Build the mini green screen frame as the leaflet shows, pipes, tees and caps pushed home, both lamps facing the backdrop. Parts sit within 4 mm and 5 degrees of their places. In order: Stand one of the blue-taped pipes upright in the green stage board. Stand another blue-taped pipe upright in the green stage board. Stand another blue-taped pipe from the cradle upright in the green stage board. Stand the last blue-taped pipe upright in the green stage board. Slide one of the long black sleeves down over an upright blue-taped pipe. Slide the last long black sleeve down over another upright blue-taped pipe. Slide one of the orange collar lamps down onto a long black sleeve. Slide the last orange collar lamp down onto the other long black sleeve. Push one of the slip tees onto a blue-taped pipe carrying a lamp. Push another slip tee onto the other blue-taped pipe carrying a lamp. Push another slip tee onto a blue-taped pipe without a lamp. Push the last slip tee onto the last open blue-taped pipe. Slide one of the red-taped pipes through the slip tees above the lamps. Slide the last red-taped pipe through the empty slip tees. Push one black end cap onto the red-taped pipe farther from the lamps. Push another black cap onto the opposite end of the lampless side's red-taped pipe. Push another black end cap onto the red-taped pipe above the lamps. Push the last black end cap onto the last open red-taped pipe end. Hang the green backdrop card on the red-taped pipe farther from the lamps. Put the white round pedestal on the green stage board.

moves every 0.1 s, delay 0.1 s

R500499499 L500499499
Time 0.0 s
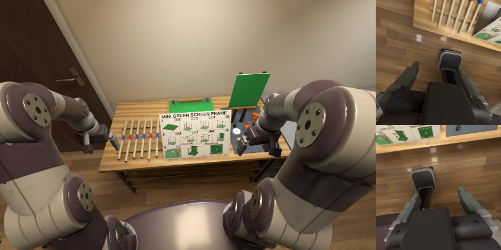C551 R563633324500600499599500516094e546533271 L416644334500600500599500516094e436541284 E491551

B502498500
B508493499
R501500500 B517485497
B525478496
B532471495
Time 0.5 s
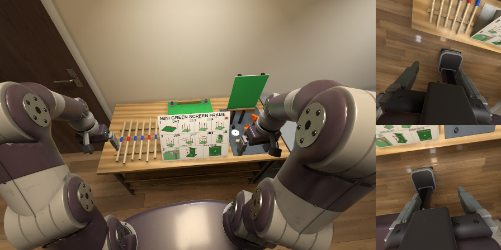C550 R564632325500600500599500516094e547533272 L417644334501600501599499516094e436541285 E491551

B538465495
B543461494
B547457493
B550455492
B551454493
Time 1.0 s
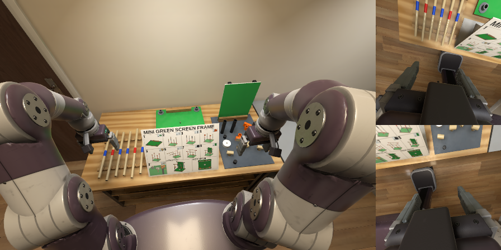C550 R564632324500600500599500516094e544533269 L416644334500600500599500516094e434541282 E491551

B550455493
B548456493
B545459493
B541463494
B535469495
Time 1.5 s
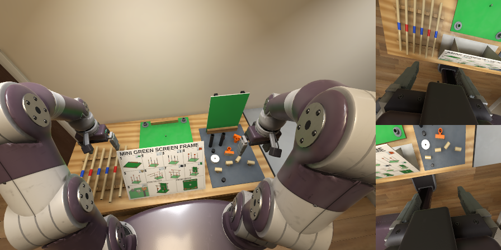C551 R563633324500600499599500516094e544533268 L416644333500600500599500516094e434541281 E491551

B528475496
B520481497
B512489498
hold
hold
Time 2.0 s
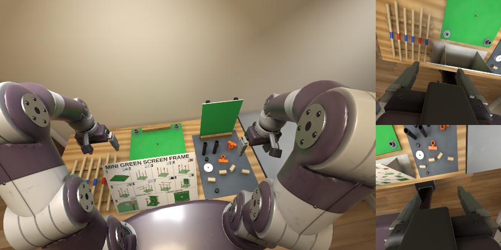C551 R563633323500600499599501516094e545533269 L416644333500600500599500516094e435541282 E491551

hold
hold
hold
hold
hold
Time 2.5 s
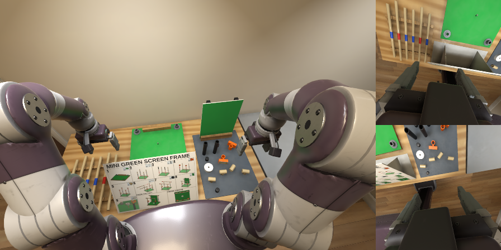C551 R563633324500600499599500516094e546533271 L416644334500600500599500516094e436541284 E491551

hold
R493499509502498500500 L494510501501500500460
R485499522504497500500 L488522504501500501460
R478499535506495500500 L481533508502500500460
R474498543508494500500 L477539511502501499482
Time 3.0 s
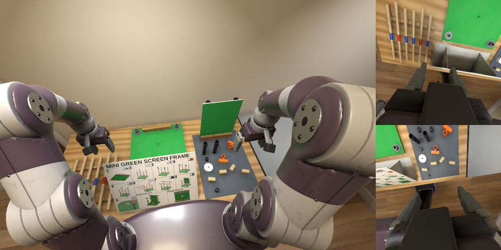C550 R559633331500600503598499519094e546534274 L413650335500600501599500516054e434543288 E491551

R472497545508494500500 L476543511501502498500
R472496545508494501500 L476543511500503497500
R472495545508494501500 L478543511500504495500
R472495545508494501500 L480543510500505494500
R471495545508494501500 L483544509500504495500
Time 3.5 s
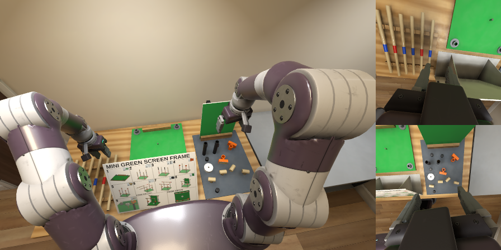C551 R545631354499599516596496529094e545536285 L401673341507600501599493511040e421559301 E491551

R470495544509494501500 L485546508500502497500
R470495544509494501500 L489548506499500501500
R470494544510495502500 L493549503499498504500
R470494544510495502500 L496548502500496508500
R471494542509496502500 L498544501501495509500
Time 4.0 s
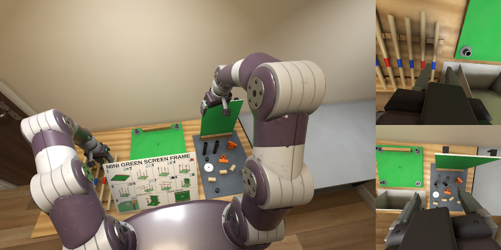C551 R529629378496595530592493537094e541540298 L395699344508600498599492510040e411582311 E491551

R476495534508497502500 L500534500501496507500
R482496524506498502500 L500522499
R491497513504498502500 L501510499501499502500
R497498504502499501500
L501499499
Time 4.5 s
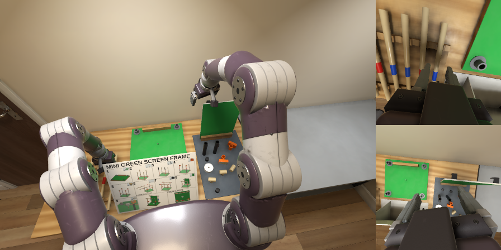C551 R519628391492592538591491541094e537545306 L395712344500600499599500515040e412594315 E491551

hold
hold
hold
R502499498 L501498499
L501497499
hold
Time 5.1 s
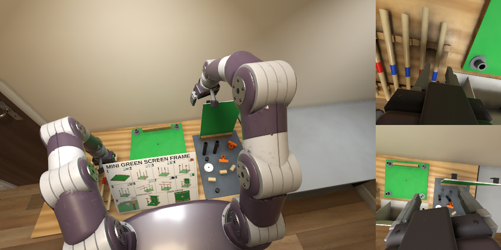C551 R519628391492592539591491541094e536545306 L394712344499600499599501515040e412594315 E491551

hold
hold
L500509499
L499519498501500499500
L499524498
L499524499
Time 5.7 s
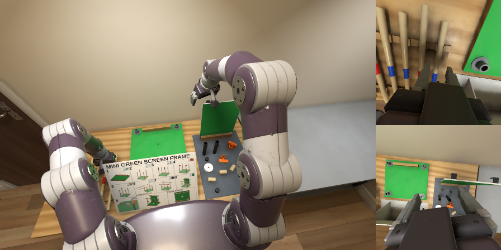C551 R519627391492592539591491541094e536545306 L394716344500600499599500515040e411597316 E491551

L500521499
L500515499
L500507499
hold
hold
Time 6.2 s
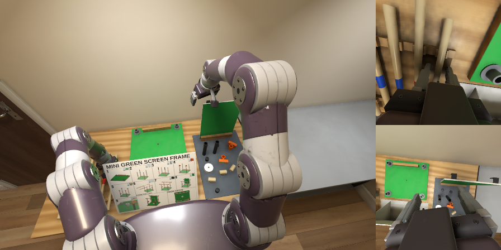C551 R519627391492592539591491541094e537545306 L394726344501600500599499515040e410606316 E491551

L501499500500500500460
hold
hold
hold
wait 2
L500491499
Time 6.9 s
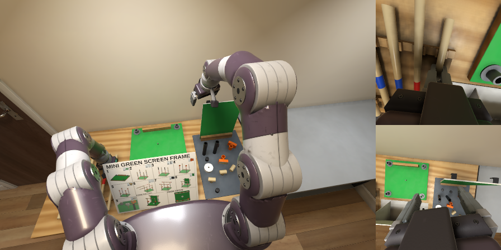C551 R519627391492592539591491541094e536545306 L394726344501600500599499515014e410606316 E491551

L500484499
L500479500497503502500
L500476504495506504500
L499472515494509506500
L500469526495511508500
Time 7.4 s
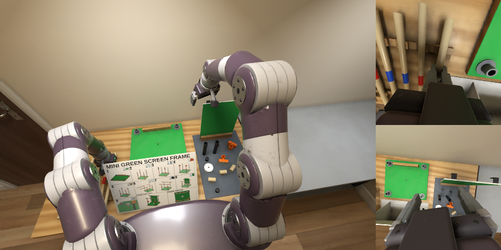C551 R519627391492592539591491541094e537545306 L393718345498600497599503511014e412600317 E491551

L502466535499511508500
L506465539504509507500
L511465541510507506500
L516465540514505504500
L520467536517503503500
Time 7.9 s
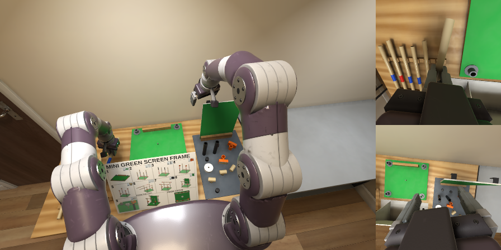C551 R519628391492592539591491541094e536545306 L396701363484599501599516494014e422591320 E491551

L521470531518502501500
L523473526518502500500
L523475523517501499500
L524477521517501497500
L525478519517501497500
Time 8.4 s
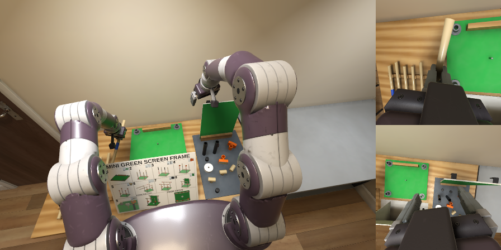C551 R519627391492592539591491541094e536545306 L407686380482593532598520496014e430579318 E491551

L526480516517501496500
Re500500501 L528480515517502495500e511495490
L529481513517502495500e510496491
Re500501501 L530482513516502494500e511497494
L531483513516502494500
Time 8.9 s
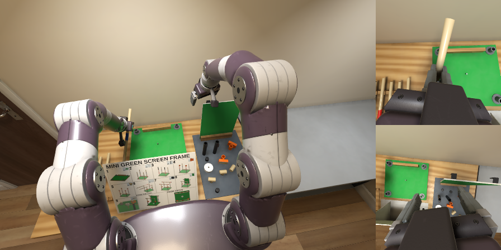C551 R519627391492592539591491541094e536544306 L420675389490580560599513499014e435573313 E491551

L532482513517503493500
L532482512517504492500
L534483513516504491500
L536483513516504491500
L537483514516505491500
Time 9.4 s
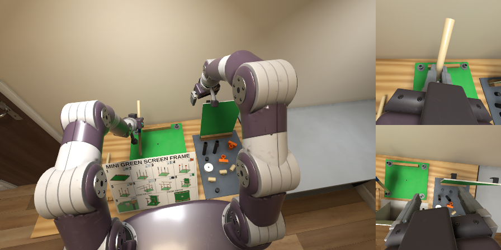C551 R519627391492592539591491541094e536544306 L437666397503559580600500496014e441573312 E491551

L538484515516505491500
L539485516516505491500
L542485518516506492500
L544486522516506492500
L545488525516506494500
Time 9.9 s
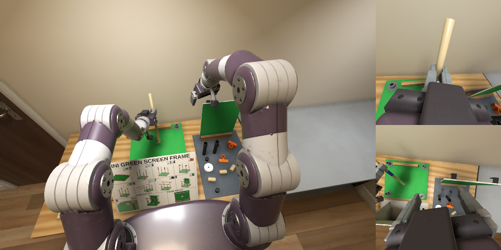C551 R519627391492592539591491541094e536544306 L458657405519532593598486485014e448579315 E491551

L544490529515505496500
L541494533514502500500
L536498535513500503500
L526504532511497508500
L516509526509495510500
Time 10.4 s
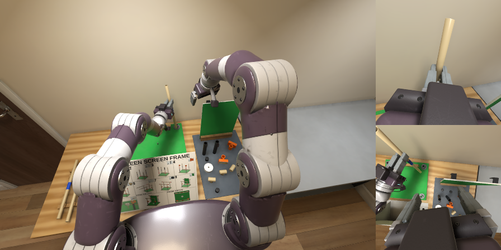C551 R519627391492592539591491541094e536544306 L481653422526506596596487475014e459596322 E491551

L507514514505496507500
L502515504502498503500
L499510499
hold
hold
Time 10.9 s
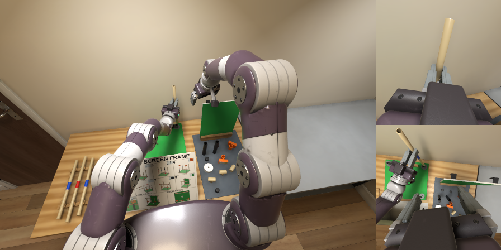C551 R519627391492592539591491541094e536544306 L485659429521499598598498479014e464610324 E491551

hold
hold
hold
L499499498
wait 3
L498501498500500501500
L497504497499500501500
L498509497
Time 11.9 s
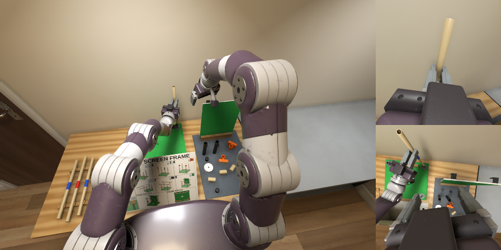C551 R519627391492592539591491541094e536544306 L485660429521500598598499479014e464610324 E491551

L499512498
L500509499
hold
hold
hold
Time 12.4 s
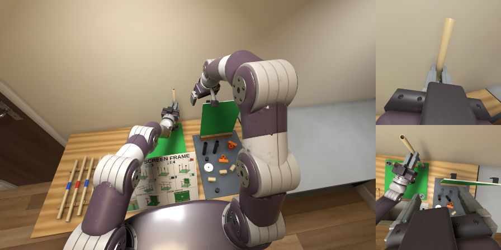C551 R519627391492592539591491541094e536544306 L485665428521501598598499479014e463614324 E491551

hold
hold
L499512498
L499525497
L499528497
L498523496
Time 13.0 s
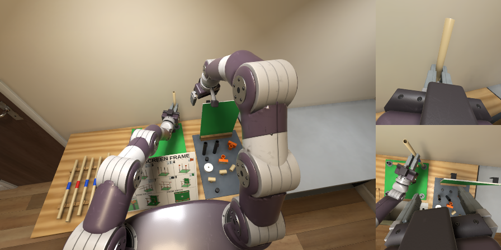C551 R519627391492592539591491541094e536544306 L485669429521499598598499479014e463619325 E491551

L498524496
L498523497
L499515497
L500507498
L500501498
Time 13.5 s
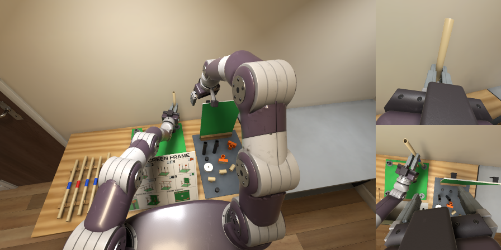C550 R519627392492592539591491541094e536545308 L484670429521497598598499479014e463623325 E491551

L500496498
L500495498
hold
hold
L500495499499500500526
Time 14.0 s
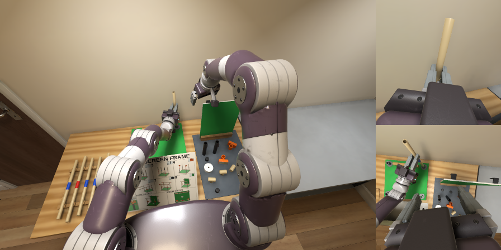C551 R519627391492592539591491541094e536544305 L484669428521500598598499479014e463619324 E491551

L500495499
hold
hold
R492501501 L499501494
R477503504500501502500 L497501484
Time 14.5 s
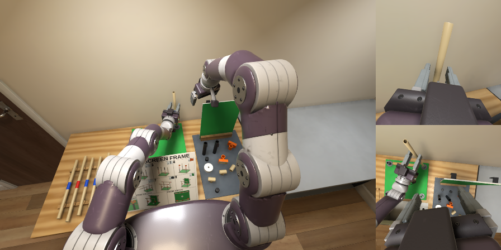C551 R519627391492592539591491541094e536544306 L484668428521500598598499479040e463618324 E491551

R462505506499502503500 L494500474498500501500
R452507508498503503500 L491500467495500502500
R446508509498504504500 L485500466491499503500
R444509509499504504500 L477501468487497505500
R449508508499504504500 L470501471484496507500
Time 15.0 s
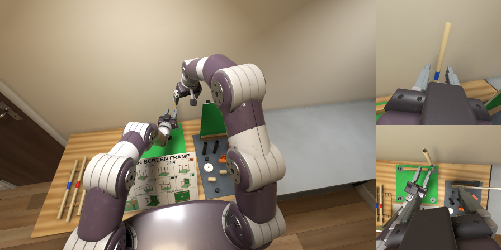C551 R497631395489593536593497536094e527550312 L479669414519511598598501481040e462605322 E491551

R459506506500504504500 L465501473483495506500
R473503504500503503500 L460500475483493506500
R488501501 L456501476482492505500
L454502478482492505500
L452503479482491504500
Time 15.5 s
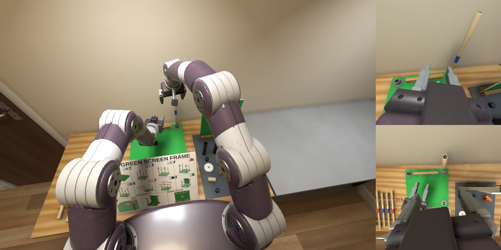C551 R482634398487593536595501531094e518558318 L459670401506542591599506490040e455585316 E491551

L450503480483490503500
L447504480483490503500
L446506479483490502500
L447507479483490501500
L448509479483490501500
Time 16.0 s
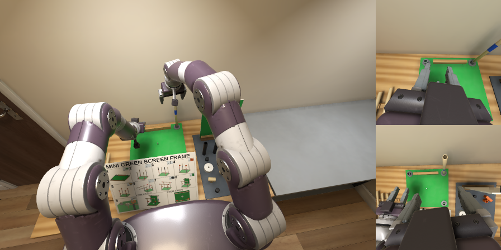C551 R482634398487592536595501531094e519558318 L432672391490567574599510504040e443575312 E491551

L448510478484491500500
L449512477484491498500
L449513475485492497500
L450515472485493497500
L452517469486494496500
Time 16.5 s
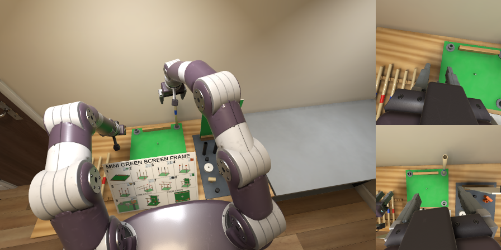C551 R482634398487592536595501532094e519558318 L406679380483585550598511516040e431574310 E491551

L454519466486495496500
L457520463487496496500
L461521461487497496500
L466522459486497496500
L470524457486498495500
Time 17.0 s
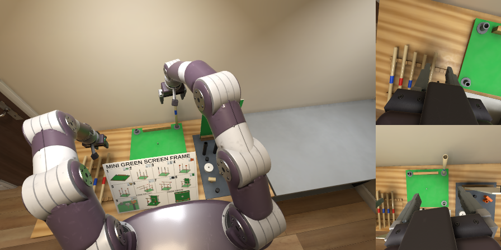C551 R482634398487592536595501532094e519558318 L383690362487596526598507521040e416580308 E491551

L474526457487500495500
L479530459487502494500
L484535464487503494500
L490533474490504495500
L497526487494503497500
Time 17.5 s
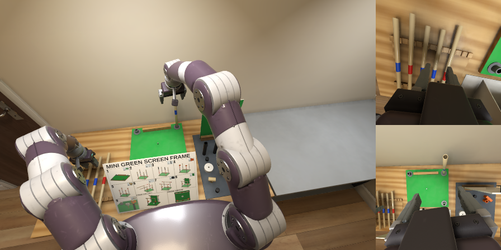C551 R482634398487592536595501532094e519558318 L371706342499600503599501517040e402593306 E491551

L501516496
L502506499
L501500499
hold
hold
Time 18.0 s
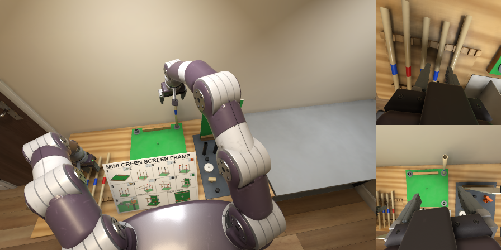C551 R482634398487592536595501531094e519558318 L370712340500600500599500515040e400601306 E491551

hold
hold
L502498500
hold
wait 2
L502508500
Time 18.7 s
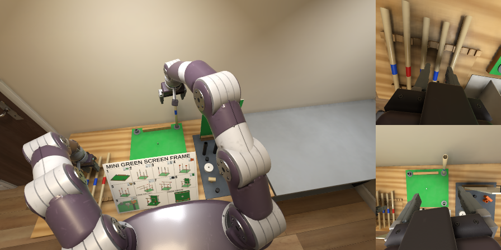C551 R482634398487592536595501531094e519558318 L371712340500600500599500515040e400601306 E491551

L502518501
L502524501
L501524501
L502521500
L502515499
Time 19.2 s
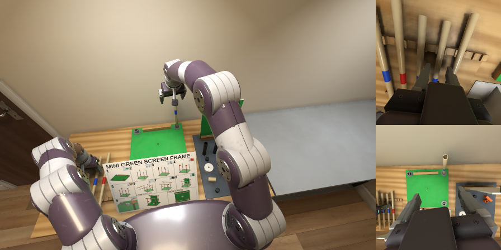C551 R482634398487592536595501531094e519558318 L371721341500600499599500515040e400610307 E491551

L501507499
hold
hold
L501498499501500500460
hold
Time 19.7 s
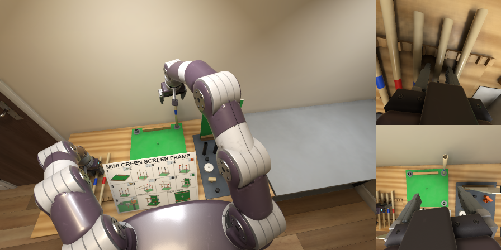C551 R482634398487592536595501531094e519558318 L371726341500600500599500515040e400614307 E491551

hold
hold
hold
hold
L501491500
L501483500
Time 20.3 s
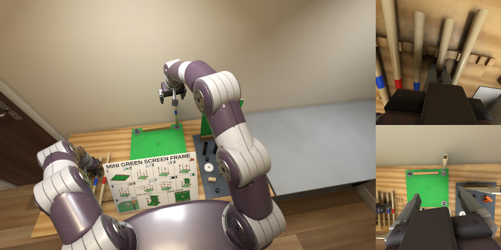C551 R482634398487592536595501531094e519558318 L371726341500600500599500515014e400614307 E491551

L502474501503498502500
L502468505507497503500
L503462513510496505500
L505459522513496507500
L509459530514497508500
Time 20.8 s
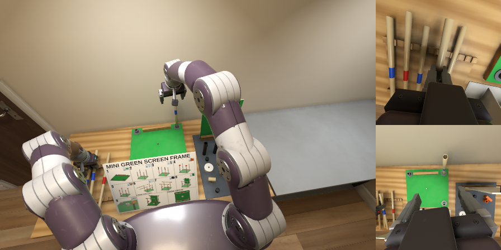C551 R482634398487592536595501531094e519558318 L372710345494599512598504520014e402599306 E491551

L512461534514499509500
L515464537514500509500
L518466539515501509500
L521468540515501509500
Re500501502 L523471539515501509500e521485512
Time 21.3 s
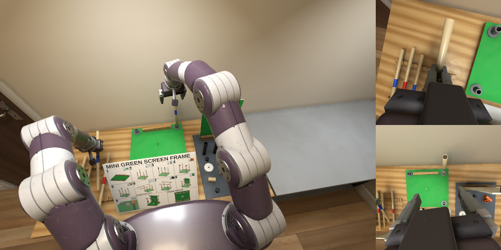C551 R482634398487592536595501531094e519558318 L379691364478590537596514524014e412584307 E491551

L525473538515502508500
L527474538516502507500
L527475536516502506500
L527475535516502506500
L527475534517501505500
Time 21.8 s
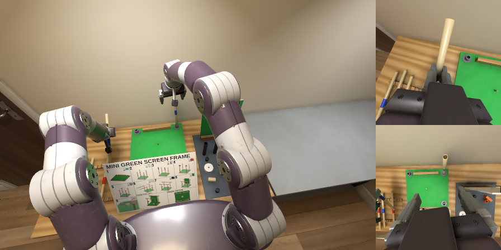C551 R482634398487592536595501531094e519558318 L392678384468573561595519526014e424579311 E491551

L527475534518501504500
L526474534518501504500
L525474533518500504500
L523475531519499503500
L520476529519498502500
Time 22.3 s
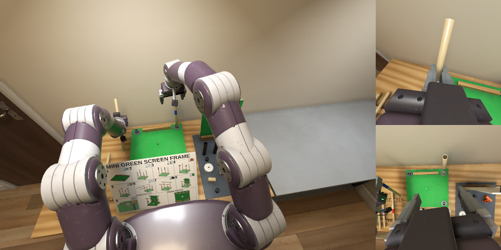C551 R482634398487592536595501531094e519558318 L405665403464547581593517532014e434581315 E491551

L516479526519498502500
L513482524518497502500
L510487519518496501500
L507491515518495501500
L504498510518495501500
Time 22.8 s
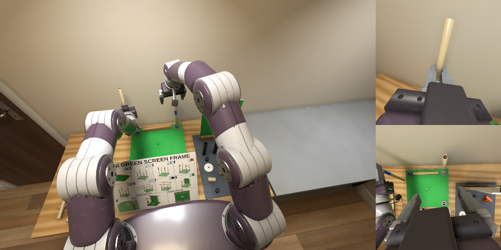C551 R482634398487592536595501531094e519558317 L412656416458517589591507542014e441590320 E491551

L502504505517495501500
L501510501511496501500
L501513499
L500508498
L500503498
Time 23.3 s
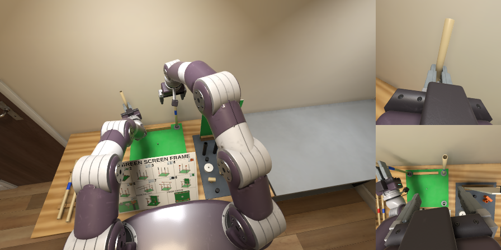C551 R482634398487592536595501531094e519558317 L413660418452499588588499548014e444606324 E491551

hold
hold
L500500498
L500503496
L500508496
L500510498
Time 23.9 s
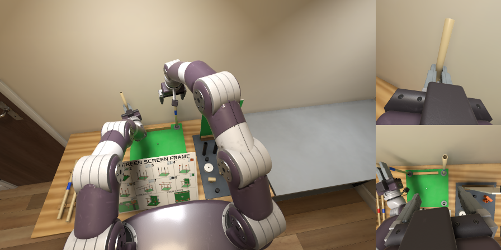C551 R482634398487592536595501531094e519558317 L413662417452499588588499548014e444607324 E491551

L500507499
L501502499499500499500
hold
hold
L501499498
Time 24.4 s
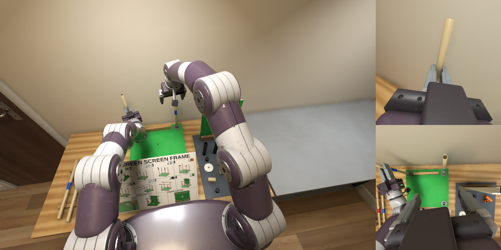C551 R482634398487592536595501531094e519558317 L413665417452500588588499548014e444609324 E491551

hold
L501506498
L501519498
L501525498
L500523497
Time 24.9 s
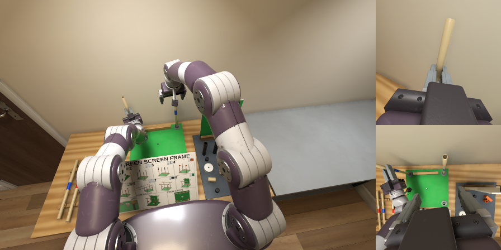C551 R482634398487592536595501531094e518558318 L413670417452500588588499548014e444613325 E491551

L500522496
L500523496
L499518498
L501510498
L501503498
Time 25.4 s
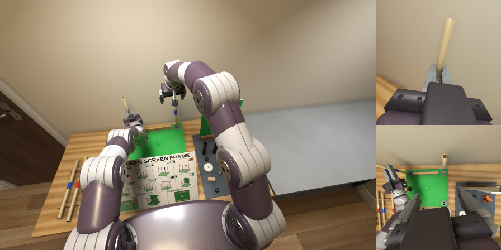C550 R481634399487592536595501531094e518559319 L412670418452497587587499548014e444618326 E491551

L501498498
L501495498
hold
hold
L502495499499500500526
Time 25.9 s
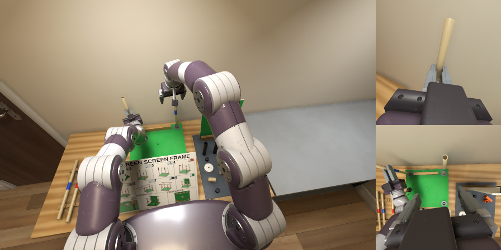C551 R482634398487592536595501531094e519558317 L413670417452499588588499548014e444614324 E491551

hold
L501498498
hold
R502501499 L501500498500500499500
R511505495500499497500 L505500490
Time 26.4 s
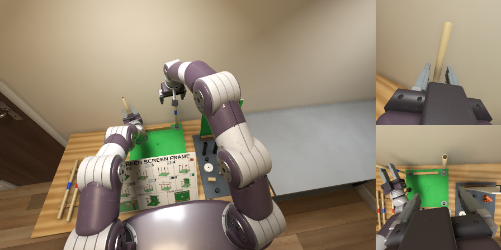C551 R482634398487592536595501532094e518558318 L413669417452500588588499548040e444613325 E491551

R523510490499499494500 L510499481
R535515485499499492500 L513500477496501499500
R542518481498498490500 L511501478492502498500
R544520480497498489500 L504504482488503496500
R544521481497498488500 L496507485484503494500
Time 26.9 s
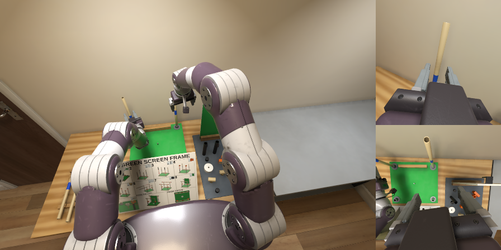C551 R497641392498594534593490534094e522555315 L417669408454508588589500546040e446606323 E491551

R544522481496499488500 L488509486482502494500
R544521480495499489500 L482510483481501494500
R545520480495499489500 L477511480481501494500
R544519480495500490500 L472512478481500494500
R536516483495501492500 L468514476481499494500
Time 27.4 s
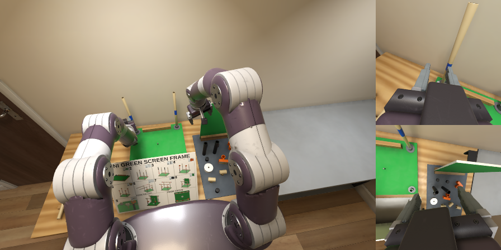C551 R521653382516595527589474538094e528554314 L409675399459541581590505543040e439592319 E491551

R525512488496501494500 L466514475481499494500
R514506493497500496500 L464515473481500494500
R505501497499500498500 L463516472482500493500
L465516471482500493500
L466515471483500494500
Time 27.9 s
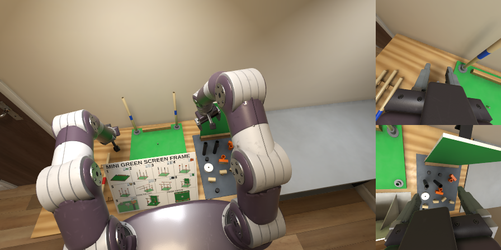C551 R530657378523595522587470539094e530555315 L390684386465570562591509540040e425585314 E491551

L469515470483502494500
L471516469483503493500
L474515467484504493500
Re500502501 L477516464485505492500e474507494
L479516461485506492500
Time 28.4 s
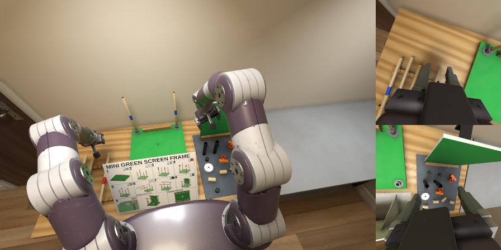C551 R530657378523595522587470539094e530555315 L374692371478589539594510532040e412587310 E491551

L481516459485506492500
L481517456485506492500
L481519453484506492500
L482523453483505493500
L483526457484505495500
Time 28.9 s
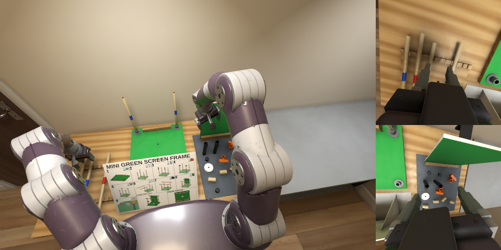C551 R530657378523595522587470539094e531555316 L363702349495599514598502519040e399593305 E491551

L489524472489503497500
L496520488494502499500
L500511498498501500500
hold
hold
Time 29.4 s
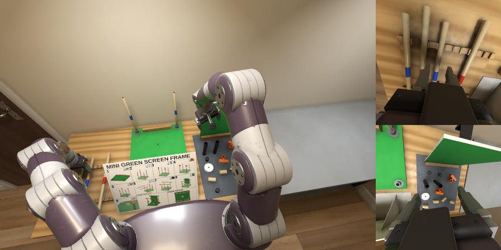C551 R530657378523595522587470539094e531555315 L359713339501600500599499515040e394606304 E491551

hold
L501508500
L501518501
L501525501
L501525501
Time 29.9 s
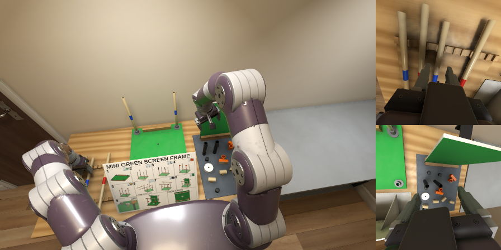C551 R530657378523595522587470539094e531555316 L359718339500600500599499515040e394610304 E491551

L502521500
L501515500
L501507499
L501501499
hold
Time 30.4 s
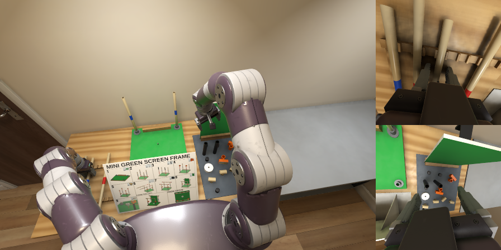C551 R530657378523595522587470539094e531555315 L359727340500600500599500515040e394620304 E491551

L501498500500500500460
hold
L501499499
hold
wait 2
L501491499
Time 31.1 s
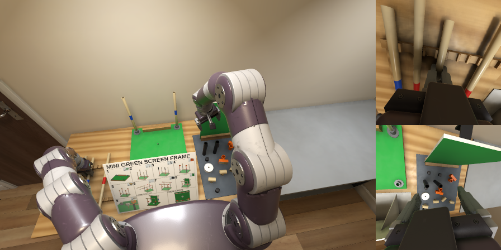C551 R530657378523595522587470539094e531555316 L359727340500600500599500515014e394620304 E491551

L502483500
L506475504501502502500
L513472508502505504500
L523471517504508506500
L532473525505512508500
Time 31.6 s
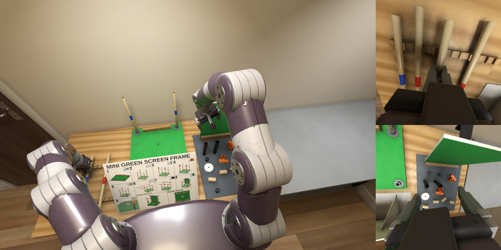C551 R530657378523595522587470539094e531555316 L362718342497600502599502512014e396609306 E491551

L536476528506514509500
L536477528508514508500
L536478528509513507500
L536479528510513507500
L536480528510513506500
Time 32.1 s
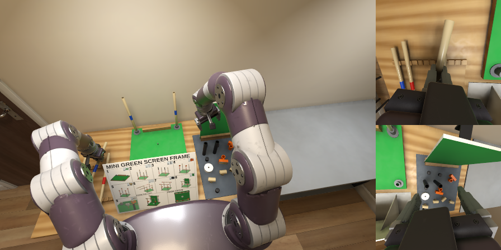C551 R530657378523595522587470539094e530555315 L379706356484597517598518490014e410592312 E491551

L536481528511513504500
L536481527512513504500
L536481526512513504500
L537481525512513503500
L537481525512512503500
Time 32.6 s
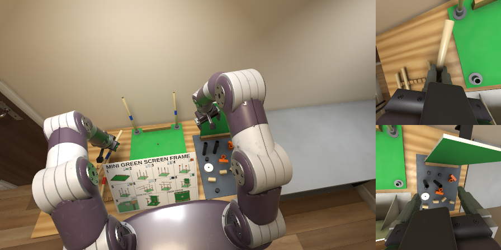C551 R530657378523595522587470539094e530555315 L398696371483590540591530472014e422584313 E491551

L537482524513512503500
L537481523514512503500
L537481522514513502500
L538480521514513501500
L539480520514513499500
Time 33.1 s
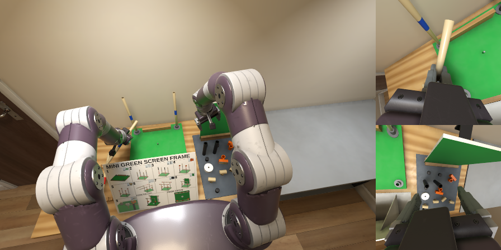C551 R530657378523595522587470539094e530555315 L417686383490577563581543461014e432581314 E491551

L539480518514513498500
L539480516514513496500
L538480514513514494500
L538481511512514493500
L537482508511514492500
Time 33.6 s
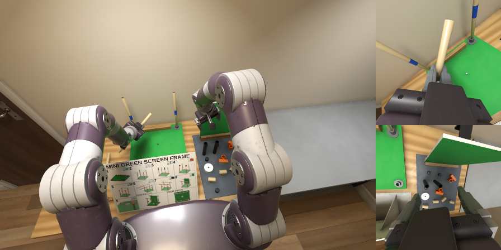C551 R530657378523595522587470539094e530555315 L438676393510559580574550454014e437580315 E491551

L536483505510515491500
L535483502509515490500
L534484499507515488500
L533485497506515488500
L531486494504515488500
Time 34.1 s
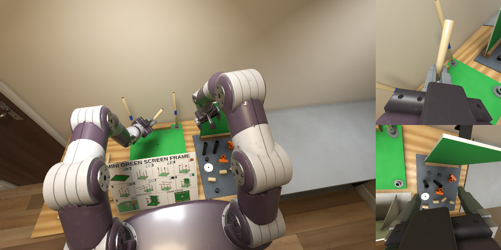C551 R530657378523595522587470539094e530555315 L457667395540540582569546444014e439582316 E491551

L530487491503515488500
L529487489502515488500
L528488487501516487500
L526489485499516488500
L524491482498516488500
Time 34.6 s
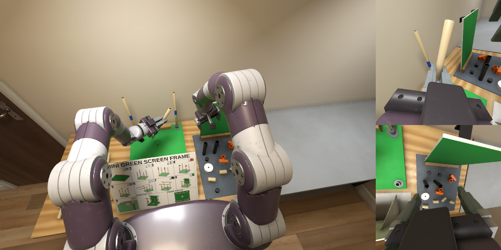C551 R530657378523595522587470539094e530555315 L474660390568525569560534428014e439585318 E491551

L523491480498515488500
L523492478496515489500
L522493477495516490500
L520495476495516490500
L519496475494516490500
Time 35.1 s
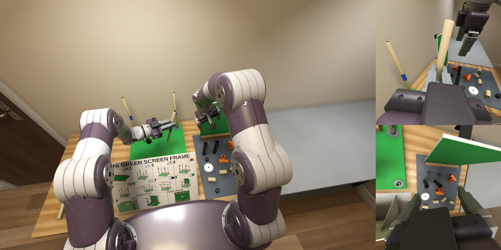C551 R530657378523595522587470539094e530555315 L487656379588512545543518411014e439588320 E491551

L518498474493516491500
L516503473492516492500
L514508475492514493500
L508512484496509495500
L503514493
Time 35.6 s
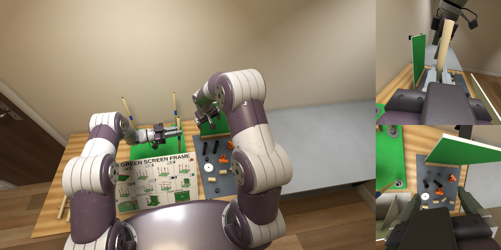C551 R530657378523595522587470539094e530555315 L496657366598501518518501402014e441595323 E491551

L500509498
L500503499
hold
hold
hold
hold
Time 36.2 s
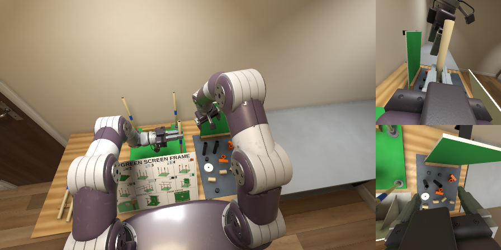C551 R530657378523595522587470539094e530555315 L497661364599500515515500401014e442600324 E491551

hold
L499499499
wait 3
L499501499
L499503499
L499507499
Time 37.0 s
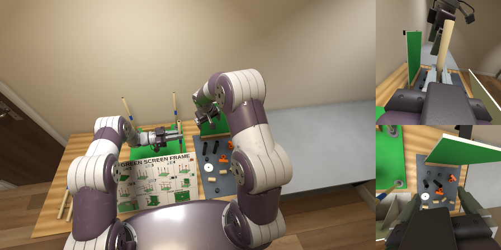C551 R530657378523595522587470539094e530555315 L496661365599500515515500401014e441600324 E491551

L500510498
L500507498499500500500
L500502499
hold
hold
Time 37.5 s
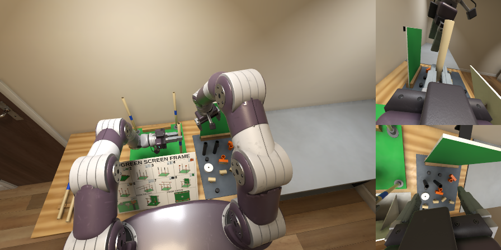C551 R530657378523595522587470539094e530555315 L496665364599499515515499401014e441604324 E491551

L500511498
L500522498
L499523498
L499516498
L499516498
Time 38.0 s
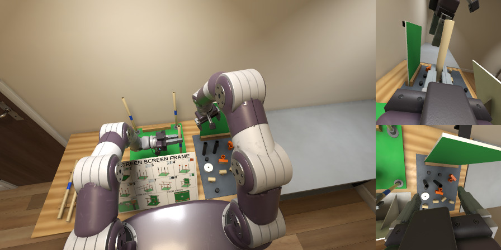C550 R529657378523595522587470539094e530555316 L496670365599498514514500401014e441609326 E491551

hold
L499501502499500500500
hold
L499501502500500501500
hold
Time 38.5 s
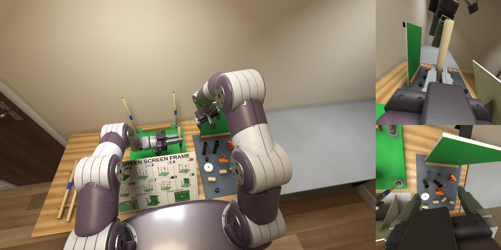C551 R529657378523595522587470539094e530555316 L496669365599497514514499401014e441610326 E491551

hold
L499500500
L499499500
hold
L499497500
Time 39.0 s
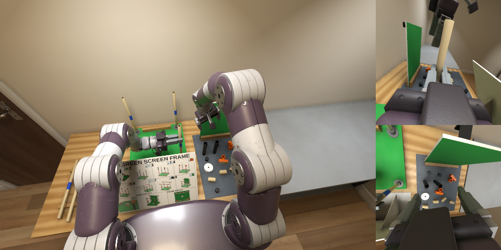C551 R530657378523595522587470539094e530555316 L496669365599497514514499401014e441610325 E491551

L498495500
hold
hold
hold
L498498500
L498500500501500501526
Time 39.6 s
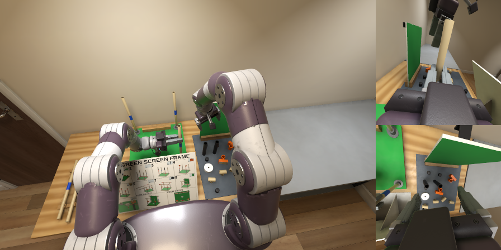C551 R530657378523595522587470539094e530555315 L496669364599497514514499401014e441610325 E491551

hold
hold
hold
hold
hold
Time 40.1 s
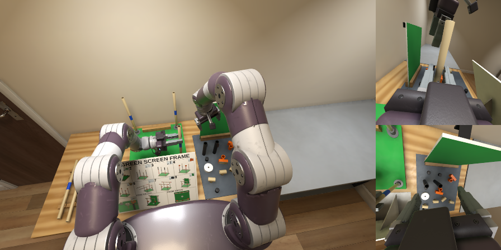C551 R530657378523595522587470539094e530555316 L496669365599497514514500401040e441610325 E491551

R499497498 L499499498
R491490500503498500500 L491499496
R480480502507496501500 L480499495500499500500
R469471503509495502500 L468498497501496501500
R463466503510493502500 L463497499502493502500
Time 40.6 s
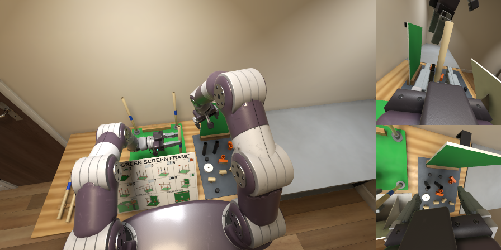C551 R525653378522594527586468540094e528553312 L491669364599497515515500401040e437609324 E491551

R465468503508493502500 L468494504503491503500
R471474503505493502500 L477491508503490504500
R478481502503494501500 L485491508503492504500
R485487501503496501500 L490493506502494503500
R492493500 L495496503
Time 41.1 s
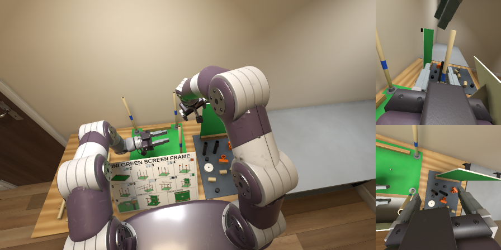C551 R509639381515590541582465546094e525548305 L477667367596502530529505405040e429603321 E491551

hold
R500499499500499500500
hold
L501499499501499500500
hold
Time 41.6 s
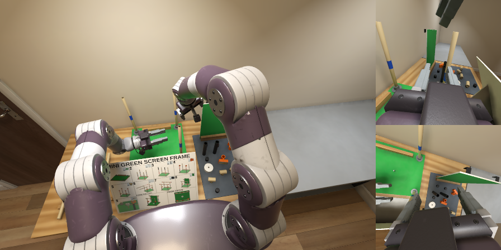C551 R507637381514590542581465547094e525547304 L475666368595502532532506405040e428602321 E491551

hold
hold
L500499499
R496497499500499500500 L498497501500499501500
R489494498500496500500 L494495503501496503500
R481491497499493500500 L490492506502494504500
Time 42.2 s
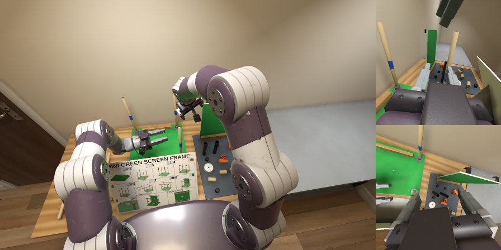C551 R506637381514590542581465548094e525547304 L475665368594503534533507406040e428601320 E491551

R475489497499491499500 L487489508503492505500
R467490495499488499500 L484487511503489506500
R457495491499485500500 L480484513504486508500
R450500489500484501500 L477481514504485510500
R447504488502485503500 L476480514503484511500
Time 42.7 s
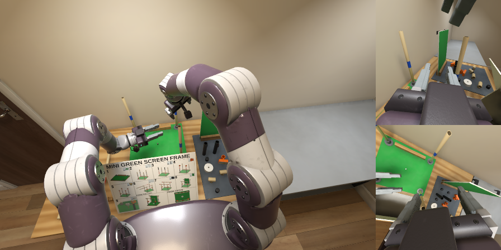C551 R490633379507590543570465563094e520547302 L467660374586510550548516414040e426592317 E491551

R452504488503488504500 L476482512502484511500
R463503490503491505500 L476482510502485511500
R477502494503494504500 L477482509501485512500
R491501497 L477483507500484512500
L476484505499484512500
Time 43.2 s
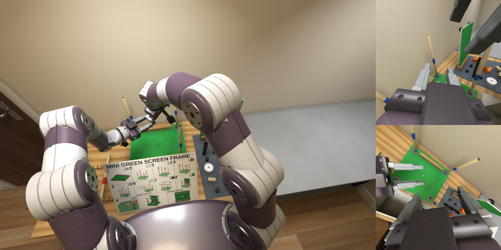C551 R469635374494588547558465574094e513550301 L454650381565523572566531431040e427575309 E491551

L475485503498485512500
L474486500497485512500
L473488498496485511500
L473490496495485511500
L473491494494484511500
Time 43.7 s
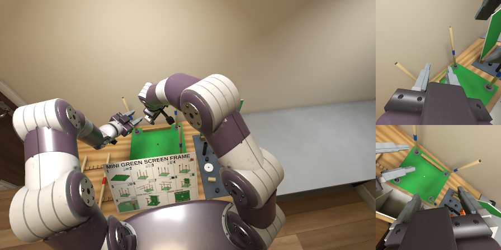C551 R468635374493588547558465574094e513550301 L439643382536537586574544450040e431562300 E491551

L473492491493484510500
L472494489491485509500
L470496487490485508500
L470498485490485508500
L470499483489486507500
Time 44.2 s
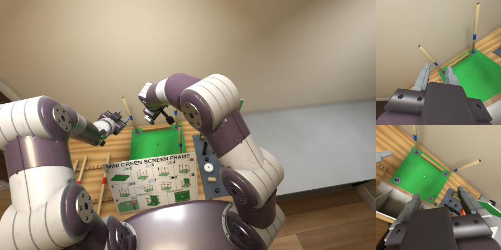C551 R468635374493588547558465574094e513550301 L424640377505553585578551464040e435553291 E491551

L470501481489486505500
L470503479488486504500
L470506478487486502500
L469507477487487500500
L468509475487487499500
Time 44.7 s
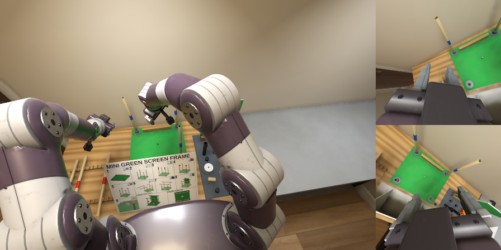C551 R468635374493588547558465574094e513550301 L407642367480568570582551473040e436549285 E491551

Re500499500 L467511474487488498500e494509493
Re500498501 L467513473487488497500e493515492
Re499498501 L465514471487488496500e489515496
L464516470487487495500
L464519470488487495500
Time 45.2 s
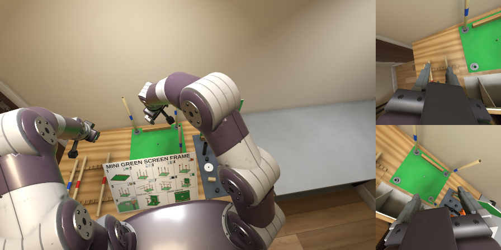C551 R468635374492588547558465574094e512549301 L390648354471584547589541481040e432553282 E491551

L464522470488487495500
L463524470488488495500
L462526469488488494500
L462529469489488494500
L463531471491489493500
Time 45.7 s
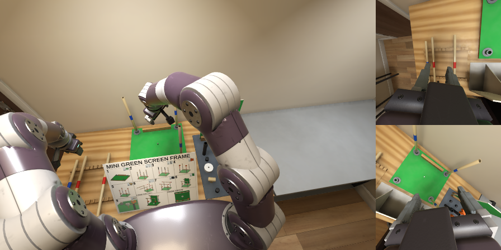C551 R468635374493588547558465574094e512549301 L371661339474594521596528494040e420560286 E491551

L464534472492490492500
L465536474494491492500
L466537477495492493500
L467540478496493493500
L470542481498494493500
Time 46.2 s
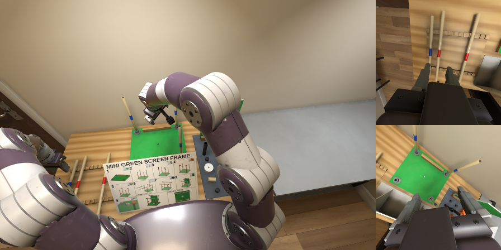C551 R468635374493588547558465574094e513549301 L353679325487599504599513508040e401576289 E491551

L473544484499496493500
L477546488499497495500
L483548491500498497500
L489542494500499499500
L495531497500499500500
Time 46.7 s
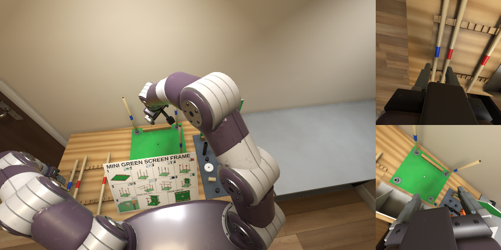C551 R468635374493588547558465574094e513549301 L340703318500600500599500514040e387602289 E491551

L499518499
L501508499
hold
hold
hold
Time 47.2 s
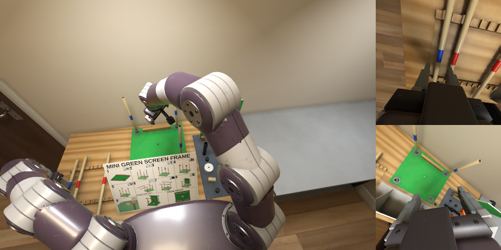C551 R468635374493588547558465574094e513549301 L338712317500600500599500515040e385612288 E491551

hold
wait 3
L502508500
L503519500501500500500
L503525500
L501524500
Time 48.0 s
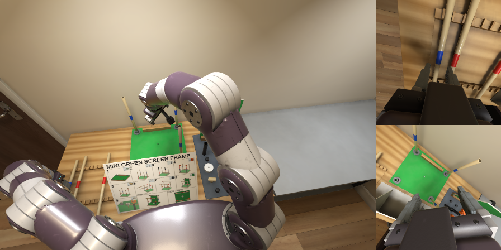C551 R468635374493588547558465574094e513549301 L339716318500600501599500515040e385616289 E491551

L501521499
L501515499
L501508499
hold
hold
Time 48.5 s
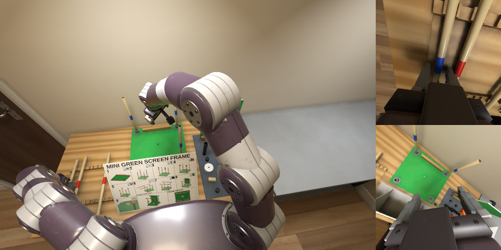C551 R468635374493588547558465574094e513549301 L339726318500600501599500515040e386626288 E491551

L501498499500500500460
hold
hold
hold
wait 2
L501491500
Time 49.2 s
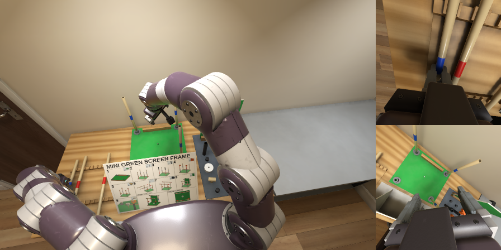C551 R468635374493588547558465574094e513549301 L339726318500600501599500515014e386626288 E491551

L501484500500500501500
L501479500501501504500
L502479500502501508500
L503480503503501512500
L506482506505502514500
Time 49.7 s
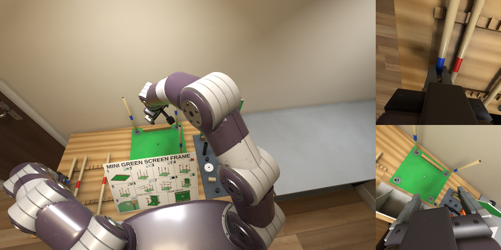C551 R468635374493588547558465574094e513549301 L339719318494600503599506515014e387615289 E491551

L509482508507504515500
L513482511509505514500
L516482514510506513500
L517482516511507512500
L518482517512508510500
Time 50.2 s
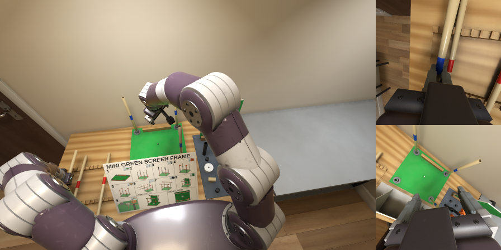C551 R468635374493588547558465574094e513549301 L343710323469594517595529510014e395600289 E491551

L520483518512509510500
L522484518512509510500
L521484519512509509500
L522484520512510508500
L522483521513511508500
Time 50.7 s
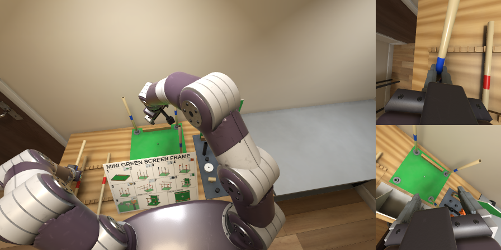C551 R468635374493588547558465574094e513549301 L353702333458580542589545504014e403594288 E491551

L523484521514512506500
L524485521514513503500
L524485520514514501500
L524486519514514499500
L523487518514514497500
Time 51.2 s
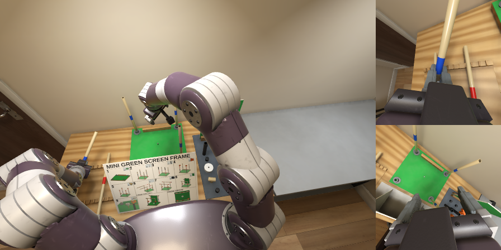C551 R468635374493588547558465574094e513549301 L365694344463563568585553497014e406593287 E491551

L523488516513514495500
L523488514512514494500
L523489513512514493500
L523489512511515492500
L524490510510515491500
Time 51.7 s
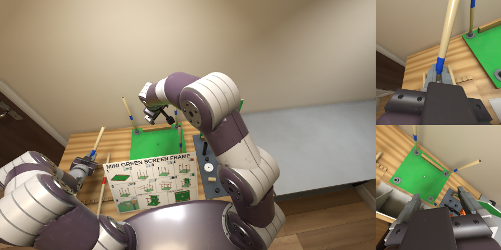C551 R468635374493588547558465574094e513549301 L377687353487547587587547487014e403595287 E491551

L524490509509515491500
L525490508509514490500
L525491506508514490500
L525491505507515489500
L527491503506515489500
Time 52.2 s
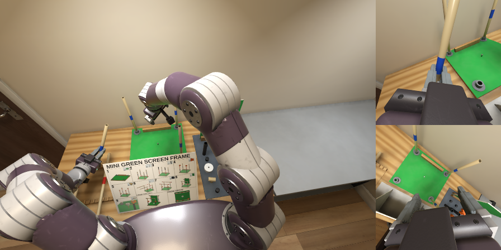C551 R468635374493588547558465574094e513549301 L390682358518531593589535471014e399600288 E491551

L527492502505515489500
L528492501504515488500
L528492500504515488500
L530492498503515488500
L531492497502515489500
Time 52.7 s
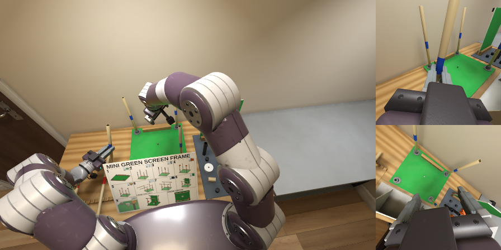C551 R468635374493588547558465574094e513549301 L404678359548516586584519449014e398606291 E491551

L532493495501515489500
L532495494500516489500
L533497493500516489500
L531500492499515490500
L520506495499510494500
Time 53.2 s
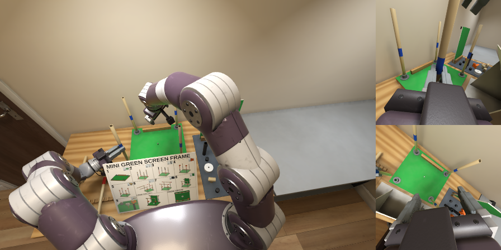C551 R468635374493588547558465574094e513549301 L421676357572503569569504428014e400612296 E491551

L508512497
L502509499
hold
hold
hold
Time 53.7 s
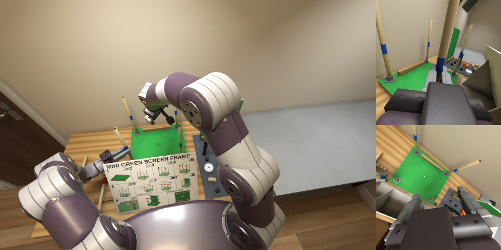C551 R468635374493588547558465574094e513549301 L426680356578499562562500422014e401618298 E491551

L501500499
L500503499
L500507499
L501510499
L501507499
hold
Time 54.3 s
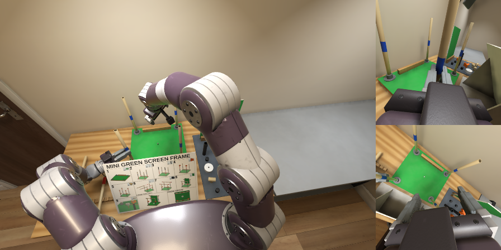C551 R468635374493588547558465574094e513549301 L426683355578499562562500422014e400621298 E491551

hold
hold
L501510499
L501521499
L501520498
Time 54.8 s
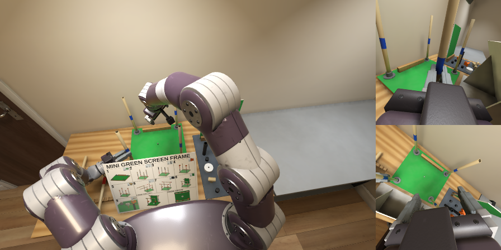C551 R468635374493588547558465574094e513549301 L426687355578499562562500422014e400623298 E491551

L501513498
L503513499
hold
L500501501500500500500
hold
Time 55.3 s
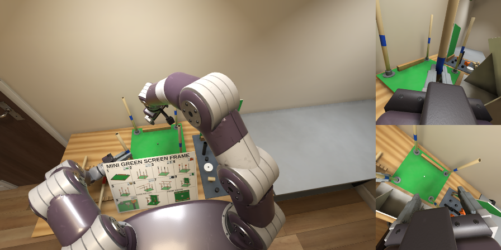C550 R468635375492588547558465574094e512549303 L425689356578497562562500422014e400629299 E491551

hold
hold
hold
L500500500
L500499500
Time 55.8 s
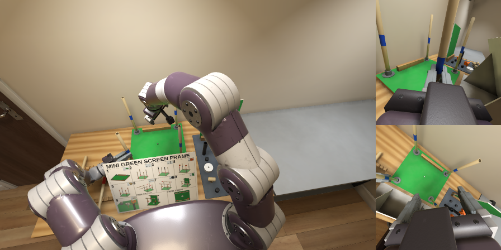C551 R468635375493588547558465574094e512549302 L425688356578497562562500422014e400628298 E491551

L500498500
L501497499
L501496500
L501495500
L501494500
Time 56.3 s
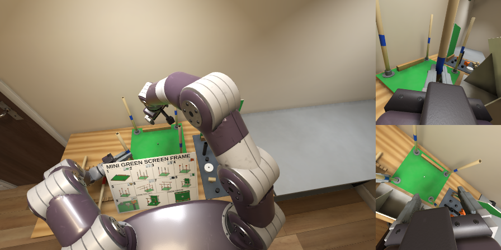C551 R468635374493588547558465574094e513549301 L426688355578497562562500421014e401628298 E491551

hold
hold
hold
L501501498
L501505498
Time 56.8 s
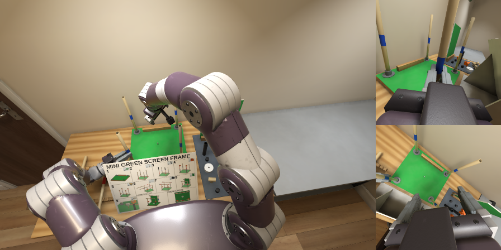C551 R468635374493588547558465574094e513549301 L426688355578498562562499421014e401626298 E491551

L501508498
L501511498
L501512498
hold
hold
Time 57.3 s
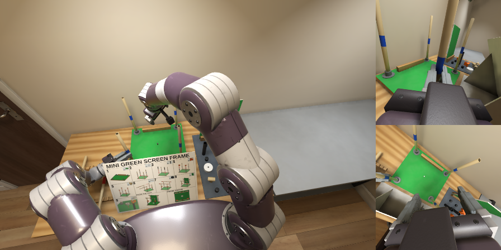C550 R467635375492588547558465574094e511549303 L424689356578496562562500422014e399630299 E491551

hold
hold
L502513498
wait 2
L502514498
L502515498
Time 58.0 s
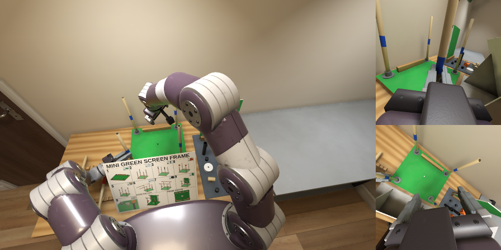C550 R468635375492588547558465574094e512549303 L425689356578495562562500422014e400630299 E491551

hold
L499501501500500500500
R499501502
hold
hold
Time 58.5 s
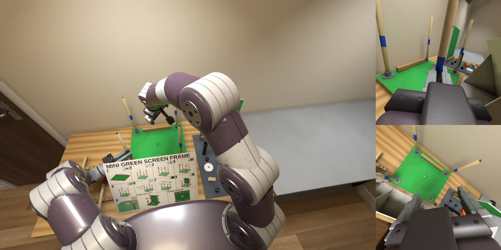C551 R468635374493588547558465574094e512549302 L425688356578494562562500422014e400630298 E491551

hold
L500499501
L500497501
hold
hold
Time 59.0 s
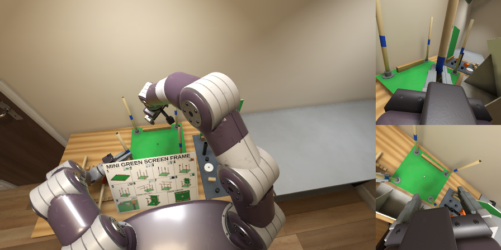C551 R468635374493588547558465574094e513549301 L425688356579494562562500421014e401630298 E491551

hold
L502499499
L501502500500499500526
hold
hold
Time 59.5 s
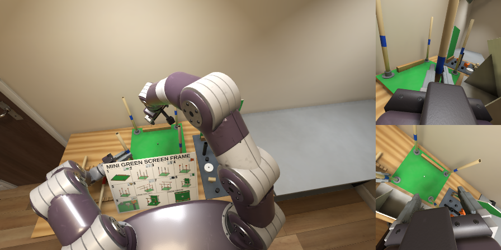C551 R468635374493588547558465574094e513549301 L425689356578494562562499422035e401630298 E491551

hold
R503499500500500500460 L500500498
R514500504499500500460 L494500492
R527501509499499500463 L486500487
R540503513498497500500 L476499485497499501500
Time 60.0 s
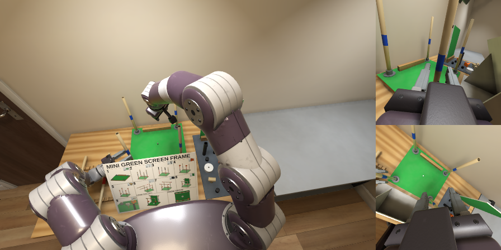C551 R472635376493588546558466574045e514549302 L423689354578494562562499422040e400631297 E491551

R549505513498496501500 L469497488494498503500
R553509509501494501500 L462492498493497507500
R552514502504493501500 L460488509493497511500
R550520495506494501500 L466485511493498510500
R547524490508495502500 L477486509495499507500
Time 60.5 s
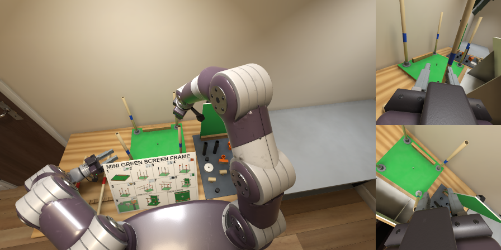C551 R497641380486587547551466579045e526546304 L404686353575510565566499425040e392625292 E491551

R544527485509496502500 L489490504
R543529483508498502500 L497495501499500501500
R542530484507500503500
R541532484505501504500
R540534484502502506500 L501500500
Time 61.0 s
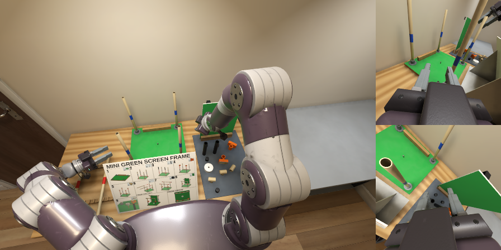C551 R519656373480579558549457576045e536548306 L399683355574515565566499425040e391620292 E491551

R539535485500503509500
R538536486498504511500
R537536488498505511500
R537538490497507512500
R536539493497507514500
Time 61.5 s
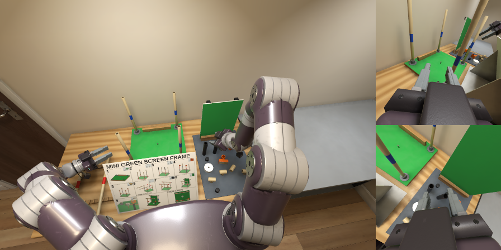C551 R538675365470575558561468573045e553561319 L399683355574515565566499425040e390620292 E491551

R534541498496507515500
R529542503496507516500
R518541509495505516500
R507537513495502515500
R498527513497500510500
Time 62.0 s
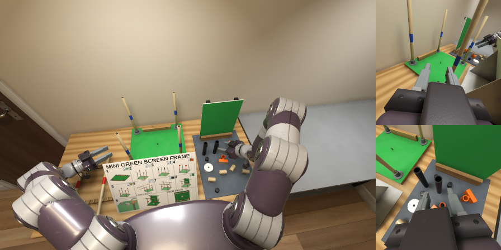C551 R551698367454569556574495567045e575586328 L399683355574515565566499425040e390620292 E491551

R493517511499500505500
R494507506500500501500
hold
hold
hold
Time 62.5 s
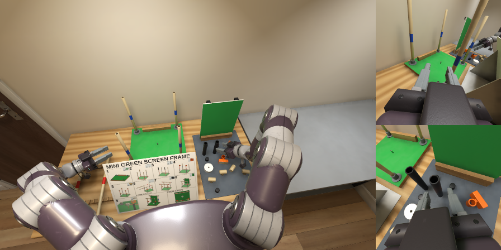C551 R550704371449567554574501568045e577597331 L399683355574515565566499425040e390620292 E491551

R495506504
R490512509
R487516512
R487516513
R489513510
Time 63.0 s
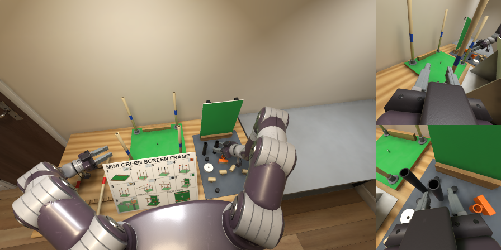C551 R545710375449567554574501568045e574601334 L399683355574515565566499425040e390620292 E491551

R493509507
R497504503
R499501501
hold
R501499499501500500460
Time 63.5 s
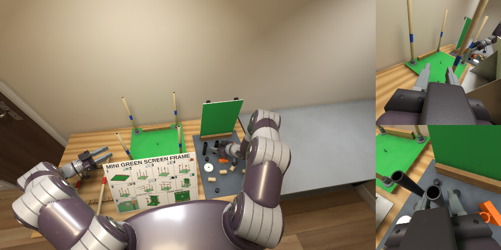C551 R543713378449567554574501568045e570606336 L399683355574515565566499425040e390620292 E491551

R501499499501500500460
R501499499500500500463
hold
hold
hold
R500492499
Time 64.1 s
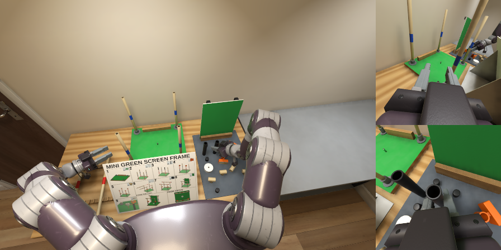C551 R543713378449567555574501568025e570606336 L399683355574515565566499425040e390620292 E491551

R500484499
R500476500
R500471499
R500465499500500499500
R498460498500499498500
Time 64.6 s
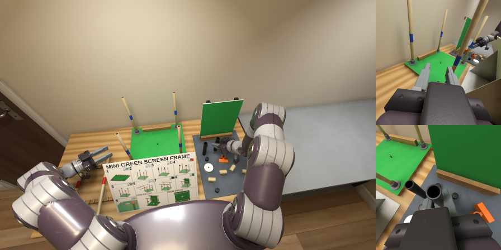C551 R543703378450567555574500567025e569597335 L399683355574515565566499425040e390620292 E491551

R493453496499498498500
R488449494499497498500
R482448491499495498500
R478449489499493498500
R475451487498491499500
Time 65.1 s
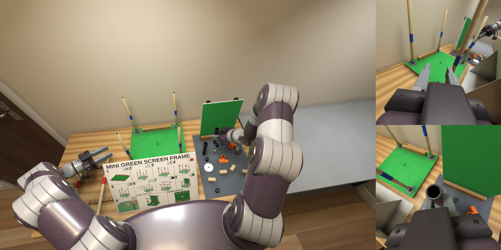C551 R537677375451570552571498571025e563572328 L399683355574515565566499425040e390620292 E491551

R473453486498489500500
R471453487498488502500
R470453487497487503500
R468454488497486503500
R466455489498486503500
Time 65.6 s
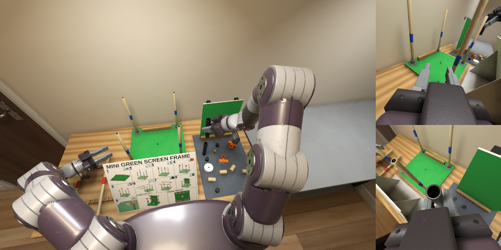C551 R522653369441571538556501583025e553552314 L399683355574515565566499425040e390620292 E491551

R464456491498485503500
R462458492499485503500
R460460494500485503500
R458464495501486503500
R457472496503487502500
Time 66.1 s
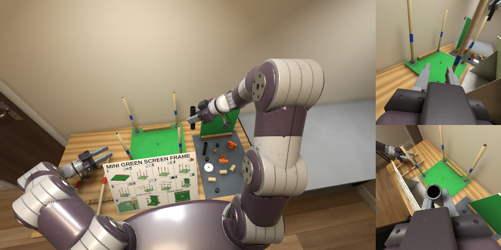C551 R502631365431569520532504595025e545542304 L399683355574515565566499425040e390620292 E491551

R461482497504488502500
R476496498503492502500
R492508499
R500509500
hold
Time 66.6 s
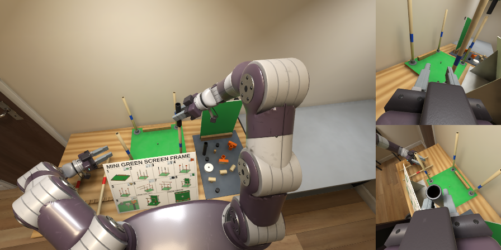C551 R488628364427567513519501598025e539542304 L400683355574515565566499425040e391620292 E491551

hold
hold
hold
hold
R502500499501500500500
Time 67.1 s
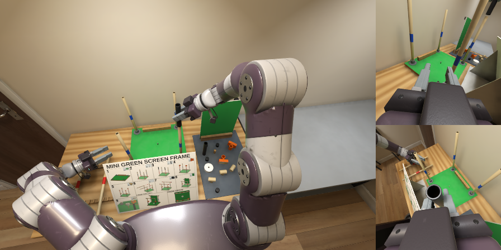C551 R488628364427567514519501598025e539543305 L399683355574515565566499425040e391620292 E491551

R501502499
R501506499
R501509499
R501507499
hold
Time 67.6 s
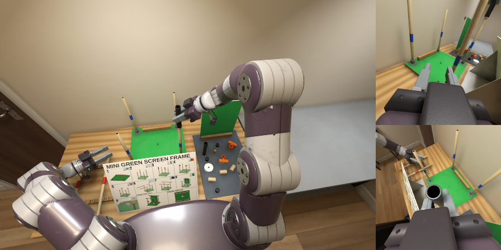C551 R488631364427567514519500598025e539544306 L399683355574515565566499425040e391620292 E491551

hold
hold
R502499499
hold
hold
R502499499
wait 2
R502511499
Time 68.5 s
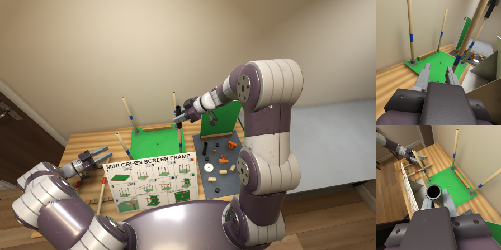C551 R488631364427567514519500598025e539544307 L399683355574515565566499425040e391620292 E491551

R502524499
R501537500
R501544500
R502547499
R502547499
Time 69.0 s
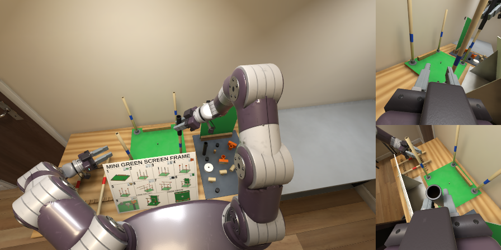C551 R488648364427567514519501598025e538551315 L399683355574515565566499425040e391620292 E491551

R502548499
R502547499
R502547499
R502548499
R502547500
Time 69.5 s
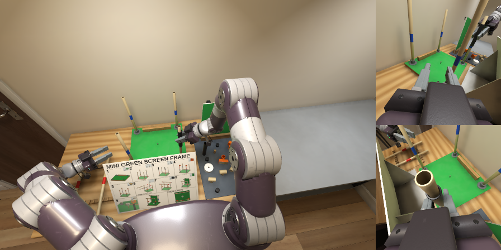C551 R489674364427567514519500598025e536569329 L399683355574515565566499425040e391620292 E491551

R502544500
R502536500
R502528500
R502521500
R502518500
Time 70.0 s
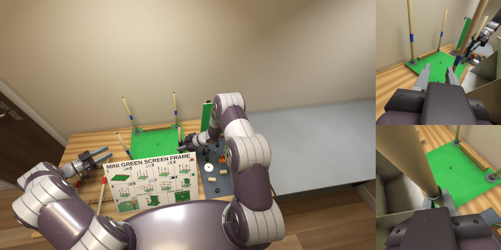C551 R489694364427567514519500598025e535587337 L400683355574515565566499425040e391620292 E491551

R501516500
R501514500
R502511500
R502507500
R502503500
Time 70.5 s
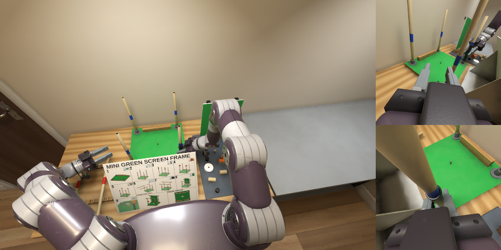C551 R489703364427567514519500598025e535596339 L400683355574515565566499425040e391620292 E491551

hold
hold
hold
R502499500500500501520
hold
hold
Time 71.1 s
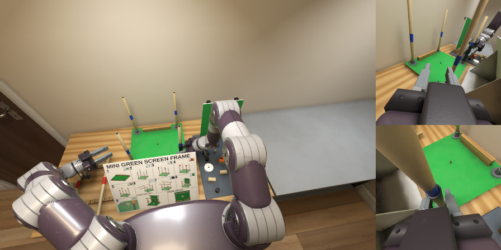C551 R489703364427567514519500598045e535597340 L400683355574515565566499425040e391620292 E491551

R500498499
R504495498
R511489497
R519483496500501500500
R526478497500502500500
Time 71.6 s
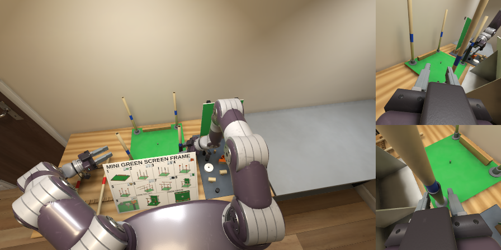C551 R492700363427566514519500598045e537595339 L399683355574515565566499425040e391620291 E491551

R533476500499505500500
R540476506499508501500
R544478509501510503500
R546478510504509505500
R547482508506507505500
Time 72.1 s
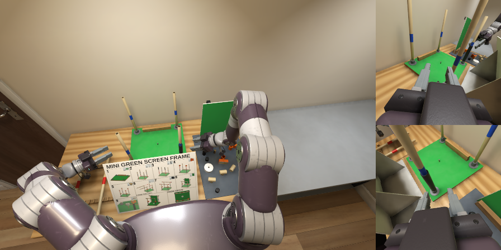C551 R511688366427564524532500595045e551584336 L399683355574515565566499425040e391620292 E491551

R549489506507505504500
R548502503505502501500
R543519501501499498500
R533533502496497496500
R519541504492495494500
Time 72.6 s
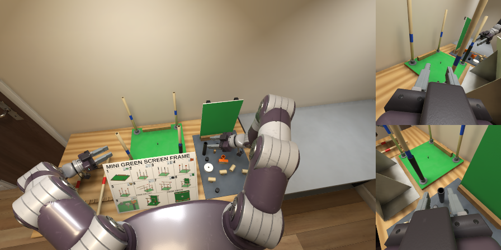C551 R534690369427560532536495593045e570586333 L399683355574515565566499425040e390620292 E491551

R505537505493495495500
R494525504496497497500
R491513502
R495504500500500499500
hold
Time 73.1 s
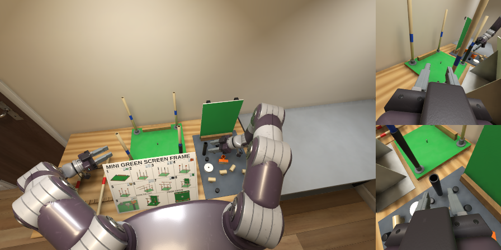C551 R535704370429567522530501595045e571599336 L399683355574515565566499425040e390620291 E491551

hold
hold
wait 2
R499499500
hold
hold
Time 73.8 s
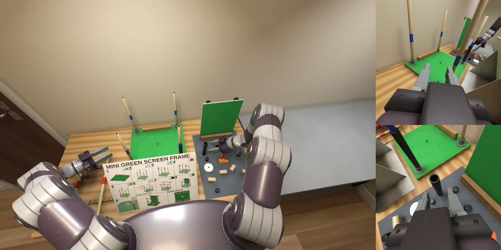C551 R535704371429567522530501595045e570599337 L399683355574515565566499425040e390620292 E491551

hold
R493506500
R486512502
R482516504
R482516505
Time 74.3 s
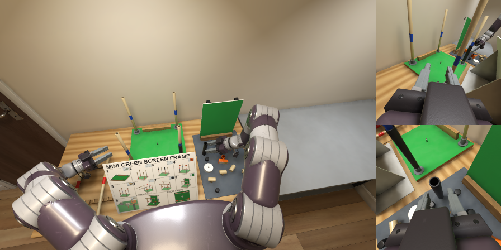C551 R530707372429567522530501595045e568602338 L399683355574515565566499425040e390620292 E491551

R485513504
R490509503
R495505501
hold
R500499499
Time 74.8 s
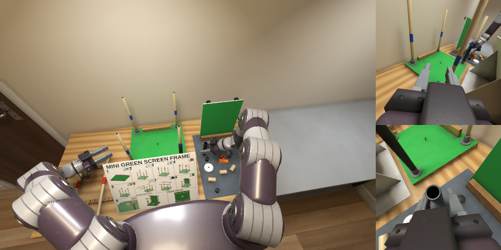C551 R525713373429567522530501595045e562608340 L399683355574515565566499425040e390620291 E491551

R500499499500500501460
R500499499500500501460
R501499499500500500466
hold
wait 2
R501492499
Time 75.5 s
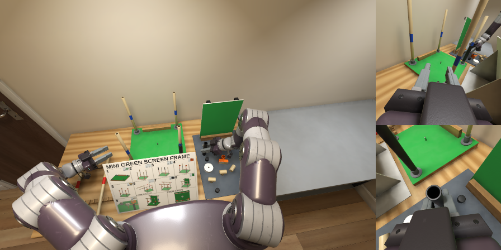C551 R524713373429567522530501595025e562608340 L399683355574515565566499425040e390620291 E491551

R501484499
R500476499
R500471499
R500465499501500500500
R499460497502499500500
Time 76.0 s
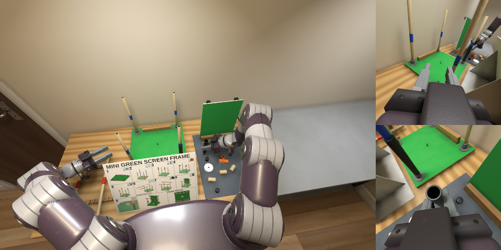C551 R525704373429567522530501595025e562599339 L399683355574515565566499425040e390620291 E491551

R496454493503499500500
R493450489503498501500
R488449484504496501500
R484451480504495500500
R480454476504494500500
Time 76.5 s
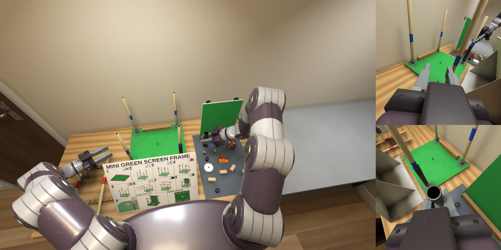C551 R522680369429566525528495596025e559577332 L399683355574515565566499425040e390620292 E491551

R477457474503493501500
R472459473502491501500
R469462473501491501500
R466464474500490501500
R463466475499489501500
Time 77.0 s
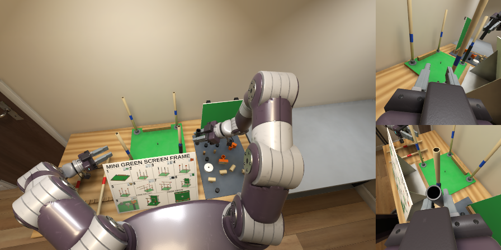C551 R509658357426565519517490598025e550556318 L399683355574515565566499425040e390620292 E491551

R460469477498489501500
R458471479497489501500
R456471482497490501500
R455473485496490500500
R454474489495491500500
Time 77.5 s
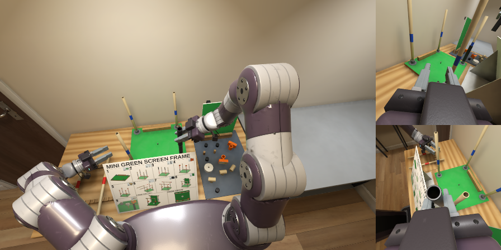C551 R487642346424565503498493600025e538546307 L399683355574515565566499425040e391620292 E491551

R452476492495492500500
R451478495496494499500
R451479498496495499500
R450481501496496499500
R450483504496496499500
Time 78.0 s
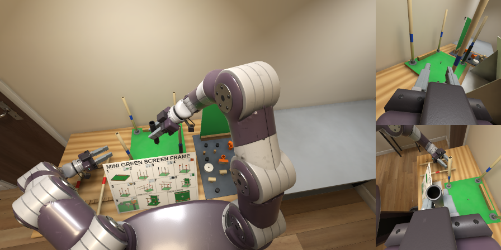C551 R462630342427567488485502599025e527544303 L400683355574515565566499425040e391620292 E491551

R449485508497498499500
R449487510498499500500
R449489512499500500500
R449492514
R454499515504502502500
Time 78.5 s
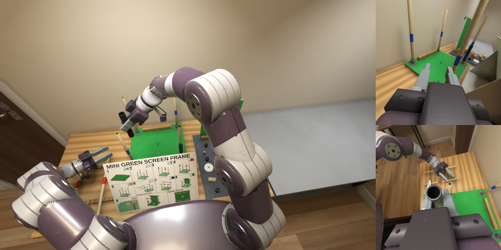C551 R435623347429568481481508598025e513552308 L400683355574515565566499425040e391620292 E491551

R462505514507503503500
R478510509505503503500
R492513503
R500509500501501501500
hold
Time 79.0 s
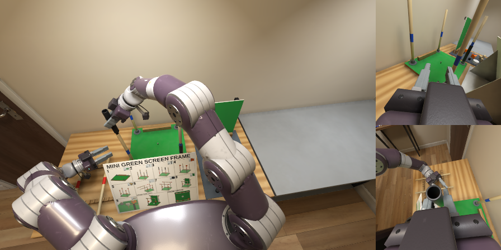C551 R419627352427567487484501599025e504561312 L400683355574515565566499425040e391620292 E491551

hold
hold
R501501498
R501503498
R501507498
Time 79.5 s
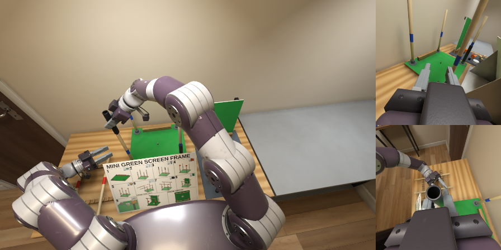C551 R418628352427567488485501599025e504561312 L400683355574515565566499425040e391620292 E491551

R502509498
R502506499
hold
hold
hold
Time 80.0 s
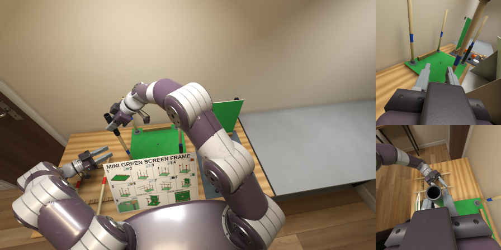C551 R418632352427567488485501599025e503562312 L400683355574515565566499425040e391620292 E491551

hold
hold
R502499498
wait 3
R502511499
R502524499
R502536499
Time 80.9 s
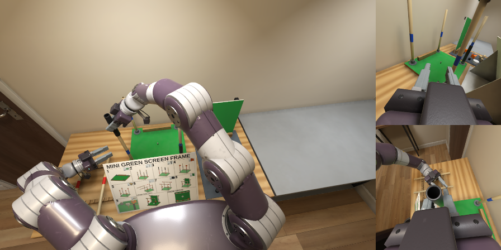C551 R419633352427567488484501599025e503563313 L400683355574515565566499425040e391620292 E491551

R502544499
R501547500
R501547500
R502547499
R502547499
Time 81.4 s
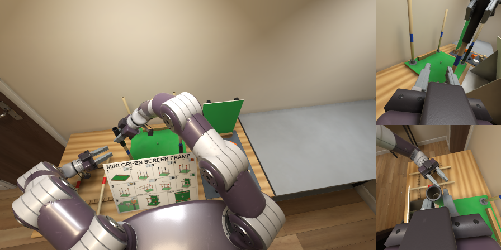C551 R419656352427567488484501599025e499575318 L400683355574515565566499425040e391620292 E491551

R502548499
R502547500
R502547500
R502544499
R502536499
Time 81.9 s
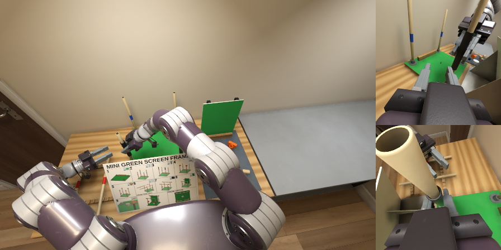C551 R419682352427567488484501599025e494593323 L400683355574515565566499425040e391620292 E491551

R502528499
R502522500
R502518499
R502515499
R502514500
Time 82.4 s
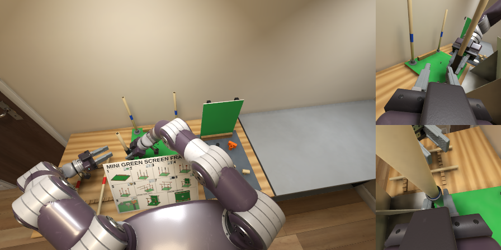C551 R419698352427567488485501599025e493607324 L400683355574515565566499425040e391620292 E491551

R502512500
R502508500
hold
hold
R502499499500500500520
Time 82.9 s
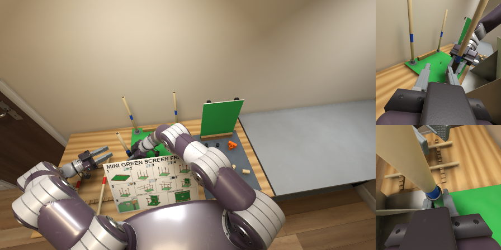C551 R419703352427567488485501599025e493612324 L400683355574515565566499425040e391620292 E491551

hold
hold
hold
R502497499
R508492500
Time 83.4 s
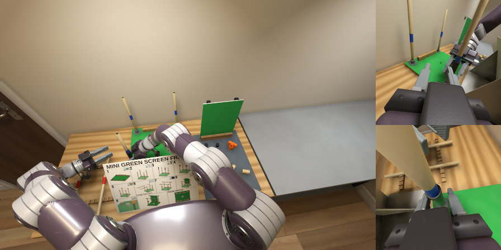C551 R419703352427567488485501599045e493612324 L400683355574515565566499425040e391620292 E491551

R516485502
R524476503500501499500
R528468502499502498500
R523458500498501496500
R517451498498501493500
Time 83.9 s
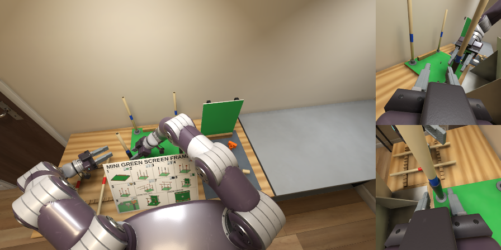C551 R428694353428568489486501599045e497600326 L400683355574515565566499425040e391620292 E491551

R511447496498500492500
R509446495497500493525
R512445497496500494500
R517446499496500495500
R524449501497501496500
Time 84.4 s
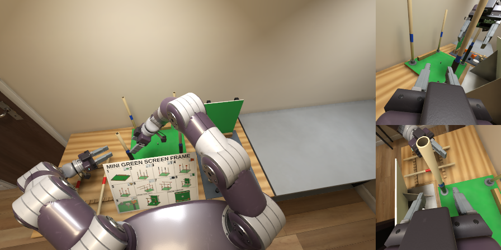C551 R434667352436575487488507599070e503575321 L400683355574515565566499425040e391620292 E491551

R530453502497501498500
R536459504497502499500
R542466507497503499500
R548473509498505500500
R551479509499506501500
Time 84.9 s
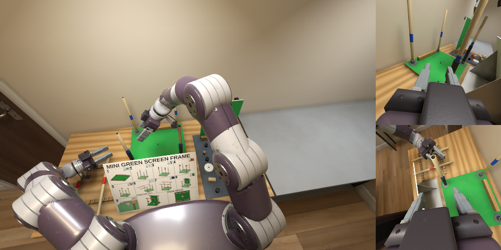C551 R450645354438577486493512599070e515558315 L400683355574515565566499425040e391620292 E491551

R553486509499506501500
R554492510499507501500
R555497510500507502500
R555501511501508502500
R555505510501509501500
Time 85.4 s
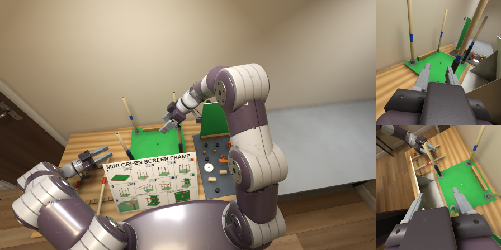C551 R477638360434575493504513599070e531550313 L400683355574515565566499425040e391620292 E491551

R555508510501509501500
R554512510501509501500
R553515510501509501500
R553518509502509500500
R553520509502509500500
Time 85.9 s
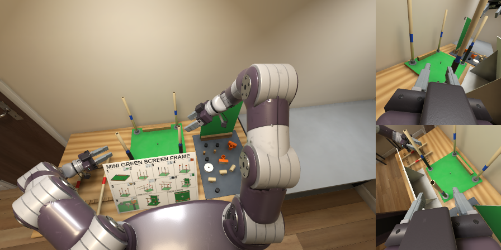C551 R505643366431572505520512597070e545551315 L399683355574515565566499425040e390620292 E491551

R552521509502510500500
R551523508502510500500
R550526508502509499500
R550528507502509499500
R549529507502508499500
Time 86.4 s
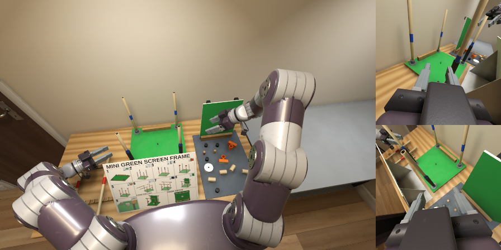C551 R531655371433571519536509593070e560558319 L399683355574515565566499425040e390620292 E491551

R548530507502508498500
R546533506501508498500
R545534506501507498500
R544536506502506497500
R543537506502506497500
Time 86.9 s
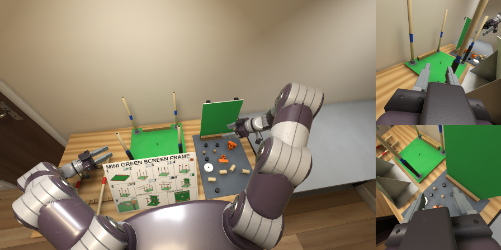C551 R555671374437572530548506588070e575571324 L399683355574515565566499425040e390620292 E491551

R540539505501506497500
R538541504500505497500
R535544504500503497500
R532546505500502497500
R524547506500500496500
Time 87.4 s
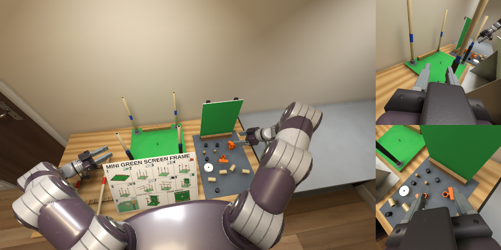C551 R575693377442574535555503584070e588591326 L399683355574515565566499425040e390620292 E491551

R515546507500498496500
R504535506
R496522505500499498500
R495510504
hold
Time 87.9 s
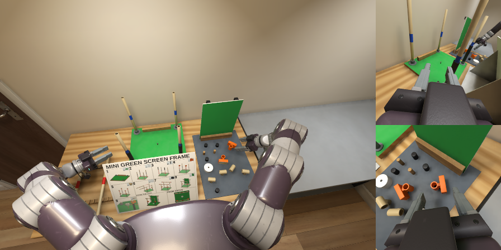C551 R580713380444576533553501585070e590612328 L399683355574515565566499425040e390620291 E491551

hold
hold
hold
hold
R499500499
hold
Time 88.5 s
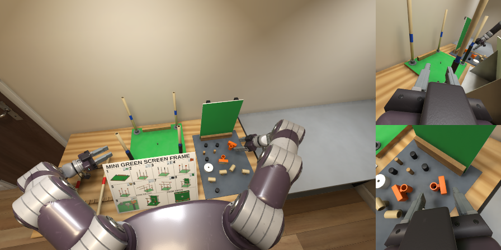C551 R580714381445576533553501585070e590612329 L399683355574515565566499425040e390620292 E491551

hold
hold
R495506503
R489513506
R485518507
R485518508
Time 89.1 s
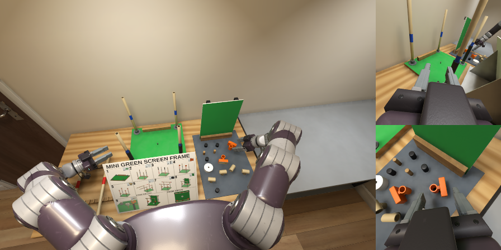C551 R577717382445577533553501585070e588615330 L399683355574515565566499425040e390620292 E491551

R487516507
R491512505
R496506502
hold
hold
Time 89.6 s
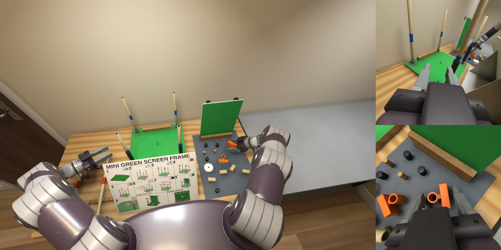C551 R572724386445577533553501585070e584623331 L399683355574515565566499425040e390620291 E491551

R500499499501500500460
R500499499501500500460
R500499499500500500460
R500499499500500500490
R500499499500500500490
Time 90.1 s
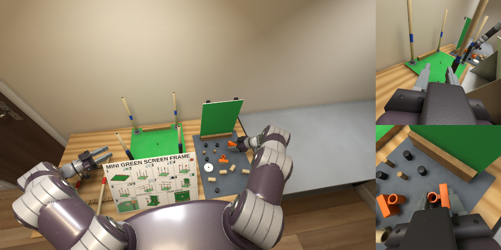C551 R572724386445576534553501585048e584623331 L399683355574515565566499425040e390620292 E491551

R500499499500500500490
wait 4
R500491499
R500482499
R498468498501499502500
R496457496501498504500
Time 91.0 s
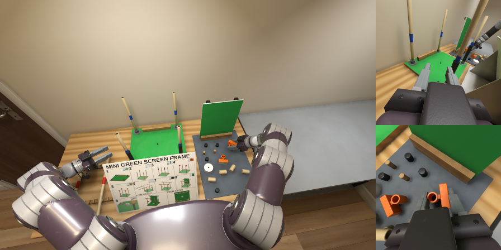C551 R572721386445576534553500585048e584619332 L399683355574515565566499425040e390620291 E491551

R492449494500498504500
R488446491500497504500
R483446489500495504500
R478448487500494505500
R474450485500494504500
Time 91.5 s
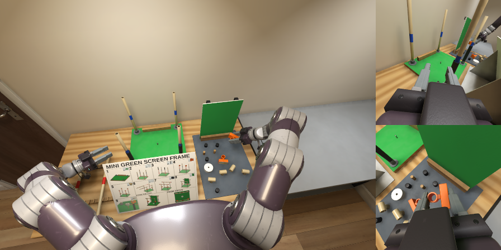C551 R567696383440573532549502587048e583596330 L399683355574515565566499425040e390620292 E491551

R472452484499494503500
R469454483499494503500
R466456483499493503500
R465458484499493502500
R463459484498493501500
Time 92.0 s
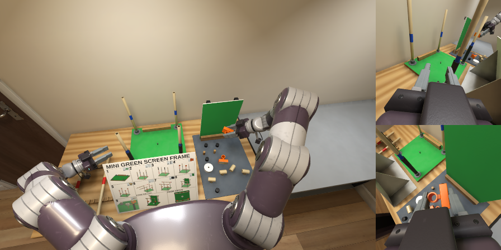C551 R552671375433570526540505591048e574573325 L399683355574515565566499425040e390620292 E491551

R461461485498492501500
R460462486498492501500
R459463487498492500500
R458464487498492500500
R457466488499492500500
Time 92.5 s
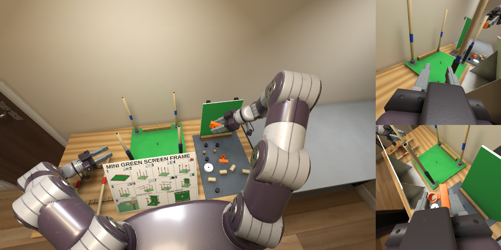C551 R531652368431571515529508596048e560556317 L399683355574515565566499425040e390620292 E491551

R456468490499492499500
R455470491498492499500
R453471491498493499500
R452474492499493499500
R451475493500493499500
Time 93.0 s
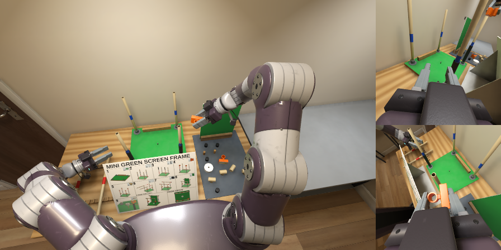C551 R508636363432573504516510598048e546547309 L399683355574515565566499425040e390620292 E491551

R451478493500493499500
R449481494500494499500
R448484494500494498500
R448487495501494499500
R447490495501495499500
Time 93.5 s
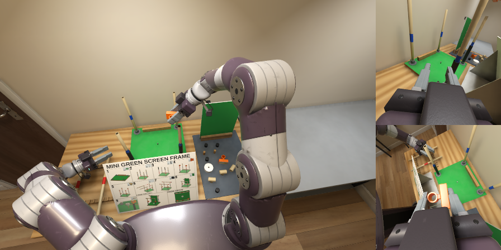C551 R481625360435576495504510599048e534544306 L399683355574515565566499425040e391620292 E491551

R446493496501496499500
R446497496501497499500
R446500495501498500500
R446504495502498500500
R447507495503499501500
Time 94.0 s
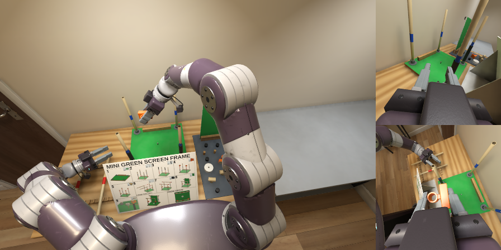C551 R452623358438578492497508600048e521549308 L400683355574515565566499425040e391620292 E491551

R448512496503501501500
R450516496503502501500
R456520496504505502500
R466523497505508502500
R481522498503507502500
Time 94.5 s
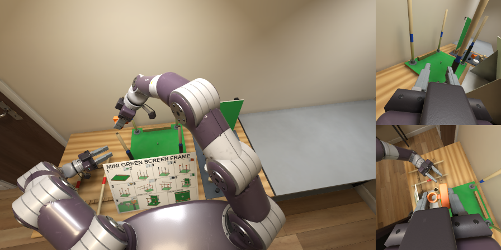C551 R426631356438578497499503600048e506559310 L400683355574515565566499425040e391620292 E491551

R494517499
R501509500
R502503500
hold
hold
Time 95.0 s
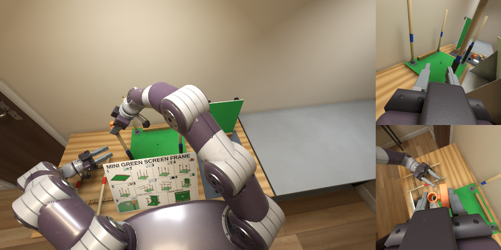C551 R421639356437577503505501600048e501562310 L400683355574515565566499425040e391620292 E491551

hold
hold
R502499499
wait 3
R502500499500498500500
R502502499500496501500
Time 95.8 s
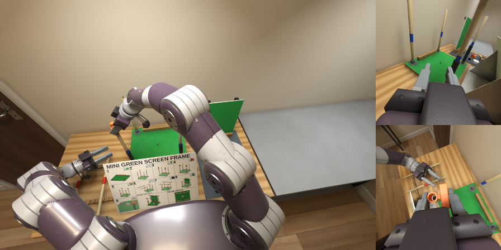C551 R421639356437577503505501600048e502562310 L400683355574515565566499425040e391620292 E491551

R502506499
R502509499
R502506499
R502502499
hold
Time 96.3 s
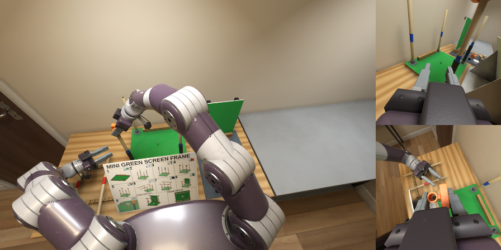C551 R421642356436577500502501600048e501564311 L400683355574515565566499425040e391620292 E491551

hold
R502512499
R502526499
R501539499
R502545499
R502550499
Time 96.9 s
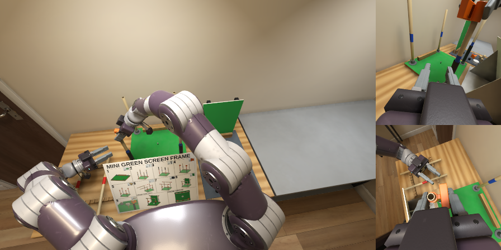C551 R421655356436577500502501600048e499569314 L400683355574515565566499425040e391620292 E491551

R502548499
R502540499
R502531499
R502523499
R502518499
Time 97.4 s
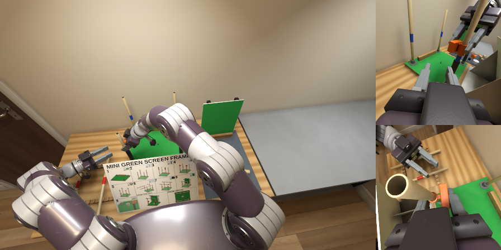C551 R421676356436577500502501600048e495584318 L400683355574515565566499425040e391620292 E491551

R502513499
R502509499
hold
hold
hold
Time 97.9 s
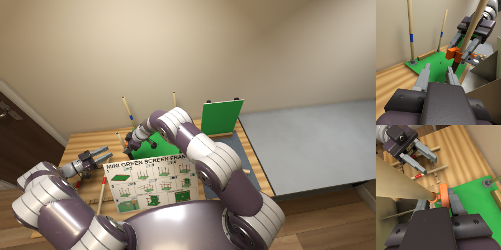C551 R421682356436577500502501600048e494589319 L400683355574515565566499425040e391620292 E491551

R502499499500500500522
hold
hold
R501499499
R504495499
R511487499
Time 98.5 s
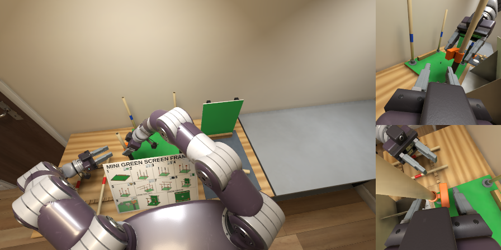C551 R421682356436577500502501600070e494589319 L400683355574515565566499425040e391620292 E491551

R519477498
R526470497499500500500
R533466493497498500500
R538464487494496500500
R543466482492494499500
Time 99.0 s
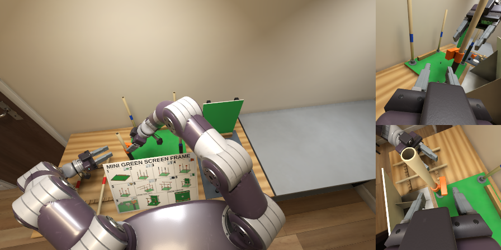C551 R431670355436577499501503600070e501576318 L400683355574515565566499425040e391620292 E491551

R546470479492492499500
R548475478492492499500
R550478477492492498500
R552482478492492498500
R554485481493492498500
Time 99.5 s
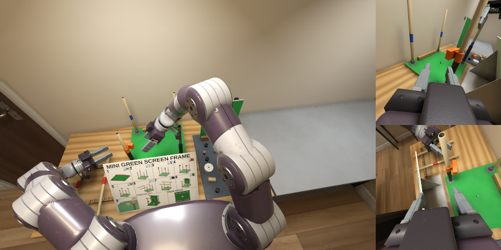C551 R455655345438576482490516598070e516560315 L400683355574515565566499425040e391620292 E491551

R555490484494493498500
R557493486495495497500
R557496489496497497500
R558499493497499497500
R558503496498500496500
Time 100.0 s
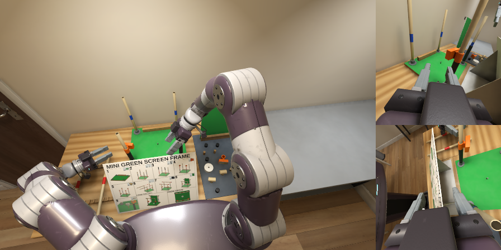C551 R483650337442576469482525595070e531552313 L400683355574515565566499425040e391620292 E491551

R557507499499502496500
R556510501499504496500
R556513504499505496500
R555515506500506496500
R554518508500507496500
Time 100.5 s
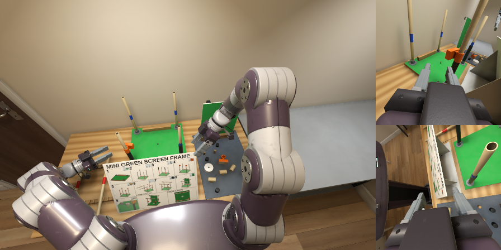C551 R512654338445578471488528595070e545552314 L399683355574515565566499425040e391620292 E491551

R552522510500507497500
R551525512501507497500
R549528513502507497500
R547530514502506497500
R544533514502506498500
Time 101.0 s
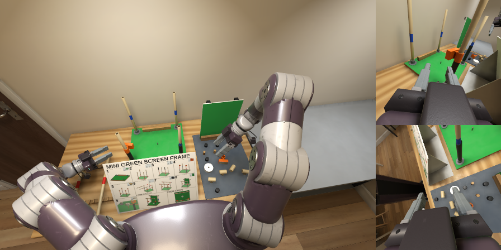C551 R538665344445580479502527596070e561560320 L399683355574515565566499425040e390620292 E491551

R542536515503505499500
R539540515504504499500
R536542516506504499500
R531545516507503501500
R526547515509502502500
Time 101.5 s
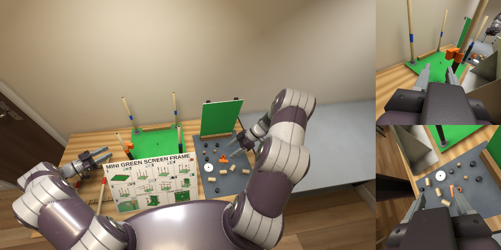C551 R559685352444582488510522597070e576578326 L399683355574515565566499425040e390620292 E491551

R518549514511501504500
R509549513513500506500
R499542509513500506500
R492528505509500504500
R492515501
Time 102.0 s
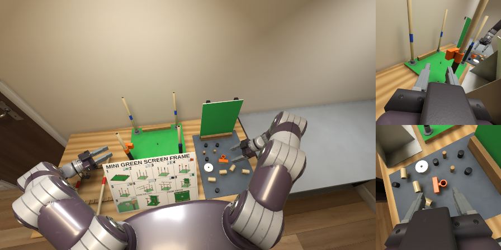C551 R566709359436577503510504599070e586604329 L399683355574515565566499425040e390620291 E491551

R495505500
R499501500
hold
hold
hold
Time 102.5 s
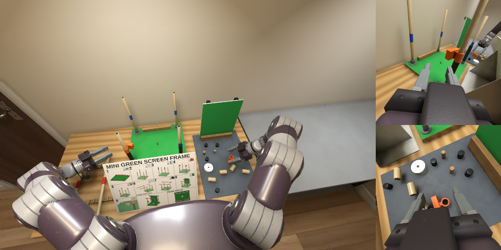C551 R564713360435576506510501599070e586608329 L399683355574515565566499425040e390620292 E491551

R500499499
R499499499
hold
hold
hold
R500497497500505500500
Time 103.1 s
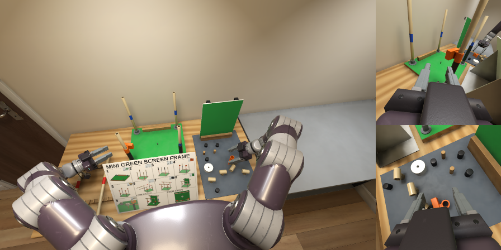C551 R564713360435576506510501599070e585607329 L399683355574515565566499425040e390620292 E491551

R500494495499510500500
R500491492498515500500
R501490491497518499505
R501491490497519499500
R501491491498519500500
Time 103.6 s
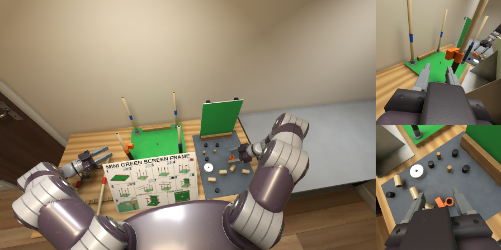C551 R564710357438577517530503595075e586601326 L399683355574515565566499425040e390620292 E491551

R503493492499519500500
R504494493499519499500
R505496493499519498500
R505497493498519497500
R506498494497519496500
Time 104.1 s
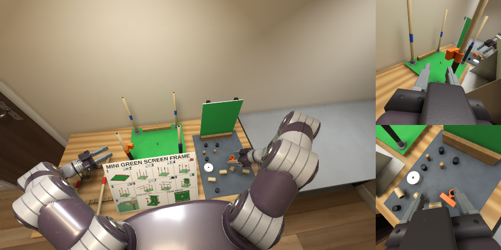C551 R565707354449579535562505579075e587594321 L399683355574515565566499425040e390620292 E491551

R507498495497518496500
R507500495496518496500
R507501496495518496500
R506501496494518496500
R506501496494518496500
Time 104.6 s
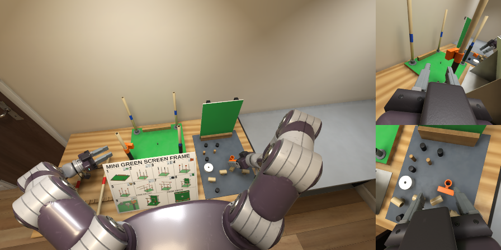C551 R569707351469584543585504553075e582589318 L399683355574515565566499425040e390620292 E491551

R505502497494518496500
R505503498494518496500
R504505500494518497500
R503507500494516497500
R502510502496511498500
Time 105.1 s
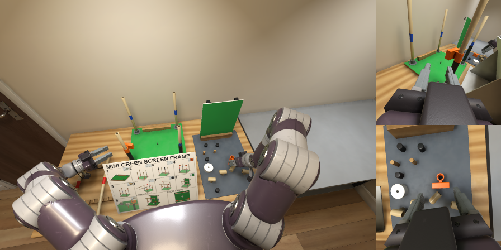C551 R571709350489591540598502522075e574587319 L399683355574515565566499425040e390620292 E491551

R501511504498505499500
R501507502
R501502500
hold
hold
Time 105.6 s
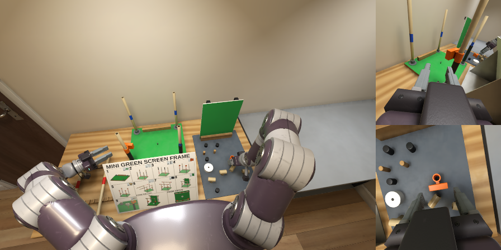C551 R572713351495593537599501512075e571591320 L399683355574515565566499425040e390620292 E491551

R500508503500501500500
R500517506500501499500
R500523508
R500523509
R500519508
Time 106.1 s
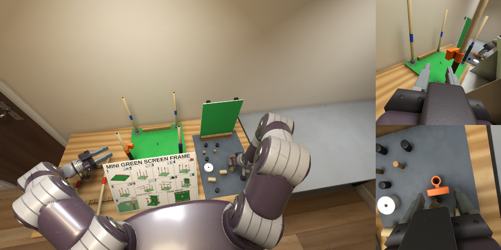C551 R572721354496593537599500511075e571597323 L399683355574515565566499425040e390620292 E491551

R500513505
R500506502
hold
hold
R500499499500500500460
R501499499500500500460
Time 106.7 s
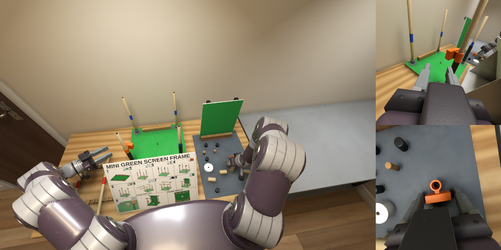C551 R571726356496593537599500511075e570603325 L399683355574515565566499425040e390620292 E491551

R501499500500500500460
R501500500501500500490
R500500499501500500490
R500500499500500500490
hold
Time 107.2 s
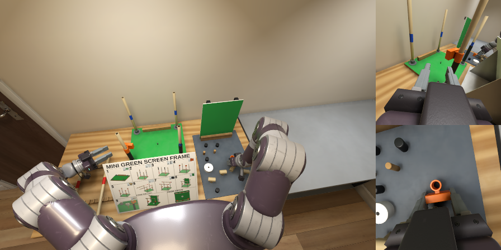C551 R571726356496592538599500511055e570603325 L399683355574515565566499425040e390620292 E491551

hold
hold
hold
R501493499
R501486499
R500479499
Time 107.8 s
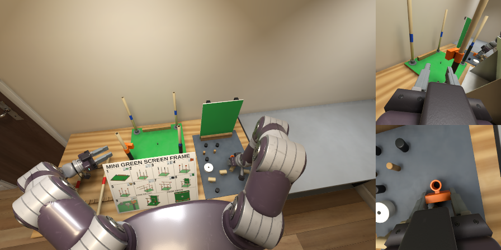C551 R571724356496593538599500511055e570603324 L399683355574515565566499425040e390620292 E491551

R499477501
R493480507502496501500
R487487513503493501500
R482501515501493501500
R480513513498494500500
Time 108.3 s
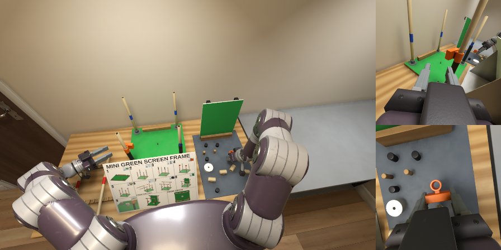C551 R568715360493592539599500517055e568594324 L399683355574515565566499425040e390620292 E491551

R487517507
R496514501500499500500
R500508498 L501498498
hold
hold
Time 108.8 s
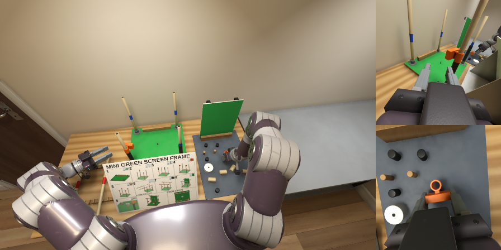C551 R563722363492592537598500521055e564600328 L399683355574515565566499425040e390620292 E491551

hold
R501503499
R501507499499499500500
R501508499
R501507499
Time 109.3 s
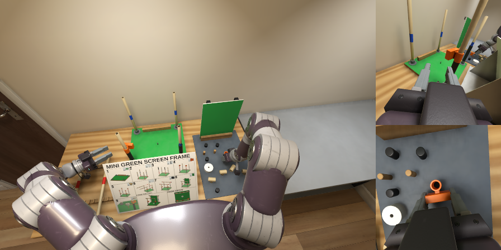C551 R563724363491593536598500522055e565602328 L399683355574515565566499425040e390620292 E491551

R500504499
R500501499500500500500
hold
hold
R501500499499500500520
hold
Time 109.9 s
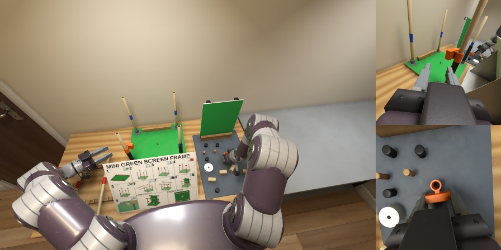C551 R563726363492593536598500522055e565604329 L399683355574515565566499425040e390620292 E491551

hold
R500499499
R500494497
R501485494
R503478491501502500500
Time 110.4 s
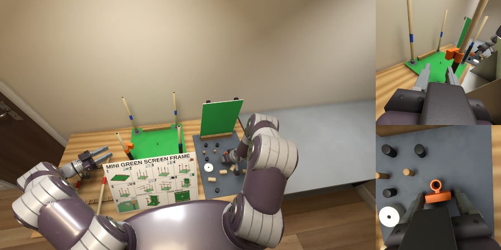C551 R563725362492593536598500522075e565603329 L399683355574515565566499425040e390620292 E491551

R504475490501505499500
R503478492501509497495
R502485496502514496500
R502491498503516496500
R502493499503517496500
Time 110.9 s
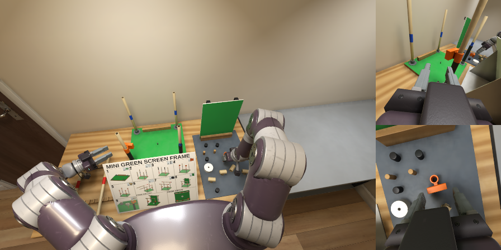C551 R564715359500592538600496509070e561593324 L399683355574515565566499425040e390620292 E491551

R501493500503517496500e482498493 Le501500500
R500494500503517496500
R499494500503518497500
R498495501503519497500
R497496502502519498500
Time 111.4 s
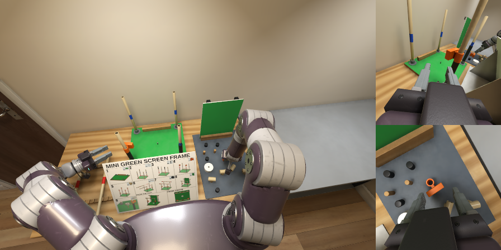C551 R564710359519589540597490478070e552590322 L399682355574515565566499425040e390619292 E491551

R495497501502519498500
R494497502502519498500
R492497502501519499500
R491497502500520499500
R490498502500519499500
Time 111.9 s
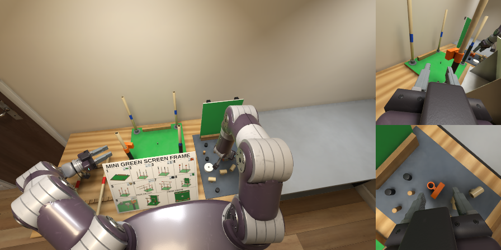C551 R561709360536587534583487445070e542590327 L399682355574515565566499425040e391619292 E491551

R490499502500519499500
R490498503501519498500
R490499502502519497500
R491500502504519497500
R493501502506518497500
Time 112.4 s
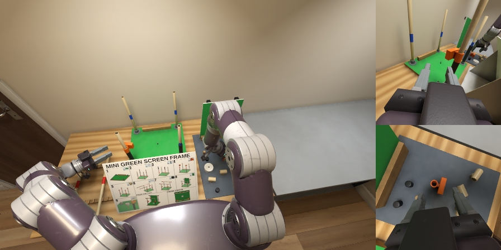C551 R556708362549585520558486420070e531591333 L399682355574515565566499425040e391619291 E491551

R496502503508517496500
R499503502509516496500
R502504502510516496500
R505506502509512497500
R508509502506507498500
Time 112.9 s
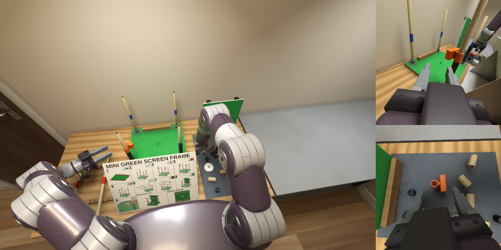C551 R554710364560579514529495404070e525598334 L400682355574515565566499425040e391619291 E491551

R508507501
R505504500
R502500499500500500500
hold
hold
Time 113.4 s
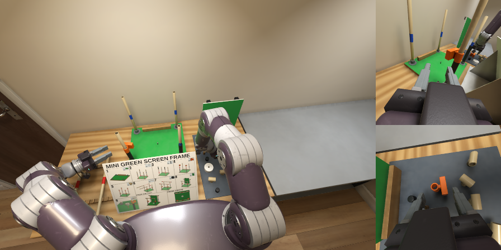C551 R556713364562577514523500403070e526602335 L399682355574515565566499425040e391619291 E491551

R507507500
R513515501
R516519502500500499500
R517519502
R514516502
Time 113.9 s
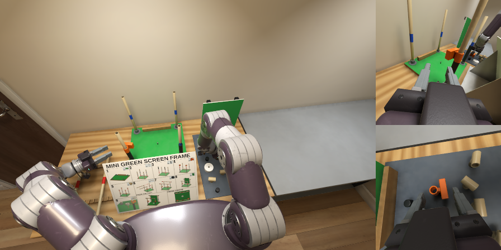C551 R560718365563576514522499403070e528607336 L399682355574515565566499425040e391619291 E491551

R510512501
R506506500
hold
R501499500
R501499500500500500460
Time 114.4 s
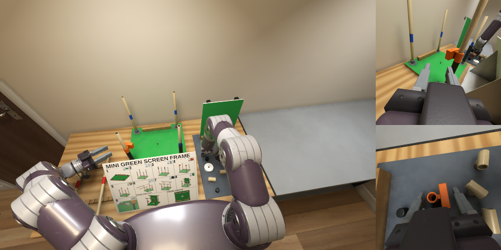C551 R564723366563576514522499403070e532613337 L399682355574515565566499425040e391619291 E491551

R501499499500500500460
R501499499500500500460
R500499499500500501490
R501499499500500501490
R501499499500500500490
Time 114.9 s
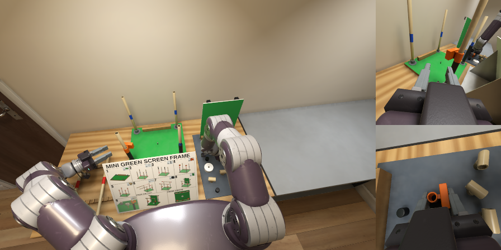C551 R564723366563576514522499403048e532613337 L399682355574515565566499425040e391619291 E491551

hold
hold
hold
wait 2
R501492500
R501484500
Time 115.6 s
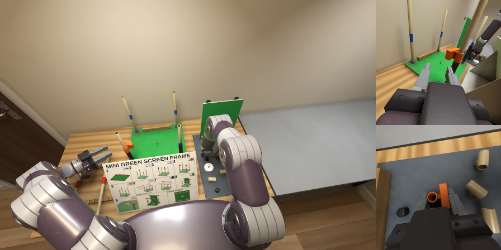C551 R564723365563576514522499403048e532613337 L399682355574515565566499425040e391619291 E491551

R501476499500499500500
R501472499499497499500
R501472499498493498500
R502475499497490497500
R502481499497491497500
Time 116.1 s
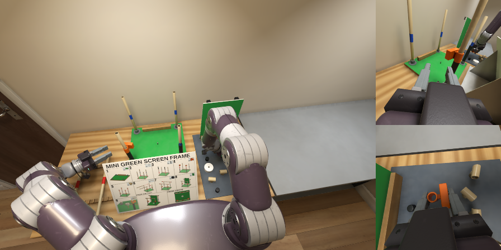C551 R564710366563576518530497405048e532601335 L399682355574515565566499425040e391619291 E491551

R501486499498493498500
R501492499
hold
hold
hold
hold
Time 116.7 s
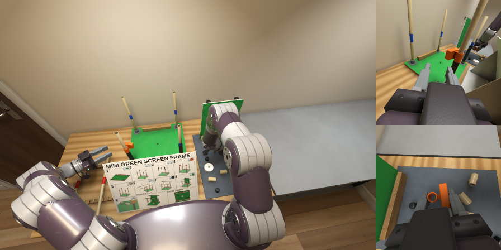C551 R565705366563575521538494408048e532595334 L399682355574515565566499425040e391619291 E491551

R501493499500497500500
R501486498499493499500
R501480497499491499500
R501477497500489499500
R502470496501486500500
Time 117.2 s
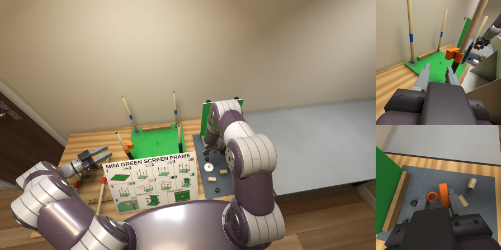C551 R564699365561574527547493412048e532590332 L399682355574515565566499425040e391619291 E491551

R503465495501483501500
R503465494502481502500
R502466494503481502500
R501469494503482502500
R500471494503482502500
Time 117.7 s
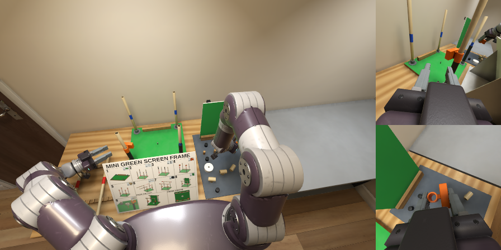C551 R565681363547574548573498432048e539572320 L399682355574515565566499425040e390619292 E491551

R500473495504481502500
R499474495505481502500
R498476496504481502500
R498477496504481502500
R497478496504481502500
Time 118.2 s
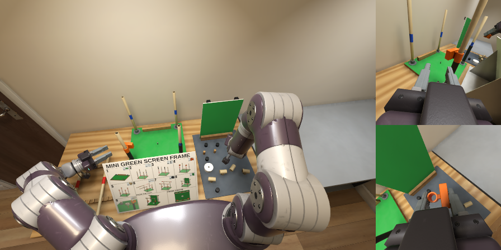C551 R563668361524572566592505461048e547560305 L399682355574515565566499425040e390620292 E491551

R495479497504481502500e515486486
R494480498504481502500
R493481498504481502500
R492482498504481501500
R491481498504480501500
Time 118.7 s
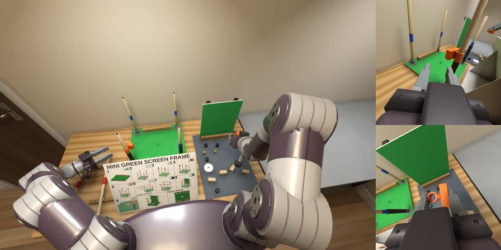C551 R560659359497567574599510495048e554555296 L399684355574515565566499425040e390621292 E491551

R489483498503480501500
R488483499503480500500
R487484499503481500500
R486484500503480500500
R484485500503480500500
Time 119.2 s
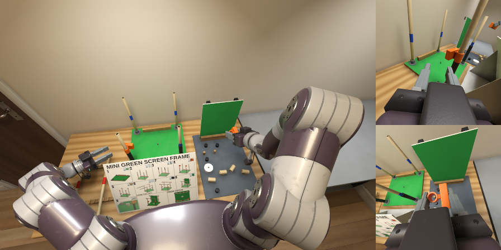C551 R553650359471563572595509530048e559550293 L399684355574515565566499425040e390621292 E491551

R483485500503480500500
R482486500503481500500
R481486501502480499500
R479486501502480499500
R477488501501480499500
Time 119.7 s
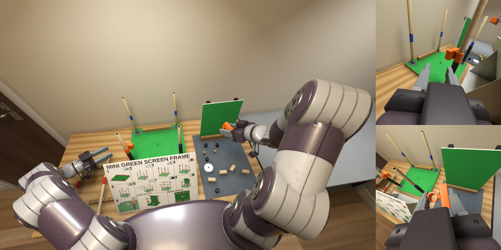C551 R544643359448561560578506562048e560547294 L399684355574515565566499425040e390621292 E491551

R476488502501481499500
R475488502501481498500
R474489502501481498500
R473490501501481498500
R472490502501480498500
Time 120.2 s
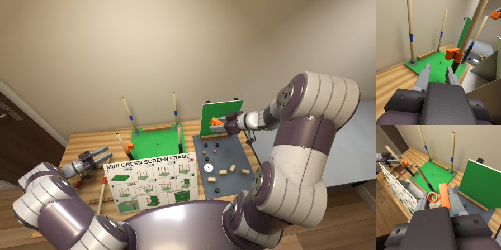C551 R530637360432563539552503585048e557545298 L399684355574515565566499425040e390621292 E491551

R471491503501481498500
R470492503500481498500
R469492503500481497500
R468493504501481497500
R468494504501481497500
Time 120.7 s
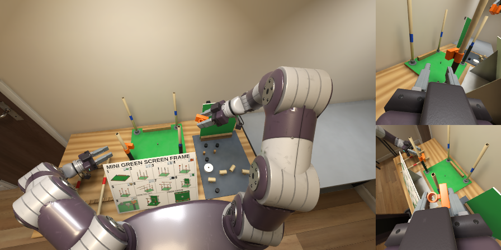C551 R513633362427567513518501598048e551546304 L399684355574515565566499425040e390621292 E491551

R468496504501482497500
R467497505501482497500
R468499504500481496500
R471501504501481496500
R477505503501482495500
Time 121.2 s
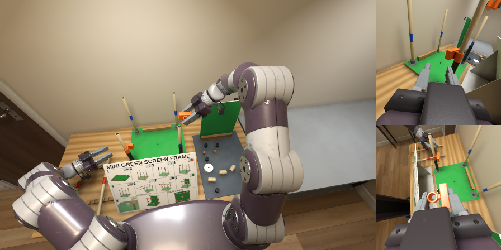C551 R496632365432572488483501599048e542551313 L399684355574515565566499425040e391621292 E491551

R483509502502484494500
R491513500501490496500
R498514499
R502509499
hold
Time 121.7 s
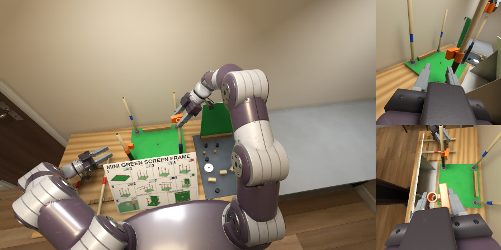C551 R489639366440576476464501593048e535558321 L400684355574515565566499425040e391621291 E491551

R501499499
hold
R501499499
R502501499501499500500
R502503500501498500500
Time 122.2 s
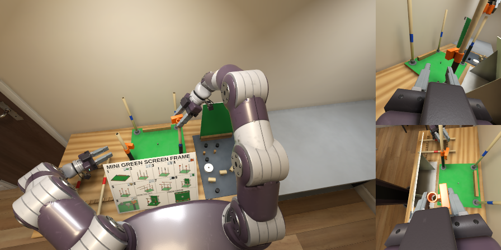C551 R489639366440576477465501594048e535558321 L399684355574515565566499425040e391621291 E491551

R501508500501498501500
R501511499
R502508499
hold
hold
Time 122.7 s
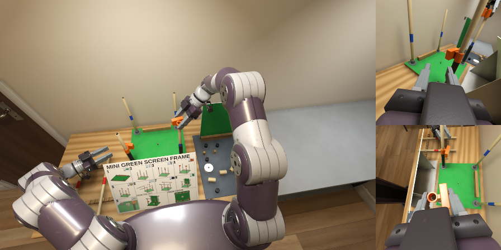C551 R489643366440576476463499593048e535560323 L399684355574515565566499425040e391621291 E491551

hold
R501499499
R501501499
R501512499
R501525499
R501538499
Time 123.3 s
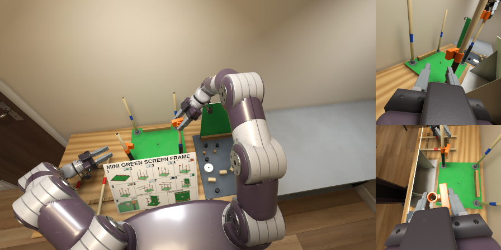C551 R489647366440576476463500593048e535561324 L399684355574515565566499425040e391621292 E491551

R502546499
R502549499
R502547500
R501539499
R501530499
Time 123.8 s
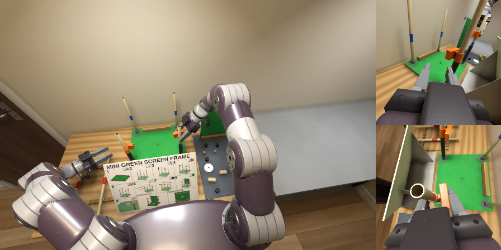C551 R489671366440576476462500593048e534575332 L399684355574515565566499425040e391621291 E491551

R501523499
R501518499
R502513499
R502508500
R501503500
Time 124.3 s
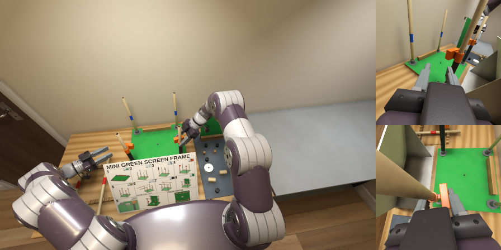C551 R489682366440576476463500593048e533584335 L399684355574515565566499425040e391621291 E491551

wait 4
R502499499
hold
hold
R502499499500500500522
hold
hold
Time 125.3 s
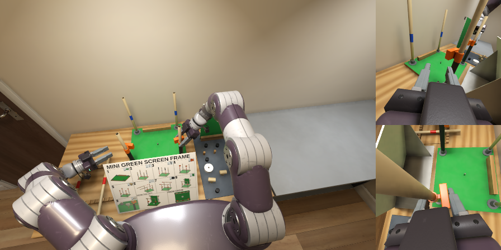C551 R490682366440576476463500593062e533585336 L400684355574515565566499425040e391621291 E491551

hold
R502498500
R507491502
R513484504500500500492
R520480504500503500500
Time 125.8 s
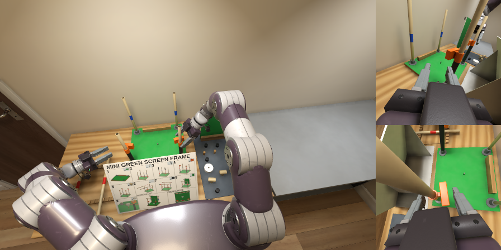C551 R491680366440576476463500593069e534584335 L400684355574515565566499425040e391621291 E491551

R526481502500508500500
R530489497500513501500
R531499492500517501500
R532505488499519501500
R533507487499519501500
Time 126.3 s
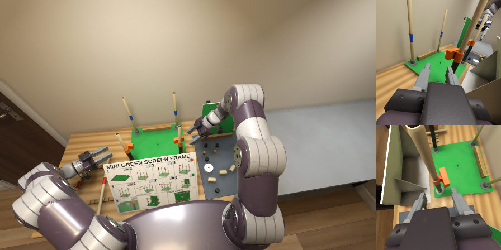C551 R505675366435576490483499599062e543575331 L399684355574515565566499425040e391621291 E491551

R534507486499519501500
R534507485499519500500
R534507485499519500500
R533507485499519500500
R532508485499519499500
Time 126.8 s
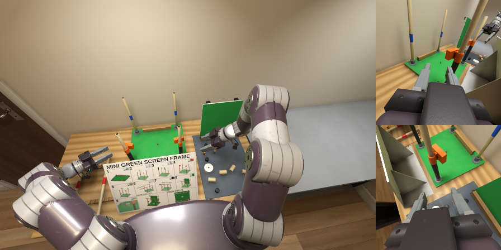C551 R523679359435575512519501598062e555572325 L399684355574515565566499425040e390621292 E491551

R532508485499519499500
R532508485499519499500
R532508485499519499500
R531509485499519499500
R530509485499519499500
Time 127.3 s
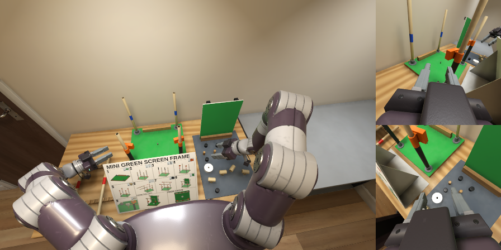C551 R540683351444576533552502585062e566572318 L399684355574515565566499425040e390621292 E491551

R530509486499519498500
R530510486498520498500
R529511486498520498500
R529512487499519499500
R529513487499519499500
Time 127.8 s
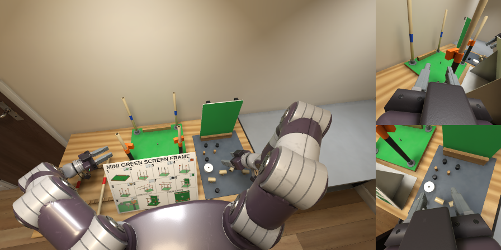C551 R555689344460578549579502561062e574574310 L399684355574515565566499425040e390621292 E491551

R529513487498519498500
R528514487498519498500
R527514487499519499500
R527516488499520499500
R527517489499520499500
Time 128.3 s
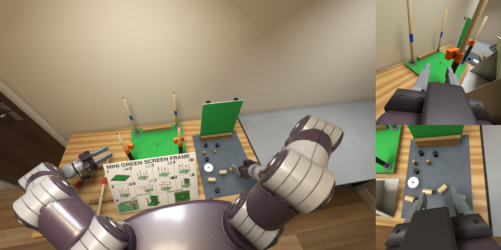C551 R570697337480580557595502530062e581580304 L399684355574515565566499425040e390621292 E491551

R526518490499520499500
R526519491499520499500
R524522493499519499500
R522524497499518499500
R515521503500513499500
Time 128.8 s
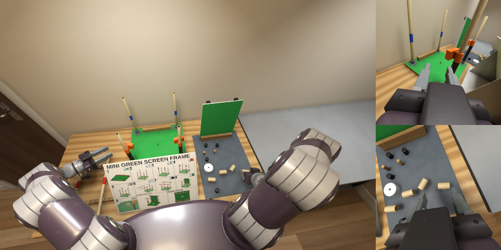C551 R583708333502581559600501495062e586590301 L399684355574515565566499425040e390621292 E491551

R508516508500507499500
R502509507
hold
hold
hold
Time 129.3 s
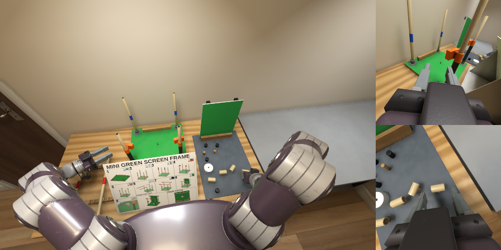C551 R585714335508581558599500485062e585598304 L399684355574515565566499425040e390621292 E491551

R501507505
R501515511
R501520514
R502520514
R502516512
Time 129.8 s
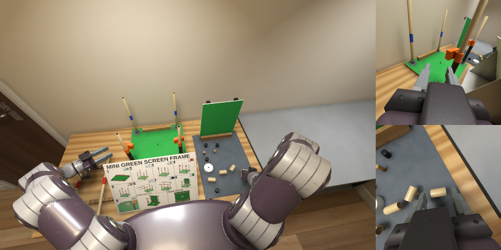C551 R586720340508581558599500486062e584603307 L399684355574515565566499425040e390621292 E491551

R502511508
R501506504
hold
hold
R501499499500500500460
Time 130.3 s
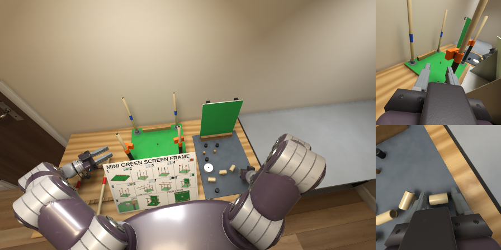C551 R586725343508581558599500486062e583609310 L399684355574515565566499425040e390621292 E491551

R501499499500500500460
R500499499500500500460
R500499499500500500490
R500499499500500500490
R501499499501500500490
hold
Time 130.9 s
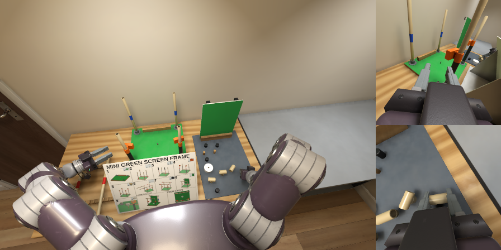C551 R586725343508581558599500486040e583608310 L399684355574515565566499425040e390621292 E491551

hold
hold
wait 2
R500492500
R499483500
R495475502500498499500
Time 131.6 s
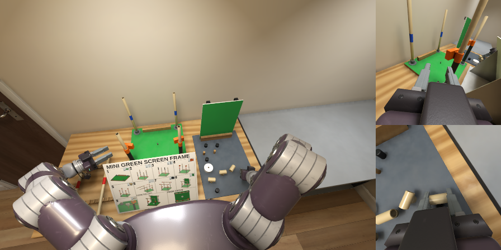C551 R586724343508581558599500486040e583607310 L399684355574515565566499425040e390621292 E491551

R490469505500496498500
R481463510501492496500
R473458515503488494500
R468457517504487494500
R467457518505487494500
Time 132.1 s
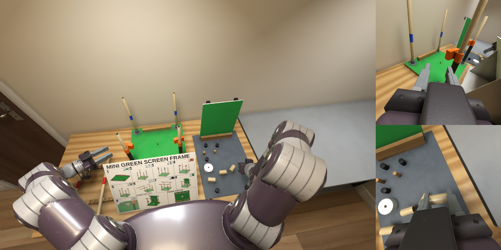C551 R579706347507579560600494496040e575591311 L399684355574515565566499425040e390621292 E491551

R466457518506488494500
R465457518507489494500
R464458518507490495500
R463459518508491495500
R462459517508493496500
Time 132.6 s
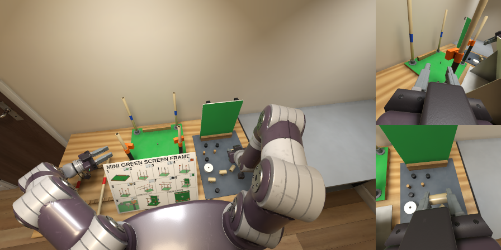C551 R561684357503572569597482514040e558573309 L399684355574515565566499425040e390621292 E491551

R462459516508494497500
R461460515508495497500
R460460515508496498500
R459462514507497499500
R458463512506498500500
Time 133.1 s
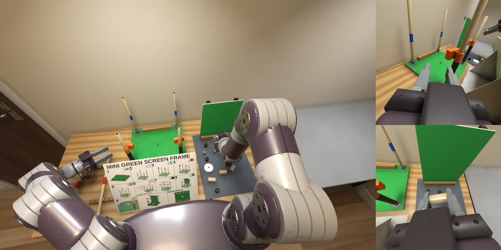C551 R541663365501562579594472520040e542560300 L399684355574515565566499425040e391621292 E491551

R457464511505500501500
R456466510505501501500
R455468508504501502500
R454470506503502503500
R453472504501502504500
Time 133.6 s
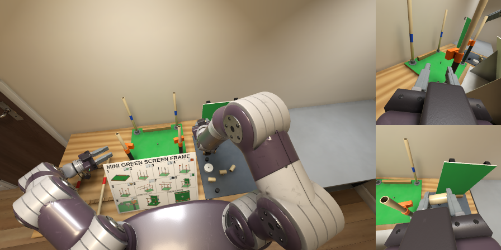C551 R517645371501554584594471517040e531552293 L399684355574515565566499425040e391621292 E491551

R452474502500503505500
R451477500498503505500
R450480497497503505500
R448483495496503506500
R447486493494503506500
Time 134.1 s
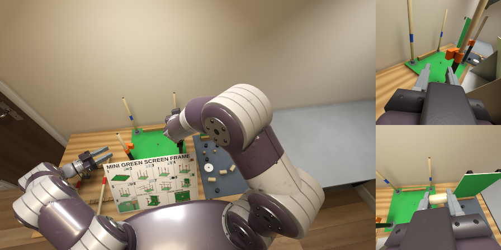C551 R491632372502556583597478512040e521547290 L400684355574515565566499425040e391621292 E491551

R447490491493502506500
R447492490493501506500
R447495488492501505500
R447498486491500505500
R447501485491499505500
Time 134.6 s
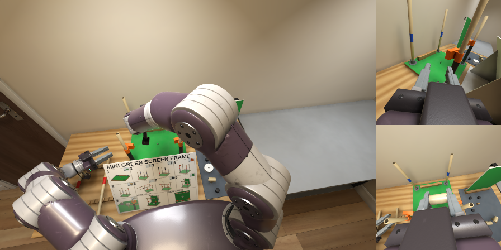C551 R461627368500566575599489510040e508548291 L400684355574515565566499425040e391621292 E491551

R447504485491499504500
R447507483491499504500
R449510482492498503500
R455515484493497503500
R464519487494497502500
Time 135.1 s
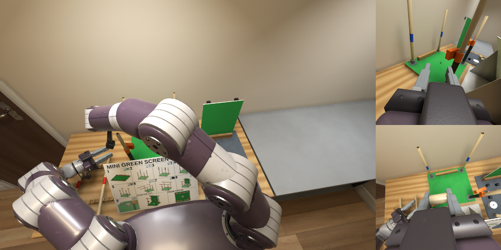C551 R432630359495577563599497513040e493558292 L400684355574515565566499425040e391621292 E491551

R480520492
R495517498499500501500
R503510500
hold
R502499500500500500500
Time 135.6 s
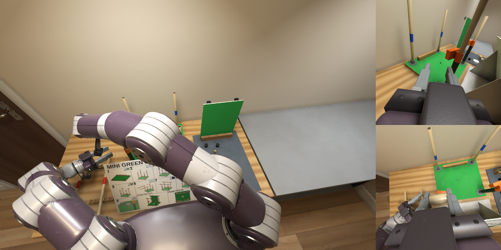C551 R422639355492581558599499515040e486567293 L400684355574515565566499425040e391621292 E491551

hold
hold
R502501500
R502503500499499501500
R502508500
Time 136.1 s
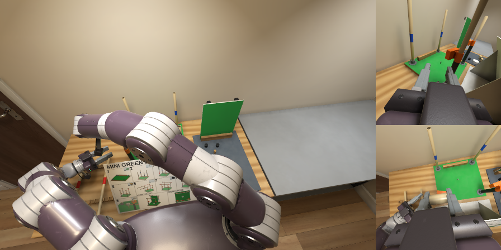C551 R422639355492581558599499515040e486567293 L400684355574515565566499425040e391621292 E491551

R501510499
R501507499
hold
R502500499
hold
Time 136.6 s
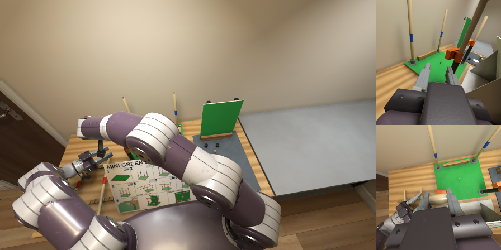C551 R422643355490581558599500516040e485568294 L400684355574515565566499425040e391621292 E491551

R502502499
R502510499
R502519500
R502522500
R503524500
R502521500
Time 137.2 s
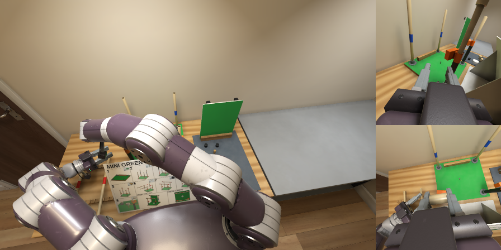C550 R421646356489580559599501516040e484570295 L400684356574515565566499425040e391621293 E491551

hold
hold
R503520501
R503514500
R502506500
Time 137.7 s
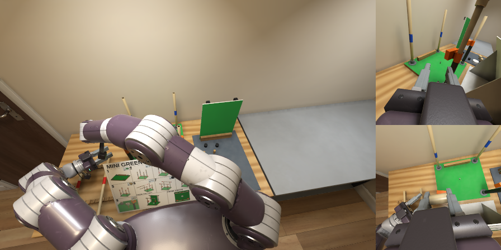C550 R421646356489580559599501516040e483570295 L399684356574515565566499425040e390622293 E491551

R502501500
R502497500
R502496499
hold
hold
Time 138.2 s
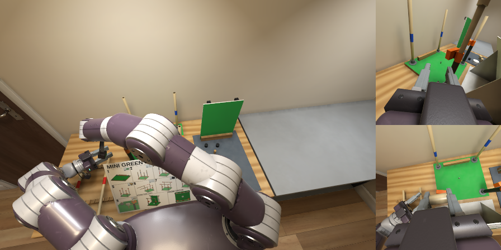C551 R422645355491581557599500516040e485569294 L400684355574515565566498425040e391621292 E491551

hold
R502495499500500500522
hold
hold
R502501498
R501500498
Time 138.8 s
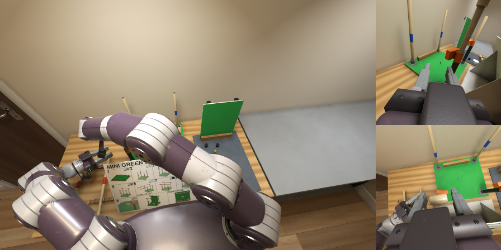C551 R422644355490581557599500516062e485568294 L400684355574515565566499425040e391621292 E491551

R502492493
R503483488501500500500
R505476483503498500500
R506473481506496500500
R508473483511494501500
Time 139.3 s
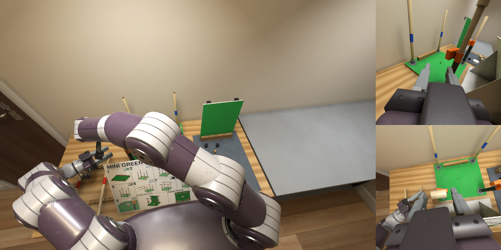C551 R423639351490580559598500517062e487564291 L400684355574515565566499425040e391621292 E491551

R509475485515493501483
R512477487516491501500
R516478487515490501500
R522481487514489502500
R527483488513488502500
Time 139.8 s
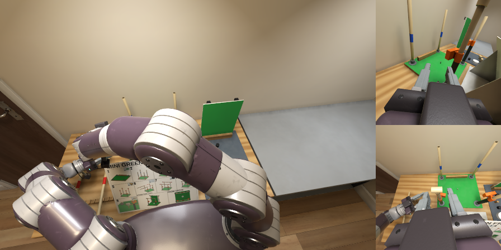C551 R428626344478563574595496531045e497552281 L400684355574515565566499425040e391621292 E491551

R533487489511486500500
R538491490510486499500
R542497492507486498500
R545502494505486497500
R548507496503486496500
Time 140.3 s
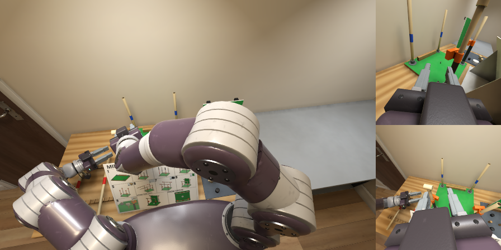C551 R445620338458548577584489553045e516544276 L400684355574515565566499425040e391621292 E491551

R550511497501487494500
R547514499500489494500
R542515500499491494500
R539516501498492493500
R539518501497493493500
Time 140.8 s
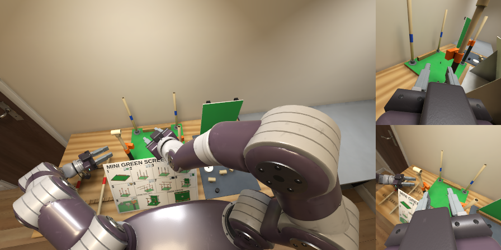C551 R468626337445551566568481571045e535542272 L399684355574515565566499425040e390621292 E491551

R540521501497493492500
R542523502496493490500
R545526503494494488500
R546529503493494487500
R546531503492493487500
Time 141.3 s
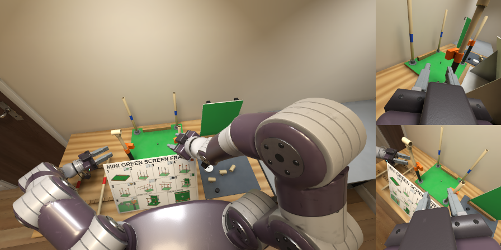C551 R490638338446565554555477581045e539540275 L399684356574515565566499425040e391621292 E491551

R546532504490493487500
R545534504490493488500
R545535504490493489500
R544536503489492491500
R543535503489492493500
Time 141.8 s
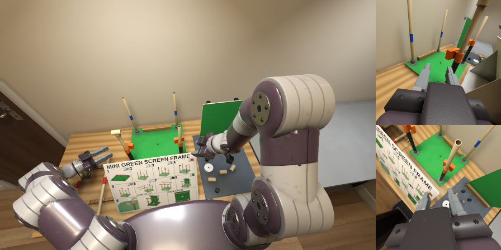C551 R513655339456583534539483591045e542543294 L400684355574515565566499425040e391621292 E491551

R541536503490492496500
R539536503491491498500
R538536503491491500500
R537536503492491502500
R536537503494491504500
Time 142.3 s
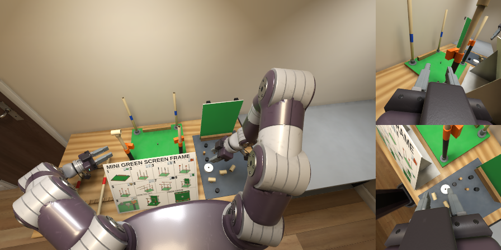C551 R534674340457590510523500597045e556555316 L399684355574515565566499425040e391621292 E491551

R536537503495491506500
R535538502496491508500
R535539501498492510500
R533539501500493511500
R531539500503493512500
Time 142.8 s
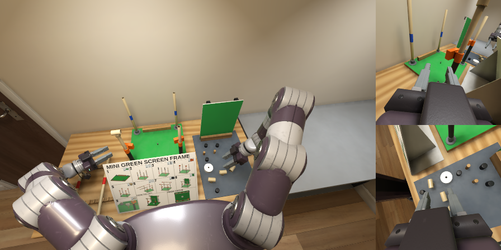C551 R552694340444583494506511599045e577579328 L399684355574515565566499425040e390621291 E491551

R524537500507492512500
R516533500509492511500
R503525500507494508500
R494516500504497503500
R493507500
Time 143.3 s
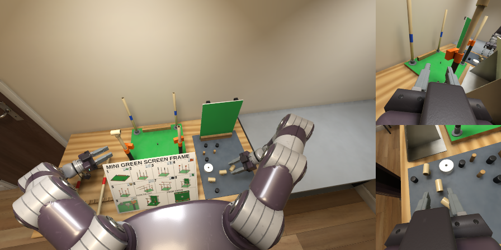C551 R561712340429570492491502600045e591605327 L399684355574515565566499425040e390621292 E491551

R497502500501500500500
R500500499501500500500
hold
hold
R500499500
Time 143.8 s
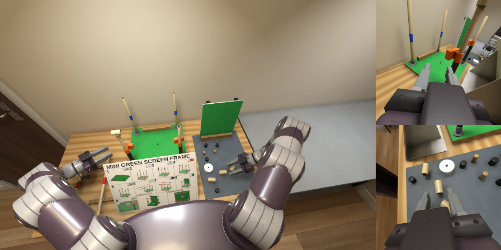C551 R560714340429570493490501600045e591607328 L399684355574515565566499425040e390621292 E491551

hold
R499499500
hold
hold
hold
R493506499
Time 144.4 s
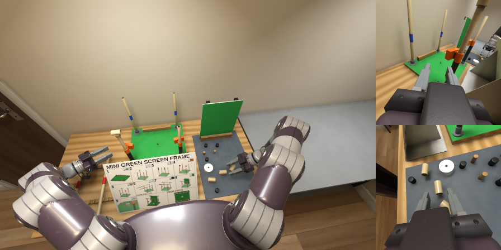C551 R560714340429570493490500600045e591607328 L399684355574515565566499425040e390621292 E491551

R486513499
R482517498
R482517498
R485514498
R489511498
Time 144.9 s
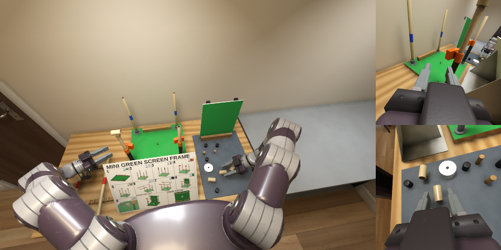C551 R553721340429570492490501600045e587612331 L399684355574515565566499425040e390621291 E491551

R494506499
R498501499
hold
R501499499501500500460
R500499499500500500460
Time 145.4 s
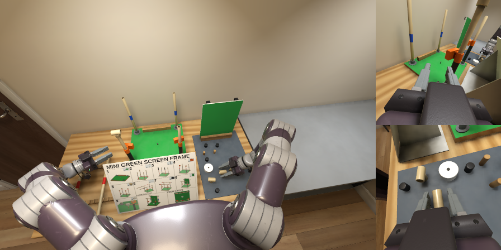C551 R550724339429570493490500600045e585615331 L399684355574515565566499425040e390621291 E491551

R500499499500500500467
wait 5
R501500499
hold
hold
hold
R500492499
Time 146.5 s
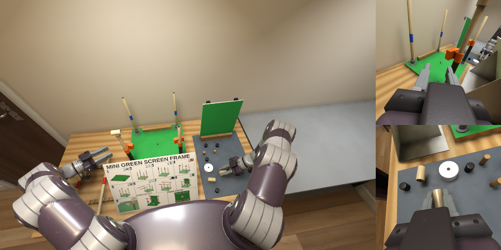C551 R550724339429570493490500600025e585615331 L399684355574515565566499425040e390621292 E491551

R500484499500501500500
R500475499500502500500
R498469499500502501500
R493461501500502501500
R487455502501503501500
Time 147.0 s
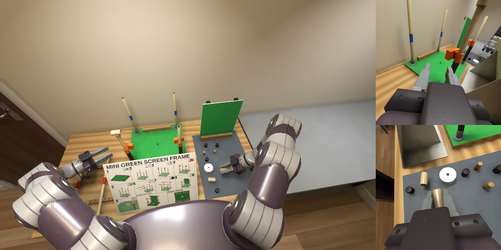C551 R550715339429570495493500600025e585605331 L399684355574515565566499425040e390621291 E491551

R481453503501501500500
R476454503
R473455504499498501500
R472455504499497501500
R471456505499496501500
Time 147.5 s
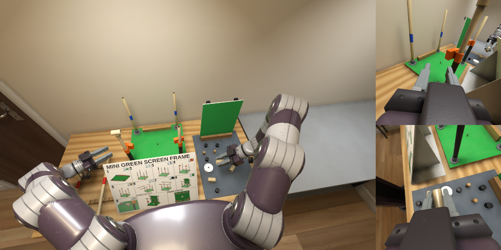C551 R540691341430571497494499600025e575582330 L399684355574515565566499425040e390621292 E491551

R471456506499496501500
R472456507499497500500
R473456508499497500500
R473456510499498500500
R474457511498498500500
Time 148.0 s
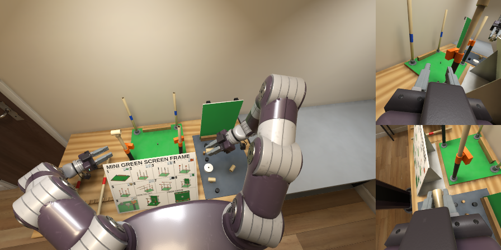C551 R525668345431572492489501599025e560562324 L399684355574515565566499425040e391621292 E491551

R474457513
R473458515499499499500
R471460516
R470463517500498500500
R466467518
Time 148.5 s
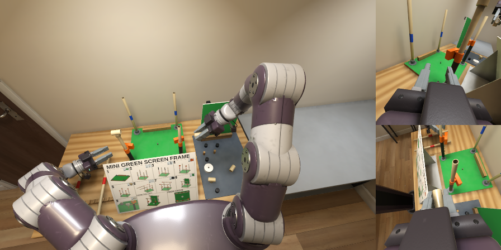C551 R510646353433573488487504599025e548550315 L399684355574515565566499425040e391621292 E491551

R463472519501498502500
R463482518502500504500
R467493515502501505500
R480505509
R494512503
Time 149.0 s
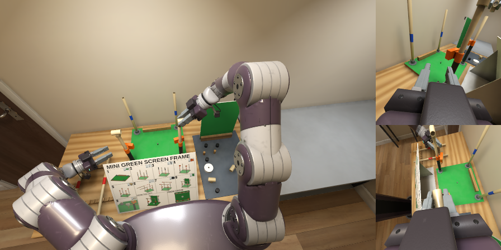C551 R491635362431571488484501599025e539550315 L400684355574515565566499425040e391621292 E491551

R501509500
hold
hold
hold
R501501499500501500500
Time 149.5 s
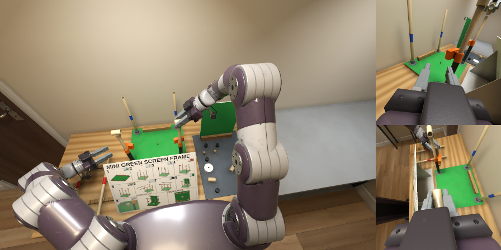C551 R489638363430571489485501599025e538552317 L399684355574515565566499425040e391621292 E491551

R502504499500502500500
R502508499
R501510499
R501508499
R502503499500500499500
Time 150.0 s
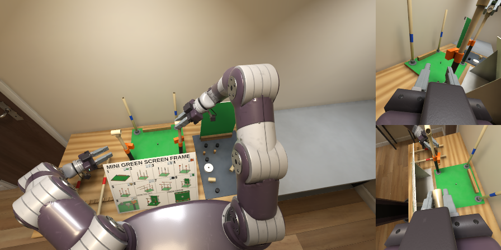C551 R489642363430570490487501599025e538553318 L399684355574515565566499425040e391621292 E491551

hold
hold
R502503499
R502505499500500500520
R502505499
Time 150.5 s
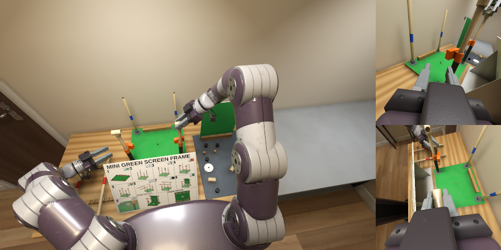C551 R489643363430571490487501599030e538553319 L400684355574515565566499425040e391621292 E491551

hold
hold
R501497498
R502489499
R502481499
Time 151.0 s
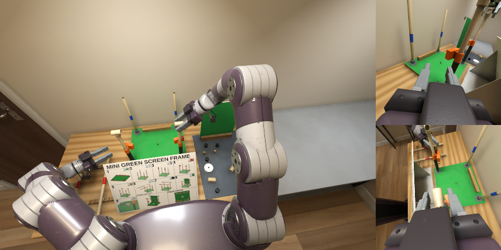C551 R489643363430571490487501599045e538554319 L399684355574515565566499425040e391621291 E491551

R502477499
R502478499
R502486499
hold
hold
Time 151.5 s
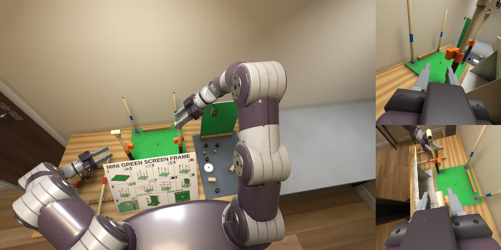C551 R490634363430571490487501599045e538550315 L399684355574515565566499425040e391621292 E491551

R501500499500500500460
R501499499500500500460
R501499499500500500476
hold
R502501499
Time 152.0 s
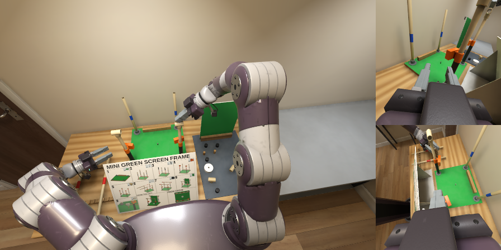C551 R490634363430571490487501599000e538550315 L399684355574515565566499425040e391621292 E491551

R502507499
R501512499
R501509499
hold
R501506499
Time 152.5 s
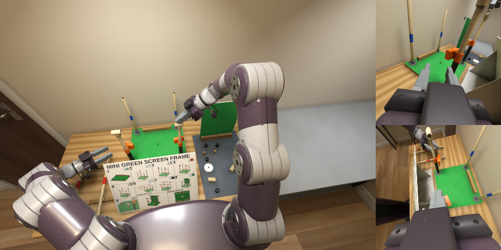C550 R490636364430571490487500599000e538551317 L399684355574515565566499425040e391621292 E491551

hold
R501507499
R501510499
R501513499
R501513500
R501515500
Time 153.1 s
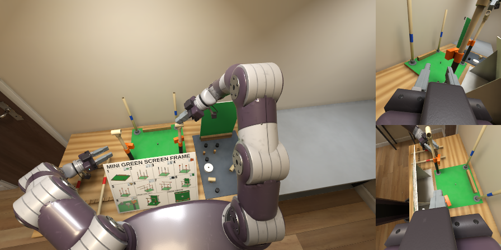C550 R490637364430570490487500599000e538552318 L399684356574515565566499425040e391621292 E491551

hold
hold
hold
hold
R500510499
R500506499
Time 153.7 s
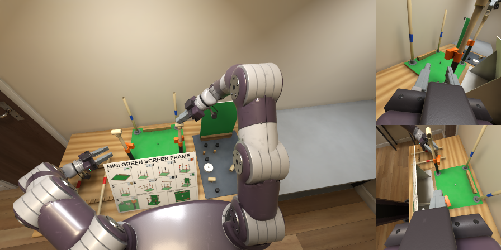C550 R490637365429570491487500599000e539552319 L400684356574515565566499425040e391621293 E491551

R500505499
hold
hold
R500497499
R502489499
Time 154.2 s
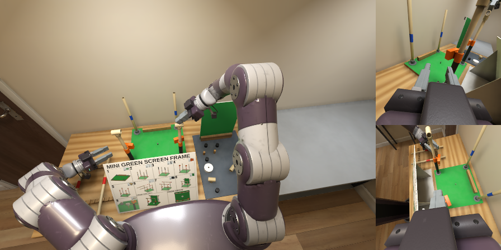C551 R490637364430571490487501599000e538551317 L399684356574515565566499425040e391621292 E491551

R510486499500503499500
R521491498499507499500
R533507497498510499500
R541523498498511499540
R543533497499510499540
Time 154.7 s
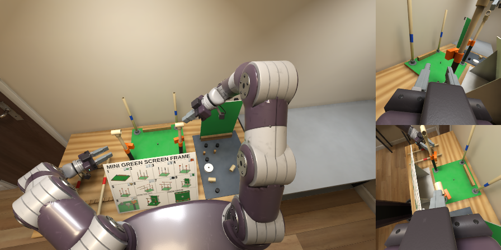C551 R500636363430572496498503600000e542548313 L400684355574515565566499425040e391621292 E491551

R542537496499510498540
R540540493499510498522
R538541490499509499500
R536542487500508499500
R535542486500508499500
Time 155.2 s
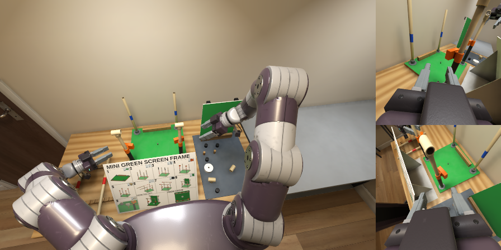C551 R521656360431572507515505599062e553554318 L399684355574515565566499425040e391621292 E491551

R533542484500507499500
R533542482500507499500
R533541481500508499500
R533540481500508499500
R534539481501509500500
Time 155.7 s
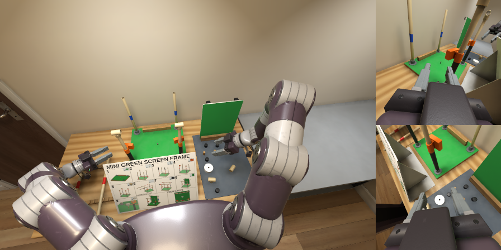C551 R538678352433573517529505596062e568568324 L399684355574515565566499425040e390621291 E491551

R536538482501510500500
R538537482501511500500
R539535484501512500500
R541533486502514501500
R543533488502514501500
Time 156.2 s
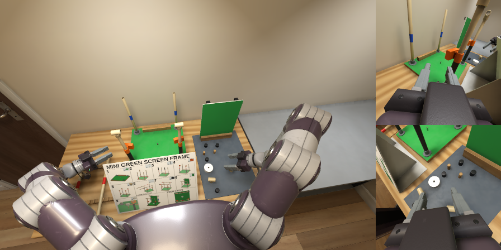C551 R557698343437571531547504588062e589586321 L399684355574515565566499425040e390621292 E491551

R543533490503513501500
R539531494503512500500
R522525500502508500500
R504517505501503500500
R497508505
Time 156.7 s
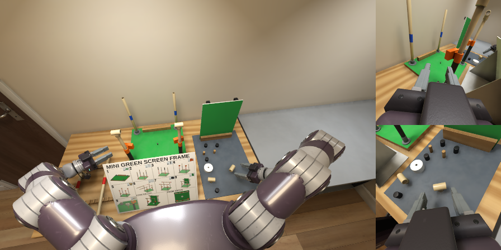C551 R573714340442568545563502578062e604604310 L399684355574515565566499425040e390621292 E491551

R499502502501500499500
hold
hold
R495505504
R489511509
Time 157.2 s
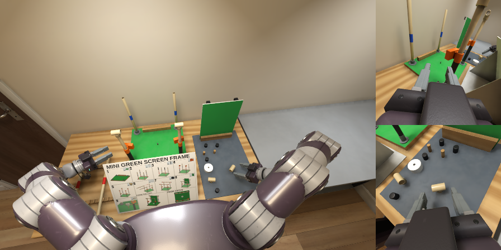C551 R573715341443568546563500578062e604607311 L399684355574515565566499425040e390621292 E491551

R486515512
R486516512
R488514509
R492510506
R496504503
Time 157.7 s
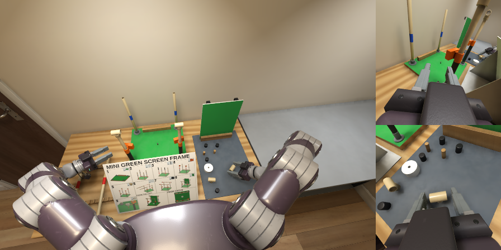C551 R566723347443568546563501578062e598614317 L399684355574515565566499425040e390621292 E491551

hold
hold
R500500499500500500460
R500500499500500500460
R500499499500500500460
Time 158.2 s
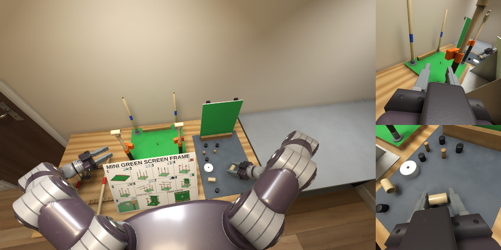C551 R565724348443568546563501578039e597615318 L399684355574515565566499425040e390621292 E491551

R500499499500500500490
R500499499500500500490
R500499499500500500490
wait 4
R501493499
R500485500
R499476501500501501500
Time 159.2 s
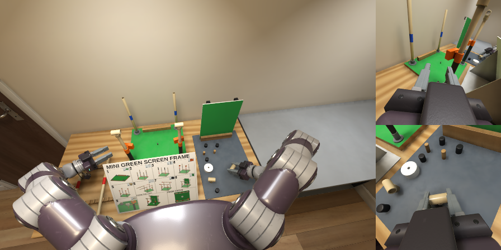C551 R565722347443568546563501578040e597614318 L399684355574515565566499425040e390621292 E491551

R496469503499503502500
R488465511498504503500
R480463519498505504500
R473464524498506504500
R470466525497507503500
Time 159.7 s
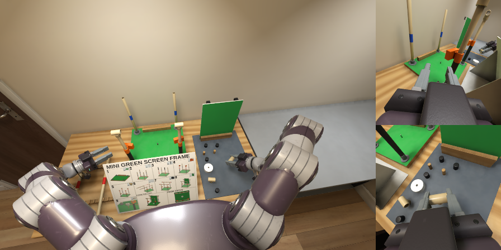C551 R559705354444568548568505573040e592599321 L399684355574515565566499425040e390621292 E491551

R469466525497509501500
R470466523497511500500
R470466522497513500500
R470465521498514500500
R470464520498515500500
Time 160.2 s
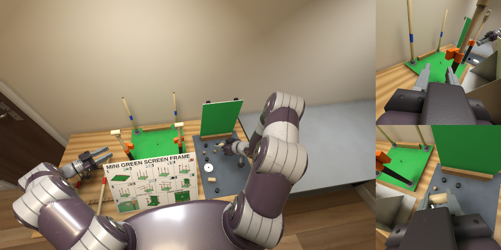C551 R543688367454571554582510557040e571580327 L399684355574515565566499425040e390621292 E491551

R470463518499515499500
R470463517499514499500
R470463517499512499500
R470464517499510499500
R469465518498508498500
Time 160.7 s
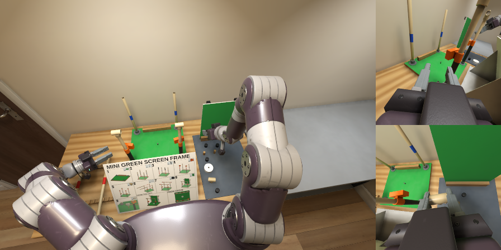C551 R527669377470573561594509534040e547561321 L399684355574515565566499425040e391621292 E491551

R468466518497506497500
R467467519496504496500
R467468519495502496500
R466470519494500495500
R466472520493499494500
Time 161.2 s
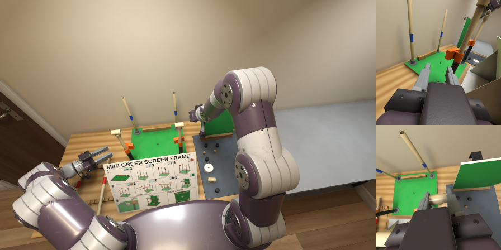C551 R509652387481579558597505526040e533551312 L400684355574515565566499425040e391621292 E491551

R467473520492499494500
R474479515493499495500
R482486509496499497500
R492492504498499498500
hold
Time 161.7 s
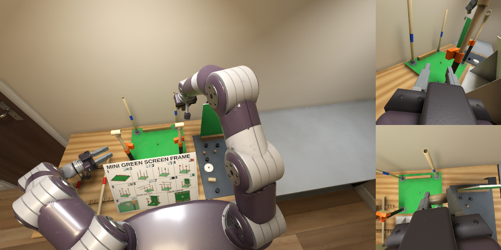C551 R495641395487587548596499527040e525552313 L400684355574515565566498425040e391621291 E491551

hold
hold
hold
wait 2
R503499500
hold
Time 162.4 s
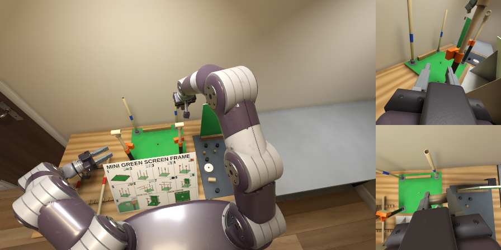C551 R495641395488587548596498527040e525552313 L400684355574515565566499425040e391621291 E491551

R502500499
hold
hold
B500503500
B500511500
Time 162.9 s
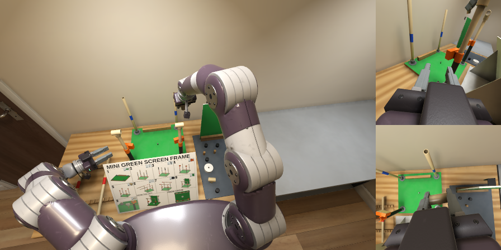C551 R495641396488587548596498527040e525552313 L400684355574515565566499425040e391621291 E491551

B500524500
B500536500
B501546499
B501554499
B501559499
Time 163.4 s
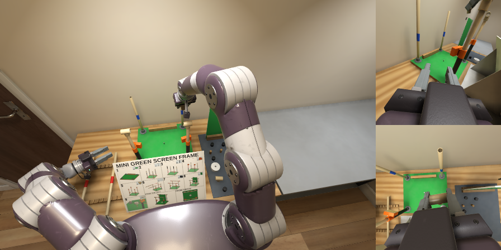C551 R494641396488587548596499527040e523552313 L399684355574515565566499425040e389621291 E491551

B500561500
B500560500
B501556500
B501549499
B500540500
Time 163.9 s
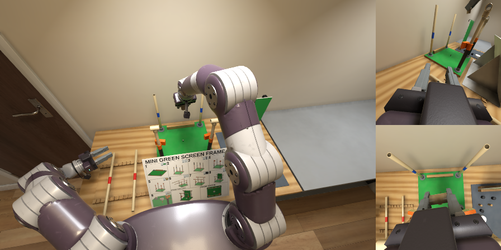C551 R495641396488587548596498527040e526552314 L400684355574515565566499425040e392621292 E491551

B500530500
B500518500
hold
hold
hold
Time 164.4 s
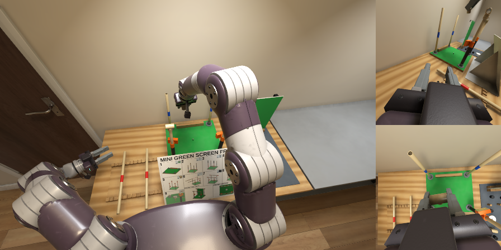C551 R496641396488587548596498527040e527552314 L401684355574515565566498425040e393620292 E491551

hold
hold
hold
hold
hold
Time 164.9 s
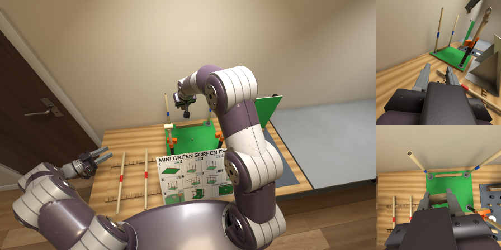C551 R495641396488587548596498527040e525552313 L400684355574515565566498425040e391621291 E491551

R495495509502503500500
R485490520504506499500
R475487531508508499500
R469487538511509501500
R466488541513507503500
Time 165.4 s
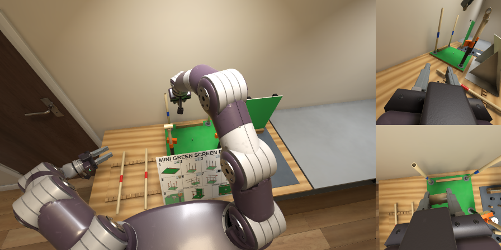C551 R489638403493584553598496520040e520557317 L399684355574515565566499425040e391621292 E491551

R466490542514504504500
R469495539513500505500
R473500533512497505500
R484507519508497504500
R494511506
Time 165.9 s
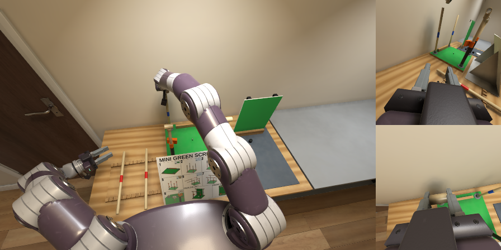C551 R472635424491571570599499514040e511573325 L400684355574515565566499425040e391621291 E491551

R500508500
R502503498
hold
hold
R501501499499499500500
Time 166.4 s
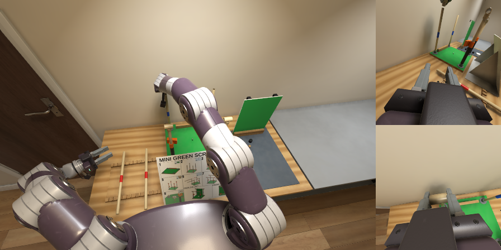C551 R470639426489569572599500515040e510576327 L400684355574515565566499425040e391621291 E491551

R500504499
R501509499499499500500
R501512498
hold
R502503498
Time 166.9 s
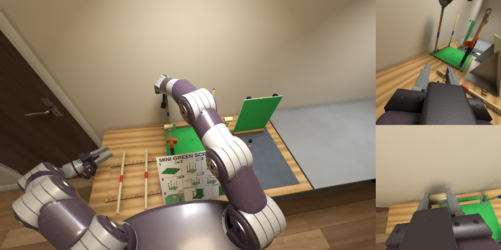C551 R470642426488570571599500517040e510578328 L400684355574515565566499425040e391621291 E491551

hold
hold
R503513499
R503523499
R503526499
R503530499
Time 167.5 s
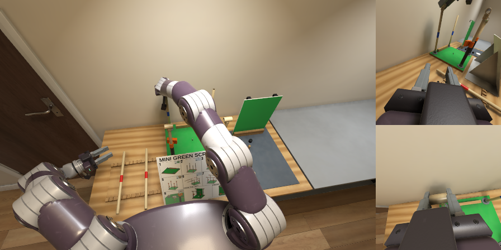C550 R469644427487568572599501517040e509580329 L400684355574515565566499425040e391621292 E491551

R503528499
hold
hold
R504527500
R503519499
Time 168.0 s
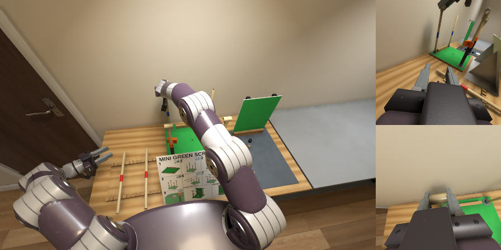C550 R469645428487567573599501517040e509581331 L399684356574515565566499425040e391621294 E491551

R503510499
R503504499
R503499499
R502498498 L501498499
hold
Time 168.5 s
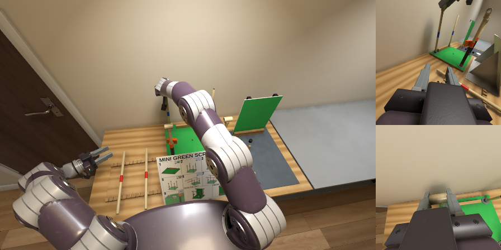C551 R470645426488569571599500517040e510580328 L400684355574515565566498425040e391621292 E491551

hold
hold
R502498498500500500522
hold
hold
hold
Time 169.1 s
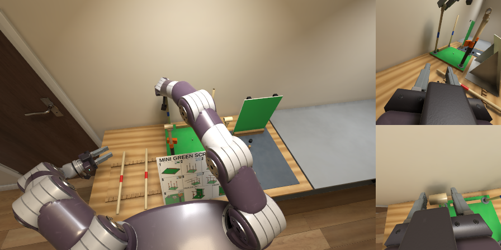C551 R470645426488569571599500517062e510579328 L400684355574515565566499425040e391621291 E491551

R501498498
R502489498
R502479497
R502475496
R502478495
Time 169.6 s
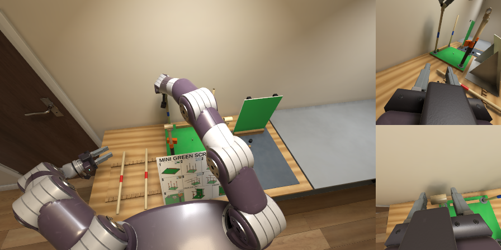C551 R470639425488569571599500517062e510577327 L400684355574515565566499425040e391621291 E491551

R502486497
hold
hold
R501499499500500500460
R501499499500500500460
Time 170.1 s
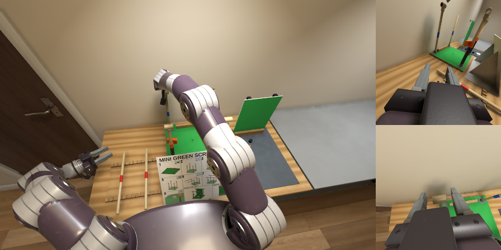C551 R470635425488570571599500517062e511574326 L400684355574515565566499425040e391621291 E491551

R501499498500500500460
R502499499500500500479
R502499499
hold
R501500498
R501506499
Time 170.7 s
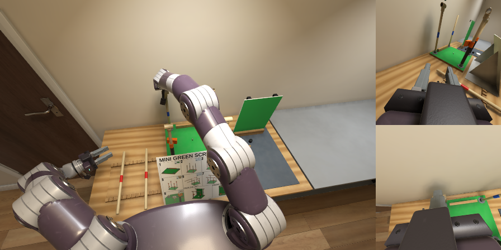C551 R470635425488570571599500517000e510574326 L400684355574515565566499425040e391621291 E491551

R502512499
R502510499
hold
hold
hold
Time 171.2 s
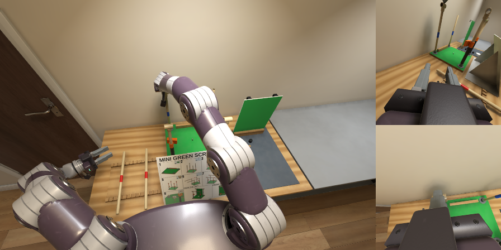C551 R470637425488569571599500517000e510575326 L400684355574515565566499425040e391621292 E491551

R502510499
R502517499
R503521499
R503525499
R503526500
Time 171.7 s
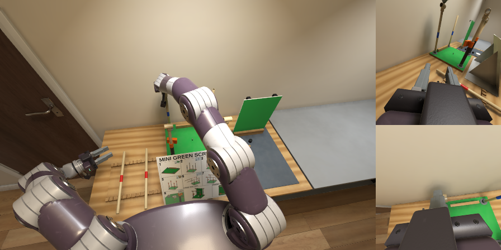C550 R469638426487567573599501517000e510576328 L399684356574515565566499425040e391621293 E491551

hold
R504526499
hold
hold
R504528500
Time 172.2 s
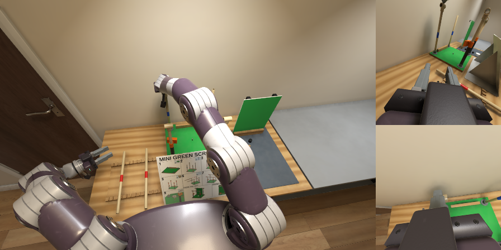C550 R469637427486566574598501517000e510576328 L399684356574515565566499425040e391621293 E491551

R504530500
R505530499495501498500
R505530499
R500502504500500500510
R500502504499500500505
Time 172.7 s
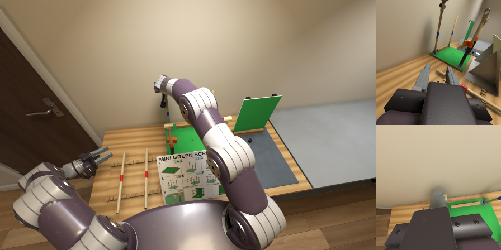C550 R469637427486566574599501517000e510576329 L399683356574515565566499425040e391621294 E491551

R500502504499500500500
hold
R503500495
hold
R504504494
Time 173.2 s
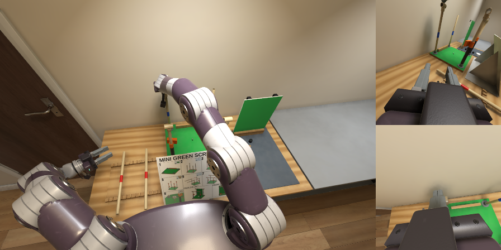C551 R469638426486566574599501517000e510576326 L400684355574515565566499425040e391621292 E491551

R505507492
R505508491
hold
hold
hold
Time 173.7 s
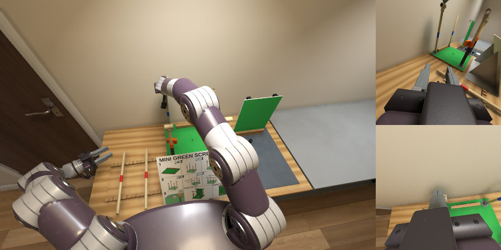C551 R470637425486564575598501517000e511574326 L400684355574515565566499425040e391621292 E491551

R503501499
R503492498
R502480497497498499500
R501470495497495497500
R503472491496491494500
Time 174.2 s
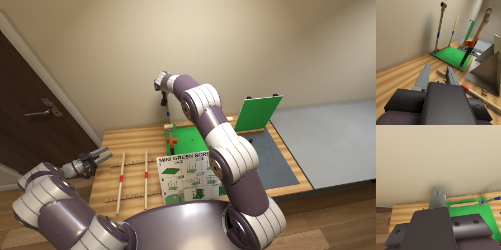C551 R470632424486567573598500519000e511571324 L400684355574515565566498425040e391621291 E491551

R504478487494488493500
R508485480494486492500
R513492472495485492500
R519497467497486493500
R523502466499489494540
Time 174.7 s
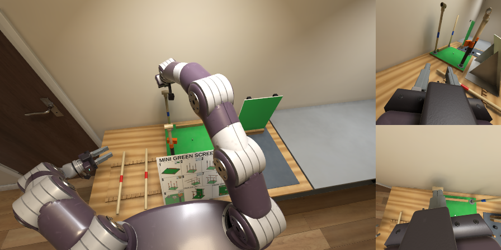C551 R474624414479575563590490542000e516561319 L400684355574515565566498425040e391621291 E491551

R526507465500492494540
R528510464501493495540
R532512463501494495522
R536513462500495496500
R539514461499496496500
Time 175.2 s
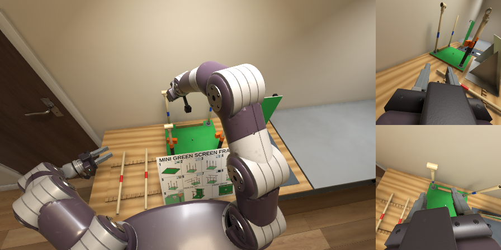C551 R488628396477576561582481554062e525548308 L400684355574515565566499425040e391621291 E491551

R540514461499497496500
R541515462499499496500
R541515463499499496500
R542515464499500497500
R543516464498501498500
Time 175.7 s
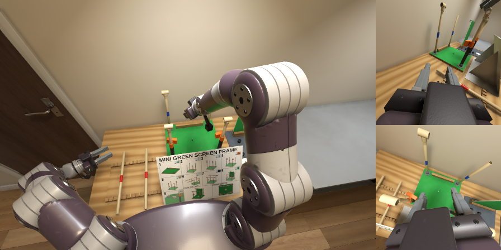C551 R508635377480578560579476557062e534541297 L399684355574515565566499425040e391621292 E491551

R543516465498502498500e513492490
R543516465498504497500
R544517465498505497500
R543518465498506498500e513502488
R543518466498507498500
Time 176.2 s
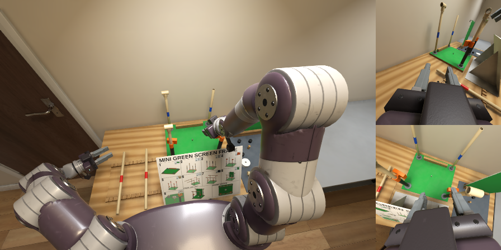C551 R530644359487580559581475553062e541538290 L399684355574515565566499425040e391622292 E491551

R544519466497508499500
R544519467497509499500
R543521467498510500500
R542523467498512500500
R542525468497513501500
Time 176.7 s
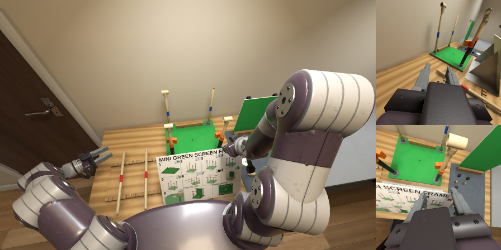C551 R552653342496582557588476541062e549539289 L399683355574515565566498425040e391621292 E491551

R541526469497514502500 L501499499
R541528470498515502500
R540531472499516503500
R539533474499516503500
R537536477500515504500
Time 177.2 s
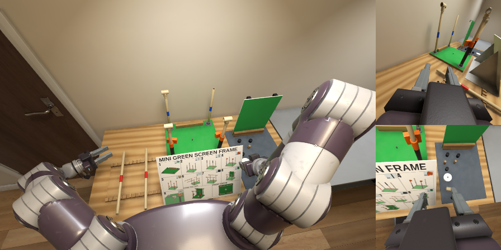C551 R573668327507584554597481518062e568549296 L399683355574515565566499425040e390621292 E491551

R534540481500514505500
R531544487501512505500
R527546493502510506500
R522547501503508506500
R517548508503505507500
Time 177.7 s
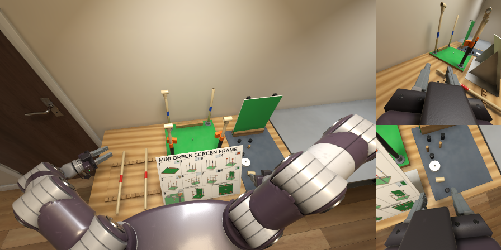C551 R589691321510584554599491496062e594572296 L399683355574515565566499425040e390621292 E491551

R510545516503502507500
R505541520503501506500
R502531518503500504500
R500520512
R499509506
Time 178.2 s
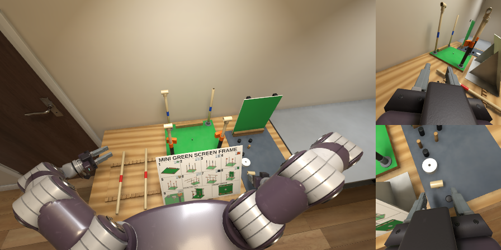C551 R594712329504581558600500494062e603595301 L399683355574515565566499425040e390621292 E491551

hold
Re489499492
hold
hold
R499503505
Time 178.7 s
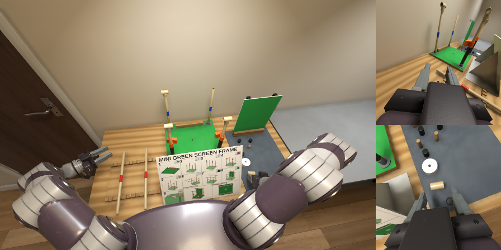C551 R593713331504581558600500494062e602598303 L399683355574515565566499425040e390621292 E491551

R499508510
R500512513
R501515512
R501516512501500500500
R500515511
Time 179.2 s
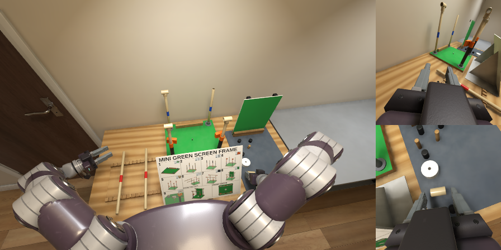C551 R593719336503581558600500493062e600602307 L399683355574515565566499425040e390621292 E491551

R500512508
R501509505
R501505503
hold
R500499499
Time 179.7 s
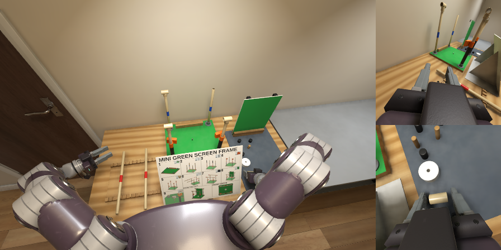C551 R593725340503581559600501494062e598609310 L399683355574515565566499425040e390621292 E491551

R500499499500500500460
R500499499500500500460
R500499499500500500460
R500499499500500500461
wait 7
R499499499
hold
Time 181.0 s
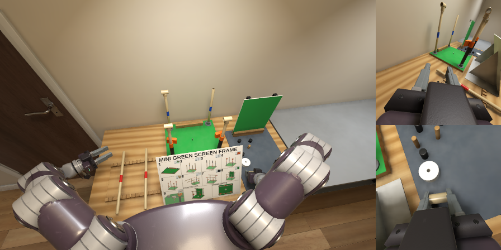C551 R593724340503581558600500493040e598608311 L399683355574515565566499425040e390621292 E491551

hold
hold
R501492499
R501483499
R500473500
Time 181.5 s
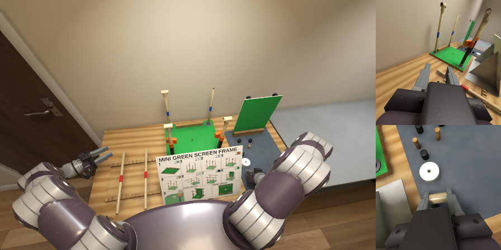C551 R593722340504581558600500493040e598607310 L399683355574515565566499425040e390621292 E491551

R500465501499500499500
R500456506498499498500
R500451511497497497500
R501449517497497495500
R500449523497497494500
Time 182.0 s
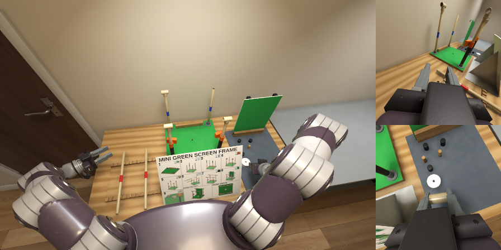C551 R594701343506583556600496496040e593586311 L399683355574515565566499425040e390621292 E491551

R499451528497497493500
R497454531498497493500
R495457534499498494500
R493459536499499494500
R489461538500499496500
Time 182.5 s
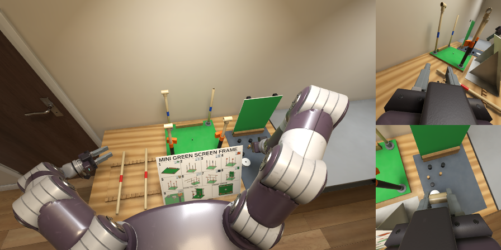C551 R592677359514584552599484500040e575563311 L399683355574515565566499425040e390621292 E491551

R485463539501499498500
R482464540502499499500
R480466539502499500500
R477469539502499501500
R475471539502498502500
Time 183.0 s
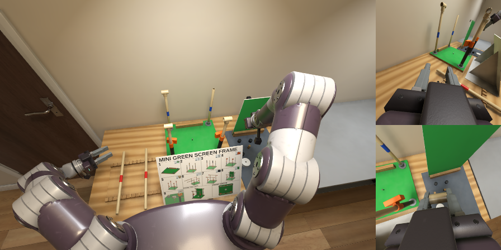C551 R583658380516583554598480501040e562554310 L399683355574515565566499425040e390621292 E491551

R473472540502498502500
R471473540502498502500
R469474539502498502500
R468475538501497502500
R468476539501497503500
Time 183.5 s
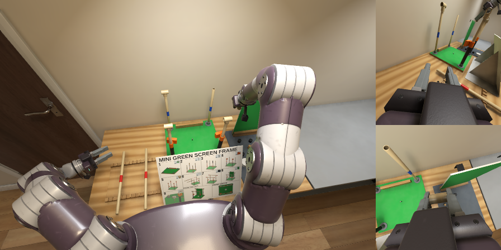C551 R568644402512582556598483504040e554552315 L399683355574515565566499425040e390621291 E491551

R468477540502497504500
R467480540502496506500
R467482540502495506500
R468485538501495507500
R470490535501496507500
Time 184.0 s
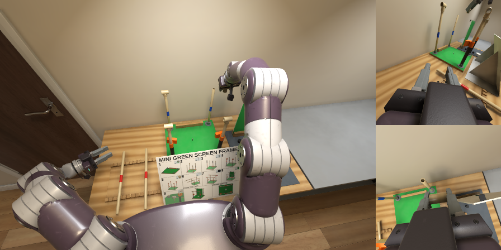C551 R550633424502582557599491510040e548558324 L399683355574515565566499425040e390621291 E491551

R475501530501496507500
R480511524501496506500
R490516514501497504500
R498517504
R502510499
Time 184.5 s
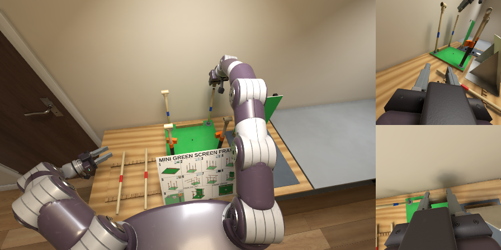C551 R539637436490581557599500516040e545573334 L399683355574515565566499425040e391621291 E491551

R502503498
hold
hold
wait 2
R502499498
R503499498
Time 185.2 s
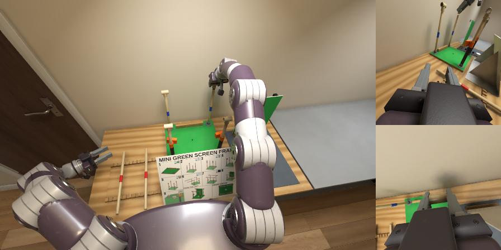C551 R539639436490581557599500516040e545574335 L399683355574515565566499425040e391621291 E491551

hold
hold
hold
R501501499
R501504500
R501508500
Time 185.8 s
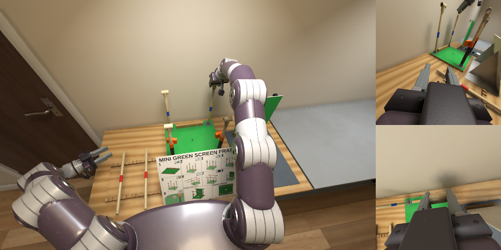C551 R540639436490581557599500516040e545574335 L399683355574515565566499425040e391621291 E491551

R501511499
R501508499
R501504498
hold
hold
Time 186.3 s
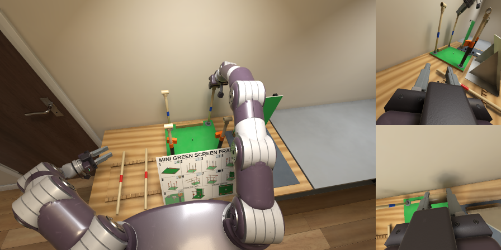C551 R540642436490581558599500516040e546575336 L399683355574515565566499425040e391621291 E491551

R502512499
R502522499
R502526499
R502529499
R502528499
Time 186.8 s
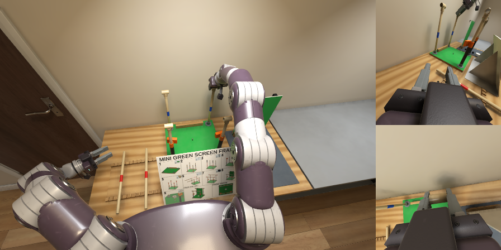C550 R540645438490579560599500516040e546577338 L400683356574515565566499425040e391621293 E491551

R502526499
hold
R502525499
R502517499
R502509499
R502503499
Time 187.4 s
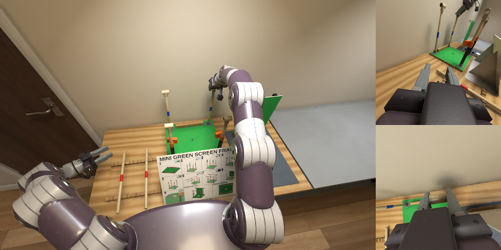C550 R540645438490579560599500516040e546577338 L400683356574515565566499425040e391621293 E491551

R501498498
R501497498
hold
hold
hold
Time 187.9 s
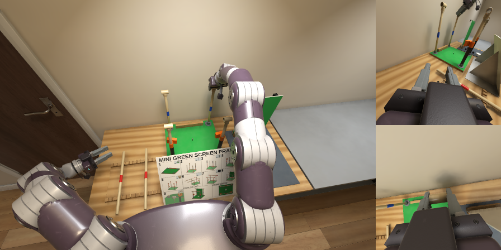C551 R539645436490581557599501516040e545576336 L399683355574515565566499425040e390620291 E491551

R502497498500500500522
hold
R501499498
hold
hold
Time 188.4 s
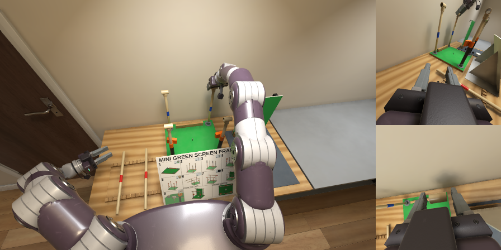C551 R540644436490581558599500516062e545576336 L399683355574515565566499425040e390620291 E491551

hold
hold
hold
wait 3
R502496497 L504500499499499500500
R502489491 L511500498498495500500
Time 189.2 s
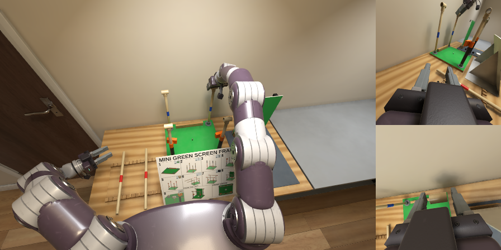C551 R540645436490581557599500516062e545576336 L399683355574515565566498425040e391621291 E491551

R503480484 L518501496496491499500
R504472478501500499500 L525502494493487499500
R501470472 L529503494490485500500
R494475466501499497500 L529504496489485500500
R487483462502498496500 L527506496488486501500
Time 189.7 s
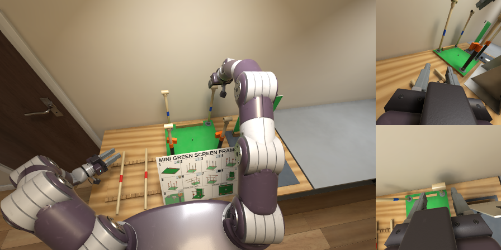C551 R540633426491580559599499516062e545563328 L410685353559523577580490441040e395609291 E491551

R481492458502497496500 L526507496487487501500
R478499456501496497500 L524507496486488502500
R477504453502495497500 L524508494485489503500
R478507452502495498500 L523508492485490503500
R479509451502495499500 L522508489484491503500
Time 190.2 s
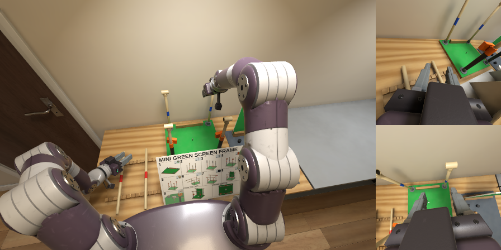C551 R529631404493578562597491522062e540548311 L423690351539545580592481466040e407596294 E491551

R480510450503494499500 L521509486483492503500
R482512450503494500500 L520510483483492504500
R485511454503495500500 L518509482485494504500
R490508468503497500500 L512506485489497502500
R490505480501496501500 L507503490493498501500
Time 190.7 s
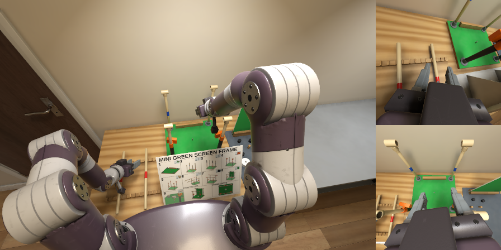C551 R521636380487574566595489531062e538541297 L433695343525568568597480484040e420587298 E491551

R491504486500496501500 L505502493495498501500
R497504486501498499500 L505502492496499501500
R500504485502499499500 L505502491496499501500
R499503485502499500500 L505502491495499501500
R498503485502499500500 L506502491495499501500
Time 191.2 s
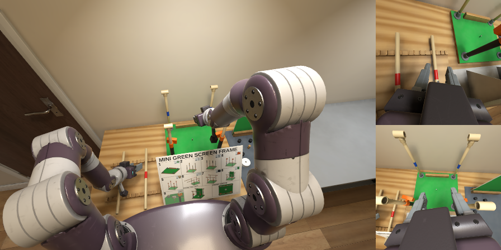C551 R518638372485572568593487534062e537540293 L436696339522575562597480489040e424584298 E491551

R494507474500496500500 L509505483491498502500
R488513460497493501500 L513509471485496503500
R488514459495492501500 L515510461482496504500
R490512468494494501500 L516510457482496504500
R494507481495496501500 L515511454482496504500
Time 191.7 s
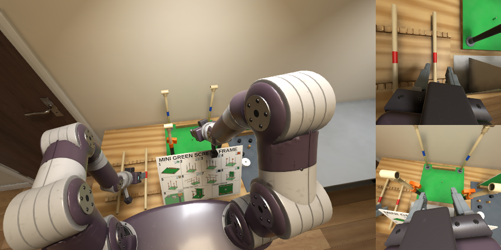C551 R514643357478574563590489543062e537539288 L441700326515588544599484499040e431580299 E491551

L513512452482496504500
R500500499 L512511452482496504500
L511511453482496505500
L509511457483495505500
L506512463484495505500
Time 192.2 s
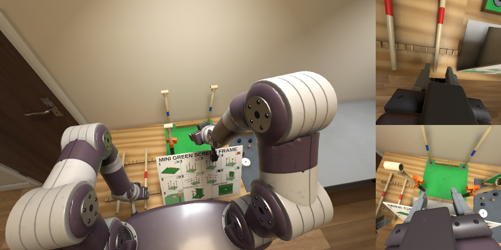C551 R513645354476576561589492545062e537539288 L447707301505599515599494510040e442580300 E491551

L503513476488497504500
L501514490494498502500
L501510497
L500504499499500500500
hold
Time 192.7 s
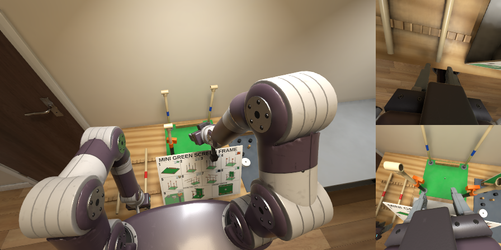C551 R513645354476576560589492545062e537539288 L449713292500600501599500516040e448586303 E491551

hold
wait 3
R499500499
hold
R499499499
hold
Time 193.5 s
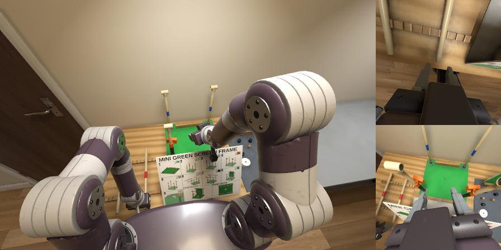C551 R512645354476576560589492545062e537539288 L449713293500600500599500515040e448587303 E491551

hold
L499509500
L499519501
L500524501
L500525501
L500521500
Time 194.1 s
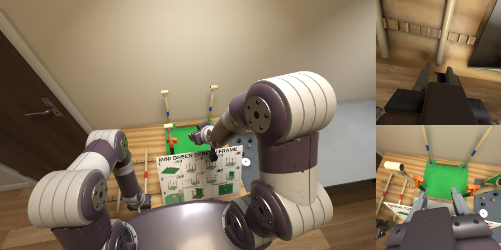C551 R512645354476576560589492545062e537539288 L448720293500600500599500515040e448594305 E491551

L500515499
L500507499
L500502499
hold
L500499499501500500460
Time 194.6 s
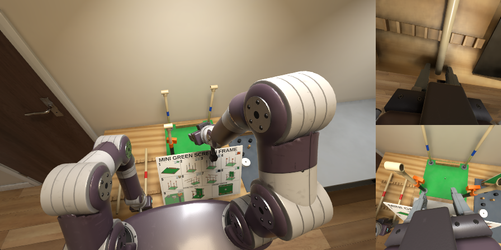C551 R512645354476576560589492545062e537539288 L448727293500600500599500515040e447601307 E491551

hold
hold
hold
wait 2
R500500499503502502500 L500492500
R499501500507504504500 L500485501
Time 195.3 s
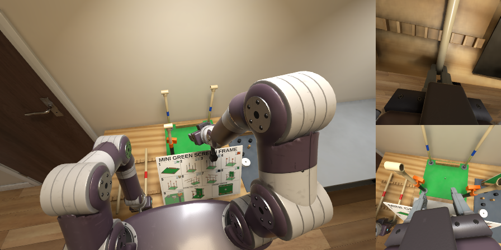C551 R512645354476576560589492545062e537539288 L448727293500600501599500515015e447601306 E491551

R499502500510505506500 L497482506501499500500
R500502500512505507500 L494482515503500500500
R500502500511505507500 L491483530505504501500
R499501500508504505500 L489482542506509502500
R500500499504502503500 L489477545506513503500
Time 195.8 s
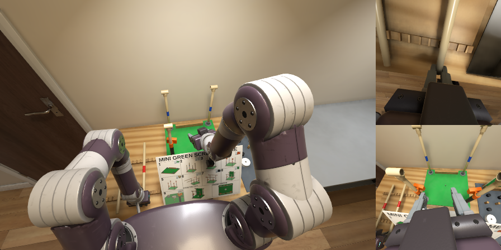C551 R512646354475562574593494536062e534544293 L446718300500600505599500513015e445592306 E491551

R500500499 L489470542505515503500
L489464537504516503500
L488461534503516503500
L485459530501517503500
Re500500499 L482458527500517502500e489465500
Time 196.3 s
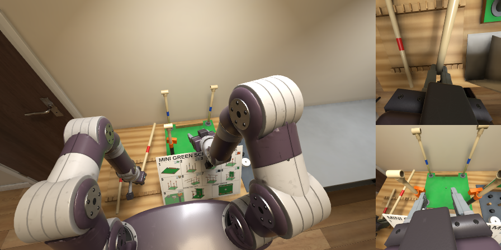C551 R512646354475559577594495535062e533545294 L440702322497599513599504486015e443576303 E491551

Re500500498 L479457524500516502500e488467495
L476458521500516501500
L473459518500516501500
L471459517500516501500
L468460515500515501500
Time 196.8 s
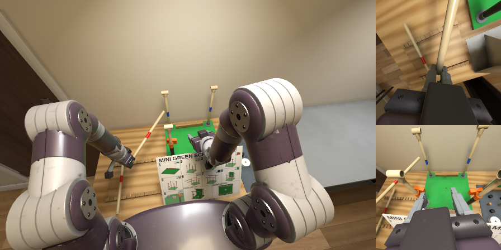C551 R512647354475559577594495535062e533546293 L429681335499599513590507456015e437561298 E491551

L465462514500515500500
L462464513501516500500
L461466511501516501500
L459468508502516502500
L458471507503517503500
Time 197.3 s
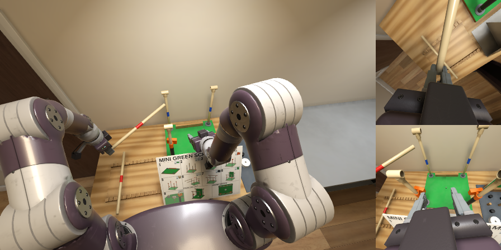C551 R512647354475559577594495535062e533546293 L410661343503599514573508432015e430554291 E491551

L459475506504517504500
L461478506505517505500
R501499499 L466483505506516506500
L471487504506516506500
L478489503507516507500
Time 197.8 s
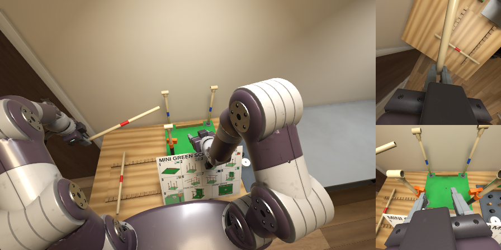C551 R512647354475559577594495535062e533546293 L389648347501598520547517414015e422553288 E491551

L485492503507515508500
L493495502507515508500
L500496502507514508500
L508497502505509505500
L514498502
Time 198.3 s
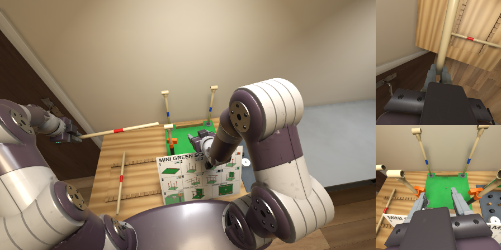C551 R512647354475559577594495535062e533546293 L382645349496594533518533407015e421552285 E491551

L511499501
hold
hold
hold
L502498499
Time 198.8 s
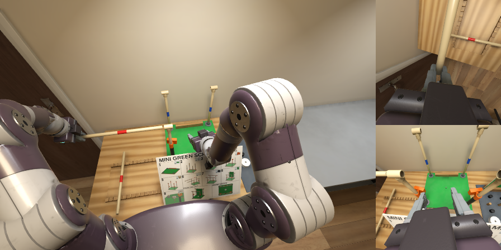C551 R512647354475559577594495535062e533546293 L385645349495594535515535407015e423552284 E491551

L505497499
L509498500
L512498500
L509498500
hold
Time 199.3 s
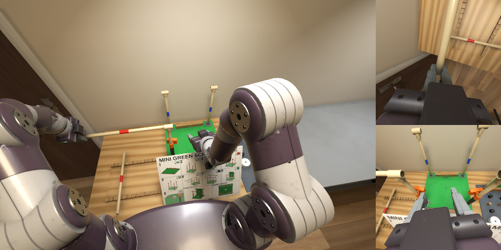C551 R512647354475559577594495535062e533546293 L387644350495594535515535407015e425551284 E491551

hold
hold
L498499499
L492500498
L492499498
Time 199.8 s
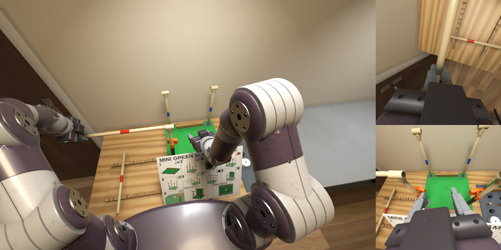C551 R512647354475559577594495535062e534546294 L388645350495594534514535407015e425551284 E491551

hold
hold
hold
hold
hold
hold
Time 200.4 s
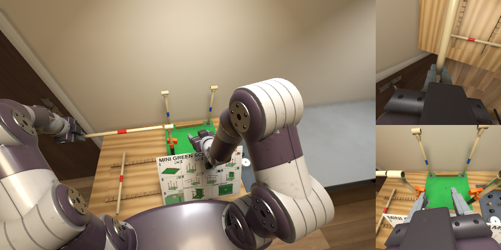C551 R512647354475559577594495535062e533546293 L385645349495594535515535407015e423551284 E491551

L502498498
hold
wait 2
L503498498
L505498497
L509498498
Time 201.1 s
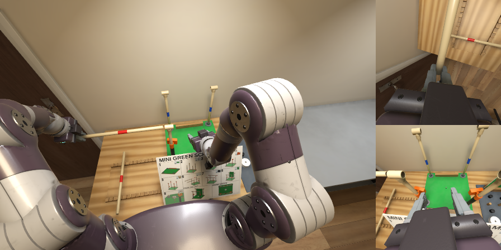C551 R512647354475559577594495535062e533546293 L386644349495594535515535407015e424551284 E491551

L512499499
L509499500
hold
hold
hold
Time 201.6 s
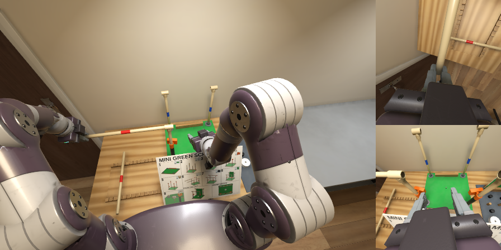C551 R512647354475559577594495535062e533546293 L389644349495594534515535407015e426550283 E491551

hold
L514499500
L528500503
L540500505500500499500
L547499506
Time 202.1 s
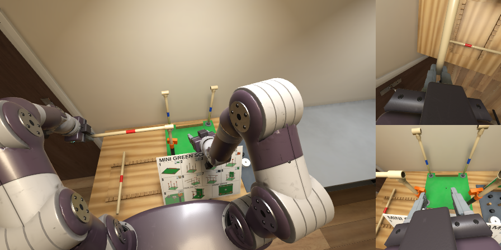C551 R512647354475559577594495535062e533546293 L397645350495594535515535408015e429549283 E491551

L551499507
L552498507
L551498507
L551498507
L551499507
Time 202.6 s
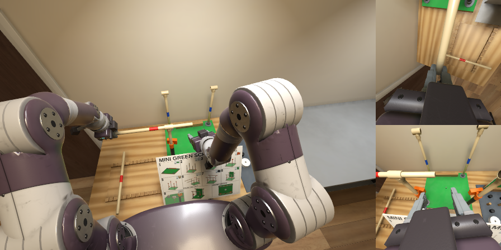C551 R512647354475559577594495535062e533546293 L423645354495594534515535407015e440546283 E491551

L551499508
L552499508
L550498507
L541498505
L531499504
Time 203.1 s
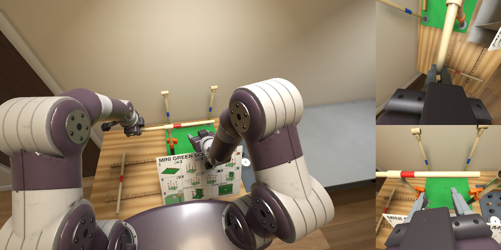C551 R512647354475559577594495535062e533546293 L449644358495594534515535407015e450546284 E491551

L519499502
L511499500
hold
L502498499
hold
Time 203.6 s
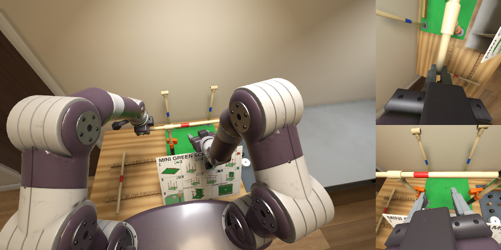C551 R512647354475559577594495535062e533546293 L456645359495594534515534407015e454546285 E491551

hold
L503499499500500499500
L504500499499500499500
L503500499
L501499499500500499500
hold
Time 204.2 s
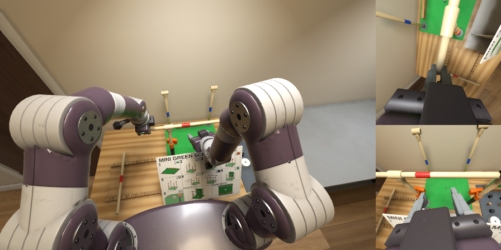C551 R512647354475559577594495535062e533546293 L457645359496594533515533407014e454547286 E491551

hold
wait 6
L502499499
L506499500
L509499500
L507499499
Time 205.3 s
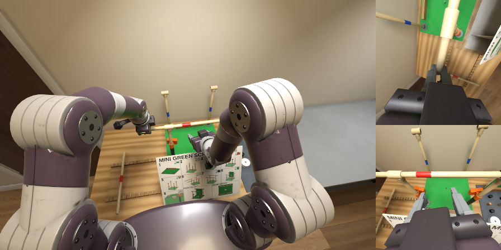C551 R512647354475559577594495535062e533546293 L458645359496594533515534407014e454547286 E491551

L504498499
hold
hold
L512498501
L523498503
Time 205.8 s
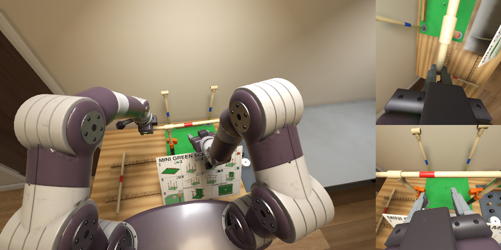C551 R512647354475559577594495535062e533546293 L460645359496594533515533407014e455547286 E491551

L527498503
L524498502
L518498501
L513498501
hold
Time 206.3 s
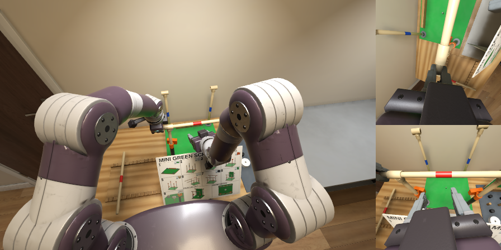C551 R512647354475559577594495535062e533546293 L471645361496594533515533407014e460548288 E491551

hold
hold
L501499499500500500526
hold
hold
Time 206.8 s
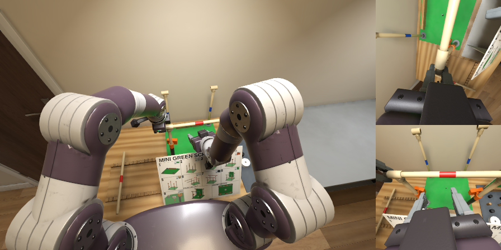C551 R512647354475559577594495535062e533546293 L473645361496594533515533407035e461549288 E491551

hold
R501500499502502499500 L500494497
R505501499504505498500 L500485493
R509502498507508497500 L499478490500499498500
R512503497510511496500e483516505 L498474486500496497500
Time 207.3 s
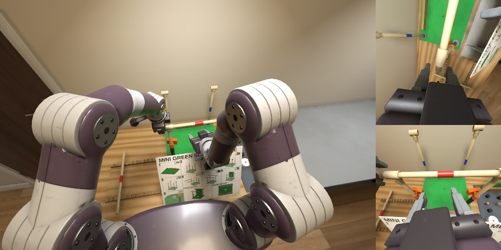C551 R513648354479556580595492530062e532547294 L473641360496594533515533407040e460547286 E491551

R513504498512513495500e476521509 L490481483499492495500
R514504498513514495500e473525510 L479495479497487494500e494496489
R512503498512512495500e474524509 L470509477496484494500e494494495
R509502498510509496500 L466518476496483495500e489497495
R506501499506506497500 L465524477496483495500
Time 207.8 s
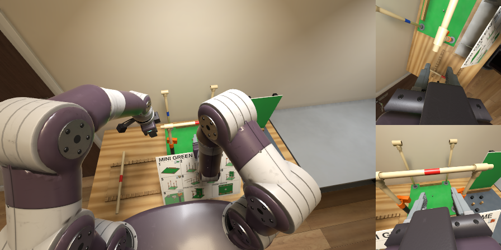C551 R520649354502539592598480506062e521556298 L463637351499596529537528411040e455542278 E491551

R504500498503503499500 L465528477496482496500
R501499499 L466529478496482497500
L468531478495483498500
L470533478495483498500
L471534479496483498500
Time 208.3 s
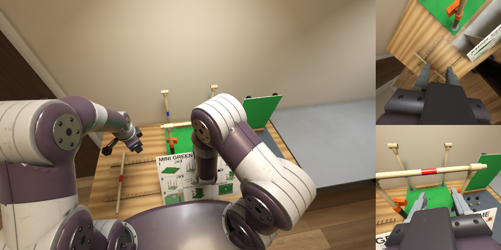C551 R521649354506535593598479501062e517559299 L445652340498598521565518426040e449543280 E491551

L472535477496483498500
L474535476496484498500
L475536474496484498500
L476536473496484499500
L478535471496483499500
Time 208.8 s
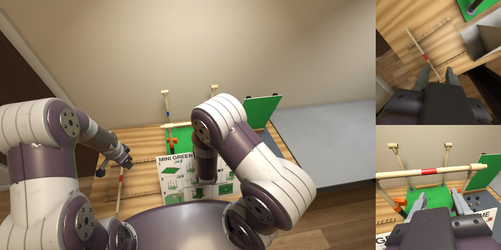C551 R521649354506535593598479502062e517559299 L431671328497599513585509448040e441551288 E491551

L479534470496483498500
L481533468496483498500
L482532466496483499500
L484530464497483499500
L486528463497484499500
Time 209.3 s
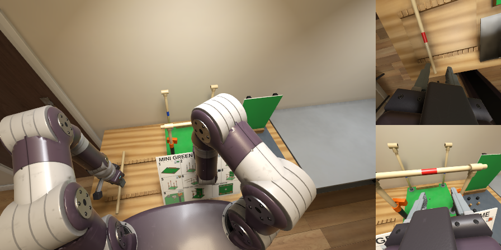C551 R521649354506535593598479502062e518559299 L420689311498600505597503476040e430562294 E491551

L488527462498484499500
L490526462498483499500
L492526464499483499500
L495529467499484499500
L497528475499488500500
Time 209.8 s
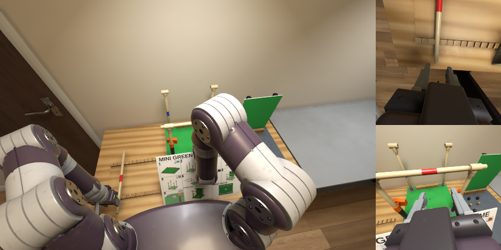C551 R521649354506535593598479502062e518559299 L414703293500600501600500507040e415575292 E491551

L499524487499493500500
L501515496
L501506499
L501501500
hold
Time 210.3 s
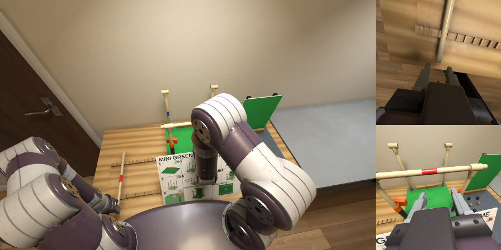C551 R521649354506535593598479502062e518559299 L413712288501600500599499515040e409585291 E491551

hold
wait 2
R502499499 L501499500
Le507499497
L501499500
hold
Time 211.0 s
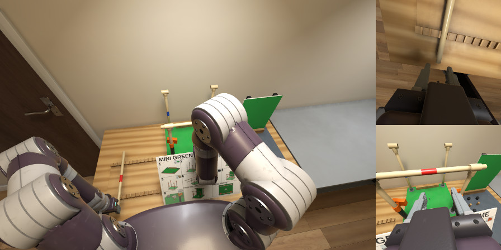C551 R522649354506535593598479502062e518559299 L413712288500600500599500515040e409585291 E491551

hold
L501509500
L501519500
L501524500
L501525500
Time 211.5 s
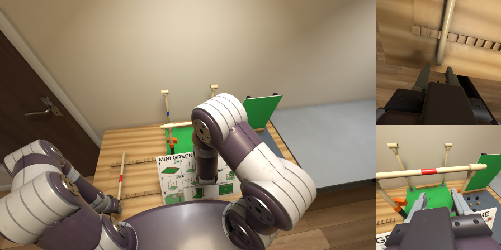C551 R521649354506535593598479502062e518559299 L413718288500600500599500515040e409590292 E491551

Re500500501 L501521499501500501500e500522501
L501515499
L501507499
hold
hold
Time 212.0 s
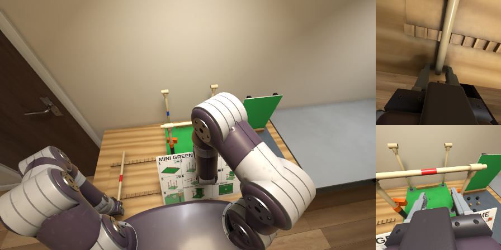C551 R521648354506535593598479501062e518559299 L414726288500600501599500515040e408599293 E491551

L501499500500500500460
hold
hold
L500499499
hold
hold
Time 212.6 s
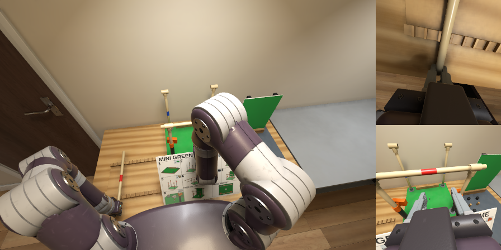C551 R521648354506535593598479501062e518559299 L414726288500600501599500515015e408599293 E491551

hold
L501492499
L501483500
L498474503501503502500
L495469507502506504500
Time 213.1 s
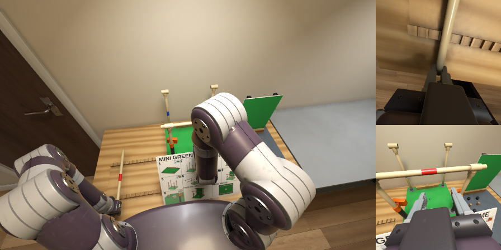C551 R522648354506535593598479501062e518559299 L414722288499600501599500515015e408596293 E491551

L489467517503510506500
L483467527503513507500
L479469534503515507500
L478472538504516507500
L476474541504517507500
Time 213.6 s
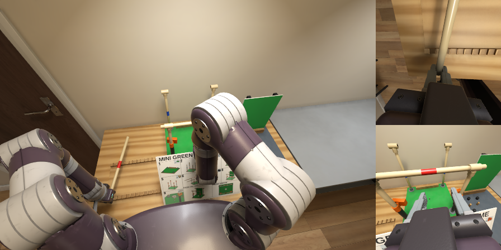C551 R521648354506535593598479501062e518559299 L405705301489599507599511493015e414579293 E491551

L476475543504517506500
L476475545504516505500
L477476545504516505500
L477475546504516505500
L478474546505516504500
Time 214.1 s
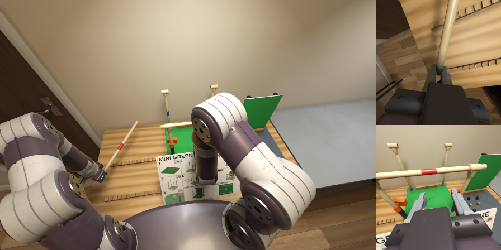C551 R521648354506535593598479502062e518559299 L393692325483597518591522464015e415570297 E491551

L478474546505516504500
L479473546505516504500
L480472547505516504500
L481472548505516504500
L483472547505515504500
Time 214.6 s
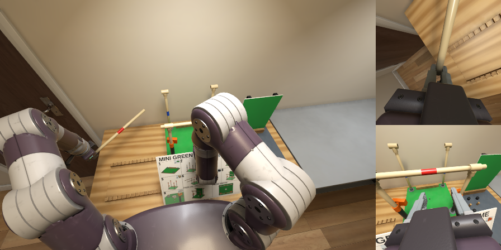C551 R522648353506535593598479501062e518559299 L382679349484594530575531441015e415568298 E491551

L484472546505515504500
L485471546505514504500
L485470547506514504500
L486470547506514505500
L488470546506513505500
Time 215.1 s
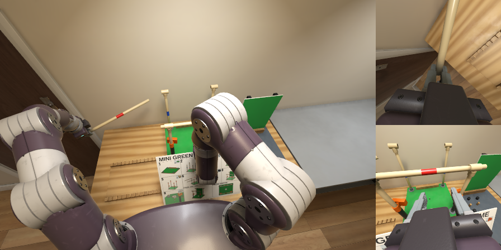C551 R522648353506535593598479502062e518559299 L373664374487590541553541426015e413572303 E491551

L490470546506513505500
L492469547507513505500
L495469547508513506500
L500470546509513507500
L509474540510513509500
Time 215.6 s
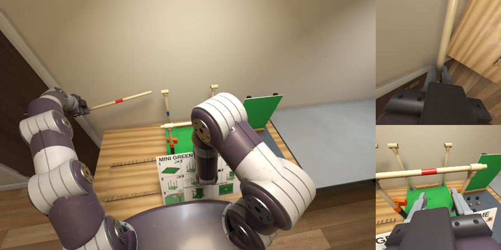C551 R522648353506535593598479502062e518559299 L369649399490584553529554421015e411582310 E491551

L517480532510512509500
L520488518507508505500
L518495507
L511499501
L505500499500500500500
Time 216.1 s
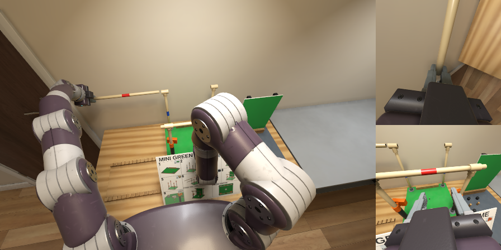C551 R522648353506535593598479501062e518559299 L376642411491577564513564424015e414585314 E491551

hold
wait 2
L501498499
L502498499
L503498498
L506497499
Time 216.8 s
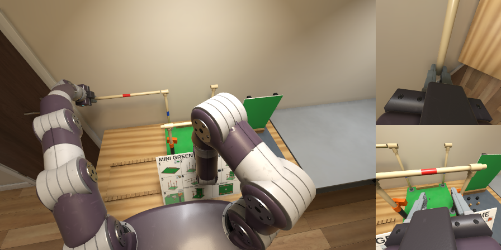C551 R522648353506535593598479501062e518559299 L377642411491577564512564424015e415584314 E491551

L510498500
L511499500
hold
hold
hold
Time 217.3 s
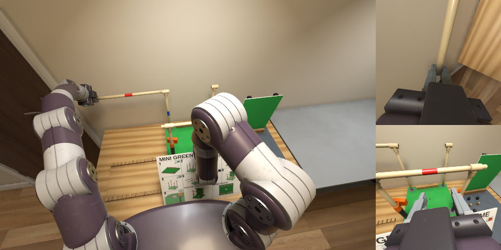C551 R522648353506535593598479501062e518559299 L380642411490577564513564425015e417582314 E491551

L498498499
L492498497
L492498497
hold
hold
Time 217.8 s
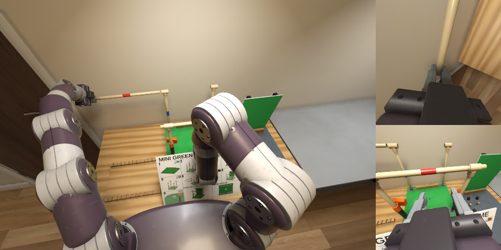C551 R522648353506535593598479501062e518559299 L377642411491577563512564424015e415584314 E491551

hold
hold
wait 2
L502498498
hold
hold
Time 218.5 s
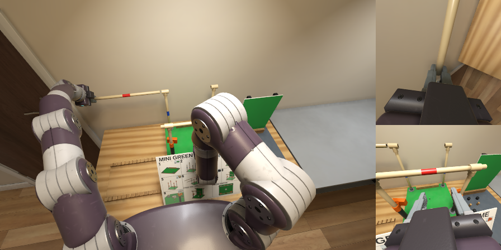C551 R522648353506535593598479501062e518559299 L377642410491577564512564424015e415584314 E491551

hold
L503499499
L505499499
L510498499
L512498500
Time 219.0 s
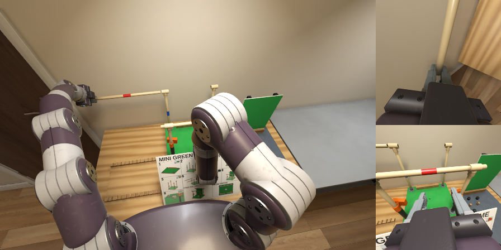C551 R522648353506535593598479501062e518559299 L378642410491577563513564424015e415583314 E491551

L509497500
L505499499
hold
hold
L513498502
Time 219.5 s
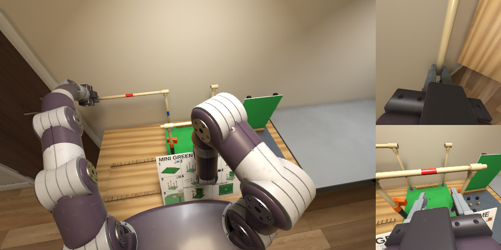C551 R522648353506535593598479501062e518559299 L381642411491577563513564424015e417581314 E491551

L527498506
L540498508500501500500
L548499508
L552499507
L551498507
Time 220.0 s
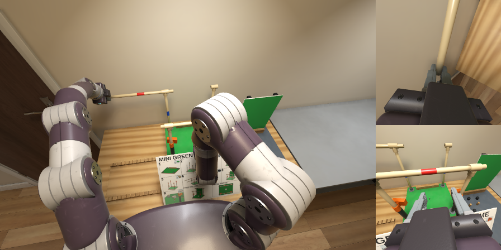C551 R522648353506535593598479501062e518559299 L398642414491577564512564424015e425577315 E491551

L551499507
L551499507
L551498507
L551499507
L551498507
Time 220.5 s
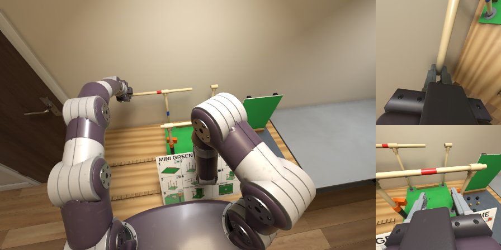C551 R521648353506535593598479501062e518559299 L425642418491577563512564424015e438574317 E491551

L549499506
L540499505
L529499503
L518499502
L510499500
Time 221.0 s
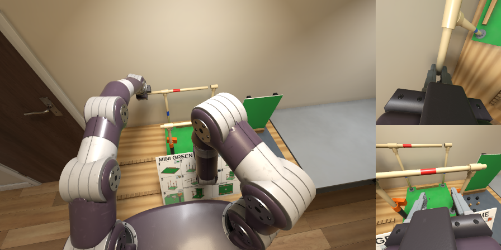C551 R521648353506535593598479501062e517559299 L445642421491577563512564424015e449575318 E491551

L505499499
hold
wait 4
L499499498
hold
hold
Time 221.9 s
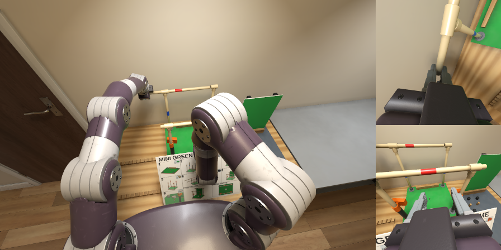C551 R521648353506535593598479501062e517559299 L447642421491577563512564424015e451575319 E491551

hold
L502499499500500499500
L504499499499500499500
hold
L502499499
hold
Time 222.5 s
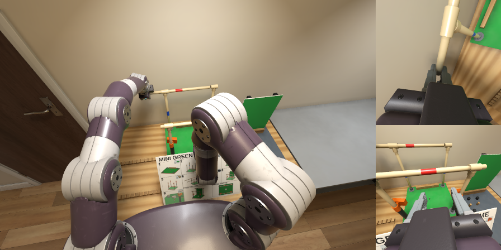C551 R521648353506535593598479501062e517559299 L448642421491578563512563423015e451576319 E491551

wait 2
L502498499
L506498500
L509499500
L507499500
hold
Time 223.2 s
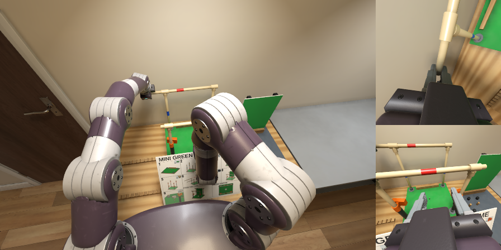C551 R521648353506535593598479501062e517559299 L450643422492578562513563423015e452576319 E491551

L501498499
hold
L502499499
L512499500
L523499502
L526499503
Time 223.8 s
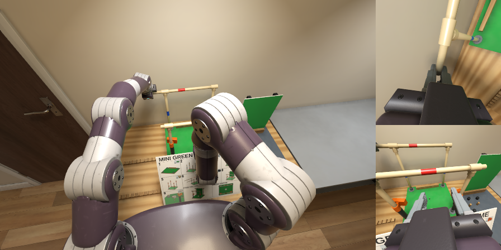C551 R522648353506535593598479501062e518559299 L452642422492578563512563423015e454577320 E491551

L524499502
L517499501
L512499501
L506499500
hold
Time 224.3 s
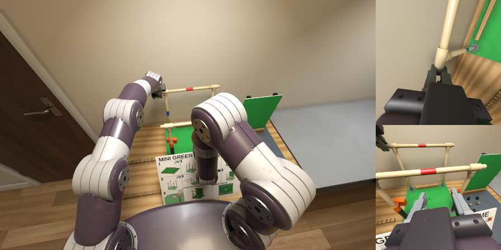C551 R521648353506535593598479501062e517559299 L463643424492578562513563423015e459580321 E491551

hold
hold
L500499498500500500525
hold
hold
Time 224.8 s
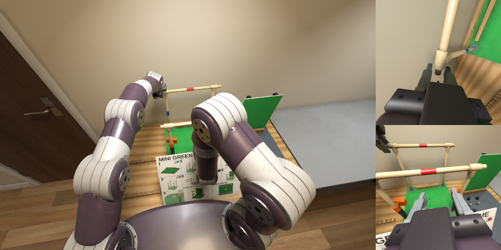C551 R521648353506535593598479501062e517559299 L463643424492578562512563423040e459580321 E491551

hold
R506498500498502500500 L500495496
R516496500496504499500 L501488491
R528493501493507499500 L503480484500501501500
R539492502491510501500 L505475477500502502500
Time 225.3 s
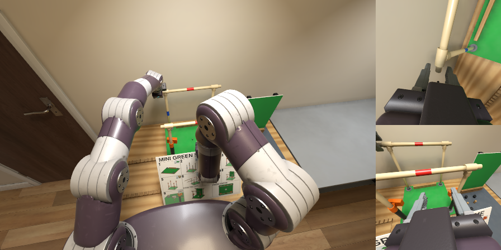C551 R526648353510539591598478499062e520557298 L464640421492577563512563423040e459577319 E491551

R546492501490512502500 L509477472499505505500
R548493498490513503500 L513484470498509509500
R547494493490514504500 L516491471499512511500
R547494488491514504500 L518496474501513511500
R542494487492512503500 L521500476502513511500
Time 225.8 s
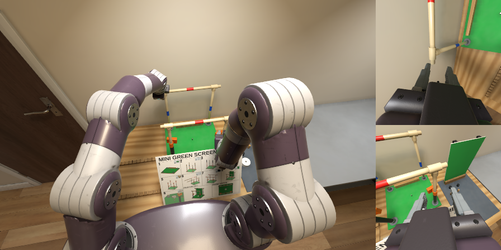C551 R550644353526556579596482481062e536545293 L470631408490576564492564423040e461563308 E491551

R532495488493510502500 L527504477501512512500
R520497492495507501500 L529505479501511510500
R509498496 L525505483500509507500
R502499498500501500500 L516503488500505505500
R499499499 L507501494500502502500
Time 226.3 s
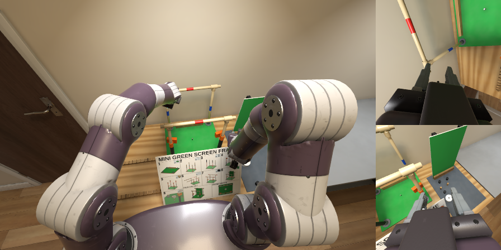C551 R562643349533563570594482471062e543540287 L483633398490573568467562429040e467560301 E491551

hold
hold
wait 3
R499499498
hold
hold
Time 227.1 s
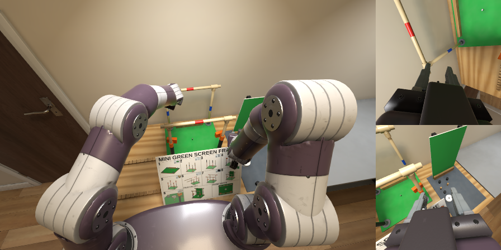C551 R562643349533563570594483471062e543540286 L484633397490573568466561429040e468560300 E491551

R499499499
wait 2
B500494500
B500484500
B500472501
B500461501
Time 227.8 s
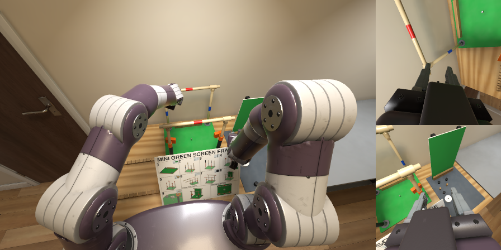C551 R562642349534563570594482471062e544540287 L484633397491573568466562429040e469560300 E491551

B500451501
B500444501
R501499499 B500438501
B501435501
B501435502
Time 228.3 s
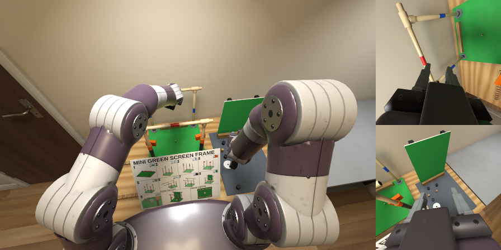C551 R562643349534563570594482471062e540540286 L484633397490573568466561429040e465560299 E491551

B500437502
B500440501
B500446501
B500454501
B500464501
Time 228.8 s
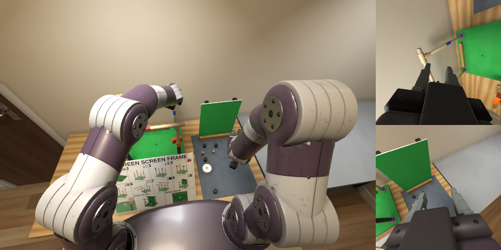C551 R561643349533563570594483471062e539540286 L483633397490573568466561429040e464560299 E491551

B500475500
B500486500
hold
hold
hold
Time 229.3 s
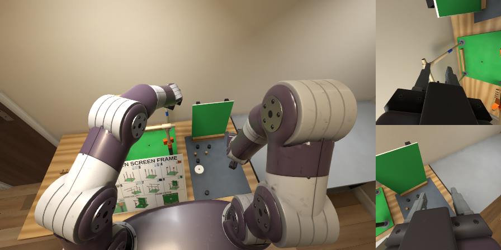C551 R561643349533563570594483471062e542540286 L483633397490573568466561429040e467559300 E491551

hold
hold
hold
hold
hold
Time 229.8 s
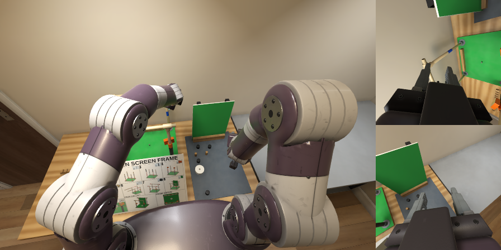C551 R561643349533563570594483471062e542540286 L484633397490573568466561429040e468560300 E491551

L500503500499501504500
L502507501498501509500
L505512502498502514500
L506514503498503516500
L506516503497504517500
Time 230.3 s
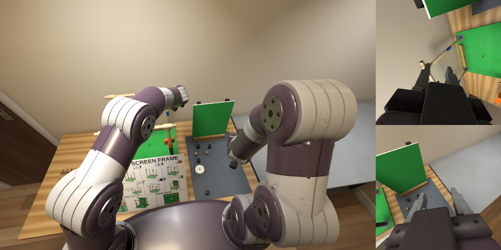C551 R561643349533563570594483471062e543540286 L485638398481573566455553428040e471563302 E491551

L506518503497504518500
L506521502498505517500
L507523501498505517500
L506525499497506517500
L506528497497507516505
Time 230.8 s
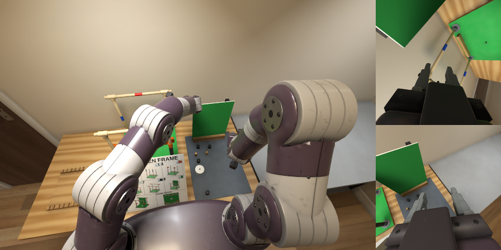C551 R561643349533563570594483471062e543540286 L489649400464567565436532431040e480575308 E491551

L506532494497509515500
L507534490497510514500
L507536486497511513500
L508539483497513512500
L509540479497515511500
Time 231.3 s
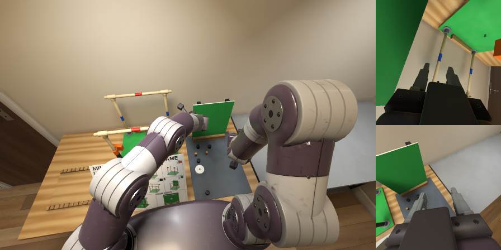C551 R561643349533563570594483471062e543540286 L493667395458560568419508442045e487588310 E491551

L511540476497515509500
L514537474498516507500
L517536473498517506500
L520534472498518505500
L523531473499518503500
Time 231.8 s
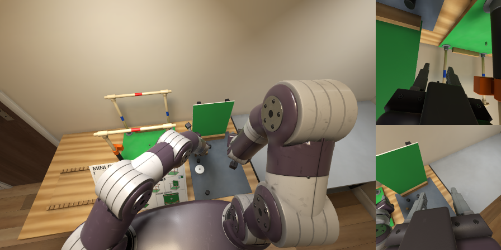C551 R561643349533563570594483471062e543540286 L500688383470558576405492469045e492598306 E491551

L526528475500518502500
L529526477501518501500
L532523480501518499500
L535521483501518498500
L538520489502518497500
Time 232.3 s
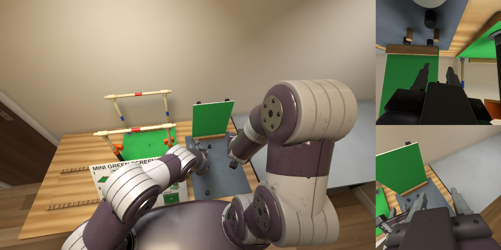C551 R561643349533563570594483471062e543540286 L516702371495556582401490501045e495608300 E491551

L539520495502518495500
L537520506501517493500
L532520515501515492500
L521516518501510494500
L510510516500504496500
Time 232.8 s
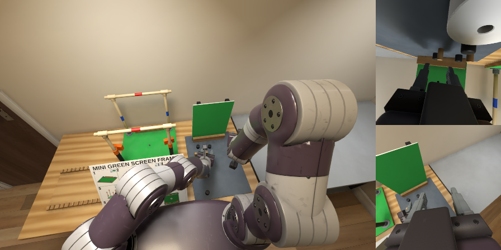C551 R561643349533563570594483471062e542540286 L534714372524553581404499529045e496623299 E491551

L503503510
hold
hold
hold
hold
hold
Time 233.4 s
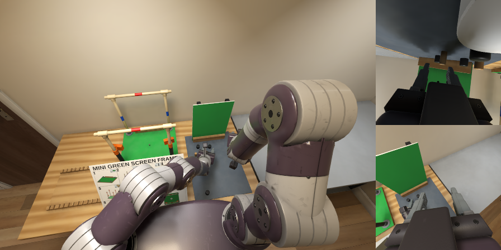C551 R561643349533563570594483471062e543540286 L536716376527553581405501531045e494628300 E491551

L499499500
L499499501
hold
L499499499
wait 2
L502504506
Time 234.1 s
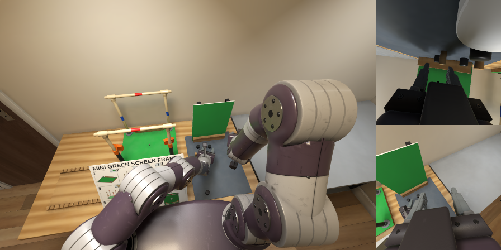C551 R561643349533563570594483471062e543540286 L536716376527553581405501531045e494628301 E491551

L505509513
L507512518
L507513519
L505511516
L503507511
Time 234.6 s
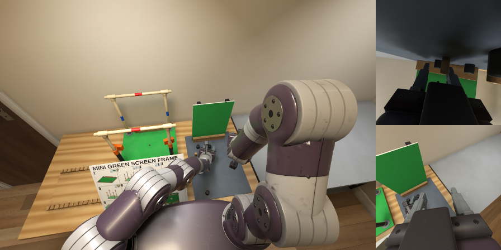C551 R561643349533563570594483471062e542540286 L539721383526553581405501531045e494638303 E491551

L501502505
L500499501
hold
L500499500500500500460
L500499499500500500460
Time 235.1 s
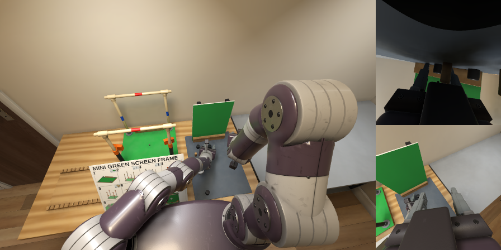C551 R561643349533563570594483471062e543540286 L540723386527553581405501531045e494642303 E491551

L499499499500500500467
hold
hold
hold
L499491499
L499482499
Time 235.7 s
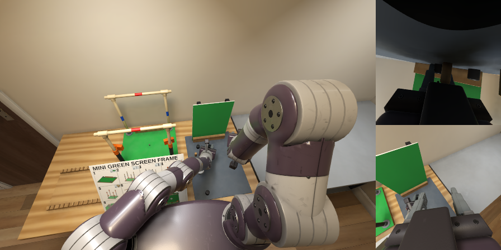C551 R561643349533563570594483471062e542540286 L540723387527553580405501531022e494642304 E491551

L497472500497497503500
L493466499493494506500
L489462499491493507500
L485460499491492507500
L480459500490491506500
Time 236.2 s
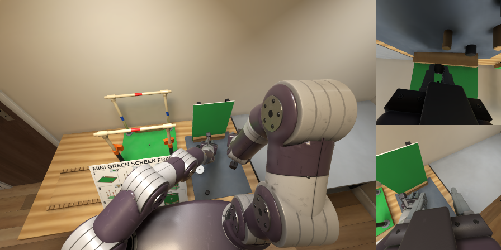C551 R561643349533563570594483471062e542540286 L537709387518560578403497525022e497622307 E491551

R499500499500499500500 L477458500489491506500
R497505500499496501500 L473457501488490505500
R495510500499493502500 L473459501489490504500
R496508499499494502500 L482473500493494502500
L492490499
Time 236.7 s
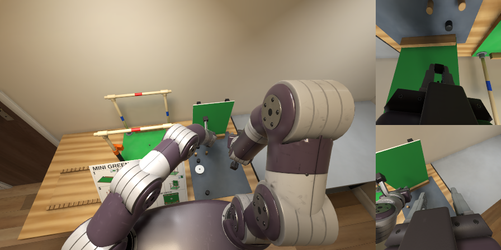C551 R560645350529564571596484476062e544542288 L526688388501575567401491510022e496595311 E491551

L497497499499499500500
hold
hold
hold
R499501500500498500483 L497496499499499500500
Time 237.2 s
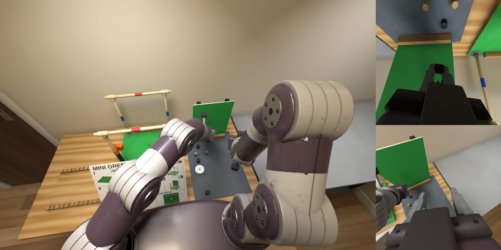C551 R560646349526565571596485478062e544542288 L524686388499577564401491509022e495592311 E491551

R496512501499492501500 L485481500495496501500
R493524501498485503500 L472467502491493501500
R492531500498482504500 L465460502488490499500
R492535499498481504500 L462460502488489497500
R492538496499481504500 L461461502488490496500
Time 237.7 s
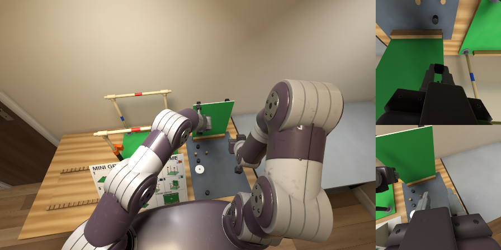C551 R558655350511567573599488496045e549548296 L515674389493583555400491500022e490581312 E491551

R492541493500481504500 L460462503489490495500
R492544489502481504500 L459462504491489493500
R492545485502482504500 L457464505493489491500
R491546479502482504500 L456465505496489489500
R490545474503482503500 L456467506500489489500
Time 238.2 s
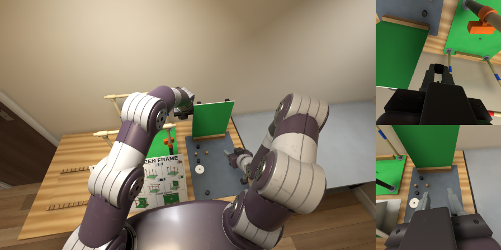C551 R554677347482567572595494530045e569570310 L494655391495592539402502482022e474568312 E491551

R489543468502482502500 L458470507506490489500
R487540463501483501500 L460474506511491491500
R485536459500483501500 L465478505514492492500
R484531456499483500500 L470481505515492493500
R482527453497483500500 L472483505516493494500
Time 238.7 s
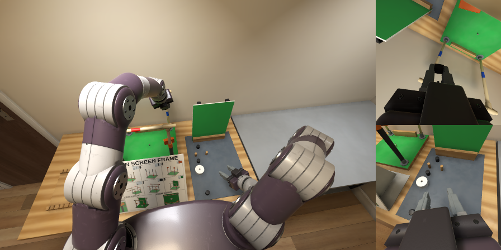C551 R548700330456563564581497558045e590598306 L473641395505587550408523468022e460556307 E491551

R481522455496483499500 L475485503515494495500
R483514465495485498500 L481487502513496495500
R486509476496488498500 L481490501510495497500
R488507481496490498500 L480492501509495498500
R489507486497492499500 L482491500510497496500
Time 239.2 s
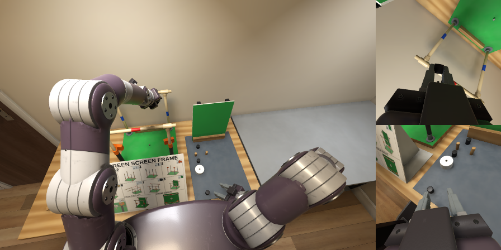C551 R539710311441566547562499578045e598609297 L462633398505571570415540466022e454551302 E491551

R488509494498494499500 L481488499513497494500
R490508500 L477486498514496491500
R494504501 L471485497512496489500
R498500499500500500500 L471484494510498486500
L471484491506499484500
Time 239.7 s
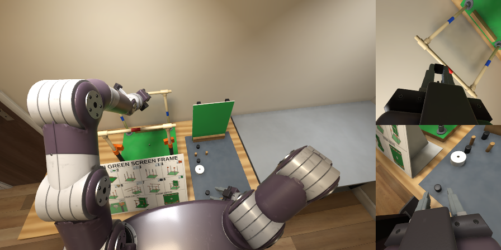C551 R535714308438568540555501584045e595612301 L450627398508554584423557471022e447549299 E491551

L475487490502500484500
L481491492499500487500
L489495495499500491500
L495497497
hold
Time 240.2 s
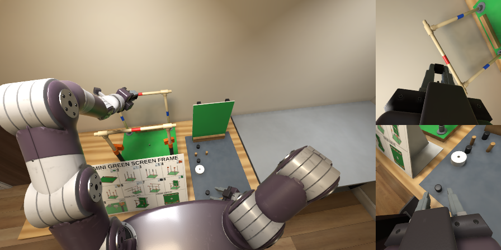C551 R535714308438568540555501584045e595612301 L439622395520547586440575473022e439547296 E491551

hold
hold
L500499499
R497503501
R492509504
R487514507
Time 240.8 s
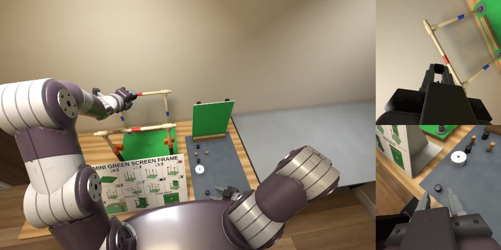C551 R534715308438568540555501584045e594613302 L439622395520547586441576473022e439547296 E491551

R484517508
R485516508
R488513506
R492508504
R496503501501500500500
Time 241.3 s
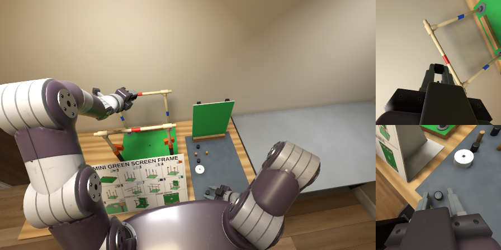C551 R527723312438568539554501584045e583621311 L439622395520547586441576473022e439547295 E491551

hold
hold
R500499500500500500460
R500499500500500500460
R500499499500500500473
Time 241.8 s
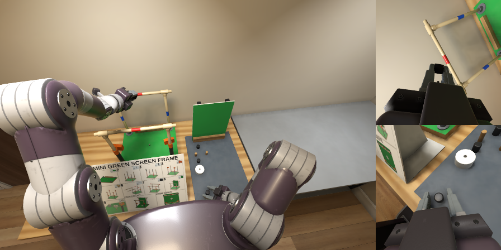C551 R526724313438568540554501584027e581622312 L439622395520547586441576473022e439547295 E491551

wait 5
R500500500
hold
R500500500
hold
hold
R500492500 L489500505499500496500
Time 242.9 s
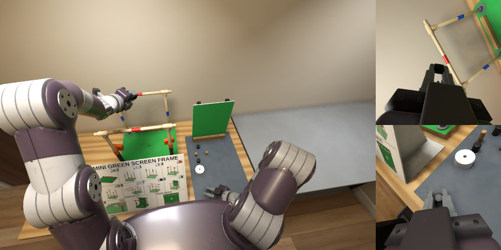C551 R527724313438568540554501584021e582622312 L439622395520547586441576473022e439547296 E491551

R501484502501499499500 L476501512499500492500
R501475510503495499500 L464502516498499490500
R503470520506490499500 L456500517498499489500
R504468525509486499500 L451497515497499489500
R505469527511484499500 L450496511497498490500
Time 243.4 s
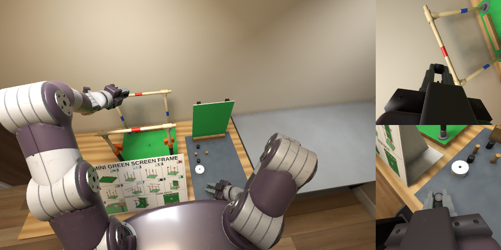C551 R528715317437567538548496588021e580611316 L426622401526546585451582470022e430553301 E491551

R505469526512484499500 L450497507496498491500
R504469526513484500500 L450499505496498492500
R503470525513485500500 L450506504497497492500
R503471524513486501500 L453514505498496491500
R502472524514486501500 L458521506500496488500
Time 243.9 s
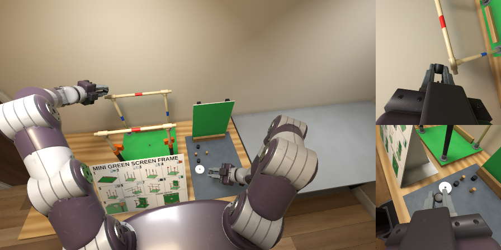C551 R530699331428561532522476595021e577595320 L399623406532548582466586462022e414566305 E491551

R502472523515486501500 L465527508501495487500
R502472522515487501500 L474529509503496485500
R502472522515488501500 L483528510504497484500
R501473522516488500500 L493522508505498483500
R500474520516489500500 L502514507505498484500
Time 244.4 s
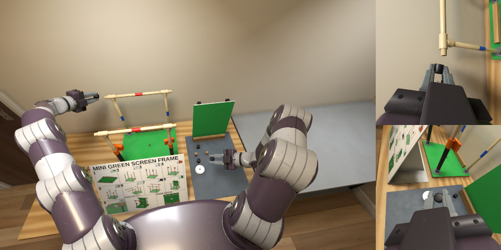C551 R531685344420553529500452588021e576585320 L382637411538539584491592462022e401593310 E491551

R500477517514491501500 L508506504504499490500
R501481513511493501500 L511500501
R501486509509495501500 L511498500
R500490507507496500500 L509498500
R500494504 L505499499
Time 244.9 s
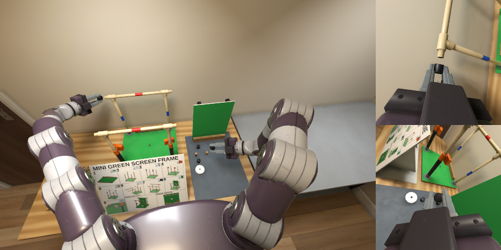C551 R531674352416546527487433573021e573580320 L385641413541528586506594466022e400600311 E491551

hold
hold
hold
hold
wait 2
L502499498
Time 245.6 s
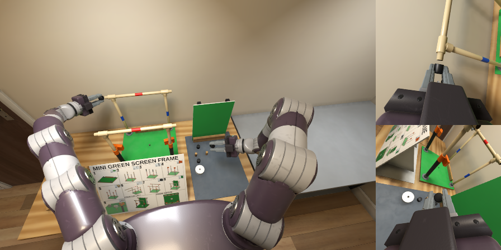C551 R531673354415545527486431571021e573580320 L386641413542529586505594466022e401599312 E491551

hold
hold
hold
R501495502503498500500
R500491505506496500500
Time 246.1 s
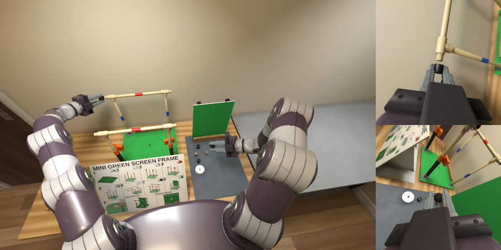C551 R531673353415545527486431571021e573580320 L387641413542529586505594466022e401598312 E491551

R499488508508495500500
R499485511510495500500
R499481514513494500500
R498478516516492500500
R497476517518492500500
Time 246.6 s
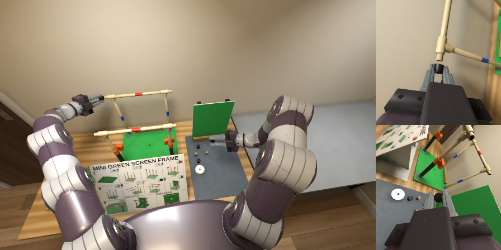C551 R530666359413542526479421557021e571577320 L387641413542529586505594466022e401599312 E491551

R497476517518492499500
R497477517518493499500
R496478516518493499500
R495479516518493498500
R495480516518494498500
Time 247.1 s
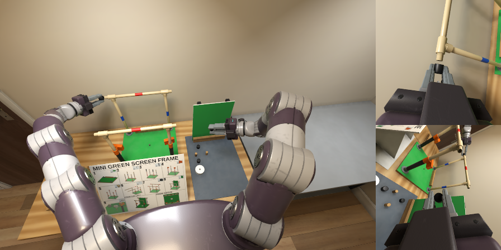C551 R528654368410535526472407525021e569574321 L387641413542529586505594466022e401598311 E491551

R495480515518494498500
R495481514518494498500
R494483514518494497500
R494483514519495497500
R493483514518495497500
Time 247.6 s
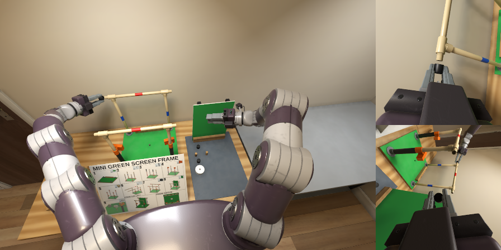C551 R525645377408530526466406490021e565572321 L387641413541529586505594466022e401598311 E491551

R493485514518495496500
R493486514518495495500
R492487514518495495500
R492488513518495495500
R492489513518496495500
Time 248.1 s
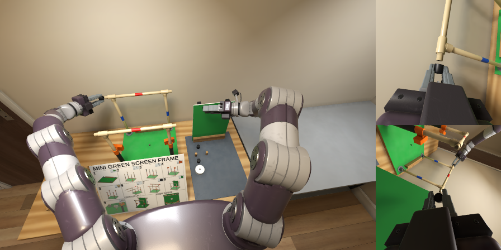C551 R521637385408529527462418457021e562571322 L387641413541529586505594466022e401598311 E491551

R492490513518496495500
R491491513518495494500
R491492513517495494500
R491493513517496494500
R491494513517496493500
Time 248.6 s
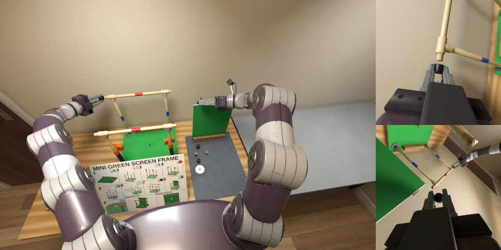C551 R516632393409530528460442430021e558572324 L387641413541529586505594466022e401598311 E491551

R490495513517496493500
R490496513517496492500
R490497512517496492500
R490498513517496492500
R490500513517495492500
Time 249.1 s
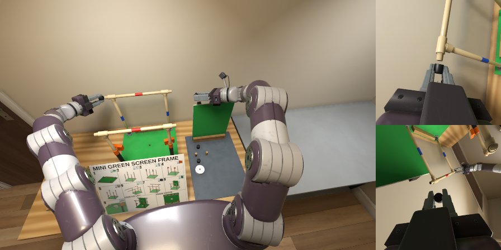C551 R511631400411533530460472412021e555573325 L387641413541529586505594466022e401598311 E491551

R490501513516495491500
R490502513516496491500
R490503513516495490500
R490503513516495490500
R489503514515495490500
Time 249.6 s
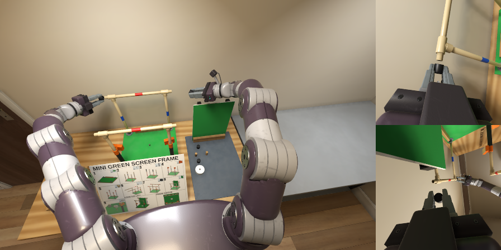C551 R505632408413538532468506406021e551576328 L387641413541529586505594466022e401598311 E491551

R489505514515495490500
R489506514515495489500
R489507514515494489500
R489508514514494489500
R489509515514494489500
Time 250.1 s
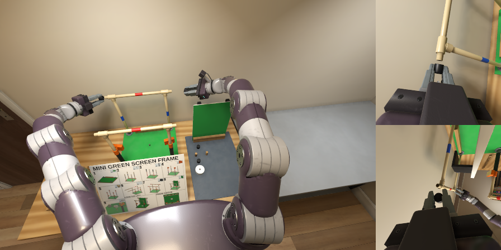C551 R498635416418546535482537409021e546581332 L387641413541529586505594466022e401598311 E491551

R488509515514494488500
R486510514513493488500
R482511513512492489500
R479511511511493490500
R480506506507495493500
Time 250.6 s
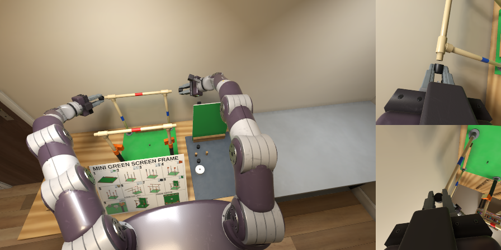C551 R490641424424554536505560420021e540590337 L387641413541529586505594466022e401598311 E491551

R484501500
R491499497
hold
hold
hold
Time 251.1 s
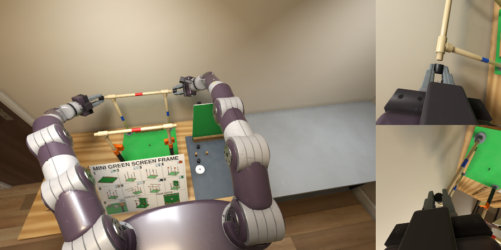C551 R483643426426557536512564424021e536593338 L387641413542529586505594466022e401598311 E491551

hold
hold
R501498498
R501498497
hold
hold
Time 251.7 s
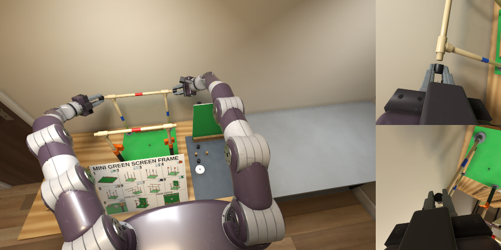C551 R483643425426557536512564424021e536593338 L387641413542529586505594466022e401598311 E491551

hold
R501499498500500501500 L503498499
R498499497500499502500 L506497499
R491498496 L513497499
R486498496 L519498500
R490499497 L515498500
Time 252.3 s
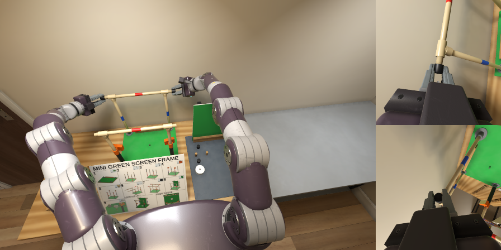C551 R480643425424555535512564424021e535593338 L390641413541528587506594466022e402596311 E491551

hold
hold
R501499498
R500499498
R497499498 L504498499
R493499497 L507498500
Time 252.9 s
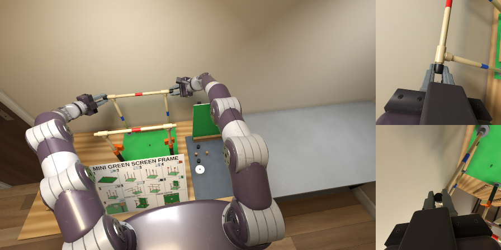C551 R478643424424555535511564424021e534593337 L392641413541529586505594466022e404593312 E491551

R490499496 L511499500
R487499495 L515499501
R487499495 L516499501
R488499495 L515499501500503499500
R492499495 L511499501
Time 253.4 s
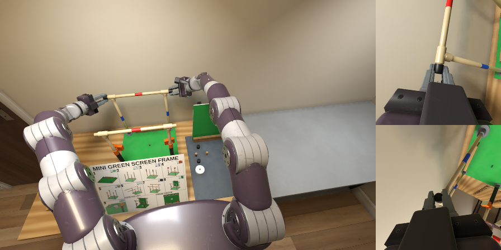C551 R477643424426556536512564424021e533592337 L393641413539529587506594466022e405591311 E491551

R497499496 L506499500
R500500497 L503499499
R502500498 L500499499
R503499498 L499499499
hold
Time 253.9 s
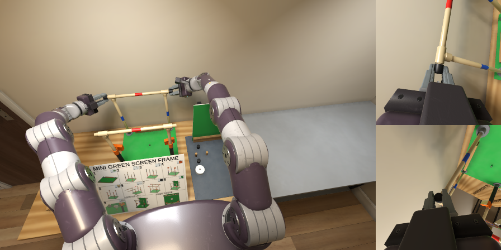C551 R478643424425556536511564424021e533592337 L393641413542529586506594466022e404593312 E491551

hold
R502499498 L500499498
R501499498500499501524 L501499498500500500523
hold
hold
hold
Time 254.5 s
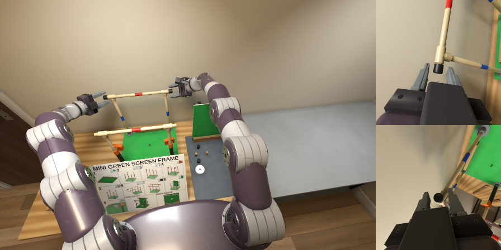C551 R477643424424555535511564424045e533593337 L392641413542529586506594466045e404594312 E491551

R503498498 L501498497
R508494495 L497495490
R514489492500501500500 L493492480
R520484489500502501500 L488487469500498500500
R523482488499504501500 L484485462500496500500
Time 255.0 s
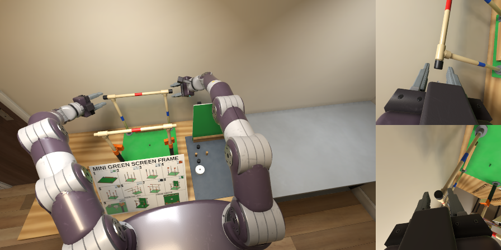C551 R481640422425555536511564424045e535589336 L390639408541528586506594466045e403590310 E491551

R519481488498508503500 L483481461501493500500
R512481488496512505500 L485480465502490498500
R505480485494510504500 L492479475502489497500
R500480481494505502500 L500480485502489497500
R498483483495502501500 L503484492502491497500
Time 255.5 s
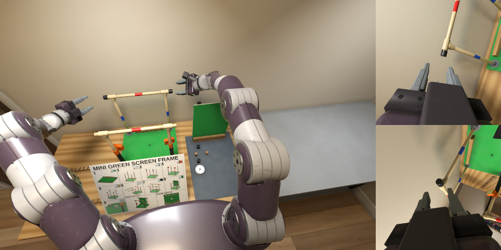C551 R488630416427553544495559420045e538575328 L382629392527525593514595471045e402572299 E491551

R499488487495501501500 L504489494502493498500
R499493493 L503493497
R500497497499500500500
L501499499
hold
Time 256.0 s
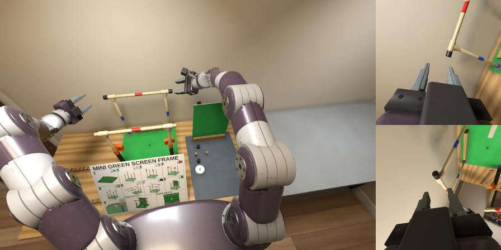C551 R487626412428555542493555417045e538569323 L383626390520522595519595474045e406566297 E491551

R501498498 L502498499500499499500
R499497496 L507495500501497498500
R498496493499501500500 L512491502501495497500
R497494490498501500500 L517487504501493496500
R496493488 L522484505501491494500
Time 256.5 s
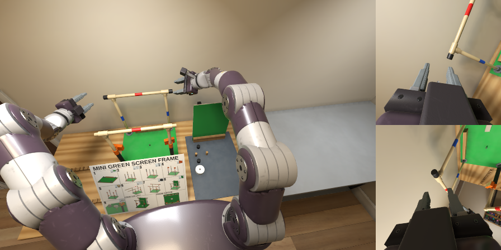C551 R486625410428555542493554416045e537568322 L386624391516521597524594476045e408564297 E491551

R497495492499500500500 L534483508500489491500
R500497497 L544483510498487489500
L551486508495488488500
L554490505493490487500
L555493500491491486500
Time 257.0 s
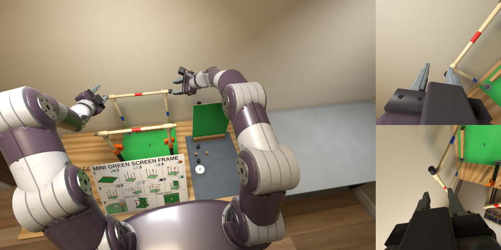C551 R484624408428556541492553415045e536566320 L406616395499524597545587479045e425553296 E491551

L554494496489492487500
R500499498 L551497492488494487500
L547499489488495487500
L543501487487496488500
L540502486486497489500
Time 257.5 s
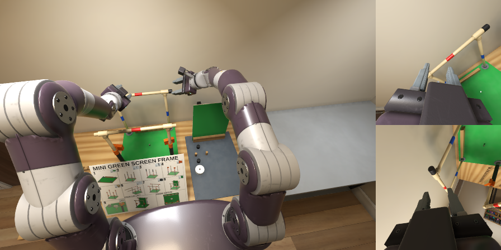C551 R484624408428556541492553415045e536566320 L433615392495544590567568471045e443543290 E491551

L538503484486498489500
L537504483485498489500
L535505481485497491500
L534506480485497492500
L536508478484497493500
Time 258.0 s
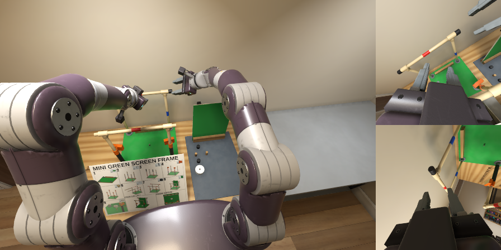C551 R484624408428556541492553415045e536566320 L452617383501567575580544459045e450539283 E491551

L537508476483496493500
L536508473483495495500
L537510470483495496500
L538512467484494498500
L539515464486494500500
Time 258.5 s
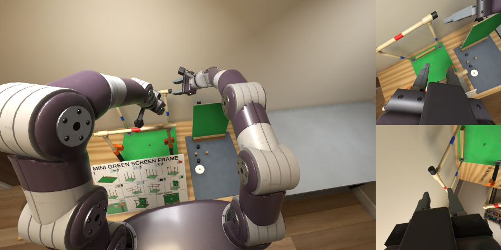C551 R484624408428556541492553415045e536566320 L472622369503586552587523456045e456538280 E491551

L538517463491494502500
L536518464496494503500
L533519466501495503500
L531520468503496502500
L529521472505497501500
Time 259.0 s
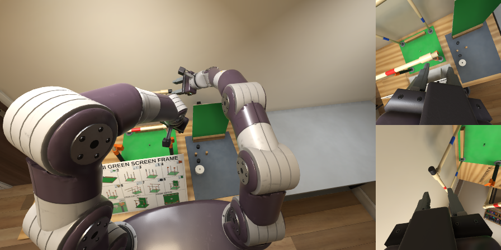C551 R484624408428556541492553415045e536566320 L491631350494590543590523464045e465538277 E491551

L526522474506498500500e519504498
L524524476506499498500e520506499
L522525478506499496500e520509500
L520527481506498495500e520511502
L519528483505498494500
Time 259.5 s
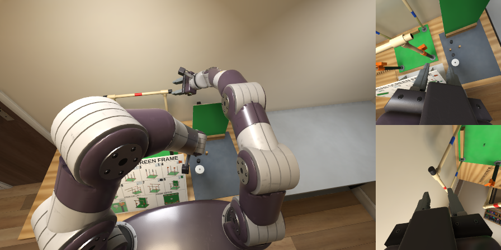C551 R484624408428556541492553415045e536566320 L504644337493585553592525471045e475541275 E491551

L519532486504498493500
L518536488504498492500
L517541493503496491500
L515545498502495490500
L513549504501495490500
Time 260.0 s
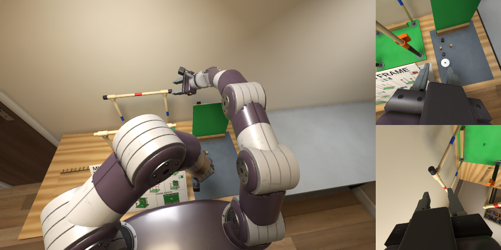C551 R484624408428556541492553415045e536566320 L514664332501581558596515477045e487553278 E491551

L510551510500495491500
L508551516500494492500
L506550520500494493500e514547525
Re500499500 L504548523500494495500e511547526
L502547526500494496500
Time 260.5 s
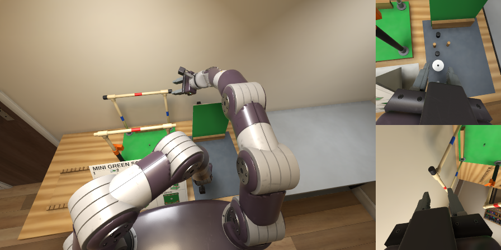C551 R484624408428556541492553416045e536566320 L519691339505581559599503487045e497577288 E491551

L501543527500495497500
L500537526500496498500
L499528521
L499518514
L499508508
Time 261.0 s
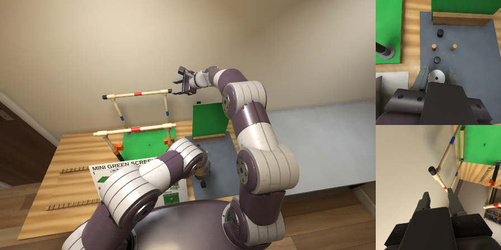C551 R484623408428556541492553415045e536565320 L520711351504581558600500494045e499598298 E491551

hold
L499498501
hold
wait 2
R498499499
R497498499 L498499500
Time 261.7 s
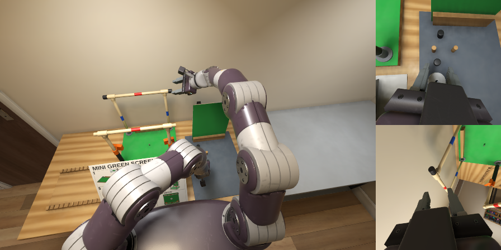C551 R484623408428556541492553415045e536565320 L520712353504581559600499494045e499601300 E491551

hold
hold
hold
L499507504
L498515510
L498520513
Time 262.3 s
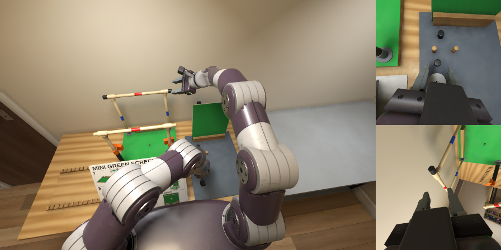C551 R484623408428556541492553416045e536565320 L520713354504581559600499494045e499602301 E491551

L499520514
L499517512
L499511508
R499499498 L500505504
hold
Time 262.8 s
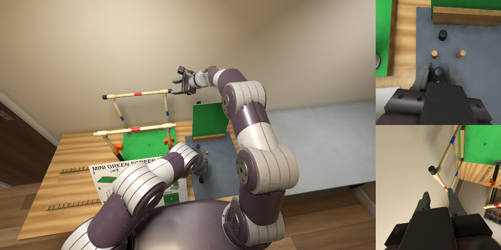C551 R484623408428556541492553415045e536565320 L519723360504581559600499494045e497613304 E491551

hold
L500499499500500500460
L500499499500500500460
L499499499500500500460
L499499499501500500490
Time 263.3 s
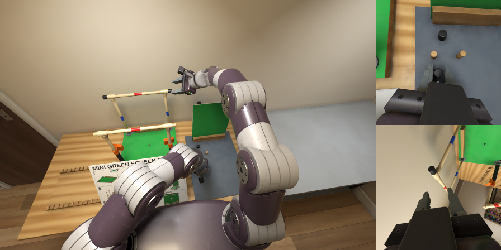C551 R484623408428556541492553415045e536565320 L520724361504581559600499494022e498614304 E491551

L499499499501500500490
L500499499500500500490
hold
hold
hold
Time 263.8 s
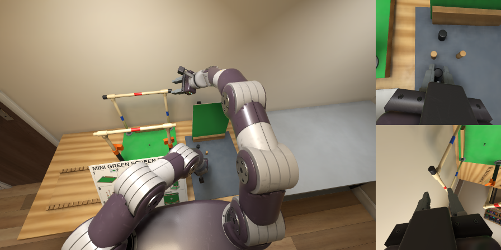C551 R484623408428556541492553415045e536565320 L520724361504581559600500494021e498614304 E491551

L499499499
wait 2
R500501497497503502500 L499492499
R501503495493506504500 L500482499
R502505492490509505500 L500466499501500499500
R502507491488511506500e500499498 L500454499501500498500e496458498
R502508490487511507500e500501498 L500447499501500497500e494452496
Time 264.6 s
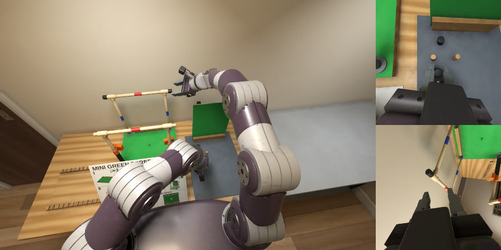C551 R485625406429556542481542411045e536564319 L520714361505580560600498494021e497607303 E491551

R503508490487512507500e501502499 L500445500502499496500e492452493
R503509490487512507500 L500444500502499496500
R503508490487512507500 L500444499502500496500
R503508490487512507500 L500443499502500496500
R504508490487512506500 L499443498501500495500
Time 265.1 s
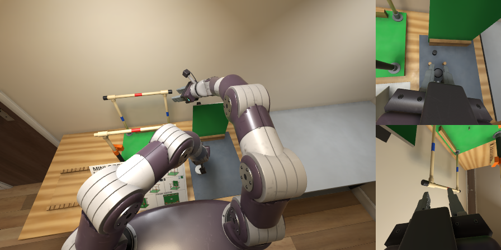C551 R487631402431557544457516411045e536564316 L521686361511578562599491494021e492583299 E491551

R504508490487512506500 L497444496500500493500
R503508491488512507500 L495446494499500492500
R502507492490510506500 L490457491497500493500
R502505493491508505500 L485469489495500494500
R502504494493507503500 L486479490495500494500
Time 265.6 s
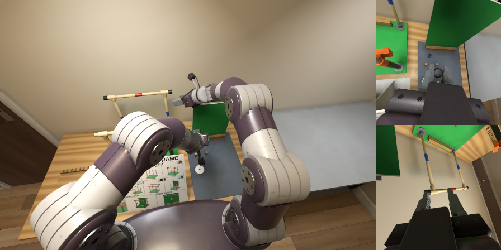C551 R489636398433559545439491421045e537563315 L518660358521577560598479494021e481562290 E491551

R502503496495505502500 L489485492496500496500e482491488
Re500498501 L494491495498500498500e490497492
Le495500498
R500499499500500500500
hold
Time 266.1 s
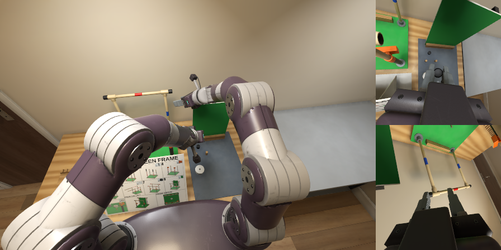C551 R490636397434560545435485425045e537561314 L514654356525579557596473495021e473557284 E491551

L499499499
hold
R499499498499501501500 L495498497499500499500
R500501497497503502500 L489497493496500498500
R502503495495505503500 L483495489494500496500
R502504494494507503500 L478494487492500495500
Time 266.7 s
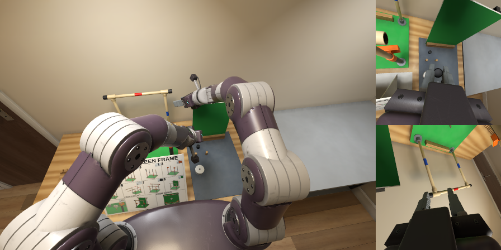C551 R490637396434560545434482427045e537561314 L512654354526580555596472495021e471556283 E491551

R503504493492509504500 L470494483490499494500
R503506493490511506500 L461495480487498493500
R505508492489512507500 L454497478485498492500
R505508492488513507500 L450499479485497491500
R506507493488513507500 L449500480486495490500
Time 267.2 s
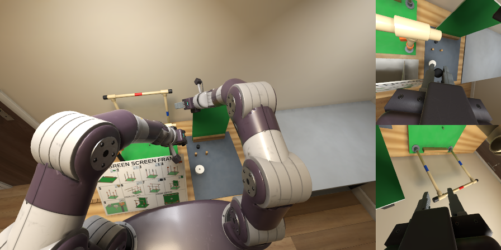C551 R492640394436561547425465444045e537560313 L495651346535585539592460503021e460550279 E491551

R506507493488513507500 L450500482487494490500
R506507493488513507500 L450499484488492489500
R506508494489513507500 L450499486490491489500
R507508494489513507500 L450499488492490489500
R507508494488513507500 L450499489493489488500
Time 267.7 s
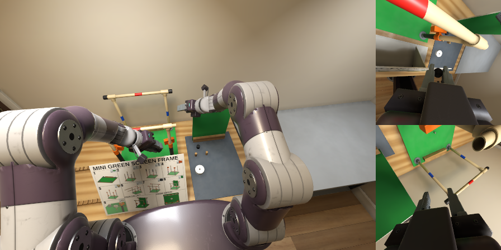C551 R495644390440564548421445473045e538560312 L469650338549583525580446524021e446548280 E491551

R507508495488513507500 L449499491495488488500
R507509495489513507500 L449499494497486488500
R508509495489513507500 L449499496499486488500
R509510495489514507500 L449498497500486488500
R509511495489514507500 L448499499502485488500e465517497
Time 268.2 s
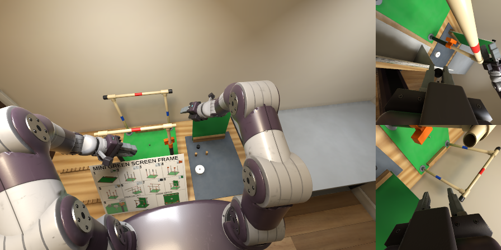C551 R499649388443566549426433505045e539560313 L442650335561573532558432544021e429552282 E491551

R509512495490514507500 L448499501504485488500
R510512496490513508500 L448499502505485489500
R511513496489514508500 L447499503506485490500
R511514496489514507500 L447500505508485490500
R510515496490514507500 L446500506510486491500
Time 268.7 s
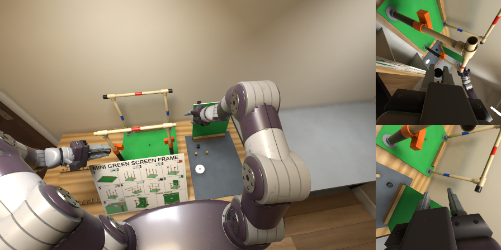C551 R504655386446568550442428537045e540561315 L414648336564556553529419551021e410560280 E491551

R511516496490514507500 L446500507511486492500
R512518495490514507500 L447500507512486492500
R512519495490514507500 L453499507512488493500
R512519496490514508500 L464500505510490495500
R512520496490515508500 L478500503506493497500
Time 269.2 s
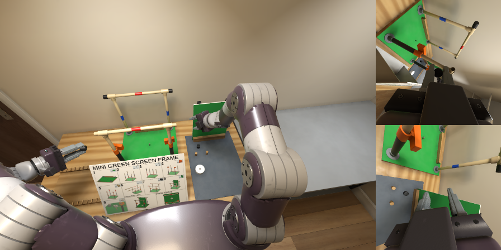C551 R510665384450571550464431563045e542565318 L387648339557534575505408538021e393575276 E491551

R513521496491515507500 L491499501
R513523495491514507500
R512523495491514507500
R511524495490515507500
R511524495490515508500
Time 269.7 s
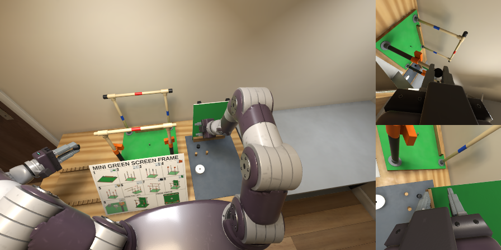C551 R516677382453573550492441580045e544572323 L381648340553528580500406533021e390579275 E491551

R511524495491515508500
R510524495491515507500
R510524495491515507500
R510524495491515507500 L501499499
R509523496491515508500
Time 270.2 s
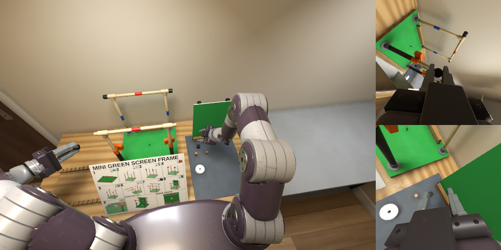C551 R521690380457576549523457587045e546581328 L381648340553528580500406533021e390579275 E491551

R507522496491514508500
R506521497491514507500
R505520498491515507500
R504519498491515508500
R503516498491514508500
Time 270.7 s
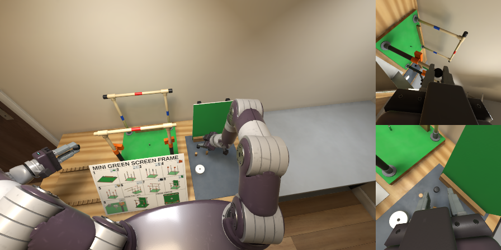C551 R524702379459578547551477583045e548590332 L381648340553528580500406533021e390579275 E491551

R502514499490514507500
R501512501490515507500
R498511502492512506500
R496511504496507504500
R497509504
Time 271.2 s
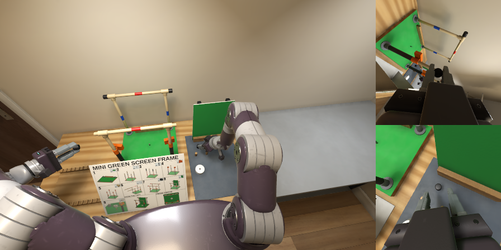C551 R524710379460581544573499569045e547596336 L381648340553528580500406533021e390579275 E491551

R499504501
R500500499500500500500
hold
hold
hold
hold
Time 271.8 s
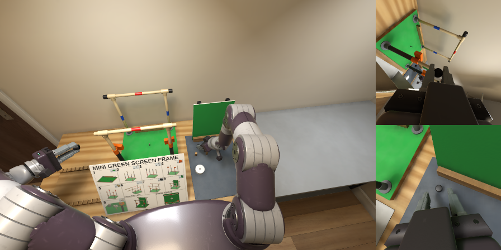C551 R523713380460581543574500567045e546599337 L381648340553528580500406533021e390579275 E491551

R503500500 L503499500
hold
R502499500
hold
hold
R497507503
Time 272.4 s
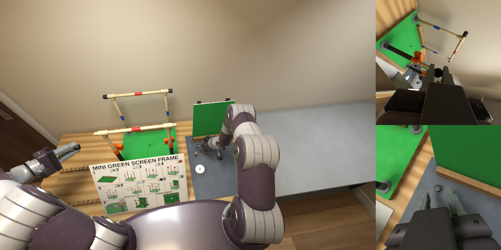C551 R523713380460581543574500567045e547599337 L381648341553528580500406533021e390579275 E491551

R493515507
R491520509 L501499499
R491520509
R492516508
R495511506
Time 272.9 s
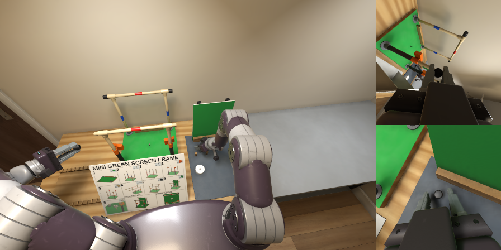C551 R519722384460581543574501567045e544607338 L381648340553528580500406533021e390579275 E491551

R498505502
R500501500
hold
R501499499499500500460
R501499499499500500460
R501499499500500500460
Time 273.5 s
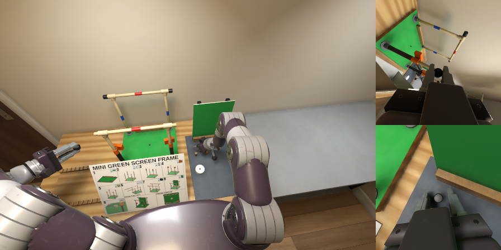C551 R518724386460581543574501567045e543611339 L381648340553528580500406533021e390579275 E491551

R501500499500500500478
hold
hold
hold
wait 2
R501493499 L507490511501505497500
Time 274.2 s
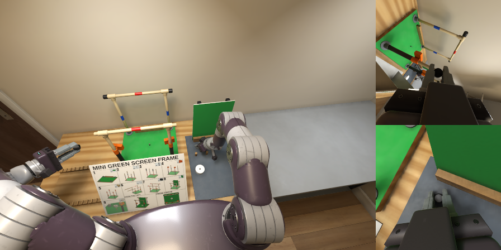C551 R518724386460581543574501567021e543610339 L381648340553528580500406533021e390579275 E491551

R500485499500501502500 L514482523501510494500
R499477501499502508500 L523479525500513492500
R498472500498504513500 L529480519499514491500
R498469499497505517500 L529486511500510493500
R497469498496504518500 L524494504500505497500
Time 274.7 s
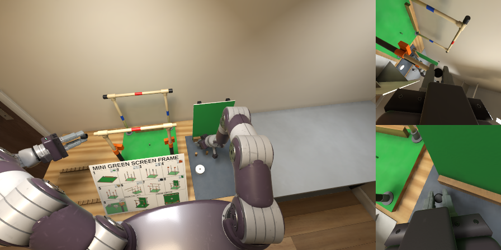C551 R517714386453577543577512563021e545604339 L391640350570521568495406534021e392580283 E491551

R497470496496504518500 L515498500500502499500
R496470496496504518500
R495470495495504518500 L501499499
R494470494495504518500
R494469493495503518500
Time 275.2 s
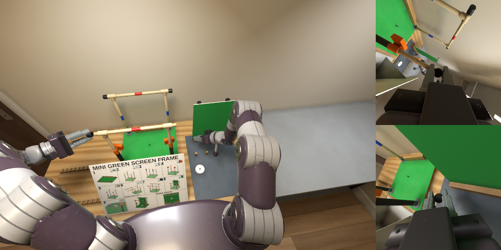C551 R515698384434562542573541555021e552597338 L396640351573520566495406534021e394579286 E491551

R494469492495503518500
R493466490494503518500
R492465488494504518500
R491463486494504518500
R491461485494503518500
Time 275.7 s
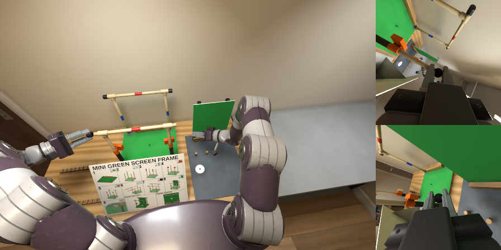C551 R511681379421544542560567544021e555590336 L396640351573520566495406534021e394579286 E491551

R490459484494503518500
R490457484494503517500
R489456484494503517500
R489457484494503518500
R489459485495502519500
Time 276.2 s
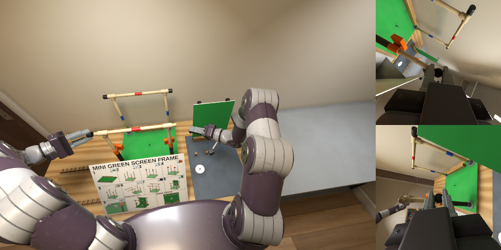C551 R505659372413523544539586531021e555579332 L396640351573520566495406534021e394579286 E491551

R490461488495502519500
R490466490495501518500
R489471492494500518500
R489478494494499518500
R488484495495499517500
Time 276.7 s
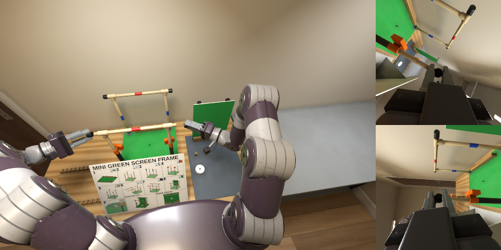C551 R499642366411500545510597520021e552574329 L396640351573520566495406534021e394579286 E491551

R487491496497499511500
R486497496
R491499497500500501500
hold
hold
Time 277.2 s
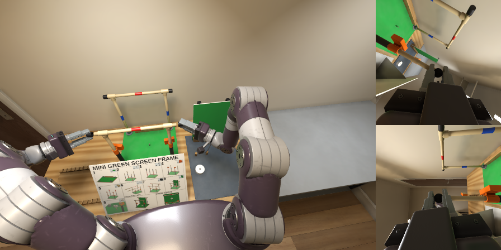C551 R493639365411490545497599516021e546576331 L396640351573520566495406534021e394579286 E491551

hold
hold
R500500499 L503499499
R497500498 L505499499
R491500497 L512499501
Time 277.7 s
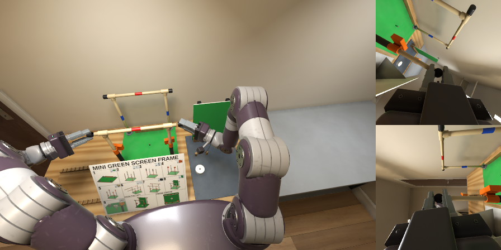C551 R493639365411490545497599516021e546576331 L396640351572520566495406534021e394579286 E491551

R486499496 L517499502
R489499497 L513498501
hold
hold
hold
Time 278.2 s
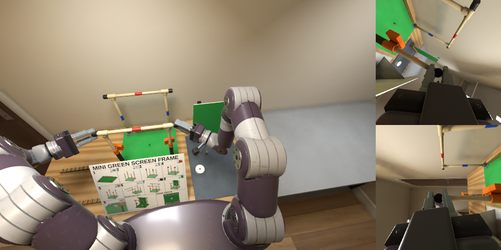C551 R488639364411490545497599516021e541577331 L401640352573520566495406535021e396577287 E491551

R498499499 L504499499
R494499498 L506499499
R492499498 L508498500
R491499497 L511499500
R491499497 L512499500
R492499497 L511499500
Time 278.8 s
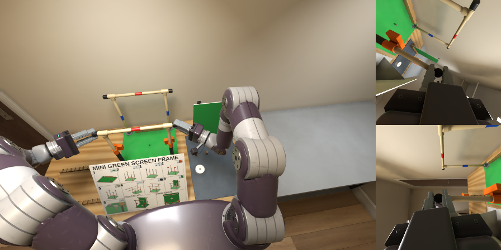C551 R487639364412490546497599516021e540577330 L402640352572521567495406534021e397576286 E491551

R495499497 L508499500
R499499498 L505499500
R502499499 L502499499
R503499500 L500498499
R504499500 L499498499
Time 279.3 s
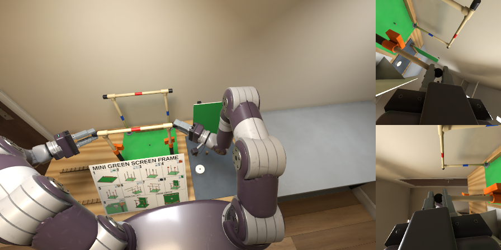C551 R487639364411490545497599516021e540577330 L402640352572520566495406535021e397576286 E491551

hold
hold
R502500499 L500498498
R501500499501500500523 L501498498501500500524
hold
hold
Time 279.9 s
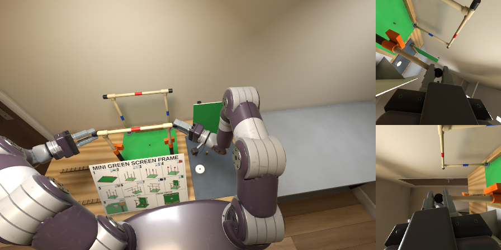C551 R487639364411490545497599517039e540577331 L402640352572520566495406534023e397576287 E491551

hold
R503499498 L500499498
R510500494 L493497492
R520501489500501500500 L484494484
R530501482502502498500 L475491476499498501500
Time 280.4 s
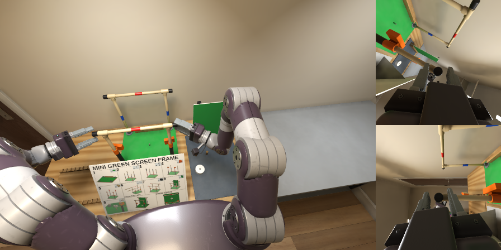C551 R488640363411490545497599517044e542577331 L400639351573520566495406534045e396577286 E491551

R535500476504503497500 L470490472499497502500
R536496467509502496500 L471489474499498503500
R534492460512501496500 L476491479498499503500
R526491464510500496500 L486495488
R517493472506500496500e523494489 L496498496499500501500
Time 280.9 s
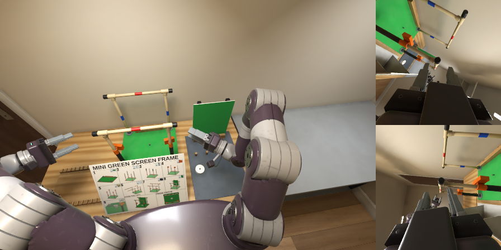C551 R505639349412490547504596528044e559576327 L385635339570524568497407536045e391575277 E491551

R508496484503500497500e514496496 Le501501500
Re506499501 L501499500
hold
hold
B500500501
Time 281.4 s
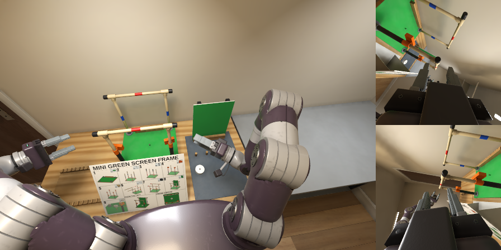C551 R509637342412491547508594533044e565575324 L384635338569525568498407537045e391576276 E491551

B498499509
B494497523
B489496540
B485494554
B483493564
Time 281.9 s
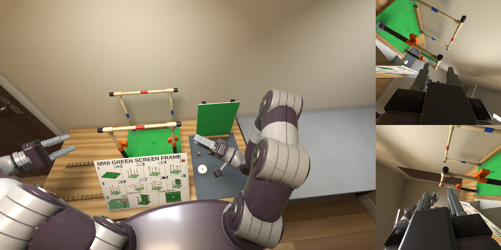C551 R509638341412491547508594533044e565575323 L384635337569525567498407537045e391575275 E491551

B482492568
B483492568
B484492564
B486494554
B489496540
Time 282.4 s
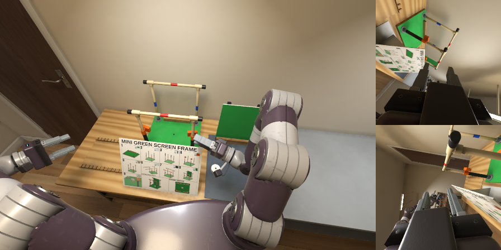C550 R509637342412491547508594533044e565575325 L384635338569525568498407537045e391576277 E491551

B494497524
B498499512
B498499514
B497498527
B495495544
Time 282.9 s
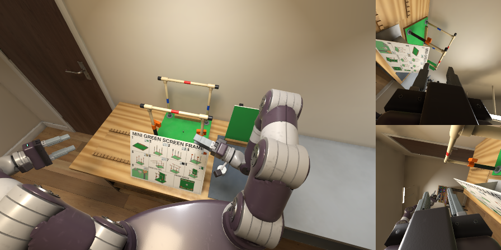C551 R509638342412491547508594533044e565575324 L384635338569525568498407537045e390576276 E491551

B493494557
B492494565
B492494569
B492493568
B492494562
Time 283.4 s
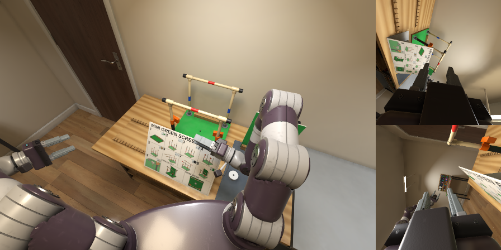C550 R509637342412491547508594533044e565575325 L384635338569525568498407537045e390576277 E491551

B494495553
B495497539
B497498523
hold
hold
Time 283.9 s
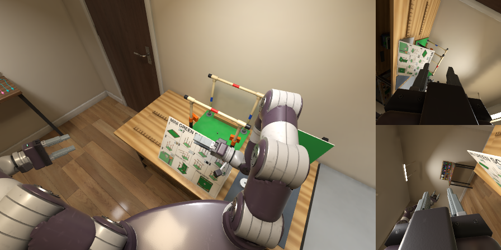C550 R509637342412491547508594533044e565575325 L384635338569525568498407537045e390576277 E491551

hold
hold
hold
hold
R507498498503499497500
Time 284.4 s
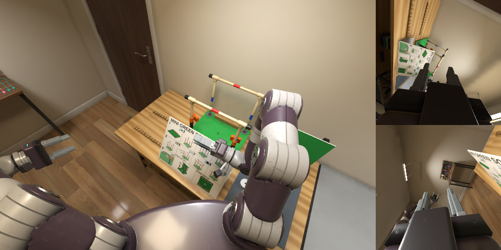C551 R509637342412491547508594533044e565575324 L384635338569525568498407537045e391576276 E491551

R513496498507498493500
R518495497511497490500
R520494495513496488500
R521494495514495488500
R519494496514494489500
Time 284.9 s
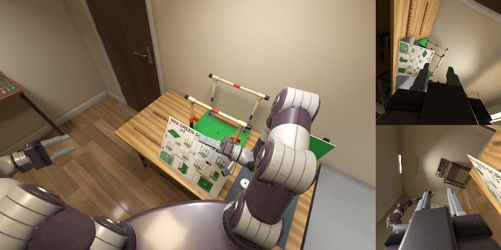C551 R516636341410496543518587546044e571569318 L384635338569525568498407537045e390576276 E491551

R518494497515494489500
R518494497516494490500
R518494497516494490500
R517494496515493491500
R517495497516493491500
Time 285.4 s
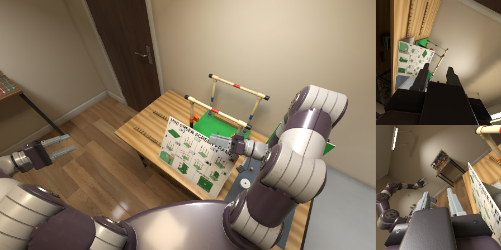C551 R525633339406504533527565571044e576562311 L384635338569525568498407537045e390576276 E491551

R517495497516494492500
R517494497516494492500
R516495497516494493505
R514496498515495494500
R512496499512496495500
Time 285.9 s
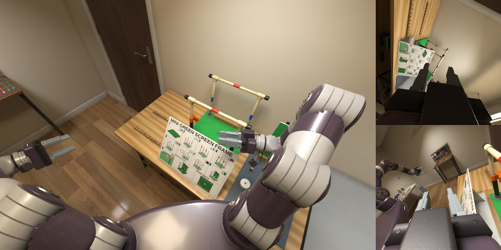C551 R534630338403510524526538589050e578559307 L384635338569525568498407537045e390576277 E491551

R509497498509496496500
R507498498506497497500
R504498499503499499500
hold
hold
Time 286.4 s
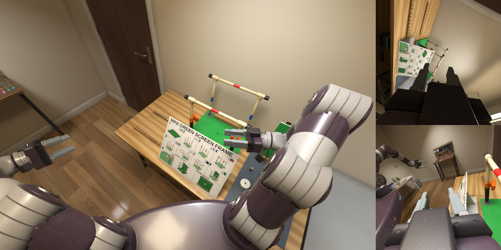C551 R538629338403513520523522595049e578558305 L384635338569525568498407537045e390576277 E491551

hold
R503499498503499499500
R506498498506498497500
R509497499509497496500
R511497499510496496500
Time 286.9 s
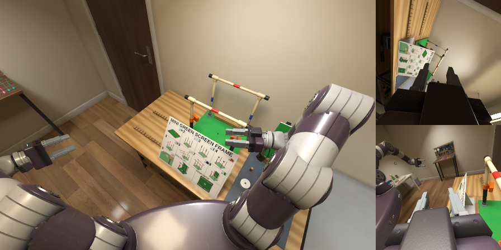C551 R540629338403515519521516596049e579558305 L384635338569525568498407537045e390576276 E491551

R514497498513495495500
R516496498516494494500
R517496499517494494500
R518496499517494494500
R518496499517494494500
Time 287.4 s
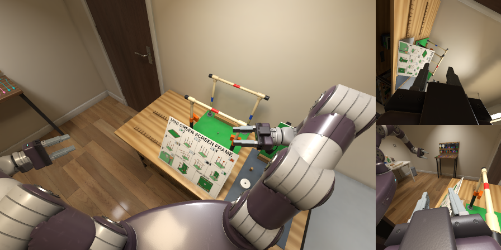C551 R548627338403520514512488599049e580557303 L384635338569525568498407537045e390576277 E491551

R518496500517493494500
R518496500517493495500
R518497500517494495500
R518497500517494494500
R519497501518494494500
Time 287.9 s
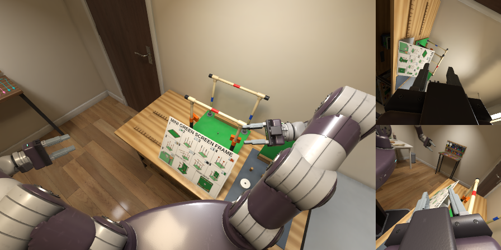C551 R557626338404526510498457590049e582557301 L384635338569525568498407537045e390576276 E491551

R519497500518493494500
R519497501517493494500
R519498501516493494500
R519498501517493494500
R519499501517493494500
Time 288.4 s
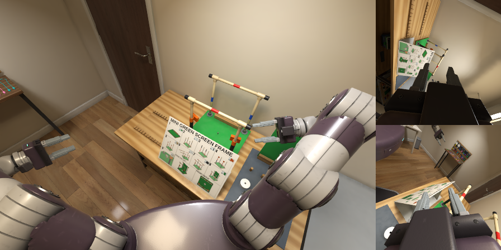C551 R567625339406534508481432571049e585557301 L384635338569525568498407537045e390576276 E491551

R520499502517493494500
R521499502517493494500
R521499503517493494500
R520499503516493494500
R520500503516493493500
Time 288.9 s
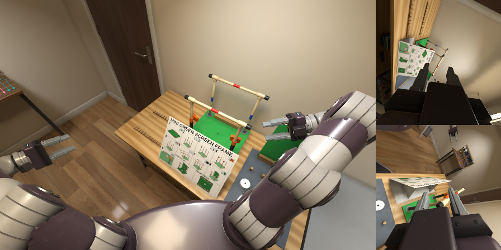C551 R578624341410542508465417543049e588559300 L384635338569525568498407537045e390576276 E491551

R521500503516493493500
R521501503517492494500
R521501504516492493500
R522501504516492493500
R522501505516492493500
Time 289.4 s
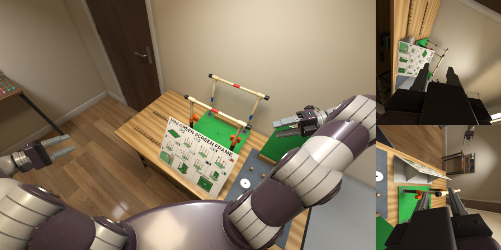C551 R589625343414551509450414511049e591562301 L384635338569525568498407537045e390576276 E491551

R522502505516492493500
R522503505516492492500
R522503505516492492500
R521503505516492493500
R522504506516493493500
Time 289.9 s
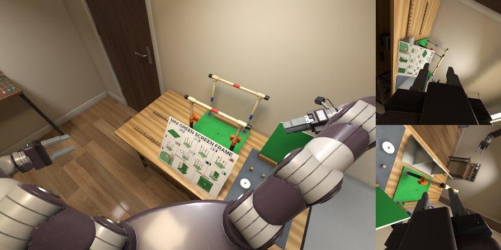C551 R601626347420558512440423478049e596566302 L384635338569525568498407537045e390576276 E491551

R522504506515493492500
R522504506515492491500
R522505507516492491500
R522506508516493492500
R522506508516493492500
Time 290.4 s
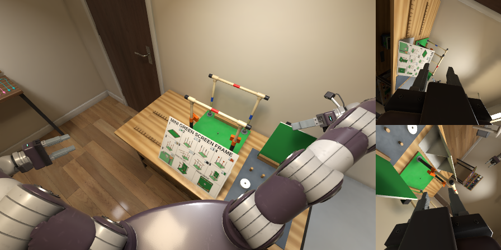C551 R613629351427565519436443449049e601572302 L384635338569525568498407537045e390576276 E491551

R522506508515493491500
R521507508515493491500
R520508509516493491500
R519508510516493491500
R518509510516493491500
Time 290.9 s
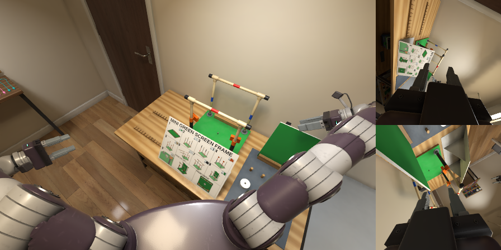C551 R624633356434569529437471428049e605580303 L384635338569525568498407537045e390576276 E491551

R515510510516494491500
R511511510515494492500
R502512509511496495500
R495511507506498497500
R495506504
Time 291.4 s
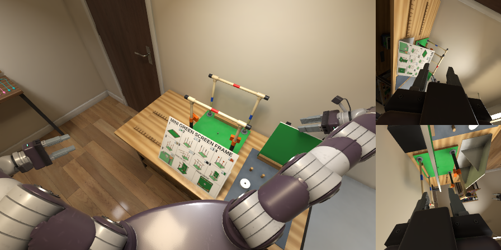C551 R629640362439569540443497418049e608586303 L384635338569525568498407537045e390576276 E491551

hold
R500499499500500500500
hold
R499499499
R496502503500502500500
R493506508500504500500
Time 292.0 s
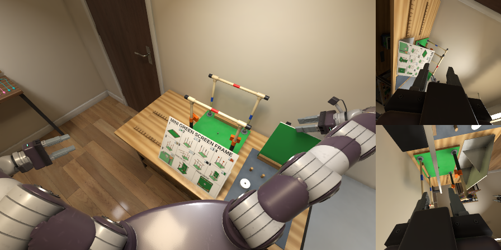C551 R628641363440569540443498418049e607585303 L384635338569525568498407537045e390576276 E491551

R491510509
R489512508
R488513507
R488513507
R490510506
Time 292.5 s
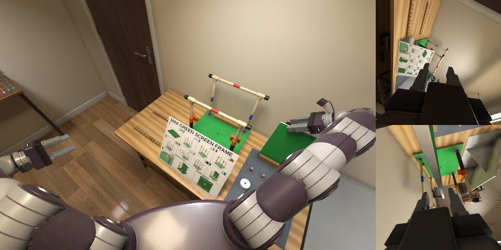C551 R623648367441569542441498419049e604584305 L384635338569525568498407537045e390576276 E491551

R493507504
hold
R499500499
hold
R500499499500500500473
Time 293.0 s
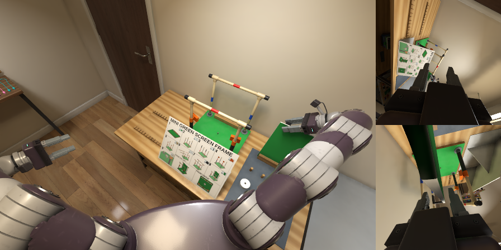C551 R620650369441569542441498419049e603585307 L384635338569525568498407537045e390576276 E491551

hold
hold
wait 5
R498499498
hold
hold
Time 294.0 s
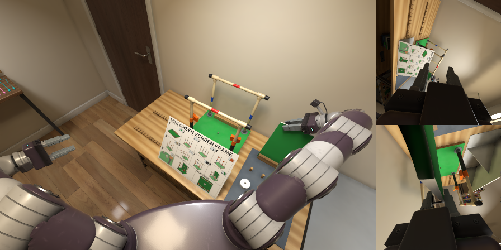C551 R620650369441569542441498419028e603584307 L384635338569525568498407537045e390576276 E491551

hold
R500493499
R500486499
R500479499
R499475499
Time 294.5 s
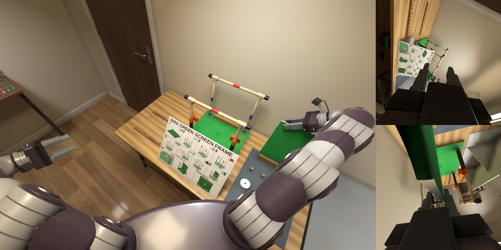C551 R620647369441569542441498420028e602583306 L384635338569525568498407537045e390576276 E491551

R500472498500501500500
R500472498500502500500
R497473497500506499500
R494476495500510498500
R490479496500509499500
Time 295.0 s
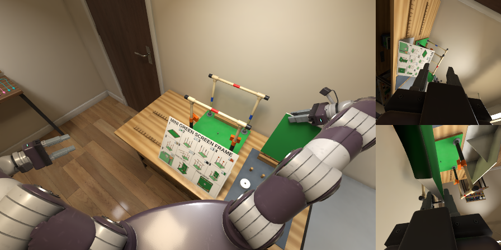C551 R619633369445570546435499424028e599574304 L384635338569525568498407537045e390576276 E491551

R488483498500507501500
R492491500500504502500
hold
R500500499
hold
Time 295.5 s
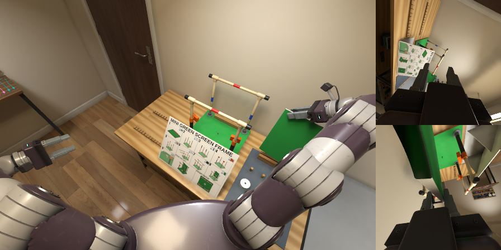C551 R616628369448569550429498430028e594565300 L384635338569525568498407537045e390576276 E491551

B501500501
B505503511
B512509528
B520515545
B524518553
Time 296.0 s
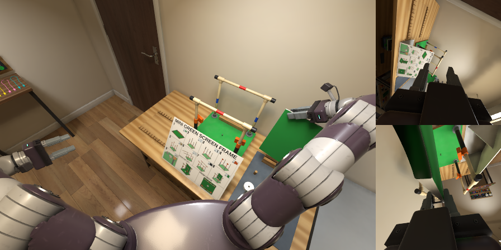C550 R615628369448568551429498430028e594565299 L383634338569525568498407536045e390576279 E491551

B524517553
R499499500 B519514543
B511508526
B506503514
B510501519
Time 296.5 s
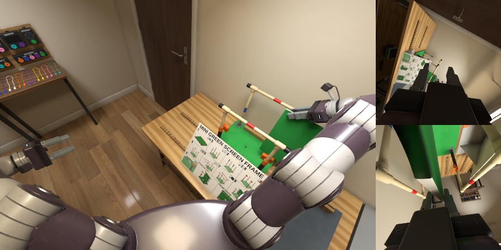C551 R616628367448569550429498430028e596565298 L385636337570525567497407537045e392575275 E491551

B520502536
B529503551
B532504555
B529504549
B520503536
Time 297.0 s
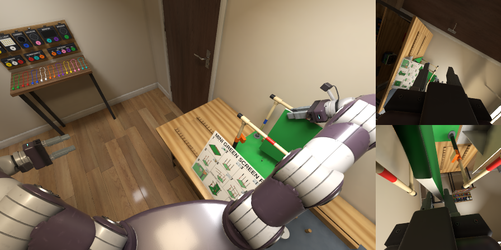C551 R615629368448569550429497430028e595565296 L384635338569525567498407537045e391576276 E491551

B509501517
hold
hold
hold
hold
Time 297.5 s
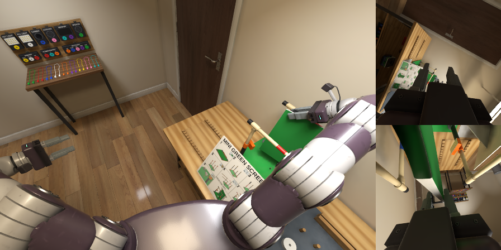C550 R616628368448569551429498430028e593565301 L384635338569525568498407536045e390575277 E491551

hold
hold
hold
hold
hold
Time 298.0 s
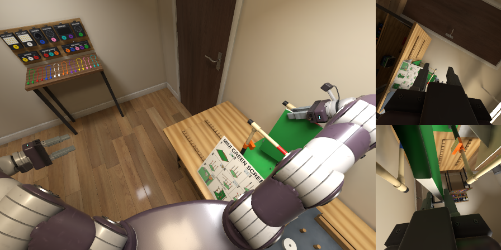C551 R616628368448569550429498430028e594565300 L384635338569525568498407537045e390576276 E491551

hold
E493500
E473501
E442502
E408503
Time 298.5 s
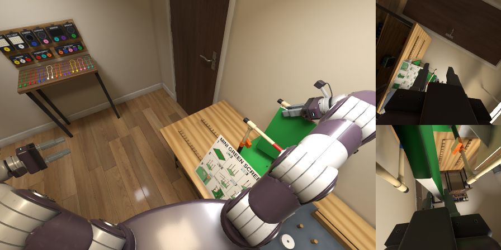C551 R607628375445569547433498426028e590565305 L378635331565525571496407537045e388576270 E488551

E379503
E359503
E349504
E352504
E367504
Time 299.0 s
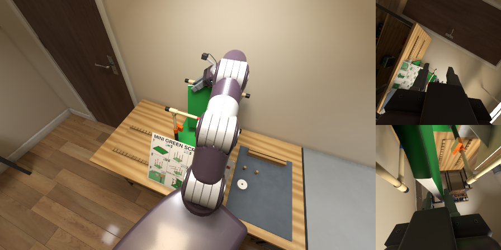C552 R494628409428569503494498400028e523565343 L341635232507525597474407526045e386575190 E449552

E393503
E428502
hold
hold
hold
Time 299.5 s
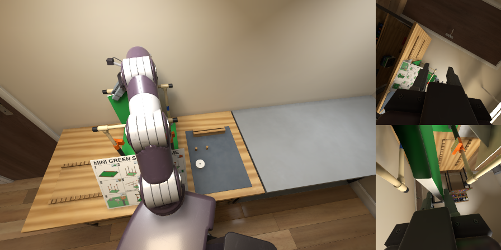C552 R414627386434569470539498408028e469564341 L356634160463525589465407511045e416575143 E423552

hold
hold
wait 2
R500505510499504500500
R498511521498508500500
R499516531500512500500
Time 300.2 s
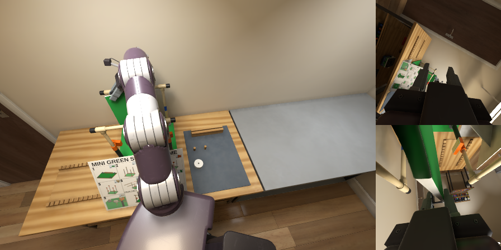C552 R412629388433569471537496407028e468565342 L357635158462525589465407511045e417575142 E422552

R500518537502515500500
R500513537503513500500
R498506533503509500500
R497501526502505500500
R498499518
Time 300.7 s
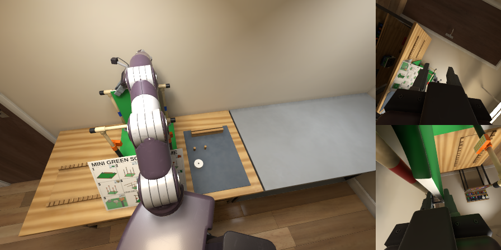C552 R410636406430570486518499402028e468576349 L357634158462525589465407511045e417575142 E422552

R500499510
hold
hold
hold
hold
hold
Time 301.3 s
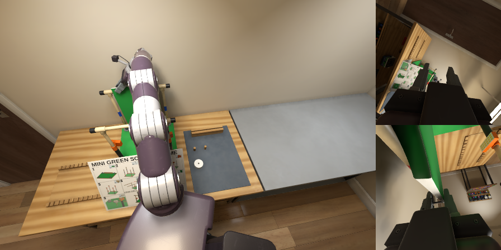C552 R410636409429569487517499402028e467581352 L357634158462525589465407511045e417575142 E422552

R501499499
hold
R501499500
R500500504499501500500
R499503507498502500500
R500508505
R501511502
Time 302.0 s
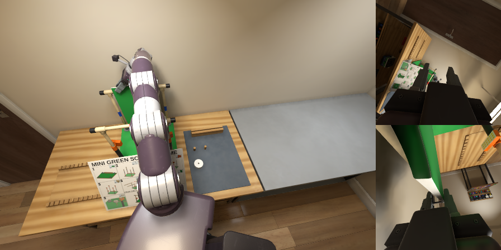C552 R409637411429569487516497401028e467583353 L357634158462525589465407511045e417575142 E422552

R501507500
R501502499
R501499499500500500500
hold
hold
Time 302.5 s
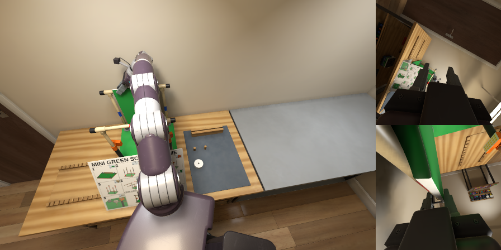C552 R409640412429569487516497401028e467586354 L357634158462525589465407511045e417575142 E422552

R501504499
R501509499
R501507499
hold
hold
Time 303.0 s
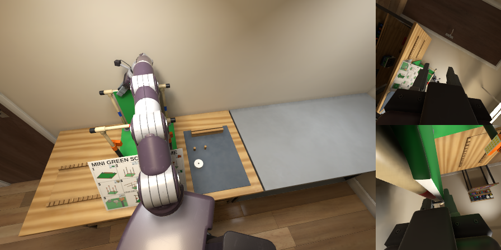C552 R409643411429569487516497401028e467587354 L357634158462525589465407511045e417575142 E422552

R502499499500500500522
hold
hold
R501499499
R502498499
R508492501
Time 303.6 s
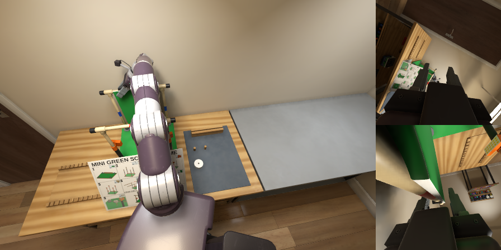C552 R409643411429569487516497401050e467587354 L357634158462525589465407511045e417575142 E422552

R515485502
R520479503500503503500
R521478503500506505500
R519480501499510508500
R516482498498513510500
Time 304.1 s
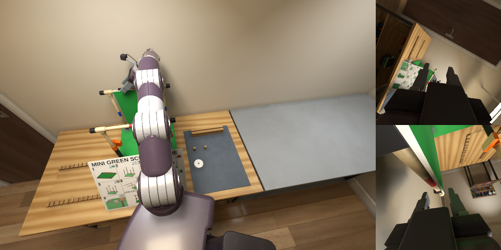C552 R417634413425565491510498400050e472581353 L357634158462525589465407511045e417575142 E422552

R515483494497515510500
R516484490496516509500
R518485486495516509500
R520485482494516508500
R521486479492515507500
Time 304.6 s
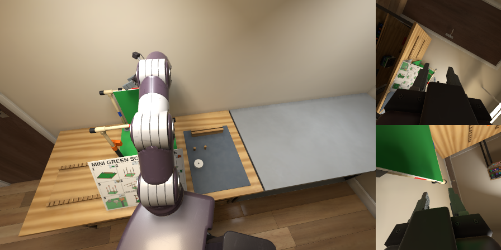C552 R426626409415551511482490402050e479567342 L357634158462525589465407511045e417575142 E422552

R521488477490514506525
R521490476488513505500
R521492476487513505500
R520493476487513504500
R520493476487512504500
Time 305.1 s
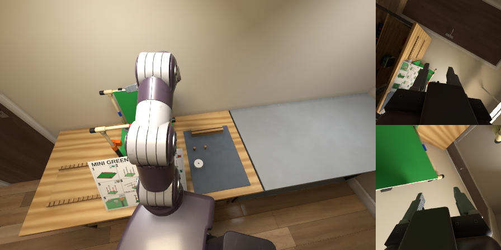C552 R437621397415546525458469414075e485554328 L357634158462525589465407511045e417575142 E422552

R520494476486512504500
R520496476486512504500
R520497477486512503500
R520497478486512503500
R519498479486512503500
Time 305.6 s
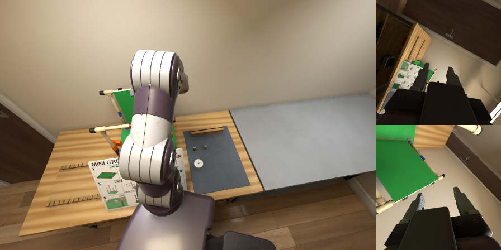C552 R447619384419547534443447437075e488546314 L357634158462525589465407511045e417575142 E422552

R518499479486512503500
R516500483488511502500
R514500487490509502500
R511500491492506502500e501493493
R507500493494504501500
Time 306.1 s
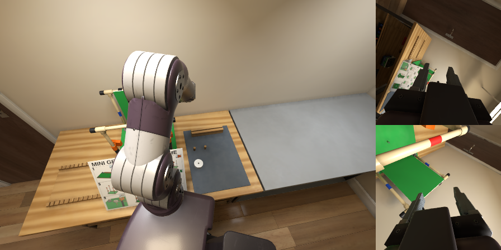C552 R456618375424551540436433462075e488542304 L357635158462525589465407511045e417575142 E422552

R504500497
hold
R500500500500500500500
R500500500
hold
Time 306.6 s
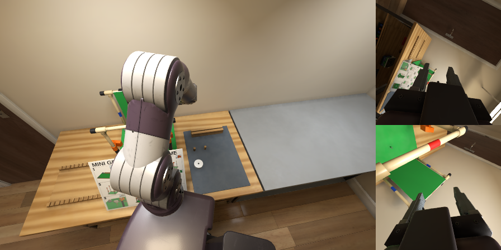C552 R457619373424552540435432466075e489541302 L357635158462525589465407511045e416576142 E422552

hold
hold
R501500501
R501500502
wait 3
R503500497498502501500
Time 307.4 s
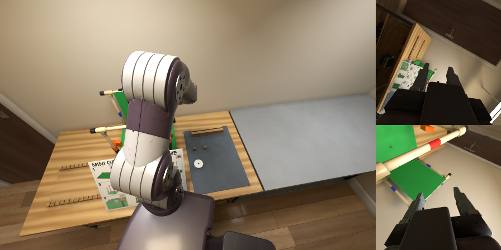C552 R457620374424552540435432466075e489541303 L357635158462525589465407511045e416576142 E422552

R506500494496505501500
R509500491494507501500
R512501490492508502500
R515502487490510503500
R517503485488513503500
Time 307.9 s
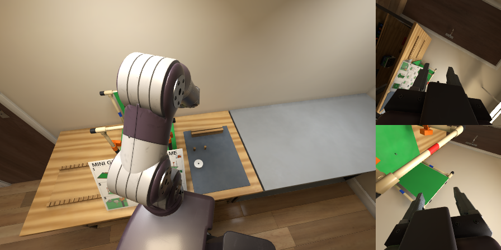C552 R461620370427554543434427481075e489540299 L357635158462525589465407511045e416576142 E422552

R518503484488514503500
R518504484488514503500
R518505485488515503500
R518505486488515503500
R517505487489515504500
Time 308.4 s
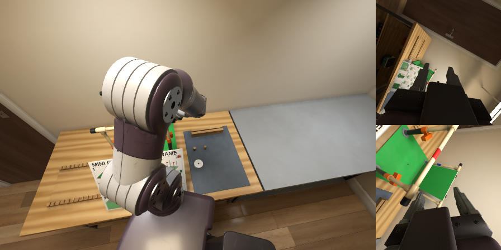C552 R471622361436560549438423514075e487538291 L357635158462525589465407511045e416576142 E422552

R517506487489515504500
R517507488489515503500
R517507489489515503500
R517508489490516504500
R517508490490516504500
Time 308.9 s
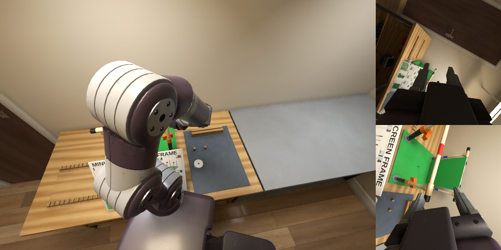C552 R480625354446565553452424545075e485536285 L357635158462525589465407511045e416576142 E422552

R517508491490516503500
R517509491490516504500
R516510491491516504500
R516511492491516504500
R516511492491517503500
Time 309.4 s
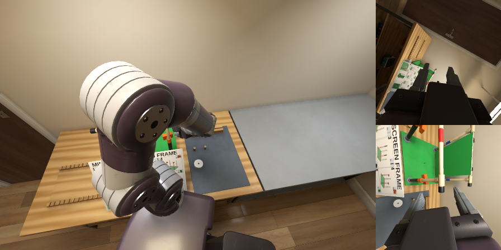C552 R488630349457571556475431568075e484535283 L357635158462525589465407511045e416576142 E422552

R516512492492517504500
R515512493492517504500
R515513494492516504500
R515513494492517504500
R515514495492517504500
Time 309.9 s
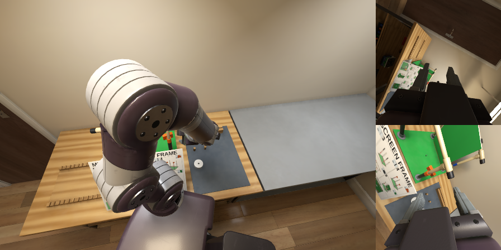C552 R496636344469576557503441581075e485535284 L357635158462525589465407511045e416576142 E422552

R515515495492517504500
R514517495493517504500
R514518495493517504500
R514518496493517504500
R514520497492517504500
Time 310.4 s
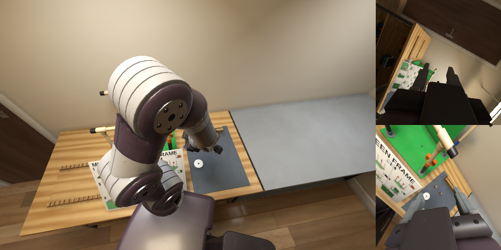C552 R504645341480582554534454582075e490536288 L357635158462525589465407511045e416576142 E422552

R514522497492517504500
R514523498493517504500
R513524499493517504500
R512526499493517504500
R511527499493516504500e518515519
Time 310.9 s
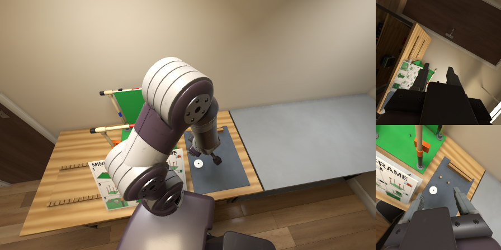C552 R511657340489587547562469572075e498541295 L357635158462525589465407511045e416576142 E422552

R510529500493516504500e518517521
R510532501493516504500
R509534502492516503500
R508536503492515503500
R507538504492515504500
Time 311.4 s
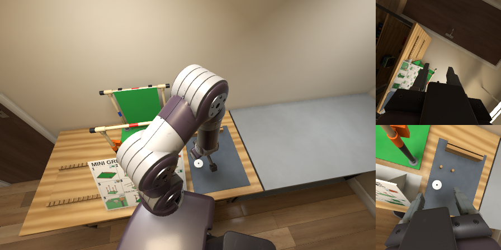C552 R516674340495593537582483554075e508551306 L357634158462525589465407511045e416575142 E422552

R506542505492515504500
R505545505491515503500
R503547506491514503500
R501546507491513503500
R500543506492512502500
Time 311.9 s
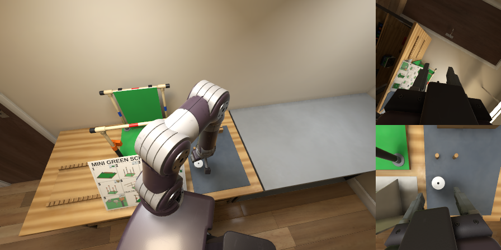C552 R518698342496597523595497532075e515570321 L357635158462525589465407511045e416575142 E422552

R500534506495508501500
R499523504
R500511502500501500500
hold
hold
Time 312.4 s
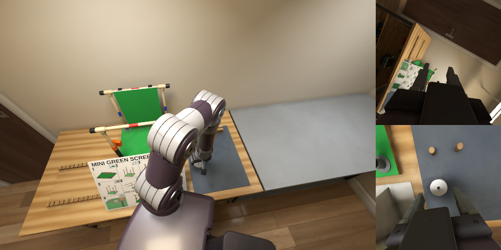C552 R518711344496599517597501522075e517585329 L357635158462525589465407511045e416575142 E422552

hold
R500508503
R500518504
R499524505
R500525505
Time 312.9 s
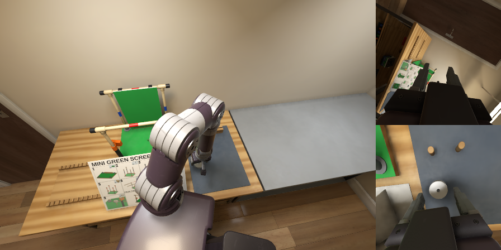C552 R518716345496599517597501522075e517589330 L357635158462525589465407511045e416575142 E422552

R500521504500500500500
R499514503
R499507502
R500502500
hold
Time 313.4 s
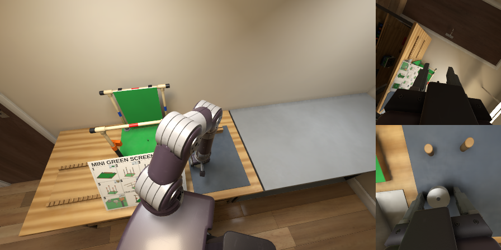C552 R517725346496599517597501522075e518598332 L357635158462525589465407511045e416575142 E422552

R500499500500500500460
R500499500500500500460
R500499500500500500460
R500500500500500500490
R500500501500500500490
R500500500500500500490
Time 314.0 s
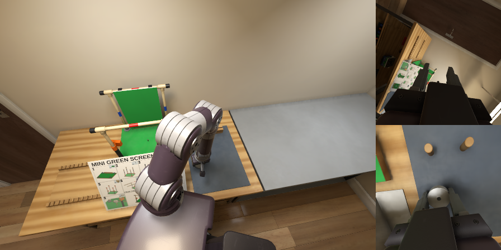C552 R517724346496599517597501522050e518598332 L357635158462525589465407511045e416575142 E422552

hold
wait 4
R500492501
R501484501501499500500
R506474502505496500500
R510465504510493500500
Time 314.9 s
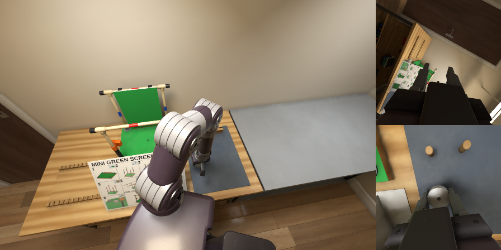C552 R518721346496598517597500523050e517595332 L357634158462525589465407511045e416575142 E422552

R514458510512491500500
R515455516512490500500
R509456522510488500500
R501459526507485500500
R492464529505484501500
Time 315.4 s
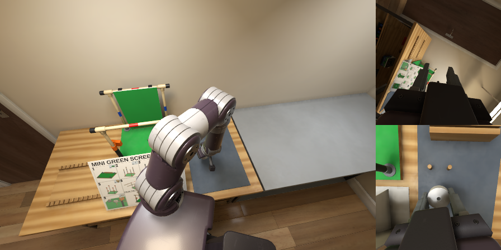C552 R523700353492593535592494538050e522577325 L357635158462525589465407511045e416575142 E422552

R485469531504483502500
R480474531503483502500
R476477530502483502500
R472480530501482502500
R468484529501482502500
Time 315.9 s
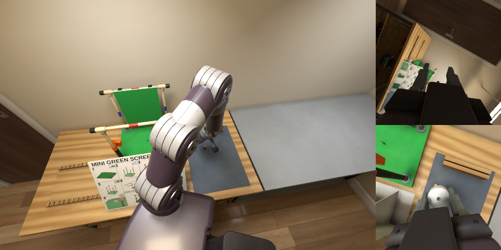C552 R516684368479591536577493563050e517565330 L357634158462525589465407511045e416575142 E422552

R464488529500482502500
R461491528499482501500
R458495527499482500500
R456499525499482500500
R454505522498482500500
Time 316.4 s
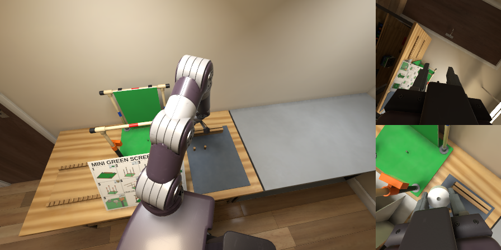C552 R497678383467591526552495585050e505563339 L357634158462525589465407511045e416575142 E422552

R453510519497483499500
R453516515497484498500
R454521511498485497500
R456526506498487496500
R459530501498488495500
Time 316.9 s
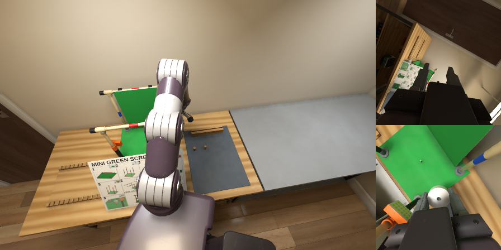C552 R472685392465593510524499597050e490572350 L357635158462525589465407511045e417575142 E422552

R462534496498489494500
R465536493499490493500
R469536490499491491500
R471532488500493490500
R467523489500496493500
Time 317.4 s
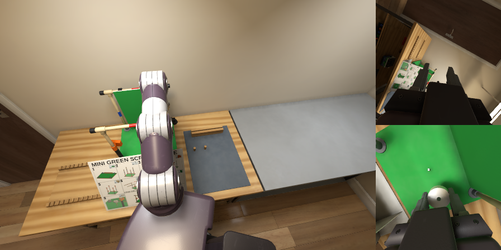C552 R453703389477597500504501600050e472586356 L357635158462525589465407511045e417575142 E422552

R464514491
R468508493
R477504496
R488502498
R497500499
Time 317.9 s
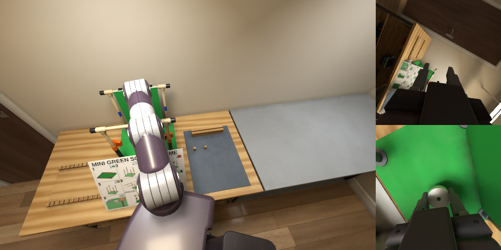C552 R437712385483599499500501600050e458593355 L357635158462525589465407511045e417575142 E422552

hold
hold
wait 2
R501498499
hold
hold
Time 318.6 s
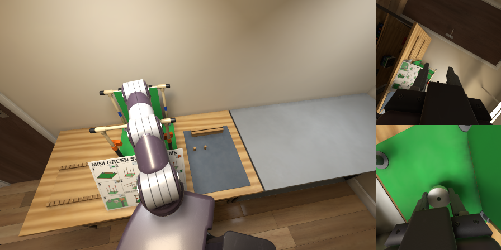C552 R436712385483599499500501600050e457593354 L357635158462525589465407511045e417575142 E422552

hold
R500506499
R500512499
R500516500
R501515500
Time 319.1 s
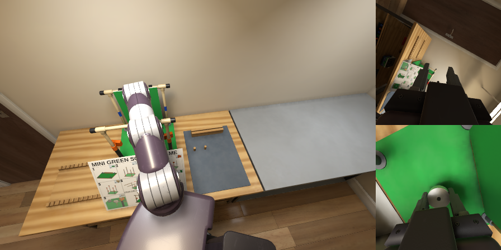C552 R435715385483599499500501600050e457595355 L357635158462525589465407511045e417575142 E422552

R501509500
hold
hold
hold
R500504499
R500508499
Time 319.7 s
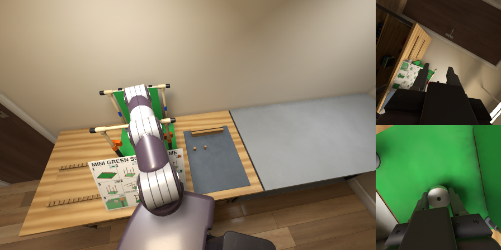C552 R435719385483599499500501600050e457599356 L357635158462525589465407511045e417575142 E422552

R501506500
hold
hold
R501499499500500500525
hold
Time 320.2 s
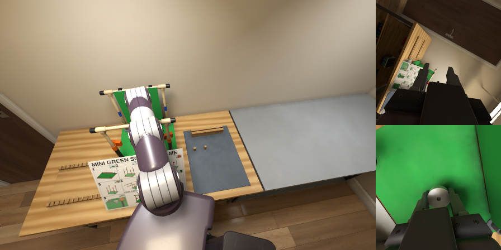C552 R435721385483599499500501600050e457602356 L357635158462525589465407511045e417575142 E422552

hold
hold
R501498500
R502490500
R505481500
R511475501
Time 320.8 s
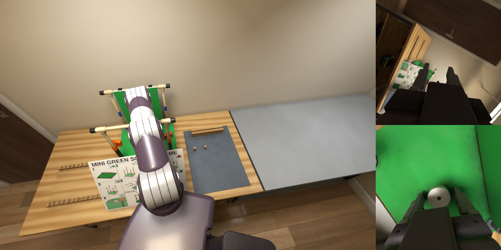C552 R436720385483599499500501600075e457600356 L357635158462525589465407511045e417575142 E422552

R519474502
R532478505
R542483508
R544482510502499502500
R542477512504498505500
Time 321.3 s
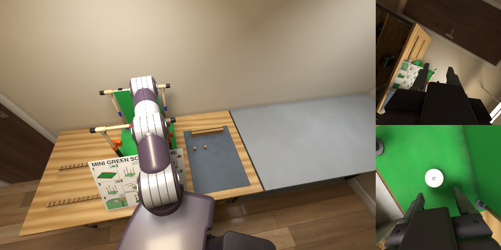C552 R448708387483598499500501600075e466589356 L357635158462525589465407511045e417575142 E422552

R537471513507499507500
R534466514509501508500
R533466513510504509500
R533468511511506510500
R534472507511507510500
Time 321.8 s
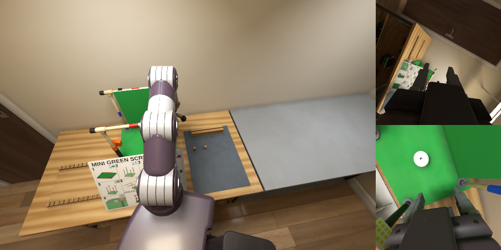C552 R467693394470594513502487599075e485577353 L357635158462525589465407511045e417575142 E422552

R535475504512507510500
R534477498512507510500
R534479493512507510500
R534481486512506511500
R532482480512505511500
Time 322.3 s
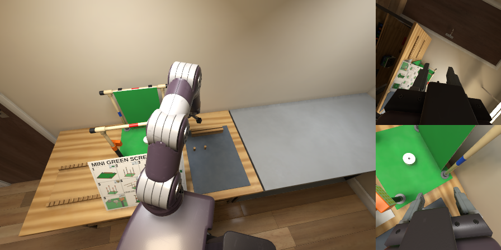C552 R485680395456582537520469593075e502570343 L357635158462525589465407511045e416575142 E422552

R524485480510503509500
R516490484507502506500
R508495492504501503500
hold
hold
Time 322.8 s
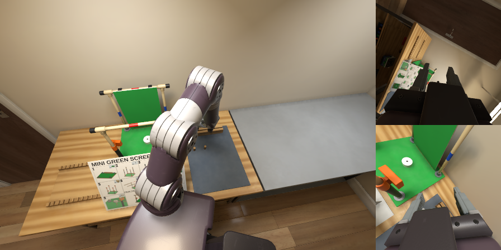C552 R496673387449568552531458585075e514569335 L357634158462525589465407511045e416575142 E422552

hold
hold
R499500500
R499501500
hold
hold
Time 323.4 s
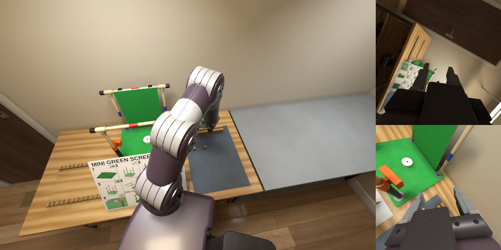C552 R496673387449568552530458585075e514569335 L357635158462525589465407511045e416575142 E422552

hold
hold
hold
hold
hold
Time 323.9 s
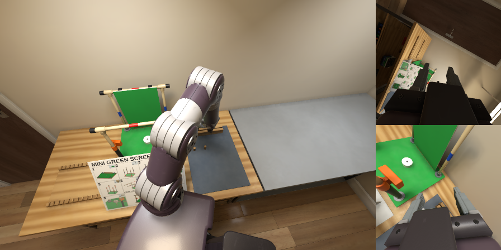C552 R496673387449568552530458585075e514569335 L357635158462525589465407511045e416575142 E422552

hold
hold
hold
hold
hold
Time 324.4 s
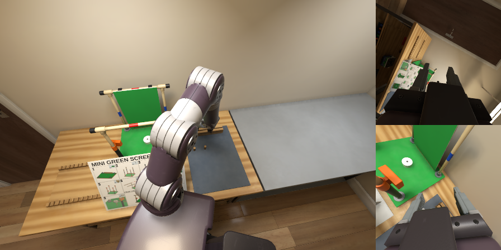C552 R496673387449568552530458585075e514569335 L357635158462525589465407511045e416575142 E422552

done
